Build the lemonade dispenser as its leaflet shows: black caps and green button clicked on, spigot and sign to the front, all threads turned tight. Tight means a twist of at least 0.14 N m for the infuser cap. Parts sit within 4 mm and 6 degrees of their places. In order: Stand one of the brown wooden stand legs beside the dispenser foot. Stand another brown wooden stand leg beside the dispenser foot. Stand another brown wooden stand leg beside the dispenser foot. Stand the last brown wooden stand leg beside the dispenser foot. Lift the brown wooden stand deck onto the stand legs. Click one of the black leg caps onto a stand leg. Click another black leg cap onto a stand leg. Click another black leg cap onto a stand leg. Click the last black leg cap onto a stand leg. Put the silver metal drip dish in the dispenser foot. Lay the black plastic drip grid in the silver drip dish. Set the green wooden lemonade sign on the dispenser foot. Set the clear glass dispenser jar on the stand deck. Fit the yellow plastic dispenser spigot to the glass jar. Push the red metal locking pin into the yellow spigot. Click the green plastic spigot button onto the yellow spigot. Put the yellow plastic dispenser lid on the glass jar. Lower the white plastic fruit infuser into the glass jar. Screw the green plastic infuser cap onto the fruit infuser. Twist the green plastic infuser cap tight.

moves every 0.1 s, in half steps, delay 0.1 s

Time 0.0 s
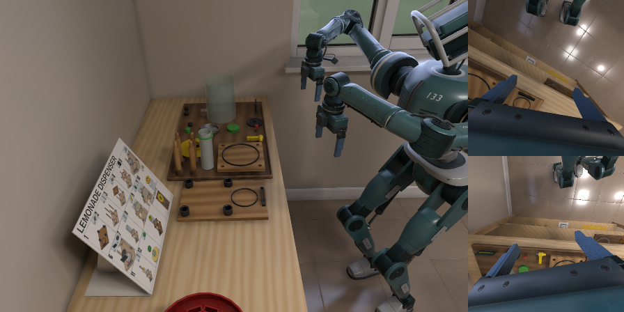C535 R573665593499600500532500405110e619610653 L573668500500600500531500405110e621624444

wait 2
R499500502500504500500
R498498506499510502500
R495498509499516504500
R494498511499522504500
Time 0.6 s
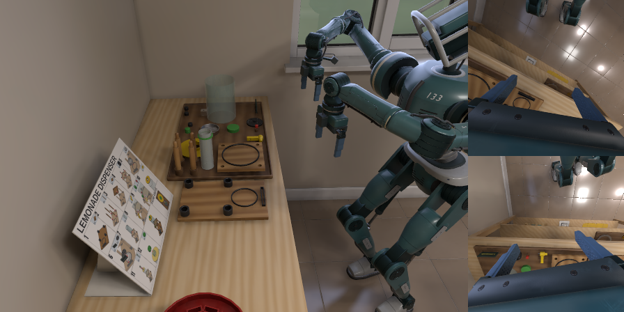C535 R572665594497600499525500403110e620611654 L573668500500600500531500405110e621624444

R495496514499528504500
R492496517498534506500
R491496518497538508500
R490496520494542508500
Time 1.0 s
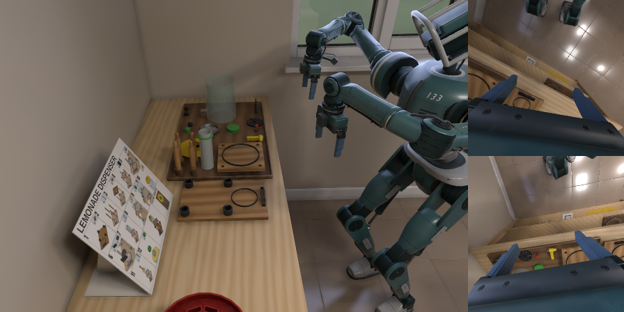C535 R570664598493600498500498400110e623613656 L573668500500600500531500405110e621624444

R490498520494548508500
R490498520493554510500
R488498519491556508500
R485498519488558509500
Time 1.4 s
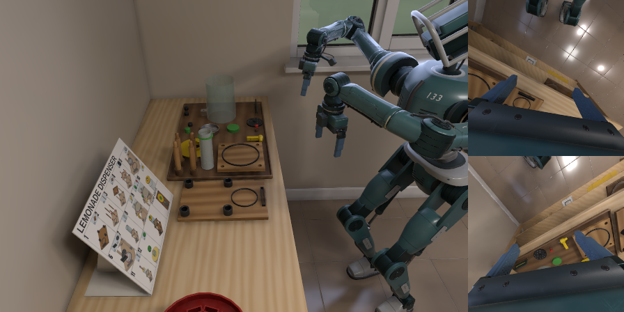C535 R568663603485599496461491409110e626619660 L573668500500600500531500405110e621624444

R485498516487562507500
R486500512484564508500e507532510
R483500509483564509500e501544511
R482500507481564508500e498542509
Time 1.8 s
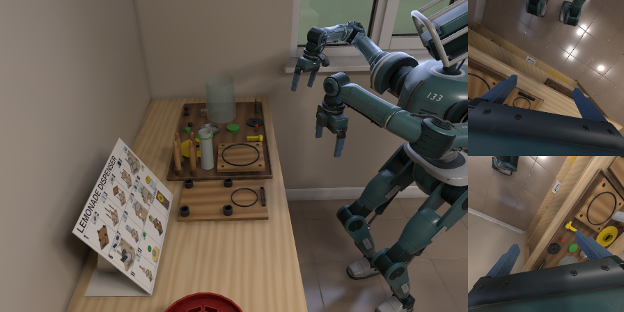C535 R564663606476597493424477439110e628627663 L573668500500600500531500405110e621625444

R480498503480566507500e494538505
R480498497478566506500e490534503
R480496493477564507500e487534500
R479494489475564506500e483536499
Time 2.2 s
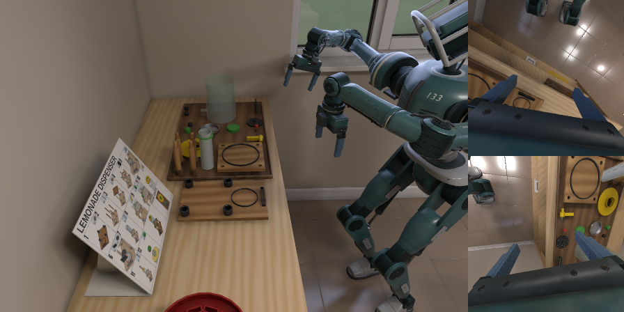C535 R560663606467594490407466488110e626635663 L573668500500600500531500405110e621624444

R477492485475562506500e478532496
R476490482475560506500e478530493
R477488480472556506500e476524492
R477484477472554506500e475520490 Le502500501
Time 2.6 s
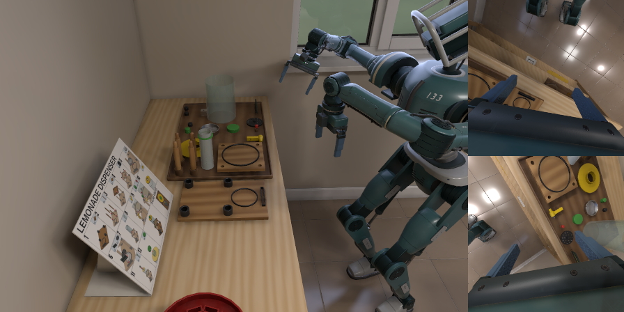C535 R555660602458590488414465538110e621642662 L573668500500600500531500405110e621624444

R477482475474552508500e470516490
R478476470471552508500e468512486
R481478473472546506500e470506487
R482478474474542508500e473502486
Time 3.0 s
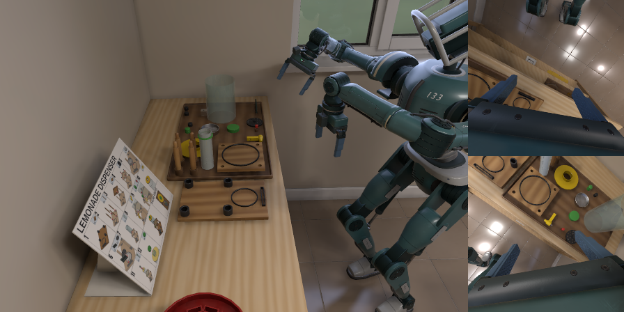C535 R550656596449585487437473573110e614645659 L573668500500600500531500405110e621624444

R482476474477538507500e475498486 Le502500501
R484476475477534507500e475496486
R487474477478532509500e477496487
R490476480480528507500e480494490
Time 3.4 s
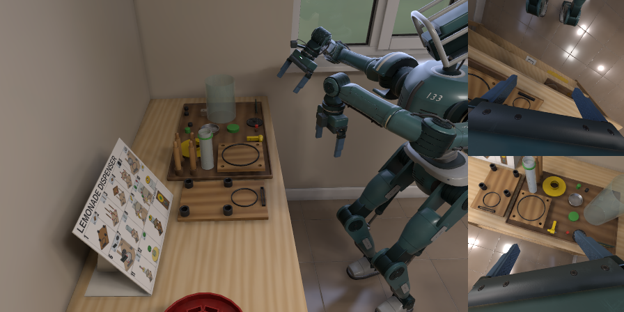C535 R547651591441580487461486591110e609644656 L573668500500600500531500405110e621624444

R492480481482524507500e482494491
R492482484484520505500e483494489
R493484487486516505500e486492492
R496486489489514504500e492492494 Le500504500
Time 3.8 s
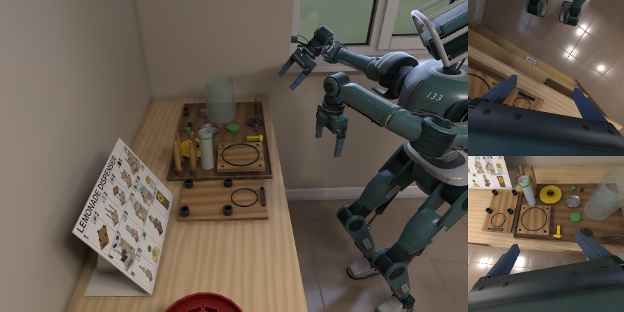C535 R545647587436576487477496597110e605643653 L573668500500600500531500405110e621624444

R498490493493510502500e494494495
R498492496496506502500e495496496
hold
hold
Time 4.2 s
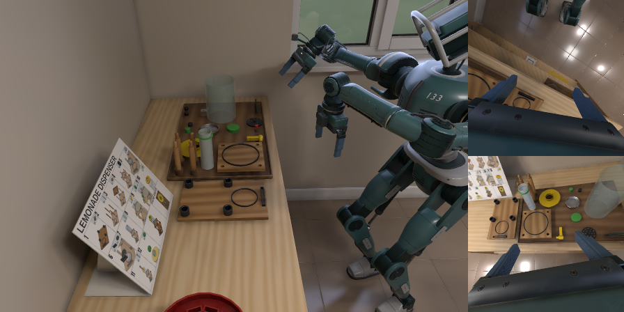C535 R545645586434574488482500598110e604642653 L573668500500600500531500405110e621624444

hold
hold
R495508486500508500460 L503498492504490501500
R489518471499516502460 L507496485508480503500
R481528455499524502460 L508494476509474505500
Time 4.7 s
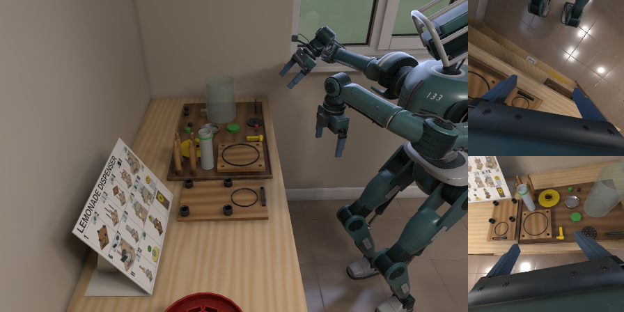C535 R544647583433574491487500599100e601642650 L573668499499600503538503408110e623624441

R477536447500532503460 L511492473512468504500
R477538442500536503460 L511492473512466504500
R476538439502534501460e435502420 L509492472512466504500
R475538440502534501460e444488422 L509490472512466504500
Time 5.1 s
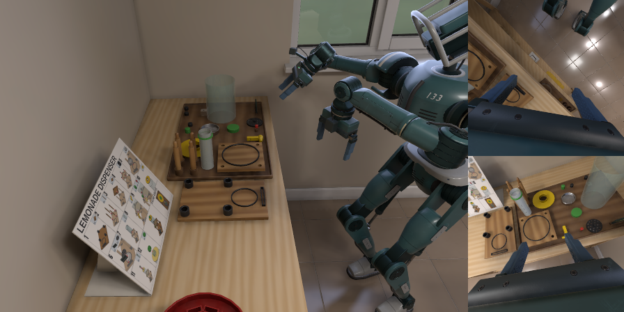C535 R538656571433574509513500599064e586644633 L575666493494599511560512421110e629625432

R477536442500534503500e454478422 L511490473512466504500e517502478
R478538440500534503500e461472419 L511492473514466505500e532510464
R478538440499534502500e466472413 L510494470514466505500e539508462
R476538439499534502500e471476410 L510490470512466504500
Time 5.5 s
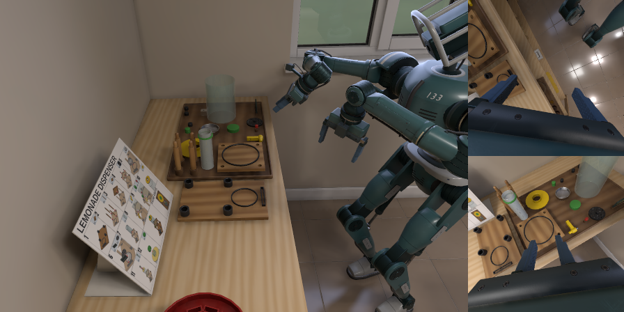C535 R533664557437573527539500592033e577639615 L578664487486598517578521441110e637627424

R476540439500534503500e478474405 L509490472512466504500
R475542438500534503500e486468401 L509492472511466506500
R474542435499534502500e492474393 L509492472511466506500
R476538436499534502500e500480389 L509490472514468505500
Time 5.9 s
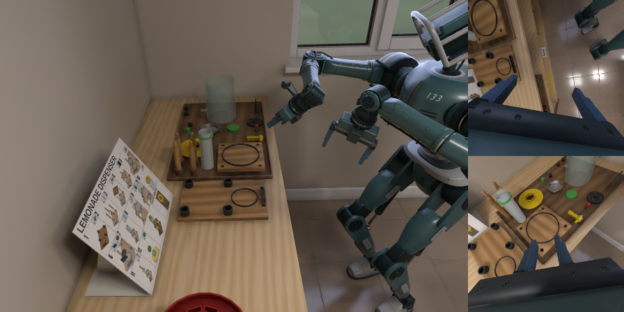C535 R527673544446572543562500578033e573633592 L580662480477595521589529466110e645627418

R482536438500532500500e508488388 L509492472514466505500
R488532443500530500500e515498395 L509492469512466504500
R492524451499528502500e520500405 L509490469512466504500
R495516464499520502500e520504432 L509490472512466504500
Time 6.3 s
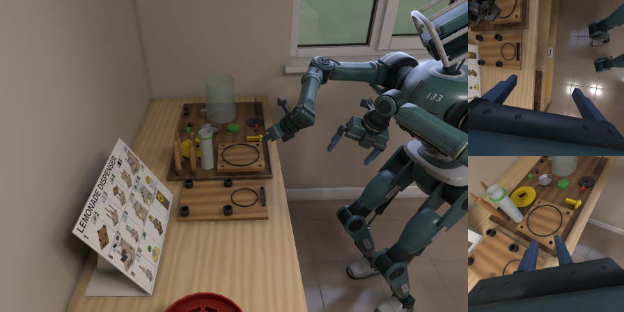C535 R524680531458572555580500560033e577631568 L582660474468592523594534493110e654629412

R497508478499510502500 L509490472512466504500
R500506490500504500500 L508490470512466504500
L509492469511466506500
L509492469511466506500
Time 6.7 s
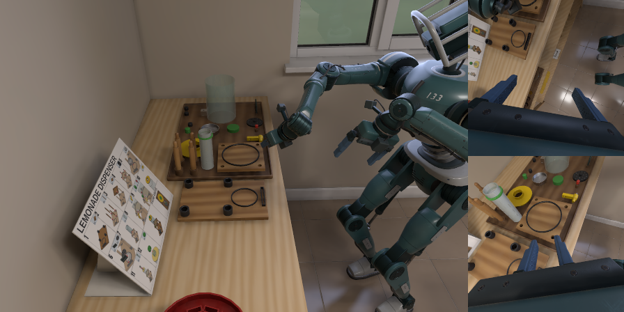C535 R523681528460571558583501556033e578633562 L584658467458588521590537521110e662630409

L510490470514468505500
L509490469514466505500
L509492469512466504500
L510492470512466504500
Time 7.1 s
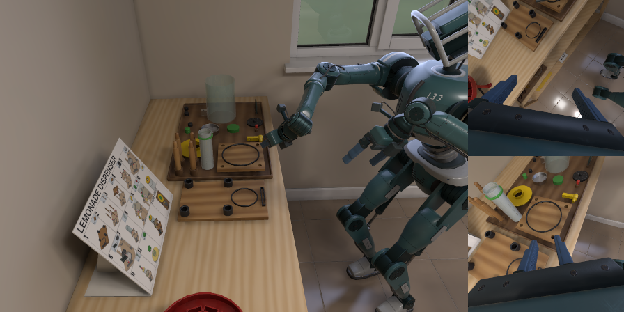C535 R523681528460571557583501556033e578633563 L586656460450585518580537547110e670632406

L509490469512466504500
L510490467511466506500
L510492467511466506500
L510492467512466504500
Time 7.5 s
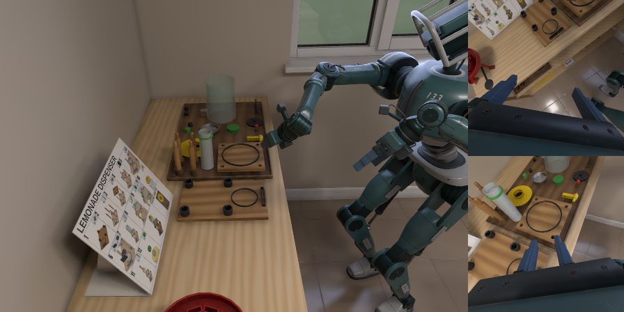C535 R523681528460571557583501556033e578633563 L588654453443581511562535570110e677633405

L510492467512466504500
L510492467512466504500
L512490469512466504500
L510490467512466504500
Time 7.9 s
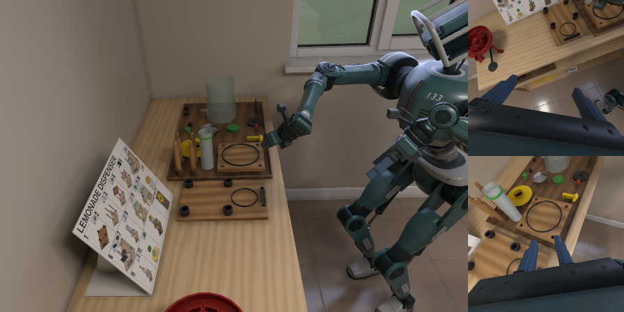C535 R523681528460571557583501556033e578633563 L590652446438578502540529587110e683634404

L511492466512466504500
L513492467511466506500
L512492469511466506500
L510492467512466504500
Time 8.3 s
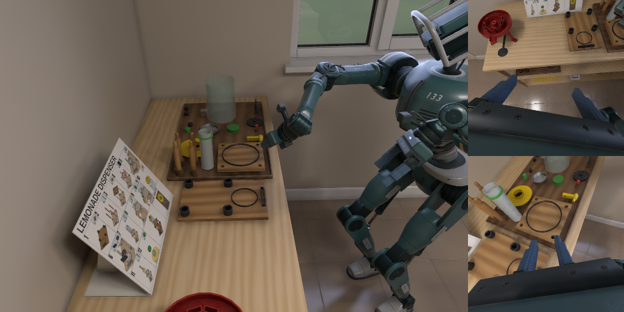C535 R523681528460571557583501556033e578633563 L593650439436576492515522596110e687635404

L511492466512466504500
L514492465512466504500
L513492467512466504500
L513490467511466506500
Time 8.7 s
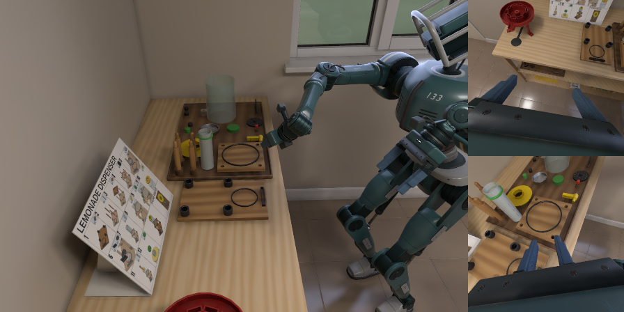C535 R523681528460571557583501556033e578633563 L596648431436575483488513598110e690636404

L514490465511466506500
L513492467512468504500
L512494469512468504500e506494502
L510494475509474505500e506494502
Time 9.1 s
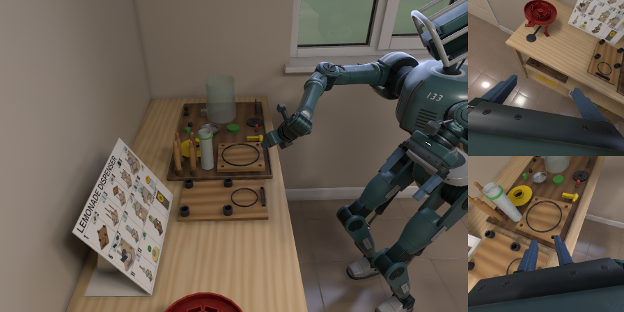C535 R523681528460571557583501556033e578633563 L599646424439575473463503593110e692635404

L508494483506482502500e506498499
L505498491
L500500497500498500500
L500502500
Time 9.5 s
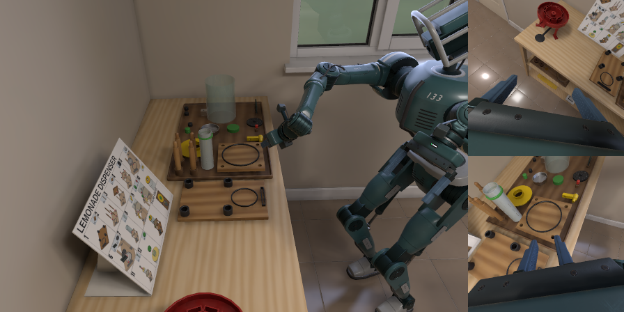C535 R523681528460571557583501556033e578633563 L600645421441575470456500590110e693635404

hold
R500498500 L500500500
R500490500e500490500 L500490500e500490500
R500474500e500472500 L500474500e500474500
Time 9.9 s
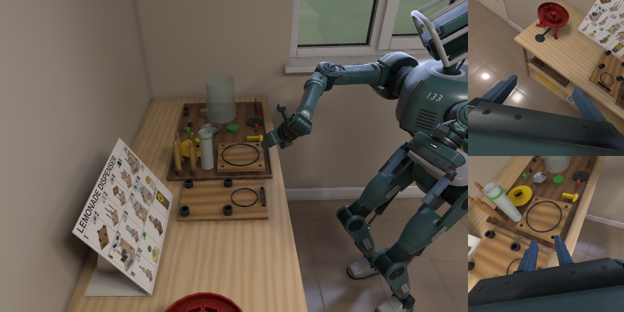C535 R523680528460571558583501556033e578632563 L600645421441575470456500590110e693634404

R500460500e500460500 L500458500e500460500
R500454500e500456500 L500454500e500456500
R500456500e500456500 L500454500e500456500
R500464500e500460500 L500464500e503460500
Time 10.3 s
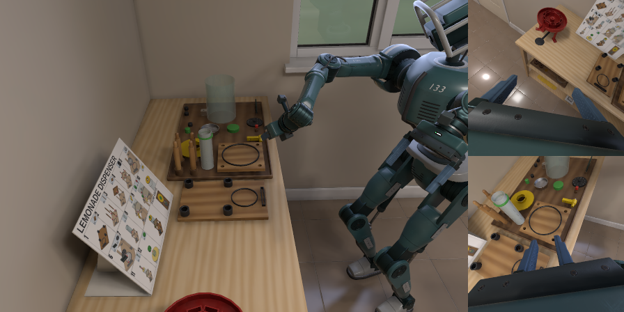C535 R523671528460571557583501556033e578622563 L600635421440575470456500590110e693625404

R500480500e500476500 L500480500e503474500
R500494500
L500500500
hold
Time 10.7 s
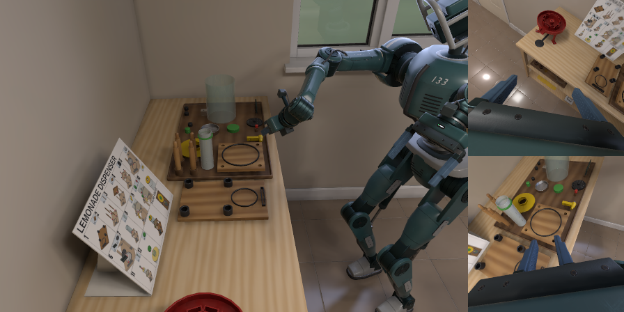C535 R523668528460572557583501556033e578619563 L600632421441575470456500590110e693622404

hold
hold
B503499500
B511498498
B523495497
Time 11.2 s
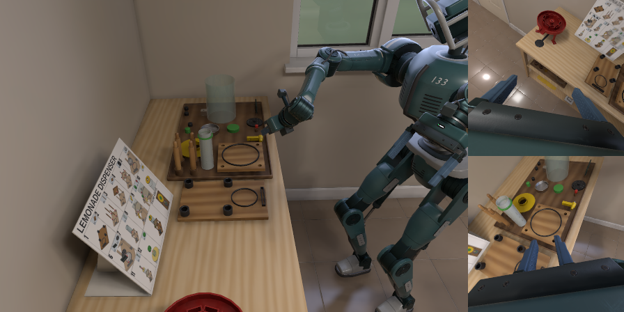C535 R523668528460571557583501556033e576619563 L599632421440575470456500590110e691622404

B535492495
B545490494
B553489492
B558487492
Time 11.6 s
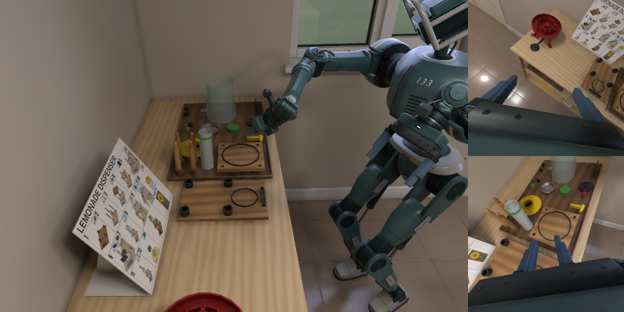C535 R505668529461571558584501555033e558619563 L580632421440575471457500590110e669622402

B561486492
B560487492
B557488492
B553488492
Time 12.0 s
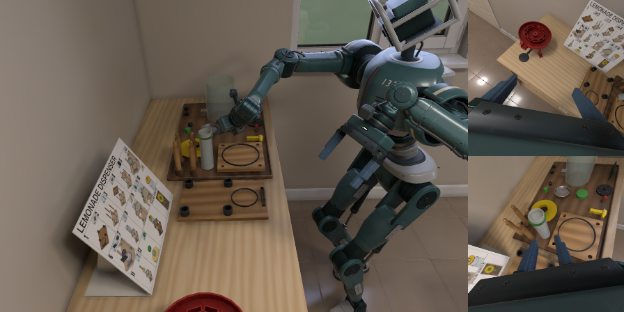C535 R478668531463572559585501553033e531619563 L549632421439575473460501592110e638622400

B545490493
B536492495
B525494497
B513497498
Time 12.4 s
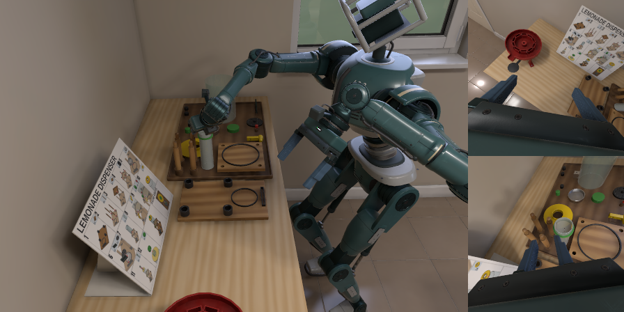C535 R458668533464572560586501551033e514619564 L528632421439575474461501592110e619622399

hold
hold
hold
hold
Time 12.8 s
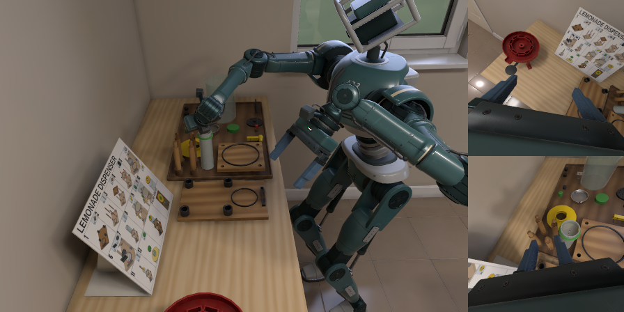C535 R457668533464571560586501551033e514619564 L526632421439575474462500592110e618622399

hold
hold
hold
R493522500500498500500
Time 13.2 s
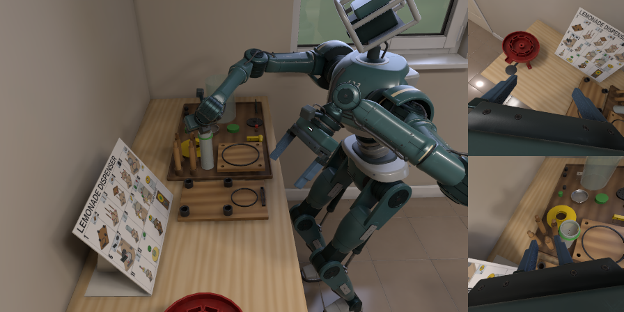C535 R457668533464571560586501551033e514619564 L526632421439575474462500592110e618622399

R488546499500496500500
R494566495
R502574494
R504566498500502500500
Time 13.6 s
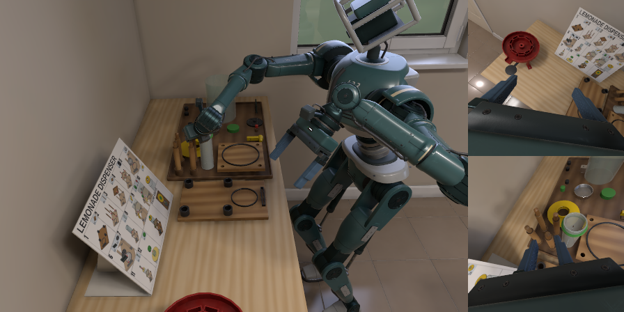C535 R455681532463571559585501552033e514627562 L526632421439575474462500592110e618622399

R499546504500504500500
R499524504
hold
hold
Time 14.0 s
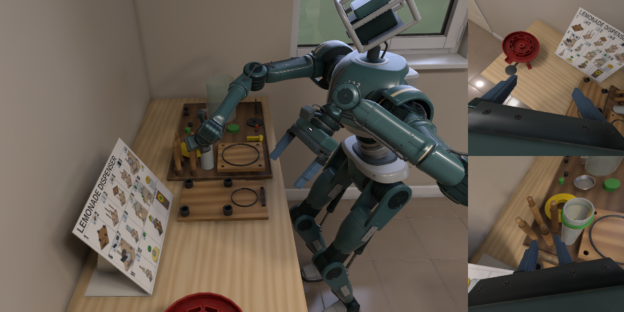C535 R455688533464571560586500551033e514631561 L526632421439575474462500592110e618622399

hold
hold
R493512510
R487524520
R487526523
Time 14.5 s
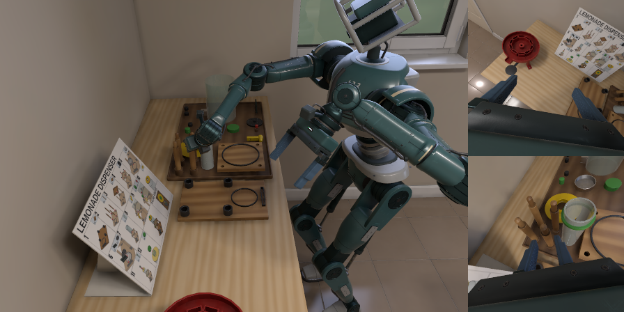C535 R454690535464571560586501551033e513632562 L526632421439575474462500592110e618622399

R491520518
R492518514
R490516513
R491516515
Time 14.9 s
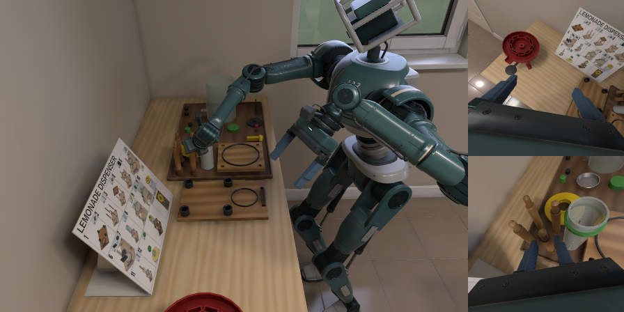C535 R452694539464571560586501551033e513634564 L526632421439575474462500592110e618622399

R492516514
hold
R499502502
hold
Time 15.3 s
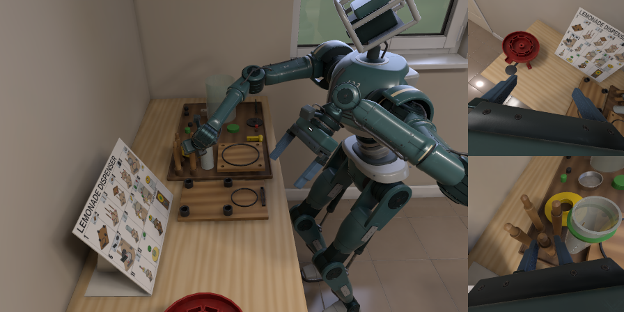C535 R451697541464571560586501551033e513635565 L526632421439575474462500592110e618622399

hold
R500500500499500502467
hold
R500498500500500500500
hold
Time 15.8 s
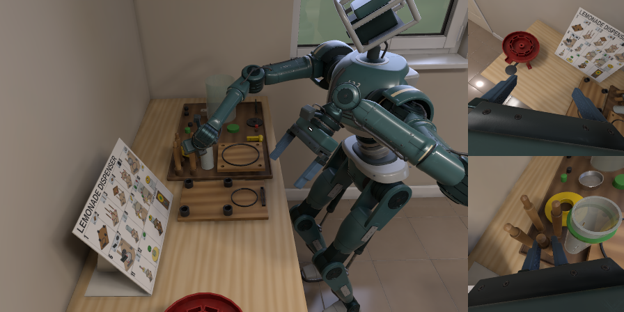C535 R451697541464571560586501551021e513635565 L526632421439575474462500592110e618622399

R501496498
R501478498
R500458500
R497452500500498500500
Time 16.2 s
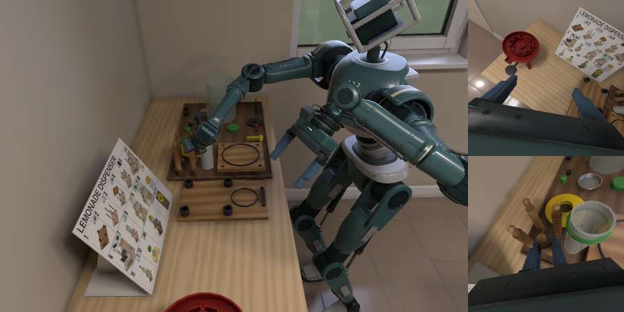C535 R451692541464571560586501551021e512632566 L526632421439575474462500592110e618622399

R498452499500492500500
R498462493500482500500
R496472489500472500500
R493478482500466500500
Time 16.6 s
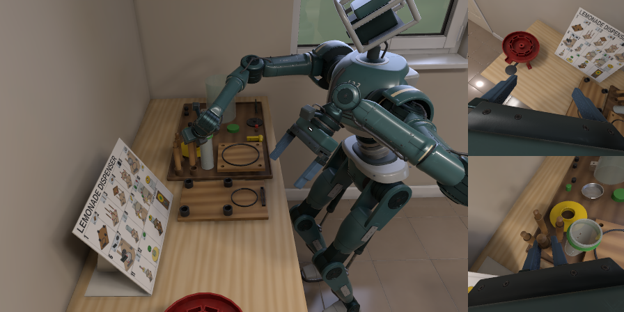C535 R450683539456571555579501562021e511626571 L526632421439575474462500592110e618622399

R494484475500466500500
R496488466500466500500
R495492461500464500500
R496494456500464500500
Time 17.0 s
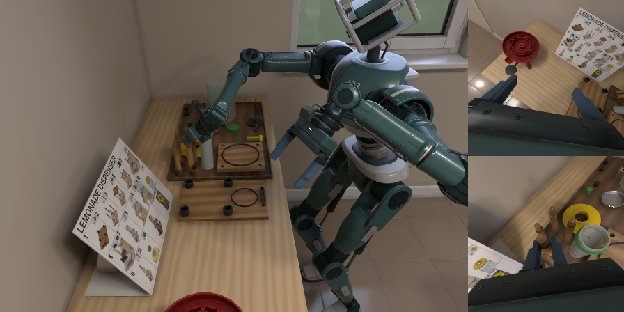C535 R449680532443571541559501581021e511622575 L526632421439575474462500592110e618622399

R495498454500466500500
R496500449500466500500
R496500449500464500500
R498500450500464500500
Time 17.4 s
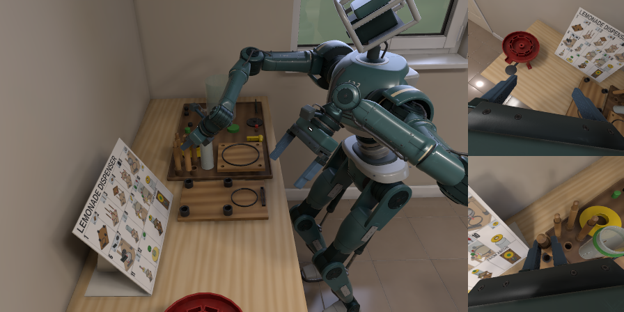C535 R448680521434571524535501594021e511621574 L526632421439575474462500592110e618622399

R497502452499464502500
R499502452500464500500
R498504453500466500500
R498504453498466499500
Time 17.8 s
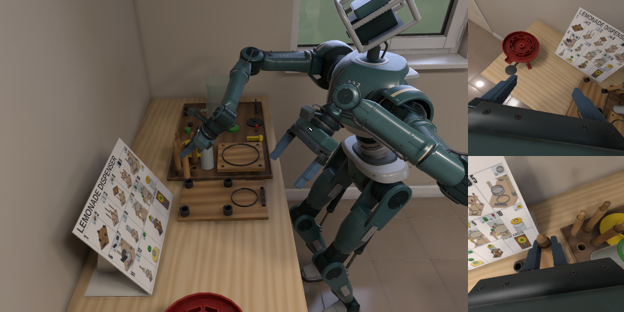C535 R448680511429571506509501600021e511622575 L526632421439575474462500592110e618622399

R500504454500466500500
R500504454500464500500
R501504453500464500500e500502500
R500504454499464502500e500500497
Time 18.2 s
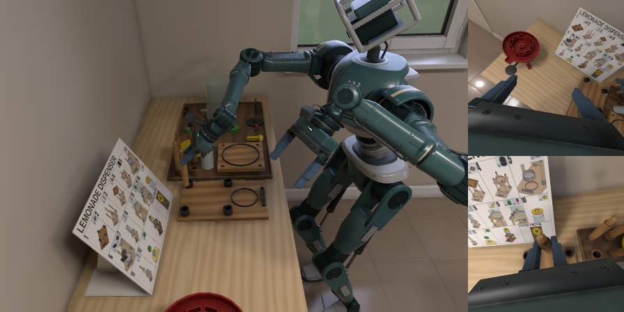C535 R448681500431571486482501598021e511623574 L526632421439575474462500592110e618622399

R500504454499466502500
R501504456498466499500
R501506456498464499500
R503508457500464500500
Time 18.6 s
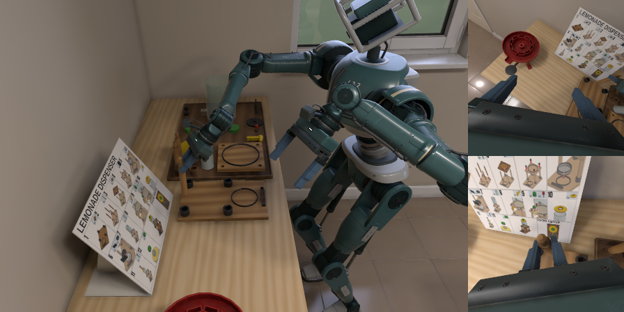C535 R448682490436570468456502590021e511624574 L526632421439575474462500592110e618622399

R503508457501464498500
R503508457500466500500
R504508462500468500500
R503506470500474500500
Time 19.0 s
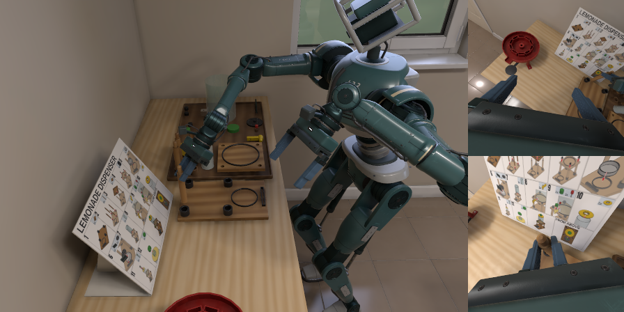C535 R448684481447570453434501576021e511628571 L526632421439575474462500592110e618622399

R500502480499484502500
R502502491499492502500
hold
hold
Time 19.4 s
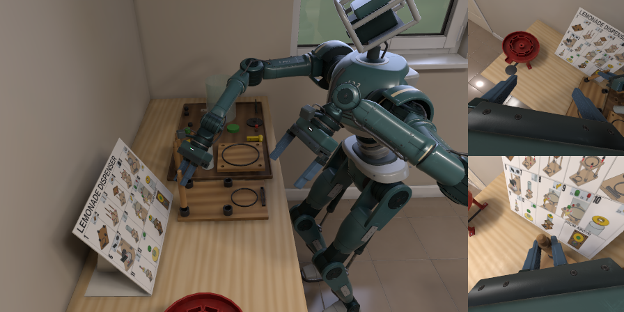C535 R448684478450570448429501570021e511630570 L526632421439575474462500592110e618622399

hold
R499502502
R499506502501500498500
R500512500
R501512498
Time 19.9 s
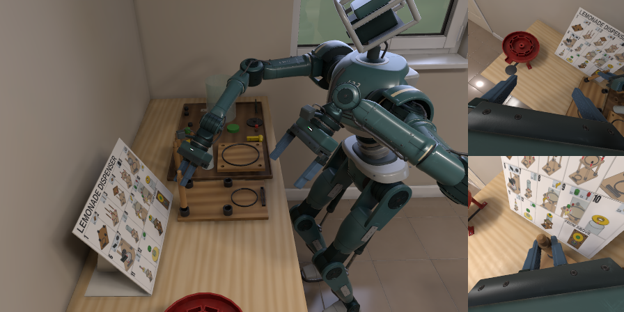C535 R448686478451570449429501570021e511631569 L526632421439575474462500592110e618622399

R500512500
R500512500
R500512500
R498510499
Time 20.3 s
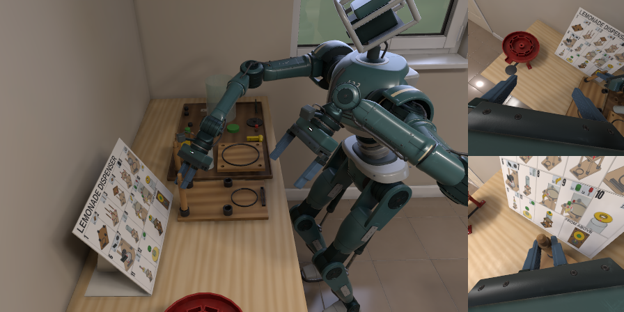C535 R448688478451570449429501570021e511632569 L526632421439575474462500592110e618622399

R500510500
R500510500
R500510500
R501510498501500498500
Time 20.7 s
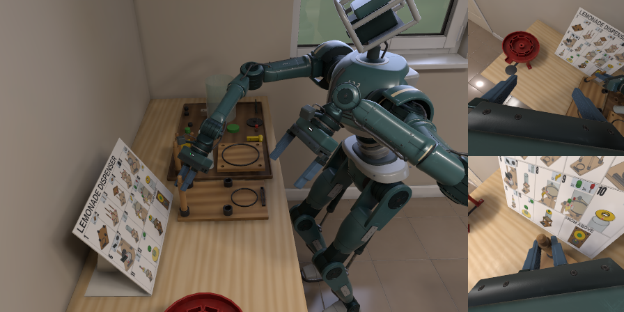C535 R448691478451570449429501570021e512634569 L526632421439575474462500592110e618622399

R501510498
R502510501
R502510501
R500510500
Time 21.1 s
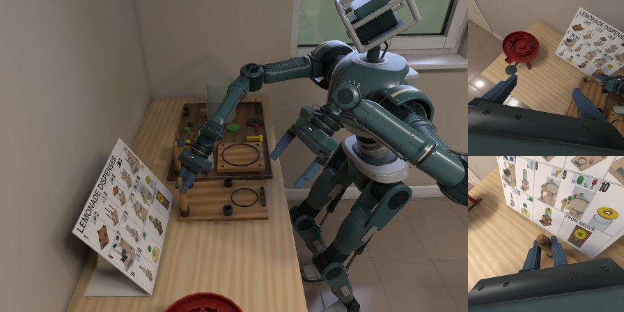C535 R448693478451570449429501570021e512635568 L526632421439575474462500592110e618622399

R500510500
R502508501
R502506501
hold
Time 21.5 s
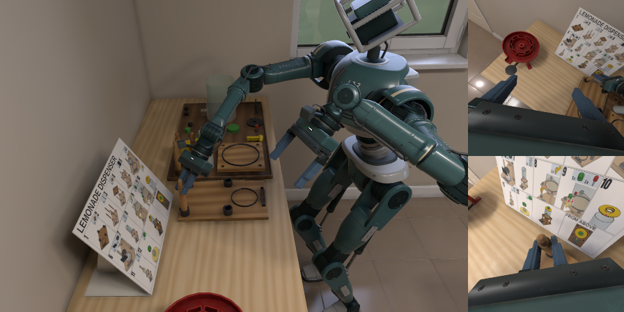C535 R448694478450570449429501570021e512636568 L526632422439575474462500592110e618622399

hold
R500500500500500500500
hold
hold
hold
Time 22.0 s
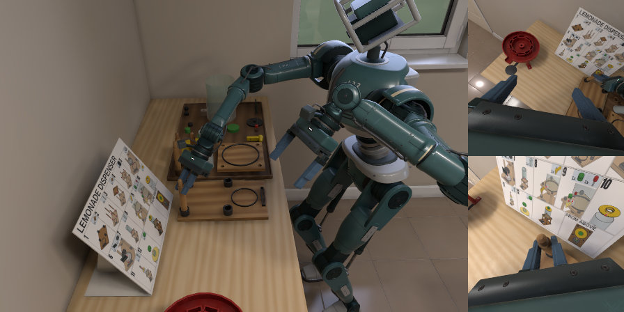C535 R448694478450570449429501570021e512635568 L526632421439575474462500592110e618622399

R500500500500500500521
hold
hold
hold
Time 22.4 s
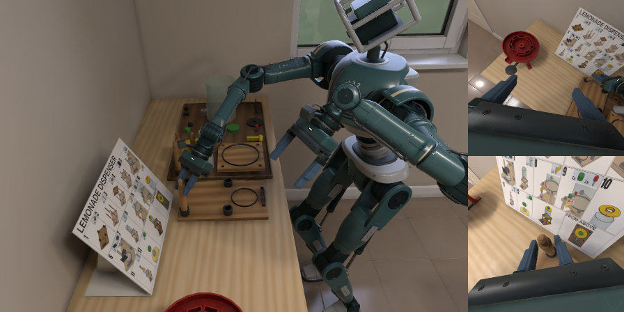C535 R448694478450570449429501570042e512635568 L526632421439575474462500592110e618622399

R502498501
R510486513
R520470526501502498500
R523458535501506496500
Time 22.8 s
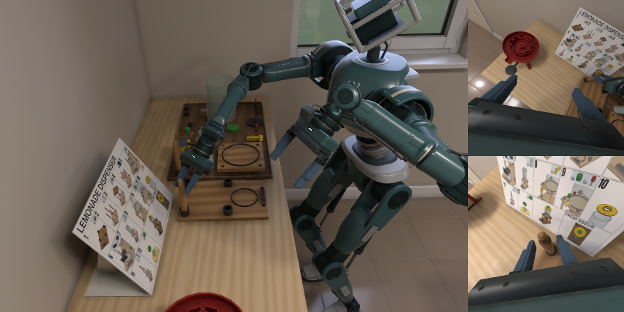C535 R450691481451571449429501571042e511632572 L526632421439575474462500592110e618622399

R520452543502512491500
R513448555504520485500
R507448566507526480500
R502454572509528479500
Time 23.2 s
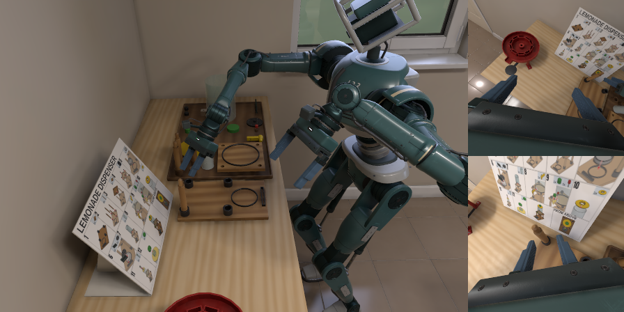C535 R454679493451577458440506580042e510623582 L526632421439575474462500592110e618622399

R497460576506528479500
R494470576506528479500
R495476579507528480500e506472532
R496484580507528480500e506476532
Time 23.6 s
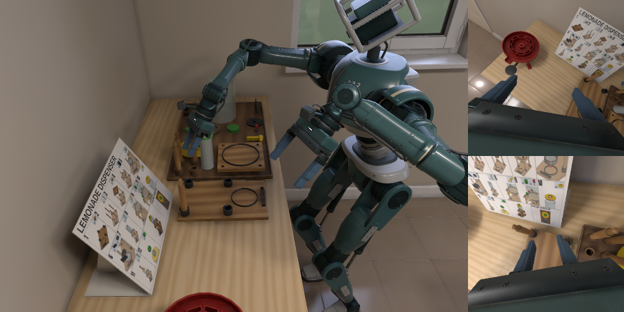C535 R453672510456585471459510591042e511617591 L526632421439575474462500592110e618622399

R495490582507528480500e506484532
R498498582507528480500
R499502583507528480500
R501506581506528482500
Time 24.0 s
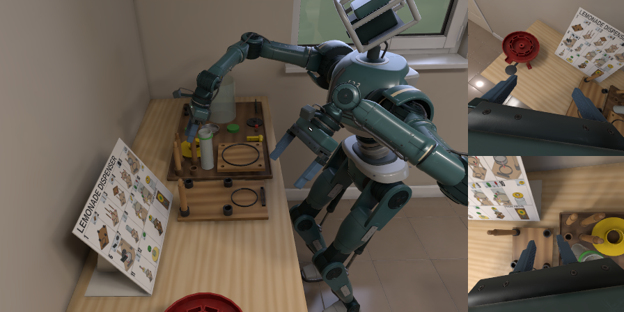C535 R453671528465592484481509598042e512614599 L526632421439575474462500592110e618622399

R499510580506528482500
R500518578507528480500
R503524575506528482500
R502536562506528482500
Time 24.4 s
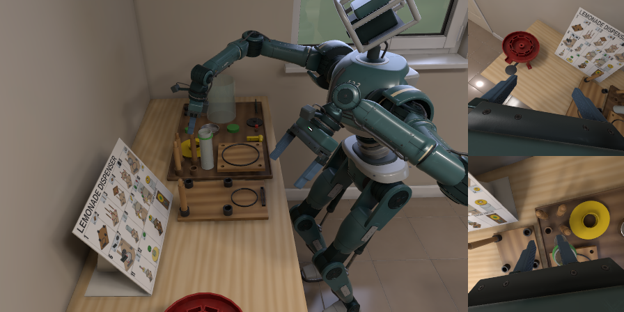C535 R453675545476597495504506600042e513615605 L526632421439575474462500592110e618622399

R501544551505526484500
R501544531504520488500
R499532517503512492500
R501518506502506497500
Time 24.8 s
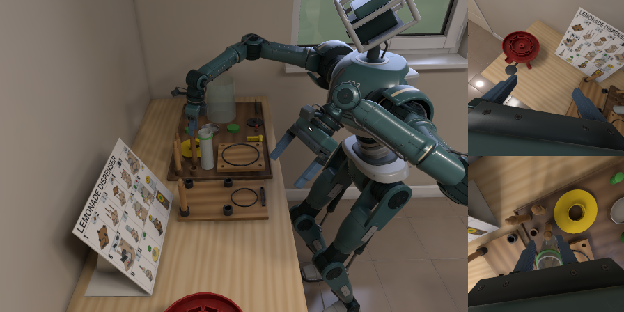C535 R453684554486599501520502598042e513619605 L526632421439575474462500592110e618622399

hold
R500500500500500500500
hold
R500504500
R497522500
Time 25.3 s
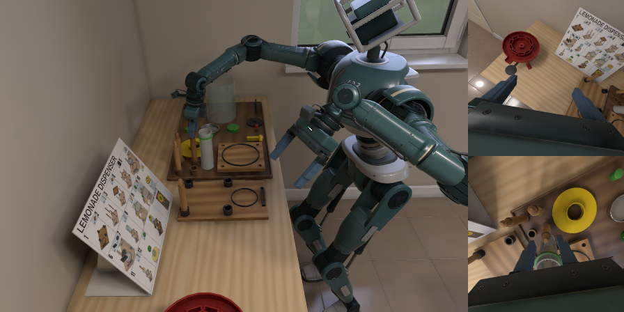C535 R453685554486599501521502598042e512620605 L526632421439575474462500592110e618622399

R496540502
R496542502
R496534502
R497530500
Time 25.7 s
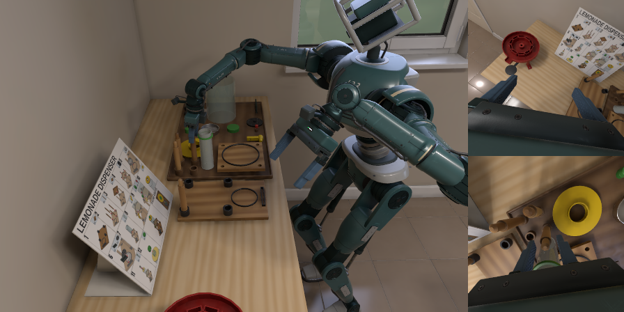C535 R452693554486599501521502598042e512624604 L526632421439575474462500592110e618622399

R496526499
R497516500
hold
hold
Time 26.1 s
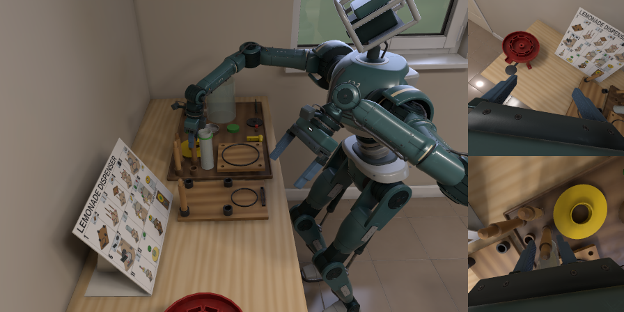C535 R452697554486599501521502598042e511626604 L526632421439575474462500592110e618622399

R500500500500500500460
R500500500500500500460
R500500500500498500460
hold
hold
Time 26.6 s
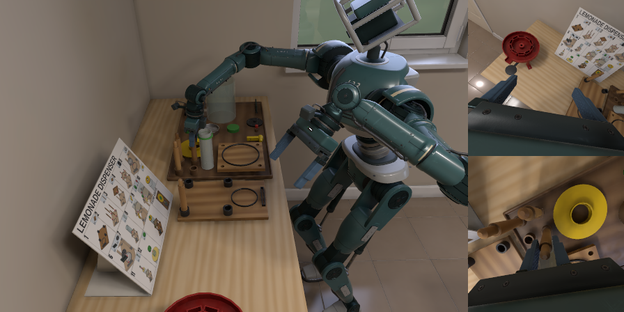C535 R452697554486599501520502598021e511626604 L526632421439575474462500592110e618622399

hold
R500496500
R500478500
R500458500
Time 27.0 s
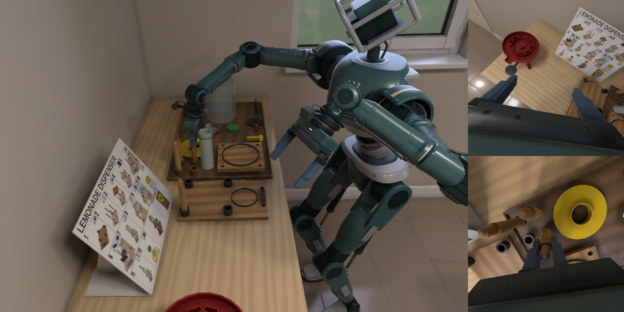C535 R452695554486599501520502598021e512625604 L526632421439575474462500592110e618622399

R498446499
R496446495500496500500e500468493
R489448481500482500500e499472482
R484452468500472500500
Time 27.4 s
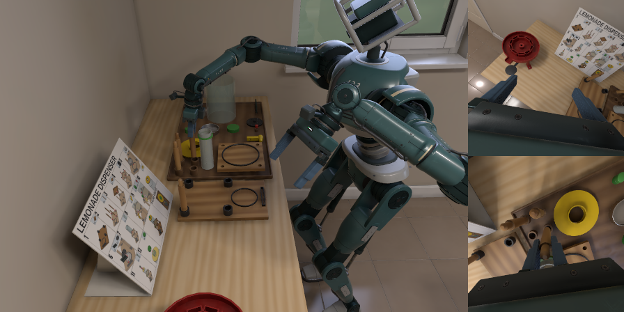C535 R450683552486599500514502599021e512619603 L526632421439575474462500592110e618622399

R488470450500466500500
R491488440500464500500
R496506436500466500500
R500514437500466500500
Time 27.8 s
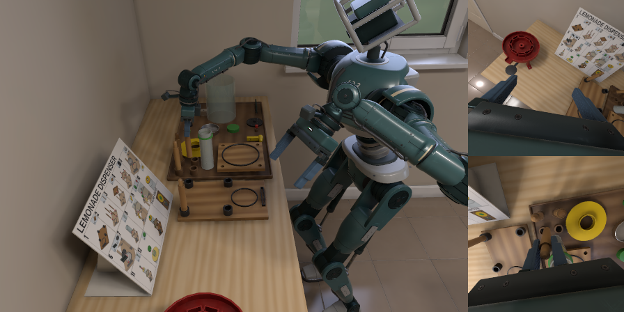C535 R448679540486599497487502599021e510619592 L526632421439575474462500592110e618622399

R504518435500464500500
R503516434500466500500
R502516431500466500500
R501516433499468502500
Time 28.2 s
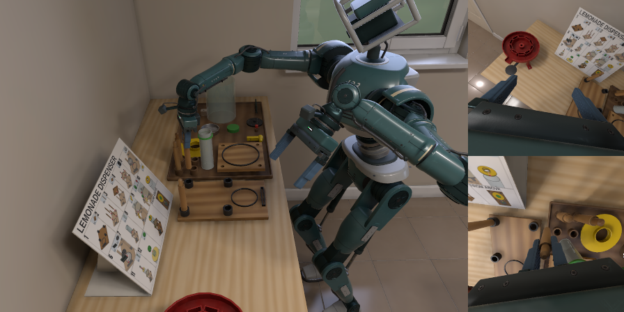C535 R449683525488599494461501592021e510623579 L526632421439575474462500592110e618622399

R501512446499476502500
R501508466500484500500
R501504483500492500500
hold
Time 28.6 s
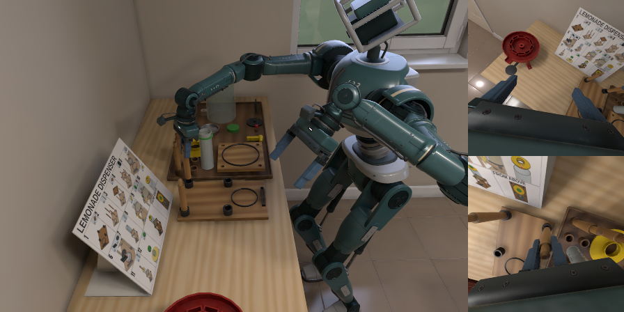C535 R449685517488599492449501586021e511626571 L526632421439575474462500592110e618622399

hold
hold
R500502500
R500506500
R500510500
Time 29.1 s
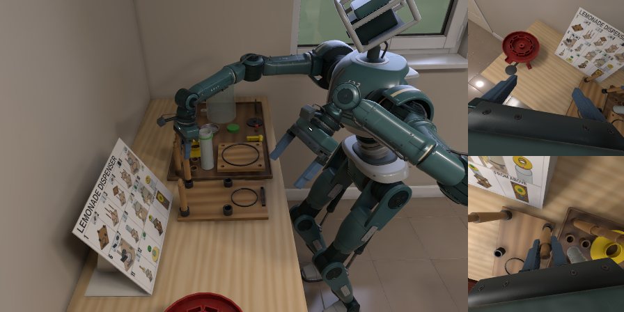C535 R449686517488599492449501586021e511626571 L526632421439575474462500592110e618622399

R499512502
R499512502500500503500
R500510500
R500510500
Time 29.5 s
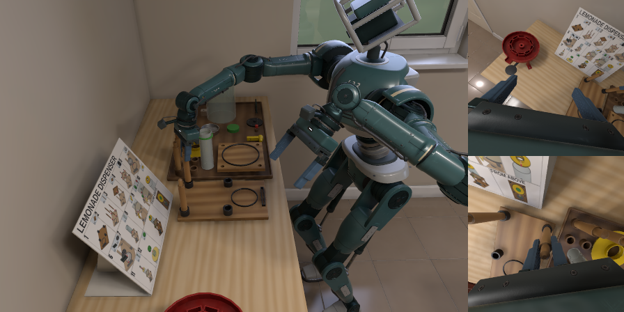C535 R449688517487599492449500586021e511627571 L526632421439575474462500592110e618622399

R500510500
R500510500
R500510500
R500510500
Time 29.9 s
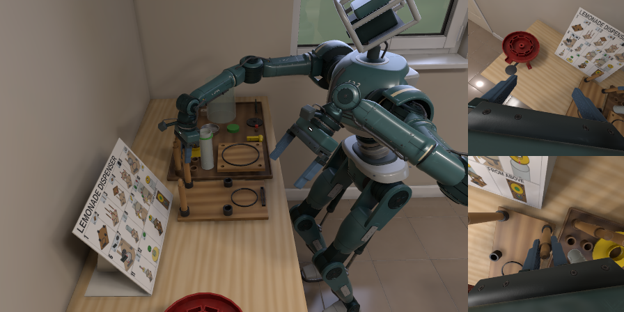C535 R449691517487599492449500586021e511628571 L526632421439575474462500592110e618622399

R500510500
R500510500
R500508500
R500508500
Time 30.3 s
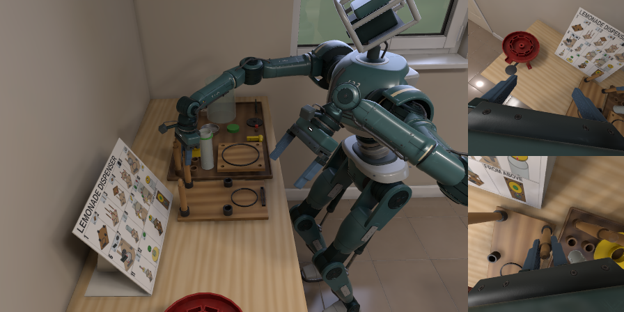C535 R449693517487599492449500586021e511630571 L526632421439575474462500592110e618622399

R500510500
R500510500
R500508500
hold
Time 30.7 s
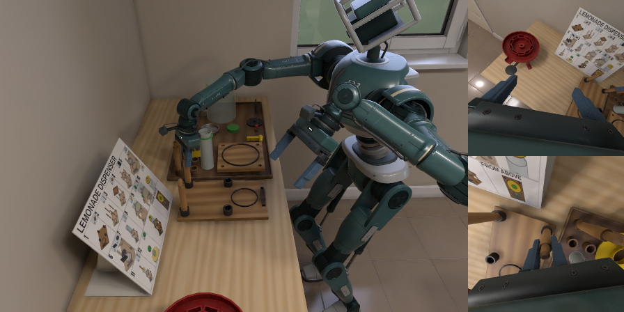C535 R449695517487599492449500586021e511631571 L526632421439575474462500592110e618622399

hold
R500504500500500500521
hold
hold
hold
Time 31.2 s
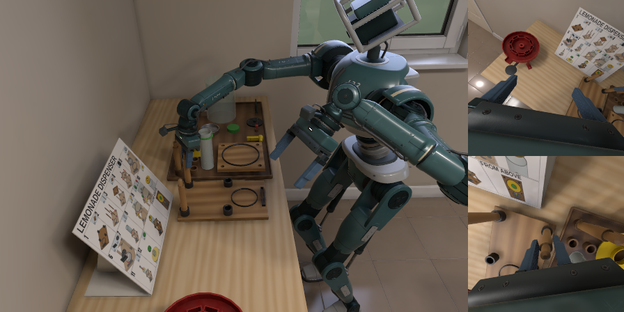C535 R449695517487599492449500586038e511631571 L526632421439575474462500592110e618622399

R500496500
R502478501
R505458504
R516446512496496502500
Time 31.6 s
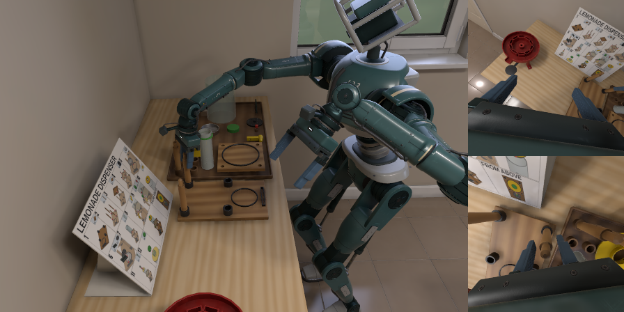C535 R449692517487599492449500586042e511628573 L526632421439575474462500592110e618622399

R529444522494492505500
R535446540491488508500
R541448555490482510500
R536456571487480510500
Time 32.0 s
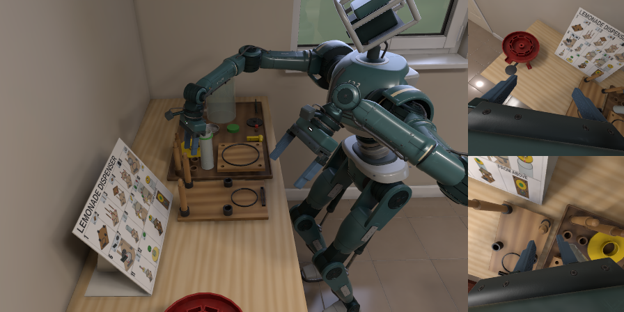C535 R456680524482597485443502582042e511620594 L526632421439575474462500592110e618622399

R523466581486478512500
R507476586485478513500
R494482584483476515500
R480490578483476515500e540514586
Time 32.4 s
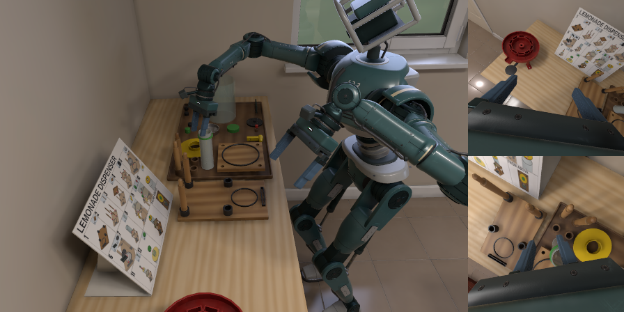C535 R460673541475593471430503571042e518620620 L526632421439575474462500592110e618622399

R469498570485476513500
R456512560485476513500
R444526550485476513500
R440544532489482511500
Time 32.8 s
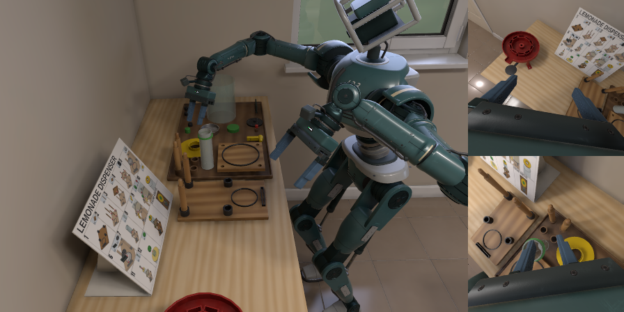C535 R452674556472585456418502557042e523626630 L526632421439575474462500592110e618622399

R442560513491488508500
R456554501496492505500
R471538498
R485520496499500502500
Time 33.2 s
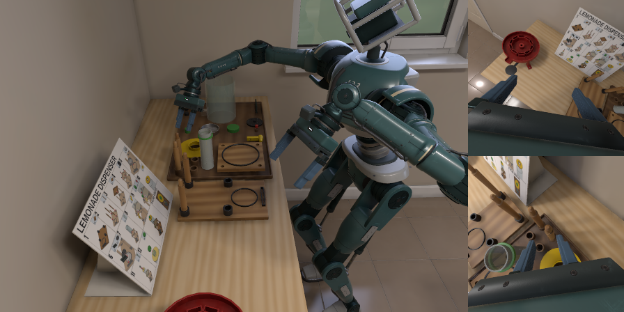C535 R440684560471581450413500550042e519633624 L526632421439575474462500592110e618622399

R495508496499500502500
hold
hold
R493516490
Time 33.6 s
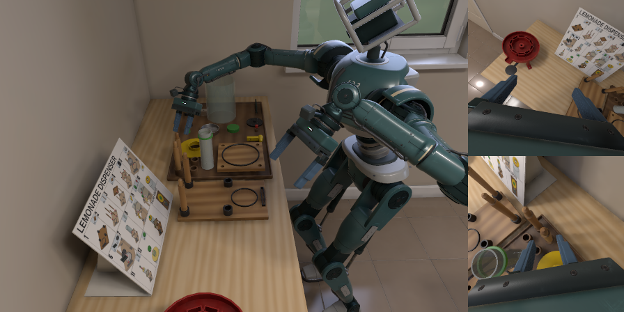C535 R439686559471581449413500550042e519634624 L526632421439575474462500592110e618622399

R487532480
R489536479
R491528483
R491524485
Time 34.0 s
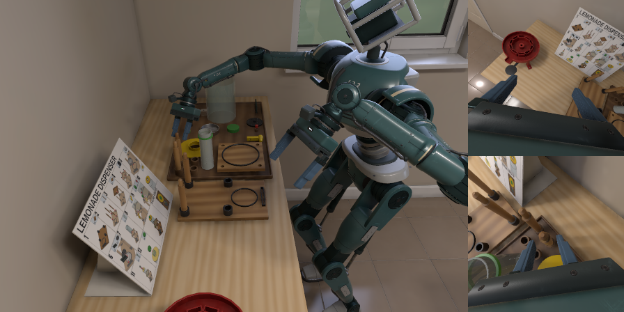C535 R437693556471581449413500550042e517637619 L526632421439575474462500592110e618622399

R491522485
R495514491
hold
hold
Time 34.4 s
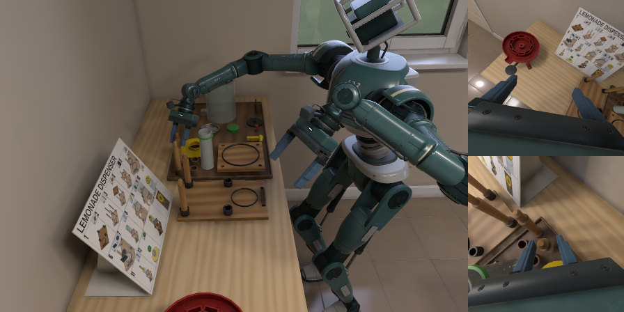C535 R435696553471581449413499550042e516639616 L526632421439575474462500592110e618622399

R502500501500500500460
R500500500501500498460
R500500500500500500460
R500500500500500500500
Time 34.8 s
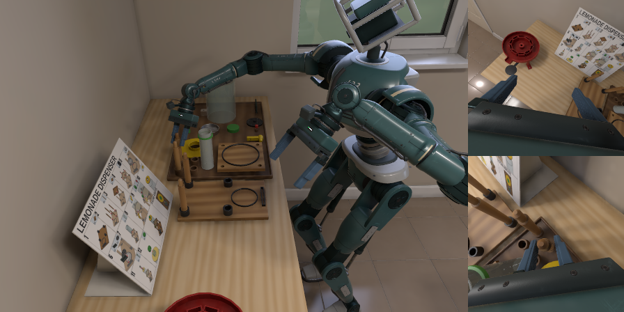C535 R436696553471581449413500550023e516639616 L526632421439575474462500592110e618622399

hold
hold
R500496500
R500478500
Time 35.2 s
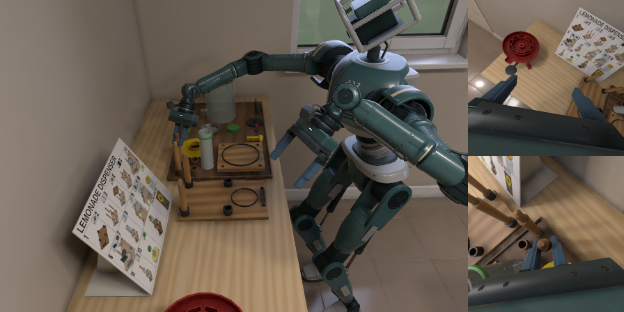C535 R436696553471581450413500550021e516639616 L526632421439575474462500592110e618622399

R500458500
R504446498
R512444491
R530442475
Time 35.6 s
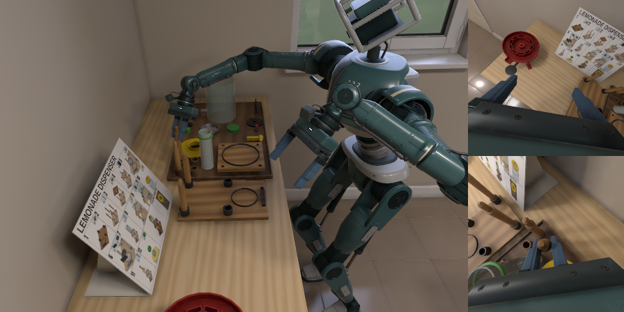C535 R437685552471581450413500550021e516634618 L526632421439575474462500592110e618622399

R549442457500498500500e508460516 Le500500500
R558454438
R559472427
R558486418
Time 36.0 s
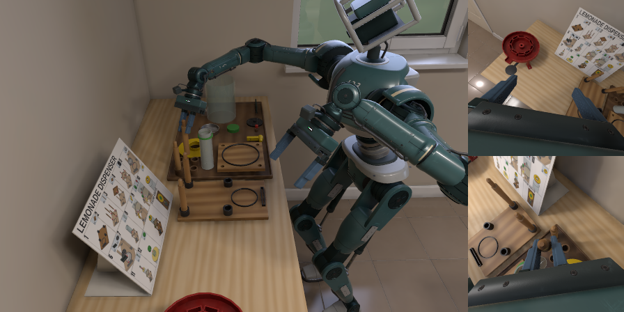C535 R449675539471581449413500549021e517626619 L526632421439575474462500592110e618622399

R557492416
R556498414
R553502412
R553508412e485484451
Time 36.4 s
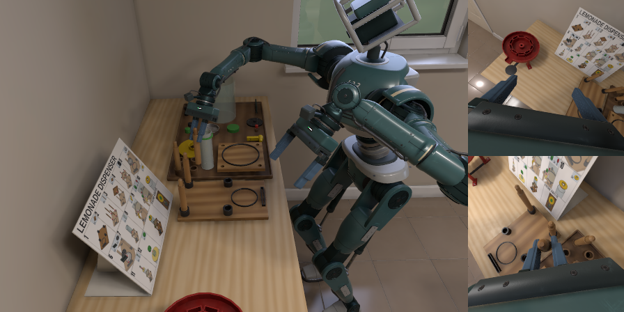C535 R461675520472581449413500549021e514624611 L526632421439575474462500592110e618622399

R552512413
R553514415
R553520415
R553524415
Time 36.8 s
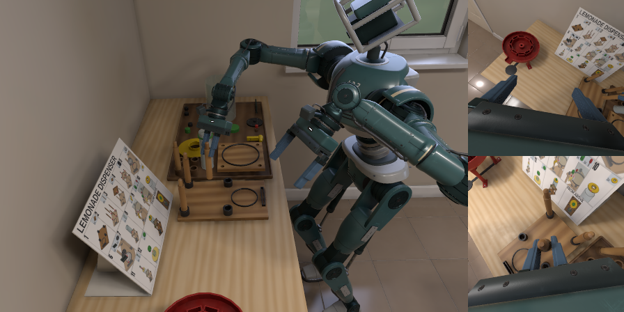C535 R473678501472581449413501548021e511622598 L526632421439575474462500592110e618622399

R552524416
R548522421499502502500
R543522427e500502432
R531516446
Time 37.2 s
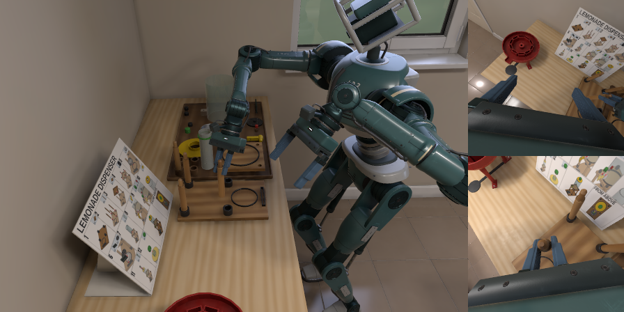C535 R483684483472581449413501549021e510623582 L526632421439575474462500592110e618622399

R520510467
R510506487
R502500497
hold
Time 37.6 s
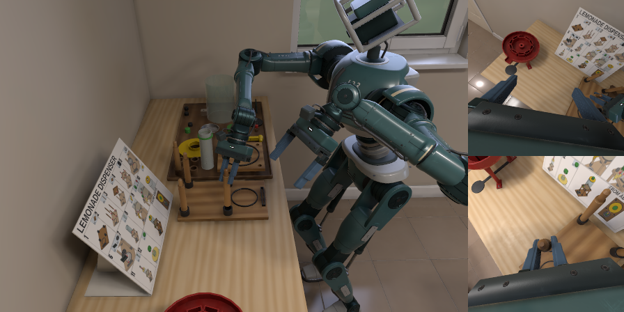C535 R486685478472581449413501549021e510624578 L526632421439575474462500592110e618621399

hold
R500500500
R500504500
R500510500501500498500
R500512500
R500512500
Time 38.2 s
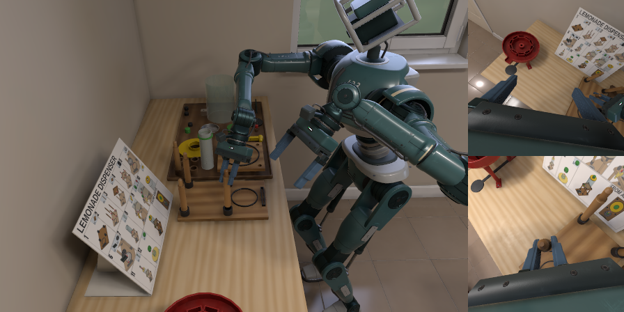C535 R486687478472582449413501549021e510625578 L526632421439575474462500592110e618621399

R500510500
R500510500
R500510500
R500510500
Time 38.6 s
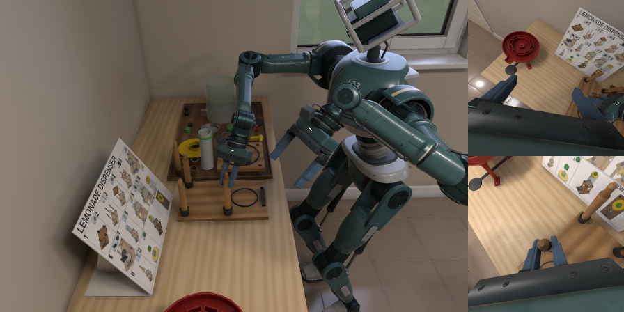C535 R486689478472582449413501549021e510626577 L526632421439575474462500592110e618621399

R500510500
R500510500
R500510500
R500510500
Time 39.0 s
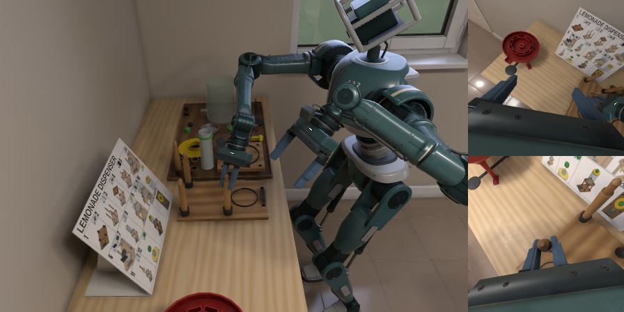C535 R486691478472582449413501549021e510628577 L526632421439575474462500592110e618621399

R500510500
R500510500
R500510500
R500510500
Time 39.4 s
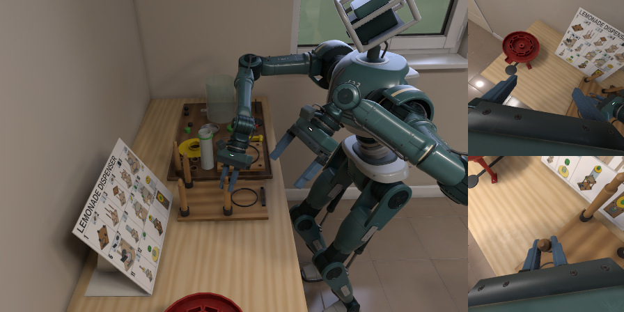C535 R486694478472582449413501549021e510629577 L526632421439575474462500592110e618621399

R500510500
R500506500
hold
hold
R500500500
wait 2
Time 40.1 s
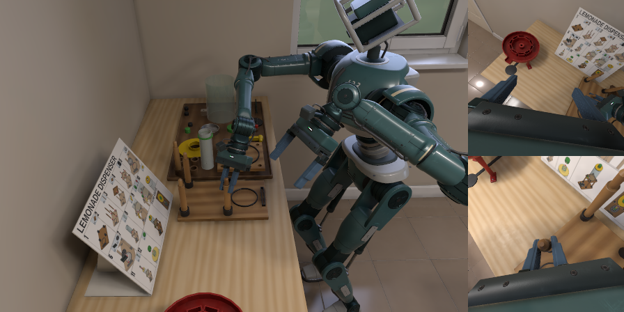C535 R486694478472582449413501549021e510629577 L526632421439575474462500592110e618621399

hold
R500500500500500500521
hold
hold
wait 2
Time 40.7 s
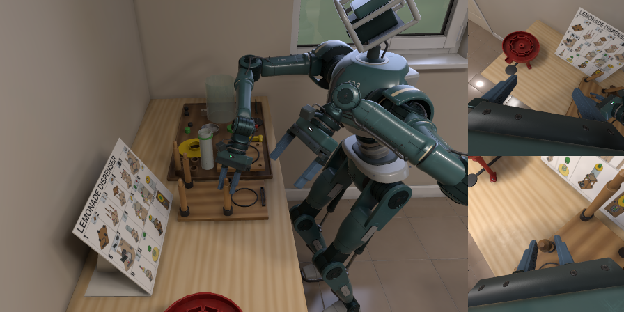C535 R486695478472582449413501549042e510629577 L526632421439575474462500592110e618621399

hold
R502498501
R506482512
R512464527
R509452545
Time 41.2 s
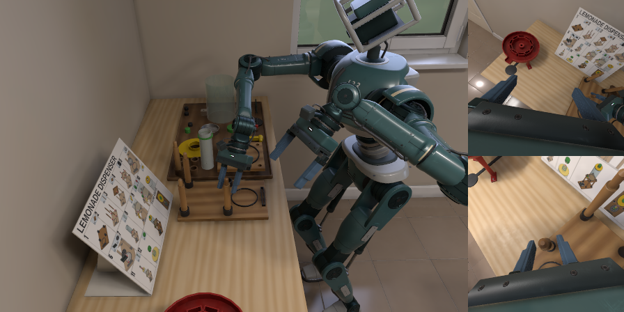C535 R487692480472582449413501549042e510627580 L526632421439575474462500592110e618621399

R502450560
R484454573
R465462582501498498500
R449472582501494498500e511488574
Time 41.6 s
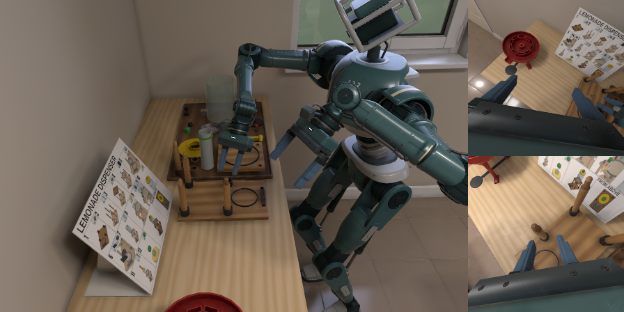C535 R485681494472581449413501549042e511621596 L526632421439575474462500592110e618621399

R440480578500492500500e513496565
R435486578500490500500e514508561
R435490578500490500500e514512554
R435494578500490500500
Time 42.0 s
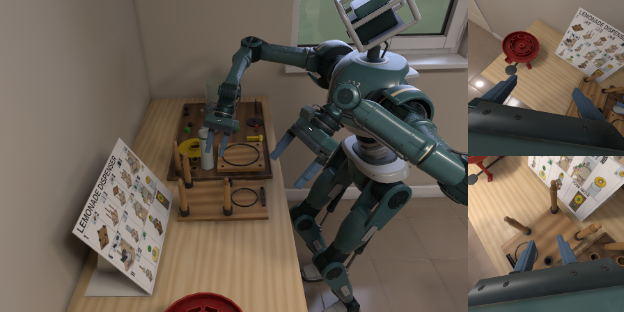C535 R472677512475581447410501543042e514622610 L526632421439575474462500592110e618621399

R436496580500488500500
R436498580500490500500
R436502580500490500500
R435506578502490501500
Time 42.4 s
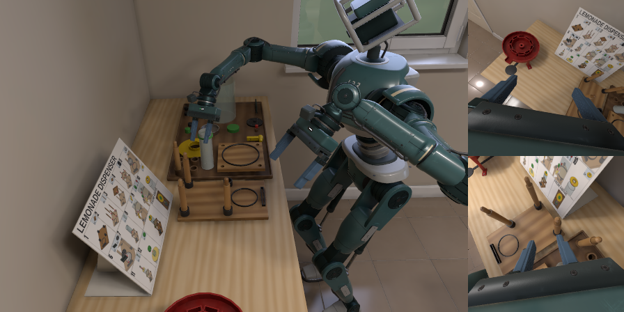C535 R458676530479581445407501537042e516627618 L526632421439575474462500592110e618621399

R434514573502490501500
R433530554500490500500
R439544534500490500500
R456542511500492500500
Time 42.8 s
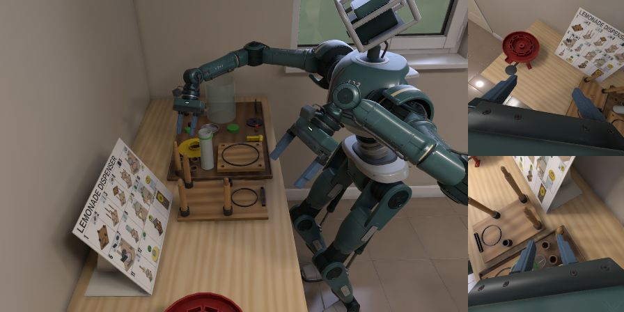C535 R443681544483581444404500529042e514633613 L526632422439575474462500592110e618621399

R474530498500494503500
R488516496
hold
hold
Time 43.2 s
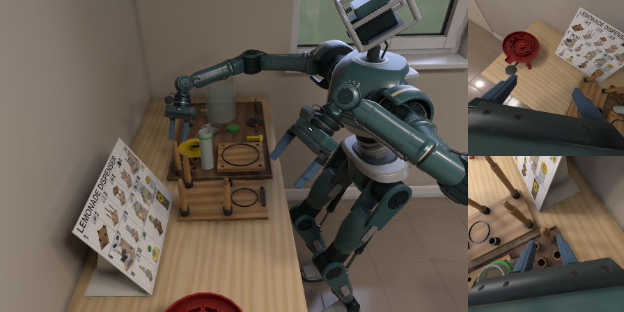C535 R438686545484581444403499526042e513636609 L526632421439575474462500592110e618621399

hold
R497518488
R493534477
R494536475
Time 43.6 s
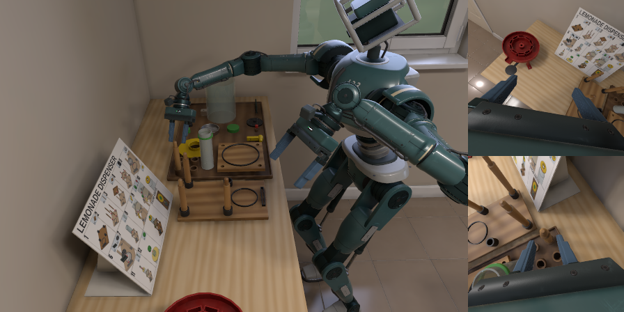C535 R437690542484581444403499526042e512637606 L526632421439575474462500592110e618621399

R495528481498502499500
R496526482
R495522484500500500500
R497514490
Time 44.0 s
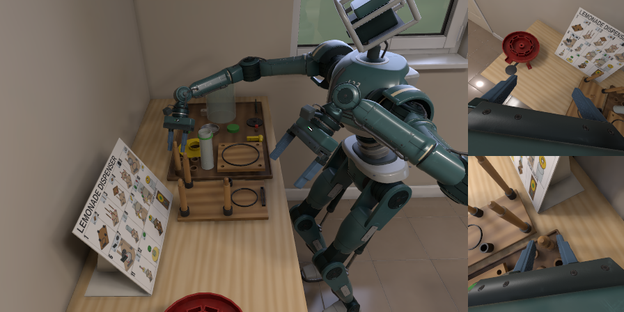C535 R436696538484581444404500527042e511641600 L526632421439575474462500592110e618621399

hold
hold
R499498502500500500460
R500498500500500500460
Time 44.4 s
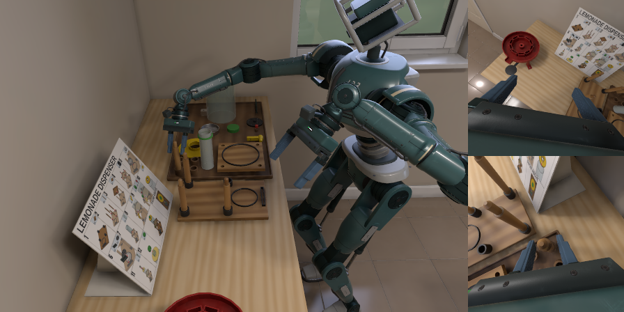C535 R436697538484581444404500527041e511641600 L526632421439575474462500592110e618621399

R501500498500500500460
hold
hold
hold
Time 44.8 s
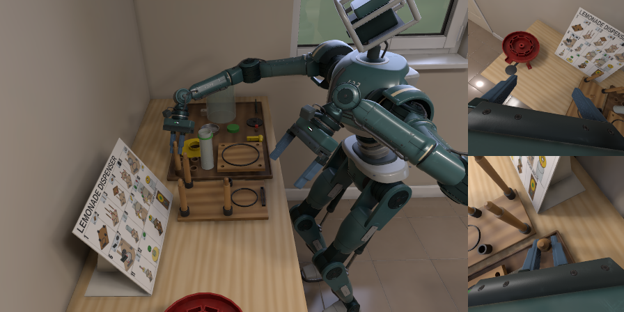C535 R436696538484581444404500527021e511641600 L526632421439575474462500592110e618621399

R500498500
R500480500
R500460500
R503450500
R508450496500502500500
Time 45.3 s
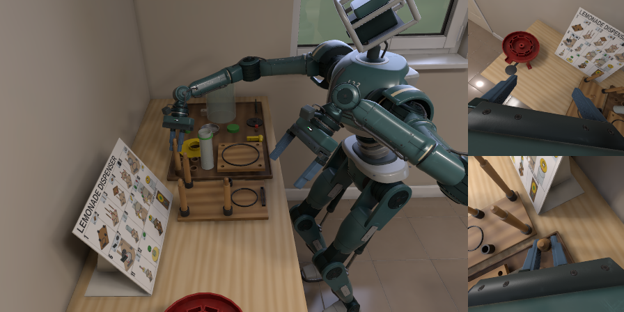C535 R436691538484581444404500527021e511637601 L526632421439575474462500592110e618621399

R530454488500506500500
R557458476500510500500
R574474469500512500500e514464554
R584492463500512500500e516470545
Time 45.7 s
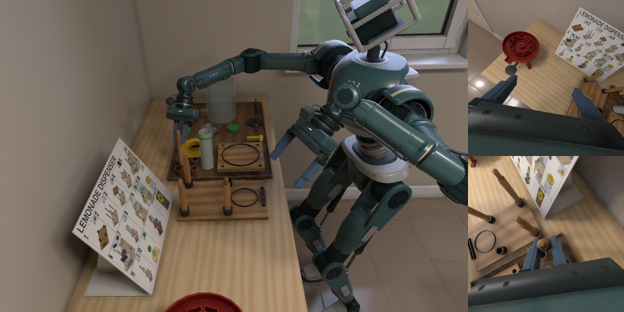C535 R445681534481581445405500532021e514630612 L526632421439575474462500592110e618621399

R588502462500510500500e513476533
R588504462500512497500e508476519
R586504463500512497500e505472509
R586508463500512500500e503478502
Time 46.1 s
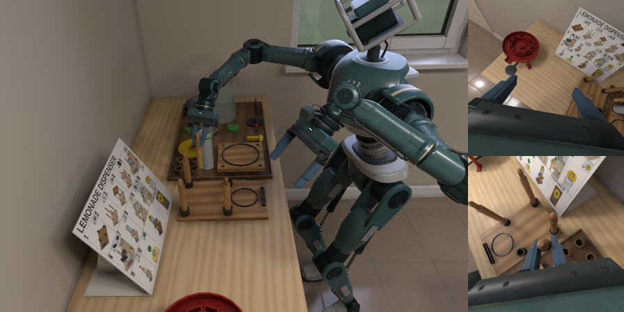C535 R464681525477581447409500540021e516624617 L526632421439575474462500592110e618621399

R584512463500512500500
R577516466498512499500
R559514472498510499500
R539510482500506500500
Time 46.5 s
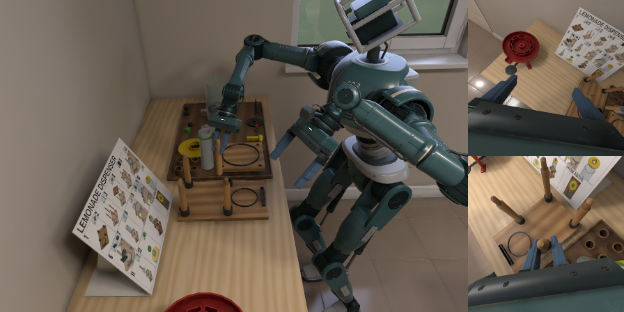C535 R482684517472581448412501548021e515623615 L526632421439575474462500592110e618622399

R519506492
R507502498
hold
hold
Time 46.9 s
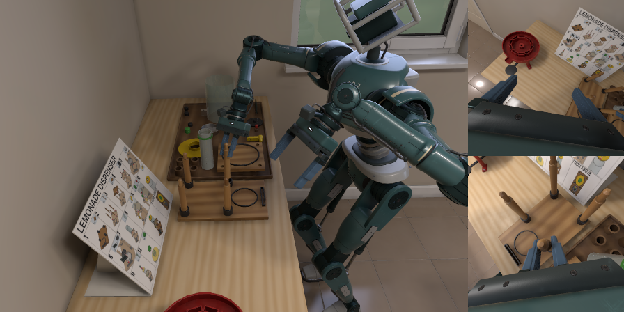C535 R486685516472581449413500549021e515623614 L526632421439575474462500592110e618622399

hold
R499504502
R500510500501502498500
R500512500
R500512500
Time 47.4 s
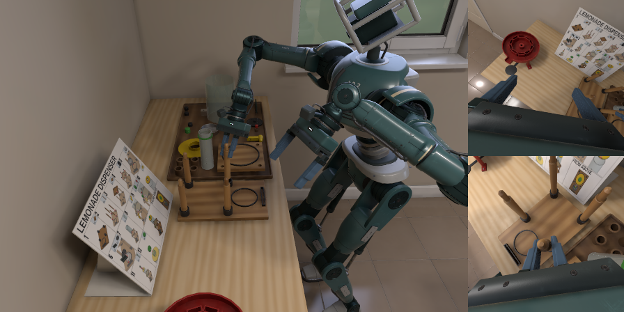C535 R486687516472582450413501550021e515623614 L526632421439575474462500592110e618622399

R500512500
R500512500
R500510500
R500508500
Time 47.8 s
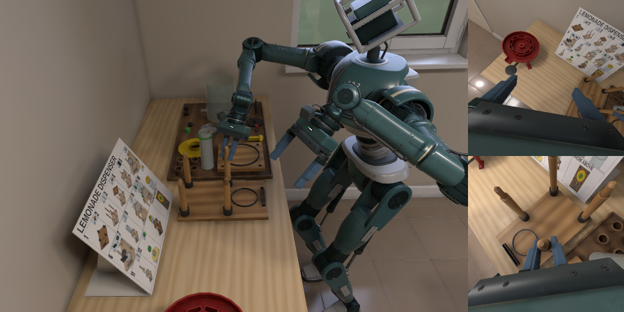C535 R486689516472582450413501550021e514625613 L526632421439575474462500592110e618622399

R500510503
R500510503
R499512502
R500512500
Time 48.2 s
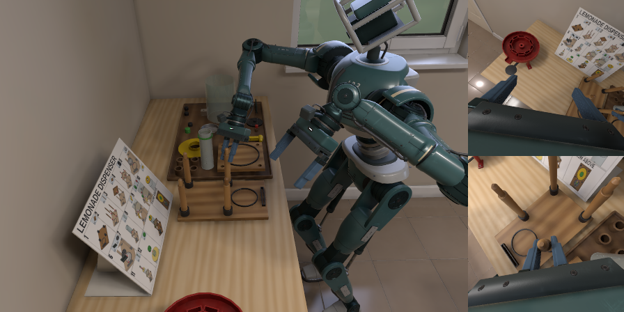C535 R486691516472581449413501550021e514626613 L526632421439575474462500592110e618622399

R500510500
R500508500
R500510500
R500510500
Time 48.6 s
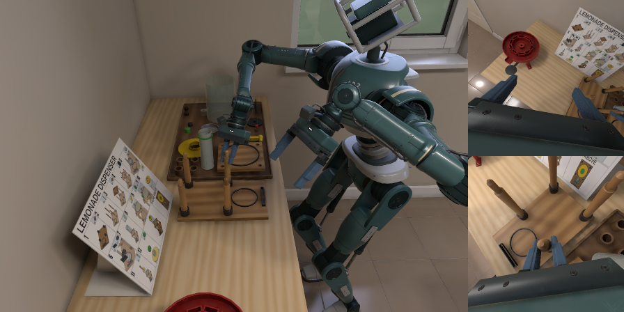C535 R486694516472582450413501550021e514628613 L526632421439575474462500592110e618622399

R502510501
hold
R499506502
hold
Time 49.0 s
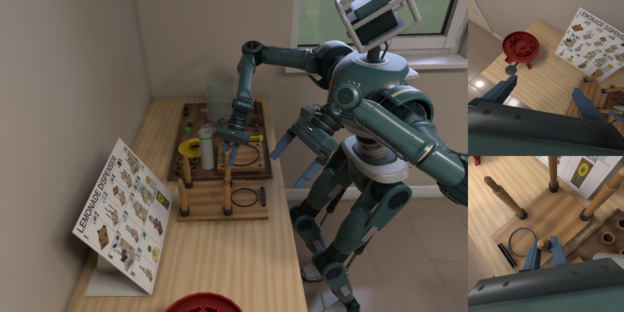C535 R486695516471581449413501550021e514628613 L526632421439575474462500592110e618622399

hold
R500500500500500500500
hold
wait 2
R500500500500500500512 L496516522501502498460
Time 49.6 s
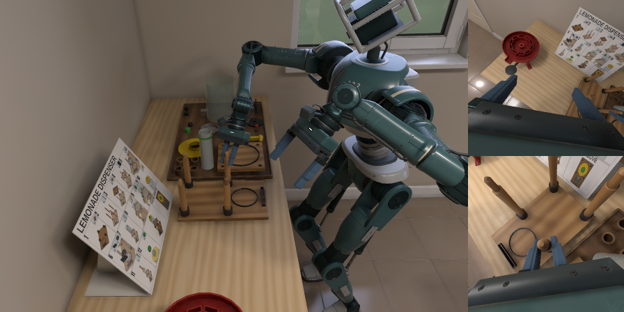C535 R486695516472581449413501550021e514628613 L526632421439575474462500592110e618622399

R500498503 L493532545501504496460
R506480512501500498500 L488546564500506493460
R512462524501502498500 L486556577502508491460
R516460535501510498500 L485560582502508491460
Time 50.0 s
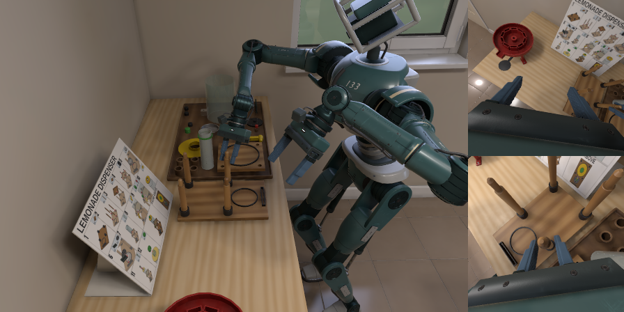C535 R487690518472582450414501551033e516626616 L524642435441578478466501594081e610621399

R517466543502520497500 L486556577502508491460
R516482555505528494500 L491534548502506494460
R513496558503530492500 L498510516501502498460
R509502537502518494500 L502500501500500500460
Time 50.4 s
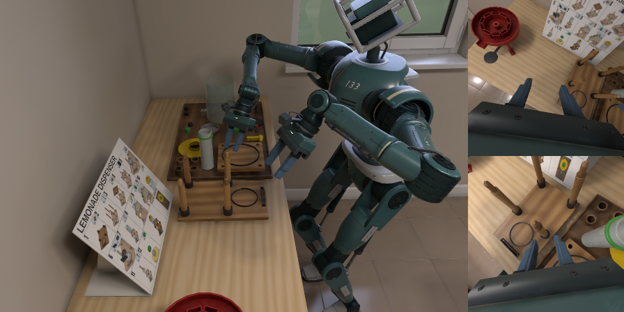C535 R491686530467584457425503566033e520624625 L522650445444580480469502595045e601621400

L500498500500500500460
L498500499500500500463
hold
hold
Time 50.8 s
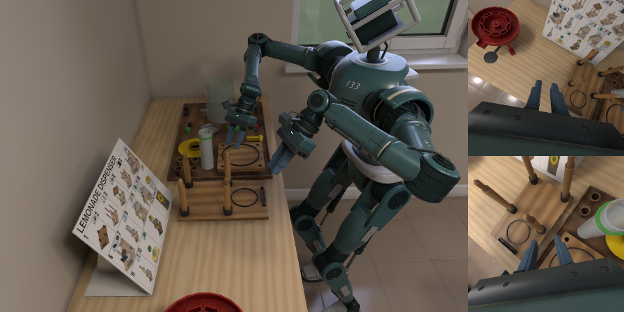C535 R491686531467585459426504568033e520624626 L522649445444580480469502595009e601621400

R506514538502514497467e513498520 L493526535502504497500e475494506
R514530574505530494500e527506544 L485552572503508492500
R516536588505534494500e533514548 L481558587502510491500
R514536587505534491500e536518548 L483558585502508491500
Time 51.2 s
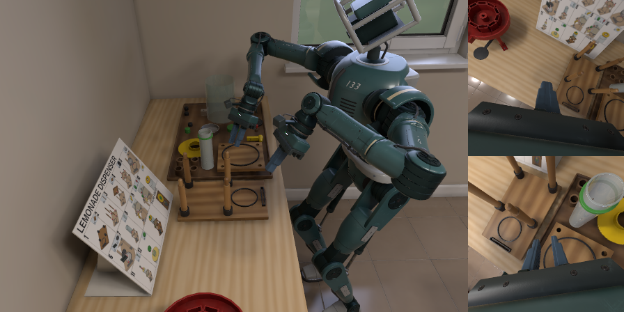C535 R494692544464587467439505579013e525625633 L519658458447583484474502597000e589620404

R515532582505534491500e537514546 L485560582502508491500
R515530582506534492500e537512541 L485560582502508491500
R515530582506534492500e538508539 L484558583503508492500
R515532582506534489500 L484558583503508492500
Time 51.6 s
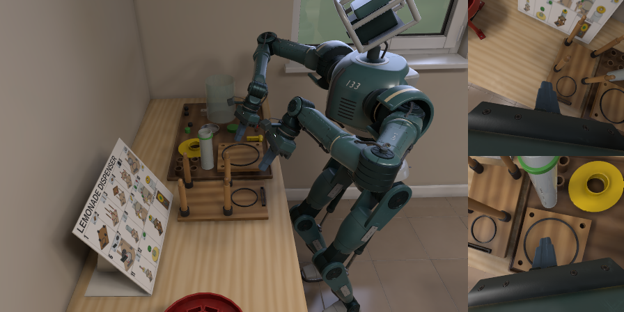C535 R497699563463591480463505593000e534628643 L516672476452587488480502598000e571623413

R516532581506534489500 L485558582502508491500
R516532578505534491500 L485558582502508491500
R514534574506532492500 L485558582502508491500
R514532567506528492500 L485558582502510491500
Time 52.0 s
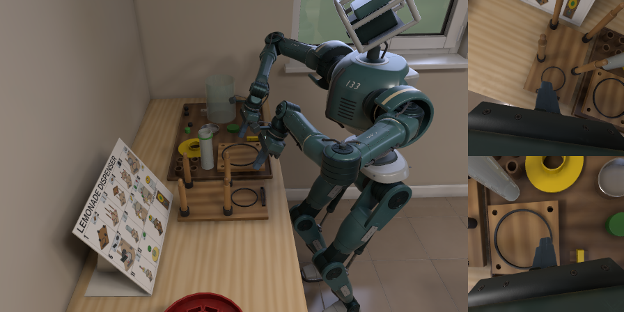C535 R500706580466594493488503599000e543631650 L512685495457590492486502599000e556629427

R512524550505522494500 L482558582503510492500
R507516530504514495500 L483556581503508492500e459530569
R502508514502508497500 L485558582502508491500e464528570
L484558583502508491500e468532574
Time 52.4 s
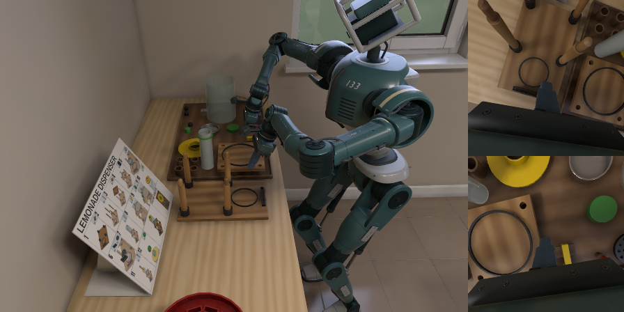C535 R502710588469595499500501600000e546632652 L508698513463593496492501600000e546637442

R500500500 L483556581503508492500
L484552576503508492500
L488540559502506494500
L491528538501504496500
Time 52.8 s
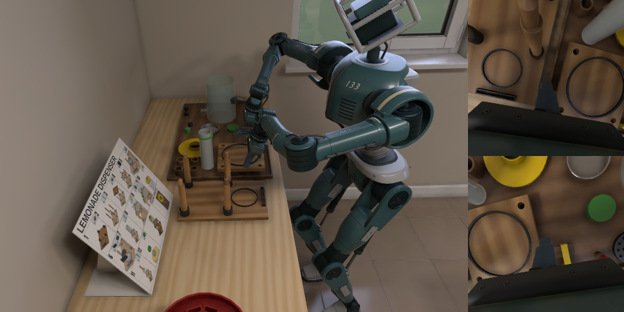C535 R502710588469595499500501600000e546632652 L505709529469595499498500600000e542644458

L495514519
hold
hold
hold
R488518499 L488516499
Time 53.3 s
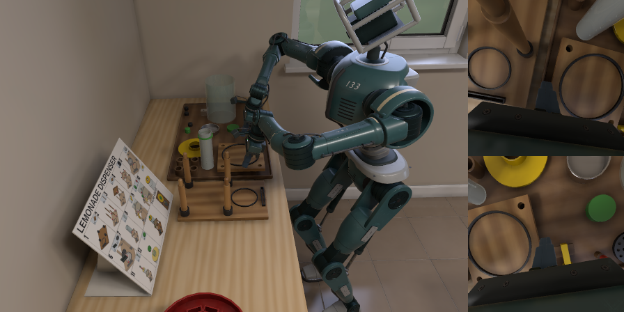C535 R502710588469595499500501600000e546632652 L505711532469595500499500600000e542645460

R481534498 L478534499
R485540496 L481540498500502500500
R492534497497500500500e484504488 L489534501
R498522493 L496522505
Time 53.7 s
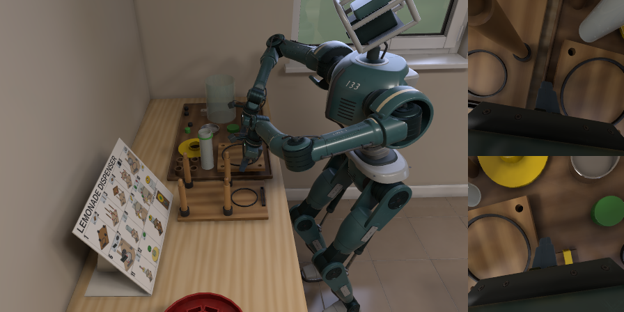C535 R499717587469595499500501600000e542633650 L501718532470595500499500600000e542649462

R498508493 L500508507
R500502493 L501502508
R502500491 L501500508
R502500491 L500500507
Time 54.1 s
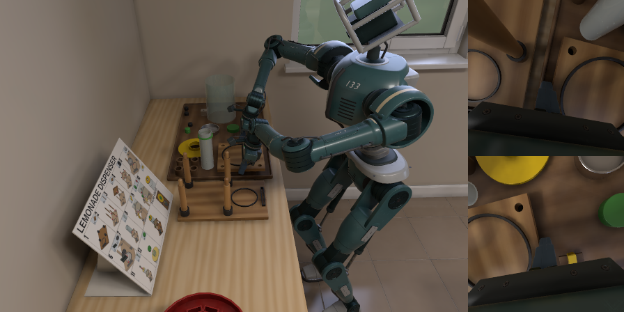C535 R499719586469595498500502600000e540634648 L501720533469595500499500600000e542650464

R500500490 L500500510
R500500490500498500500
hold
hold
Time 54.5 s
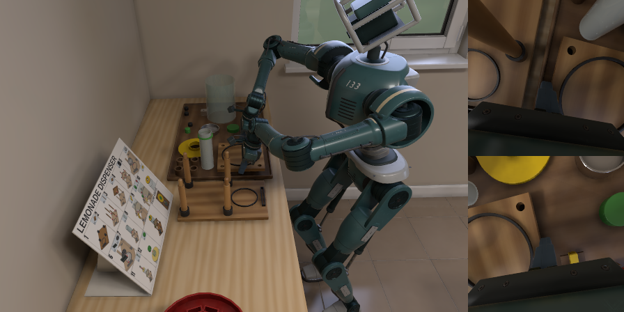C535 R499719585469595500501500600000e539634648 L501720533469595499499501600000e542650465

R500478490 L500478510
R500454487 L501454508
R501432478 L503430500
R504418468 L505418491
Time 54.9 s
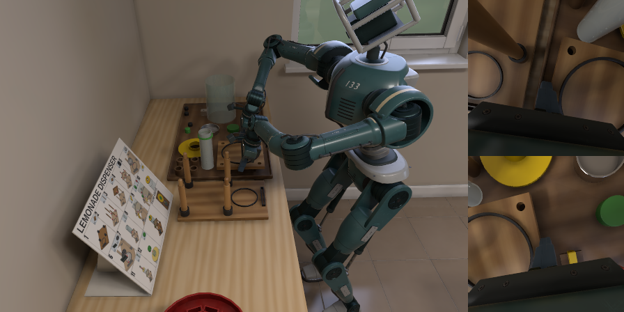C535 R499713585470595500501500600000e541632649 L501714533469595498499501600000e541645463

R504412462 L505412486
R504410462e490468490 L507410485
R504408462 L506406482
R503408460 L505408481
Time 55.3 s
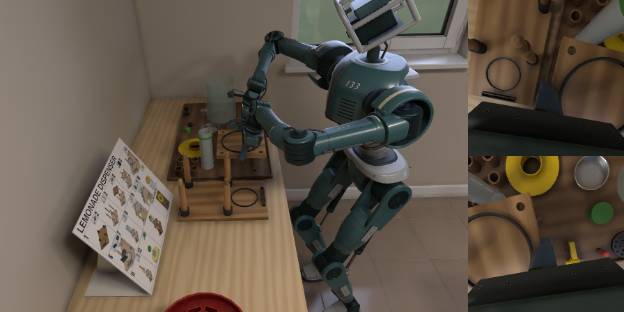C535 R500694579470595500501500600000e539626648 L501695527469595498498502600000e542635456

R497416452 L498416473
R487426442 L488426463
R472446428 L473446449
R458468417e443468433 L461468439
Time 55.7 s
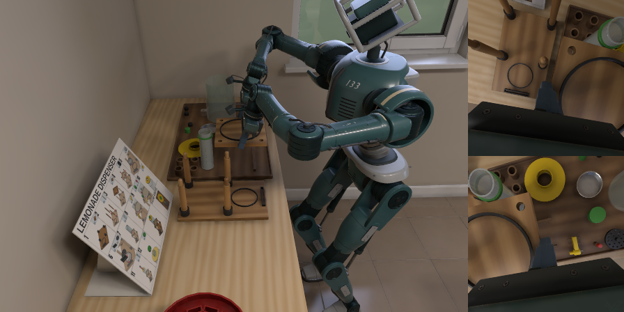C535 R498678570470595500500500600000e531620639 L499678518469595498498502600000e544628447

R450484414 L453486433
R449492413 L450492434
R449496413 L450494434
R449496413 L450496434
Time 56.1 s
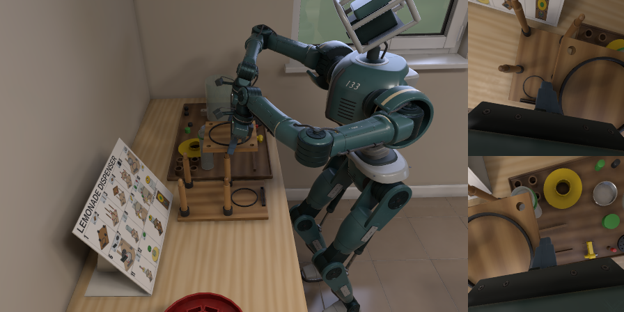C535 R487675553470596500500500600000e520616622 L489676501470595498498501600000e548628439

R450494411 L448496433
R450496411 L448496433
R450496411 L450498434
R452498415e481498417 L452502438
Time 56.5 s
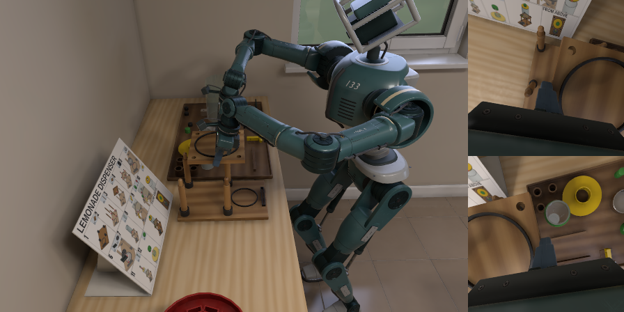C535 R476675536470595500501500600000e513616604 L477676484470595498498501600000e550629435

R461508429 L461508452
R473512446 L472514468
R487508467 L486508489
L496500505
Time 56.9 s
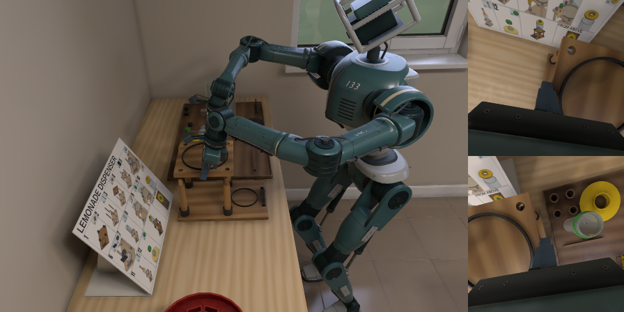C535 R468678525470595500500500600000e511618593 L470679472470595498498501600000e551630434

R500496490
hold
hold
R503500490 L501500511
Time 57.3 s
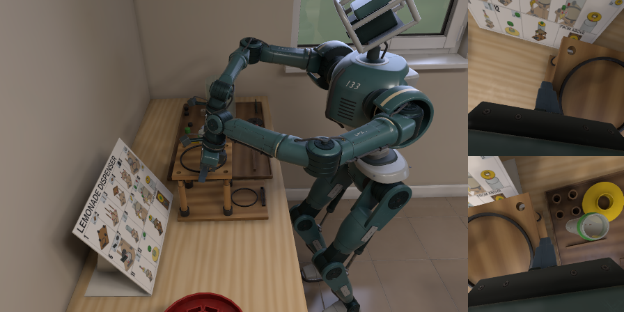C535 R467678524470595500500500600000e511618593 L469679472469595498498501600000e551631434

R503504490 L503504512
R502506491 L503508512504502501500
R502506491 L502508514
R503506490 L500508513
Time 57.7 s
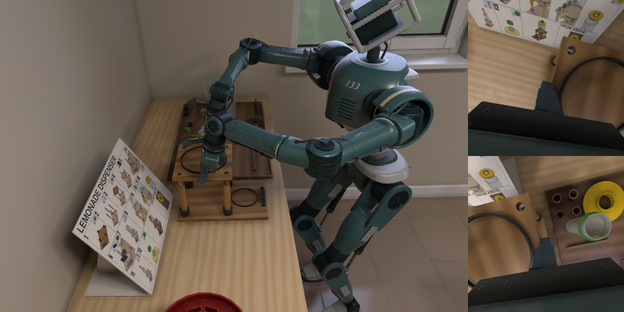C535 R467680524470595500500500600000e511619593 L470681472469595499498501600000e551632434

R503506490496498502500 L500508513
R502508491 L500508513
R502506491 L502508514
R502506491 L503506512
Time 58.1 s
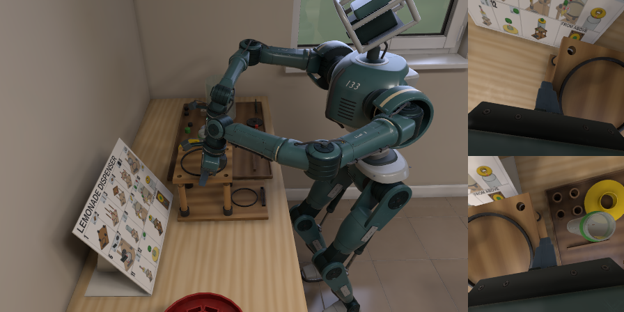C535 R467682524469595499500501600000e510620593 L470684472469595499498501600000e551633434

R503506490 L501506511
R503506490 L500506513
R502506491 L500508513
R500506490 L500508513
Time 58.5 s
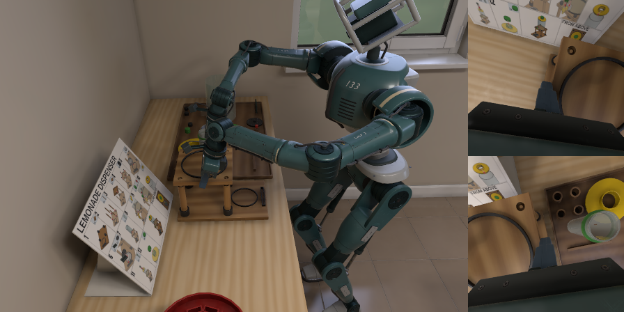C535 R467685524469595500500500600000e510621593 L470686472469595499498501600000e551634434

R500506490 L501508511
R503506490 L501506511
R503506490 L500506513
R502506491 L500506513
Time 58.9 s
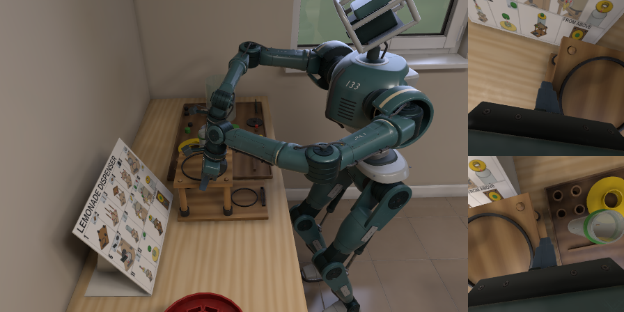C535 R467687524469595500500501600000e510622593 L470688472469595499498501600000e551635434

R502502491
L502500514
L500500513
hold
L501500511
R502498501 L500498500
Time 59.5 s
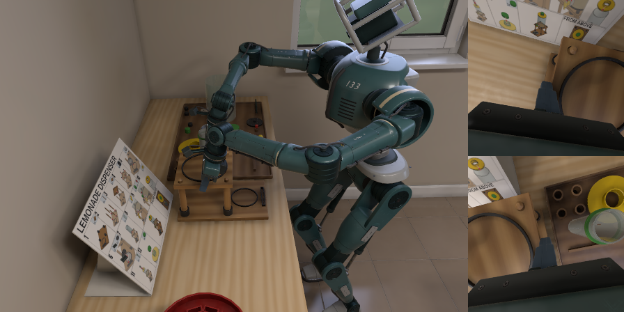C535 R467687524469595499500501600000e510622593 L470689472469595499498501600000e551635434

R501494516500500500500 L499494484500502500500
R500476526 L501476473
R502456527 L504454472
R503452522 L506450479
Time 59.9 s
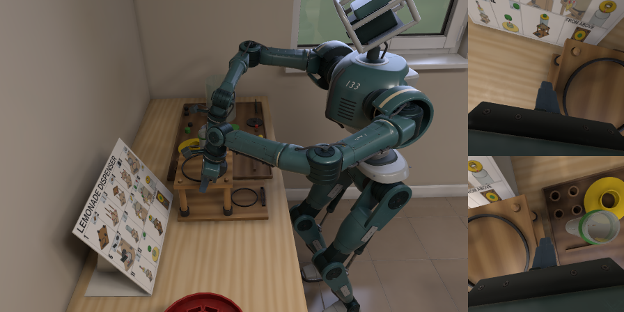C535 R468684528469595499500501600000e511620597 L470685468469595499499501600000e553633431

R504460518 L505460484
R503476510 L501478488
L500492497
hold
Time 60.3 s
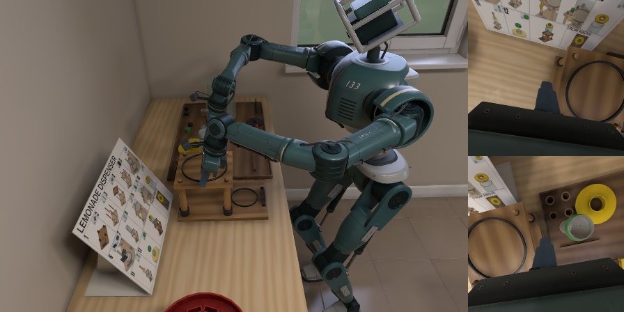C535 R468677531469595499500501600000e512617600 L471678465469595499499501600000e554630430

hold
R495486519502506501540e499500502 L514488488500496503500e515488481
R490472543502514504500e509482527 L531476476500494507500
R483464568502520507500e515474542 L549462462497492510500
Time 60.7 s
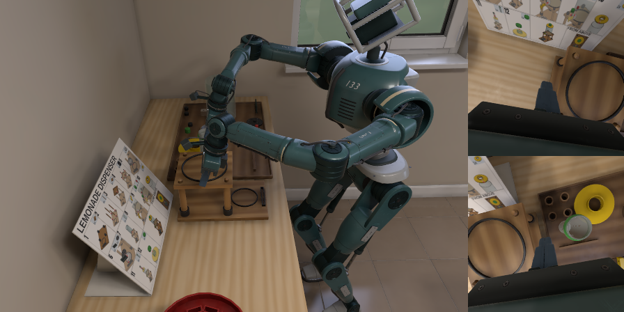C535 R467675534468595501503500600008e513616603 L473676463468595499497501600000e557628425

R477464589504526508500e518480552 L558454454499488512500
R473476598504528508500e520490556 L562448449499488512500
R469492602504528508500e520498553 L565448449497488513500
R469504602505528506500 L563448450497486513500
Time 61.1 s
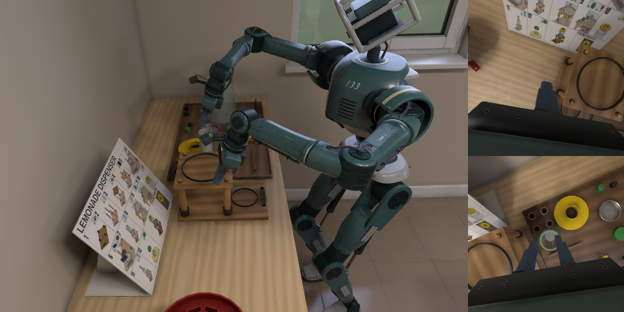C535 R462669553464593510523499597040e517613615 L486666453459591494489502599000e572625412

R469512602505528506500 L565448449497486513500
R469520602504526508500 L565448449497488513500
R472526602504526508500 L565448449497488513500
R474534599504528508500 L565446449499486512500
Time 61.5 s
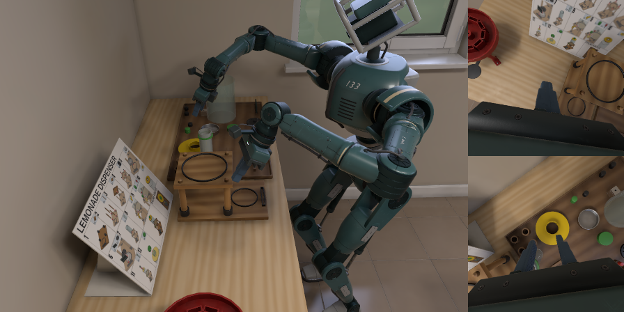C535 R456672576462590520543498590040e521617625 L500654442450586488479502598000e588623404

R474540593504528508500 L565446449499486512500
R473548590505526506500e511518521 L564448446496488512500
R476556587504526505500e509520517 L563448448497488513500
R477560583502526507500e504524511 L561450451499488512500
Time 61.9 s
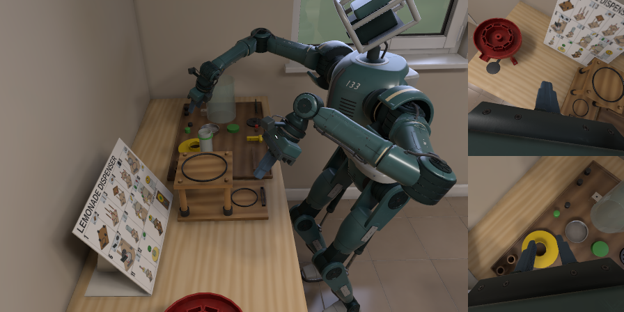C535 R450682597463588531561498579040e524621630 L514642431443580481470501595000e606622399

R478566581504526508500 L557454456497488510500
R479568577504526508500 L541466466498492509500
R480570575504526508500 L524478478499494504500
R481572571505524506500 L510490490
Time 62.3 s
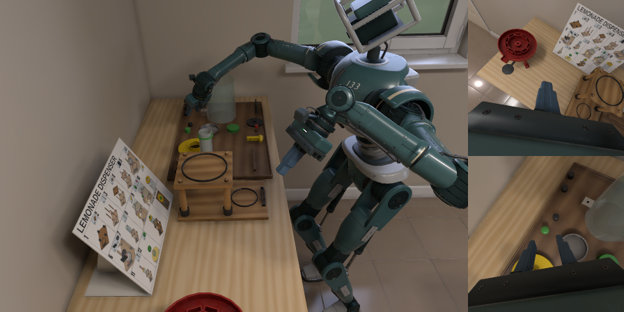C535 R445697615466585540576500565040e523628631 L525633422438575476463499593000e617623398

R483570565504524505500 L502498497
R486556547501518506500
R491536531502512504500
R496518515
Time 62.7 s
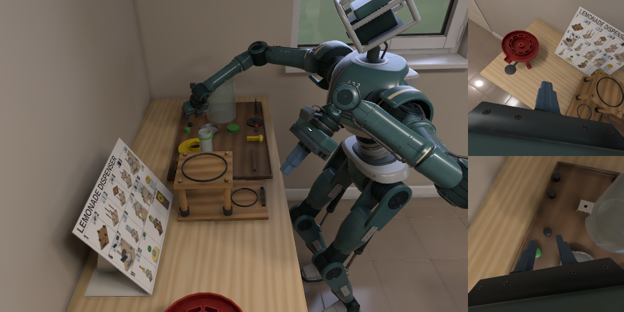C535 R442710629470583548585501552040e521635627 L526633422439575475462500592000e617623398

hold
R500500500
hold
R499502502
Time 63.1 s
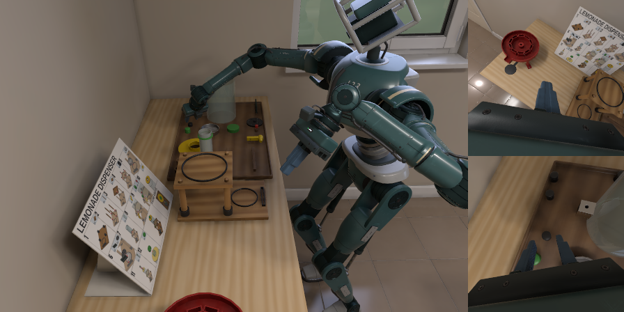C535 R441712630470582548586501551040e521636627 L526633422439575475462500592000e617623398

R494516508
R489530517500502500500
R489530517
R491526511
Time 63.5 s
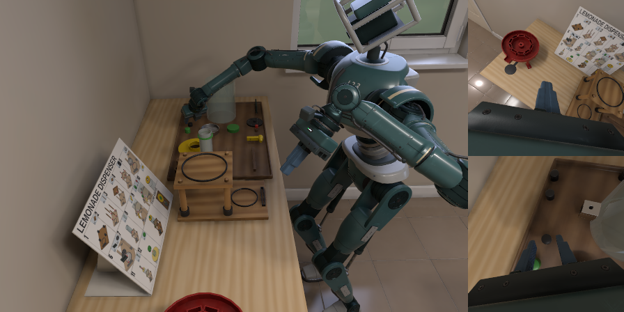C535 R440716633471582549587501550040e520639625 L526633422439575475462500592000e617623398

R494522511
R494522511
R495514506
hold
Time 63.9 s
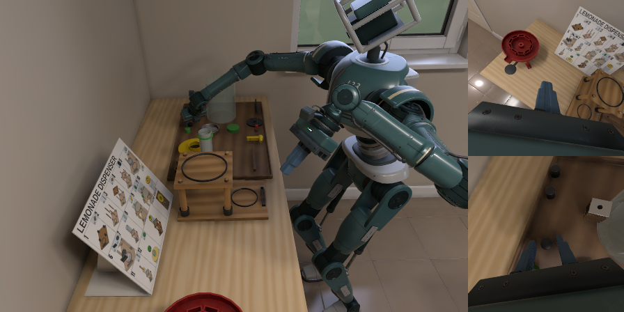C535 R438721635471582549586501550040e519642622 L526633422439575475462500592000e617623398

hold
R500498500499500502460
hold
hold
R500500500
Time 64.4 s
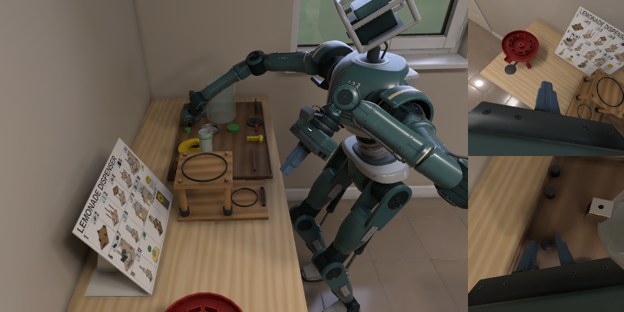C535 R438721635470582548586502550027e519642623 L526633422439575475462500592000e617623398

hold
hold
R500496500
R500478497501498498500
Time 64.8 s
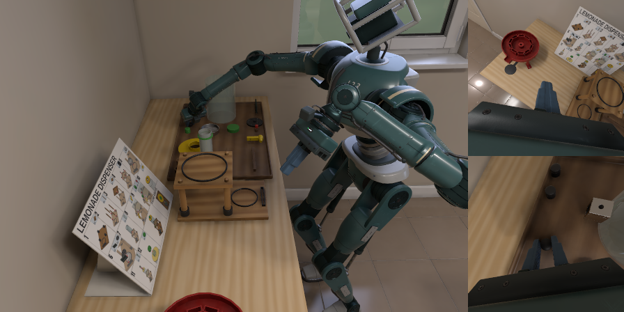C535 R438720635470582548586502550022e520642623 L526633422439575475462500592000e617623398

R499456489501494498500
R495440464500484500500e507456518
R492434435500474500500
R492436418500468500500
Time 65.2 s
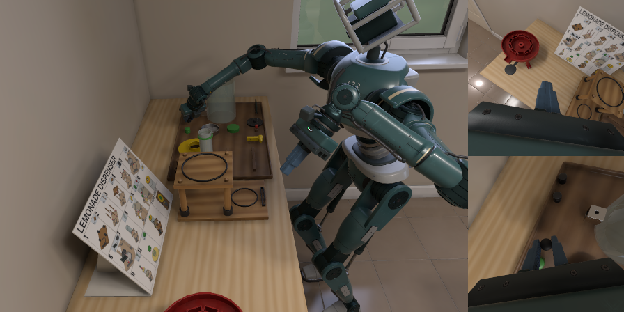C535 R437708627465582545580502560022e520634626 L526633422439575475462500592000e617623398

R491440410500464500500
R493448404500464500500
R494458400500464500500
R493466394500464500500
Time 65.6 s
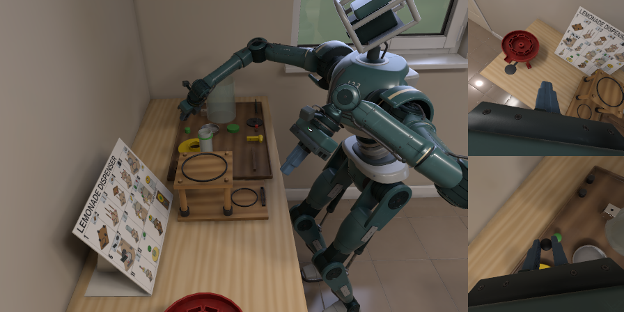C535 R436697605453582534560502580022e520628626 L526633422439575475462500592000e617623398

R495472392498466499500
R497472392498466499500e483482467
R497472392500466500500
R500474392500464500500
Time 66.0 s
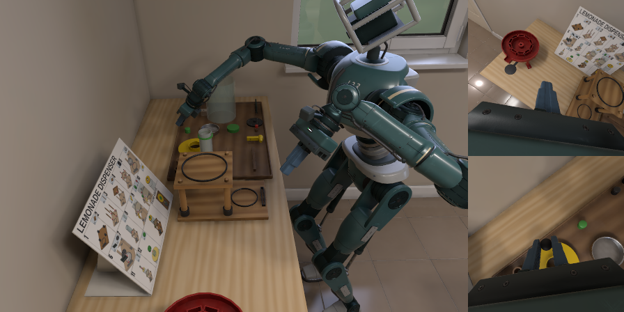C535 R435690581446582520537501593022e517625619 L526633422439575475462500592000e617623398

R502474393500464500500
R503470391500464500500
R505470392500464500500e486484456
R506470394498464499500
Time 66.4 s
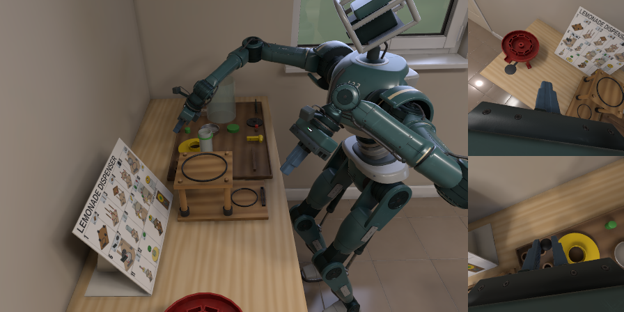C535 R436684557443582505510501600022e513622610 L526633422439575475462500592000e617623398

R508472395497466500500
R510474392499466502500
R513474391500464500500
R515476393500464500500
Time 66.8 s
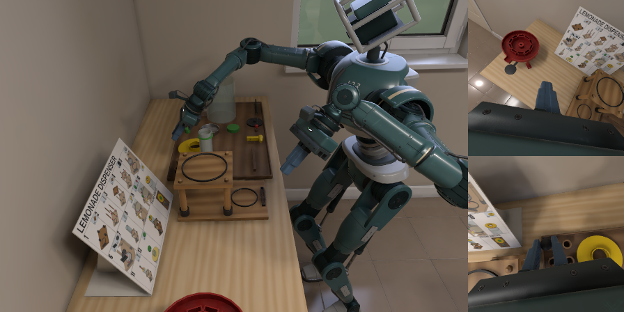C535 R438678533444582489483501599022e511621599 L526633422439575475462500592000e617623398

R516478391500466500500
R519482391500466500500
R520486392500464500500e499500436
R523492391497464500500e500504434
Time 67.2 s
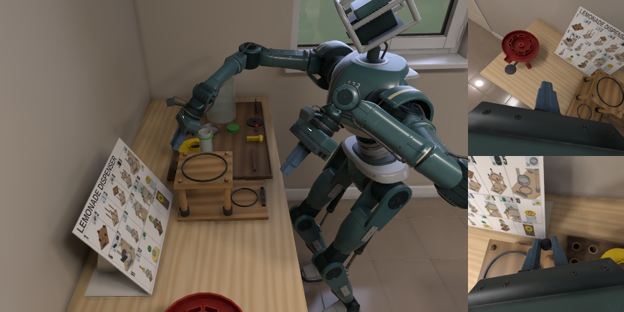C535 R441673509448582475457501590022e510621585 L526633422439575475462500592000e617623398

R523498391497464500500
R523508394500466500500
R524512400500468500500
R520512422499474502500
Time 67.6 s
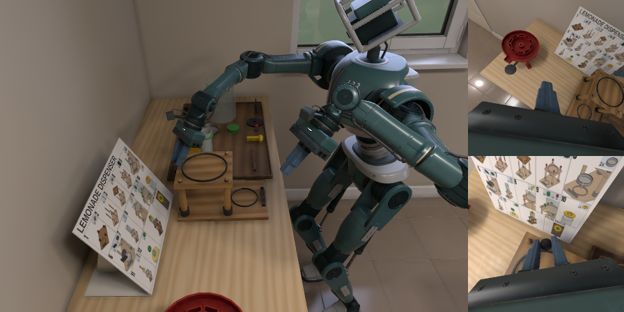C535 R446674486457582462435501576022e512625568 L526633422439575475462500592000e617623398

R513510450499482502500
R508506476500490500500 L500500503499500502500
R503502492
hold
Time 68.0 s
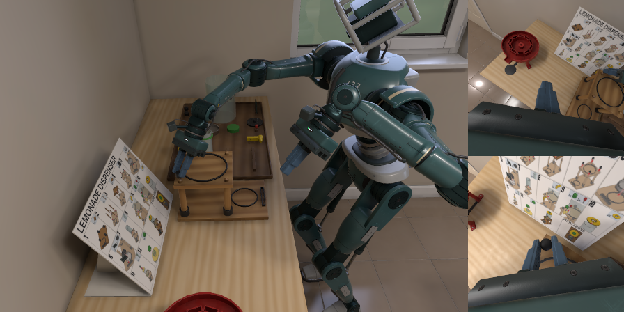C535 R448676479460581458429501570022e513628562 L526633422438574474462500592000e617623398

hold
R499502502
R499506502
R498510499
R498512499
R500512500
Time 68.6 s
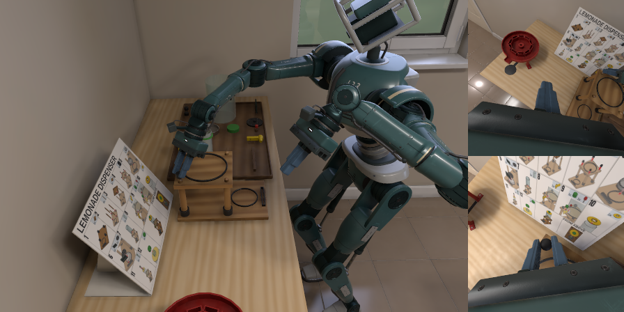C535 R448677479460581458429501570022e513629562 L526633422438574474462500592000e617623398

R500512500
R500510500
R500510500
R500512500
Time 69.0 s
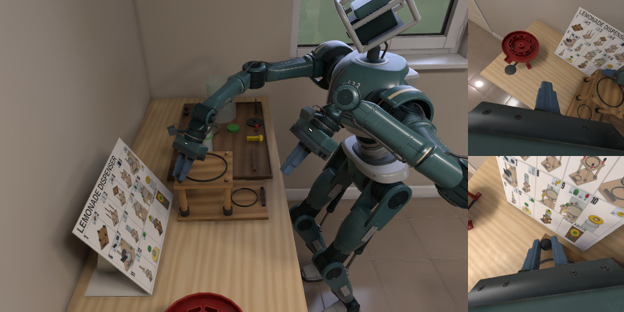C535 R448680479460581458429501570022e513630562 L526633422438574474462500592000e617623398

R500512500
R500516500 L498500499
R500512500
R502514501
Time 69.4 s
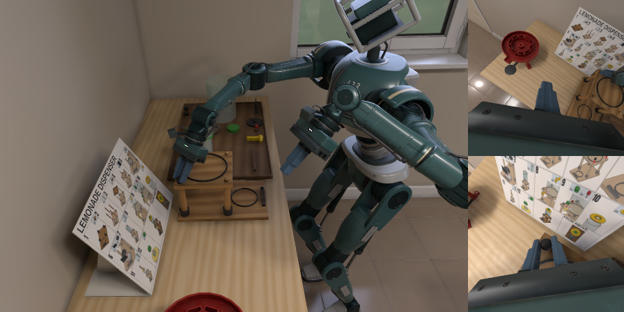C535 R448682479460581458429501570022e513631562 L526633422438574474462500592000e617623398

R502518501 L500500500
R500524500
R500528500
R502532501
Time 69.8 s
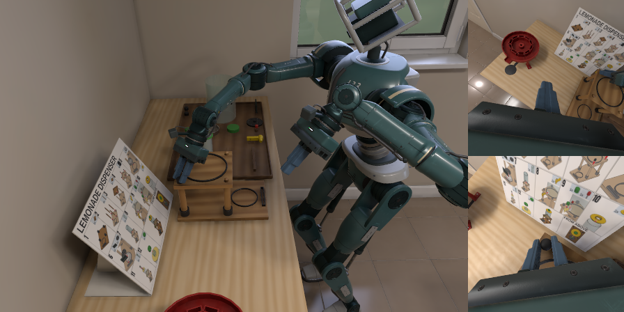C535 R448682479459580457429501570022e513632562 L526632422438574474462500592000e617623398

R502534501
R498502499500500500500
R500504500501500498500
hold
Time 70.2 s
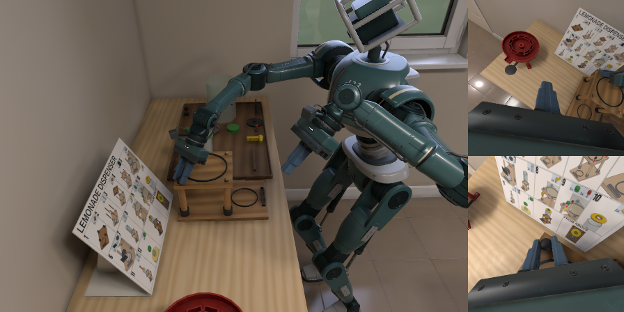C535 R448683479458580457429501570022e513631562 L526633422438574474462500592000e617623398

R500504500501500498500
hold
hold
R500500500500500500500
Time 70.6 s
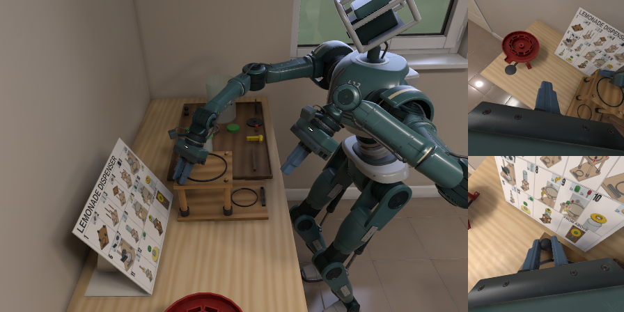C535 R448683479459581458429501570022e513632562 L526633422438574474462500592000e617623398

hold
hold
hold
hold
R498502499500500500518
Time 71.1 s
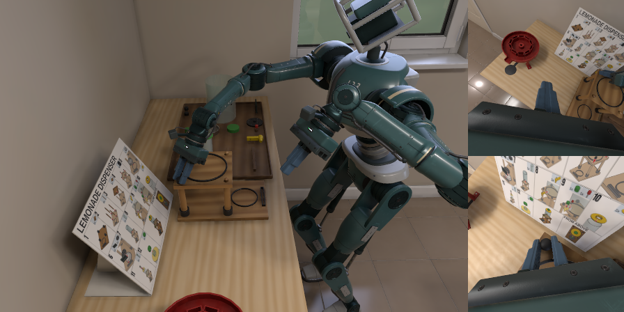C535 R448683479459581457429501570022e513631562 L526633422438574474462500592000e617623398

hold
R500502500
hold
hold
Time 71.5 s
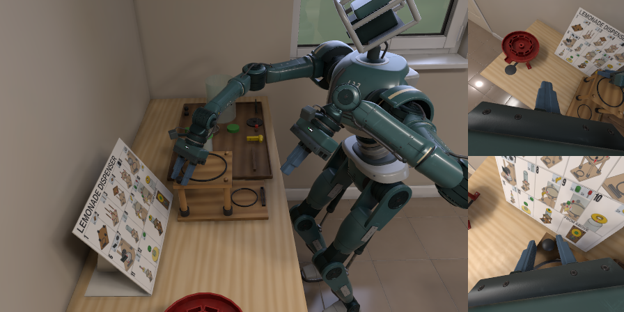C535 R448683478459581457429501570040e513631562 L526633422438574474462500592000e617623398

hold
R504492505501500498500
R512476514
R520458526501502498500
R527452544501506496500
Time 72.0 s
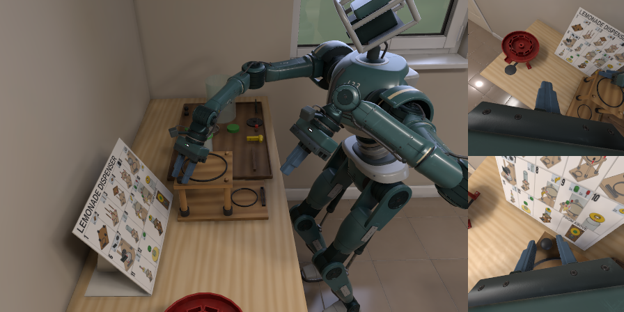C535 R450679481459581458429501571040e512628567 L526633422438575474462500592000e617623398

R532456560502510494500
R534464577502512494500
R536476588500514493500
R534494597502516491500
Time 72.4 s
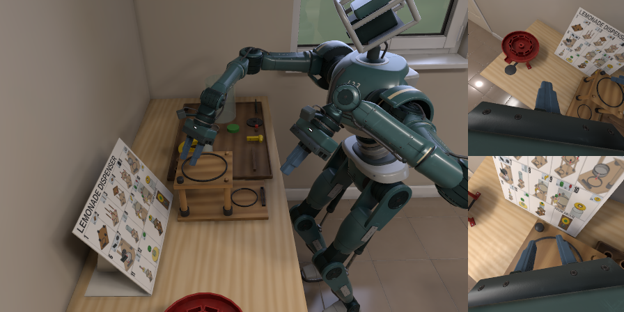C535 R457670495459583462435503576040e510620586 L526633422438574474462500592000e617623398

R533508598502516491500
R531512597502516491500
R531510597502516491500
R534506597502516491500e523490581
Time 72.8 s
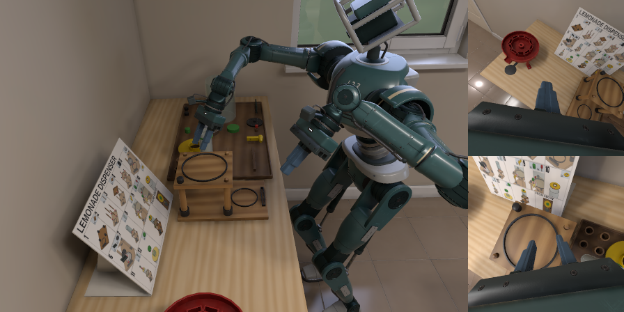C535 R464671516460586467445506583040e513618606 L526633422438574474462500592000e617623398

R537502596502516491500
R537500596502516491500
R537508596503516492500
R534522594503516492500
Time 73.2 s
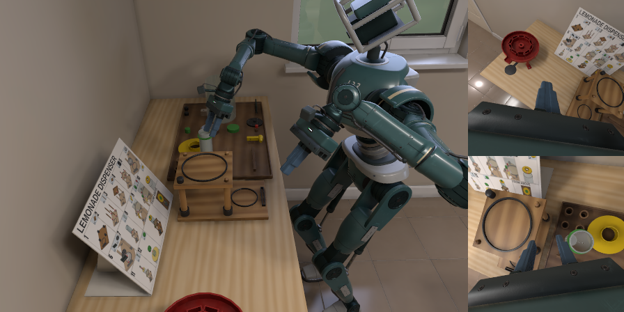C535 R473672537462588472456509589040e520618624 L526633422438574474462500592000e617623398

R530538589502516491500
R525552585502516491500
R523556581500516493500
R523556581502516494500e544520551
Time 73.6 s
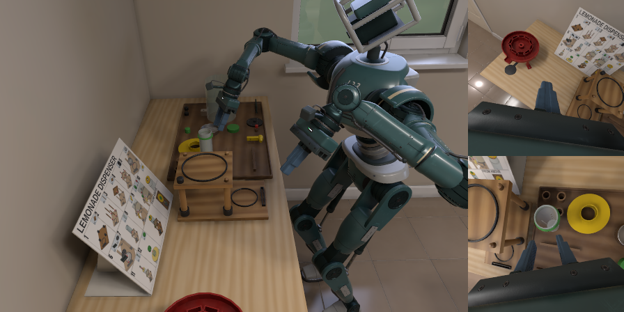C535 R479681556464590478468510594040e529623638 L526633422438574474462500592000e617623398

R525552585503516492500e548516549
R525542585502518491500e552514547
R523532578500516493500
R518520559501512496500
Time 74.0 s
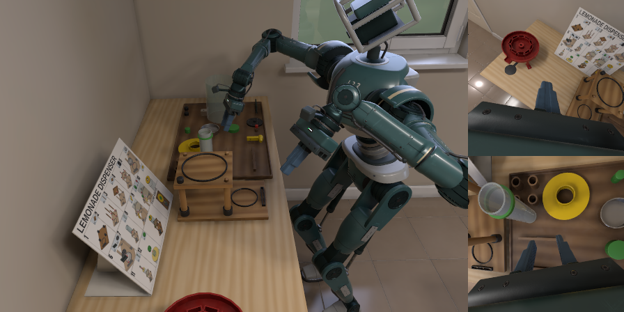C535 R485691575466593483481511598040e541627649 L526633422438575474462500592000e617623398

R512512537
R505504516501502498500
hold
hold
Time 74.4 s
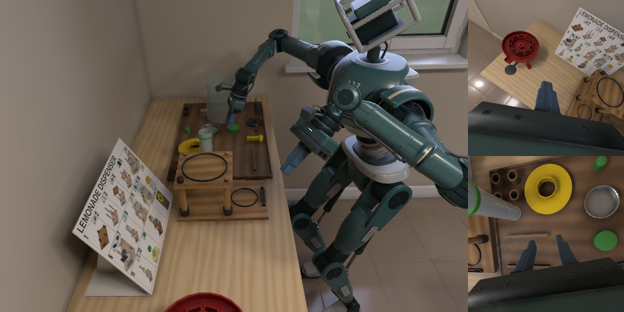C535 R487694582467593485485511598040e544628651 L526633422438574474462500592000e617623398

hold
B499498504
B496493510
B493487518
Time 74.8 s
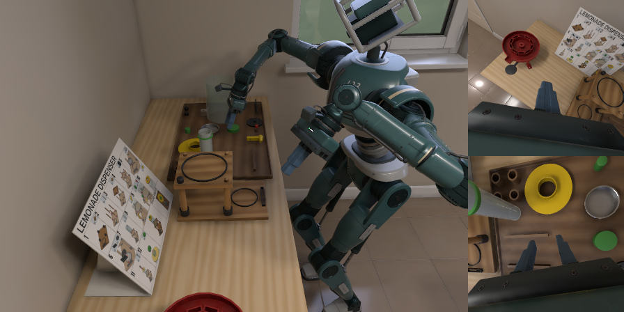C535 R487694581467593485483510598040e543628652 L528633421439575474460500592000e619623400

B491481525
B489477532
B488473538
B486470543
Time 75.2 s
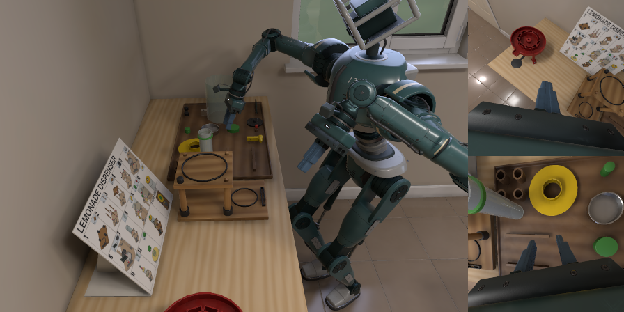C535 R485694580469593482474510596040e534628655 L541633425441574468452500588000e634623412

B485467546
B484465549
B483464550
B483464550
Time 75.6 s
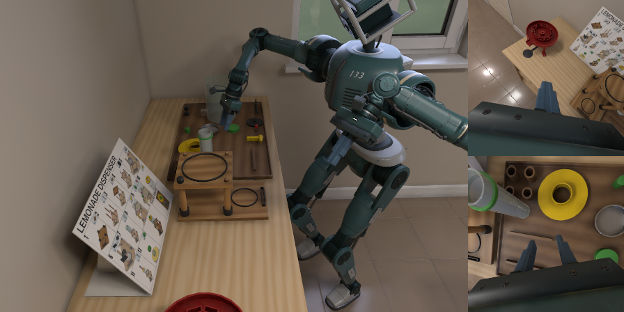C535 R482694577472593477460510591040e519628658 L560633432447574460439500579000e655623433

B484464549
B485466546
B486469543
B487473539
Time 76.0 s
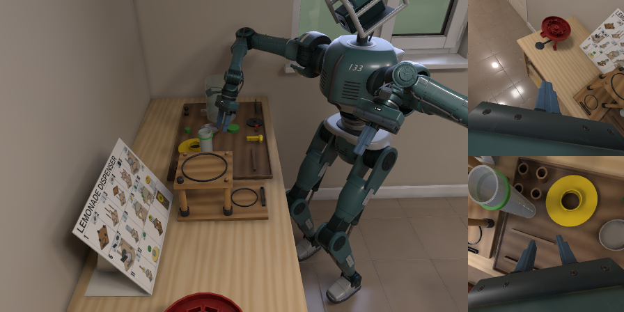C535 R479694574476593473447510584040e505628660 L578633442453574452429500570000e671623456

B489477533
B491482526
B494486519
B496492512
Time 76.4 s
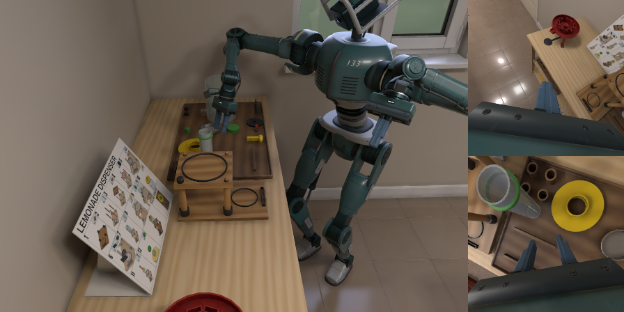C535 R478694572478593471441510580040e496628660 L587633449457574448423500564000e679623471

hold
hold
hold
hold
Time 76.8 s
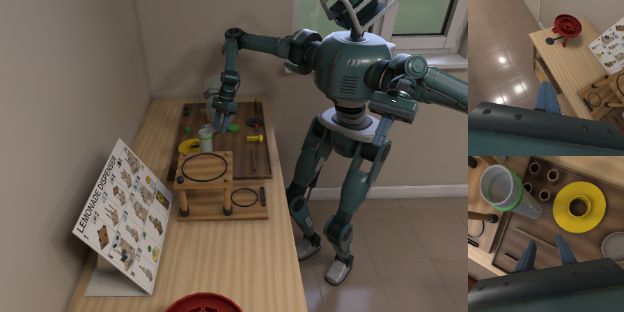C535 R478694571478593471440510579040e495628659 L589633449458574448422500563000e680623472

hold
hold
R498500503
R485504516501504498500
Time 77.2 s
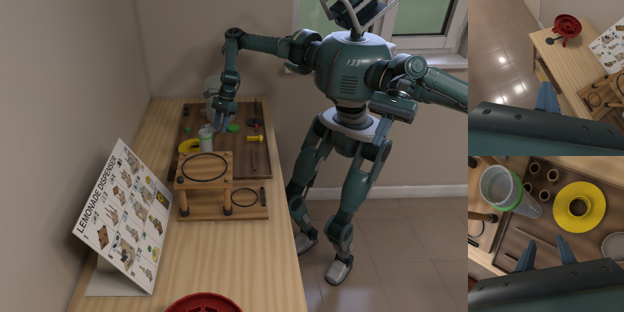C535 R478694571478593471440510579040e496628660 L589633449458574448422500563000e680623472

R469508534502508497500
R452512556502514497500
R439514572504518495500
R435514578505518494500
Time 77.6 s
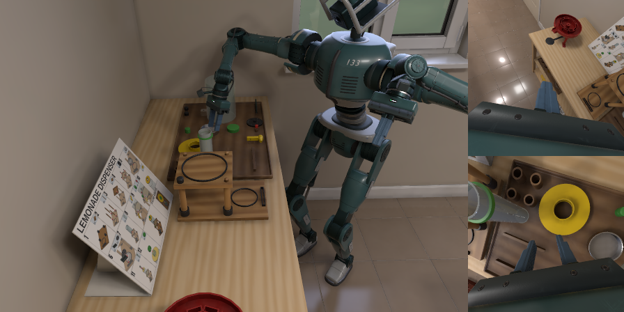C535 R468696583478594475448510585040e499629666 L589633449458574448422500563000e680623472

R433514580505518494500
R437516582504518495500
R438516584505518496500
R441514586506518495500
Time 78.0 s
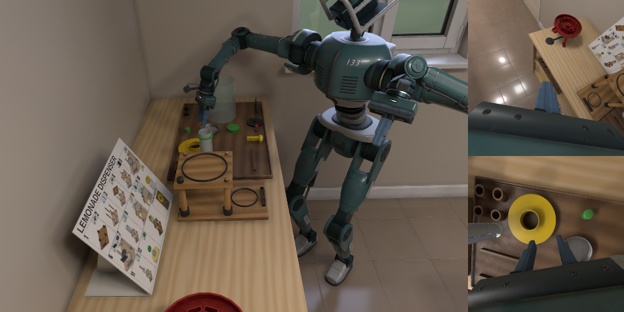C535 R453699601479596481461509592040e504631672 L589633449458574448422500563000e680623472

R446514587505518494500
R450516591505518494500
R455516594506518495500
R461516596506520495500
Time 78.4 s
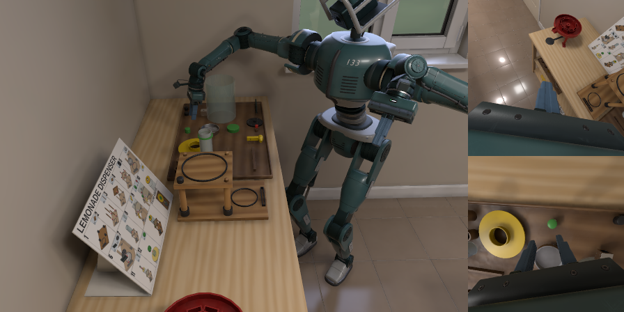C535 R442703622482598488474507596040e506631675 L589633449458574448422500563000e680623472

R466516597505520494500
R472516599505518494500
R476518600506518495500
R478516597506518495500
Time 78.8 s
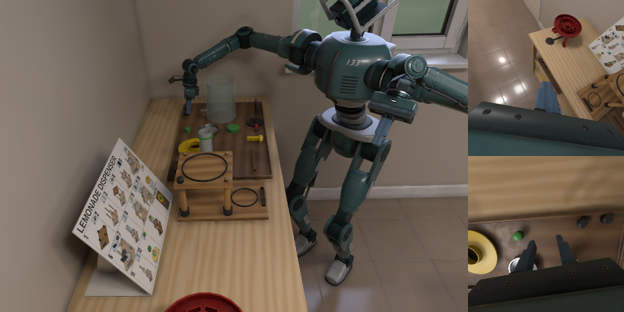C535 R436706644485599494489504599040e508631677 L589633449458574448422500563000e680623472

R480516591506518495500
R486512567504514495500
R491506544502508497500
R497502520
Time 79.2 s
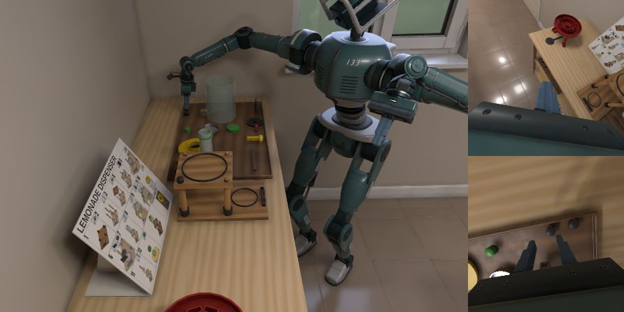C535 R432709660488599498499502600040e508632676 L589633449458574448422500563000e680623472

hold
R500500500
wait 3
R500502497
hold
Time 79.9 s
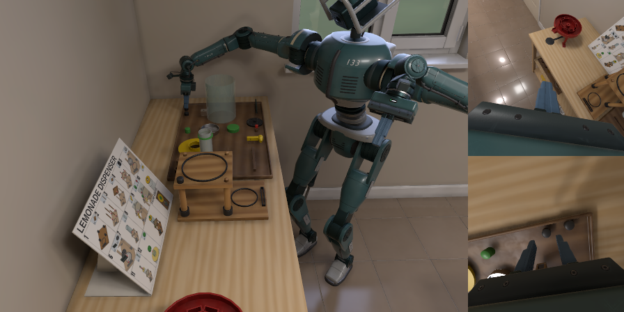C535 R432709660488599499500501600040e508632676 L589633449458574448422500563000e680623472

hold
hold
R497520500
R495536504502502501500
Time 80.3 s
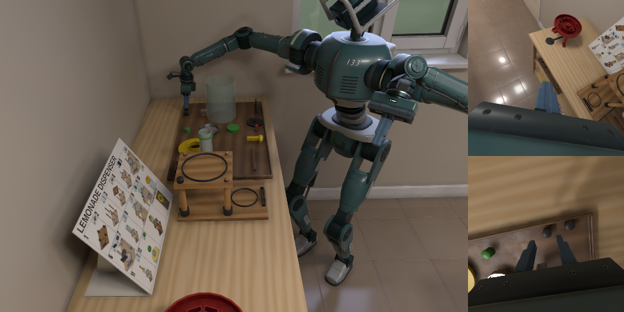C535 R432711660488599499500501600040e507632676 L589633449458574448422500563000e680623472

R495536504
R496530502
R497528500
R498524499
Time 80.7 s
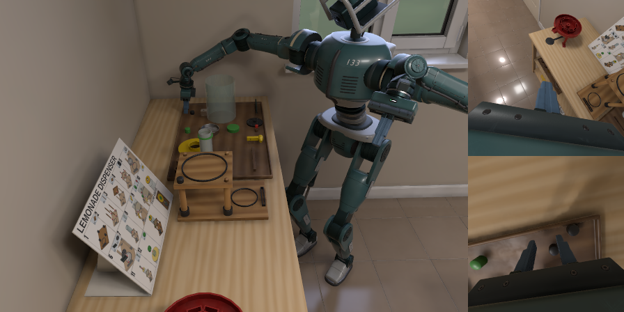C535 R431718661488599499501501600040e504633673 L589633449458574448422500563000e680623472

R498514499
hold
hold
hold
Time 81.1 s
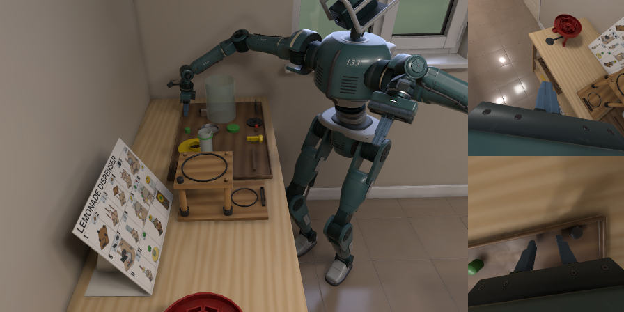C535 R431720660488599500501500600040e504634672 L589633449458574448422500563000e680623472

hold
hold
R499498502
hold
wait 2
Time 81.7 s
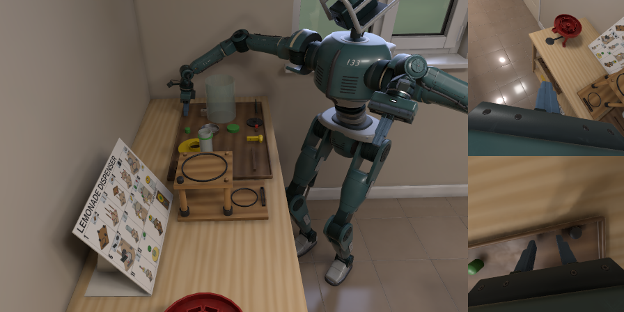C535 R431720661488599500501500600040e504634672 L589633449458574448422500563000e680623472

R502480501
R504458501
R505450504
R503456512
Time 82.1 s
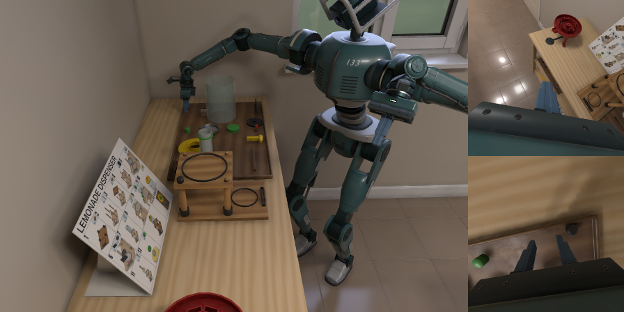C535 R431712661488599499501501600040e506632675 L589633449458574448422500563000e680623472

R501478538
R498500564498500499500
R497508563
R497506546
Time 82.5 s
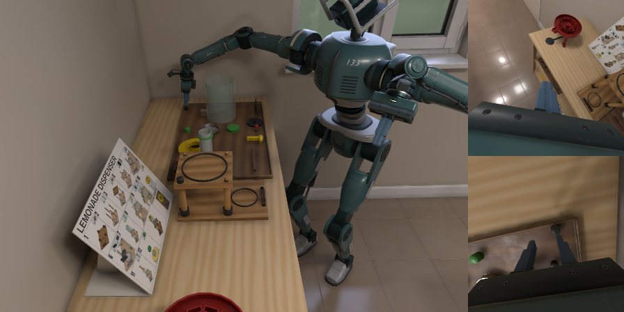C535 R431710672488599499501501600040e508632677 L588633449458574448422500563000e680623472

R499504524
hold
hold
hold
hold
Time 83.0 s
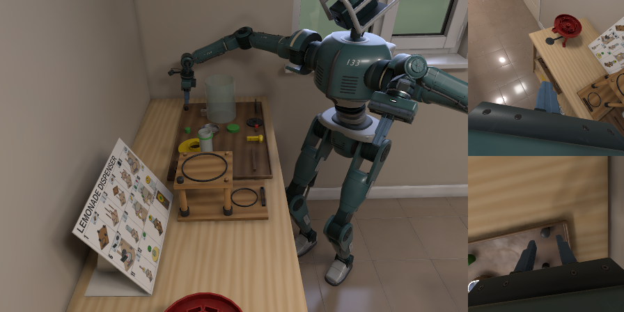C535 R431711675488599499501501600040e508632677 L589633449458574448422500563000e680623472

R498518499
R498536499
R497538500
R497532500
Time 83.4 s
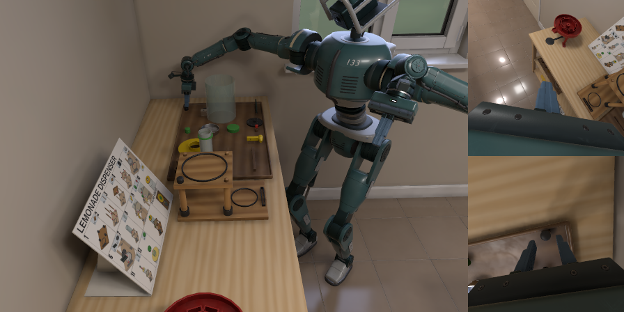C535 R431716675488599499501501600040e506633674 L588633449458574448422500563000e680623472

R498528499500498500500
R497524500
R497514500
R500506500
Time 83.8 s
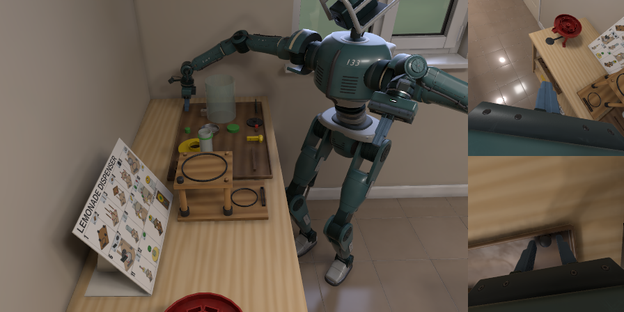C535 R430721675488599499500501600040e504635672 L588633449458574448422500563000e680623472

hold
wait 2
R500498500500500500460
hold
R500500500
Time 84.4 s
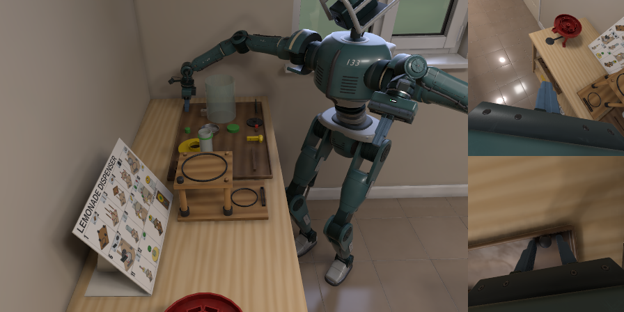C535 R430721675488599499500501600032e504635672 L589633449458574448422500563000e680623472

hold
hold
hold
R500498500
R500480500
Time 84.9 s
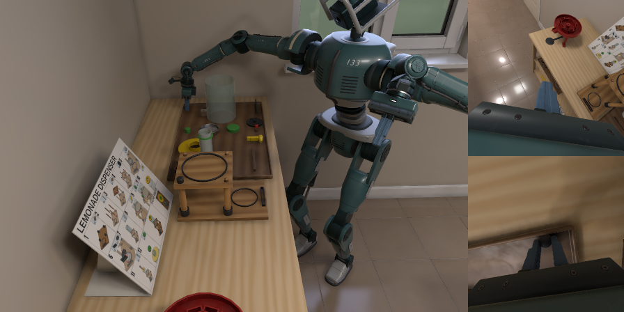C535 R430721675488599499500501600022e504635672 L589633449458574448422500563000e680623472

R499460494500496500500
R501448478500486500500
R503448460500476500500
R504460440500468500500
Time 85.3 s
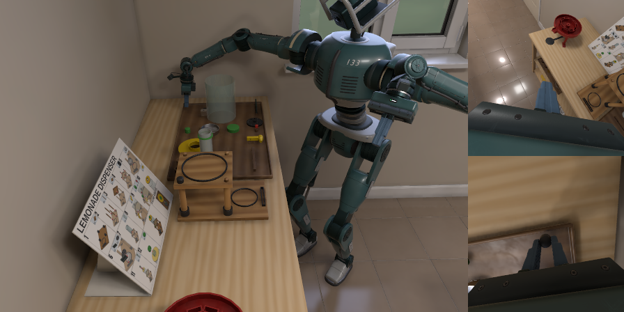C535 R430713672488599498492501600022e507632676 L589633449458574448422500563000e680623472

R503474427500466500500
R505486418500466497500
R506490414500466497500
R505490415500466500500
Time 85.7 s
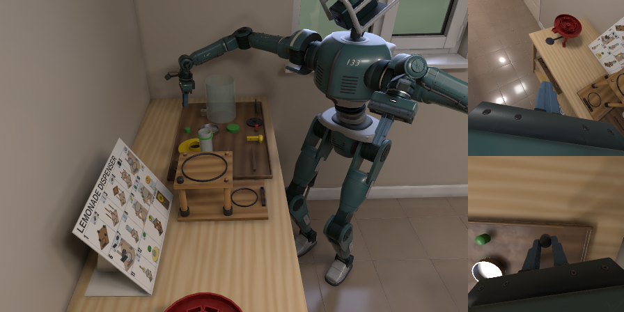C535 R431707655489599496467501594022e506632675 L589633449458574448422500563000e680623472

R505486418500466500500
R505484418500466500500
R504482420498468499500
R504478420498468499500e480492474
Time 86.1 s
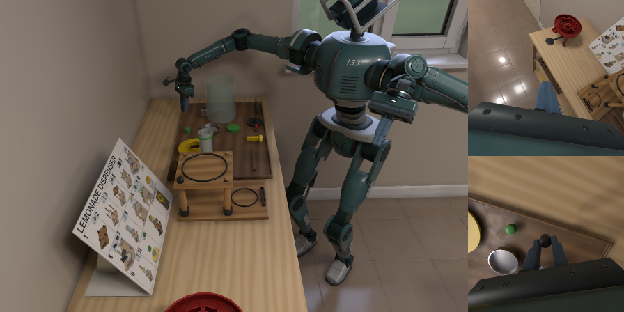C535 R432704637491599493444500583022e502632670 L589633449458574448422500563000e680623472

R503476421500466500500e478490473
R503478427500468500500e478494470
R504480432500470500500e481498473
R502484448500478500500e486498476
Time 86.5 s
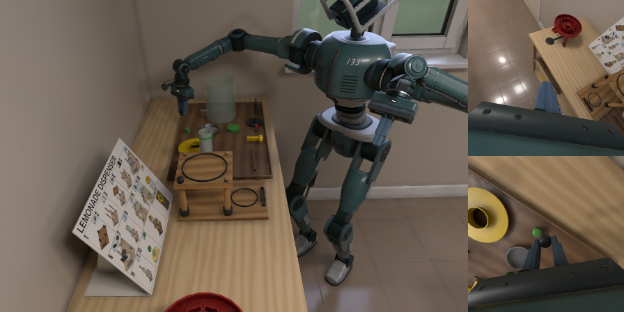C535 R433699620493599491425500566022e498631663 L589633449458575448422500563000e680623472

R501488466500486500500e489498484
Re495498494
R501498496
hold
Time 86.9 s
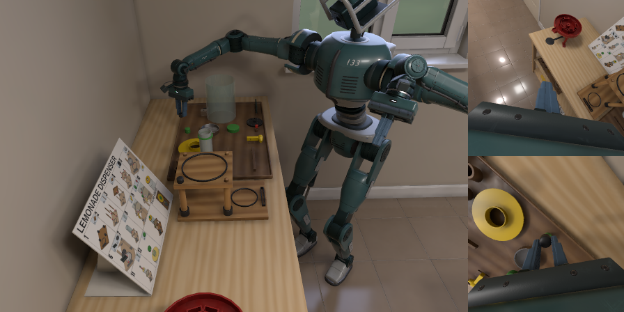C535 R433697613493599490419500559022e496630661 L589633449458574448422500563000e680623472

hold
B500500501
R499500502500498500500 B500500511
B500500528
R501500498500500500500 B499501544
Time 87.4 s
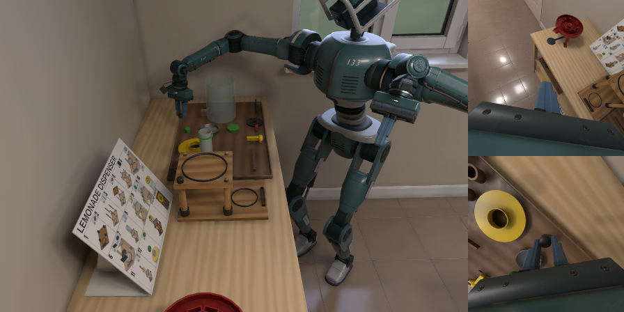C535 R432697607494599490417501555022e494630657 L594633448460574446420500560000e684623475

B499501552
B499500552
B500500543
B500500527
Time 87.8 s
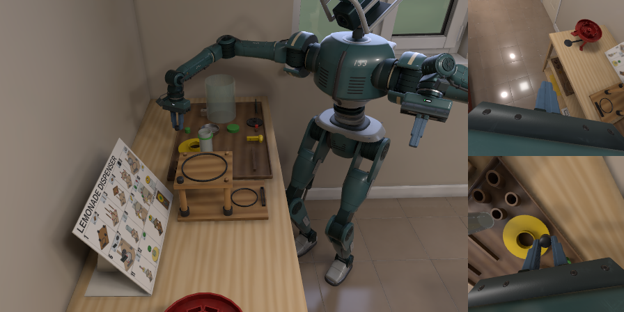C535 R433697579495599489409500542022e485630638 L616633447469574441412500547000e701623487

hold
hold
hold
hold
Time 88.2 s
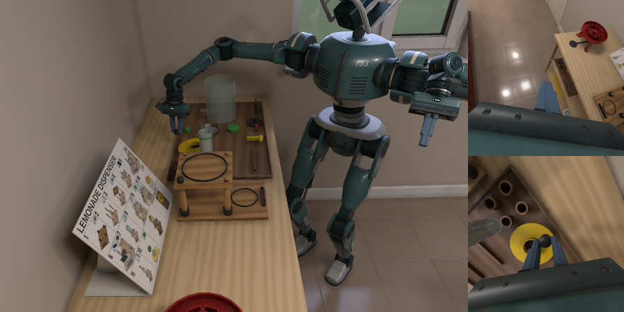C535 R433697576496599489409500541022e484630636 L618633447469574441411500546000e703623488

hold
hold
hold
R505494484500492500500
R511488466500482500500
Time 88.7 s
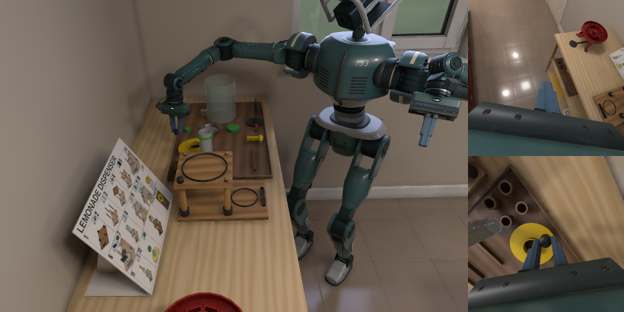C535 R433697576496599489408500540022e484630635 L618633447470574441411500546000e703623488

R516482447500474500500
R518474433500468500500
R521468427500466500500
R520464425500464500500
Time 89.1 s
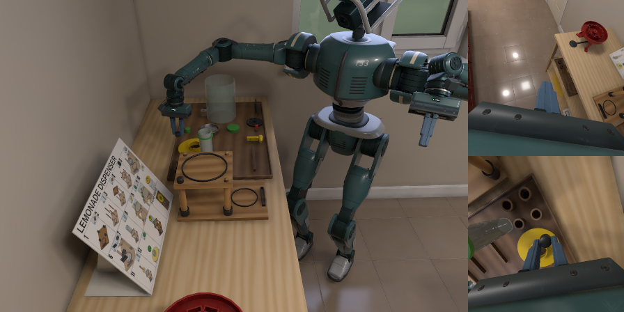C535 R436692563498599488402500519022e482629627 L618633447470574441411500546000e703623488

R520460425498464499500
R521460423498464499500
R520460422500464500500
R521460420500464500500
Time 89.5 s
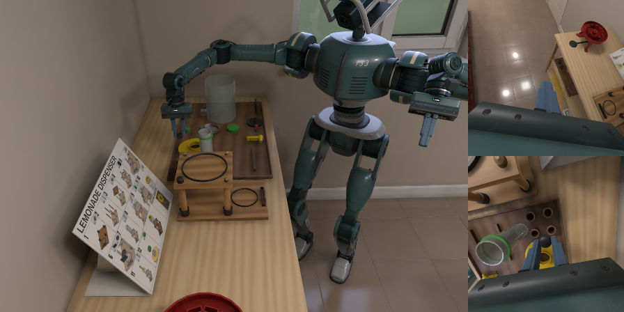C535 R441684546501599488400500492022e481627613 L618633447470574441411500546000e703623488

R521466417500464500500
R522472416500466500500
R521484420500466500500
R518496428499468502500
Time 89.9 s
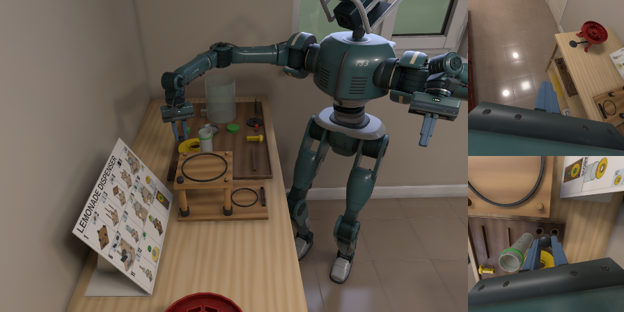C535 R446676528505599489406500465022e483624595 L618633447470574441411500546000e703623488

R513506447499476502500
R506508466500484500500
R502504484
hold
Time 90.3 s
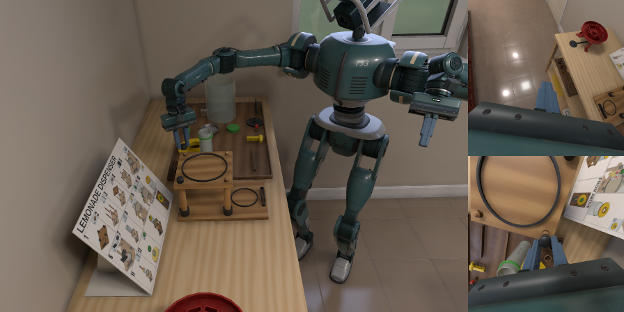C535 R448677518506599490413500450022e486625585 L618633447470574441411500546000e703623488

R500500500499500502500
hold
hold
hold
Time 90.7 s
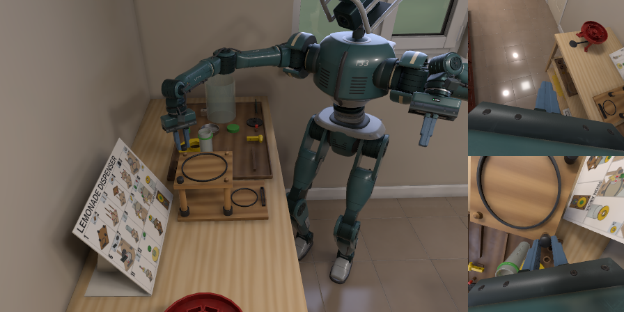C535 R448677517505599489414499450022e486625585 L618633447470574441411500546000e703623488

R500504500
R500510500
R502512501503500500500
R502512501
R500512500
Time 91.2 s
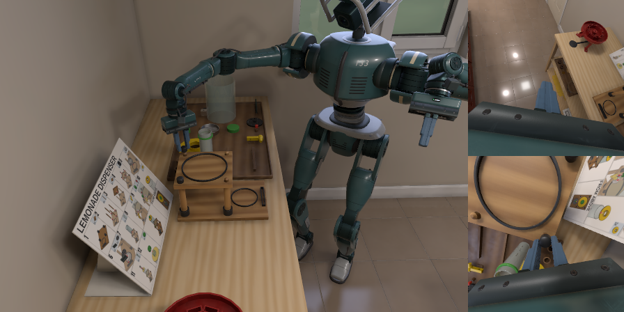C535 R448679517506599490413500450022e486626585 L618633447470574441411500546000e703623488

R500512500
R500510500
R500510500
R500510500
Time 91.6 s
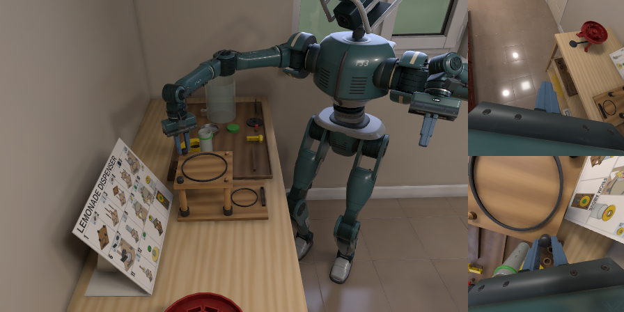C535 R448682517506599491413500450022e486627585 L618633447470574441411500546000e703623488

R500512500
R500512500
R500510500
R500516500
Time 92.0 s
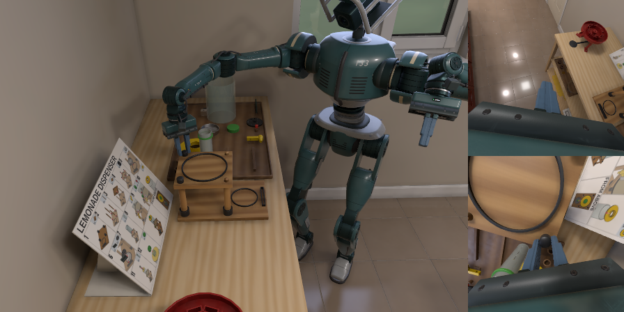C535 R448683517505599490413500450022e486628585 L619633447469574441411500546000e703623488

R499520502502500501500
R500524503
R500530503
R499532502
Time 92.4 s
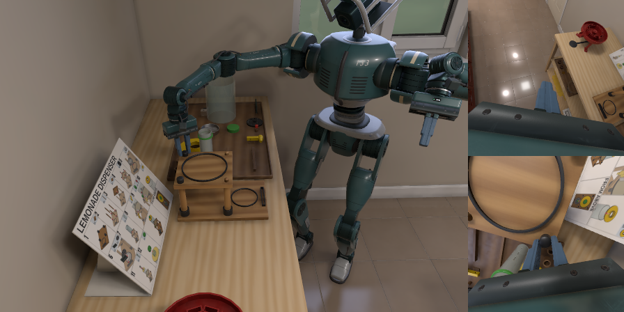C535 R448684517505599489413499450022e486628585 L619633447469574441411500546000e703623488

R498534503
R498504499500500500500
R497504500
R497504500
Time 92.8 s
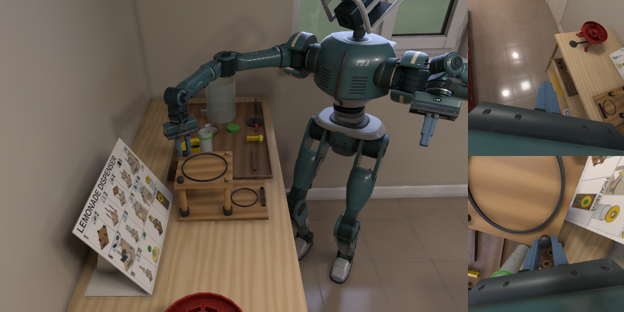C535 R448684517505599489414499450022e486628586 L618633447470574441411500546000e703623488

R499504502502500501500
hold
hold
R500500500500500500500
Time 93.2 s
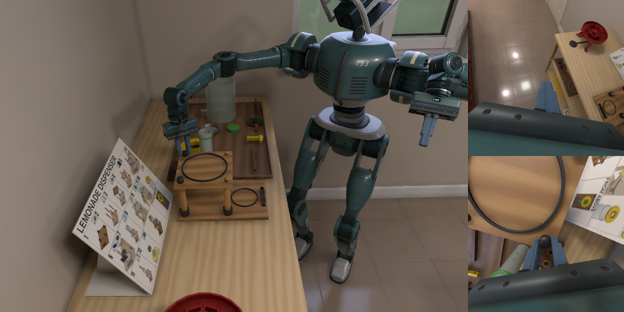C535 R448684517505599490414499450022e486628585 L618633447470574441411500546000e703623488

hold
hold
hold
R500502500500500500518
hold
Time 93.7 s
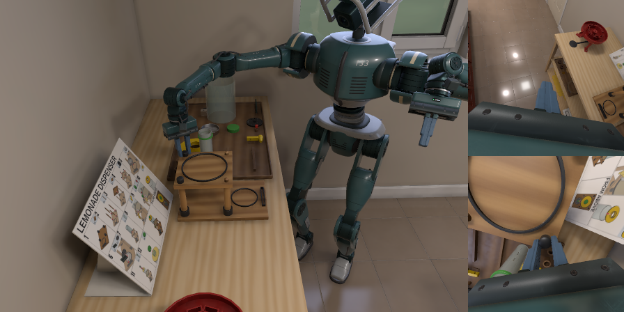C535 R448684517505599490414499450024e486628586 L618633447470574441411500546000e703623488

hold
hold
R500500500
R498484503503500500500
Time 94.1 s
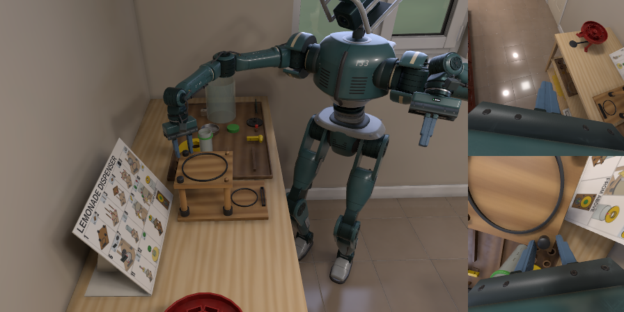C535 R448684517505599490414499450040e486628586 L618633447470574441411500546000e703623488

R496462505
R497450518501508498500
R496450535501520498500
R494460551502530497500
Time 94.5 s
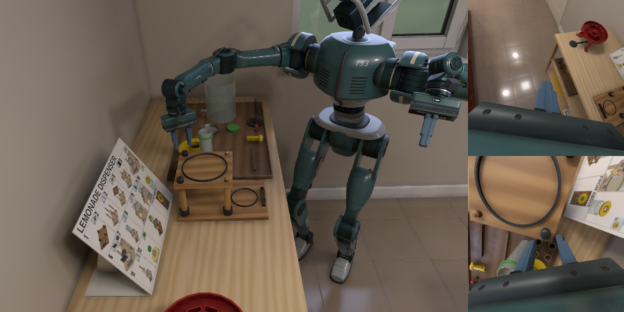C535 R448675521505599491410501456040e485624589 L618633447470574441411500546000e703623488

R493470558505534494500
R494480561505534494500
R494488564505534494500
R494496566505534494500
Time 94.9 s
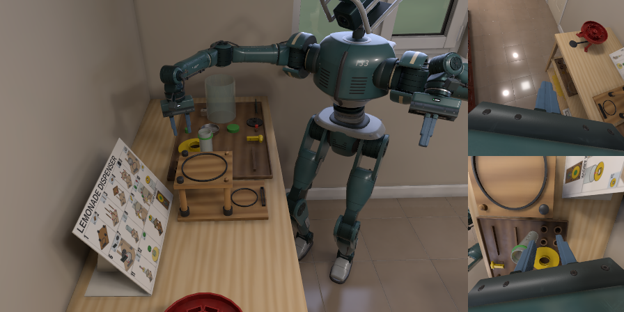C535 R446670535508599492402506481040e482622601 L618633447470574441411500546000e703623488

R493504568503536492500
R493514568505536494500
R494520571505534494500
R494528574504534495500
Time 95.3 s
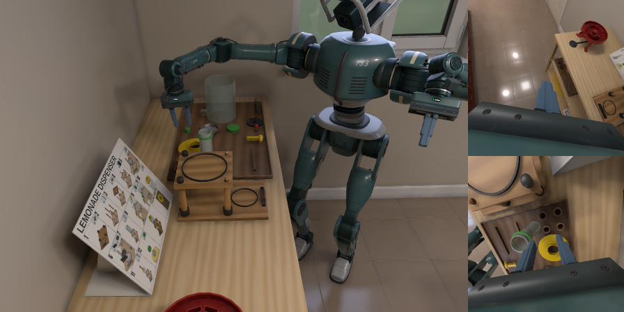C535 R445673550511599493401511508040e481624615 L618633447470574441411500546000e703623488

R493532575504536495500
R493534575505536494500
R495536575505534494500
R495534575505534494500
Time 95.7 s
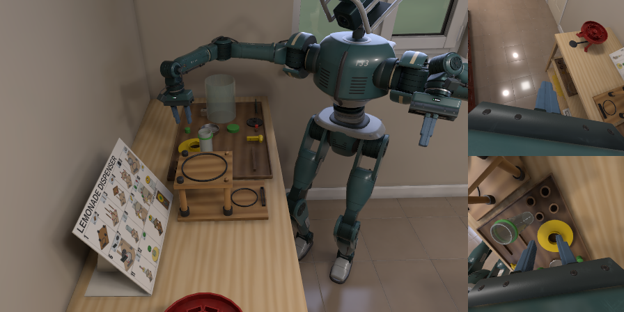C535 R444680567513599492408515535040e483627629 L618633447470574441411500546000e703623488

R495532575505534494500
R495530572504534495500
R497528573504534495500
R497526573505536494500
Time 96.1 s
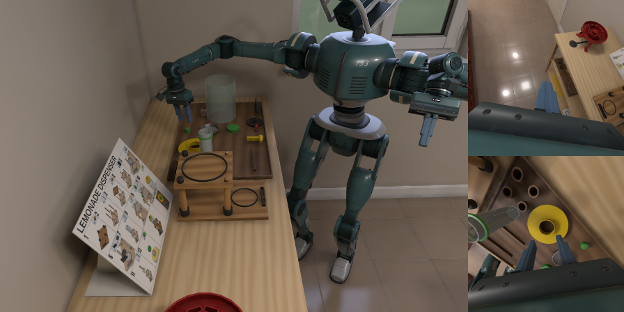C535 R443687583515598492421517559040e486630641 L618633447470574441411500546000e703623488

R498524572505536494500
R498522572505534494500
R498520572504534495500
R498520572504536495500
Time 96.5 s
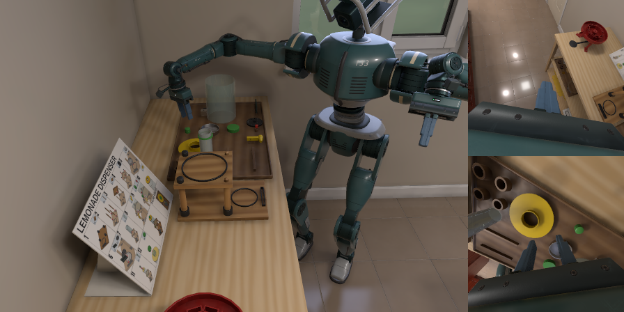C535 R442692599518598490441519579040e491631650 L618633447470574441411500546000e703623488

R501518571505534494500
R501516571505534494500
R501518571504536495500
R501518571504536495500
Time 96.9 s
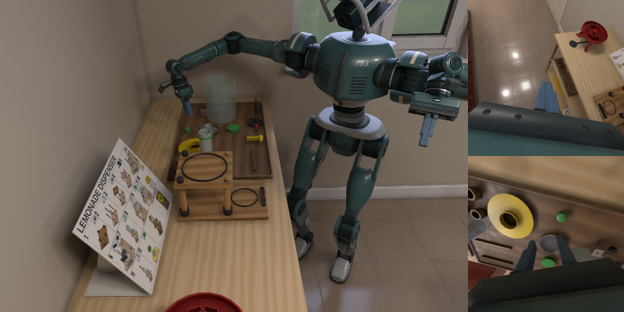C535 R442696615519597488465518592040e496631658 L618633447470574441411500546000e703623488

R501516571504534495500e523504525
R501516571505534494500e520508526 Le500504497
R501516571505534494500 L500500500
R502516572504534495500
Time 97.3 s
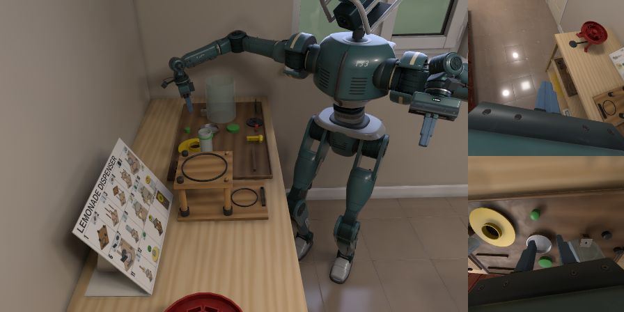C535 R443700631520597485492517598040e500631664 L618633447469574441411500546000e703624488

R505516572505536496500
R505514572506536495500
R504514571505534494500
R504516566504534495500
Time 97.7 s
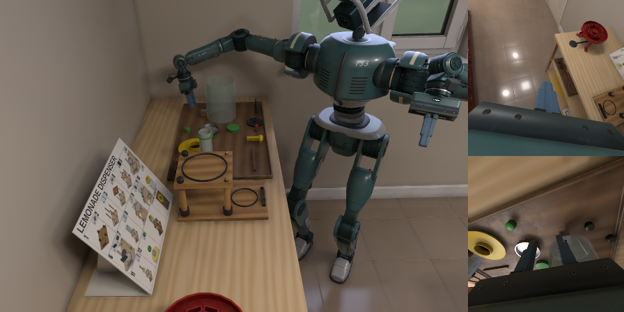C535 R444703647520597483519513597040e504631667 L618633447470574441411500546000e703624488

R508516565504536495500
R510516559504536495500e514508511
R511516554504534495500
R515516549505534494500
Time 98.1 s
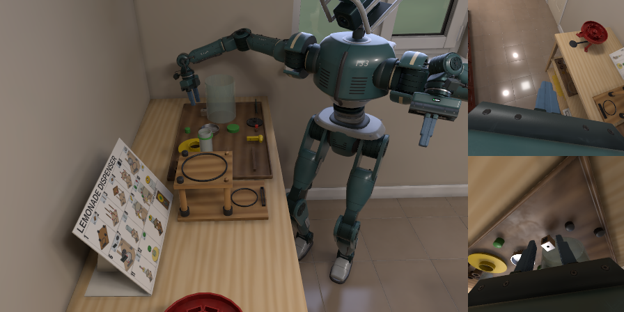C535 R446707661519596480546509588040e507632670 L618633447470574441411500546000e703624488

R517516543505534494500
R519516537504534495500
R520516533504534495500
R519514525504528495500
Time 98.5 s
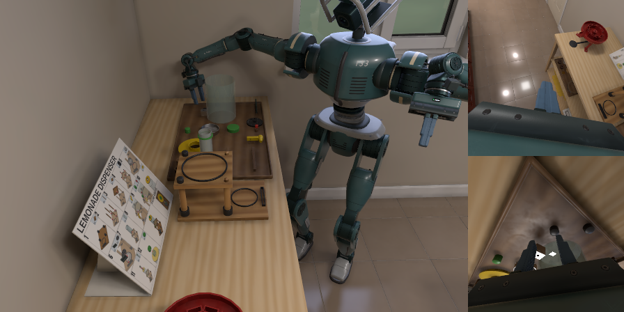C535 R450710670517596478568505573040e509632673 L618633447470574441411500546000e703624488

R513510515502520497500
R508506506501510498500
R503502502
hold
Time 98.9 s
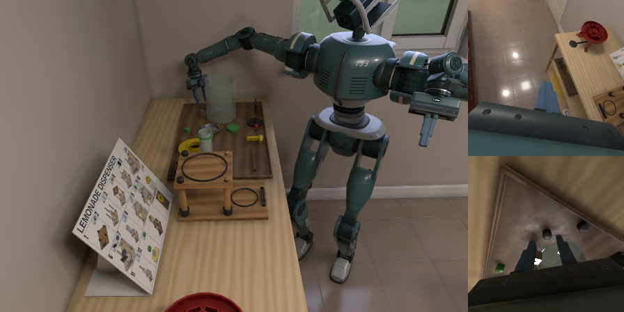C535 R452712672517596477575503567040e511631674 L618633447470574441411500546000e703624488

hold
R505516496502500501500
R510532490e503510502
R509534492e502514501
R505530494501502498500
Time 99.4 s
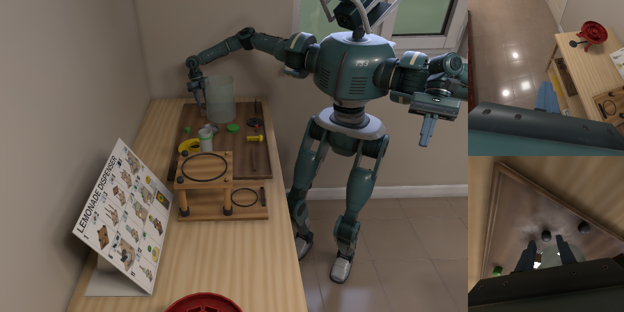C535 R453716670517596478575502567040e511633674 L618633447470574441411500546000e703624488

R505526494
R504522495500500500500
R501514498
R500504500
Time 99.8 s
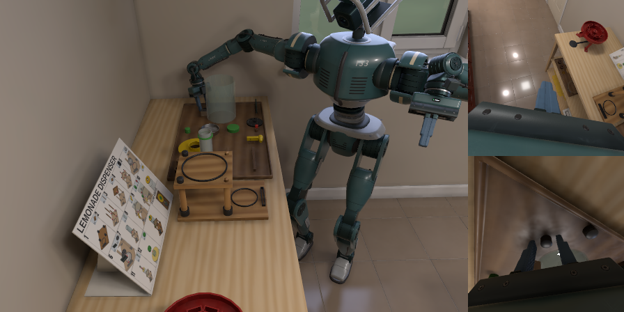C535 R454722669517596478575502566040e510634673 L618633447470574441411500546000e703624488

hold
hold
R500500500500500500460
hold
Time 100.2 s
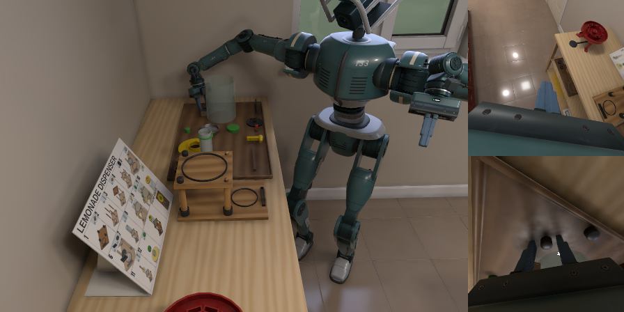C535 R454722669517596478575502566037e510634673 L618633447470574441411500546000e703624488

hold
hold
hold
hold
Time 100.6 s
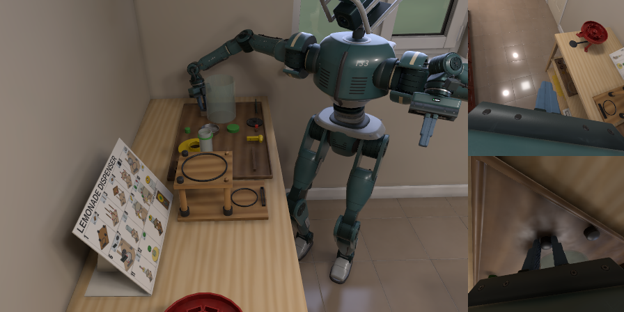C535 R454722669517596478575502566022e510634673 L618633447470574441411500546000e703624488

R500496500
R498478499500498500500
R494458495500496500500
R481442483500484500500
R468434470500472500500
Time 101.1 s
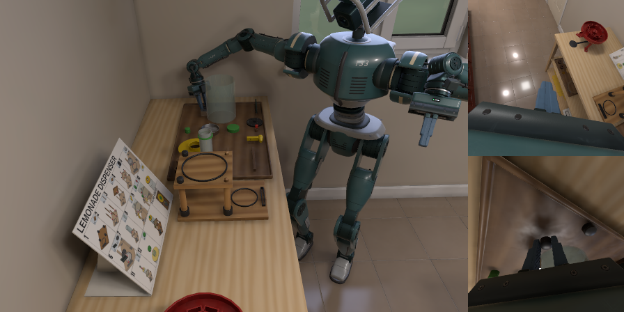C535 R453715669517596479573502568022e511632674 L618633447470574441411500546000e703624488

R465432450500466500500
R473434434500466500500
R485442421501468498500
R496452414501472498500
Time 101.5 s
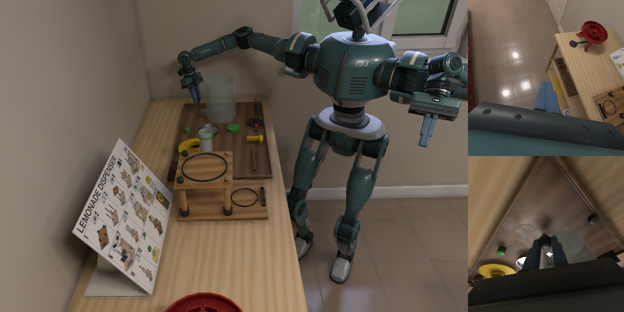C535 R446700657522596484554502584022e506629670 L618633447470574441411500546000e703624488

R505462405498474499500e487504490
R513468404498478499500e489508489
R519472403498480499500
R522474403500480500500
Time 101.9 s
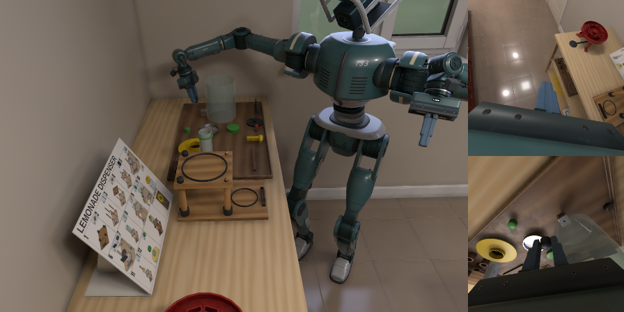C535 R448692636525596488537502593022e503630667 L618633447470574441411500546000e703624488

R523474404500480500500
R525474406498480499500
R529474406498480499500
R532474406500480500500
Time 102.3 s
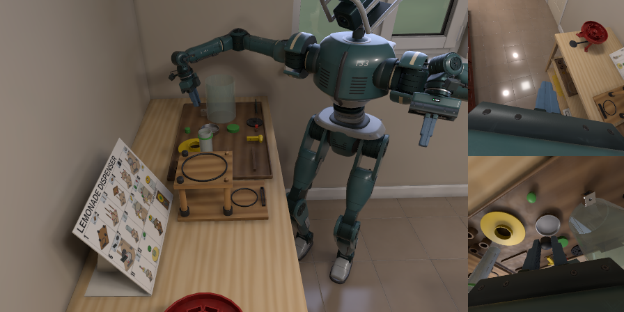C535 R453686614526596492522502598022e498630661 L618633447470574441411500546000e703624488

R534472407500480500500
R535474408498480499500
R537476410498478499500
R535476408500478500500
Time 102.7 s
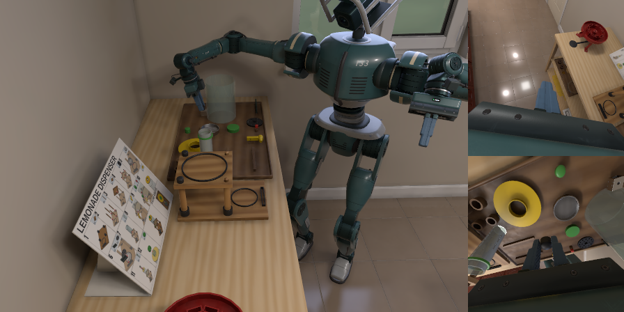C535 R461680593527596497506502600022e491630652 L618633447470574441411500546000e703624488

R536478407500480500500
R535482406500480500500e470494431 Le500502500
R535484406498480499500
R533486404498480499500
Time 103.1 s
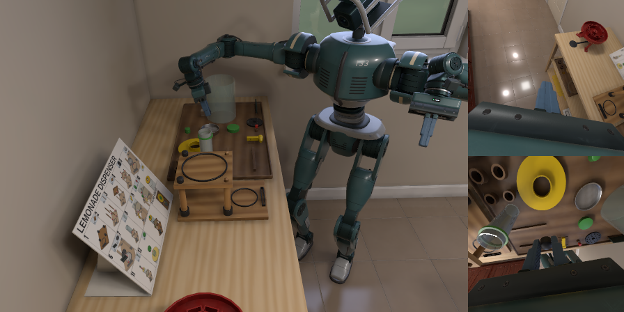C535 R469676573527596501489502599022e485629636 L618633447469574441411500546000e703624488

R530490405500480500500
R530492405500480500500
R530496405500480500500
R530500402499480502500
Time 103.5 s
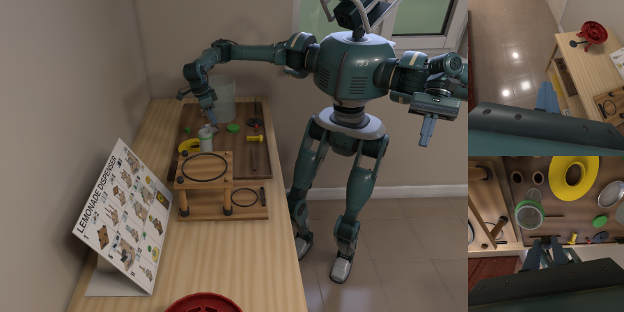C535 R476673551528596506474501597022e481629616 L618633447470574441411500546000e703624488

R530504402499480502500
R529508404498480499500e510494405
R528512408498480499500
R526514414499482502500
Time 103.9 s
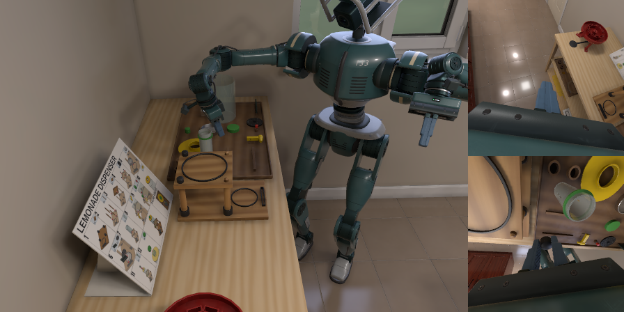C535 R482674530527596510459502591022e483628594 L618633447470574441411500546000e703624488

R520514432499486502500
R513510454499490502500
R506506479
hold
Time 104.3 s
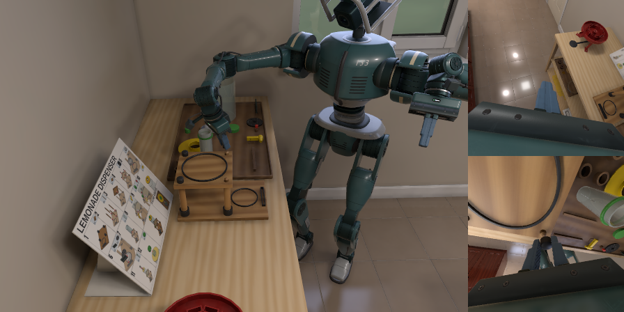C535 R486677516524596512450502587022e487629582 L618633447470575441411500546000e703624488

R500500500
hold
hold
R502504501
R500508503
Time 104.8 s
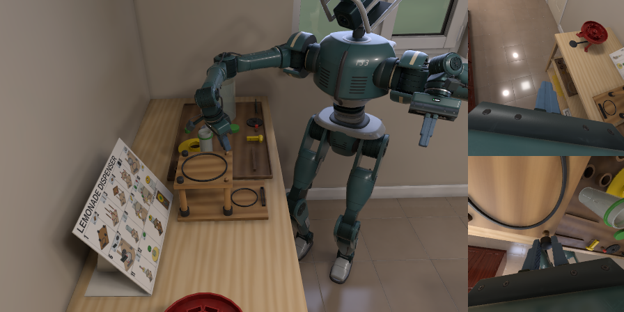C535 R486677516524596512451502587022e487629582 L618633447470574441411500546000e703624488

R499512502
R500512500
R500512500
R500510500
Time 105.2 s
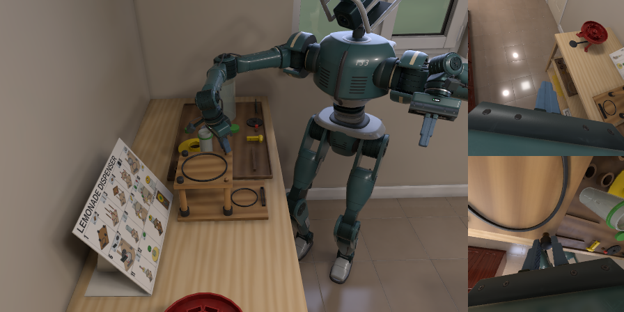C535 R486680516524596512451502587022e487630583 L618633447470574441411500546000e703624488

R500510500
R500510500
R499512502
R500512500
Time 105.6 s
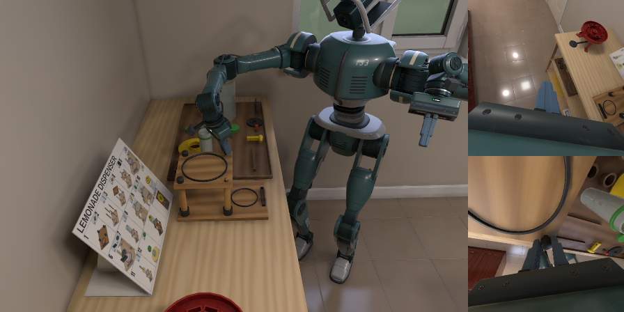C535 R486682517524596512451502587022e487631583 L618633447470574441411500546000e703624488

R500512500
R500510500
R500514500
R500518500
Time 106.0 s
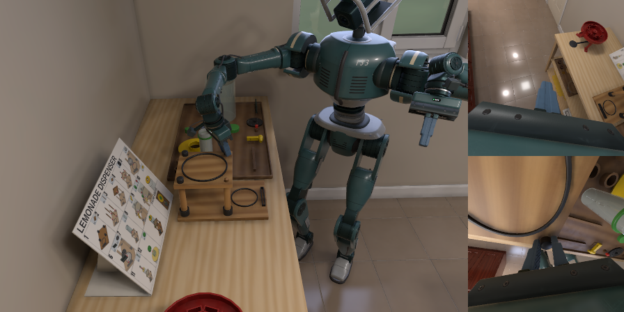C535 R486683516524596512451502587022e487632583 L619633447469574441411500546000e703624488

R500524500
R499528502
R499530502
R498502499
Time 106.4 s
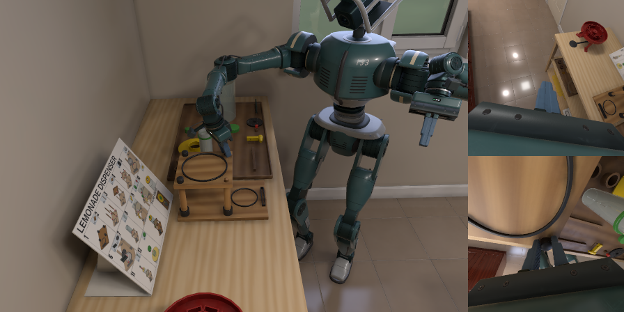C535 R486684516524596512451502587022e487632583 L619633447469574441411500546000e703624488

hold
hold
hold
hold
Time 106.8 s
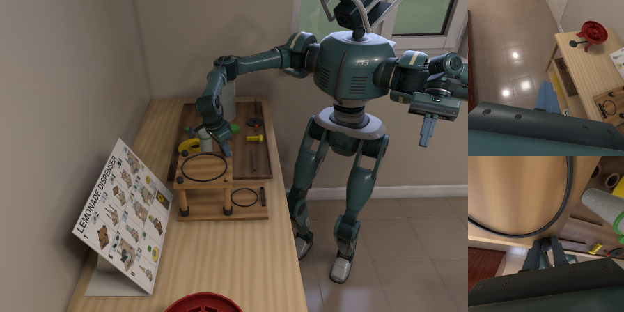C535 R486684516524596512451502587022e487632583 L618633447470574441411500546000e703624488

hold
R500502500500500500514
hold
hold
hold
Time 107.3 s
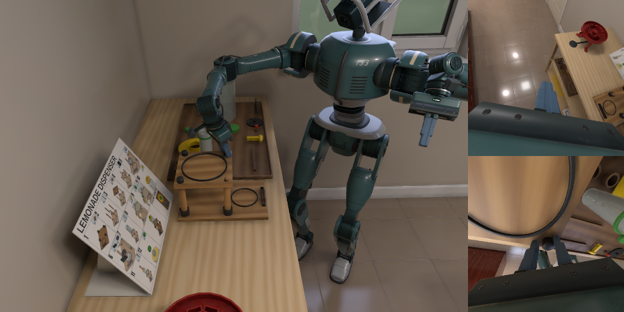C535 R486684516524596512451502587036e487632583 L618633447469574441411500546000e703624488

hold
R497490500
R492468497
R488448509499498502500
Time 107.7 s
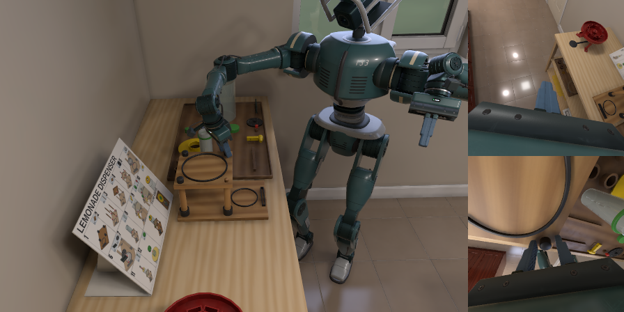C535 R485681516524596512451502587036e487630582 L618633447470574441411500546000e703624488

R485444529498494503500
R484458556495492506500
R489476580492490507500
R492494595494490505500
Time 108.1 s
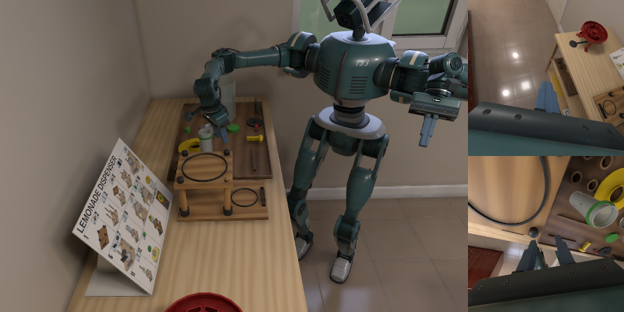C535 R483672528519598509446503584036e483627595 L618633447469574441411500546000e703624488

R496508598495490504500
R494520596495490504500
R490526595494488505500
R482532592494488505500
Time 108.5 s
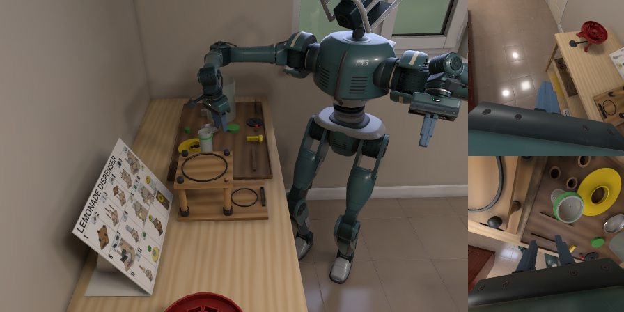C535 R481675549514599506439504579036e481629619 L618633447469575441411500546000e703624488

R476536587494488505500
R473538585494488505500
R470538585494488505500
R467536586494488505500
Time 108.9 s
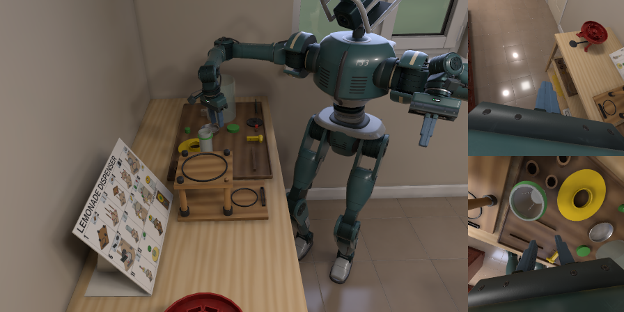C535 R475684568509600501432506573036e486631640 L618633447469574441411500546000e703624488

R467536586495488506500
R471534584495488506500
R476530580495490504500
R483524568496494502500
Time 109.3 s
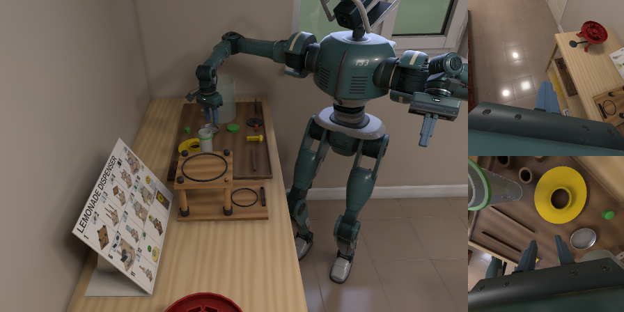C535 R469691587505600498425505566036e494629656 L618633447469574441411500546000e703624488

R490516545499496502500
R496510525
R498504509
hold
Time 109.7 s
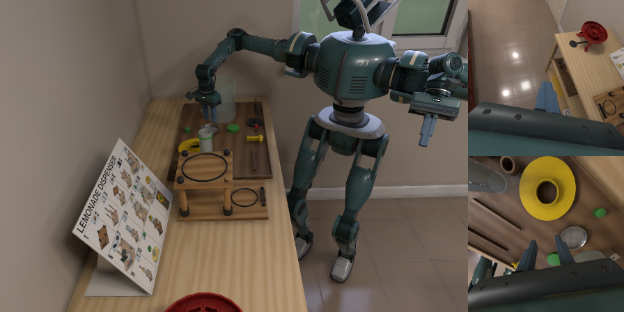C535 R467693594504600497424505565036e498628661 L618633447470574441411500546000e703624488

hold
B501501498
B506505488
B514512471
B522518455
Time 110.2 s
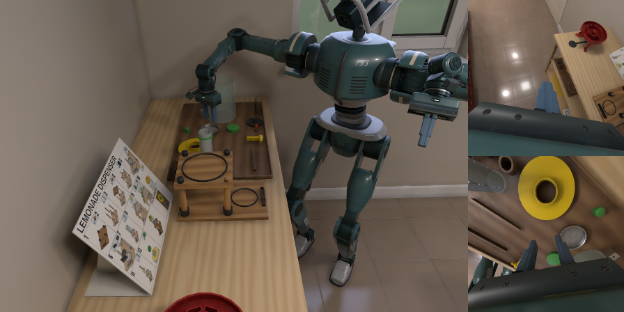C535 R468693596504600497426505567036e501628662 L615632445468574441412500548000e699624481

B526521447
B525520448
B520516458
B512510475
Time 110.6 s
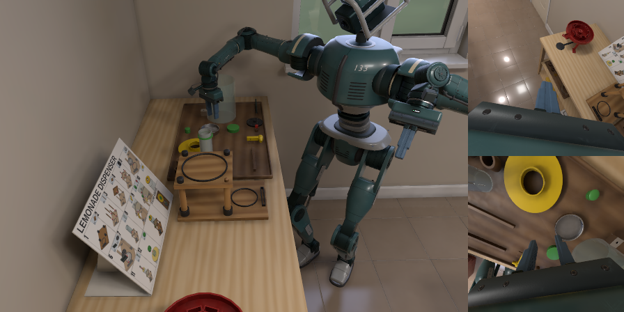C535 R471693603504600497437505578036e514628664 L593633432459575447421500561000e682624455

hold
hold
hold
hold
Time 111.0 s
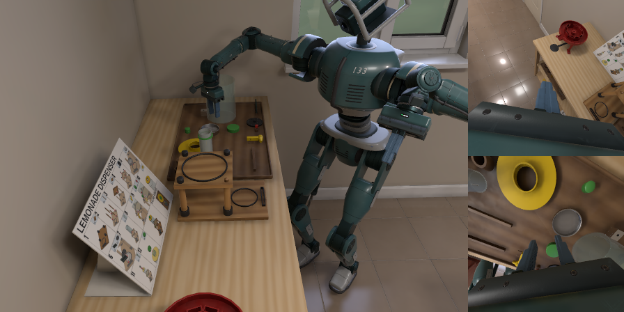C535 R472693605504600496439505579036e515628664 L589633431458574448422500563000e680624453

hold
hold
hold
R489484517499498502500
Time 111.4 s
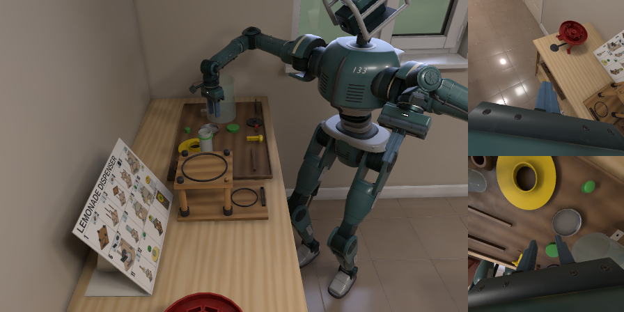C535 R472693605504600496439505579036e515628664 L589633431458574448422500563000e680624453

R479466534499496502500
R468452551498494503500
R462444562498492503500
R459444569498492503500
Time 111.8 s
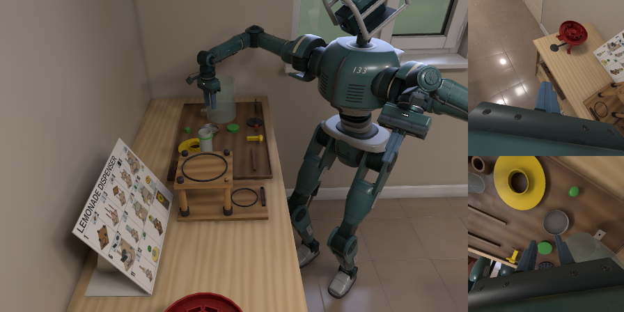C535 R465683616501600495435505576036e519627668 L589633430458574448422500563000e680624453

R459446572496492505500
R460448575496492505500
R460452578496492505500
R462458579496492505500e506506505
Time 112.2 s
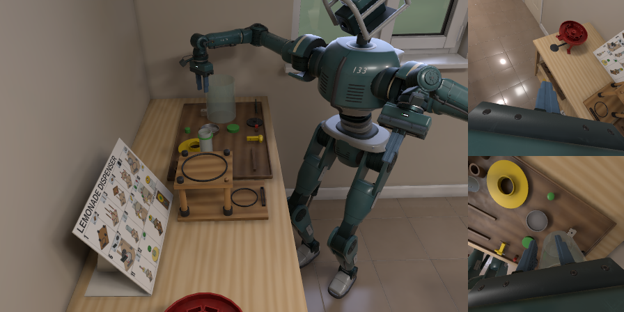C535 R456672632498600492431505572036e523627670 L589633430458574448422500563000e680624453

R465462584496492505500
R472472589498492506500
R479480593498490506500
R491490597495490506500
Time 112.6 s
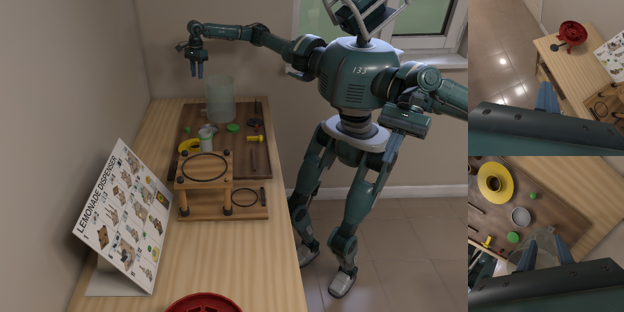C535 R450665652495599489426504567036e524627671 L589633430458574448422500563000e680624453

R503500598495492506500
R519508593497492508500e533506520
R533518586498492506500e544510521
R542536573496492505500e550510523
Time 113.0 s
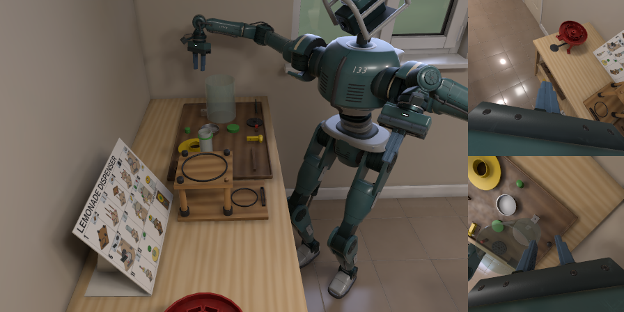C535 R454667673490598485421502562036e531628675 L589633431458574448422500563000e680624453

R549552558496494505500e559512525
R547568541496494505500e557518521 Le500498500
R539582528496494505500e547524514 Le502498501
R531592516496496505500e538530509
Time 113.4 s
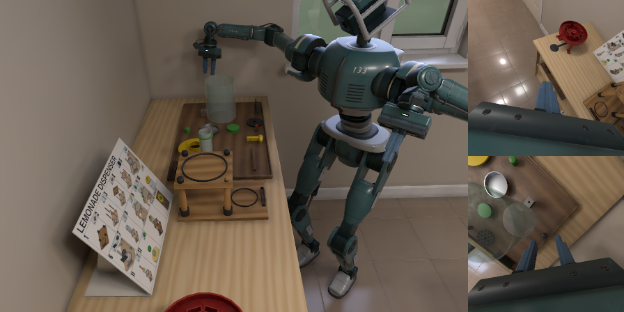C535 R464682683488597482418501558036e543632679 L589633430458574448422500563000e680623453

R529594512498496503500e531528506 Le498504499
R527592508498496503500e525528504
R524588505498496503500e519530502
R516570502e513522500
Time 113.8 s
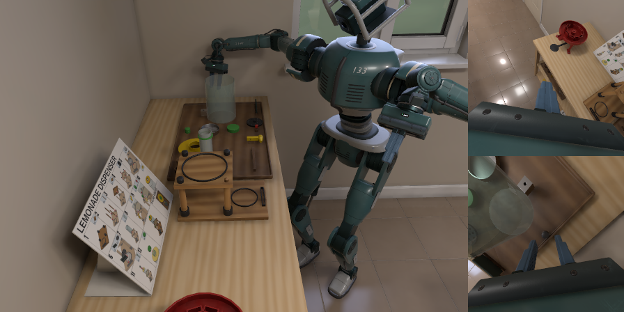C535 R470703684486597479417500555036e549638680 L589633430458574448422500563000e680624453

R512550504499498502500e506516499
R506524502e503508500
Re500502500
hold
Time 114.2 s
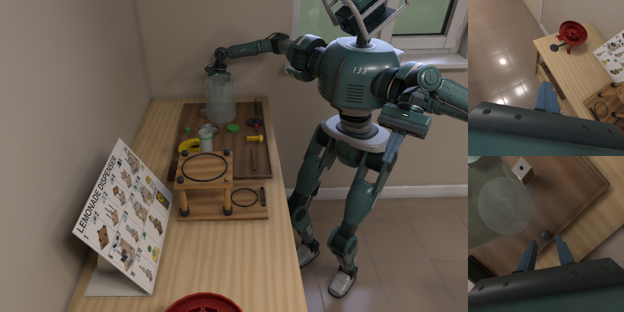C535 R471710685485597478416499555036e550641680 L589633430458574448422500563000e680624453

R500500500
hold
hold
R498516496
R496534495
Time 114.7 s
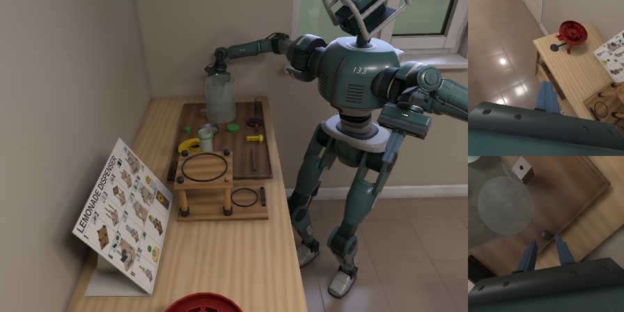C535 R471711684485597478416499555036e549641680 L589633430458574448422500563000e680624453

R495536494
R496530495
R498526496e490514497
R498522496e492516497
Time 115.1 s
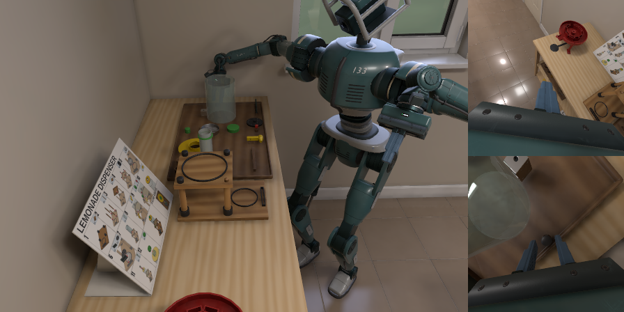C535 R470719683485597478416500555036e547644679 L589633430458574448422500563000e680624453

R498514496
R500504500500500500500
hold
R500500500
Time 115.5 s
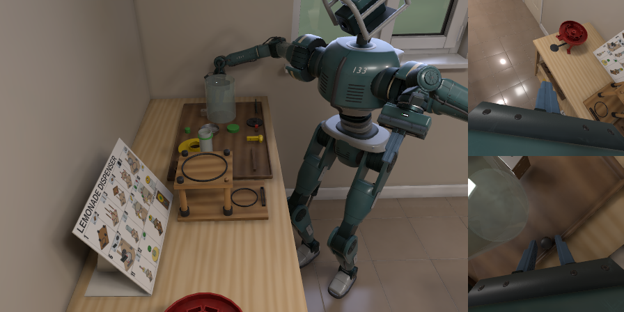C535 R470720683485597478416500555036e547645679 L589633430458574448422500563000e680624453

R500500500500500500464
hold
hold
hold
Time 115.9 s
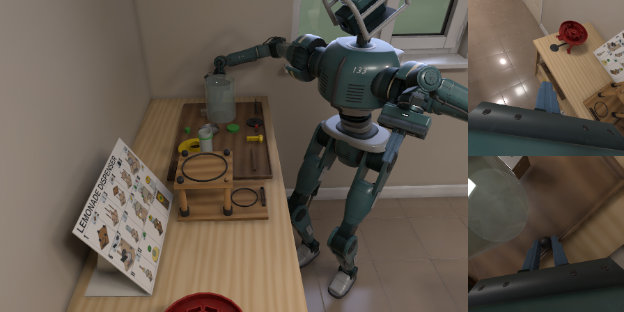C535 R470720683485597478416500554022e547645679 L589633430458574448422500563000e680624453

R500496500
R500478500
R500454500
R497426500
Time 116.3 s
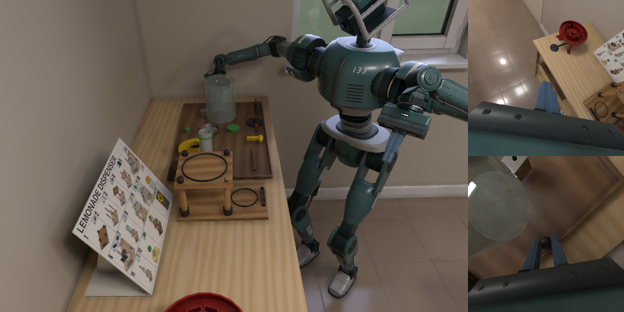C535 R470715683485597479416499555021e548642679 L589633431458574448422500563000e680624453

R493408500e506474505
R491400498
R491396498
R493394492
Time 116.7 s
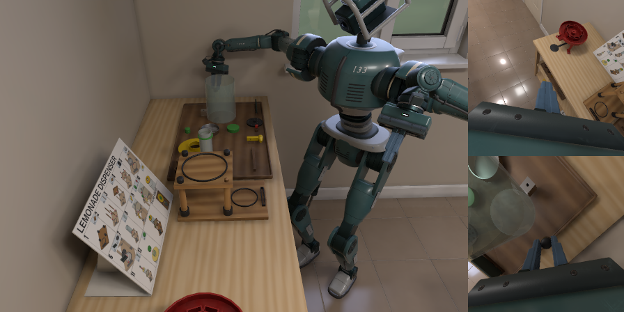C535 R469693683485597479416499555021e549635680 L589633431458574448422500563000e680624453

R492394484e494472501
R494398475e490478500
R497400468498498499500e486480499
R500406454498494499500
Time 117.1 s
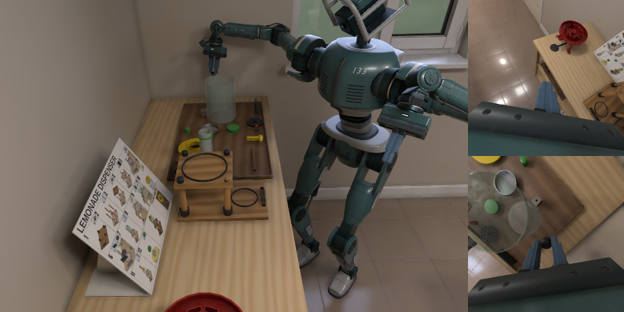C535 R468670678485596478416499554021e548630680 L589633430458574448422500563000e680624453

R502416441500492500500
R507432425500492500500
R511448410498490499500e497474498
R513466401498488499500
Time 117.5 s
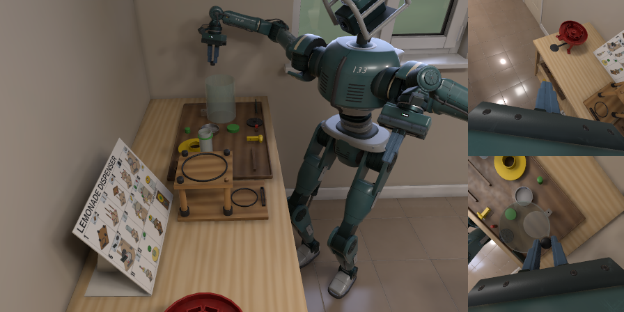C535 R469654662487597477412499548021e546624680 L589633431458574448422500563000e680624453

R514480397498488499500
R515488395498488499500
R515492395500486500500
R515492395500486500500
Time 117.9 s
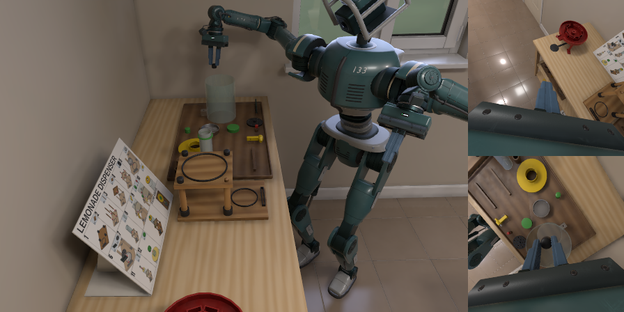C535 R472650639490597477408500539021e542623679 L589633431458574448422500563000e680624453

R513494394498488499500
R512496393497488500500e449506481
R512496393499486502500e443508476
R511496395500486500500e435510470
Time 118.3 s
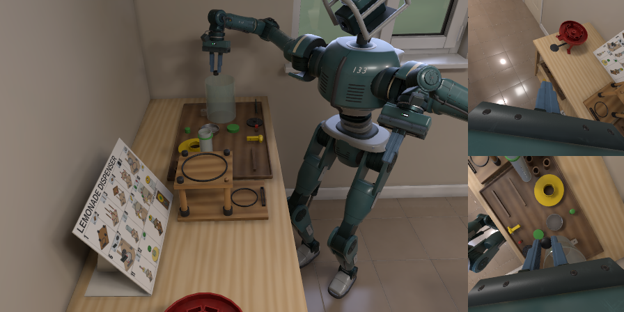C535 R475649615492597475405500530021e531623674 L589633431458574448422500563000e680624453

R511498395498488499500
R511498395498488499500
R511498395500488500500
R511500395499488502500
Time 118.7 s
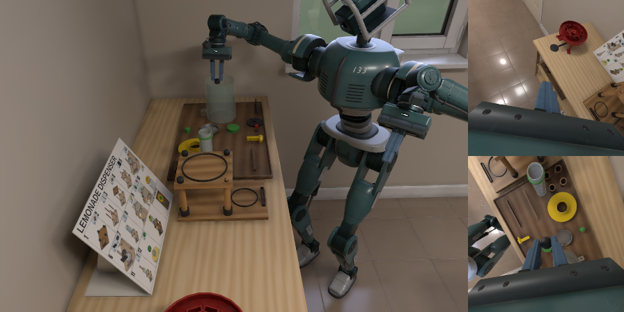C535 R477649592495597475402500521021e514626664 L589633431458574448422500563000e680624453

R511500395499486502500
R511500395500486500500
R509502393500488500500e433512413
R509502393500488500500e444506412 Le503496502
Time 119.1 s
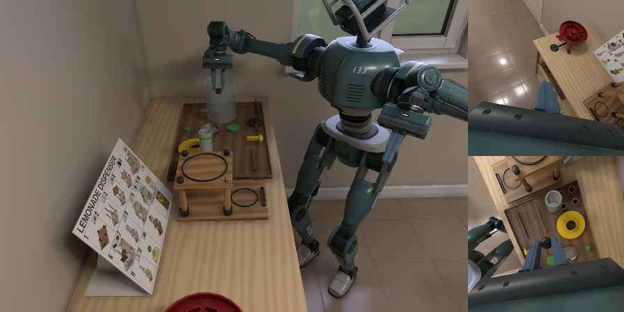C535 R480649568498597475401500511021e498630645 L589633430458574448422500563000e680624453

R511502395497488500500
R511502395497488500500
R511502395500486500500
R511504395500486500500
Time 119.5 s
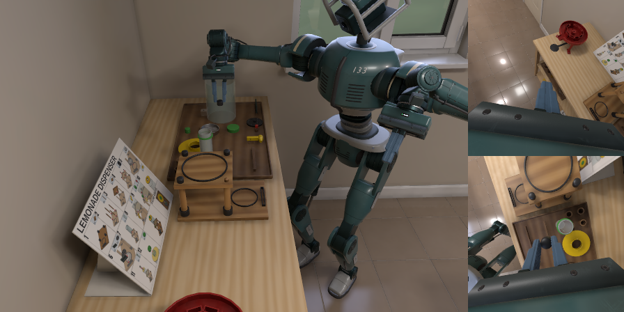C535 R482649544501597475400501501021e489631623 L589633431458574448422500563000e680623453

R509506396499488502500
R508506395499488502500
R509506393499488502500
R511508395499486502500
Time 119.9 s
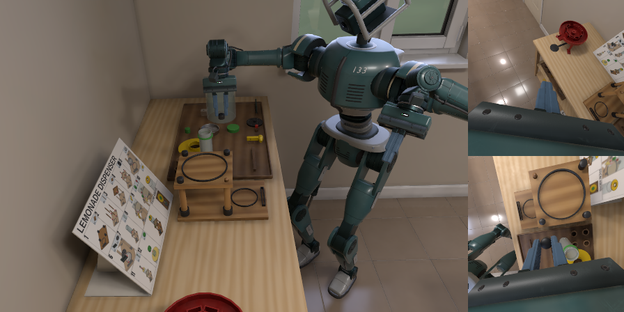C535 R484651521503597475400501491021e487630601 L589633431458574448422500563000e680623453

R509512396497486500500
R507516396497488500500
R508524398500488500500
R507538402499488502500
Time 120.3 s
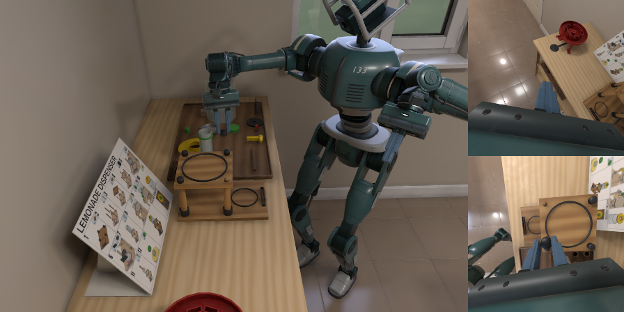C535 R486654498506597475402501481021e491629579 L589633431458574448422500563000e680623453

R507552409497490500500
R505568425497492500500
R501578443499494502500
R500568464499496502500
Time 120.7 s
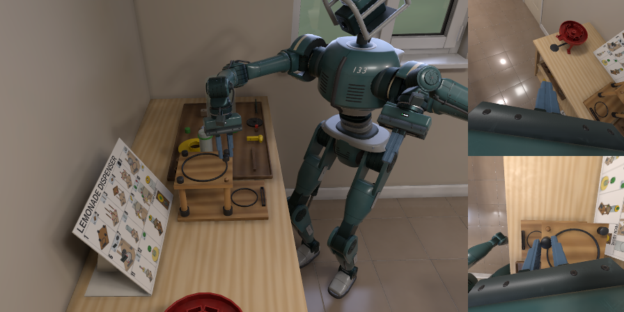C535 R487668481507597475403500475021e498633565 L589633430458574448422500563000e680623453

R499548482
R499524494
hold
hold
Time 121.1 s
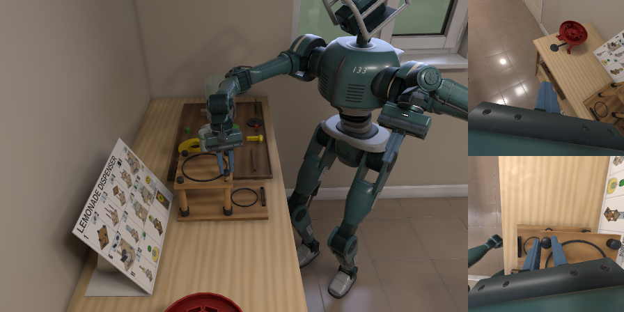C535 R487675478506597475403500474021e499636563 L589633431458574448422500563000e680623453

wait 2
R498508503
R496516505498500499500
R498512503
hold
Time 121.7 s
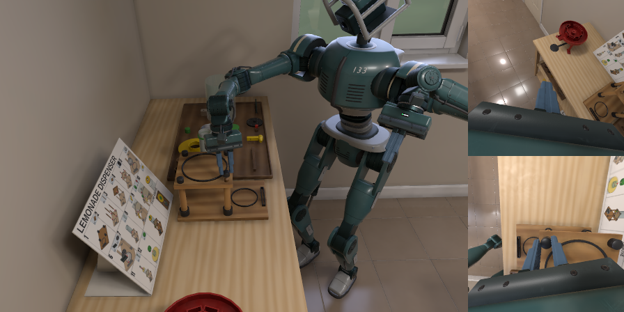C535 R487677479507596474403500474021e498637564 L589633430458574448422500563000e680623453

hold
R500502500
R500506500
R500510500
R500510500
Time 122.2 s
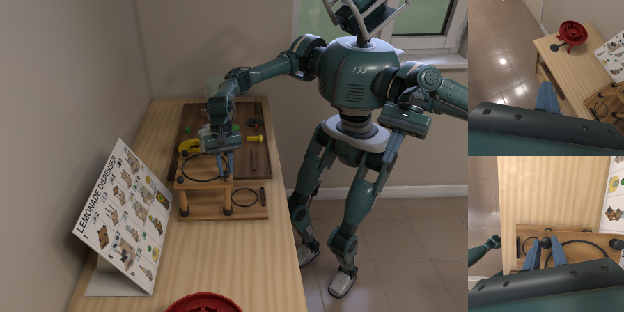C535 R487678479507596474403500474021e498638565 L589633430458574448422500563000e680623453

R500510500
R500512500
R500512500
R500510500
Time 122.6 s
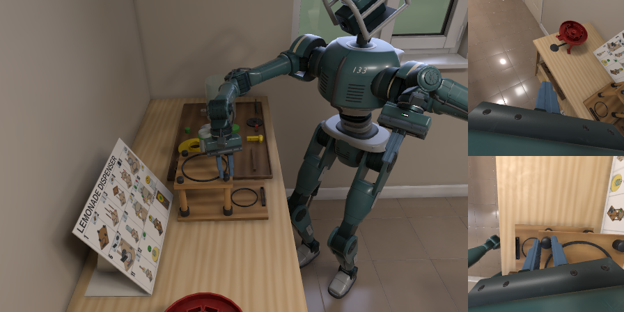C535 R487680479507596474403500474021e498639565 L589633430458574448422500563000e680623453

R500510500
R500512500
R500516500
R500520500501500498500
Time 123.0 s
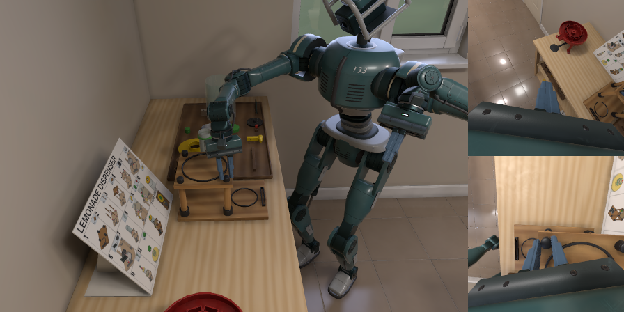C535 R487681479507596474403500474021e498639565 L589633431458574448422500563000e680623453

R499526502
R499530502
R499532502
R498502499500500500500
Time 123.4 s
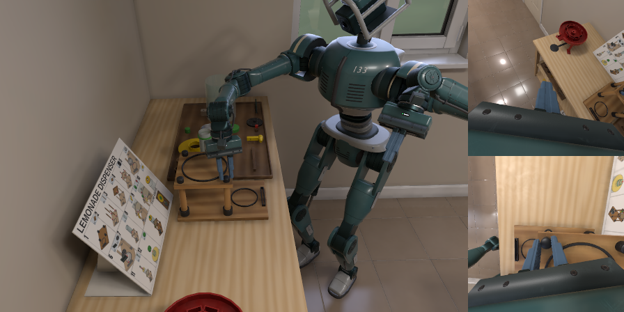C535 R487681479507596473403500474021e498640565 L590633431458574448422500563000e680623453

R497502500503500500500
hold
hold
hold
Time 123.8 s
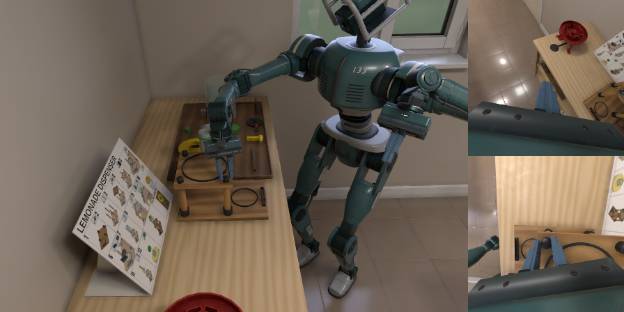C535 R486681479507596474403500474021e499639565 L589633431458574448422500563000e680623453

hold
R502504501500500500540
R502504501501500498540
R500500500501500498540
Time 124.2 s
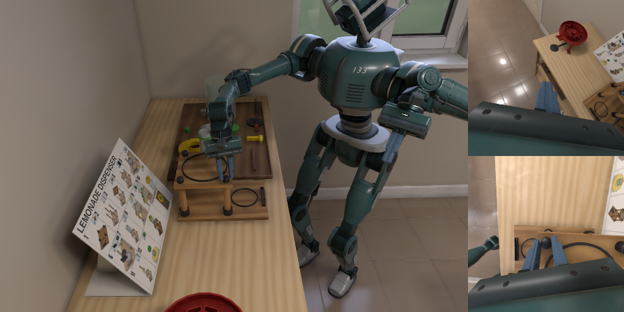C535 R487682479507596474403500474031e498640565 L589633430458574448422500563000e680623453

R500498500500500500540
R500498500499500502540
R500500500500500500540
R500500500500500500540
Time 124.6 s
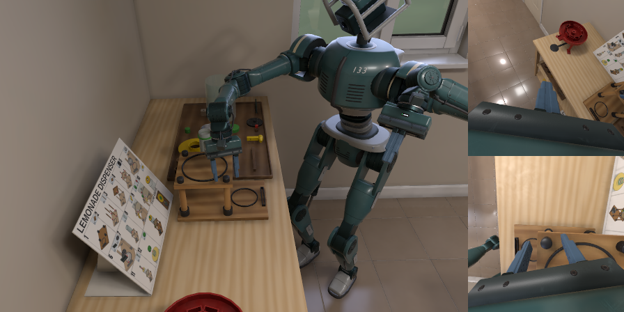C535 R487682479507596474403500474067e498640565 L589633431458574448422500563000e680623453

R500500500500500500537
hold
hold
hold
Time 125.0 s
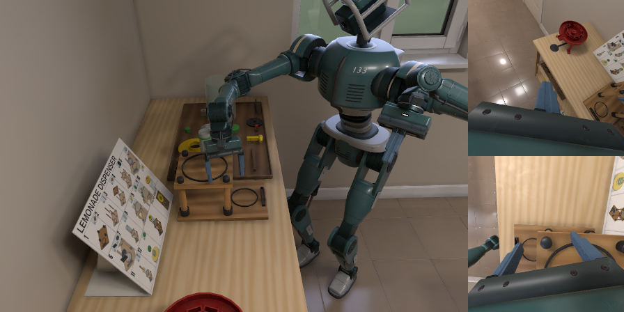C535 R487682479507596474403500474103e498640565 L589633431458574448422500563000e680623453

hold
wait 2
R500498500
R499478504
R497456513
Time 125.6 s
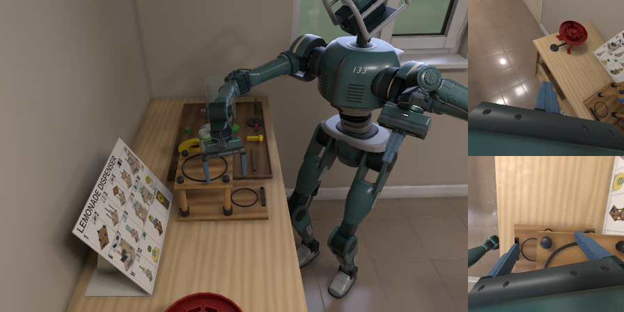C535 R487680479508596474403500474108e498639565 L589633430458575448422500563000e680623453

R493446535502502501500
R492448560503504500500
R487460583506508499500
R483474598507510500500
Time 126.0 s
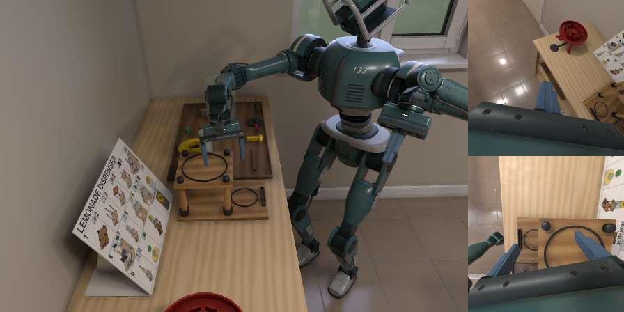C535 R485669491506597476403501477108e493635576 L589633430458574448422500563000e680623453

R479492603510510500500
R474508606513510500500
R469516605513512500500
R468518604514512501500
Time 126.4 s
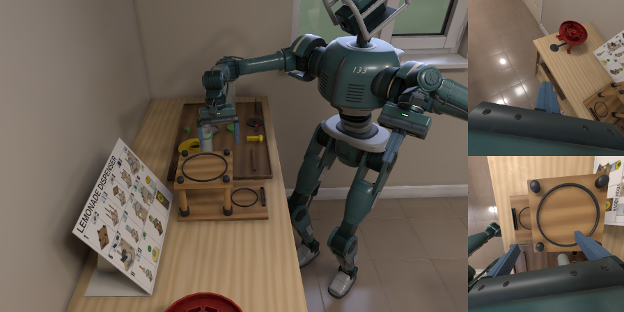C535 R479669514504598483401501486108e488636594 L589633430458574448422500563000e680623453

R465512604516510499500
R463504603516510499500
R459498602516510499500
R456496600517510501500
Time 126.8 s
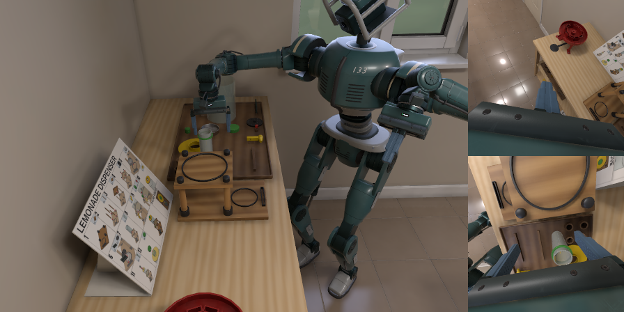C535 R471671537503600494400502494108e487635610 L589633430458574448422500563000e680623453

R450504595517508501500
R448518591514506501500
R445534584514506501500
R441548576514506501500
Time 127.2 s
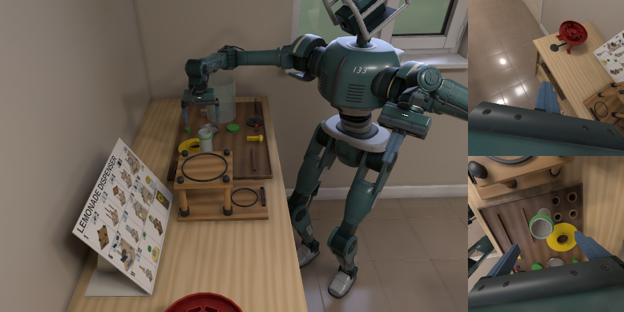C535 R460674558502600505400502499108e489635621 L589633431458574448422500563000e680623453

R443562564512504501500
R444572553512502501500
R447578545512502501500
R452578533510502503500
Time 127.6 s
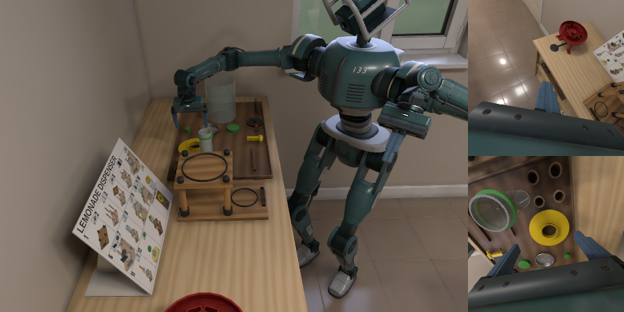C535 R447690571502599514400502502108e490639623 L589633431458574448422500563000e680623453

R463564522508502503500
R476544512504500501500
R488524506
hold
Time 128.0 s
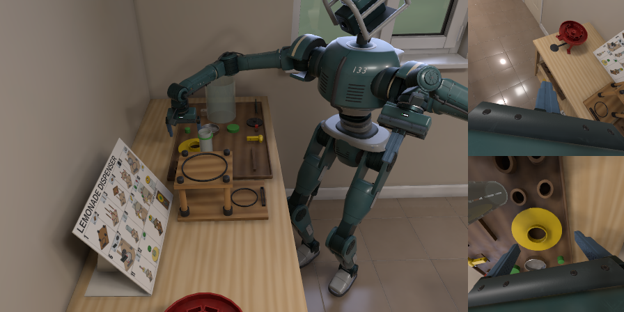C535 R441700574501598518400501503108e489642620 L589633430458574448422500563000e680623453

hold
hold
hold
B502503494
B505509481
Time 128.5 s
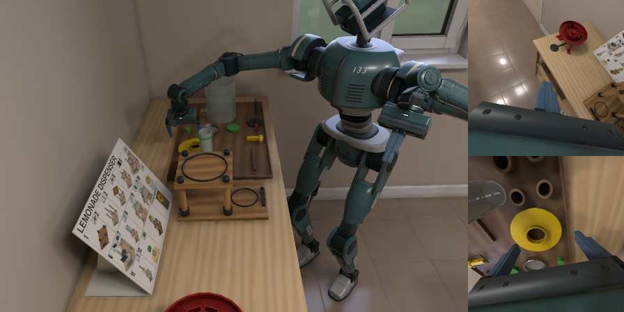C535 R441700574501598518400501503108e490642621 L589633430458574448422500563000e680623452

B509516467
B512522455
B515526445
B518529438
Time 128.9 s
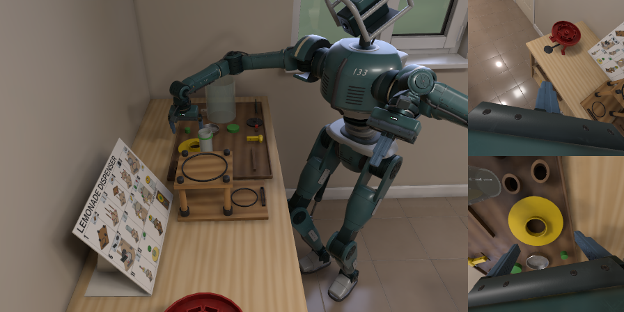C535 R445700585503598518401501514108e500642626 L575633425452574453430500571000e666623435

B519531434
B519532433
B518531435
B517528440
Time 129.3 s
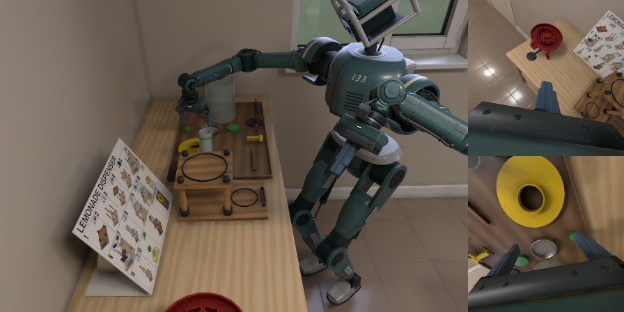C535 R454700603506598517406500534108e516642632 L549633420444575464446500584000e640623411

B515525448
B512520459
B508514471
B504507484
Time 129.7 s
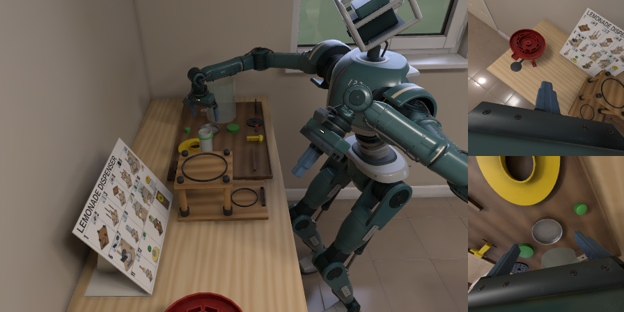C535 R462700614509598515412500547108e527642634 L529633419439575473459500591000e620623398

hold
hold
hold
hold
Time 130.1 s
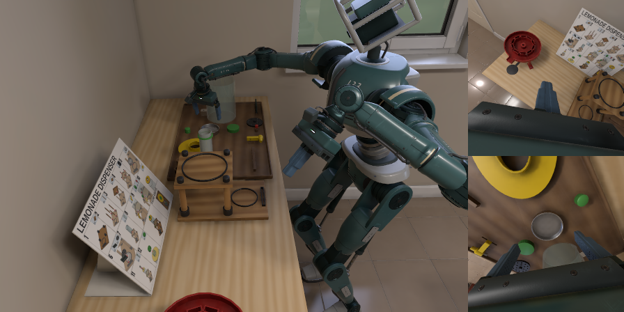C535 R463700616509598515413501549108e527642634 L527633420439574474460500592000e619623398

hold
R500522503
R500542507
R500546507502502501500
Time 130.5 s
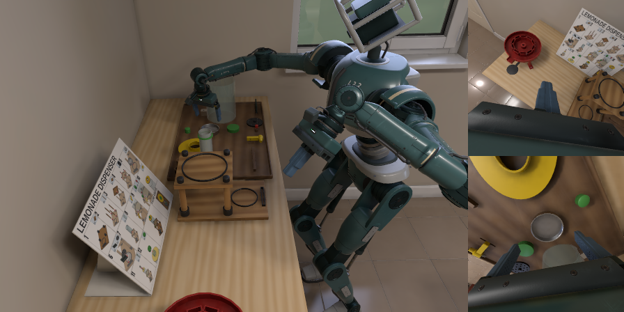C535 R463705616509598515413501549108e527643634 L527633420439574474460500592000e619623398

R499538504
R500522503
R499506502
hold
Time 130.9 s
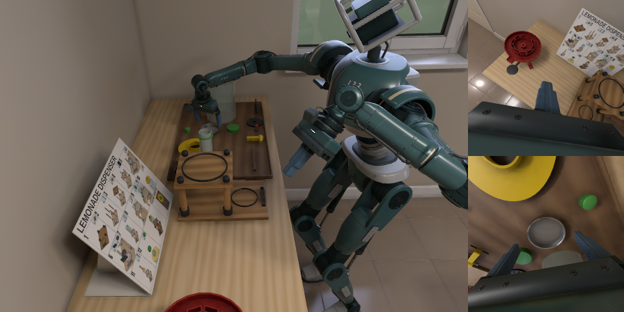C535 R463710617509598516413500550108e527645633 L527633420439574474460500592000e619623398

hold
R502518504
R504534505
R504536505
R502530504
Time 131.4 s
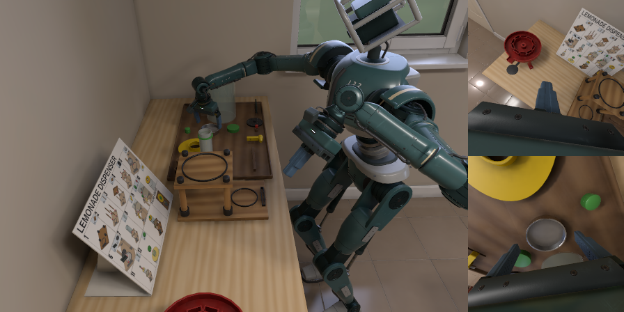C535 R464715618509598516413500550108e528647633 L527633420439574474460500592000e619623398

R502528504
R500524503
R502514501
hold
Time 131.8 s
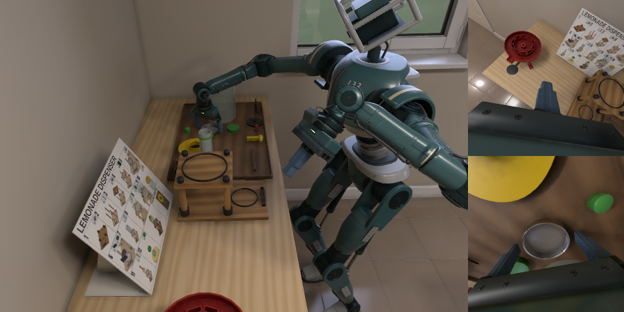C535 R464720619509598516413500550108e528649632 L527633420439574474460500592000e619623398

R500500500
hold
R500500500500500500460
R500500500500500500460
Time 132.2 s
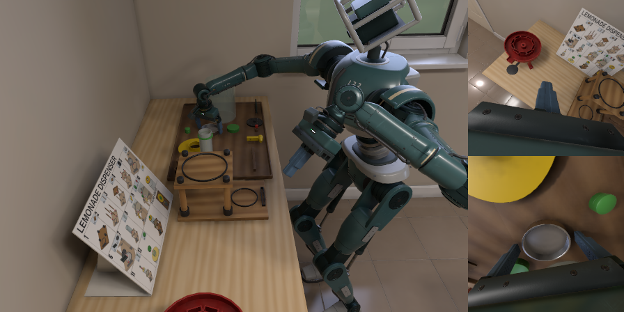C535 R464720619509598516413499550106e528649632 L527633420439574474460500592000e619623398

R500500500500500500460
R500500500500500500460
R500500500500500500460
R500500500500500500490
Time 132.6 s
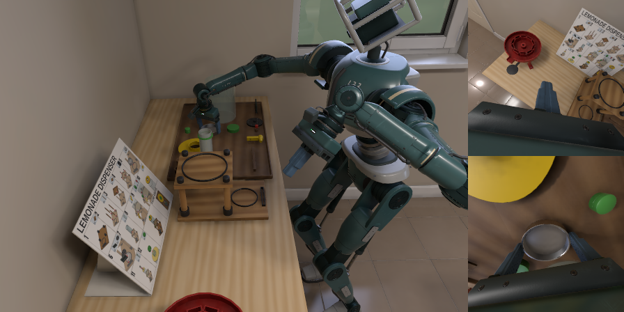C535 R464720619509598516413499550088e528649632 L527633420439574474460500592000e619623398

R500496500500500500490
R501478498500498500490
R504458495500496500500
R517448485500484500500
R528446474500472500500
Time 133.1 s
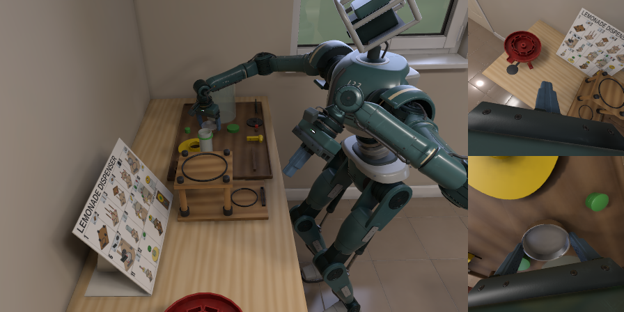C535 R466713617507598517410499544088e529646635 L527633420439574474460500592000e619623398

R537452465500468500500
R542460459498466499500
R547470453498464499500
R549480447501466498500
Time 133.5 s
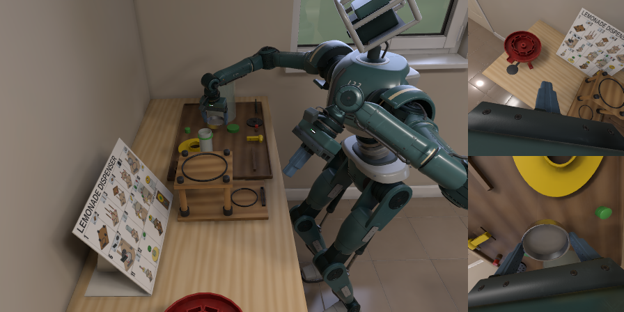C535 R475704608502598518402499519088e534642641 L527633420439574474460500592000e619623398

R552490442501466498500
R555498439500466497500
R554502436498466499500
R554502430498464499500
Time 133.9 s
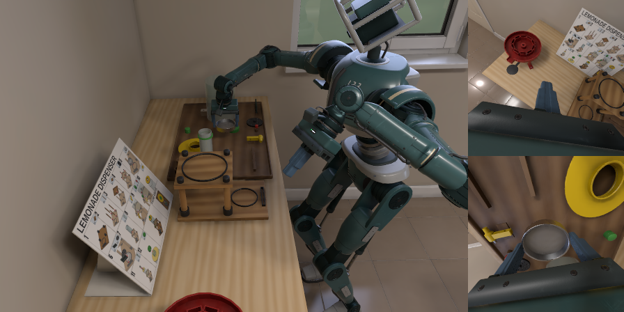C535 R487703594498598518400499493088e534643641 L527633420439574474460500592000e619623398

R549502429500464500500
R545502429500466500500
R541502428498466499500
R538502428500464497500
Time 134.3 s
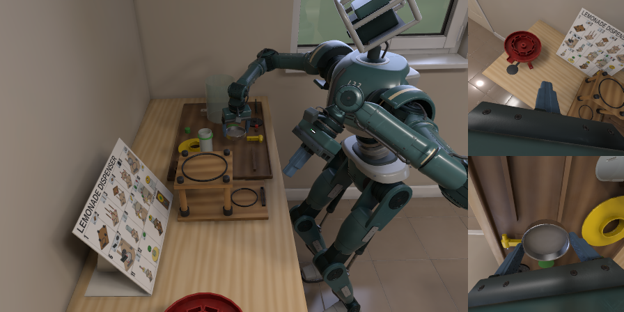C535 R497704578493598517406500466088e530645636 L527633420439574474460500592000e619623398

R533502427500464500500e467508457
R529500424500466500500
R524500423500466500500
R521502423500466500500
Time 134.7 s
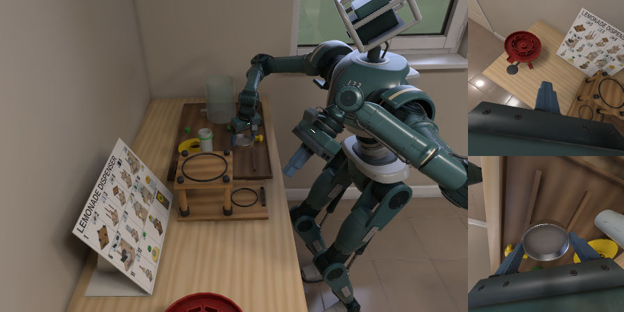C535 R504704562489598515418500442088e523648626 L527633420439574474460500592000e619623398

R518502421498464499500
R517502419498464499500
R514504420500466500500
R509504419500466500500
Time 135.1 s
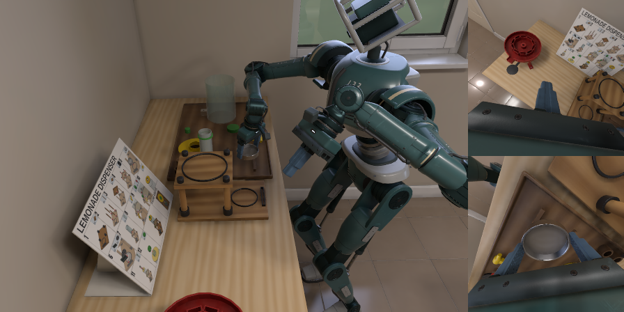C535 R507705544486598512437501422088e516651611 L527633420439574474460500592000e619623398

R507504419499466502500
R505506418499466502500
R501510417498464499500
R495512418498464499500
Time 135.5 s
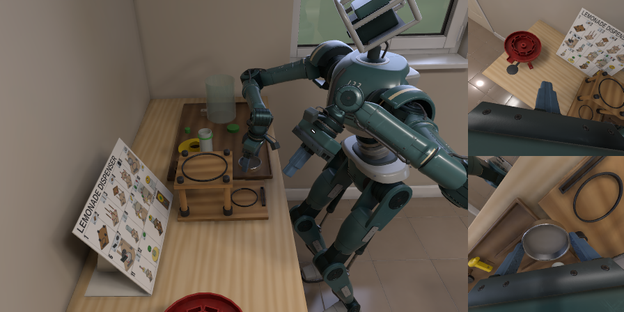C535 R508707525484598508460500408088e513652595 L527633420439574474460500592000e619623398

R490514421500466500500
R486518423499466502500
R482522425497466500500
R481522430498468499500
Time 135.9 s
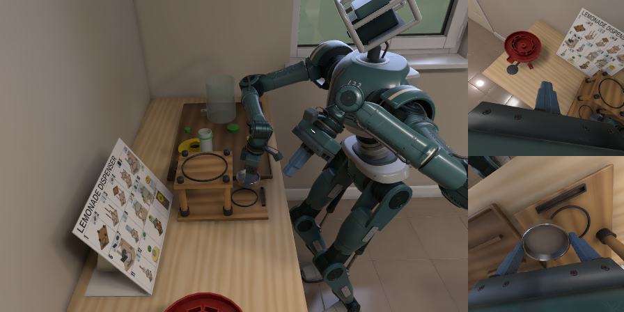C535 R505711508482598503486500401088e512652581 L527633420439574474460500592000e619623398

R483518444500474500500
R486514462499482502500
R492506481499490502500
hold
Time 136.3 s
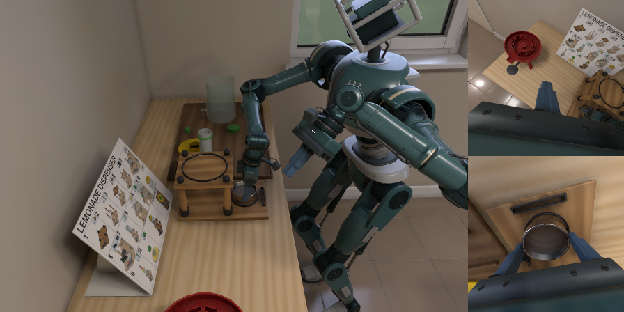C535 R502714499482598500501500400088e513653573 L527633420439574474460500592000e619623398

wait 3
R500500500
R500504500
R500510500
R500512500
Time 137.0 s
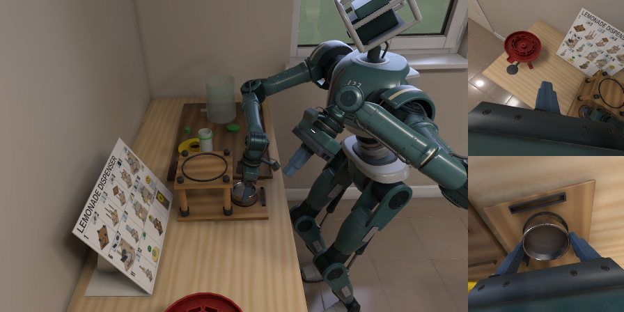C535 R502715499481598500501500400088e514653573 L527633420439574474460500592000e619623398

R500510500
R500510500
R501510498
R501510498
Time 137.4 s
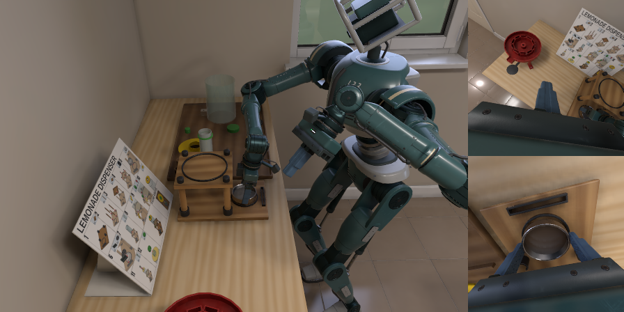C535 R502717499481598500501500400088e514654573 L527633420439574474460500592000e619623398

R500510500
R500510500
R500506500
hold
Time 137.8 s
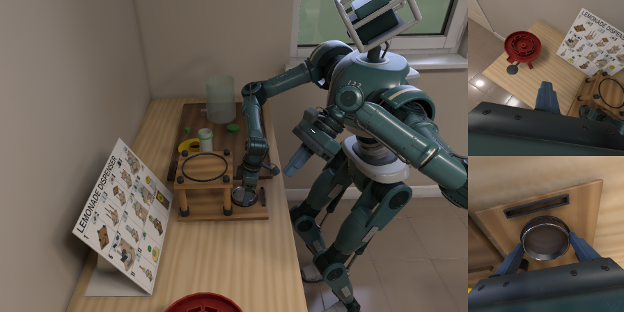C535 R502719499481598500501500400088e514655572 L527633420439574474460500592000e619623398

hold
R500500500
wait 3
R500500500500500500512
hold
hold
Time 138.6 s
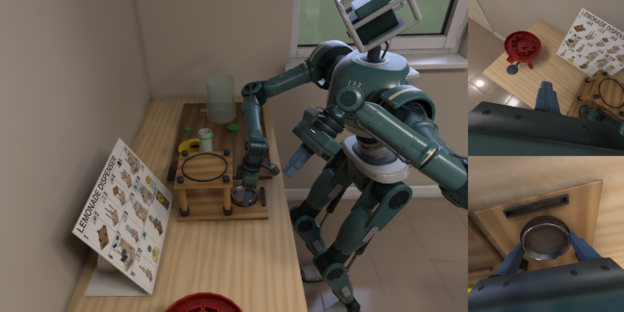C535 R502719499481598500501500400096e514655572 L527633420439574474460500592000e619623398

hold
R502492501
R504472501
R508454506498504499500
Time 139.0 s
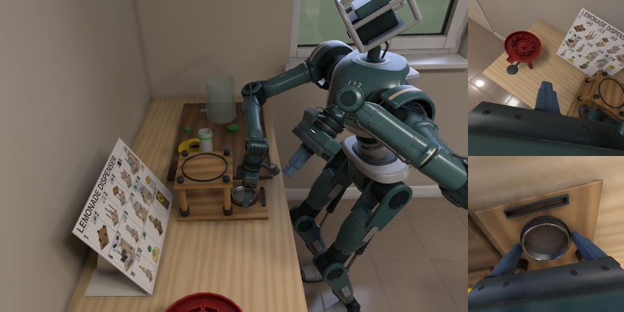C535 R502718499481598500501500400100e514653573 L527633420439574474460500592000e619623398

R513448520496514499500
R512450534492524497500
R513458545490530497500
R513468553490534497500
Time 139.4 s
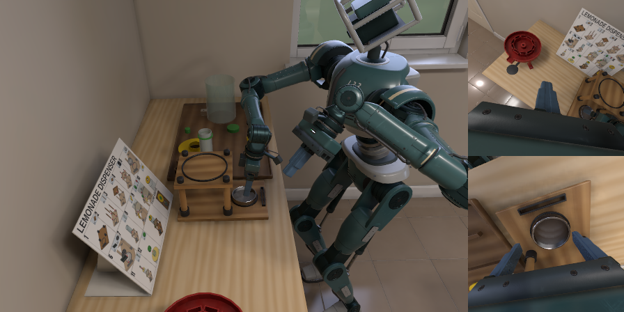C535 R504706504483598497488495401100e512650581 L527633420439574474461500592000e619623398

R513476555488534496500
R510486559488534496500
R510494563491534495500
R508502565491532495500
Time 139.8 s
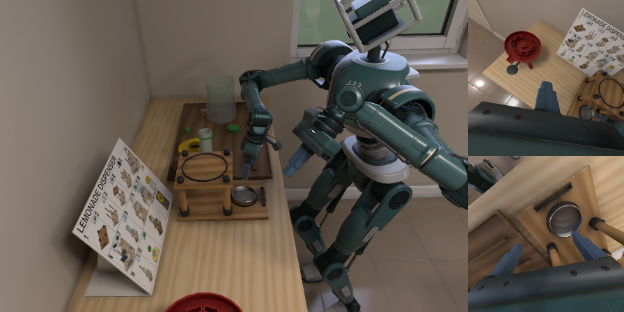C535 R507702517484598493462487408100e513651597 L527633420439574474461500592000e619623398

R509512567488532496500
R508518572488534496500
R507520573491534495500
R505520572491534495500
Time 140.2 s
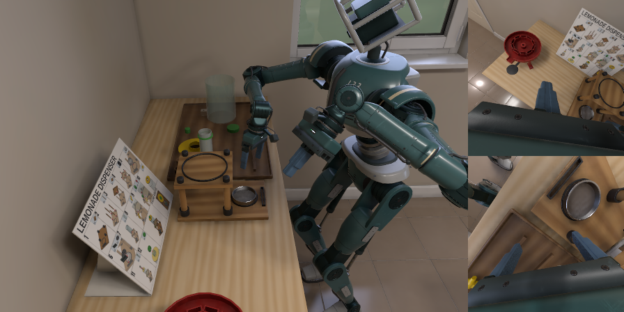C535 R509704533484598488440481423100e519653615 L527633420439574474461500592000e619623398

R505520572490534497500
R505518572490532497500
R505516572490532497500
R504514574488534496500
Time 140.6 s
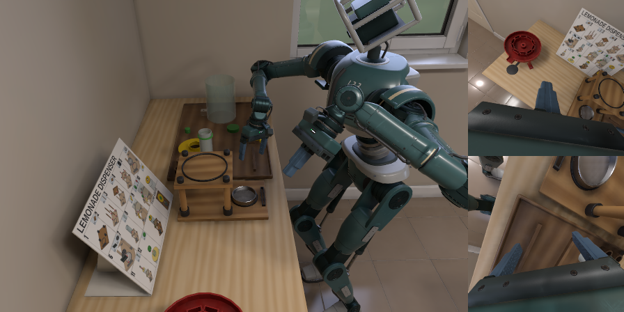C535 R510708549483597485422477442100e530652633 L527633420439574474461500592000e619623398

R504510571489534494500
R504508571491534495500
R505506569490534497500
R503504568490534497500
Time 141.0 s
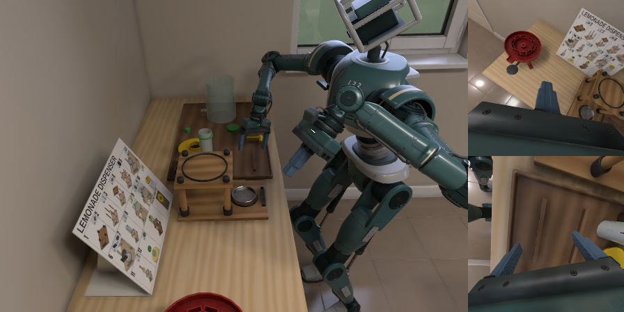C535 R511711565482597481409476467100e543646647 L527633420439574474461500592000e619623398

R503500568490534497500
R503500568490534497500
R506500568491532495500
R507498566489532494500
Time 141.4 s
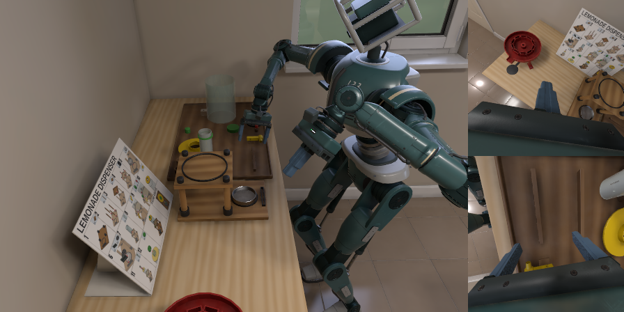C535 R512710580478595479403477494100e557636657 L527633420439574474461500592000e619623398

R508496565488534496500
R509498567490534497500
R510496566490534497500
R510494563490534497500
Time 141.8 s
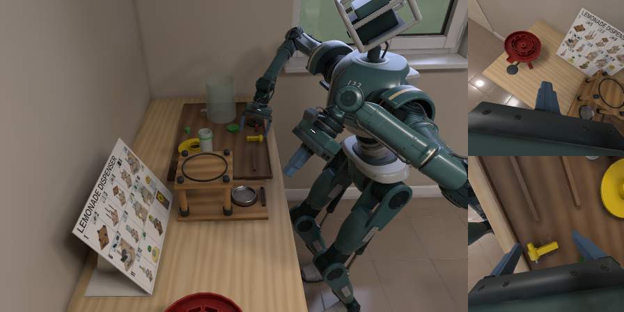C535 R514710595475594476404480521100e570624661 L527633420439574474460500592000e619623398

R510494563491534495500
R511494564491534495500e552464502
R511496564490534497500
R511496564490534497500
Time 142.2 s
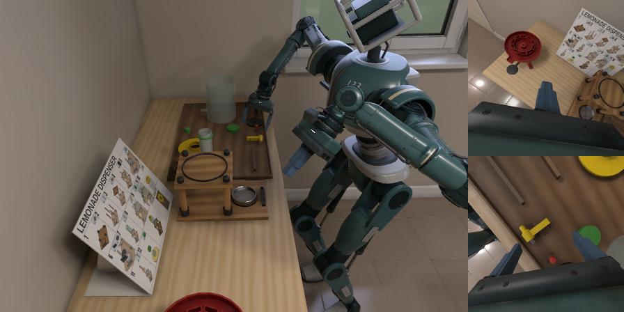C535 R516708609471593476413485547100e581615661 L527633420439574474461500592000e619623398

R512498563490532497500
R510502563490532497500
R508504565490534497500
R508506565491534495500
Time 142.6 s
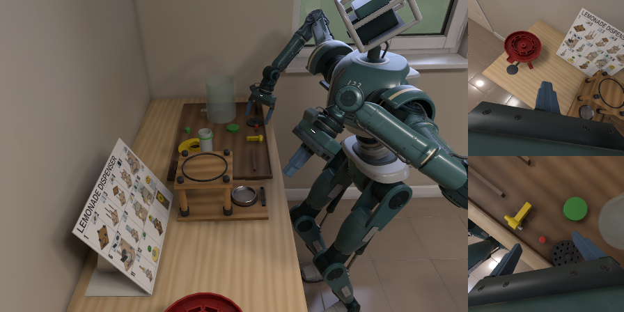C535 R518708623466591476428491569100e589609660 L527633420439574474461500592000e619623398

R508506562491532495500e527496498
R506506555491530498500
R503506542494522498500
R502506527497514498500
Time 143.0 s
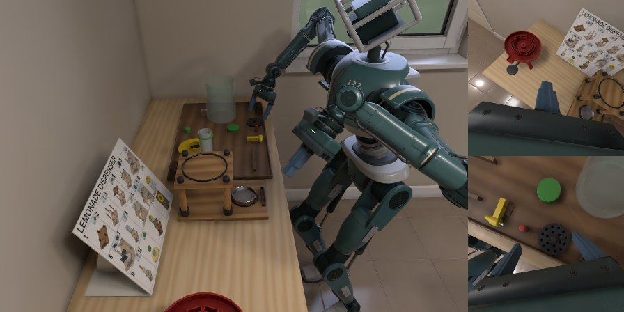C535 R520709636463590478447498585100e593609660 L527633420439574474461500592000e619623398

R501502511
hold
hold
hold
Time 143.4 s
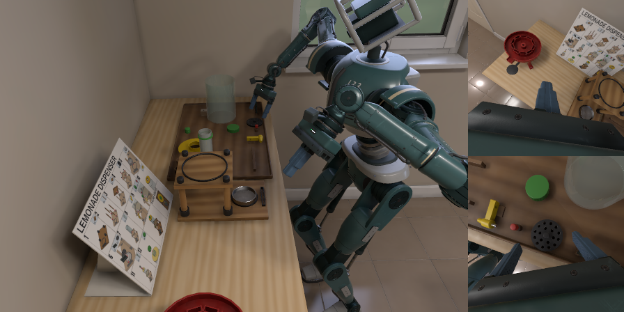C535 R520709639462590479450499587100e593609660 L527633420439574474460500592000e619623398

R500500500500500500460
R500500500500500500460
R500500500500500500460
R500500500500500500460
R500500500500500500460
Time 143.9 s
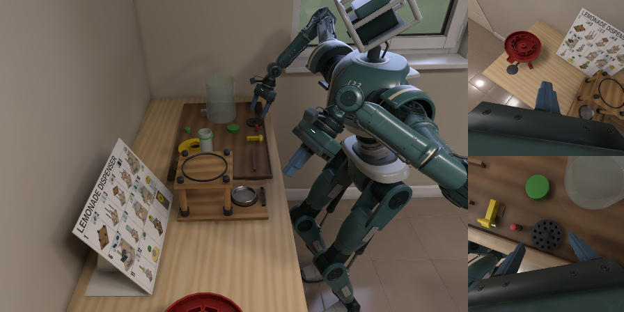C535 R520709639462590479450499587077e593609660 L527633420439574474460500592000e619623398

R500500500500500500463
hold
hold
hold
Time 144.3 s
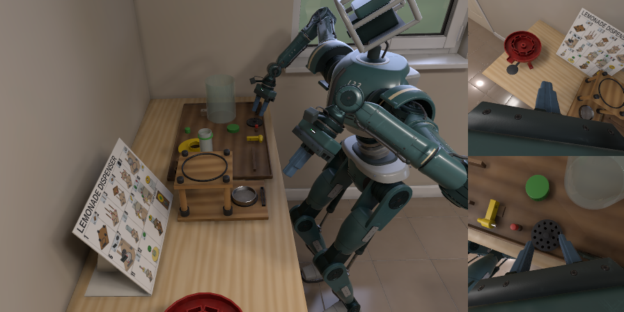C535 R520709639462590479450499587041e593609660 L527633420439574474460500592000e619623398

hold
R498504499
R495512496
R494520495499500502500
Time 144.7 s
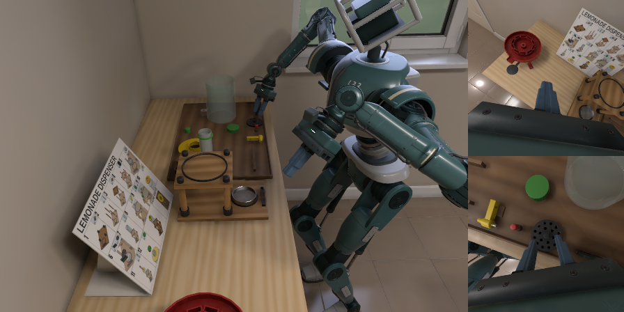C535 R520710639462590479450499587036e592609660 L527633420439574474460500592000e619623398

R491522495
R491522495
R494522495
R492522497
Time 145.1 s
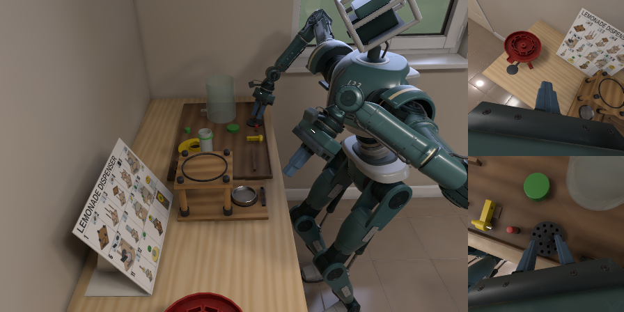C535 R518715638462590479450499587036e588612661 L527633420439574474460500592000e619623398

R492522497
R495518496
R498510499
hold
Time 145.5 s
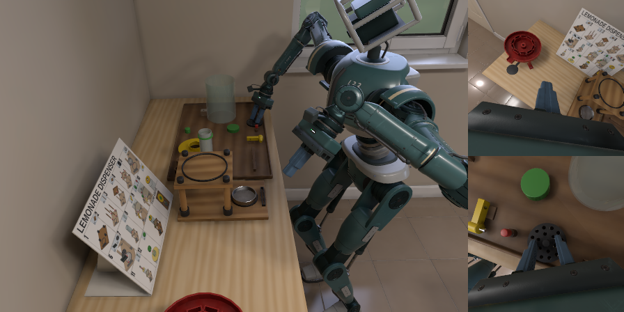C535 R517719637462590479450499587036e584614661 L527633420439574474460500592000e619623398

R500502500
hold
R500502500500500500464
hold
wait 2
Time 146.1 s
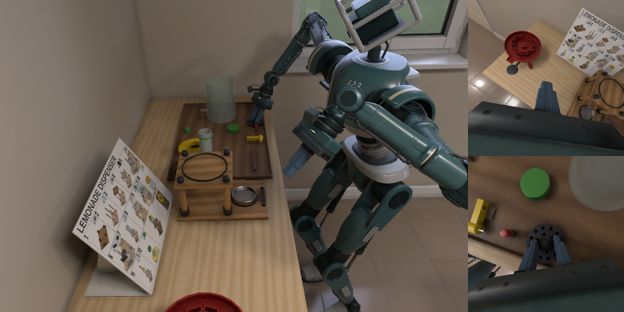C535 R516719637461590479450499587023e584614661 L527633420439574474460500592000e619623398

hold
hold
R498494499
R500474497
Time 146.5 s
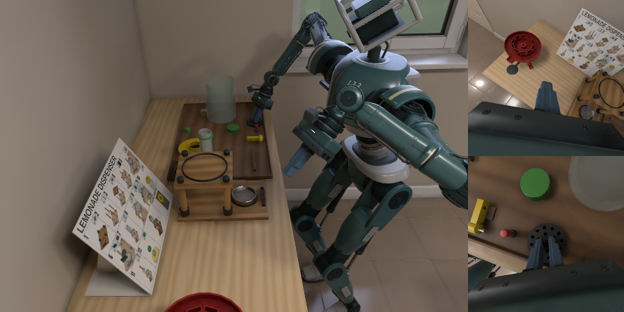C535 R517719637462590479450499587012e585613661 L527633420439574474460500592000e619623398

R491450488500504500500
R480432470500508500500
R472424451500512500500e512484494
R467424442500516500500e508496499
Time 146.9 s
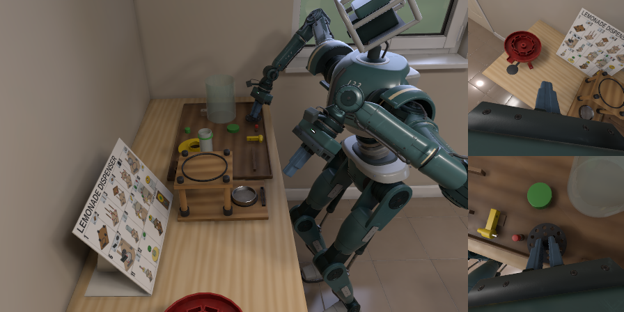C535 R514707632461590480454499589012e588609660 L527633420439574474460500592000e619623398

R463426436500516500500
R462430431500516500500
R462436428500516500500
R459440425499516502500
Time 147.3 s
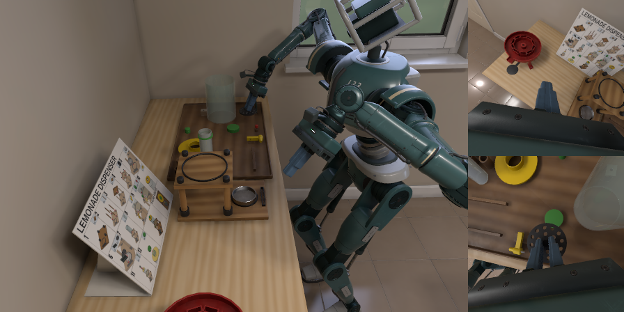C535 R506691617459590485465500594012e585612661 L527633420439574474460500592000e619623398

R460446421499516502500
R462450418500518500500
R467454414500518500500
R474460409500518500500
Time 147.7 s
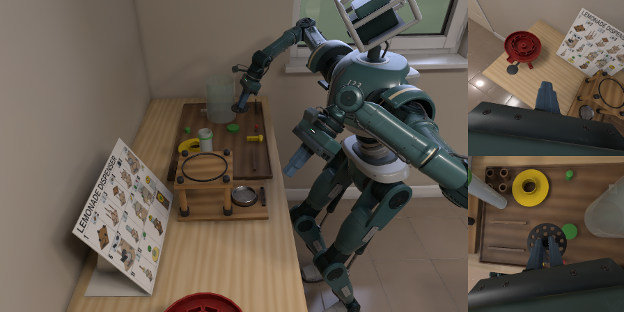C535 R498679599458590490477500597012e566625660 L527633420439574474460500592000e619623398

R482466405500520500500
R493472401500520500500
R504480402500520500500
R516488401500522500500
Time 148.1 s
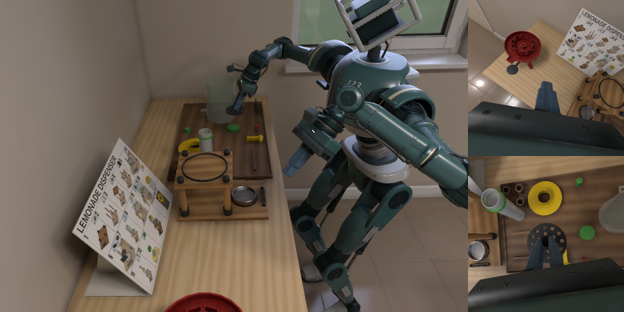C535 R495672578457590496491501600012e539642646 L527633420439575474460500592000e619623398

R524494400500522500500e400522398
R527496400500520500500e411486396
R528498401500518500500e422466392
R530500402498518499500e435456392
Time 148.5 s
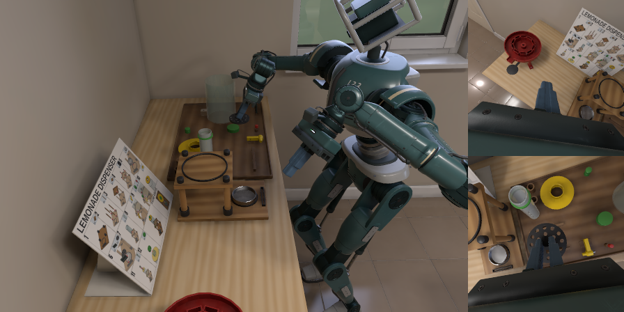C535 R500671555457590503507500600012e519642622 L527633420439574474460500592000e619623398

R530500402498520499500e445450387
R530502402498520499500e459444380
R527512402500520500500e469442386
R519530406500520500500e484448389
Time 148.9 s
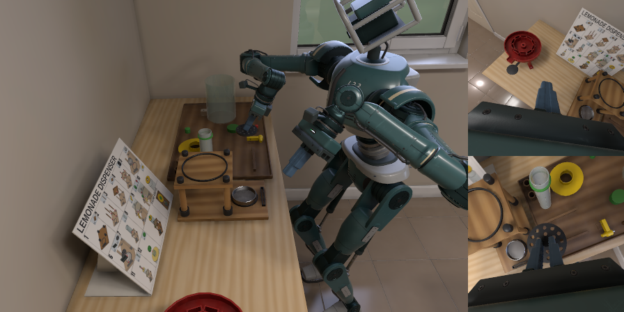C535 R507672533459591509523500597012e510630596 L527633420439574474460500592000e619623398

R510548415498518499500e494458402
R499564423498516499500e503470411
R490574431498516499500e505500421
R485582438497516500500e507534432
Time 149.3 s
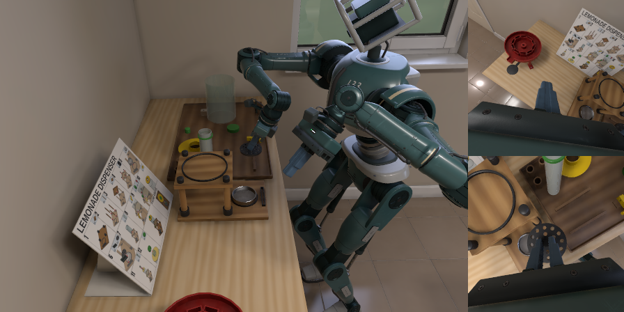C535 R508683515461590516536499593012e510624575 L527633420439575474460500592000e619623398

R483586444497514500500
R479588449498512499500
R480582454498510499500
R484566468497508500500
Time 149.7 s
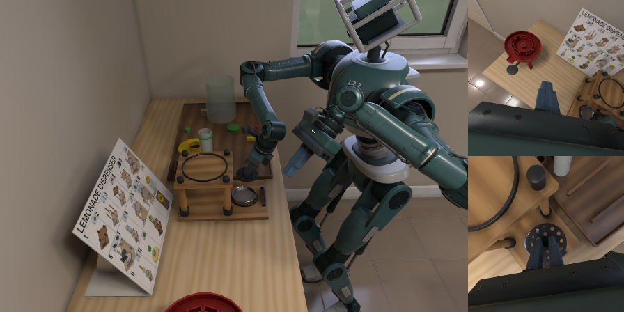C535 R503702503463591520547500588012e513635562 L527633420439575474460500592000e619623398

R490544480
R495522491498502499500
hold
R500500500500500500500
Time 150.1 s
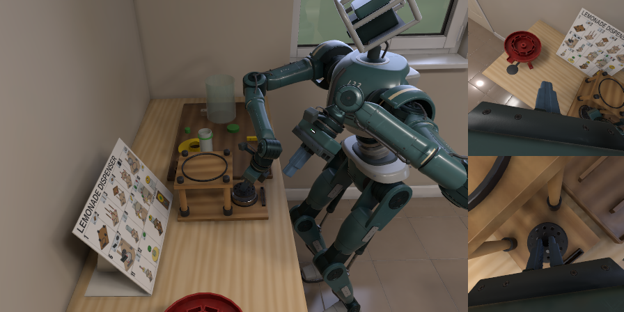C535 R501710499463591521550500587012e514639559 L527633420439574474460500592000e619623398

hold
R500502500
R500506500
R501510498
R501510498
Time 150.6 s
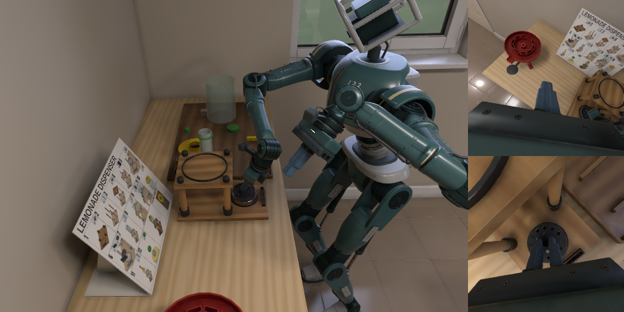C535 R501711499463591521550500587012e514640558 L527633420439574474460500592000e619623398

R500510500
R500512500
R500512500
R500510500
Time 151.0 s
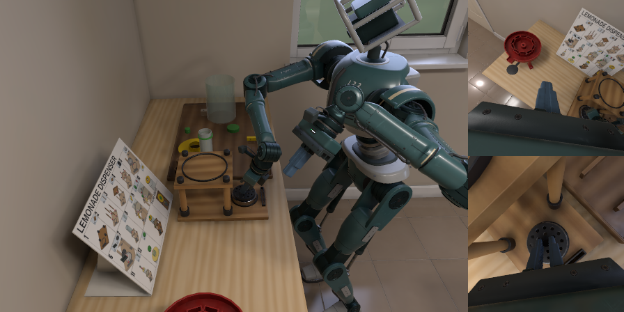C535 R501713499463591521550500587012e515641558 L527633420439574474460500592000e619623398

R500510500
R501510498
R501510498
R500510500
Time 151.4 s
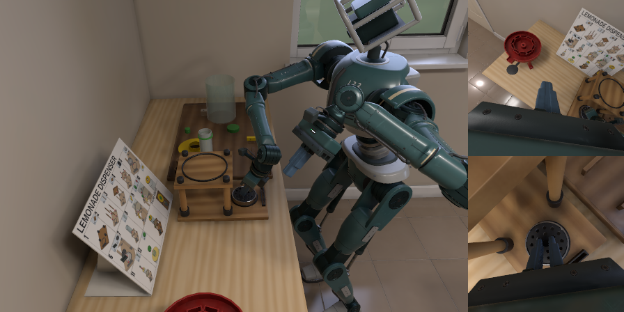C535 R501716499463591521550500587012e515643557 L527633420439574474460500592000e619623398

R500512500
R500512500
hold
hold
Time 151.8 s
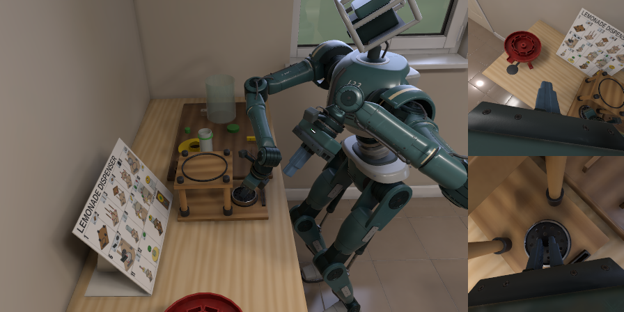C535 R501717499463590521550500587012e516643557 L528633420439574474460500592000e619623398

R500500500500500500500
hold
hold
hold
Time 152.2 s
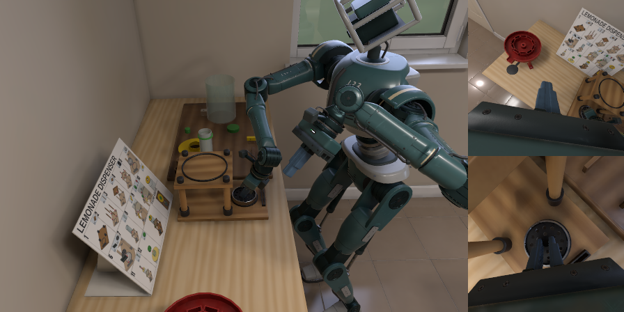C535 R501717499463590521550500587012e515643557 L527633420439574474460500592000e619623398

hold
R498502499500500500514
hold
R500500500
hold
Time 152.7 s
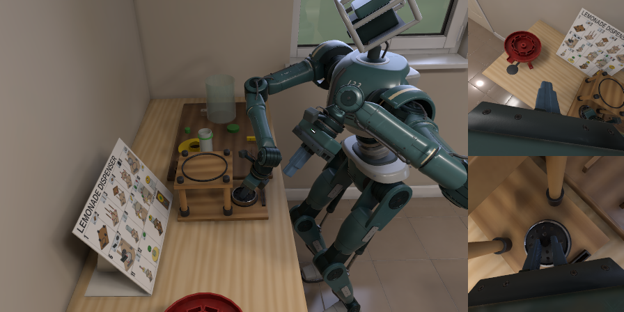C535 R501717499463590521550500587026e516643557 L527633420439574474460500592000e619623398

R503490500
R511470496
R513450503500496500500
R510436523501486498500
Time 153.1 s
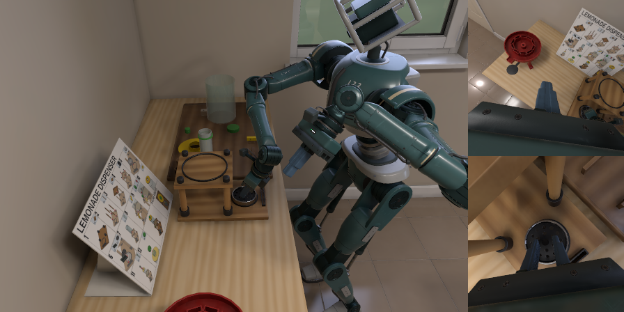C535 R503713498463590521549500587026e515640558 L527633420439574474460500592000e619623398

R503430545502478497500
R501430561502474497500
R499434573502470497500
R496438578502468497500
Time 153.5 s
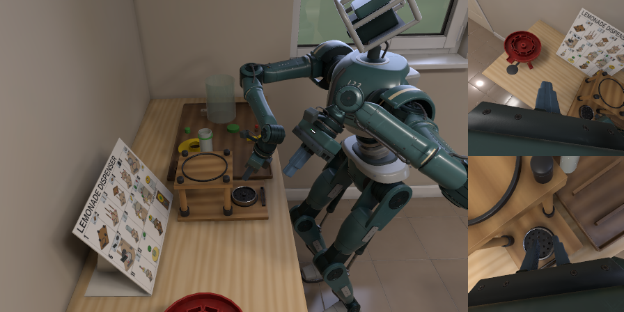C535 R504697509461591515533499594026e510629574 L527633420439574474461500592000e619623398

R494446584502468497500
R493454588502470497500
R490460591502470497500
R488466594502470497500e528476625
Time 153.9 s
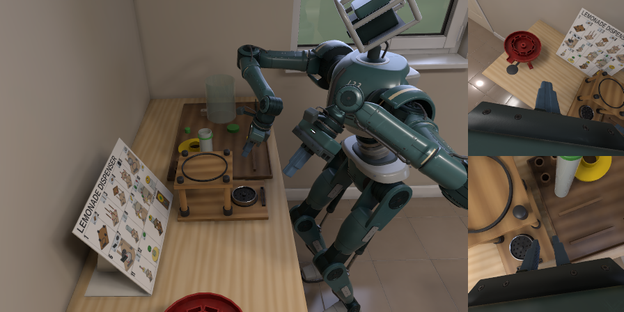C535 R503685528460591506509498600026e511622600 L527633420439574474461500592000e619623398

R490472595502470497500e540480625
R491478597504470495500e552492626
R491480597504470495500e564502620
R493482598502468497500e579506614
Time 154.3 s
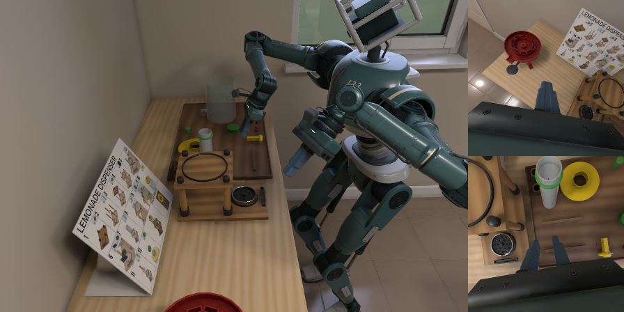C535 R501679549462592497486497599026e522620627 L527633420439574474461500592000e619623398

R497486599502468497500e591514611
R498490597502470497500e598520598
R500492598502468497500
R503496601502468497500
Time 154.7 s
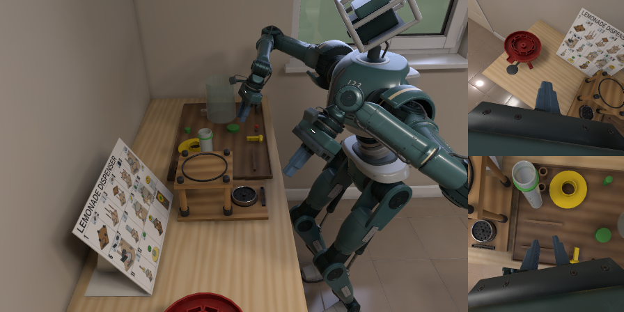C535 R500676571465593489462497593026e544624650 L527633420439574474461500592000e619623398

R506498600502468497500
R508502602502468497500
R510506601502468497500
R513510598502468497500
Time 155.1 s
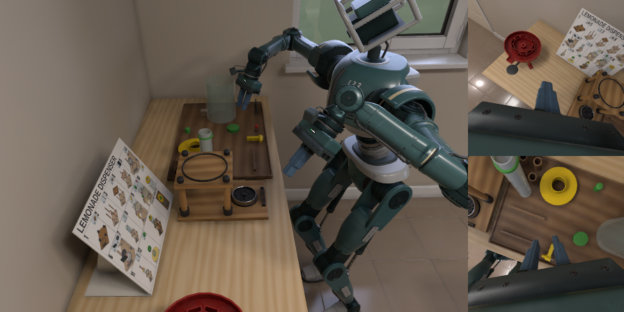C535 R501676593470593482441497581026e568631661 L527633420439574474461500592000e619623398

R516514598502468497500e580524511
R517518599504466498500e574526506
R518522597504466498500e562522502
R522526595502468497500e551514499
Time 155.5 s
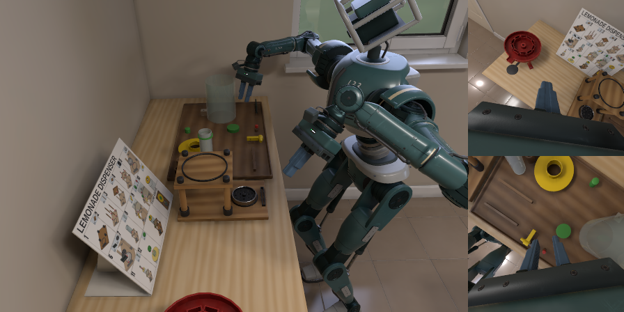C535 R505680615476594477423496564026e585636663 L527633420439574474461500592000e619623398

R522530595502468497500e544510499
R524534594502468497500e532510497
R523536591502468497500
R523540591502468497500
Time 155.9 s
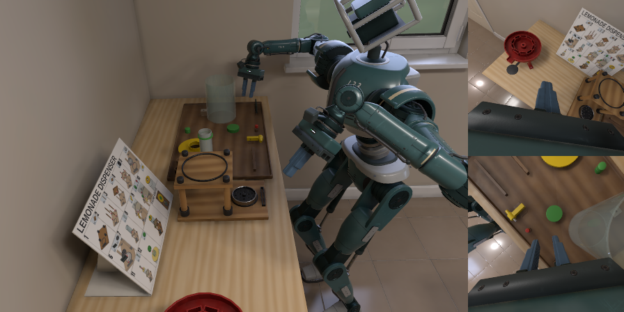C535 R510687636483595473410497544026e593638662 L527633420439574474461500592000e619623398

R524544590502468497500
R524546590504466498500e500502500
R524546587504468498500e493508500
R522548583502468497500
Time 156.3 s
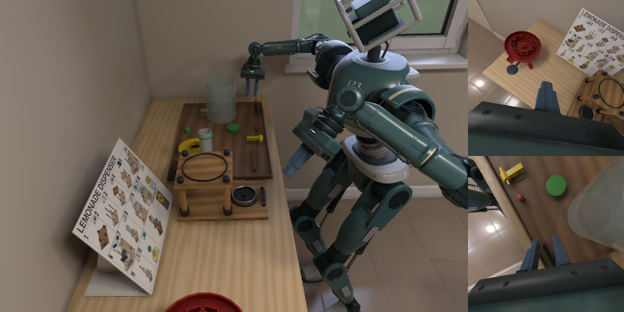C535 R516697656492596472402497520026e593639662 L527633420439574474460500592000e619623398

R519546573502472497500
R514536557504480498500
R509520535503486500500
R503508515
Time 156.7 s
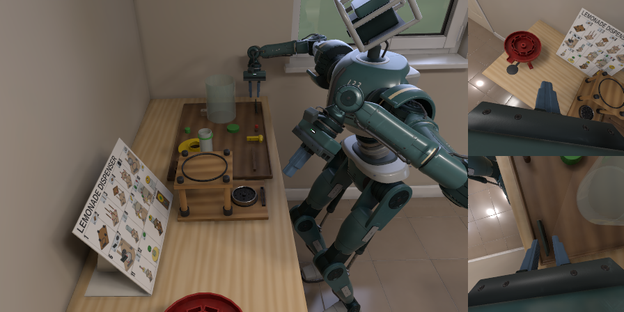C535 R519706671498596473400499502026e589637662 L527633420439574474460500592000e619623398

R500502503
hold
hold
R505516494
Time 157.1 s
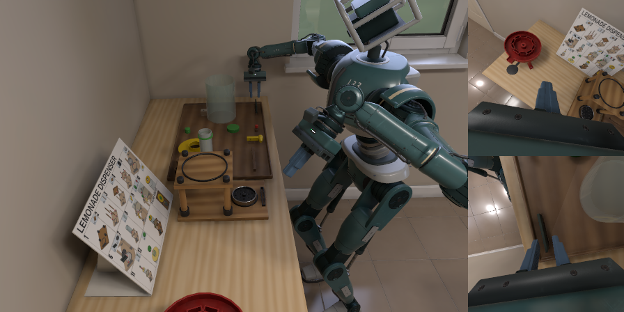C535 R520706672499596473400499500026e589637662 L527633420439574474460500592000e619623398

R510530487
R508532486500502500500e506510499
R506526489
R503524492
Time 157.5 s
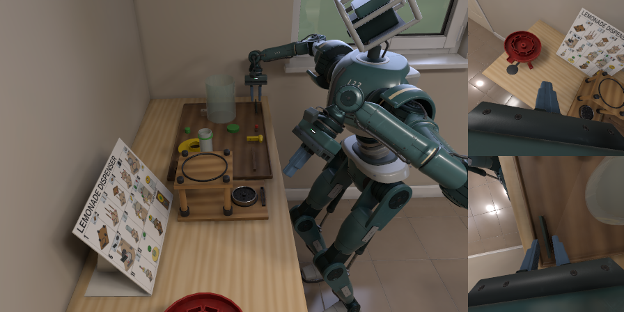C535 R521712669499596473400499501026e590639662 L527633420439574474460500592000e619623398

R502522494
R499522494
R498520496
R500512497
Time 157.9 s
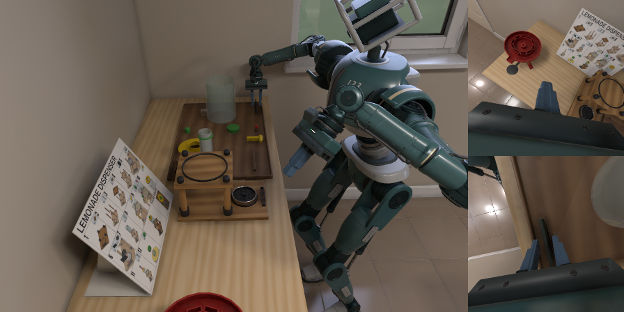C535 R522717668499596473400499501026e589639662 L527633420439574474460500592000e619623398

hold
hold
hold
R500500500500500500474
hold
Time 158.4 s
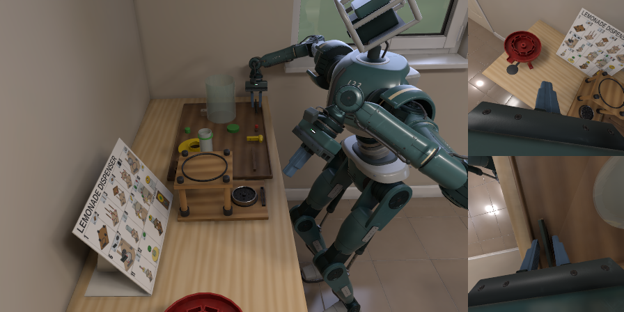C535 R521718668499596473400499501026e589639662 L527633420439574474460500592000e619623398

hold
hold
hold
hold
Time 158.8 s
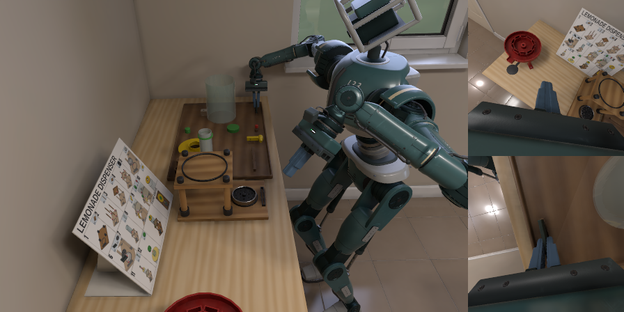C535 R521718668499596473400499501006e589639662 L527633420439574474460500592000e619623398

R500488500
R500468500
R499452484
R499448456e524500498
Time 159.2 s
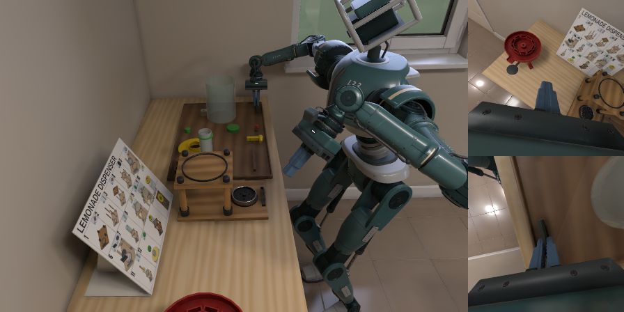C535 R521713667498596473400499501005e591638662 L527633420439574474460500592000e619623398

R498452430e522506497
R496458414
R498470405
R498484400
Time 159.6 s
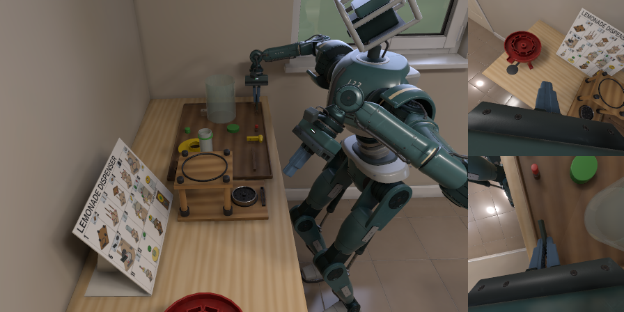C535 R521703651499596473400499501005e595638662 L527633420439574474460500592000e619623398

R497492399e492502501
R497500399e483502502
R497504399e470496502
R500506399e460490502
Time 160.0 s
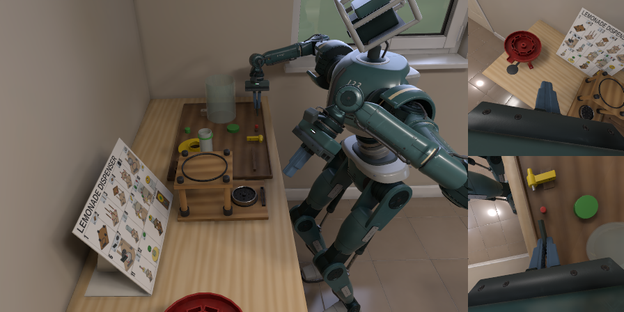C535 R520702628499596473400499501005e590637662 L527633420439574474460500592000e619623398

R498504398e455490503
R498504398e444492500
R498504400
R498504400
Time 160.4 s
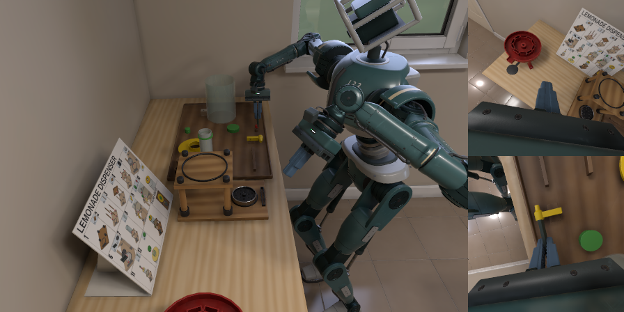C535 R520703606499596473400500501005e577635662 L527633420439574474460500592000e619623398

R500504399
R500502399
R500502399
R500502399
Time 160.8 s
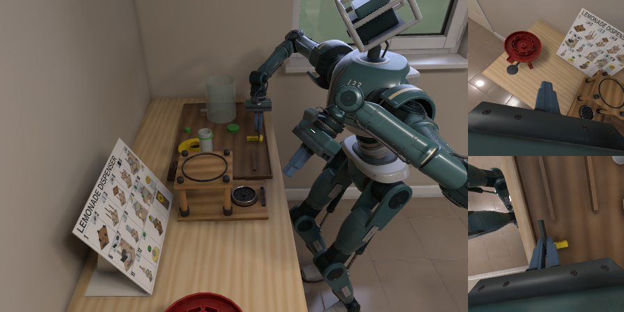C535 R520703583500596473400500501005e556630657 L527633420439574474460500592000e619623398

R500502399
R500500399e397478431
R500500399
R498498398
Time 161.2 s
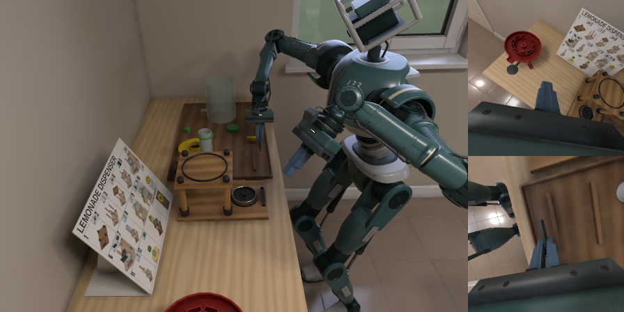C535 R520704560500596473400500501005e533626641 L527633420439574474460500592000e619623398

R500498399
R498500400
R500502399e440496401
R500504399
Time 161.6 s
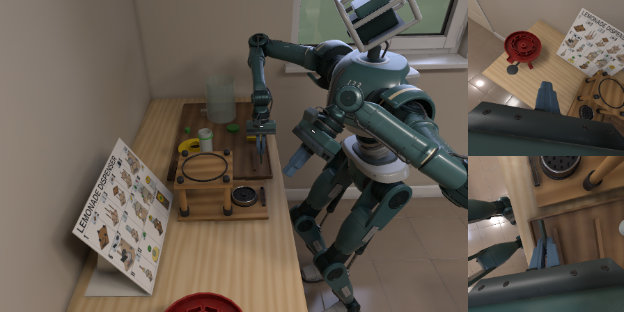C535 R519704538501596473400501501005e517625619 L527633420439574474460500592000e619623398

R500506402
R500510402499498502500
R497514402
R497518402e486512401
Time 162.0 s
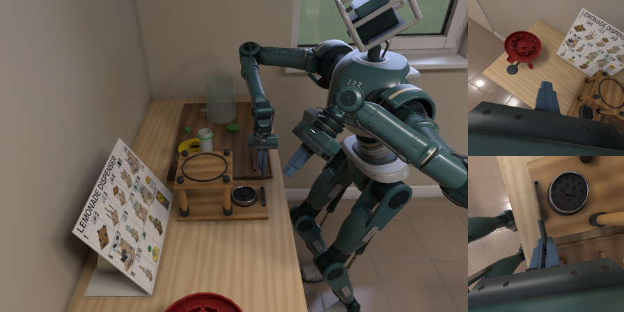C535 R519706515501596473400501500005e510628597 L527633420439574474460500592000e619623398

R497518415
R496514439
R498508463
R498504486
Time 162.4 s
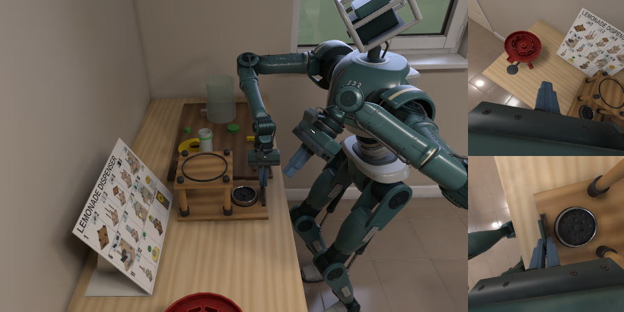C535 R519709499500596473400500500005e509631582 L527633420439575474460500592000e619623398

hold
R499500502
hold
hold
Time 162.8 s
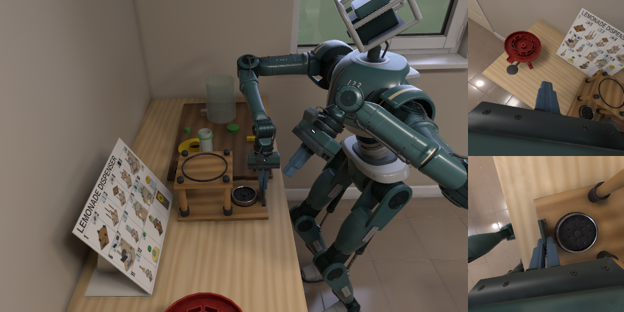C535 R519710498500596473400500500005e509631582 L527633420439574474460500592000e619623398

hold
R500504500
R500510500
R500512500
R499510502502500501500
R499510502
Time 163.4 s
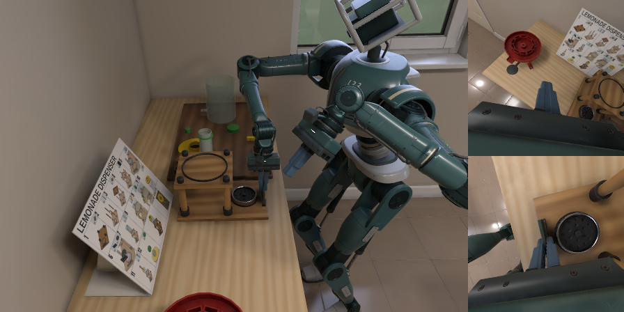C535 R519711498500596473400500500005e509632581 L527633420439574474460500592000e619623398

R500510500
R498510499
R498510499
R500510500
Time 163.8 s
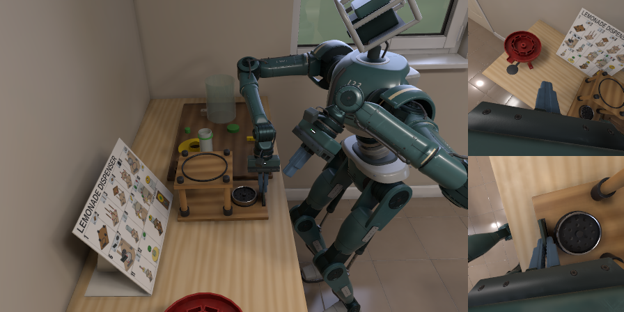C535 R518714498500596473400500500005e509633580 L527633420439574474460500592000e619623398

R499510502
R500510500
R500506500
hold
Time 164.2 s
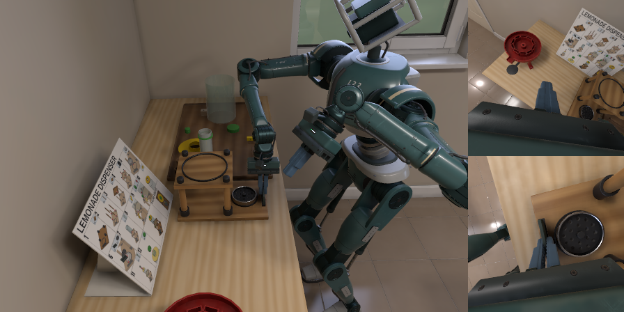C535 R518715498500596473400500500005e509634580 L527633420439574474460500592000e619623398

hold
R500500500500500500500
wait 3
R500500500500500500512
hold
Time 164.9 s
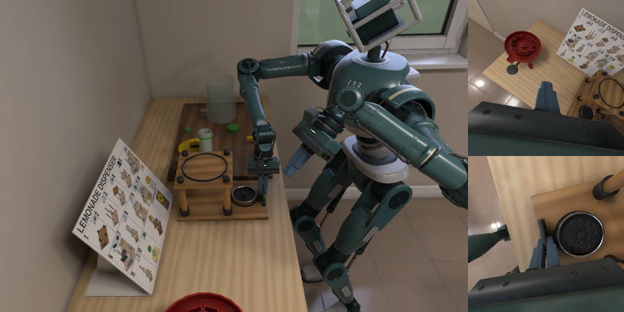C535 R518715498500596473400500500010e509634581 L527633420439574474460500592000e619623398

hold
hold
R499492502
R500470507
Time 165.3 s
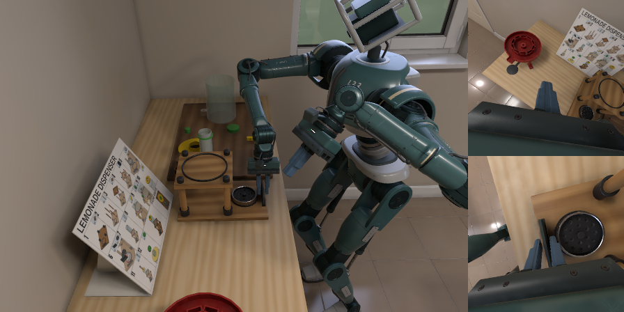C535 R518715498500596473400500500017e509634581 L527633420439574474460500592000e619623398

R499450514500502500500
R497440520500508500500
R490438525500518500500
R483442532500528500500
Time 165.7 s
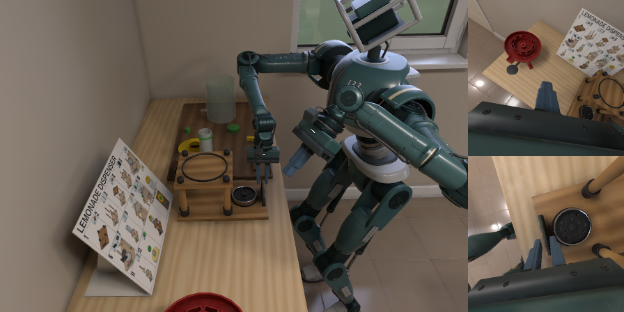C535 R518702502498596473400500507017e509627587 L527633420439574474461500592000e619623398

R475446539502534501500
R471450544502536501500
R470454545500536500500e510464543
R471458548500536500500
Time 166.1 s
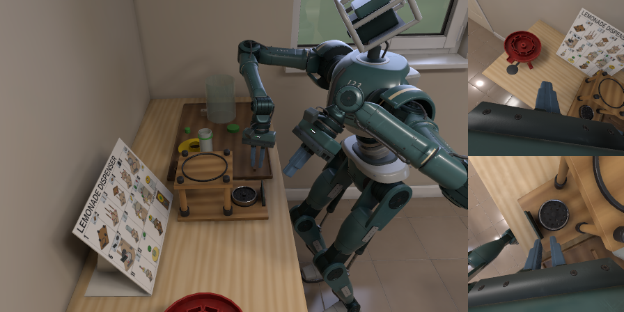C535 R512691512490596474406499534017e510619597 L527633420439574474461500592000e619623398

R469462550500536500500
R465468552500536500500
R463472555500538500500
R460476558502538501500
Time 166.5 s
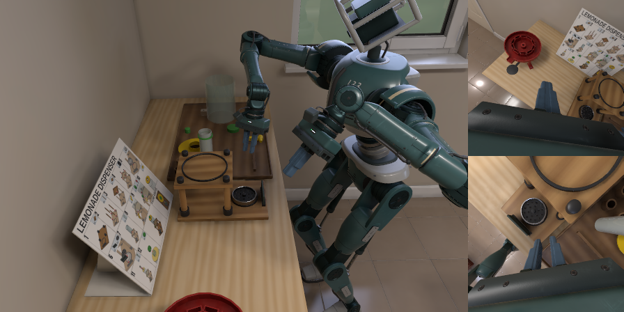C535 R504683523484596478419500559017e514615608 L527633420439574474461500592000e619623398

R461480561502536501500
R461484561500536500500
R460484562500536500500e521492541
R460484562500536503500e522490540
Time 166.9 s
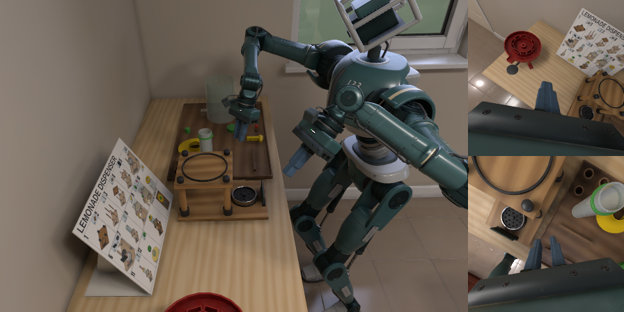C535 R496679537478596483439500579017e518614618 L527633420439574474461500592000e619623398

R461486564500538503500e522494537
R464486563502536501500
R464486563502536501500
R464484563500538500500
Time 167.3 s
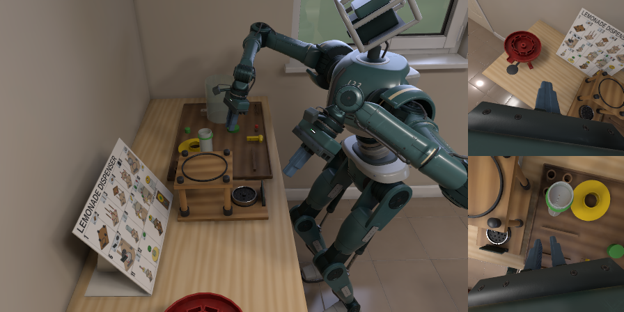C535 R487676551473596490463499593017e523613627 L527633420439574474461500592000e619623398

R467486563500538500500
R470486562500536503500
R468486564500536503500
R470486565500536500500
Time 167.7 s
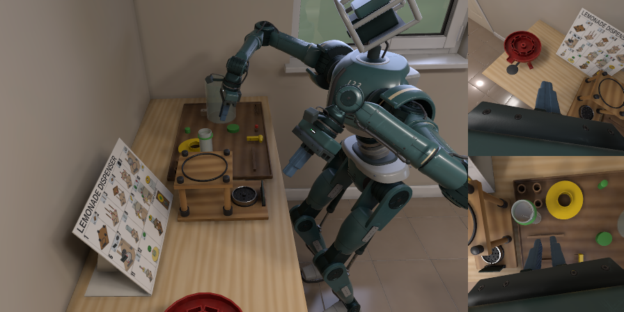C535 R480673565471596498491500600017e527614633 L527633420439574474461500592000e619623398

R471486564500536500500
R474486563502536501500e518494519
R476486564502538501500
R476488564502538501500
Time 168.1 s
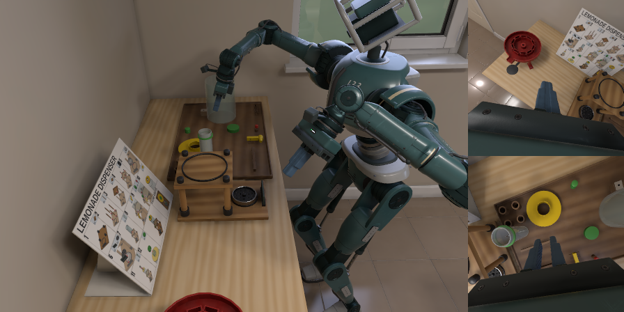C535 R474670580472596506520500598017e531614638 L527633420439574474460500592000e619623398

R477488566500536500500
R479488567499536502500
R482488567500536503500
R482488567502536501500
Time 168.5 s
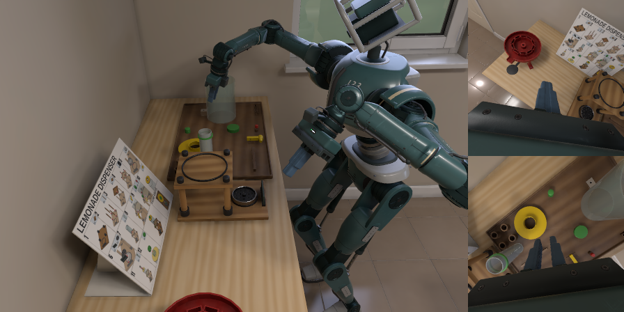C535 R470667595474596513546500589017e535615641 L527633420439574474460500592000e619623398

R482490567502538501500
R483490568502538501500
R486490567500536500500e510496507
R487492566499536502500
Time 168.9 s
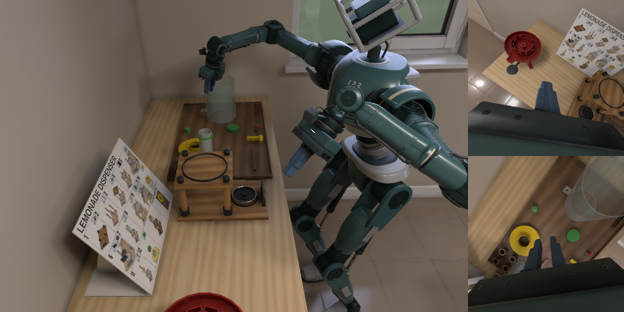C535 R466665610479596520569500572017e537615643 L527633420439574474460500592000e619623398

R487494566500536503500
R488496569502536501500
R488500569500538500500
R487502566500538500500
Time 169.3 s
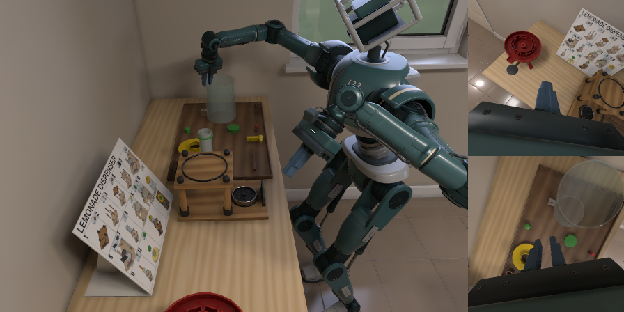C535 R463664625485596525587501550017e538616644 L527633420439574474460500592000e619623398

R488504564502536501500
R488506564502536501500
R488510564500536503500
R488512561500536503500
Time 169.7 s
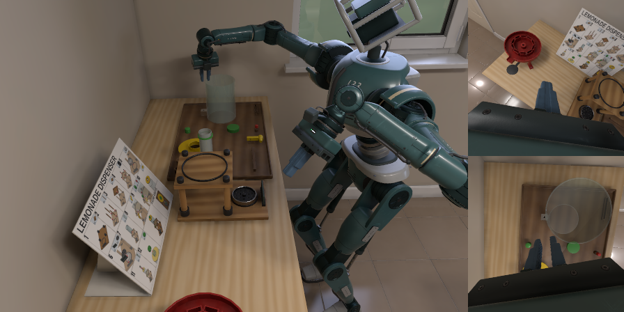C535 R461666640492596528597501523017e536617643 L527633420439574474460500592000e619623398

R490512555500532500500e489496489
R493510542500524500500
R496506528502516501500
R497504513502508501500
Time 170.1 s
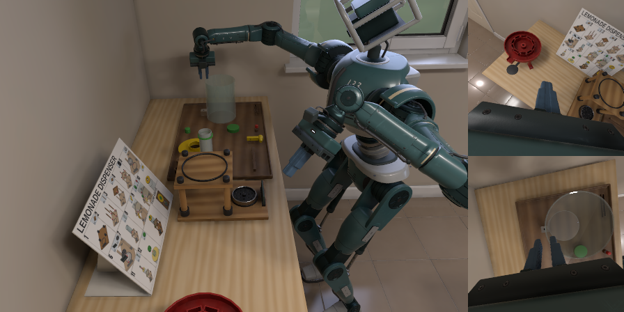C535 R459668649498596529600501504017e534617641 L527633420439574474460500592000e619623398

hold
hold
R501518506500502500509
R501536511500506500500
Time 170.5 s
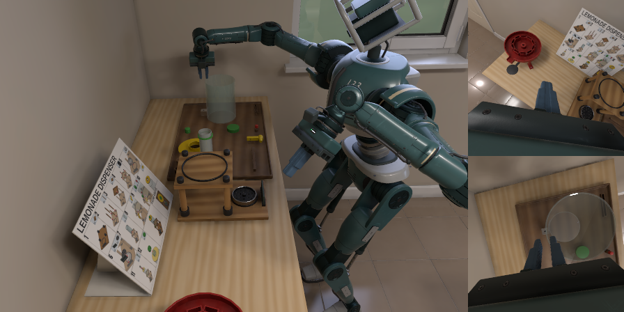C535 R459670650498596529600502502019e534617641 L527633420439574474460500592000e619623398

R500538513
R500530510
R501524508
R501524508
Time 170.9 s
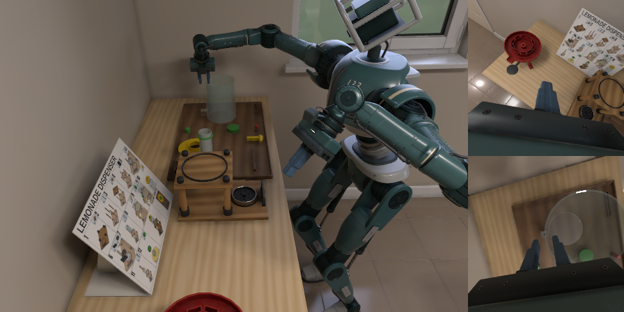C535 R459677653498596530600502500026e534620642 L527633420439574474460500592000e619623398

R500524507
R501522506
R500512503
hold
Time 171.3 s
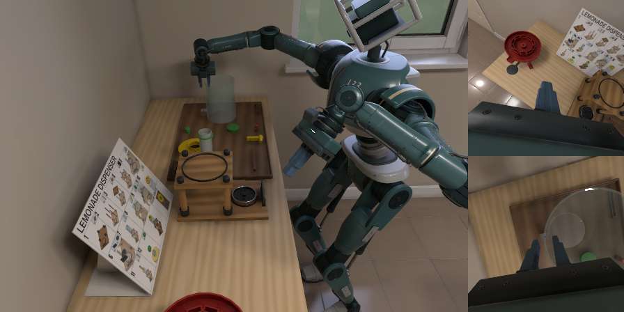C535 R459681654498595530600502500026e534621642 L527633420439574474460500592000e619623398

R500500500
hold
R500500500500502500474
hold
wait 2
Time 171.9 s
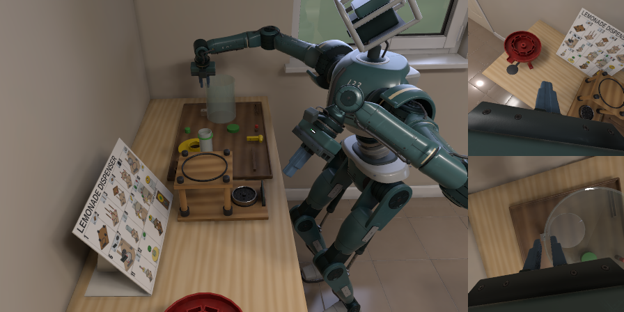C535 R459681654499596530600502499010e534621642 L527633420439574474460500592000e619623398

hold
R497500500
R497496500
R498478499499498502500
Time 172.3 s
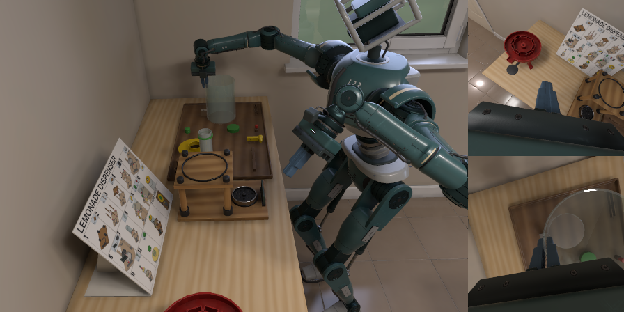C535 R459681654499596530600501499005e534621642 L527633420439574474460500592000e619623398

R498454496499494502500
R502436484501484498500
R503430470502472497500
R502432464501466496500
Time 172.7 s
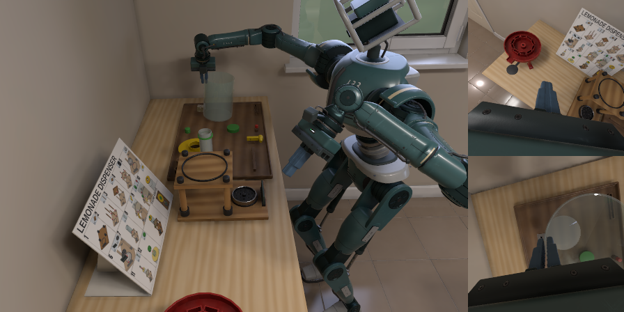C535 R459672652494595530600504508006e536618644 L527633420439575474460500592000e619623398

R501436460501464496500
R501438456502464497500
R502442451501464498500
R503446450501466498500e501478496
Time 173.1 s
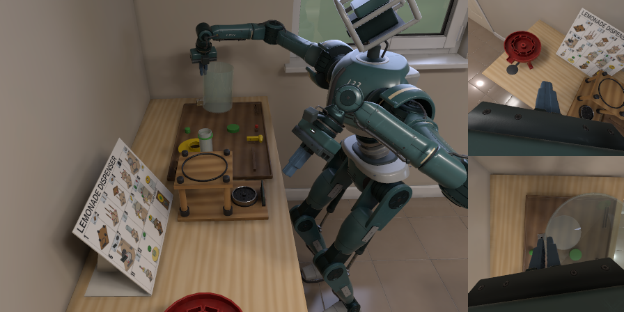C535 R459659643486595528593503536006e538615645 L527633420439575474460500592000e619623398

R503448444502464497500e499476492
R502450441502464497500e493482490
R503454437502464497500e493484490
R504458435503464500500e493482490
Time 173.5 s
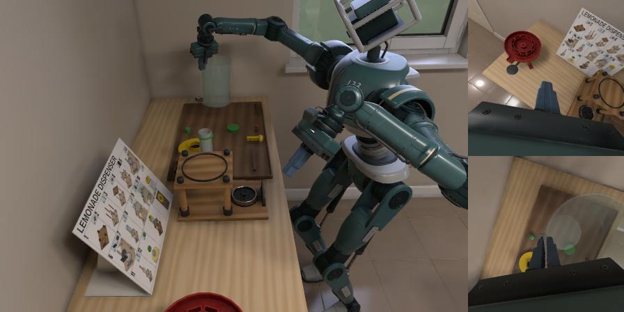C535 R459649630479595523580503560006e538612643 L527633420439575474460500592000e619623398

R505460431503464500500e493480487
R505462431502464497500
R505462428504464498500
R505464428504464498500
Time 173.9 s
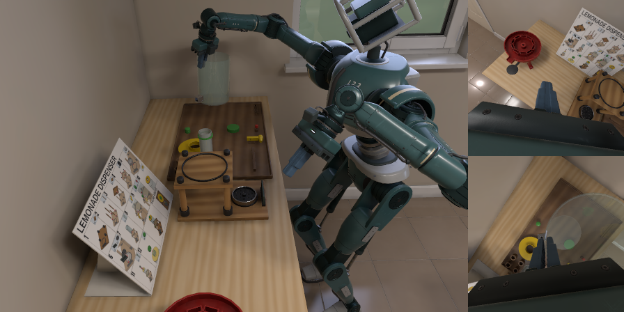C535 R459641615473595517560503580006e536608641 L527633420439575474460500592000e619623398

R508466428503464500500
R509468429503466500500
R508470430504466498500
R508470430506464499500
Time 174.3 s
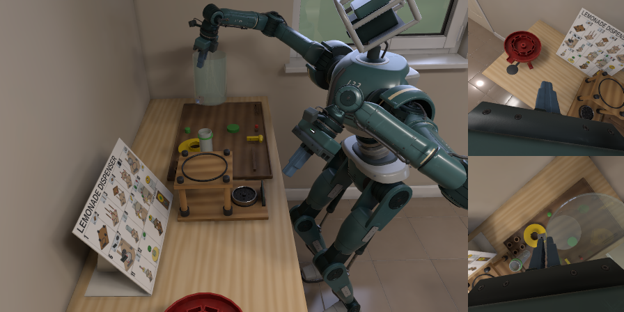C535 R461635599469594509536503593006e533605636 L527633420439575474460500592000e619623398

R511472430504464501500e488476476
R512474431503464500500
R512474431503464500500
R512476429504464501500
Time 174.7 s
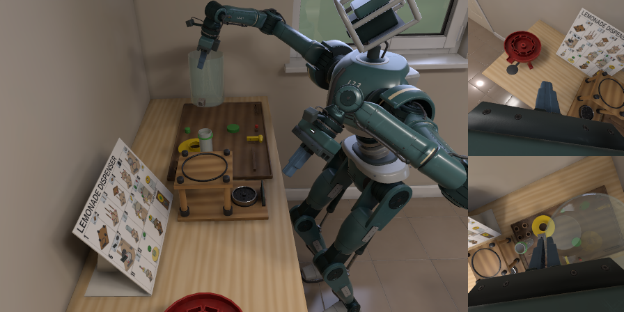C535 R463630584467594501508502600006e531601632 L527633420439574474460500592000e619623398

R514478430504464501500
R515480431504464501500
R515480431504466501500
R515480431504466501500
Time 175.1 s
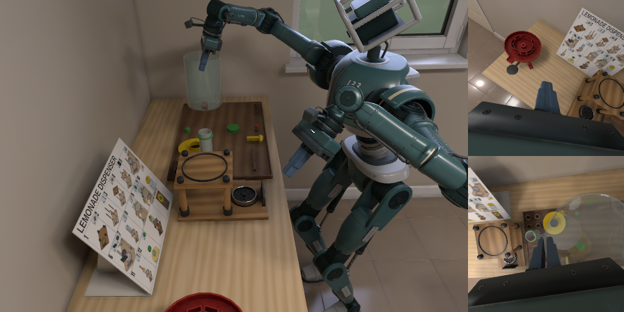C535 R465626568467594492480501598006e527599625 L527633420439575474460500592000e619623398

R518482431504464501500e488482466
R518484431503464502500e488482466
R520484432503464502500e487486465
R521484430505464504500e485488461
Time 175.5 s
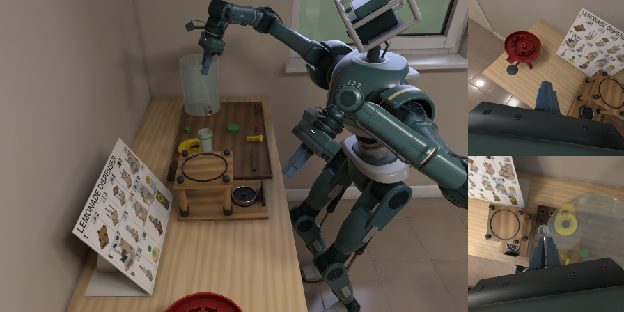C535 R469623552470594484454501589006e524596618 L527633420439574474460500592000e619623398

R522486429503464502500e486490459
R522490429503464502500e486490456
R522490429503466502500e487490455
R522492431505466504500e488492453
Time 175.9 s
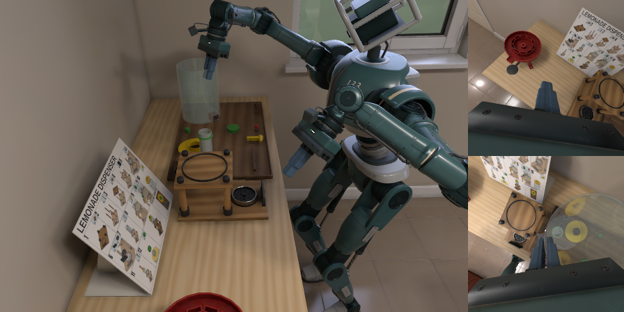C535 R473622536475594477431500573006e521595609 L527633420439575474460500592000e619623398

R524496433503464502500e488496453
R522504436503464502500e489500456
R520508437502464504500e489502459
R522514439502464504500e489504459
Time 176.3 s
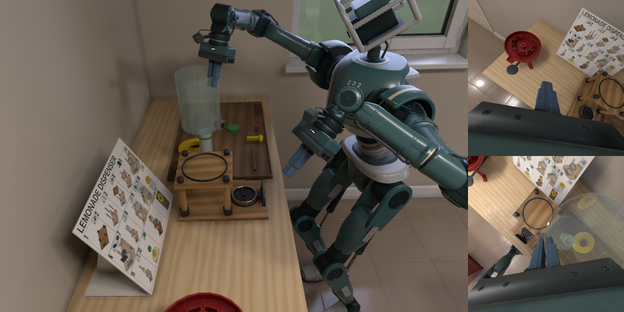C535 R478622521482594471414499551006e518596599 L527633420439575474460500592000e619623398

R521518440502466504500
R520524445503466502500
R519528446503464502500
R517534448502466504500
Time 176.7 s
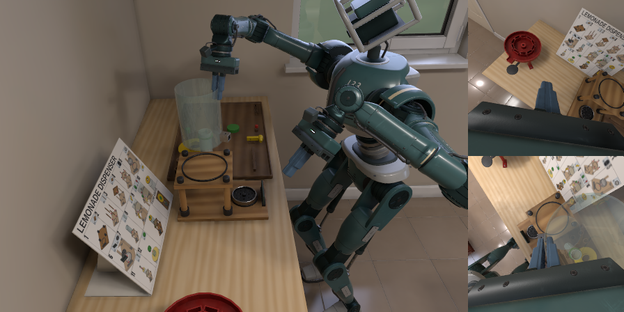C535 R482628508490594468403498525006e515599589 L527633420439575474460500592000e619623398

R517536452501468506500
R514530465502474504500
R510518477502482504500
R506506489
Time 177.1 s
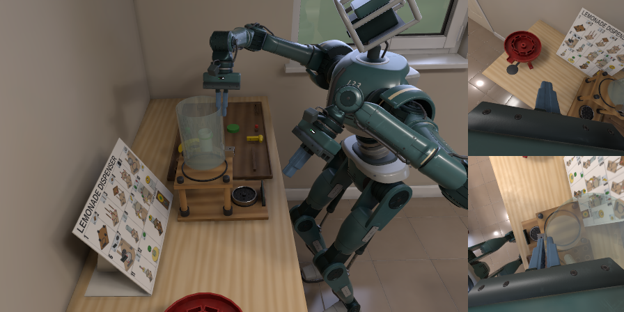C535 R485637498497594467400497502006e513603583 L527633420439575474460500592000e619623398

R501498498499498504500
hold
hold
R500494500501500506500
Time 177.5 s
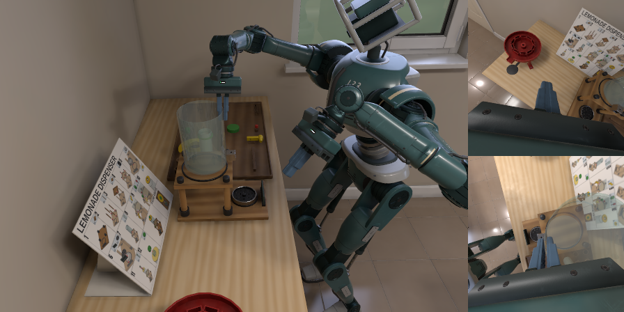C535 R486638498497594467400497500006e513604583 L527633420439575474460500592000e619623398

hold
R500494500499498504500
R500498500499494504500
R499502502498492506500
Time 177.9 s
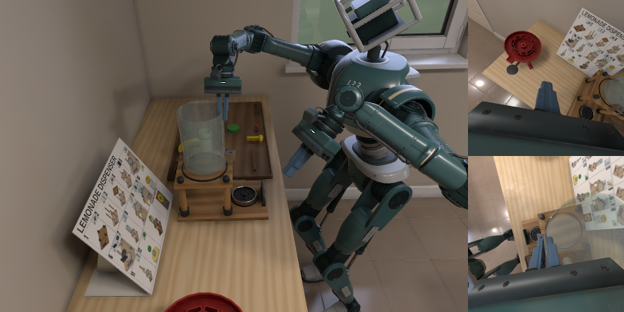C535 R486638497497594467400496499006e513604583 L527633420439575474460500592000e619623398

R500500500498492506500
R502496501499494504500
hold
hold
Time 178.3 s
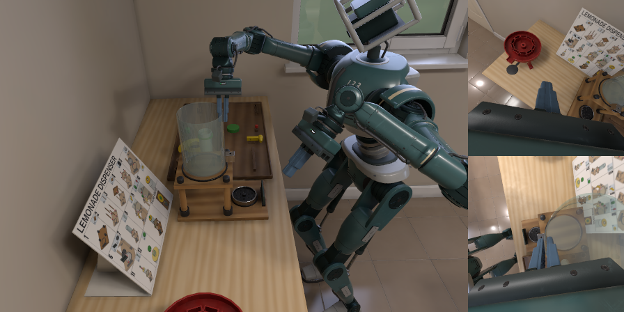C535 R486639497497594466400495493006e513605583 L527633420439575474460500592000e619623398

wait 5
R499496502
R499500502499498504500
R502504501
R502506501
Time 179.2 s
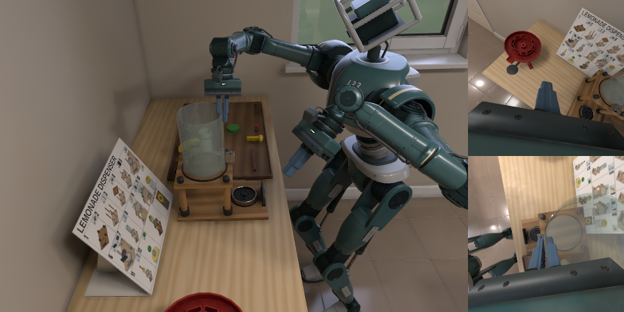C535 R486640497497594466400495493006e512606584 L527633420439575474460500592000e619623398

R502506501
R500504500
R500502500
R500504500
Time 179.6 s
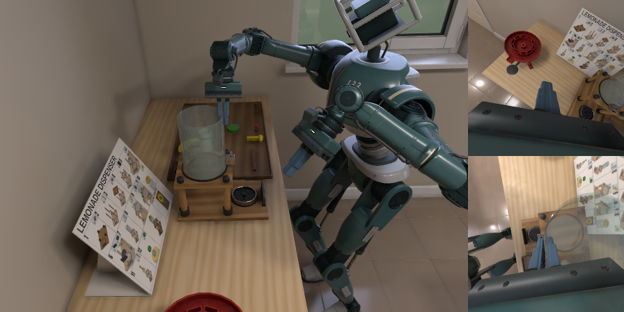C535 R486642497497594466400494493006e512606584 L527633420439575474460500592000e619623398

R499508502
hold
R499496502
hold
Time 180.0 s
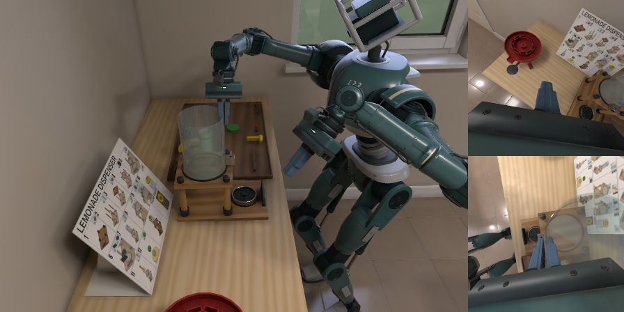C535 R486642498497594466400494493006e512606584 L527633420439574474460500592000e619623398

hold
hold
hold
hold
R502496501
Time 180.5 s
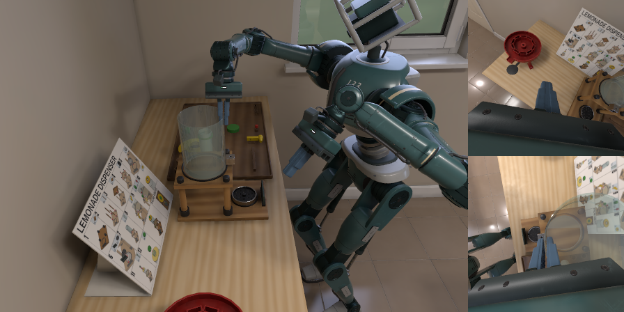C535 R486642498497594466400494493006e512606584 L527633420439575474460500592000e619623398

hold
hold
hold
R498500499500500500520 L493512525500500500540
R499496502 L485524552500502500540
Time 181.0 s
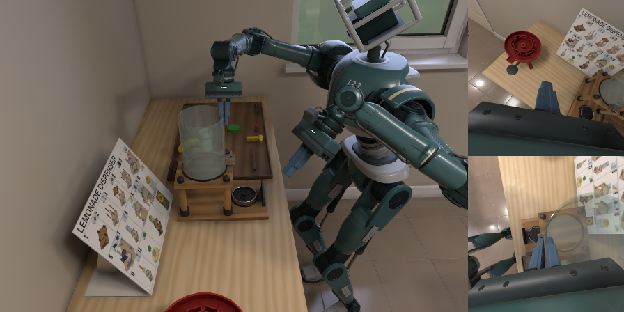C535 R486642498497594466400494493006e512607584 L527633420439574474460500592000e618623398

R500480507 L478536571499502502540
R499460514 L474542583499502502540
R499448517499504502500 L473544590500502500540
R500448520499508502500 L473542590502502501539
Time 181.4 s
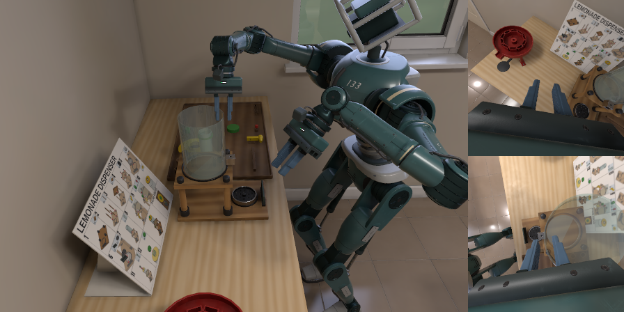C535 R486636500497594466400494493026e513603585 L522641437438574474462500592035e603623399

R499460517496518502500 L473542590500502503500e415494523
R498474516492528504500 L476542593499504502500
R496484522491532505500 L482542595
R496486528491532505500 L488544594502504501500
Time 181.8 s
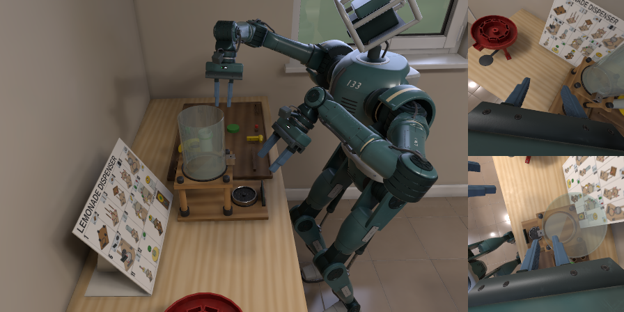C535 R486628504489592463401492510026e515600592 L517651457436573475464500593070e582622406

R497488533492534504500 L494540594
R498492536492534504500 L498540594500504500500
R497496540491532505500 L498542597499504502500e416506569
R497498543491532505500 L498544597499504502500e423488577
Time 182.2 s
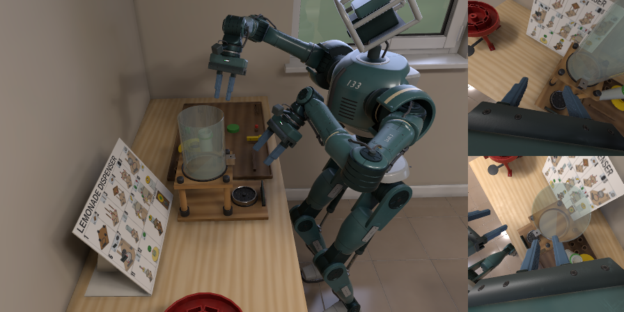C535 R485625511476589461407490535026e517598602 L515660479435573477466499594070e563625420

R497498543492534504500 L495542595e430484585
R498498542494534505500 L494544594502504501500e439486589
R495500542494534505500 L488544591502506501500e448498591
R495500542491534505500 L483544591500506500500e454518586
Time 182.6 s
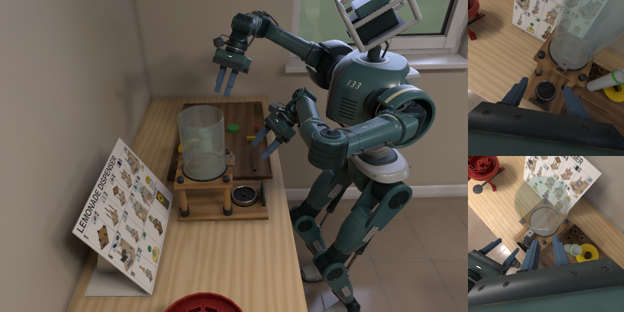C535 R485625521463586464419490558026e521597611 L514670500434572479469499595070e549622439

R497502540491532505500 L482546592500506500500e460528591
R498502542491532505500 L482544592500506503500e468528587
R498502542492534504500 L483538588500506503500e477526583
R498504542492534504500 L486534580e483522575
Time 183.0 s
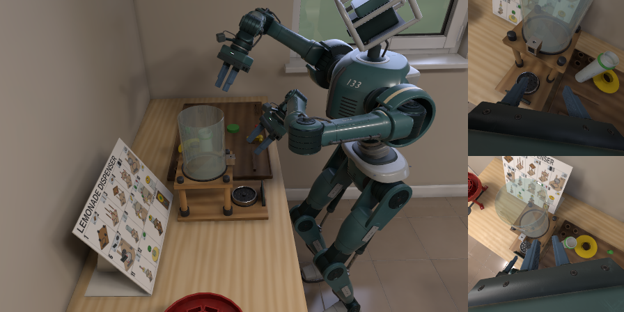C535 R484626530451581468437493577026e524598619 L510680520432571481472500596070e541629459

R497502540492534507500e516494525 L490522558502504501500e491516554
R497504540492532507500e516492522 L494512534
R498504539492532504500 L496506515500502500500
R498506542492534504500
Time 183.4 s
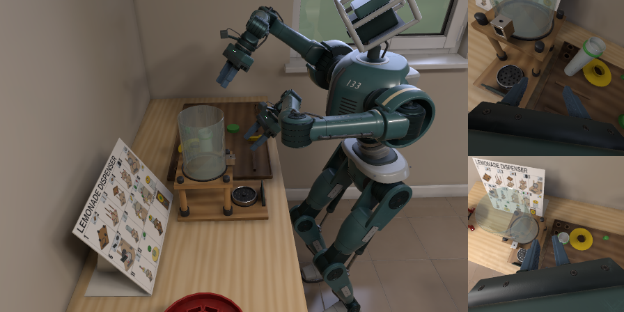C535 R484627539441578477459496591026e527597624 L508684531431571482474499597070e540631467

R498506542492534504500
R499504537494530505500
R498502529494524505500
R498502519496516502500
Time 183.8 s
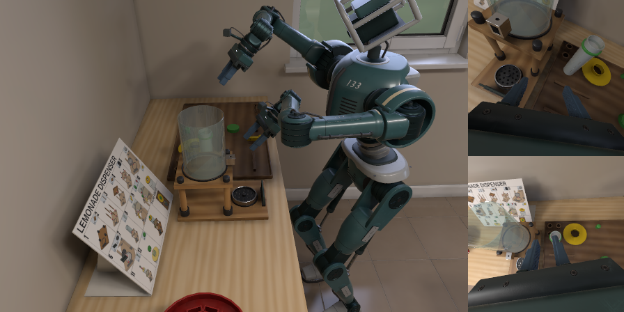C535 R483628547435575487482501598026e529598627 L508684531431571482475499597070e540631467

R499502512499508502500
hold
hold
hold
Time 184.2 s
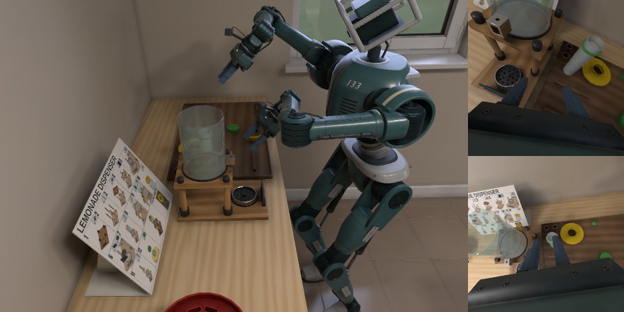C535 R483628549433574490488502599026e529598628 L508684531431571483475499597070e540631467

hold
hold
R500502497
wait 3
R502498501
R503498502501500498500
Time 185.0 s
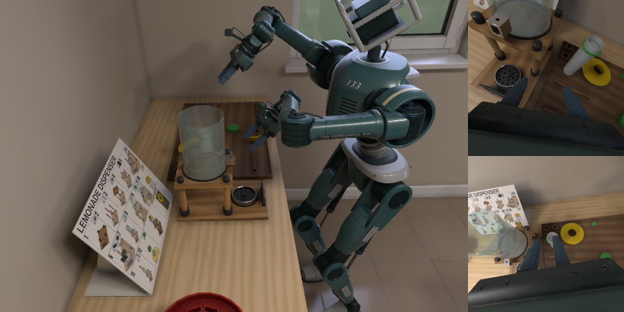C535 R483628549433574490487502599026e529598627 L508684531431571483475499597070e540631467

hold
hold
hold
B499498498
B496494494
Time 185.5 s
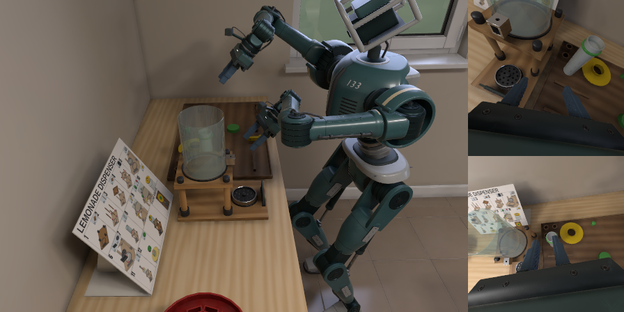C535 R484628550434574491488501599026e529598628 L508684532431571483475499597070e540631468

B491488487
B487481481
B483475475
B480471471
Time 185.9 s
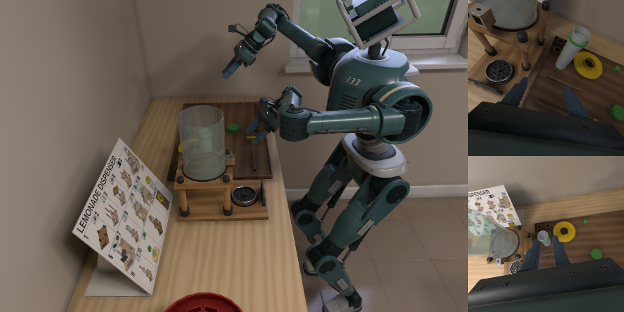C535 R488628566433574494493501600026e538598641 L511684546431571487480499598070e539631481

R500500503 B478469468
B477468466
B477467466
B478469468
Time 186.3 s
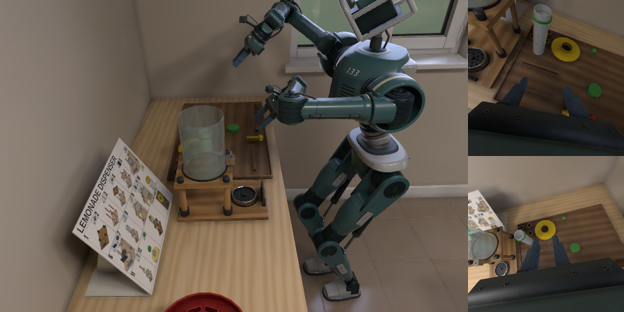C535 R498628595433574501503502600026e556598665 L519684573430571494490499600070e541631505

B480471471
B483475475
B487481480
B491487486
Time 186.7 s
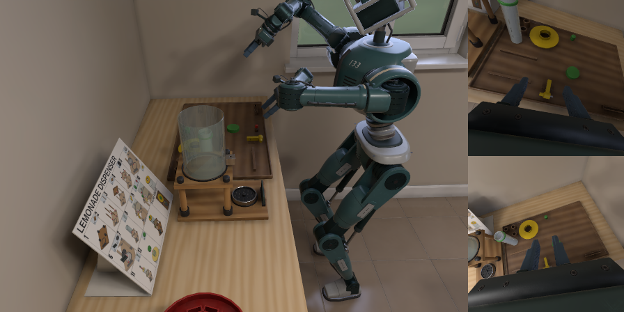C535 R508628617433574506511502599026e571598682 L528684594429571499498500600070e543631524

B495493492
hold
hold
hold
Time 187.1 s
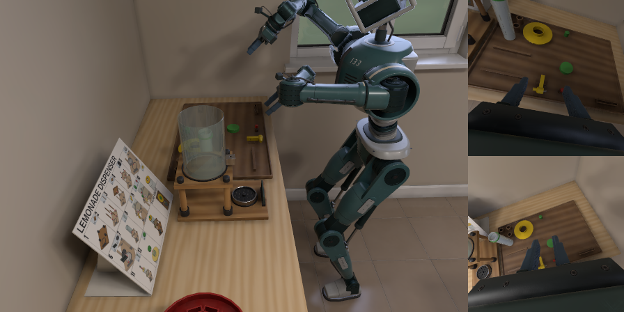C535 R510628620434574507513502599026e574598684 L529684597429571500500499600070e544631527

hold
L502500501
hold
hold
hold
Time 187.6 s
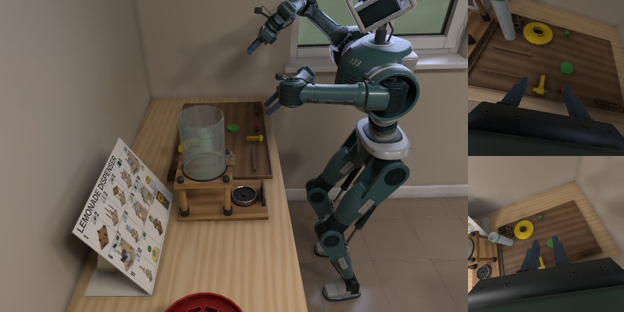C535 R510628620434574507513502599026e574598684 L529684597429571500500499600070e544631527

R500510500e500510500 L500510500e500510500
R500526500e500526500 L500526500e500526500
R500540500e500540500 L500540500e500540500
R500550500e499546502 L500548500e500546500
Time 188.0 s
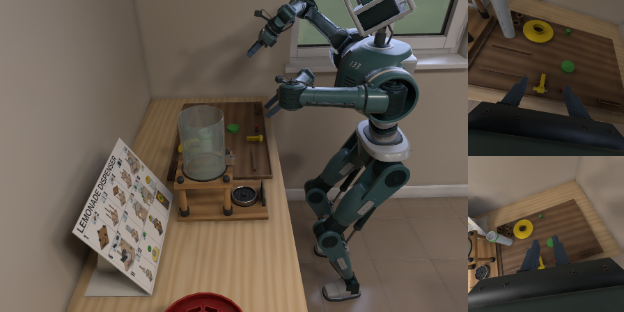C535 R510633620434574507513502599026e574603684 L529690597429571500500499600070e544636527

R500552500e499546502 L500552500e500546500
R500546500e500542500 L500546500e500544500
R500540500e500542500 L500540500e500542500
R500532500e501538498 L500534500e500538500
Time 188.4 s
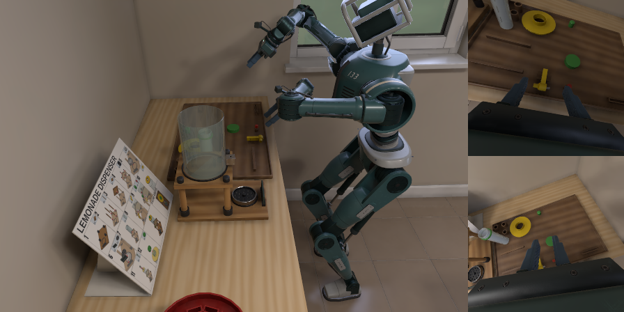C535 R510644620434574507513502599026e573613685 L529700597429571500500499600070e544646527

R500522500e501530498 L500522500e498528499
hold
R500500500
hold
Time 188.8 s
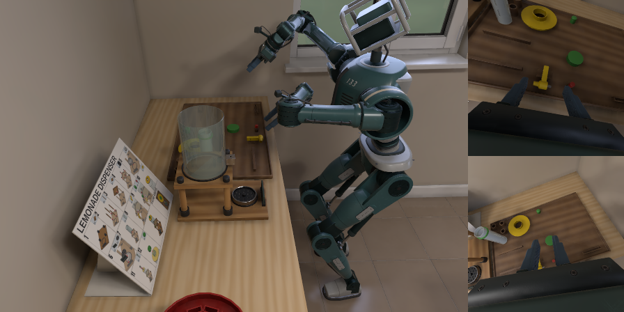C535 R510647620433574507513502599026e574617684 L529703597429571500500499600070e544650527

hold
hold
L498524499
L497546498
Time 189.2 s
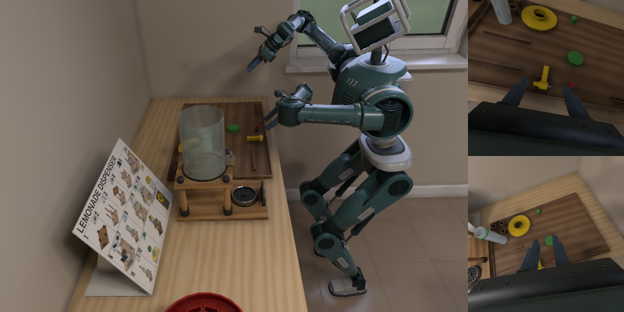C535 R510647620433574507513502599026e574617684 L529705597429571500500499600070e544651527

L497548498
L496538499
L498522499
hold
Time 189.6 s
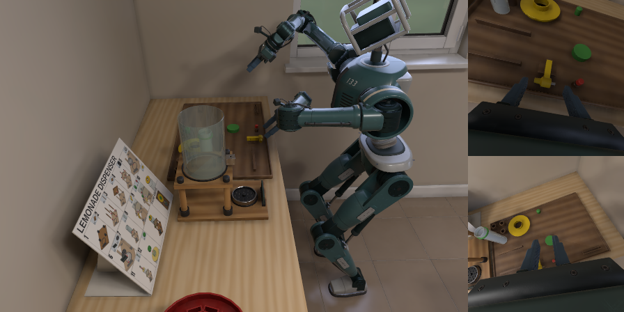C535 R510647620434574507513502599026e574617684 L528713596429571500500499600070e544655527

hold
hold
L487514500
L477528500
L477530500
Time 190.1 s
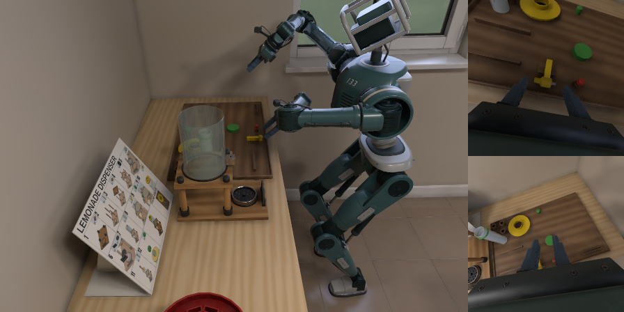C535 R510647620434574507513502599026e574617684 L526715596429571500500499600070e544657526

L483522499
L486520499
L487520500
L492512501
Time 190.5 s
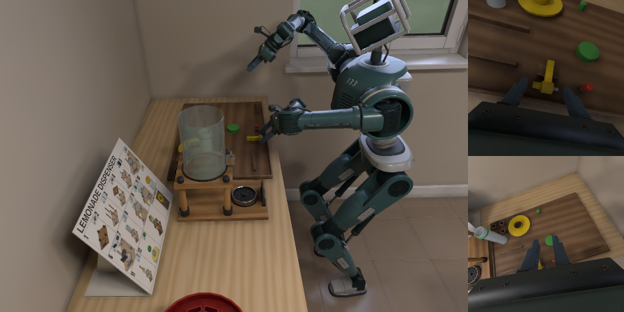C535 R510647620434574507513502599026e574617684 L523720596429571500500499600070e545659526

hold
hold
L500500500500500500460
L500500500500498500460
L500500500500498500460
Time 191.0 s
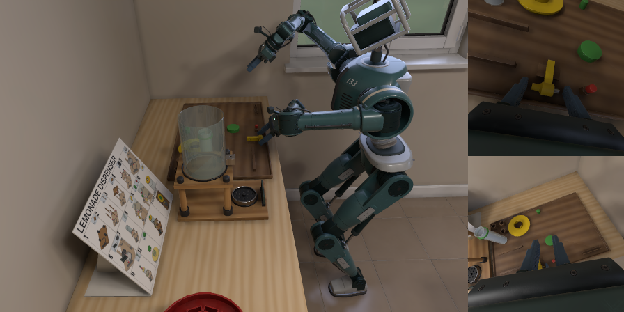C535 R510647620434574507513502599026e574617684 L522721596429571500499499600065e545659526

L500500500500500500460
L498500499500500500460
L498500499500500500490
L500496500500500500490
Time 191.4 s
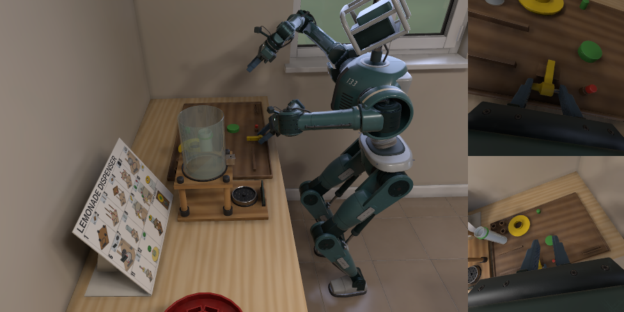C535 R510647620434574507513502599026e574617684 L522721596429571500499499600051e545659526

L500478500500500500490
L500458497503502500500
L497442480511508499500
L495432464521512499500e492460413
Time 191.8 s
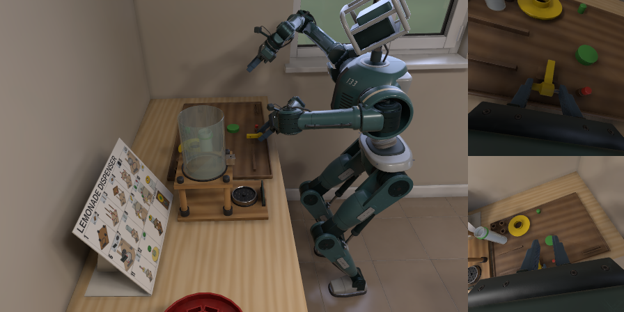C535 R510647621434574507513502599026e574617684 L522715596430571502501497600051e543655521

L495430448528514499500e498458385
L495436438531514499500
L494446430531512496500
L493452421532512494500
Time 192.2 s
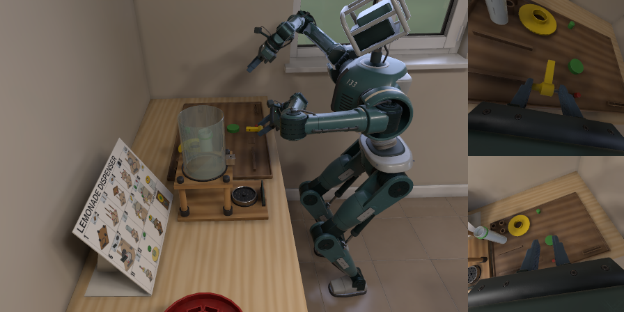C535 R510647620434574507513502599026e574617684 L521700583432569525511476596051e546648493

L495460415532510494500e565496350
L494464412532508494500e583498359
L493466411532506494500e597500370
L493466411533506493500e609498385
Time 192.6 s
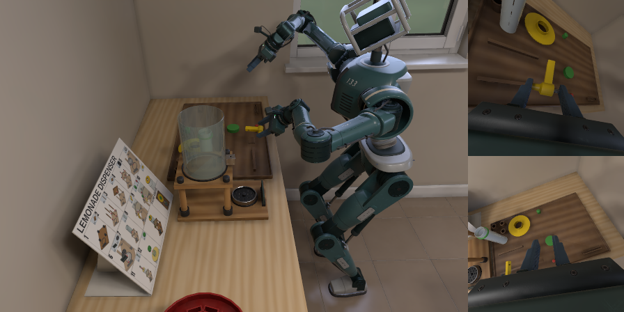C535 R510647620433574507513502599026e574617684 L520692565437563546515452587051e564648461

Re502498501 L493464411533504493500e614492404
Re500500500 L492462413533502493500e613490423
Re498502499 L492464415533500493500e605492442
L491468420530500493500
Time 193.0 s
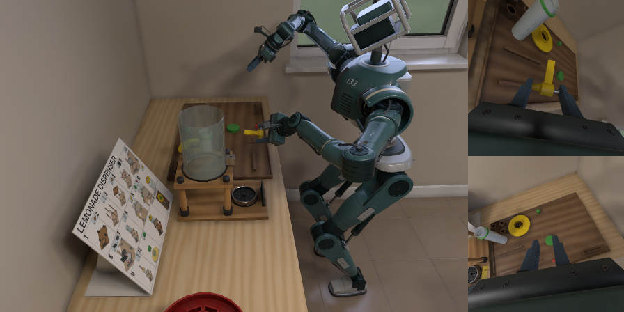C535 R510647620434574507513502599026e574617684 L518683545442552562514431571051e589646444

L494472430529498495500
L495478438526496495500
L494484442524496495500
L494486442525496497500
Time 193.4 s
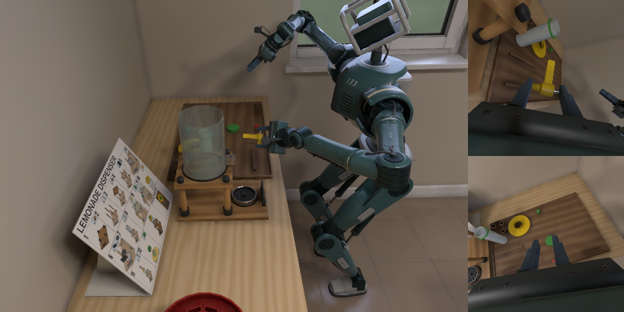C535 R510647620434574507513502599026e574617684 L517678530442540571509417555051e604647439

L495490441526496495500
L497492442526496495500
L498494443528494496500
L496498444531492496500
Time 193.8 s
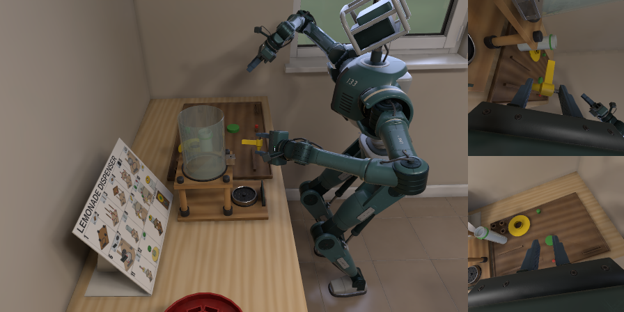C535 R510647620434574507513502599026e574617684 L516676516440528575504407537051e614649437

L493502447532490497500
L492506448532490497500
L489510451531488499500
L489512459528488499500
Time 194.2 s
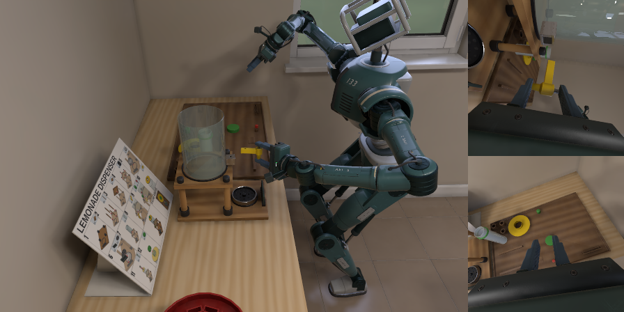C535 R510647620434574507513502599026e574617684 L514677504435511575500401514051e617649437

L492512471521492499500
L495508484513494500500
L498504493
L498502499
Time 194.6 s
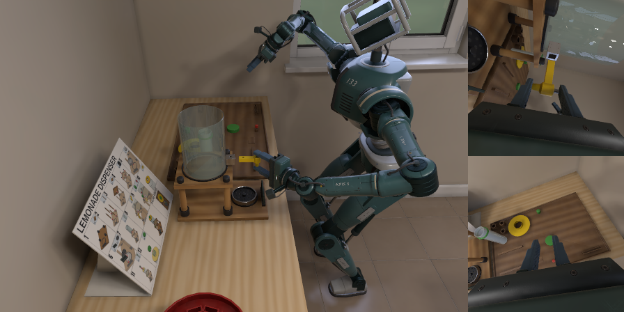C535 R510647620434574507513502599026e574617684 L513679499431501572499400500051e617650437

L499500502502500501500
L500500500
hold
L499500502
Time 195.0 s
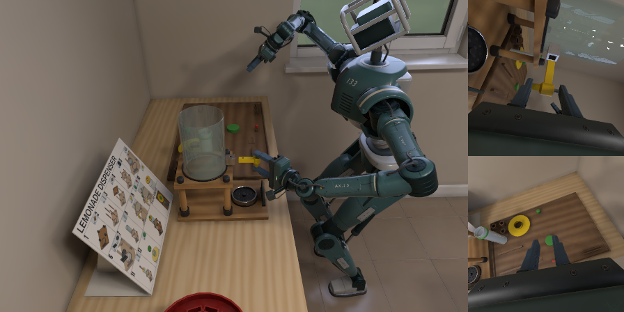C535 R510647620434574507513502599026e574617684 L513679499430500572500400500051e617650437

L492498504500496497500
L488498506498494496500
L492498504
hold
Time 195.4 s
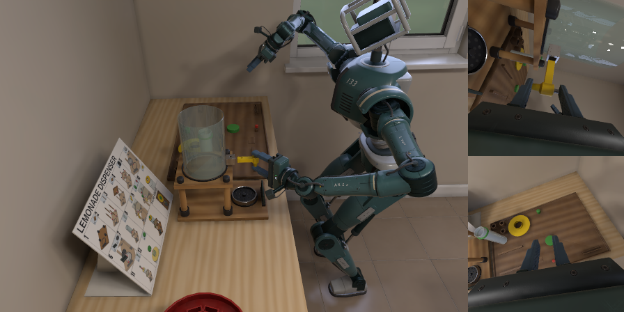C535 R510647620434574507513502599026e574617684 L511679500429502570498400501051e616650437

hold
hold
L497500500
L493500500
L488500499
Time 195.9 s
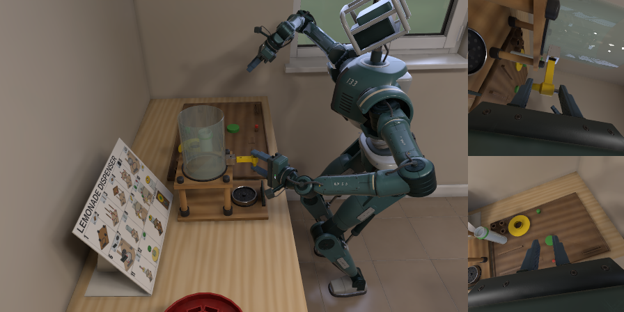C535 R510647620434574507513502599026e574617684 L510679500429502570498400500051e615650437

L488500499
L490500500499500502500
L490500500
L487500500
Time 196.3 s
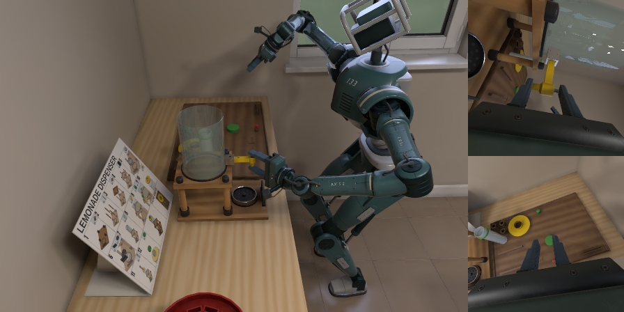C535 R510647620434574507513502599026e574617684 L508679499429502570498400501051e613651438

L490500500
L490500500
L490500500
L490500500
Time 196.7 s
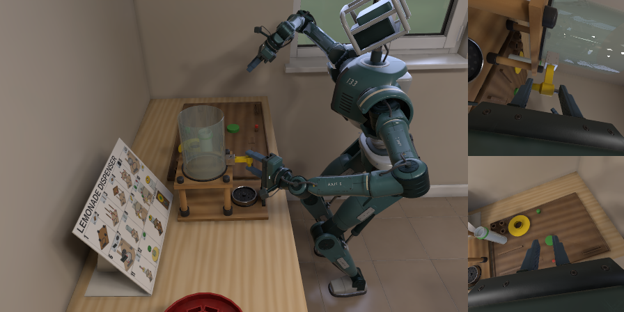C535 R510647620434574507513502599026e574617684 L506679499429502570498400501051e611651438

L490500500
L490500500
L490500500
L490500500
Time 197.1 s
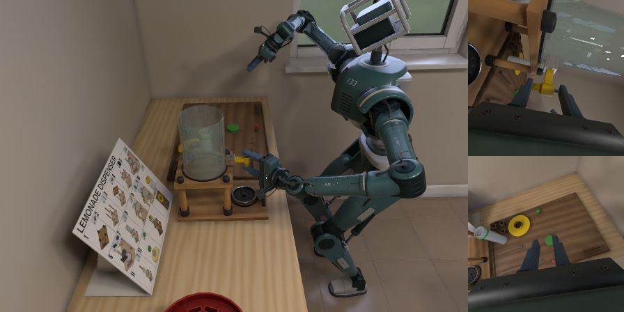C535 R510647620434574507513502599026e574617684 L503679499429502570498400501051e609652438

L490500500
L490500500
L490500500
L492500501
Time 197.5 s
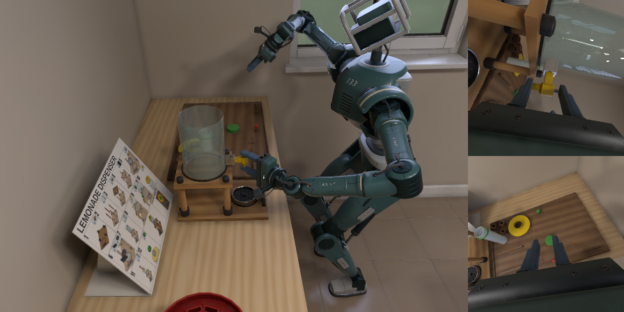C535 R510647620434574507513502599026e574617684 L501679499429502570498400501051e608652438

hold
L496502499
hold
hold
hold
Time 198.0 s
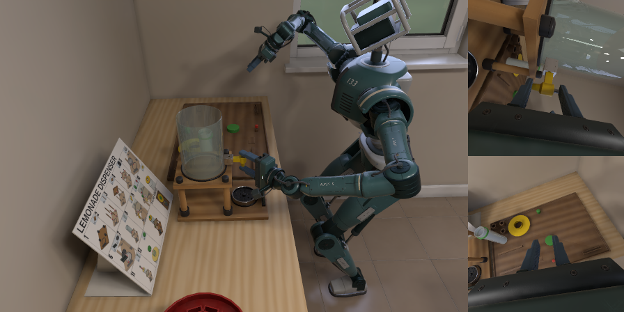C535 R510647620433574507513502599026e574617684 L501679499429502570499400501051e607652438

L497502500500498500512
hold
L500500500
hold
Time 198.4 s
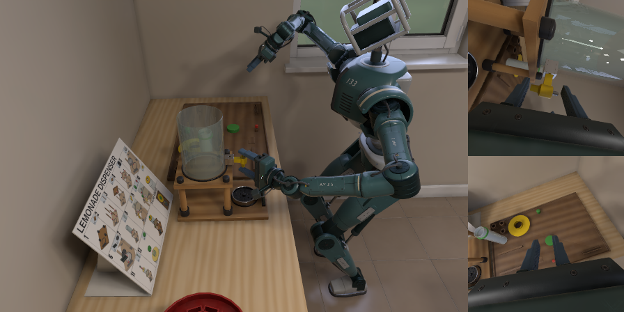C535 R510647620434574507513502599026e574617684 L500679499428501570499400501063e607653438

L510500490
L527500475500502500500
L536500472496506505500
L537500485489512511500
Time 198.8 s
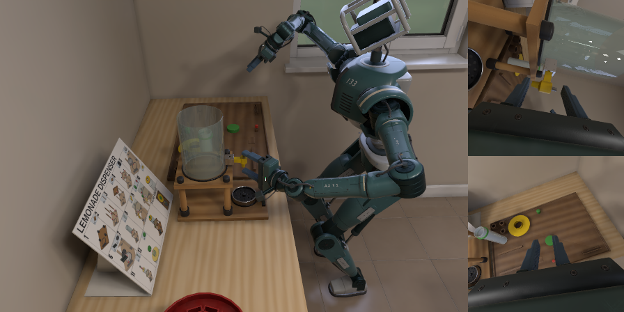C535 R510647620434574507513502599026e574617684 L505679495430501571500400502063e612651438

L534500506482518517500
L532500524480520520500
L531500542479522521500
L529502558480522520500
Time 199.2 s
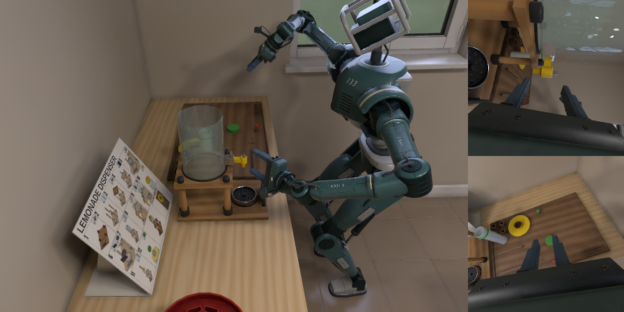C535 R510647620434574507513502599026e574617684 L513679500440503580516403516063e614651438

L528502572480520520500
L525502582480520520500
L524502587480522520500
L523504588480522520500
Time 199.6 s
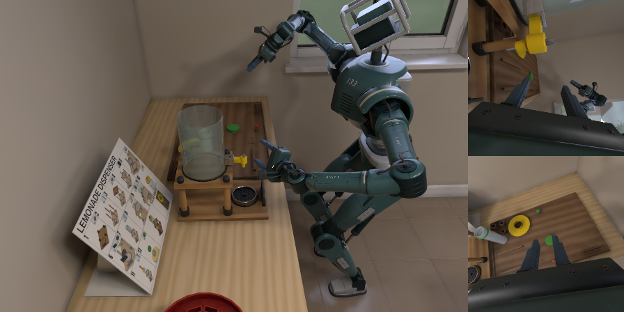C535 R510647620434574507513502599026e574617684 L518679517453508588534410526063e609652438

L521506587480520520500
L518508585480520520500e451500511
L515510582480520520500
L513512581480520520500
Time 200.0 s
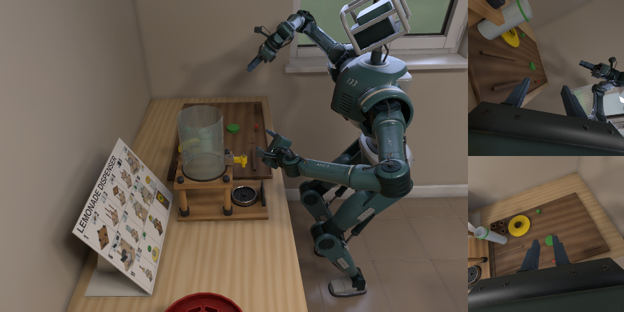C535 R510647620434574507513502599026e574617684 L522681537466516593552421533063e598653441

L512514580481520518500
L510516579481520518500
L507518576480520520500
L505520575480520520500
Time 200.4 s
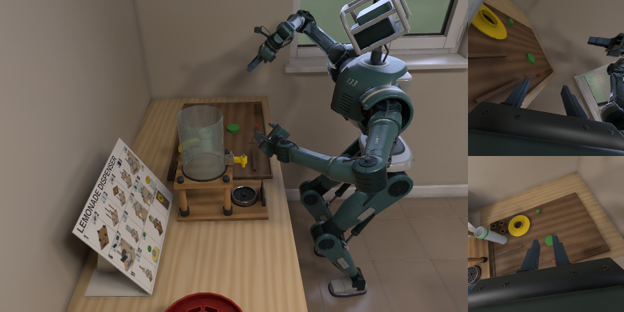C535 R510647620434574507513502599026e574617684 L525685554477526594568435534063e584652446

L502522572480520520500
L501524574480520520500e425468551
L499524573480520520500
L498526572479520521500
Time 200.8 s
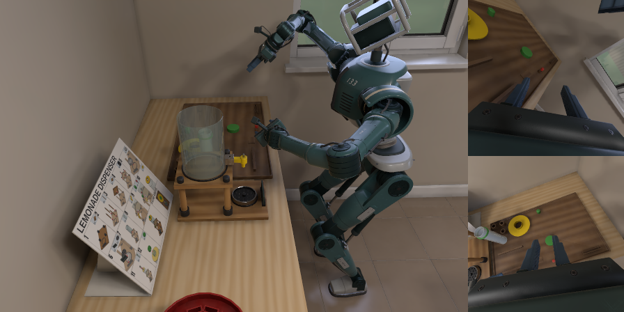C535 R510647620434574507513502599026e573616684 L525690571487538592582452531063e568646458

L496528570480520520500
L495528569480520520500
L495530569480520520500
L493532568480520520500
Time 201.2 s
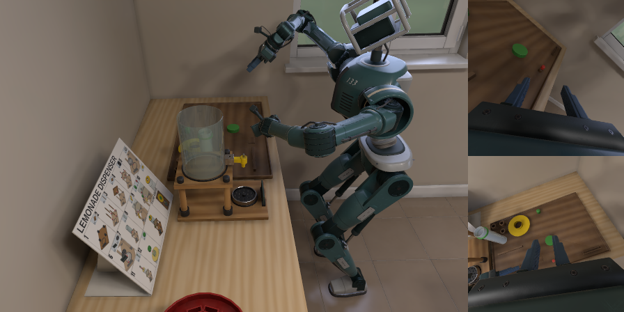C535 R510647620434574507513502599026e573616684 L524696586495550586593470523063e554640475

L492532570479520521500
L490530568479520521500
L490530565480518520500
L490530563481518518500
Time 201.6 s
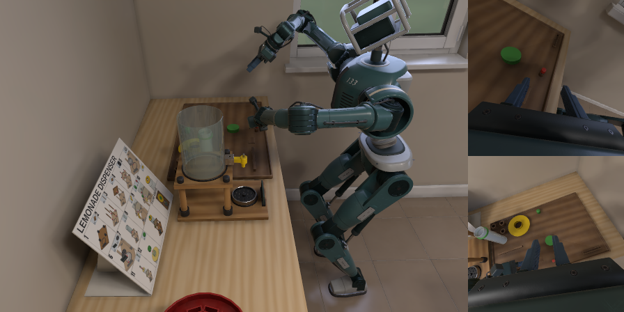C535 R510647620434574507513502599026e573616684 L522703601499563578599488511063e546635495

L491528554482516517500
L494520541487512513500
L495512524493508510500
hold
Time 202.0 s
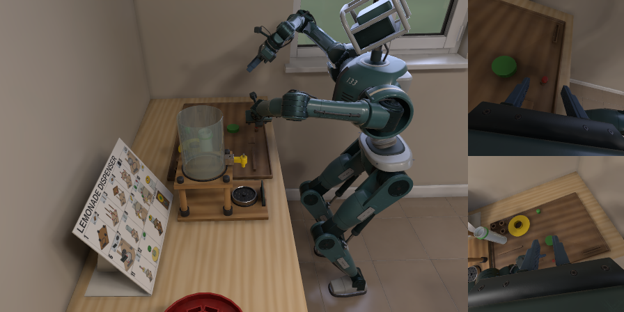C535 R510647620434574507513502599026e574616684 L520708611500570571600499502063e544634509

hold
hold
hold
L502506507500500500470
L502514514
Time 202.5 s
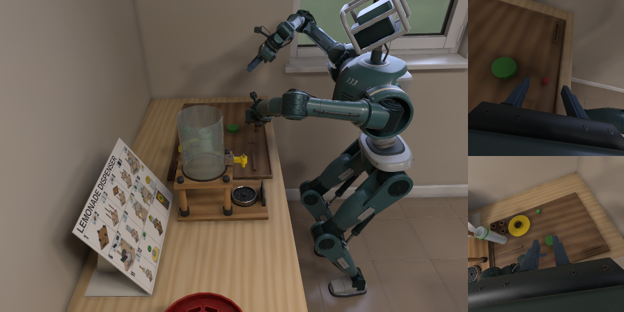C535 R510647620434574507513502599026e574616684 L520708611499571571600499501061e544634510

L501518516
L499520514
L499520514
L501520516
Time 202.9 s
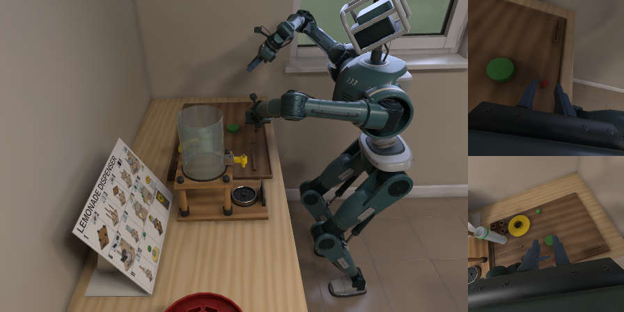C535 R510647620434574507513502599026e574616684 L520712614500571571600499501033e543638514

L501518516
L500516513
L500510507
hold
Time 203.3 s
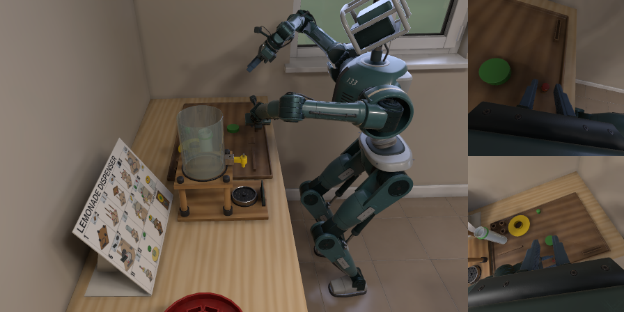C535 R510647620434574507513502599026e574616684 L520716617500571571600499501033e543641517

L500500500
hold
L500500500500500500467
hold
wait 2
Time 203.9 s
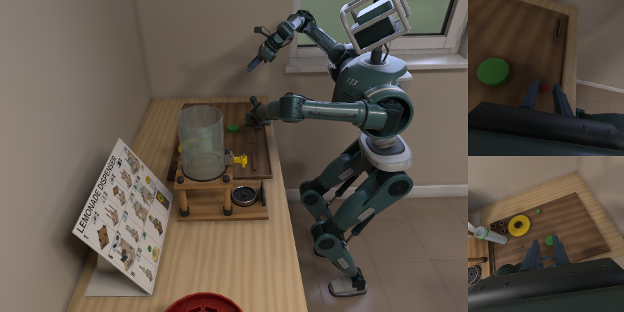C535 R510647620434574507513502599026e574616684 L520716617500571571600499501020e543641517

hold
hold
L500496500
L500478500
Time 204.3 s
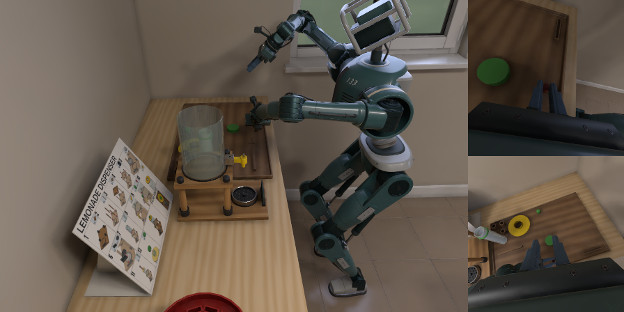C535 R510647620434574507513502599026e574616684 L520716617500571571600499501013e543640517

L500458497500498500500
L495446486500494500500
L490440474500490500500
L486436456498482499500
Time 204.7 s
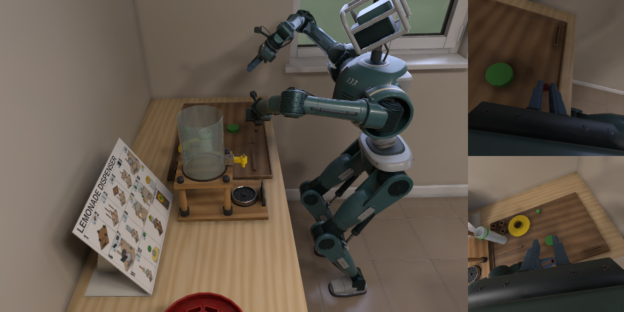C535 R510647620434574507513502599026e574616684 L519707615497571571600499505013e545630513

L482432438498476499500
L482434425501474498500
L481442420500474500500
L482450413500474500500
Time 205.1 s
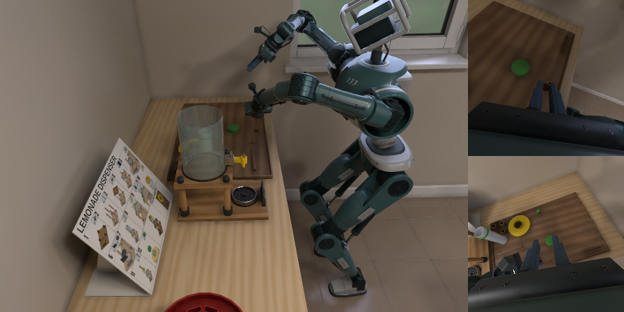C535 R510647620434574507513502599026e574616684 L515692601485571569597499523013e552612503

L484458409500472500500
L486464406500472500500
L486466406498472499500
L485468405498472499500
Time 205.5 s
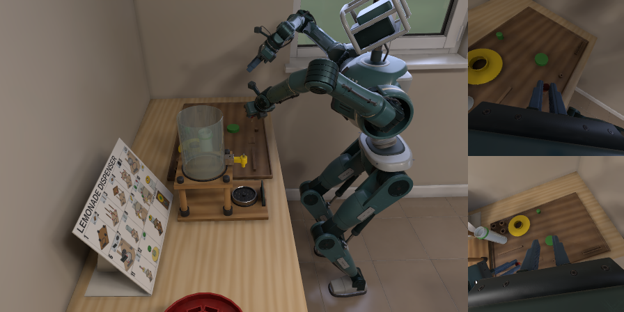C535 R510647620434574507513502599026e574616684 L512683580470571564590499543013e564600492

L484470407500472500500
L487474419500476500500e548476464
L488478433498480499500e538492461
L488482440497480500500e530504455
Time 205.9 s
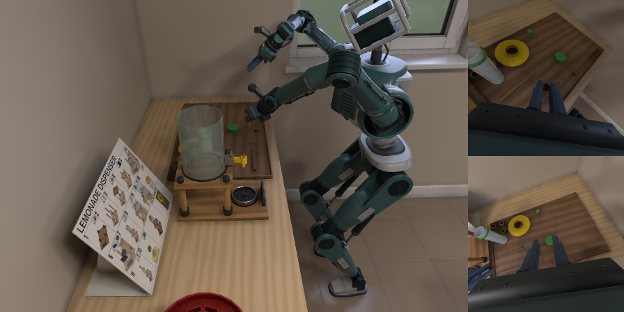C535 R510647620434574507513502599026e574617684 L509677561458571557580499560013e574595483

L485478431499478502500e532512442
L483472414500474500500e541518431
L479468403500470500500e545524429
L477470402498468499500e544526436
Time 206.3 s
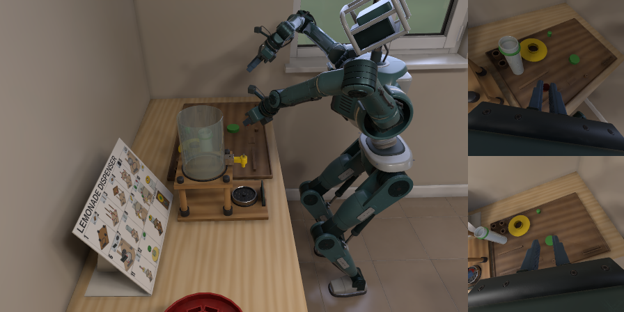C535 R510647620433574507513502599026e574617684 L506671544448571548568499574013e583599468

L476470403498470499500e539534439
L476470403500470500500e534548440
L474476402500470500500e531554443
L473484401500470500500e522560451
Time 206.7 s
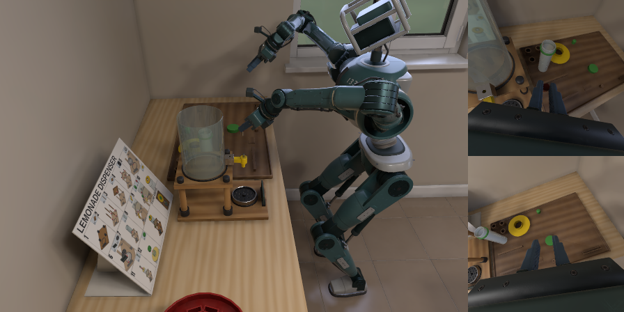C535 R510647620434574507513502599026e574617684 L501664522439571535549499587013e591609454

L473492404500470500500e518556461
L474502409500472500500e513550470
L480506431498478499500e506540479
L487506455498484499500e501532486
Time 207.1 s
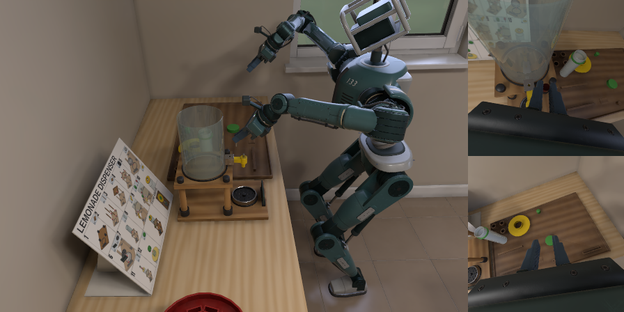C535 R510647620434574507513502599026e574617684 L495663502433571521529499596013e594620447

L493504477
hold
hold
L488506503e488506503
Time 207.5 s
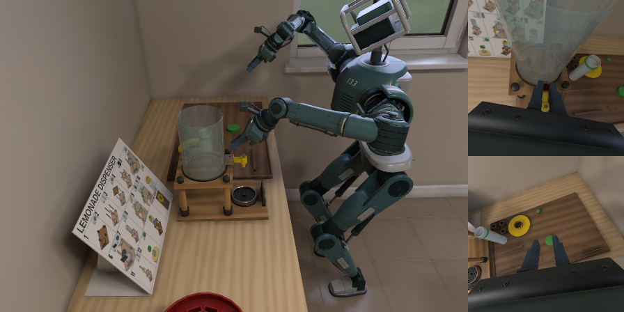C535 R510647620434574507513502599026e574617684 L494664497432571517524500597013e594622446

L477514507500500503500e478512506
L484512505e485508503
Le497502500
L500498500
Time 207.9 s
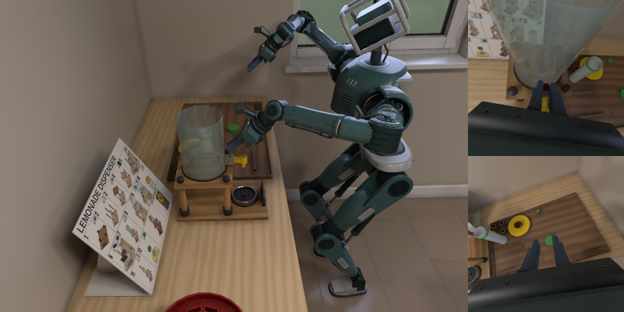C535 R510647620434574507513502599026e574617684 L490666498431571517524500597013e591624447

hold
hold
hold
L500502500
L500508500
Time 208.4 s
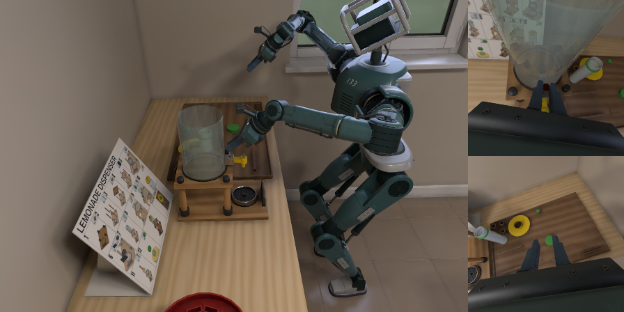C535 R510647620434574507513502599026e574617684 L491666498431571517524500597013e591624447

L500512500e497512498
L500512500e494516498
L500510500e497514498
L500510500
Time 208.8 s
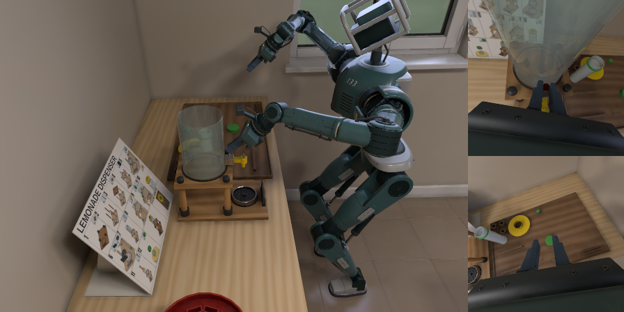C535 R510647620434574507513502599026e574617684 L490668498431570517524500597013e591626446

L500512500
L500512500
L500512500
L500510500
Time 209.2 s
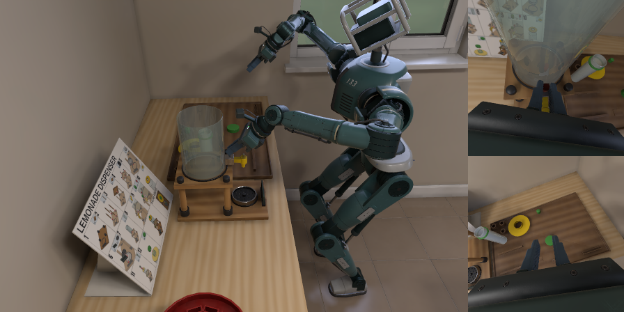C535 R510647620434574507513502599026e574617684 L490671498431571517524500597013e590627446

L500510500
L500510500
L500510500
hold
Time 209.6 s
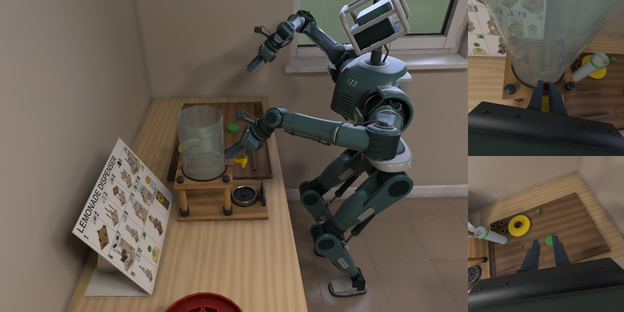C535 R510647620434574507513502599026e574617684 L490673498431570517524500597013e590628446

hold
hold
R486474499500500500518 L500504500500498497513
R471444498 L503500500
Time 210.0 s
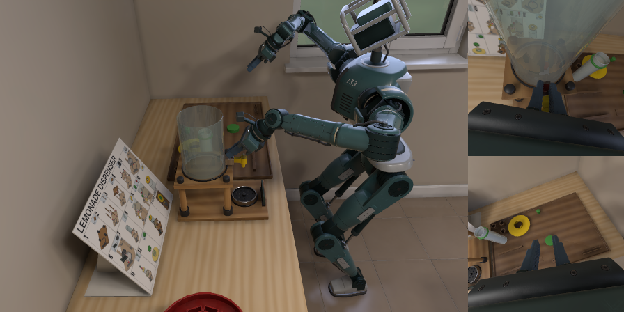C535 R509645620433574507513502599027e573616684 L491673499431571517524500597013e590628446

R460424497 L514484495500500500500
R452412496 L526462492
R451406495 L539454485500492500500
R454412495e487462457 L550454478500482497500
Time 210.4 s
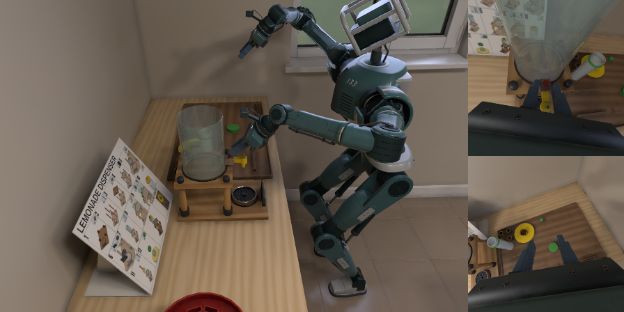C535 R499626620434575507513502599044e570610676 L496667497431571515521500598026e595629444

R461428495e492466461 L563454470499472494500
R472448496 L572454462499468494500
R487474497 L575456459499468494500
L571458461499468494500
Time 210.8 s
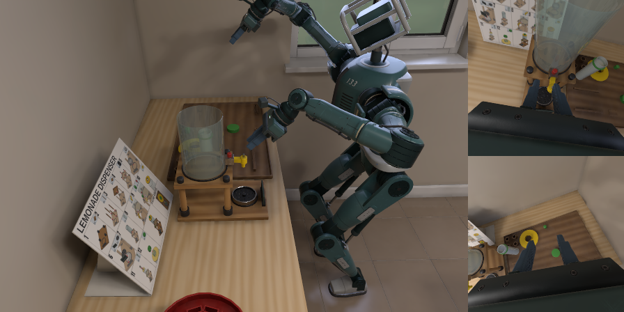C535 R493614619434574507512502599044e568604669 L511656489432573500499500600026e605631441

L554466469499474494500
L537476478501480496500
R499500502 L518486486
hold
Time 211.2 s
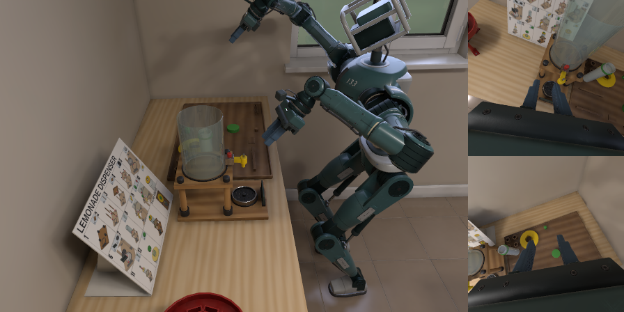C535 R493614619433574507512502599044e568605670 L520651484434575490485500599026e608632440

L500500500
hold
hold
B501503502
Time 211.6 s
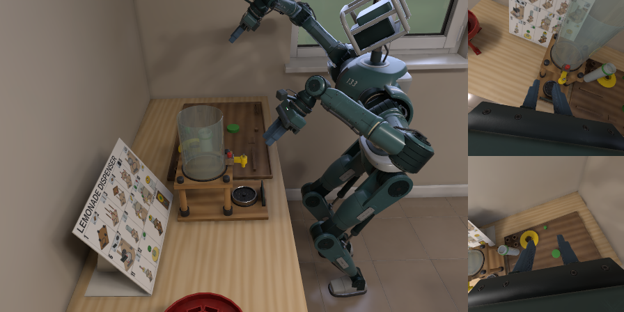C535 R492614619433574507512502599044e568605670 L520651484434575490485500599026e608632440

B504508505
B506513509
B508518512
B510522515
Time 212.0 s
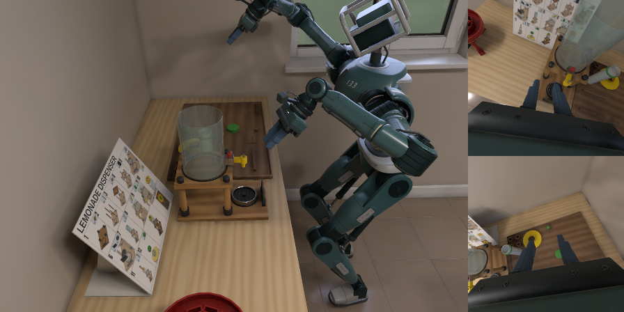C535 R489614611433574505510502599044e564605663 L520651476435575488482500598026e609632434

B513526517
B514530520
B515533522
R501500498 B515534523
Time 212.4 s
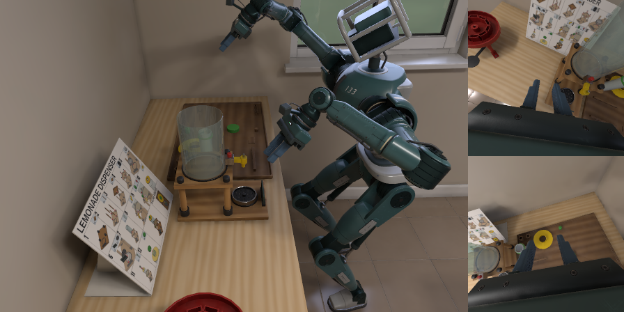C535 R481614589433574501504502600044e553605645 L520651456435575484476500597026e612632420

B516535524
B516536524
B516536524
B516535523
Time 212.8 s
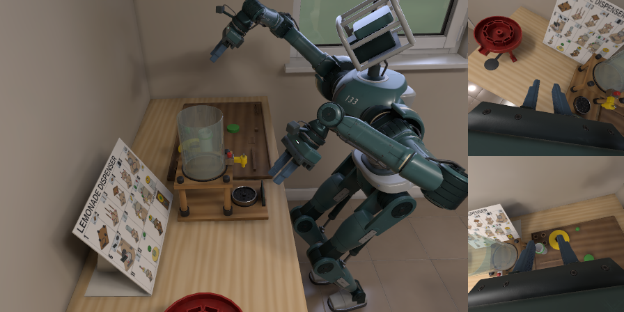C535 R474614561433574496497502600044e541605623 L523651432437575480469500595026e617632402

B515532522
B513529520
B512526517
B510522515
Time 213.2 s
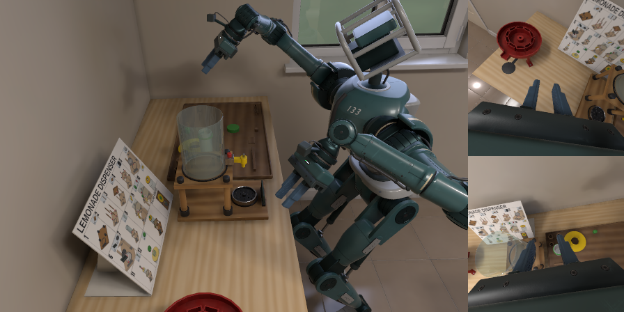C535 R469614538433574492490502600044e532605604 L526651412438575476463500593026e622632388

B508518512
B506513509
B504508505
hold
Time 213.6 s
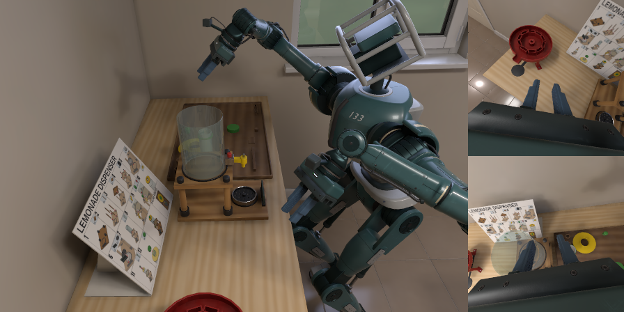C535 R468614527433574490488502599044e529605595 L528651402439575474461500592026e624632382

hold
hold
hold
hold
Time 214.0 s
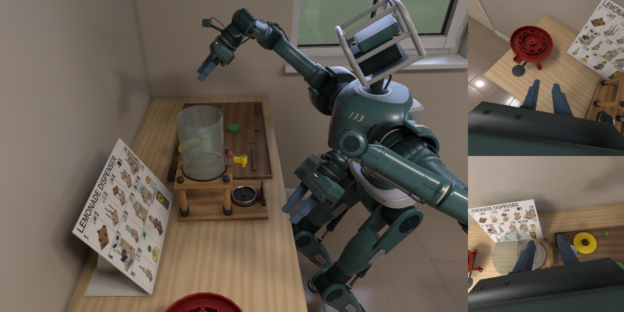C535 R468614527433574490488502599044e529605595 L528651403439575474461500592026e624632382

R497518518
R491540538501502498500
R484558556500502497500
R481566564500502497500
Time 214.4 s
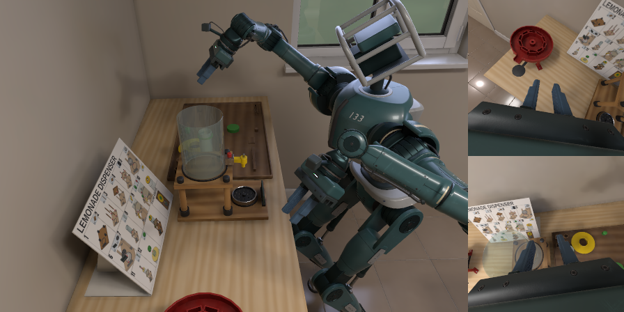C535 R466622534434575491488502599044e529610602 L528651403439575474461500592026e624632382

R482572569500502497500
R482572569500502497500
R482572567500502497500
R482572567500502497500
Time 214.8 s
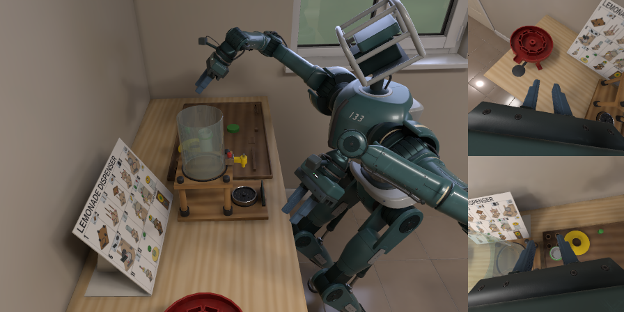C535 R462638549435576492490502599044e531621615 L528651403439575474461500592026e624632382

R480572568500504497500
R480572568e527538544
R480572568502502497500
R480572568501502496500
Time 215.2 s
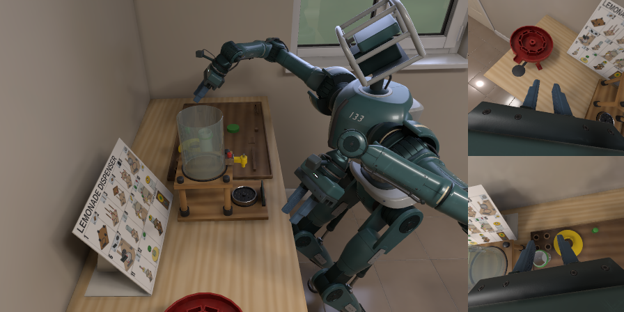C535 R457654565437577494492502600044e537630624 L528651403439575474461500592026e624632382

R480570568500502497500
R480570568500502497500
R480572568500504497500
R482572567
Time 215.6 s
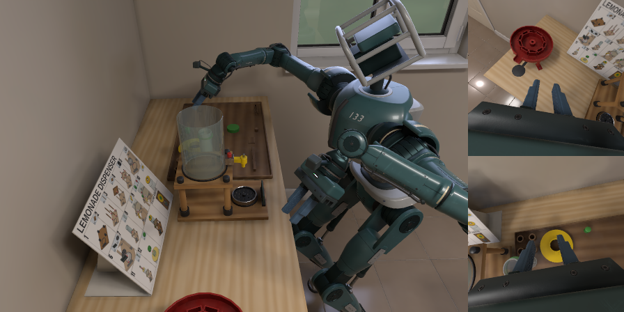C535 R453670580438579495494502600044e542638630 L528651403439575474461500592026e624632382

R482572569501502498500
R482572569501502498500
R482572567500502497500
R482572567500502497500
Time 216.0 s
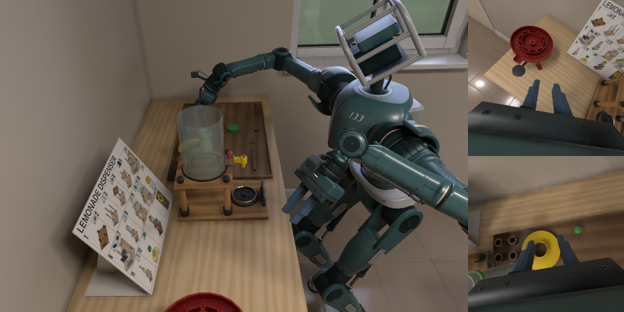C535 R449686595439579496496502600044e546643634 L528651403439575474461500592026e624632382

R480572568500504497500
R480570568e498508499
R480568565501502498500e495504496
R480564563501502498500
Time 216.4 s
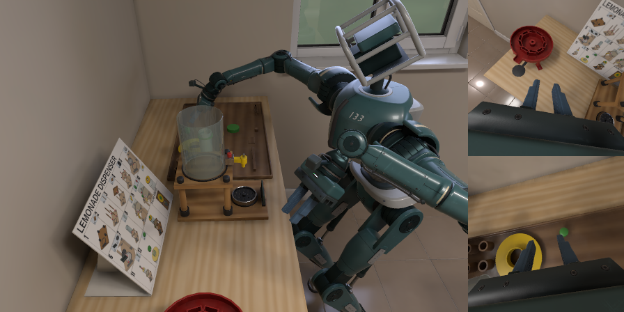C535 R444702610441580498498502600044e546645634 L528651403439575474461500592026e624632382

R485552549
R492536534501502498500
R495516516
R498504503
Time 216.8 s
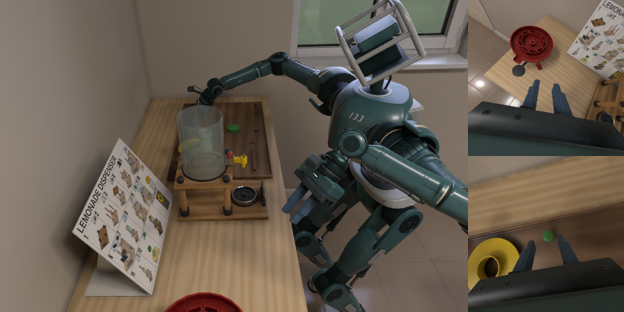C535 R442710618442581499500501600044e544647633 L528651403439575474461500592026e624632382

hold
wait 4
R500500503
hold
hold
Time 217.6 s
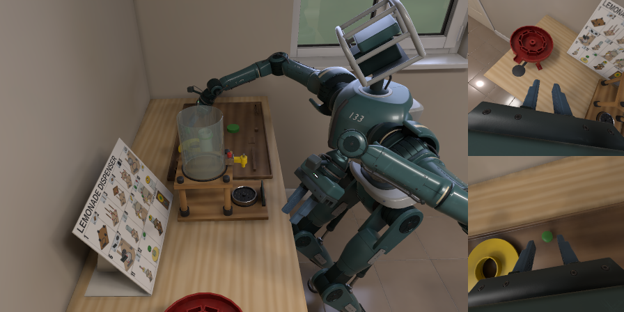C535 R442710619441581499500501600044e544647633 L528651402439575474461500592026e624632382

hold
R492516501
R483530502498500499500
R483532499
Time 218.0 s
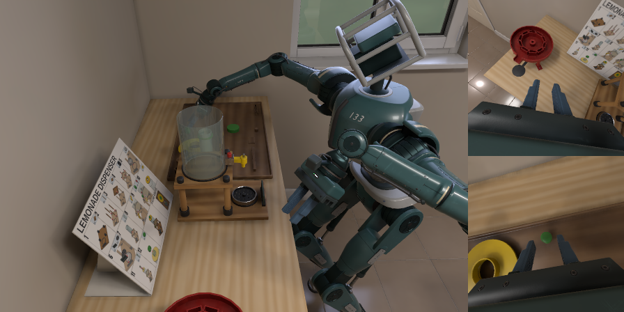C535 R440714619442581499500501600044e542648631 L528651403439575474461500592026e624632382

R486526499
R487524500
R487520500
R493512500
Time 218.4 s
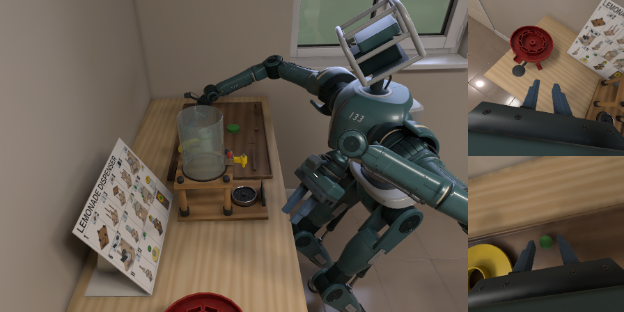C535 R437719619442581499500501600044e538650628 L528651403439575474461500592026e624632382

hold
hold
R502500501500500500460
R500500500500500500460
R500500500500500500460
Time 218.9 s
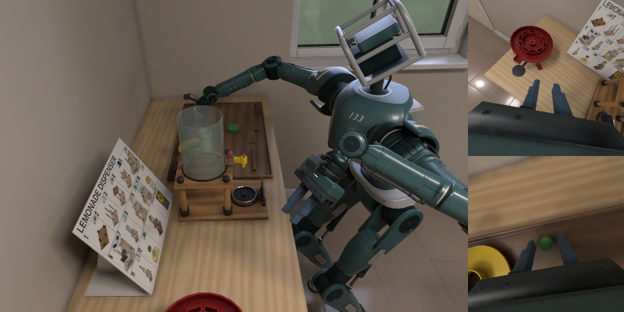C535 R437719619442581499500501600036e538650628 L528651403439575474461500592026e624632382

hold
hold
hold
R500496500
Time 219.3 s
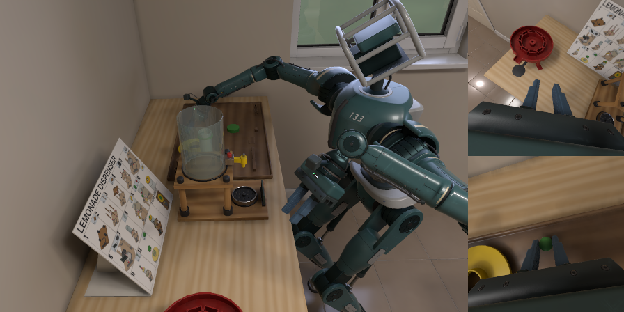C535 R437719619442581499500501600025e538650628 L528651402439575474461500592026e624632382

R501478498
R505456491
R520440470499496502500
R538434451499492502500
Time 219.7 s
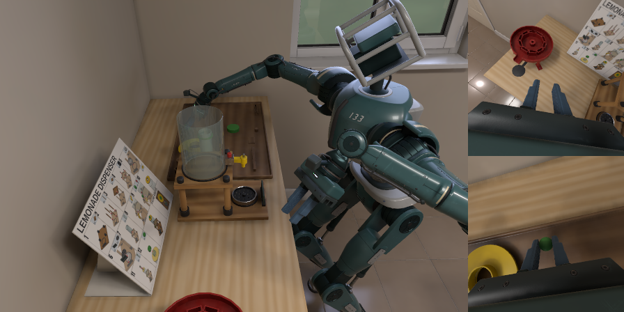C535 R439711616441581498499502600025e541647631 L528651402439575474461500592026e624632382

R548434438500490500500
R550436432500488500500
R551442428500488500500
R554448423500490500500
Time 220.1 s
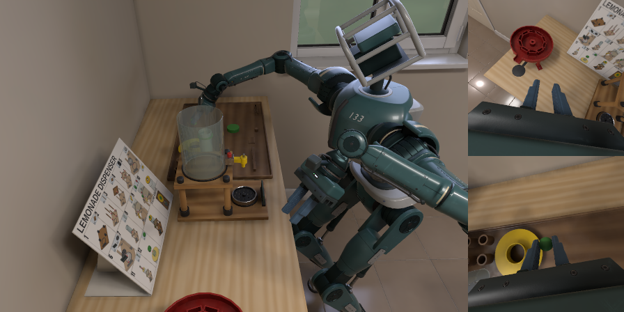C535 R450697601441581493490502600025e549646635 L528651402439575474461500592026e624632382

R557454420500490500500
R557458420500490500500
R558462418500490500500e503490500
R557464416500488500500e495486496
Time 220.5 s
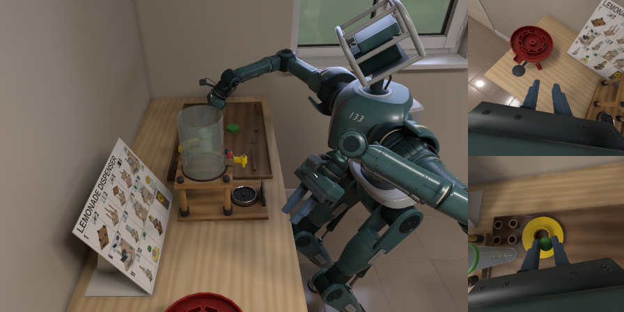C535 R462688583442580489483501599025e551644637 L528651403439575474461500592026e624632382

R556464414500488500500e489486494
R556464414500488500500e481484488
R554464413500486500500e475480483
R553464412500486500500e469476478
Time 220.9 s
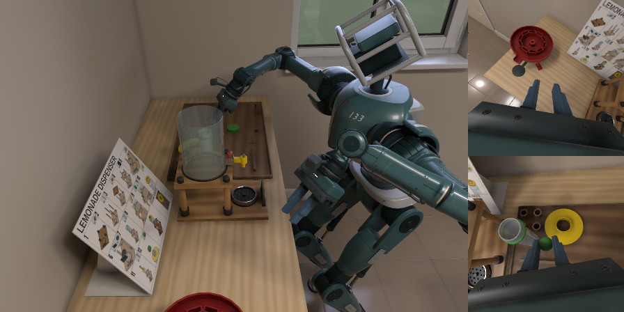C535 R475679564442580483473501596025e548641634 L528651403439575474461500592026e624632382

R550464412500486500500e464470472
R550468412500486500500
R550470409500486500500
R550474409500486500500
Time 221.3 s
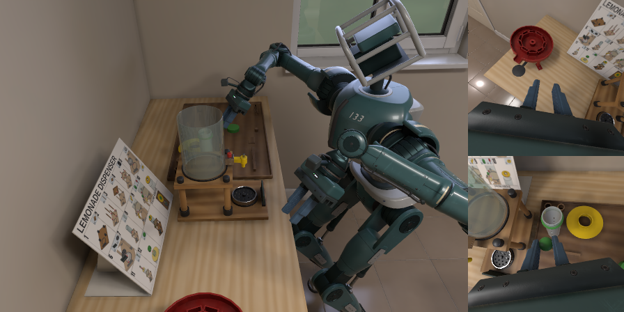C535 R486672544444580478463501593025e539634627 L528651403439575474461500592026e624632382

R548478408500486500500
R548482405499486502500e453458436
R547484403499486502500e455454427
R546488404500488500500
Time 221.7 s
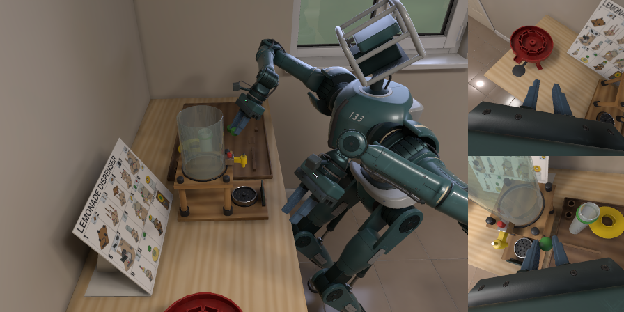C535 R497667523446580472454500589025e528625613 L528651403439575474460500592026e624632382

R545490406500492500500
R541490411500494500500
R532492429
R522496451499498502500e488480450
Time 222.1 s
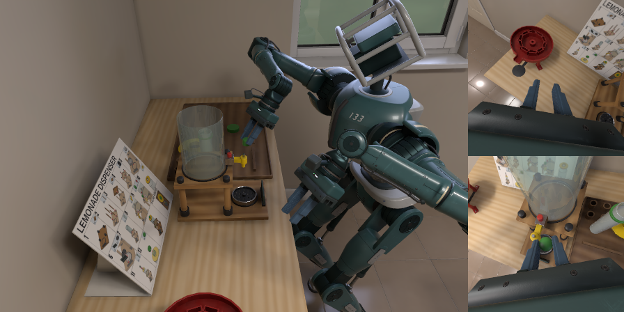C535 R506665504448580470450499587025e520618593 L528651402439575474460500592026e624632382

R511498476
hold
R500500500
hold
R498502499
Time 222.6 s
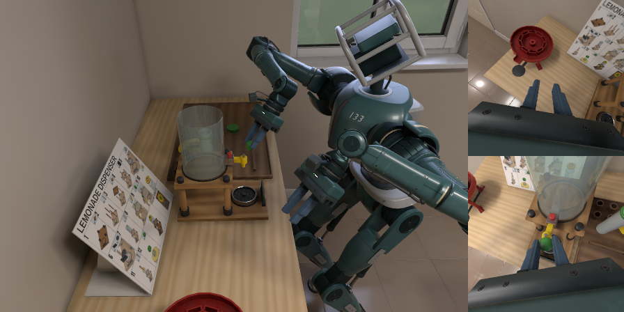C535 R507665501447579469449500586025e520616590 L528651403439575474461500592026e624632382

R488504493
R479508489
R477510487
R480508487
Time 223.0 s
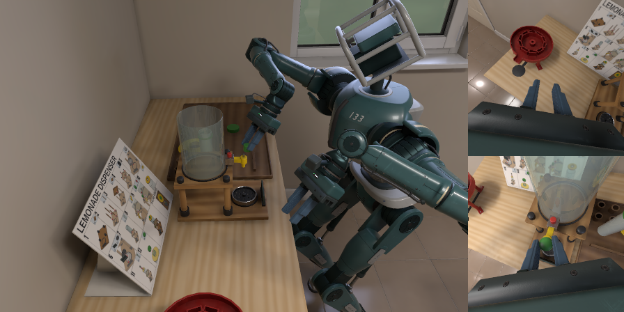C535 R503667499447579470450500586025e519618588 L528651402439575474461500592026e624632382

R489504491
hold
hold
R500500500
R499504502497500500500
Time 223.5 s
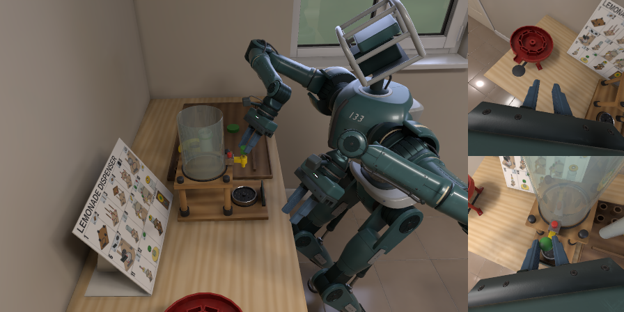C535 R502667498447579469449500586025e518618587 L528651403439575474461500592026e624632382

R499508502
R500508500
R500506500
R500506500
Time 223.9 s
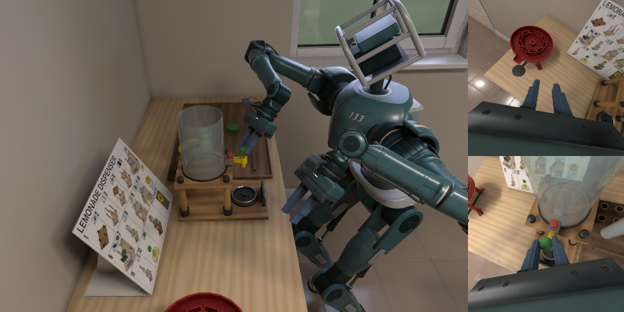C535 R502669498447579469449501586025e518619588 L528651402439575474461500592026e624632382

R500508500
R500508500
R500506500
R500506500
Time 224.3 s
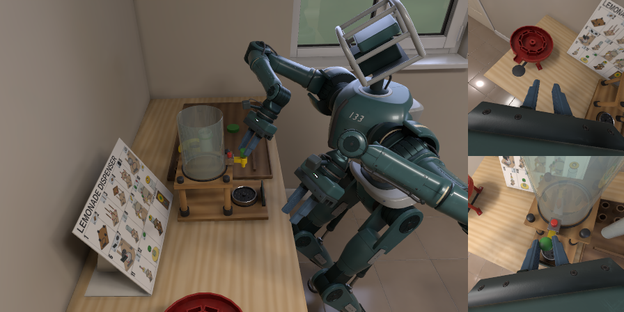C535 R502670498447579469449501586025e518620588 L528651402439575474461500592026e624632382

R500506500
R500506500
R500506500
R500506500
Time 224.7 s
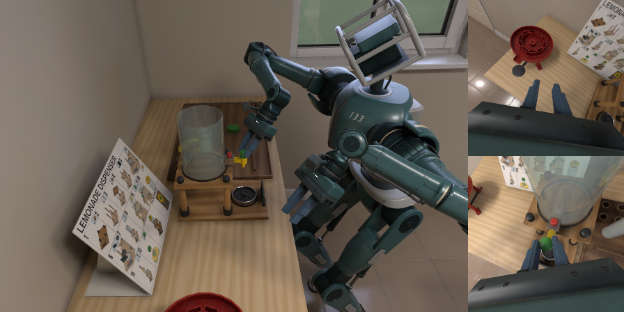C535 R502671498447579469450501586025e517621588 L528651403439575474461500592026e624632382

R500508500
R500510500
R498512499
R498514499
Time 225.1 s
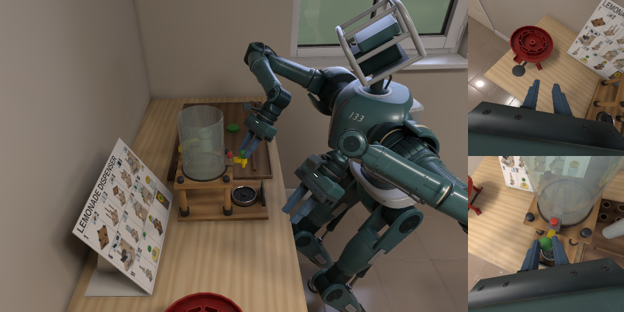C535 R502672498446578468450500586025e517621588 L528651403439575474461500592026e624632382

R500500500500500500500
hold
R497502500501500498500
hold
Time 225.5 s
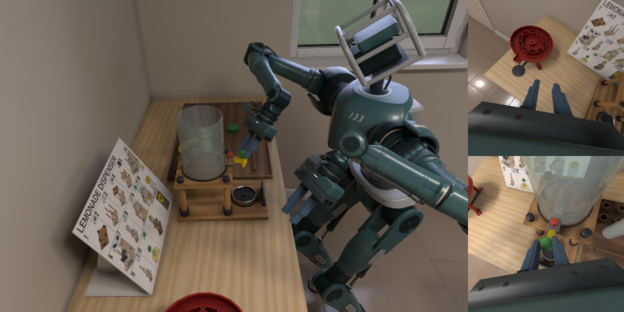C535 R501672498447578468450500586025e517621588 L528651402439575474461500592026e624632382

R500502500
hold
R500502500501500498540
R499502502501500498540
R499502502500500500540
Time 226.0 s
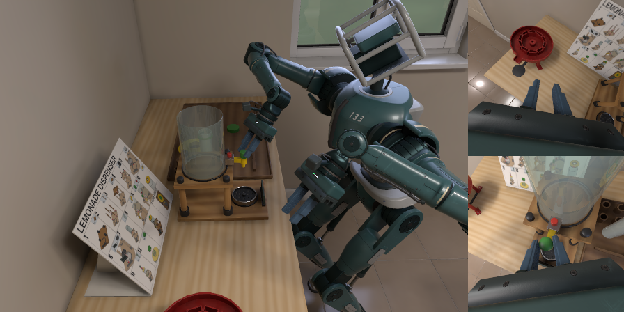C535 R501672498447579469450500586036e517621588 L528651402439575474461500592026e624632382

R500500500500500500540
R500498500500500500535
R500498500
hold
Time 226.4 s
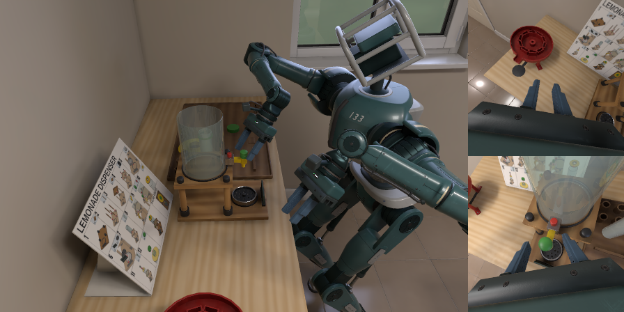C535 R501672498447579469450500586072e517621588 L528651402439575474461500592026e624632382

hold
hold
hold
R502496501
R512478507
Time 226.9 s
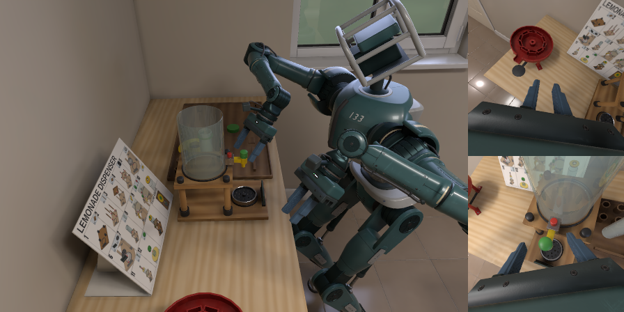C535 R502672498447579469450500586080e517621588 L528651403439575474461500592026e624632382

R521462516
R515460537
R502468557501498498500
R481492574
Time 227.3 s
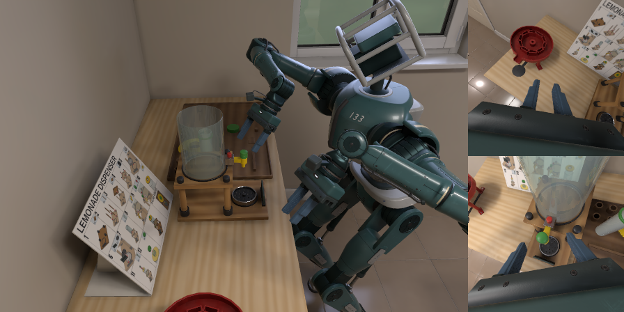C535 R504664506447579468449500586080e521619597 L528651402439575474461500592026e624632382

R467516583e534534590
R457530585e540540589
R457534583501500498500
R458538581
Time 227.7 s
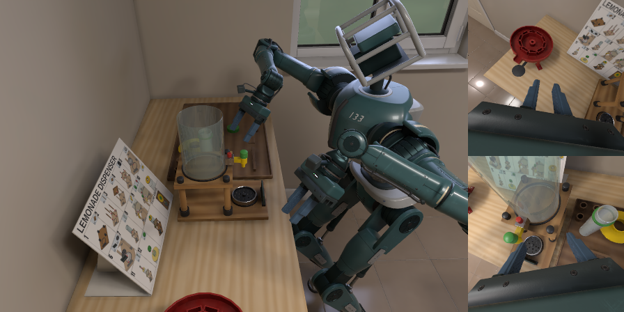C535 R496669524448579468448501586080e529628616 L528651403439575474461500592026e624632382

R458540581501500498500
R459542579
R461544581501500498500
R461546581
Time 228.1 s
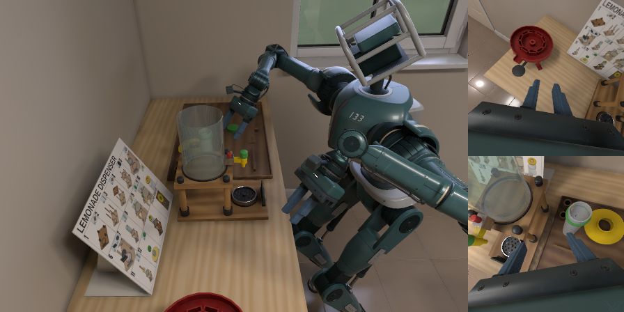C535 R487678542449580469448500586080e540638629 L528651403439575474461500592026e624632382

R460548578500500497500
R459548577
R457550575
R457550573
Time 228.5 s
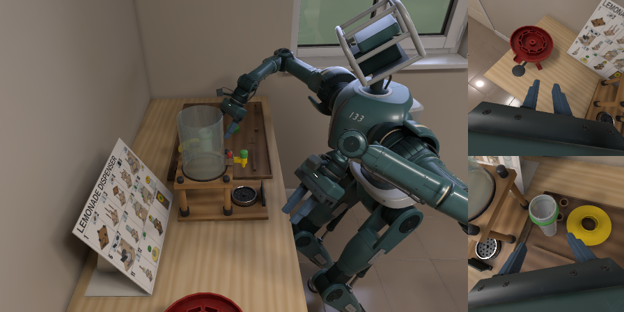C535 R477689560449580468448501586080e550645636 L528651403439575474461500592026e624632382

R454550570501500498500
R446550567
R439550559501502498500
R435548551e475496486 Le500500500
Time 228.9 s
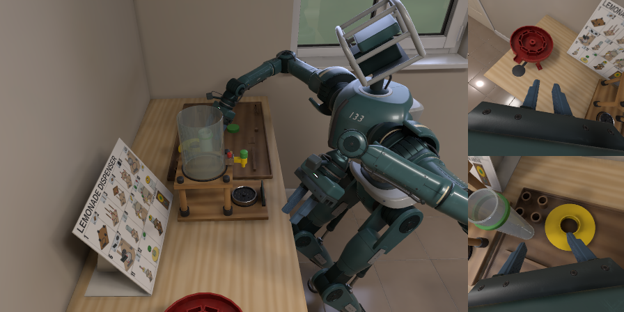C535 R465700575450581469449501586080e551647637 L528651403439575474461500592026e624632382

R436544544
R450530532
R467522520
R484508508
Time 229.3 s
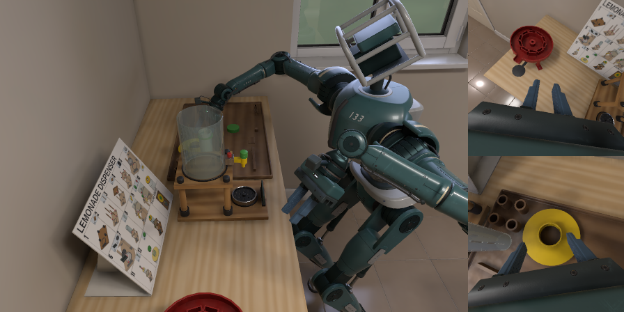C535 R454708583450581470449501586080e545647633 L528651403439575474461500592026e624632382

R496502502
hold
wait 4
R500500497
hold
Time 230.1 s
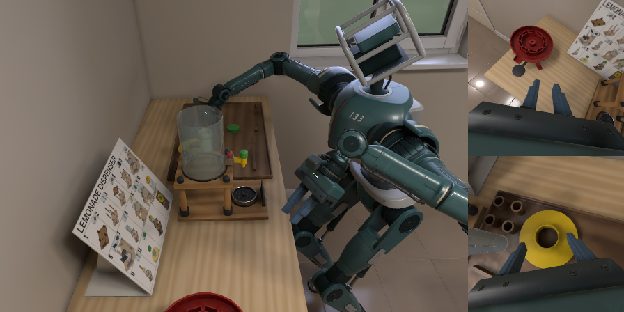C535 R454708583450581470449501586080e545647633 L528651403439575474461500592026e624632382

hold
R500502500
R492514497
R485528493
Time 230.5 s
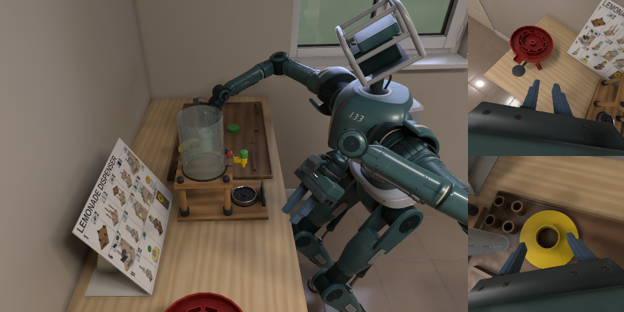C535 R453709582450581470449500586080e544647632 L528651403439575474461500592026e624632382

R483532492
R486526495500502500500
R489522494
R490520493
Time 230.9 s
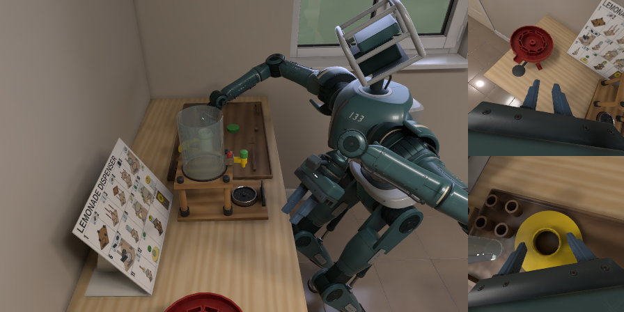C535 R450715581449581470450500587080e540648630 L528651403439575474461500592026e624632382

R492512497
hold
hold
R500500500500500500460
R500500500500500500460
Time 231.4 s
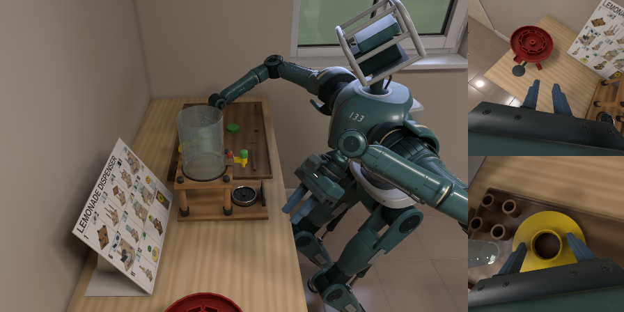C535 R449717580449581471450500587079e539649629 L528651402439575474461500592026e624632382

R500500500500500500460
R500500500500500500460
R500500500500500500460
R500500500500500500490
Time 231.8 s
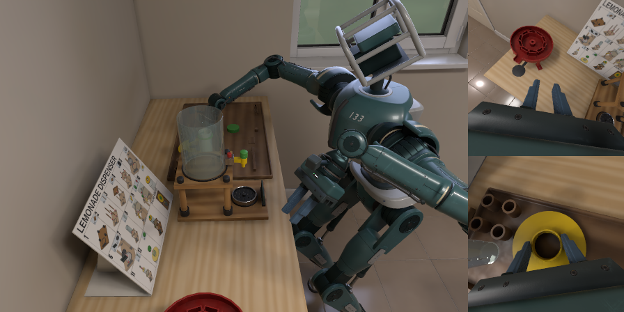C535 R449717580449581470450500587059e539649629 L528651403439575474461500592026e624632382

R500496500500500500490
R500478500500500500490
R496452499
R488426496
R482410491
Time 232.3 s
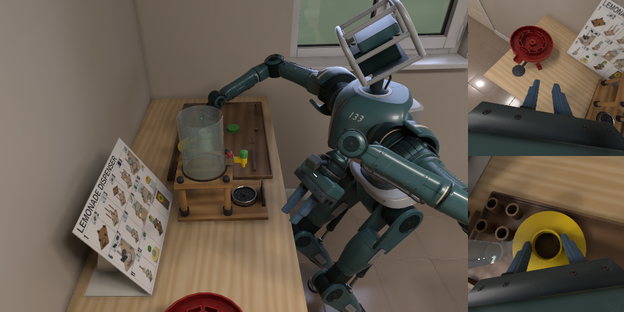C535 R448710580449581470450501587059e540647629 L528651403439575474461500592026e624632382

R480400487500502500500e492468491
R482398484
R489396479500502500500
R495398474
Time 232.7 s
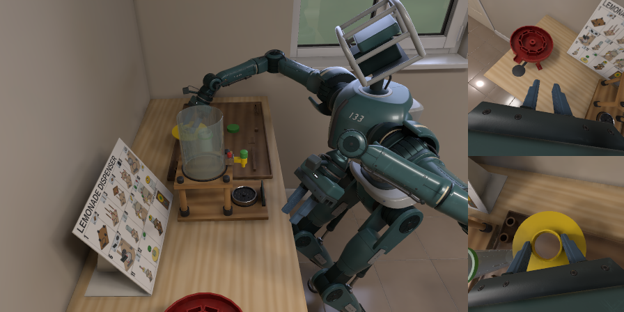C535 R444688577449581470451501587059e537640627 L528651402439575474461500592026e624632382

R504400465500502500500
R511402460
R517406455
R524410453500502500500e492460481
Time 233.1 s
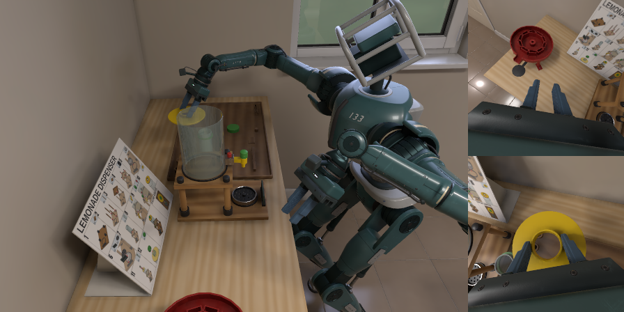C535 R446666569449581471452501588059e535634624 L528651402439575474461500592026e624632382

R527412448
R529412446
R529414446
R529416446
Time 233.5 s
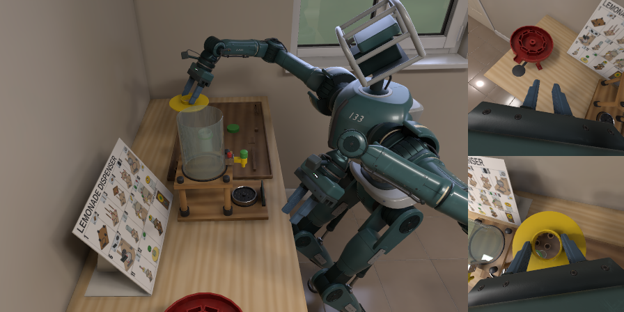C535 R452646557449581471452502588059e533625618 L528651402439575474461500592026e624632382

R528416444
R529418439
R533426434e493448454
R536434427e495448451
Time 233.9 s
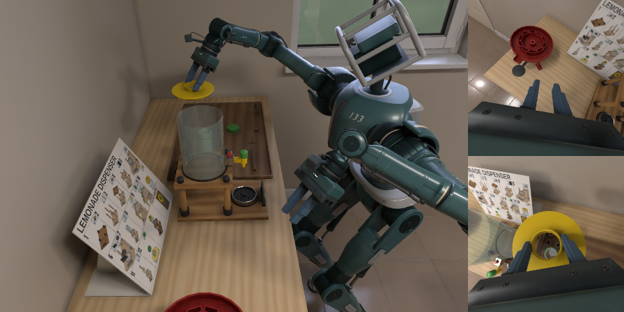C535 R459628544450581471452502588059e531614609 L528651403439575474461500592026e624632382

R539456419e492460451
R544480410500498500500e491470453
R544502407e490476454
R542516406500498500500e490482454
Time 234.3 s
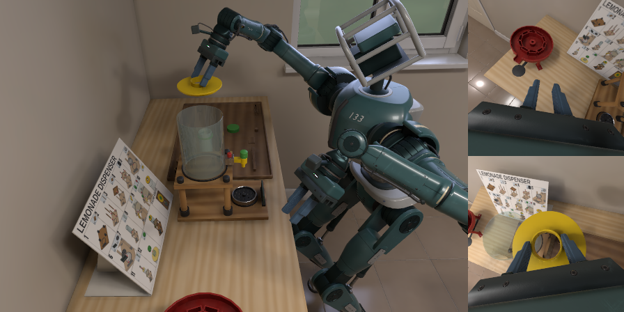C535 R468620525450581470451502587059e529607598 L528651403439575474461500592026e624632382

R538522411500496500500e488486453
R533520417498496499500e490488454
R525514438
R516510462500498500500
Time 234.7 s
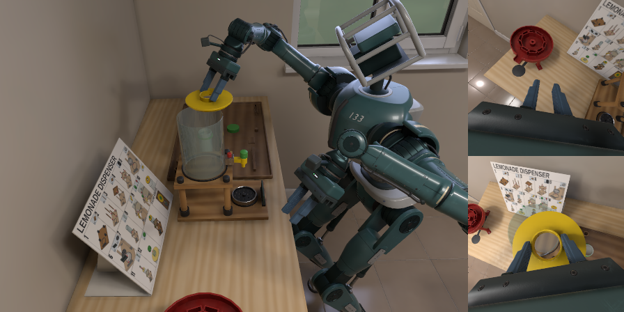C535 R476624506451582469450502586059e527604588 L528651402439575474461500592026e624632382

R508504483
hold
hold
hold
hold
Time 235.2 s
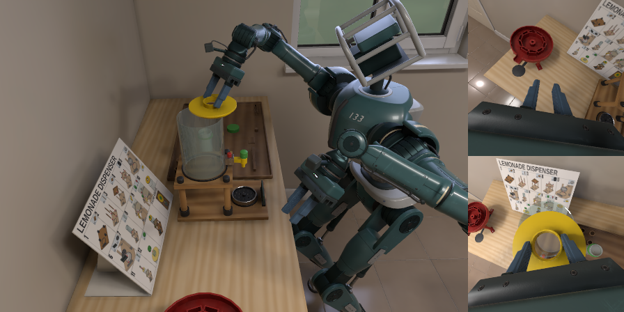C535 R477625503451582469449502586059e526604587 L528651403439575474461500592026e624632382

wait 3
R485502493
R473504486499500502500
R469508481
R469506481498500503500
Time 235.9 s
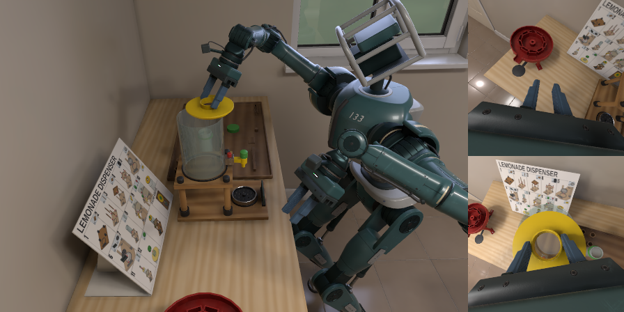C535 R473626501451581469449502586059e525605583 L528651402439575474461500592026e624632382

R471504482
R475504486
R486502492499500502500
hold
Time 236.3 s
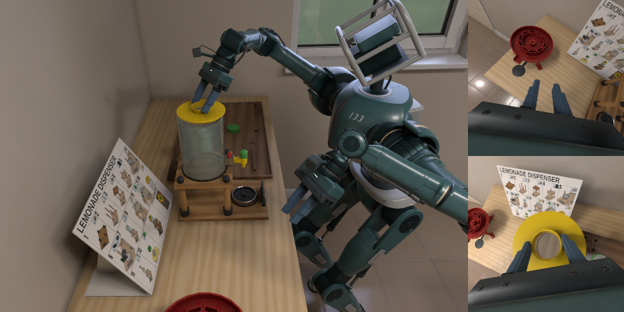C535 R467627498450580468449503586059e523606580 L528651402439575474461500592026e624632382

hold
hold
R500504500
R500508500
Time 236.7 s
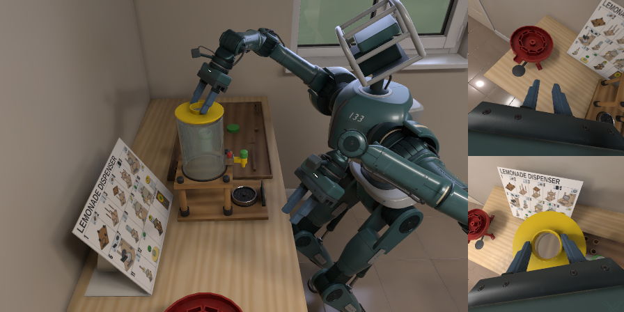C535 R467627498450580468449503586059e523606580 L528651402439575474461500592026e624632382

R500510500
R502510501
R502508501
R500508500
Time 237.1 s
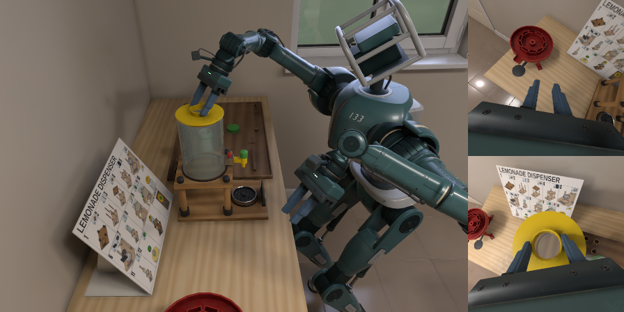C535 R467630498450580468449503586059e523607581 L528651402439575474461500592026e624632382

R500508500
R500508500
hold
hold
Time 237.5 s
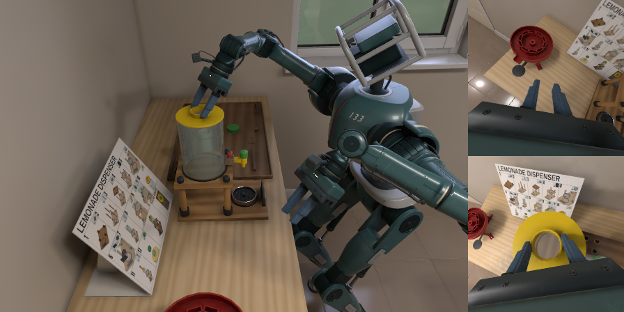C535 R467631498450580468449502586059e523607581 L528651402439575474461500592026e624632382

R500504500
hold
R500500500500500500500
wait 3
R500500500500500500513
hold
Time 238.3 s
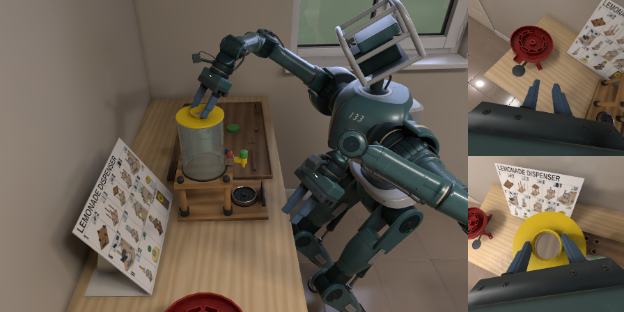C535 R467631498449580468449502586062e523607581 L528651402439575474461500592026e624632382

hold
hold
R500498500
R508484506
R519466512
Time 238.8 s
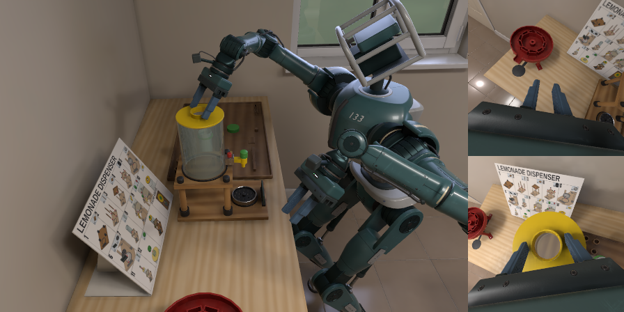C535 R467631498449580468449502586072e523607581 L528651402439575474461500592026e624632382

R529462525500494500500
R538472539500486500500
R546494558498484499500
R551518572500488500500
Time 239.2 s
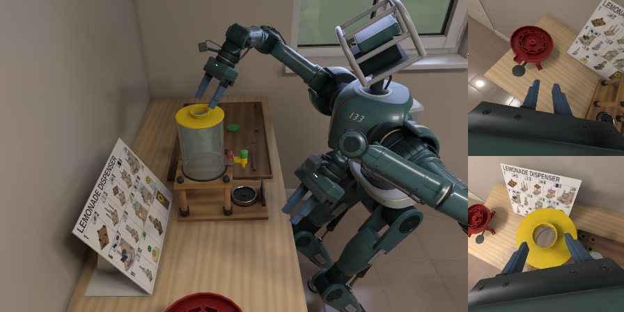C535 R475624505451580464443502582072e526607592 L528651402439575474461500592026e624632382

R548538575501494498500
R542554567
R528574552501502498500
R514590538501504498500e513538548
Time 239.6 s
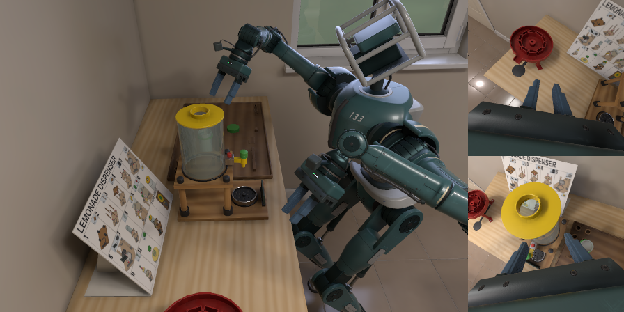C535 R485634520453580463440502580072e530615609 L528651403439575474461500592026e624632382

R504598528501506498500e509536537
R500598526500508500500e506538532
R502592527500510500500
R504584528501510498500
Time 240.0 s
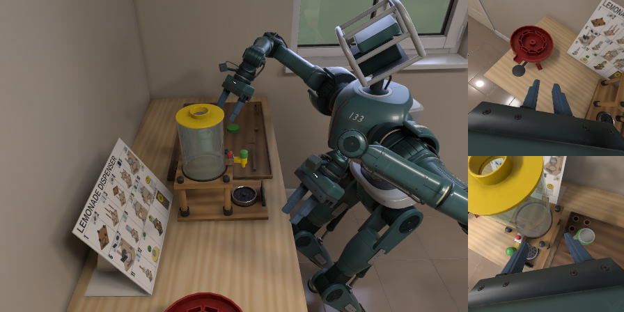C535 R486655526451580466445502583072e532623617 L528651402439575474461500592026e624632382

R502564524501506498500
R501542518500504500500
R503520510
R500506503500502500500
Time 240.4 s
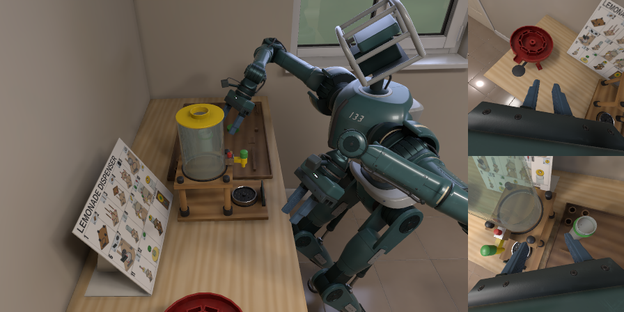C535 R486667531450581468449502586072e533628620 L528651403439575474461500592026e624632382

hold
R500500500
hold
R501494498 L500494500
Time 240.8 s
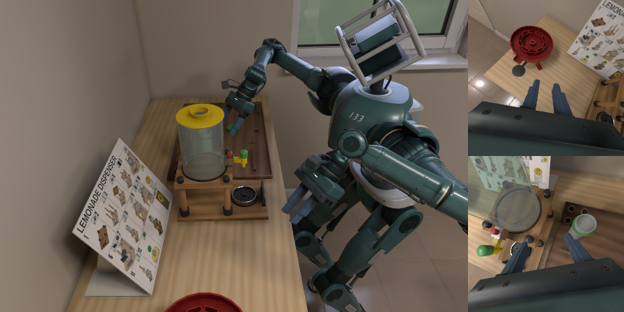C535 R486668531450581469449502586072e533628620 L528651403439575474461500592026e624632382

R501484498e501480498 L500484500e500484500
R500470500e502464501 L500472500e500470500
R500458500e502458501 L500460500e500460500
R500452500e500460500 L500452500e499458502
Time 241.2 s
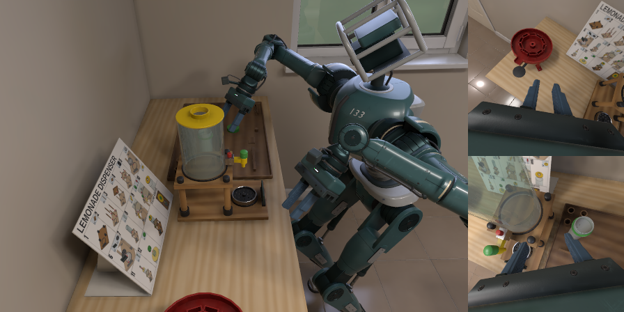C535 R486661531450581468449502586072e533621620 L528645402439575474461500592026e624627382

R500456500e500462500 L500454500e497460500
R500458500e500460500 L500458500e500460500
R500460500e500460500 L500460500e500460500
R500462500e500462500 L500462500e500462500
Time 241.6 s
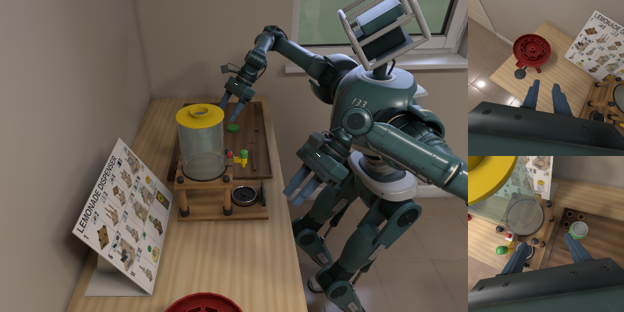C535 R486651531450581469449502586072e533613620 L528635403439575474461500592026e624617382

R500464500e500462500 L500464500e500462500
R500462500e500462500 L500462500e500462500
R500464500e500462500 L500462500e500462500
R500462500e500462500 L500462500e500462500
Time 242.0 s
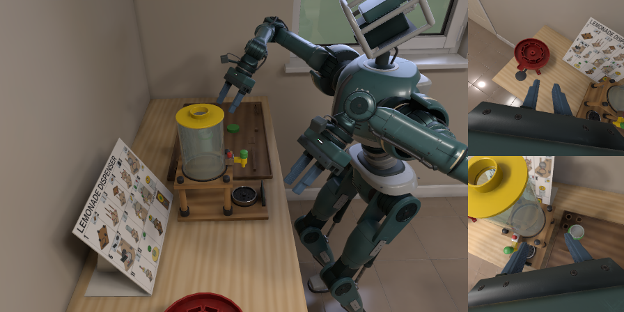C535 R486643531450581469449502586072e533604620 L528626403439575474461500592026e624609382

R500462500e500462500 L500464500e500462500
R500462500e500462500 L500462500e500462500
R500464500e500462500 L500462500e500462500
R500464500e500462500 L500464500e500462500
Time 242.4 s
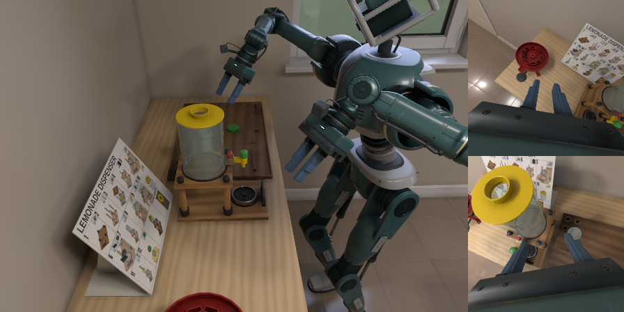C535 R486635531450581469449502586072e533595620 L528618403439575474461500592026e624600382

R500468500e500464500 L500470500e501464498
R500480500e499470502 L500478500e503472500
R500492500
hold
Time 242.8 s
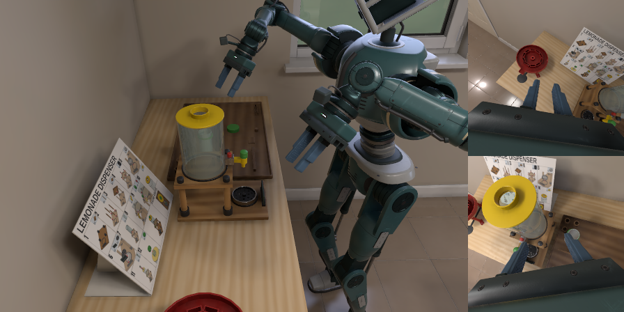C535 R486630531450581469449502586072e533589620 L528613403439575474461500592026e624595382

hold
hold
hold
R493518510
R484540521
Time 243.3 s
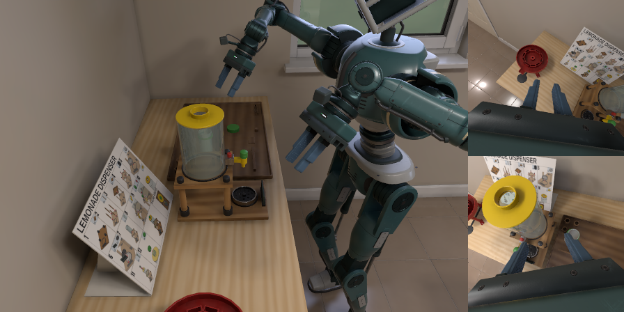C535 R486630531450580468449502586072e533591620 L528613403439575474461500592026e624595382

R475560529
R472570534
R469576537501500498500
R469578537
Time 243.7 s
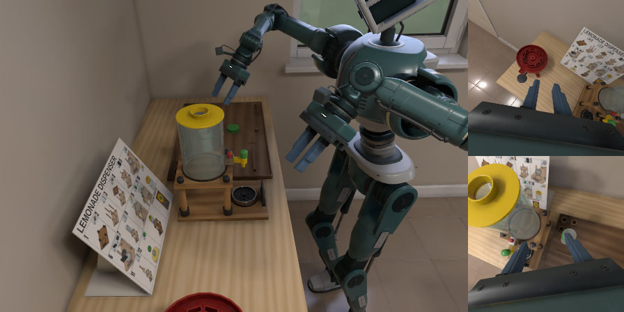C535 R481644538450581469449502586072e535598624 L528613403439575474461500592026e624595382

R468576536e507524510
R469576537e509520512
R470574535
R472568534500500500500
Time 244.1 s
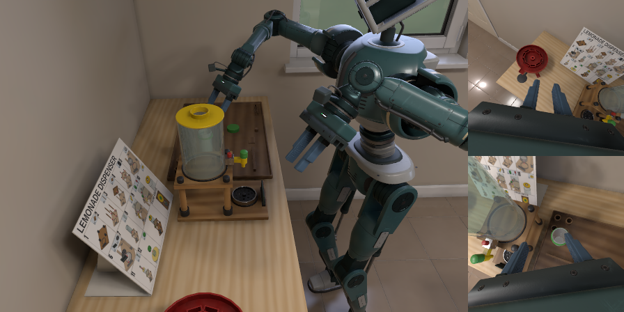C535 R473662546450581469449501586072e537604626 L528613403439575474461500592026e624595382

R478552526
R484536518
R493518510
hold
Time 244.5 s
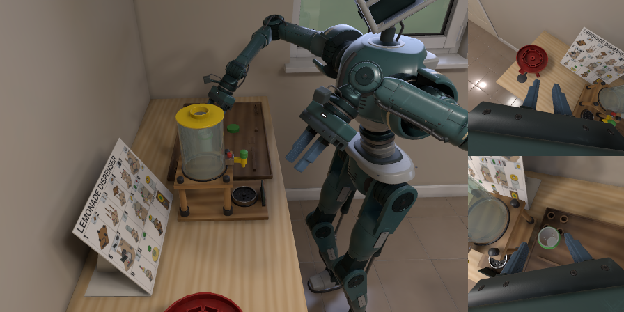C535 R469672551450581469449502586072e537607627 L528613403439575474461500592026e624595382

hold
hold
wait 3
R500498497
hold
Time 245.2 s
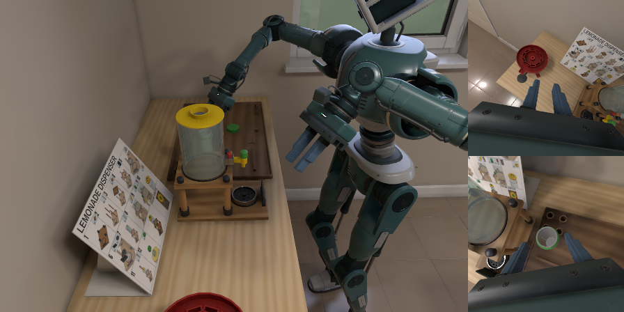C535 R469672551450581470450501586072e536607627 L528613403439575474461500592026e624595382

hold
hold
R492518497
R485532493
R485534493
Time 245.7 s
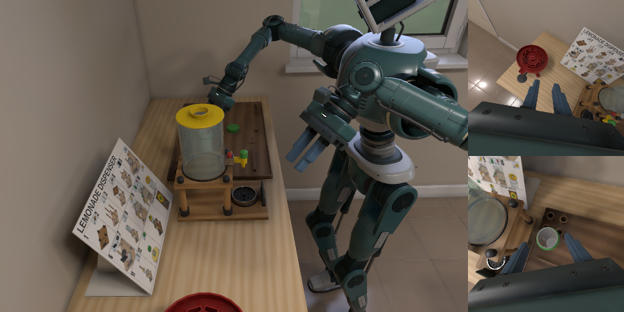C535 R468675551450581470450501586072e535608625 L528613403439575474461500592026e624595382

R488528493
R489524494
R489520494e487502487
R494512495e492496491
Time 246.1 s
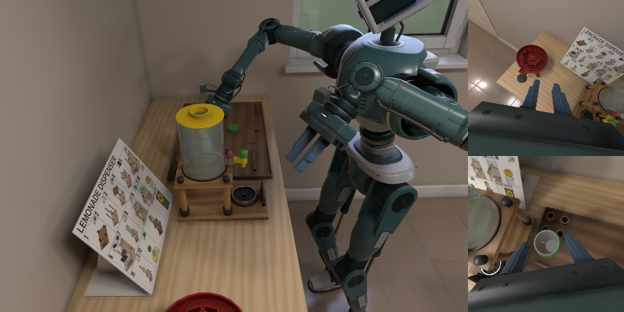C535 R465681549450581470450501586072e532609622 L528613403439575474461500592026e624594382

R498504499
hold
hold
R500500500500500500460
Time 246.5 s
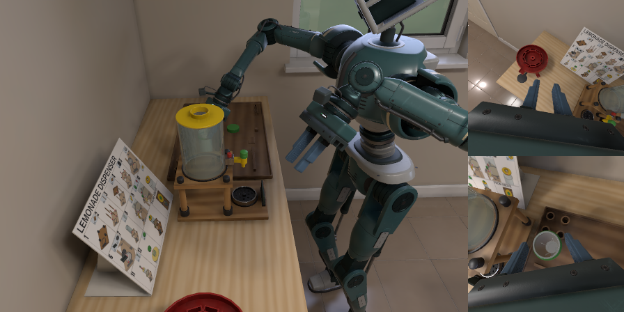C535 R464682549450581470450501586072e531609622 L528613403439575474461500592026e624595382

R500500500500500500460
R500500500500500500460
R500500500500500500460
R500500500500500500460
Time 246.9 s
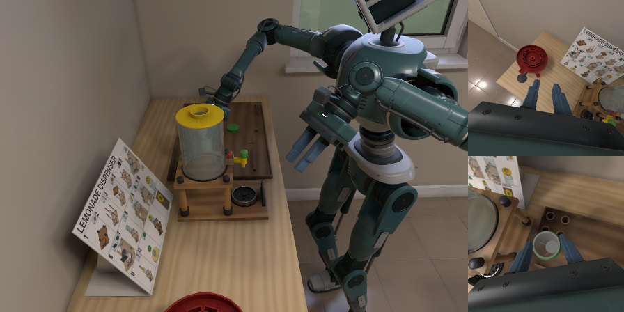C535 R464682549450581470450501586050e531609622 L528613403439575474461500592026e624595382

R500500500500500500490
R500496500500500500490
R500478500500500500490
R501454498
R508430493
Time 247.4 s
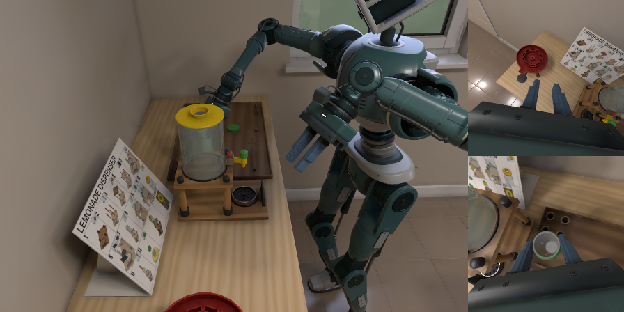C535 R464678549450581470450501586050e532607623 L528613403439575474461500592026e624595382

R514414488
R518406486
R521402483e511466506
R519402482e507460500
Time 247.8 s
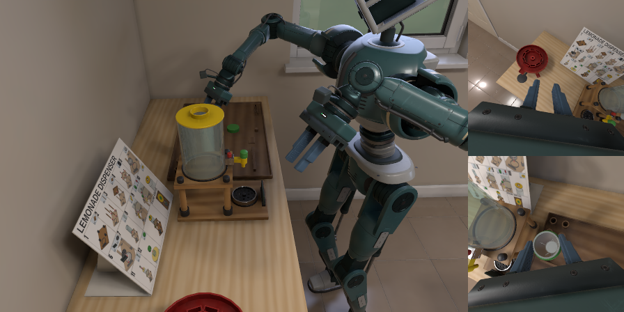C535 R468659546450581469449501586050e535601625 L528613403439575474461500592026e624595382

R520402480e502466494
R521402479e500470493
R521402479e499466489
R521402476
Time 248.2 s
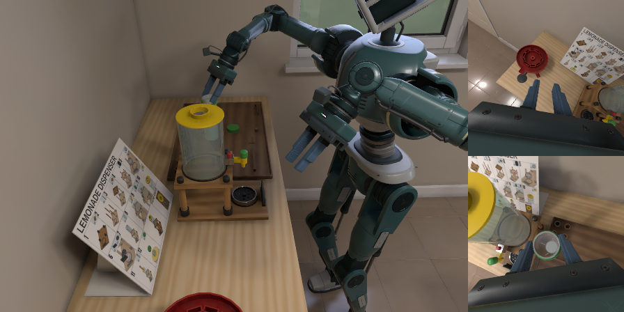C535 R473637542450581469449502586050e535594623 L528613403439575474461500592026e624595382

R521402473
R522404471
R522404471
R522406469e496450469
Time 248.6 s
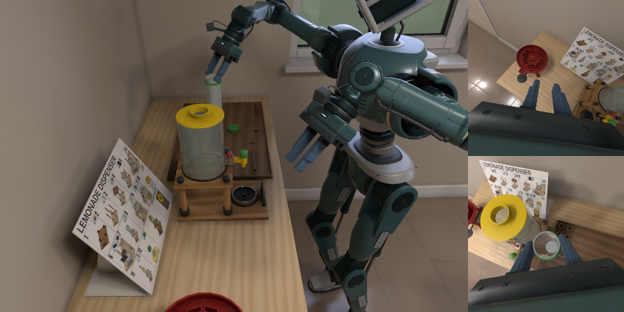C535 R478616536451581469449502586050e534585619 L528613403439575474461500592026e624595382

R518406466e495448464
R515408461e493448457
R509412452e490448447
R502426436e486450433
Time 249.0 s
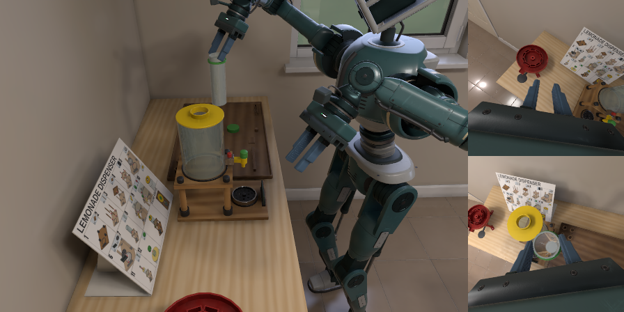C535 R482595528451581469449502586050e533573609 L528613403439575474461500592026e624595382

R491444420e481456420
R480468414e478466417
R475490415e478478420
R479502436
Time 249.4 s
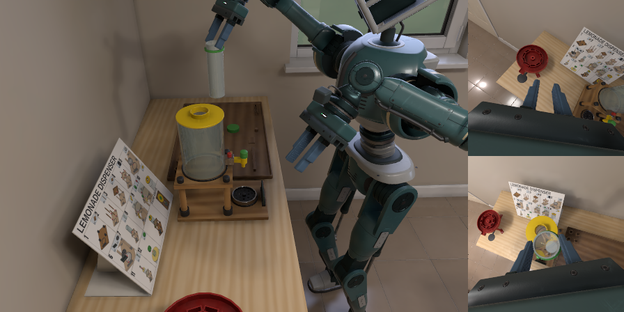C535 R479584510451582469449502586050e528565591 L528613402439575474461500592026e624595382

R485506461
R491504483
hold
hold
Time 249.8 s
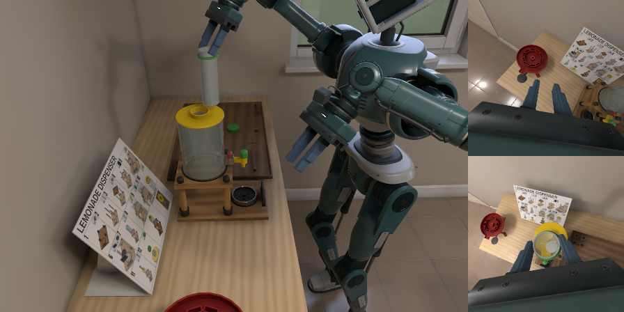C535 R476585503451581469449502586050e527565586 L528613403439575474461500592026e624595382

hold
hold
R490502493
R478506486
R471508482
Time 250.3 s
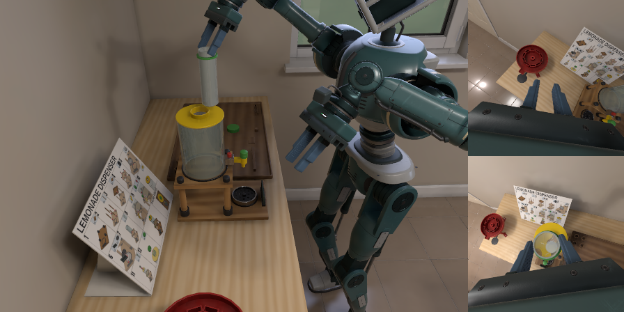C535 R475585502451581469449502586050e526566584 L528613403439575474461500592026e624595382

R472506484
R477504485
R480504487
R488504493
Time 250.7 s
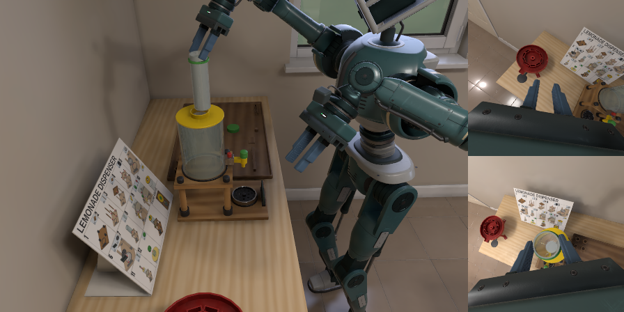C535 R469587498451581469449502586050e524567579 L528613403439575474461500592026e624595382

hold
hold
hold
hold
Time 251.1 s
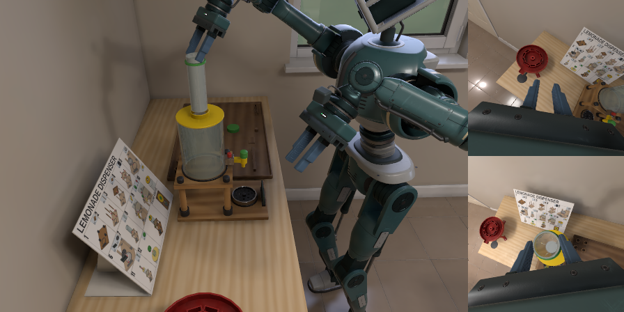C535 R468587498451581469449502586050e524567579 L528613403439575474461500592026e624595382

R500502500
R500508500
R500510500503500500500 L500500500
R500508500
R501508498500500500500
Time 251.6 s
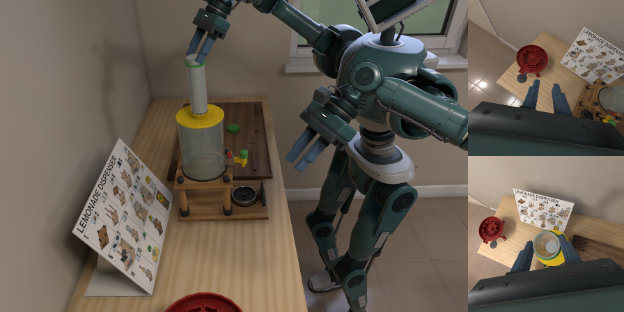C535 R468589498451581470449501586050e523567578 L528613403439575474461500592026e624595382

R500508500
R500508500
R500508500
R500506500
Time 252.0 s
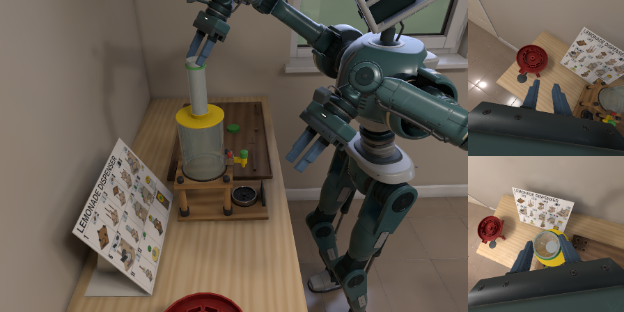C535 R468591497451581469449501586050e523568579 L528613403439575474461500592026e624595382

hold
hold
hold
R502522501
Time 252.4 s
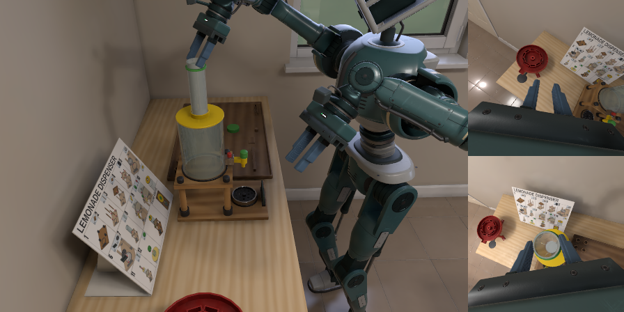C535 R468591497451581469449501586050e523568579 L528613403439575474461500592026e624595382

R500544500
R500558500
R500560500
R500560500
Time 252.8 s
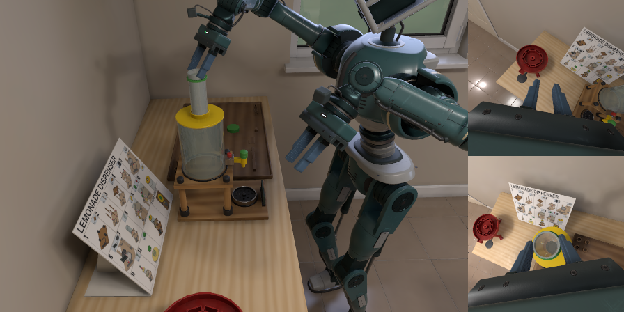C535 R468603497451581469449501586050e521573582 L528613403439575474461500592026e624595382

R500560500e494514508
R502560501
R502558501
R500556500
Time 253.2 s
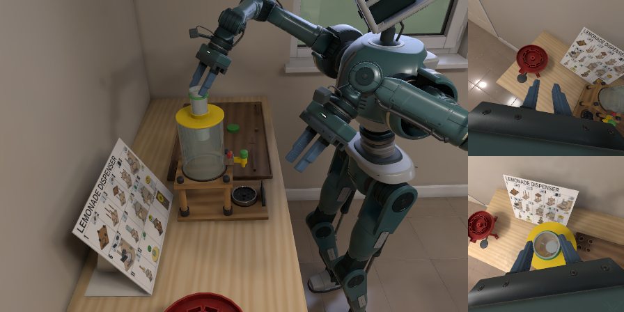C535 R468617497451581470449501586050e519576584 L528613403439575474461500592026e624595382

R500550500
R500536500
R500520500
R502514501
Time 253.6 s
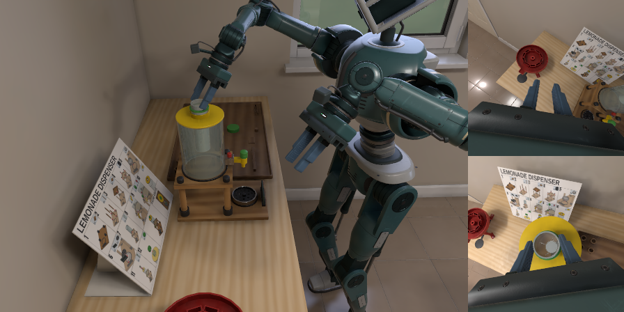C535 R467625497451581470449501586050e518580584 L528613403439575474461500592026e624595382

R502512501
R500508500
hold
hold
R500500500500500500500
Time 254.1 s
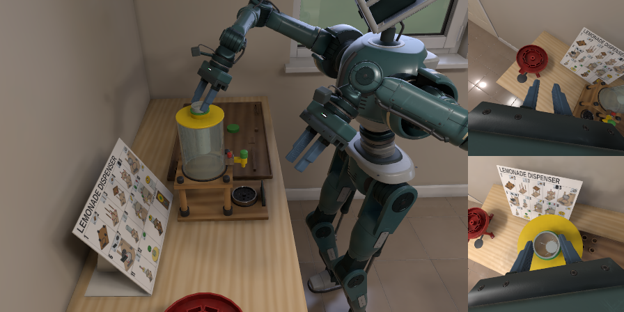C535 R468626497451581469449502586050e518580585 L528613403439575474461500592026e624595382

hold
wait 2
R498500499500500500527
hold
R500500500
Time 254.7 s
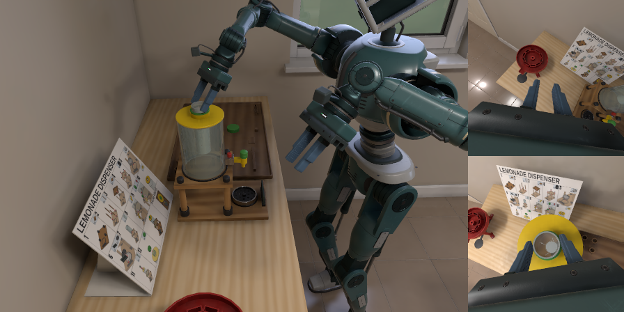C535 R468626497451581469449502586062e518580585 L528613403439575474461500592026e624595382

hold
hold
hold
R500498500
R508482506
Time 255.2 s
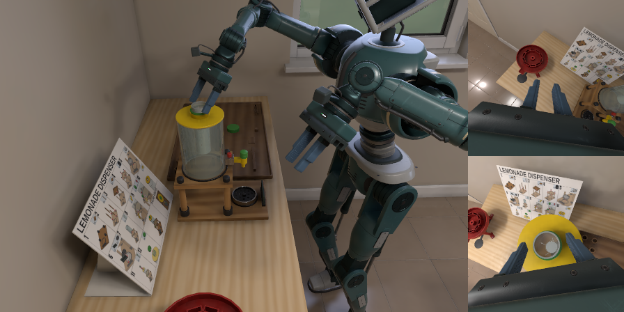C535 R468626497451581469449502586077e518580585 L528613403439575474461500592026e624595382

R519464512
R527458524504490501500
R532462537508478499500
R530478553511472499500
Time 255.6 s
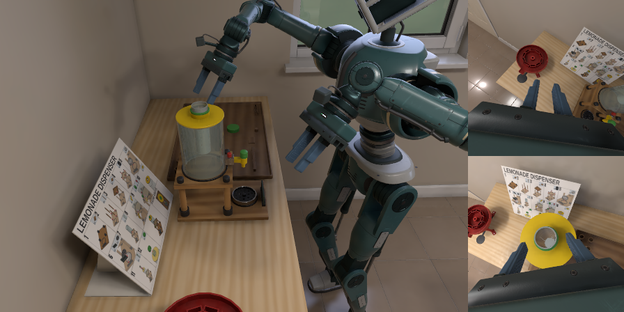C535 R473618503453582468442499582077e521578591 L528613402439575474461500592026e624595382

R524498564513468500500
R521520574513464500500
R518538582513464500500
R514552584511466499500
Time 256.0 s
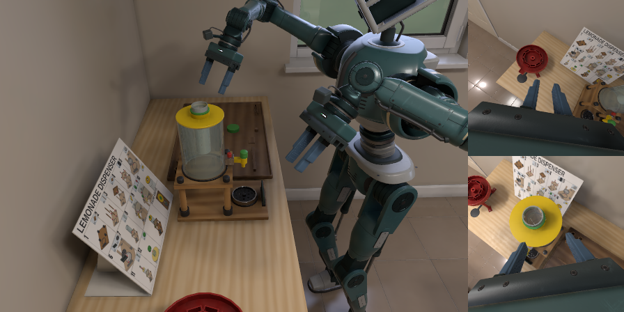C535 R478621519461585464423491564077e526584607 L528613402439575474461500592026e624595382

R511560584511468499500e535540570
R511564584513468500500
R510566586513468500500
R508568585513468500500
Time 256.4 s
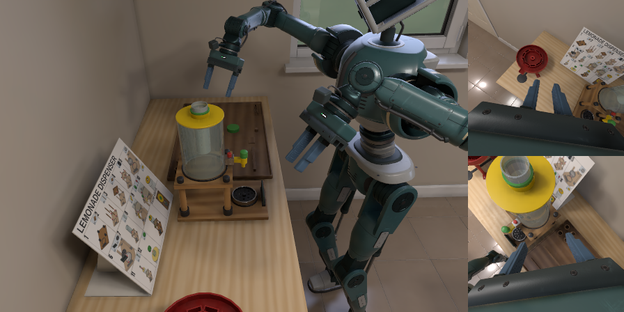C535 R480635538469588464410486542077e534594622 L528613402439575474461500592026e624595382

R509566583513466500500
R511564581513466500500
R512564580513466500500
R511564577513464500500
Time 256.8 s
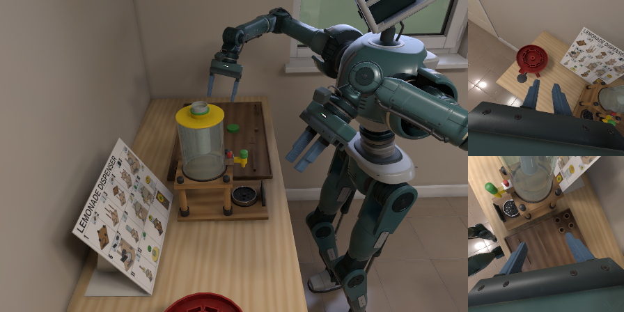C535 R483650556478591465403483516077e543602631 L528613403439575474461500592026e624595382

R511562577514464501500
R511562574514466501500
R511564571513466500500
R511562571513466500500
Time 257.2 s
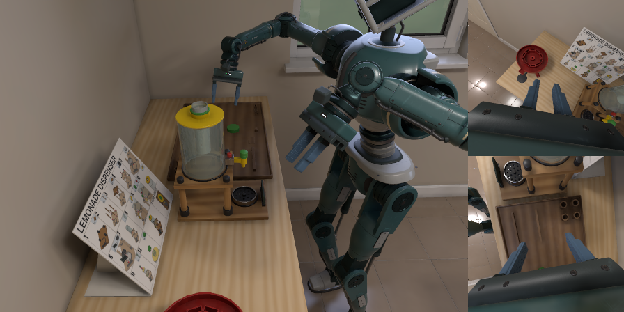C535 R485664572486594470402482488077e550607636 L528613403439575474461500592026e624595382

R511562571513464500500
R509562570513464500500
R508564569514466501500
R509564567514466501500
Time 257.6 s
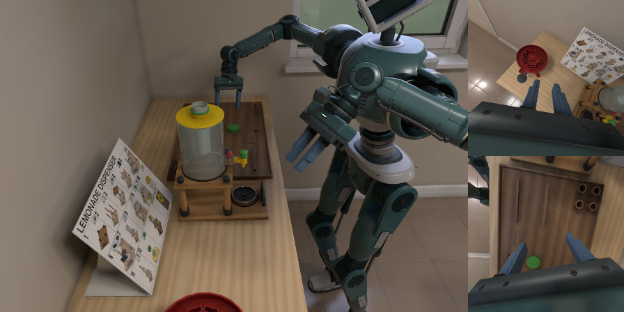C535 R487678588492597477409484461077e554610638 L528613403439575474461500592026e624595382

R510562566513466500500
R510562566513466500500
R508562565513466500500
R508562565513466500500
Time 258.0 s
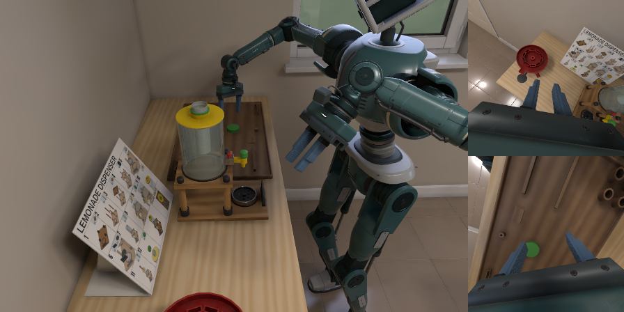C535 R490693603497599486423489437077e554612638 L528613403439575474461500592026e624595382

R505558562513466503500e491502498
R506558560513466503500e490502497
R506556558513466500500e489504494
R506544548510472500500e488506496
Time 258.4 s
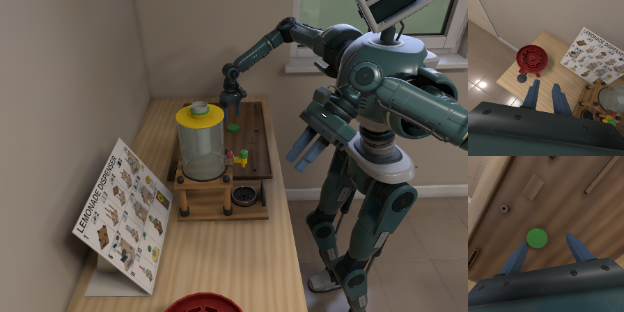C535 R491706617499600495442495419077e552613637 L528613403439575474461500592026e624595382

R504532534507480500500
R501516518504490501500
hold
R500500500
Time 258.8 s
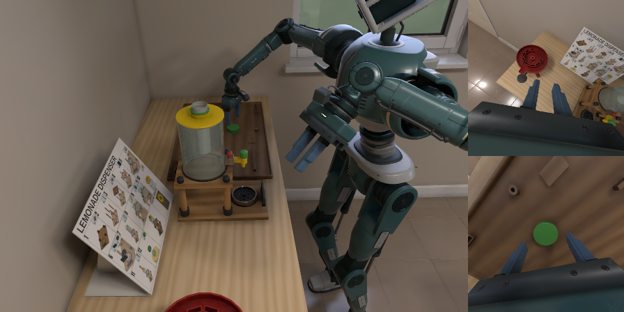C535 R491710621499600499450498413077e551613637 L528613402439575474461500592026e624595382

hold
R500502500
R500516500
R500534500
R500538500
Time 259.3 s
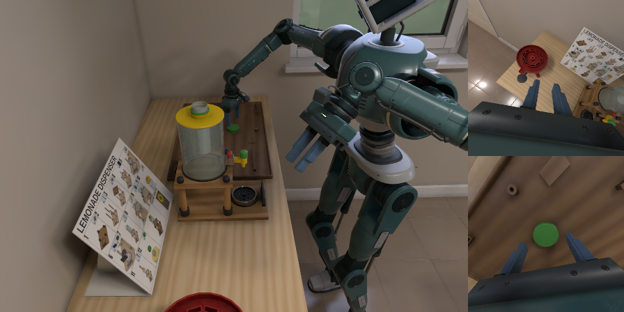C535 R491714621499600499450499414077e549614636 L528613403439575474461500592026e624595382

R500532500
R500528503
R500526500
R500516500
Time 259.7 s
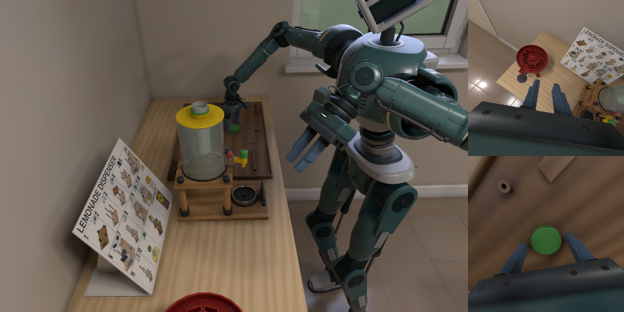C535 R491720622499600499450499414077e546616634 L528613403439575474461500592026e624595382

R500506500
hold
hold
R500500500500500500460
R500500500500500500460
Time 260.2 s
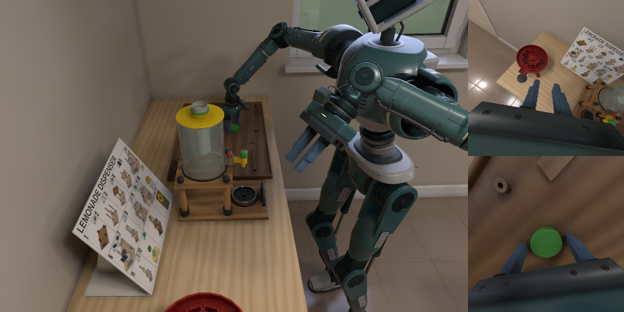C535 R491721622499600499450499414077e546616633 L528613403439575474461500592026e624595382

R500498500500500500460
R500498500500500500460
R500500500500500500460
R500500500500500500490
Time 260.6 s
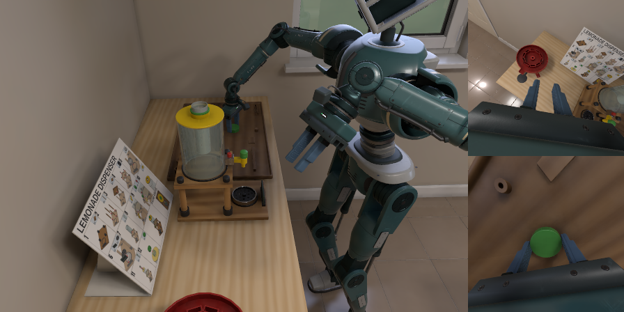C535 R491721622499600499450499414058e546616633 L528613403439575474461500592026e624595382

R500498500500500500490
R500482497500500500490
R499460494
R501440478500496500500
R503424460500494500500
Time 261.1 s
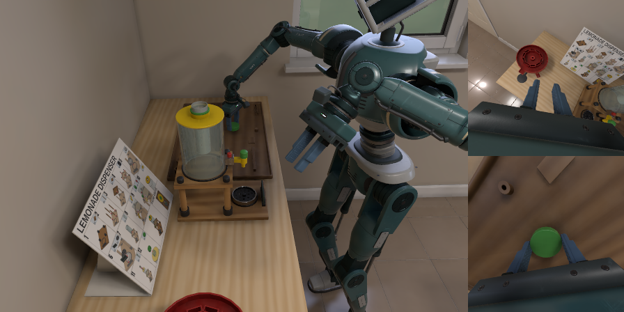C535 R491715621499600499450498413058e550614636 L528613403439575474461500592026e624595382

R502418448501494498500
R501416443501492498500
R502416438500492500500
R502418436498492499500
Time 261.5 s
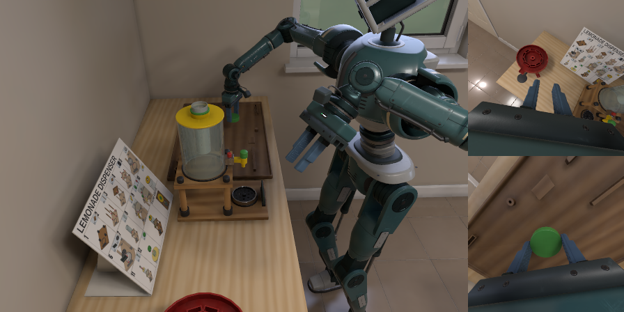C535 R492697608499600499455499411058e554611638 L528613402439575474461500592026e624595382

R498422433498492499500
R498424430500490500500
R499426426501490498500
R499428423500490497500
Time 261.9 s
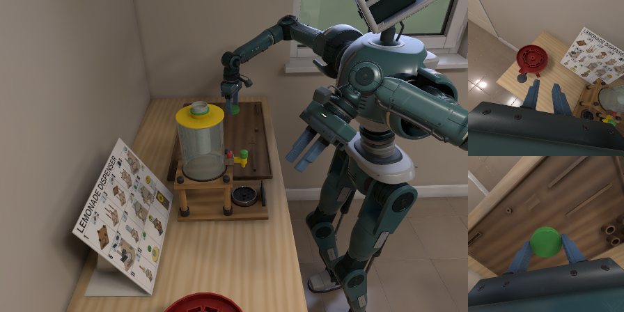C535 R492679593499600499462498408058e550609636 L528613403439575474461500592026e624595382

R495430421498490499500
R494432420500490500500
R493434421500490500500
R491436420500490500500
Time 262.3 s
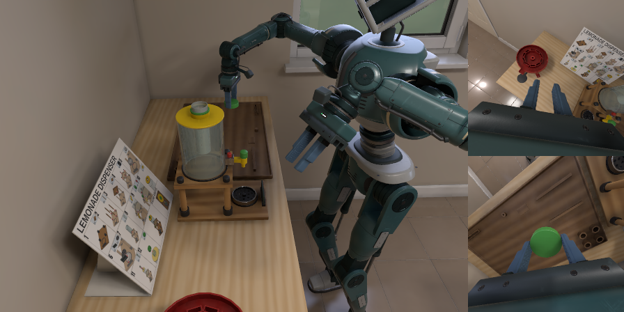C535 R491664575500600499469499405058e540604629 L528613403439575474461500592026e624595382

R489436419500490500500e448464450
R487436419500488500500e452460448
R485436418498488499500
R484436419498488499500
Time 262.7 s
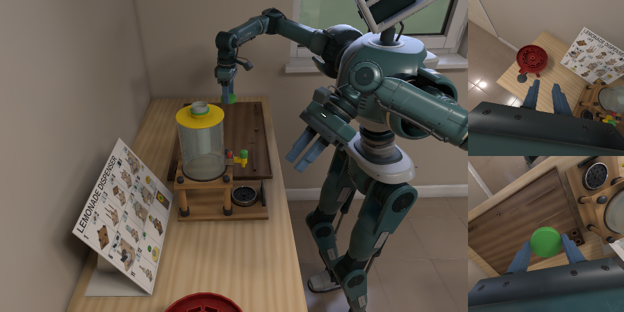C535 R488649557500600499477499403058e529596617 L528613403439575474461500592026e624594382

R483436421500488500500
R481436423500488500500
R479432423499488502500
R476430423499488502500
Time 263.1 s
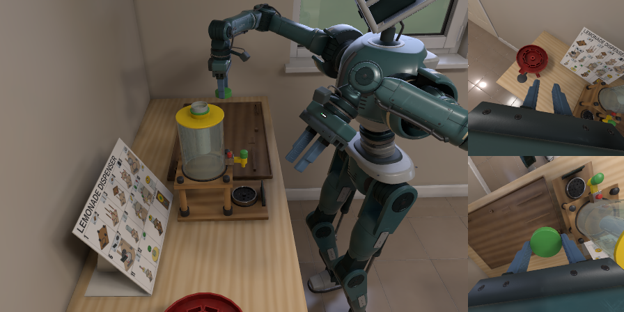C535 R484634540501600498486499401058e521589602 L528613403439575474461500592026e624595382

R476434423500488500500e479460416
R473438424500490500500
R468450417499490502500
R466466410499490502500
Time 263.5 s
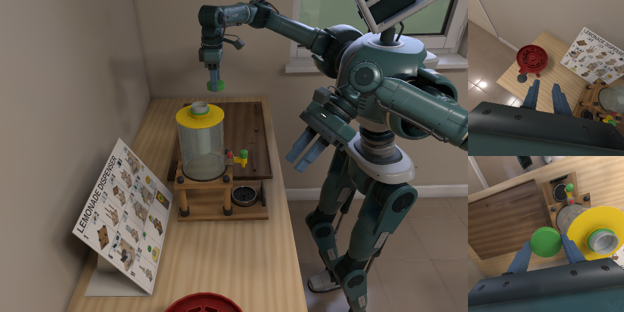C535 R478620523501600498495498400058e517581581 L528613402439575474460500592026e624595382

R465488408502494501500
R464506409500496503500
R469516428499496502500
R478516453
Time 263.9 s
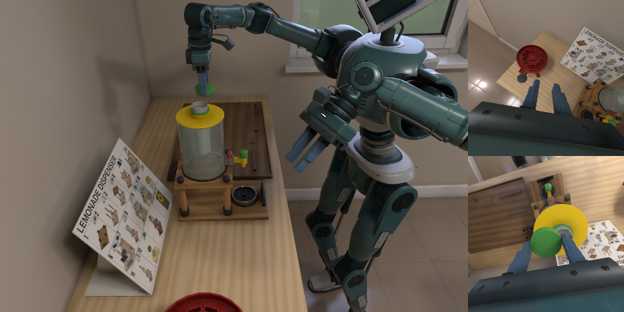C535 R471618503500600499500499400058e516582558 L528613402439575474460500592026e624595382

R487512477
R495506494
hold
hold
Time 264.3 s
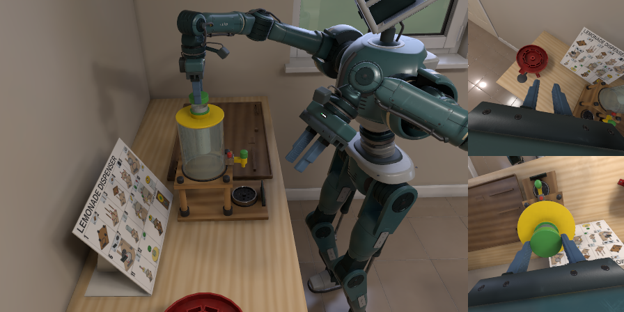C535 R468619498500600498501498400058e516583554 L528613403439575474461500592026e624595382

R500502500
R500506500
R500510500
R500512500
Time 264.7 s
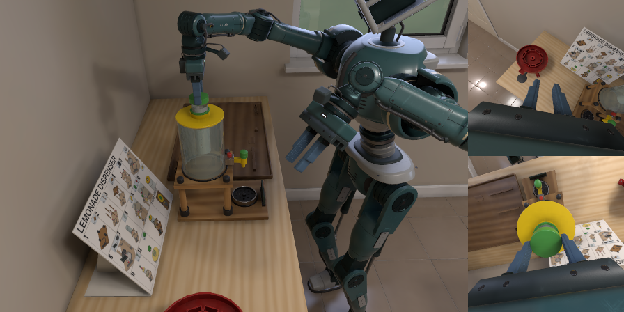C535 R469621498500600498501498400058e516584554 L528613403439575474461500592026e624595382

R500512500
R500510500501500498500
R500510500
R501510498
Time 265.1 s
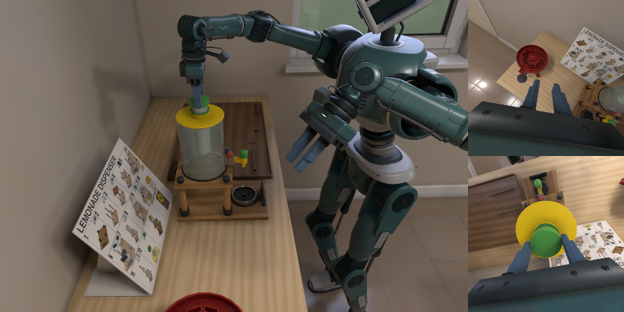C535 R469623498501600499501499400058e515585554 L528613403439575474461500592026e624595382

R500510500
R500508500
R500508500
R500508500
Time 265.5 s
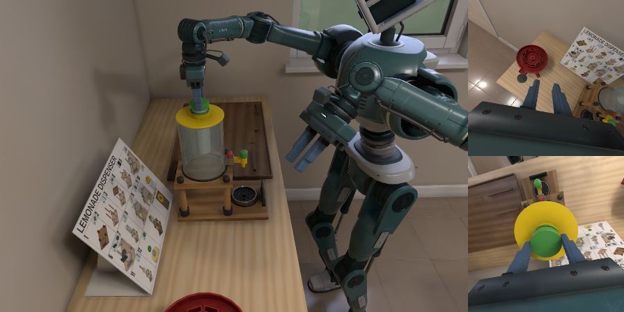C535 R469625498501600499501499400058e515586555 L528613403439575474461500592026e624595382

hold
hold
R500504500502502501500
R500506500503532500500
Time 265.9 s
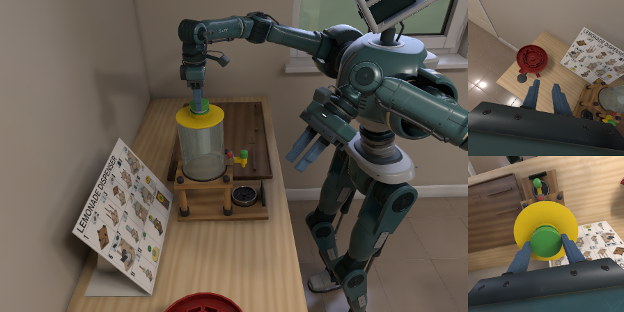C535 R469625498500600498500498400058e515586555 L528613403439575474461500592026e624595382

R500508500503570500500
R500510500503588500500
R500510500501592498500
R500510500501592498500
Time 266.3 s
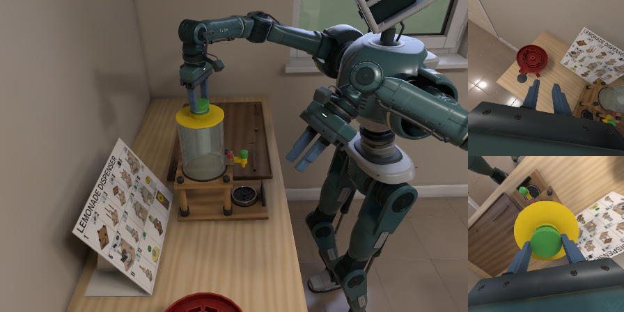C535 R469625498500600498443498418058e515585555 L528613403439575474461500592026e624595382

R500510500503592500500
R500512500503594500500
R500512500501594498500
R500512500501594498500
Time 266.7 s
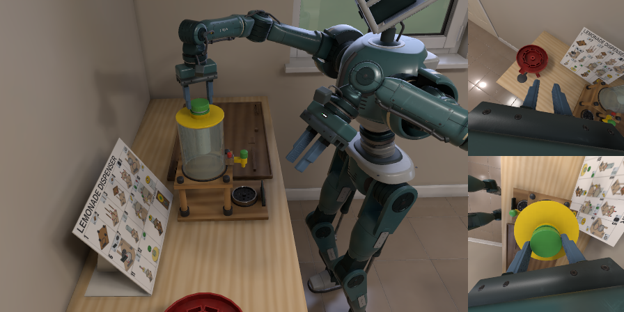C535 R469625498500600498403499474058e515584555 L528613403439575474461500592026e624595382

R500510500501594498500
R500512500501594498500
R500512500501592498500
R500510500501592498500
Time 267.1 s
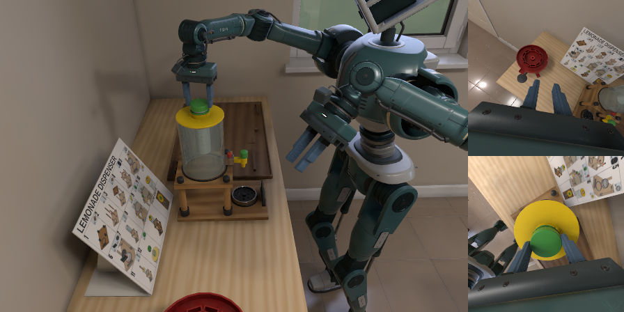C535 R469625498500600498410501543058e516583555 L528613403439575474461500592026e624595382

R500510500501594498500
R500512500501594498500
R502512501501592498500
R500512500501594498500
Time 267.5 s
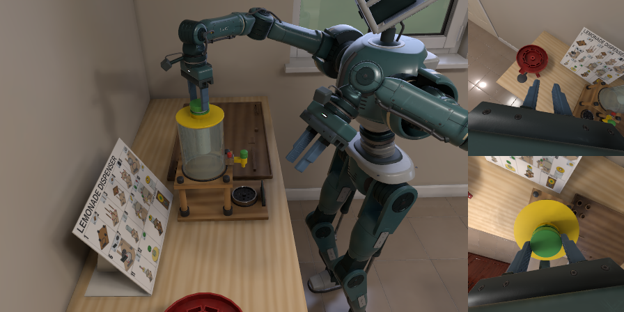C535 R469625498500600498459502591058e516582555 L528613403439575474461500592026e624595382

R500512500501594498500
R500512500501592498500
R500512500501592498500
R500510500501594498500
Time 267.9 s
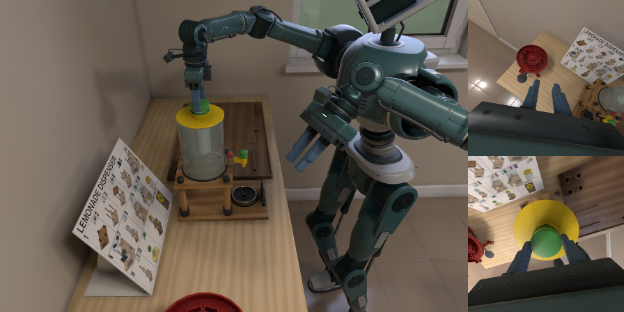C535 R469626498500600497529503596058e516581555 L528613403439575474461500592026e624595382

R500510500501594498500
R500512500501592498500
R500512500501592498500
R500512500501594498500
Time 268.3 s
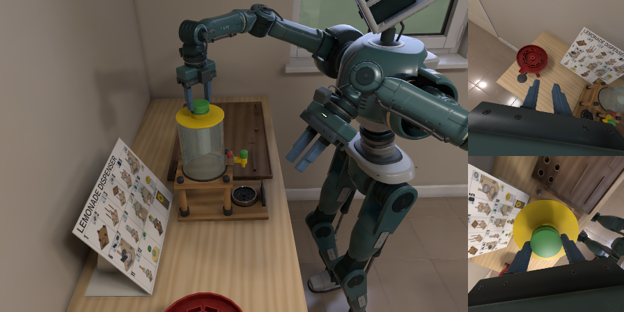C535 R469626498500600497584502554058e517580555 L528613403439575474461500592026e624595382

R500512500501594498500
R500512500503594500500
R500512500503592500500
R500512500501594498500
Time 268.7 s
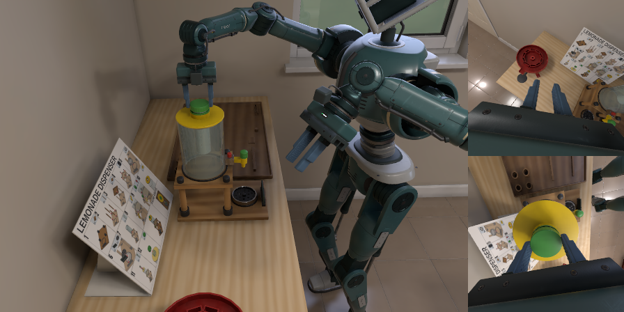C535 R469626498499600498599501487058e518578554 L528613403439575474461500592026e624595382

R500512500501590498500
R500512500501558498500
hold
hold
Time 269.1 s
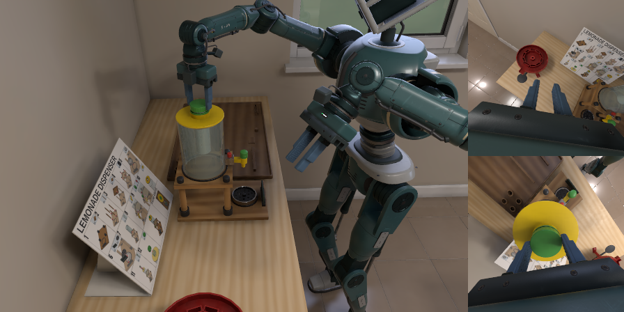C535 R469626498499600498584499446058e519576554 L528613403439575474461500592026e624595382

hold
R500504500501500498513e510484490
R500498500501494498500
R500498500500456500500
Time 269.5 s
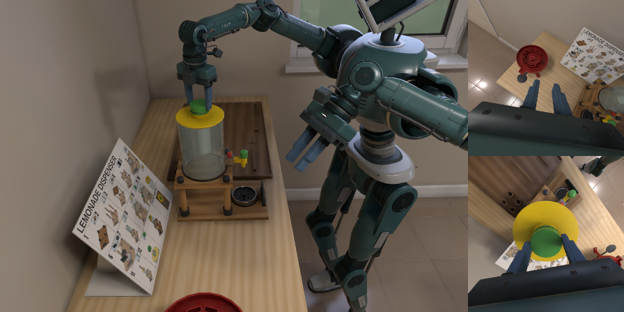C535 R469626498500600499585499448068e520574552 L528613402439575474461500592026e624595382

R500496500498416499500
R500498500498398499500
R500500500500396500500
R500502500500396500500
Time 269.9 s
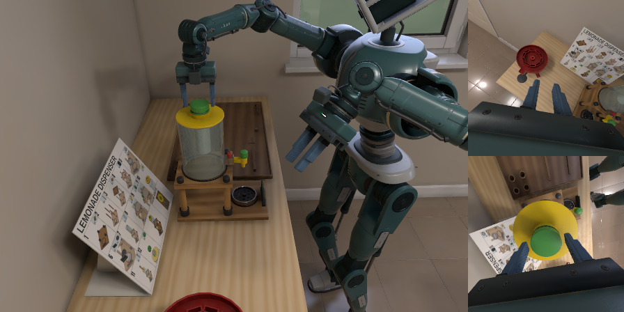C535 R469625498500600498599500516071e519576554 L528613403439575474461500592026e624595382

R500500500498396499500
R500500500498396499500
R500500500500396500500
R500500500500396500500
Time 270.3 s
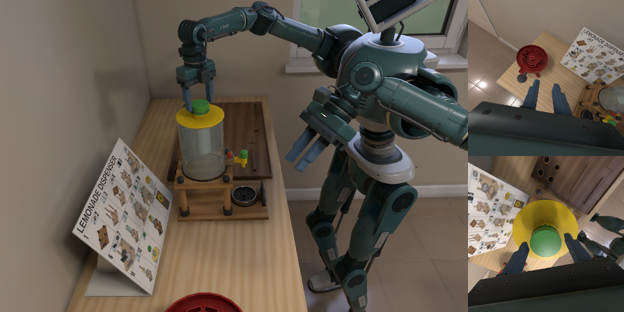C535 R469625498500600498557501582071e518579554 L528613403439575474461500592026e624595382

R501500498498396499500
R500500500498394499500
R500500500499394502500
R500500500499396502500
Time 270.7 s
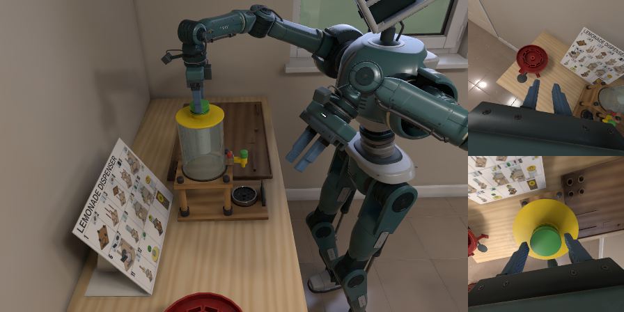C535 R469625498500600498481502598071e517581555 L528613403439575474461500592026e624595382

R500500500498396499500e498504499
R500500500498396499500
R501500498500396500500
R500500500500396500500
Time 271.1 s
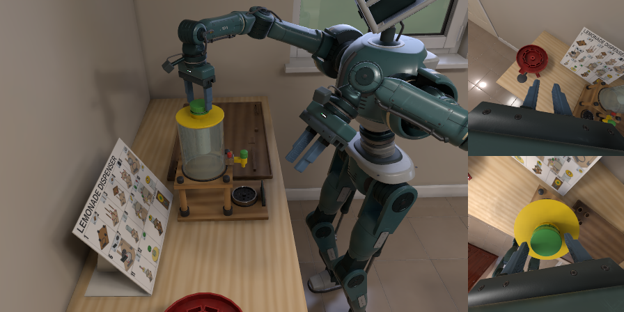C535 R469625498501600498416502554071e516582555 L528613403439575474461500592026e624595382

R500500500498396499500
R500502500498396499500
R499502502500396500500
R500500500500394500500
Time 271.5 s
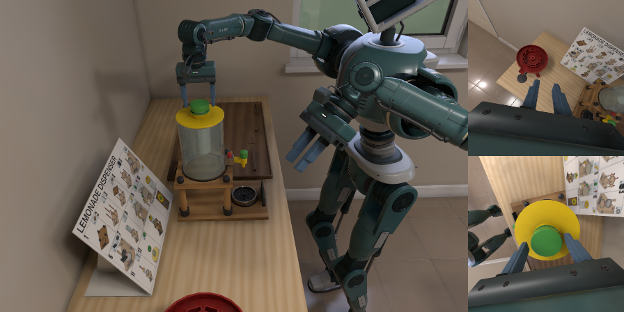C535 R469626498501600499402500478071e515584555 L528613403439575474461500592026e624595382

R500498500498394499500
R500500500498396499500
R500500500500396500500
R500500500500396500500
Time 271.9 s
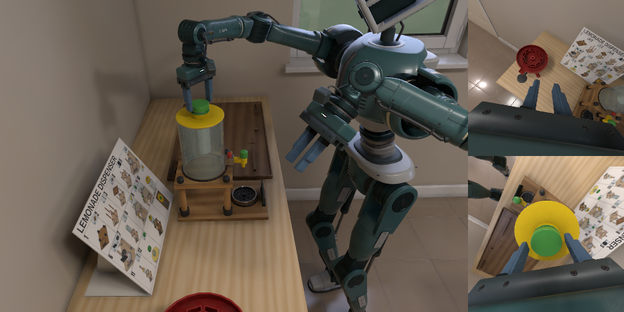C535 R469625498501600499448499414071e515586555 L528613403439575474461500592026e624595382

R500500500500402500500e500500500
R498502499500440500500
R500500500500480500500
hold
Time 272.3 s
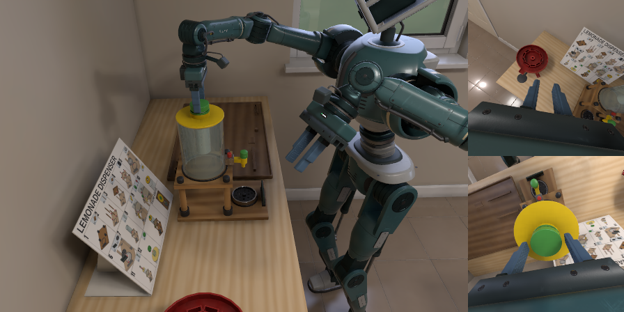C535 R469626498500600499493499400071e515586555 L528613403439575474461500592026e624595382

hold
R500500500500500500460
R500500500500500500460
R500500500500500500460
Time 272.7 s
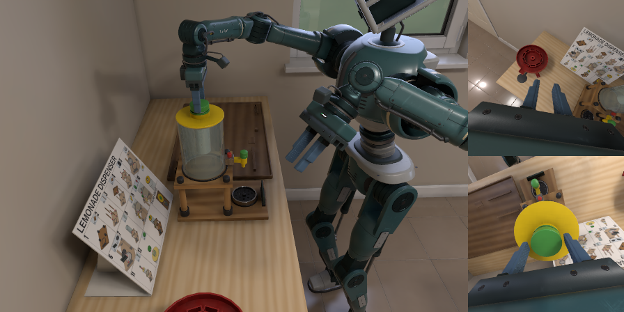C535 R469625498500600499493499400060e515586555 L528613403439575474461500592026e624595382

R500500500500500500460
R500500500500500500490
R500500500500500500490
R500500500500500500490
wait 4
R500502500500522500500
R500506500500560500500
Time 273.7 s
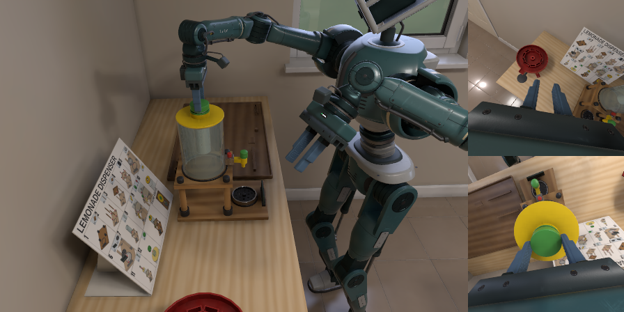C535 R469625498500600499491499400058e515586555 L528613403439575474461500592026e624595382

R500510500500584500500
R498512499500590500500
R498512499502592501500
R498512499502592501500
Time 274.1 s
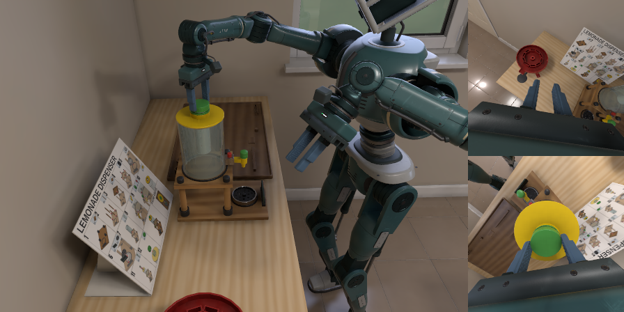C535 R469626498500600499434499425058e515585555 L528613403439575474461500592026e624595382

R500510500500594500500
R500512500500594500500
R498512499502592501500
R498512499502592501500
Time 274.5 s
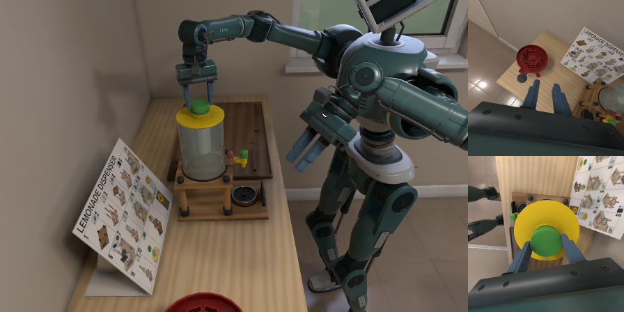C535 R469626498500600499401500486058e515584555 L528613403439575474461500592026e624595382

R500510500502592501500
R500512500502592501500
R500512500502594501500
R500510500502594501500
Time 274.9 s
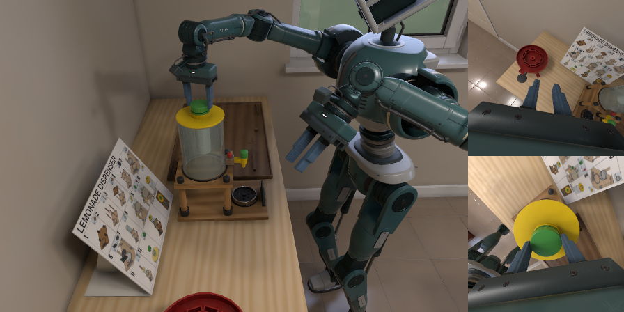C535 R469626498500600498415501553058e516583555 L528613403439575474461500592026e624595382

R498510499502592501500
R498512499502592501500
R500512500502594501500
R500512500502594501500
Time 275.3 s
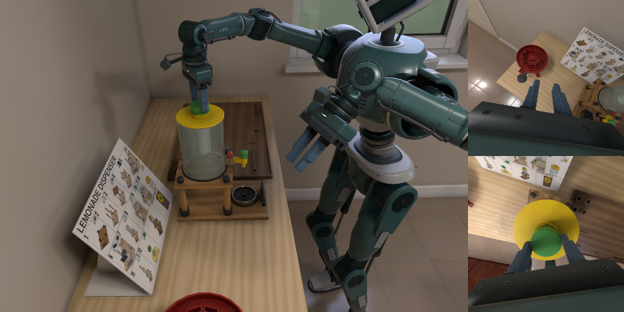C535 R469626498500600498470502595058e516582555 L528613403439575474461500592026e624595382

R500512500503592500500
R500512500503592500500
R500512500503592500500
R500512500503572500500
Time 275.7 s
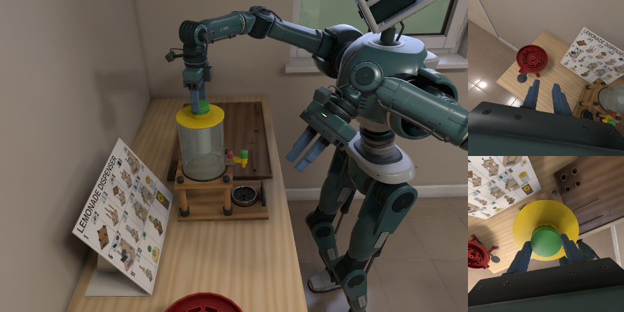C535 R469626498499600498539502592058e516581556 L528613403439575474461500592026e624595382

R500510500504534498500
hold
R500510500501502498500
hold
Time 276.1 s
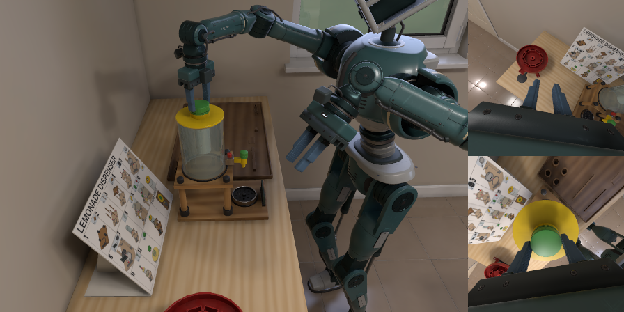C535 R469626498499600498560502580058e517581555 L528613403439575474461500592026e624595382

hold
R500514500501514498500
R500518500501540498500
R500520500504560498500
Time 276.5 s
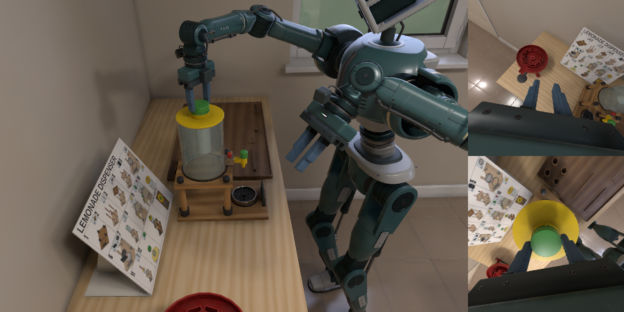C535 R469626498499600498567502574058e517580556 L528613403439575474461500592026e624595382

R500522500504566498500
R500524500501566498500
R500524500501566498500
R498524499501566498500
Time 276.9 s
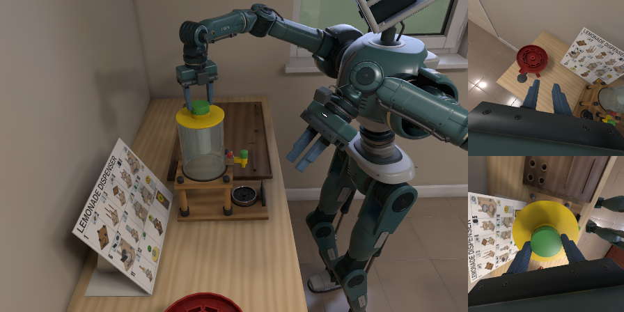C535 R469626498499600498594501534058e517580555 L528613403439575474461500592026e624595382

R498524499501566498500
R500524500501566498500
R500524500501566498500
R498524499501552498500
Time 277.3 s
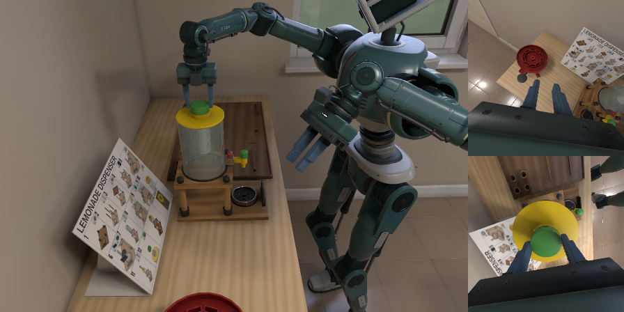C535 R469626498499600499599501485058e518578555 L528613403439575474461500592026e624595382

hold
R498524499501506498500
hold
hold
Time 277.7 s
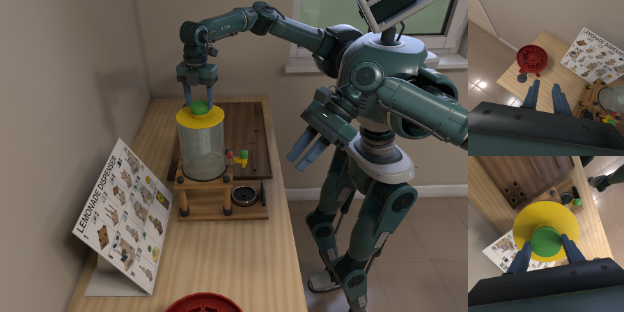C535 R469626498499600499595501469058e518578554 L528613403439575474461500592026e624595382

R498514499501500498540
R498506499500500500540
R498502499500500500540
R500490500500500500540
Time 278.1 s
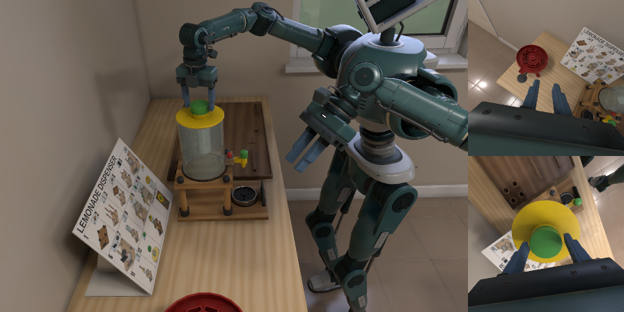C535 R468627498499600499595500469078e518578555 L528613402439575474461500592026e624595382

R502476501500500500532
R502460501
R508448506500494500500
R521444516500486500500
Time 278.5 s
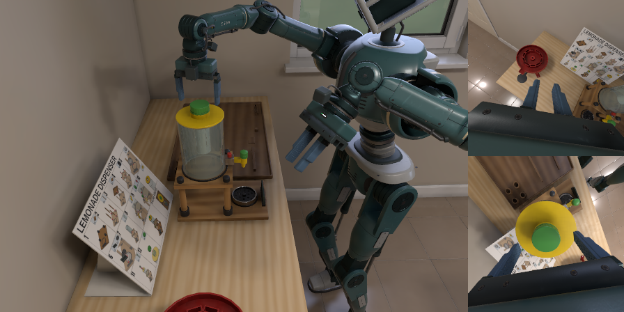C535 R469619499499600499596500471110e519575554 L528613402439575474461500592026e624595382

R543450533500480500500
R563458549500478500500
R570464559500484500500
R573470559500492500500
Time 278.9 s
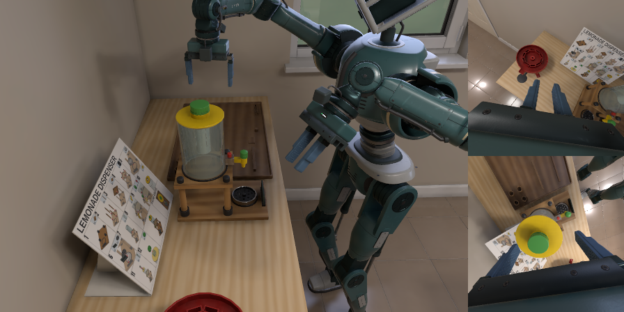C535 R482609508499600498599501485110e523567570 L528613403439575474461500592026e624595382

R583484543498502499500e530470576
R591496522500512497500e541460552
R591506497501518498500e556440516
R582512475501520498500e580416478
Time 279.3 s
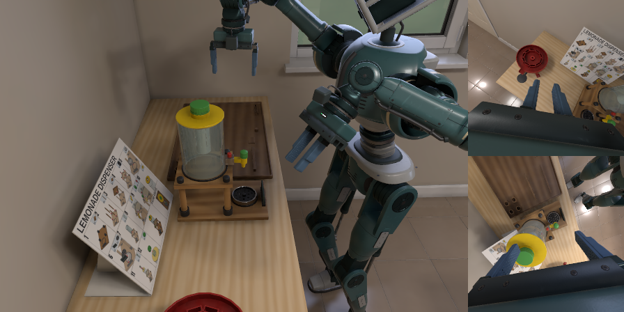C535 R501608513499600498598501479110e532557581 L528613403439575474461500592026e624595382

R559512472501518498500e579422460
R536508480500512500500e558450464
R516504489498506499500e529478482
hold
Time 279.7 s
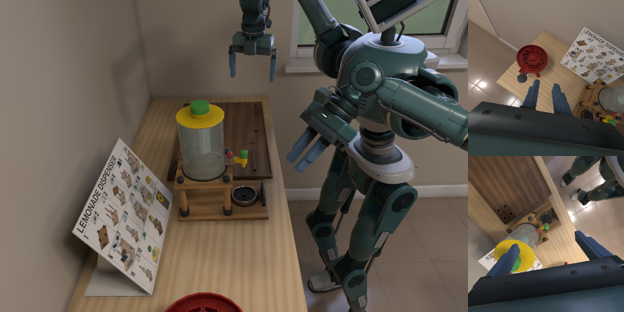C535 R510609508499600498595500469110e545546575 L528613402439575474461500592026e624595382

R500500500
hold
hold
hold
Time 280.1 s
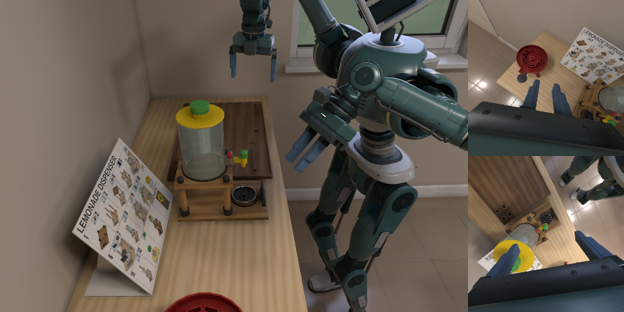C535 R510609508499600498595500469110e545546575 L528613402439575474461500592026e624595382

R499502502
hold
R500502500
hold
hold
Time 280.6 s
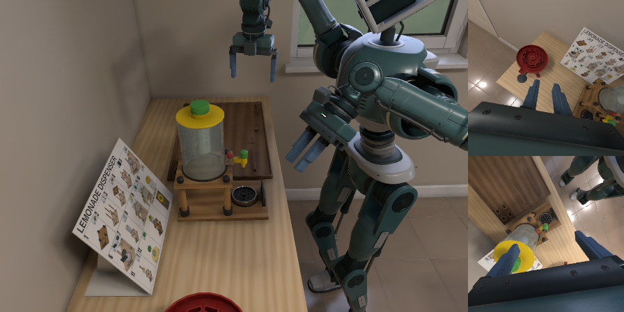C535 R510609508499600498595500469110e545546575 L528613403439575474461500592026e624595382

hold
hold
hold
hold
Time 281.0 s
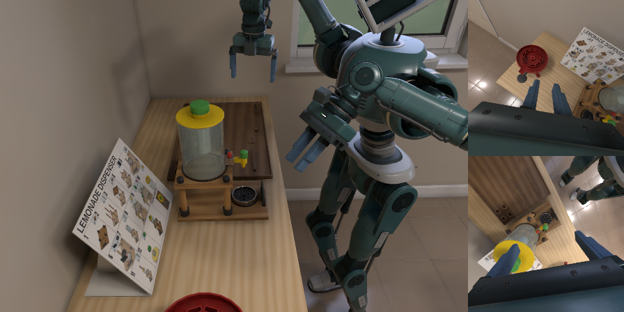C535 R510609508499600498595500469110e545546575 L528613403439575474461500592026e624595382

hold
hold
hold
hold
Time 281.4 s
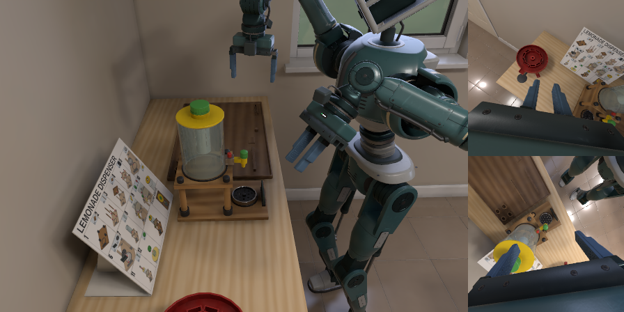C535 R510609508499600498595500469110e545546575 L528613403439575474461500592026e624595382

done
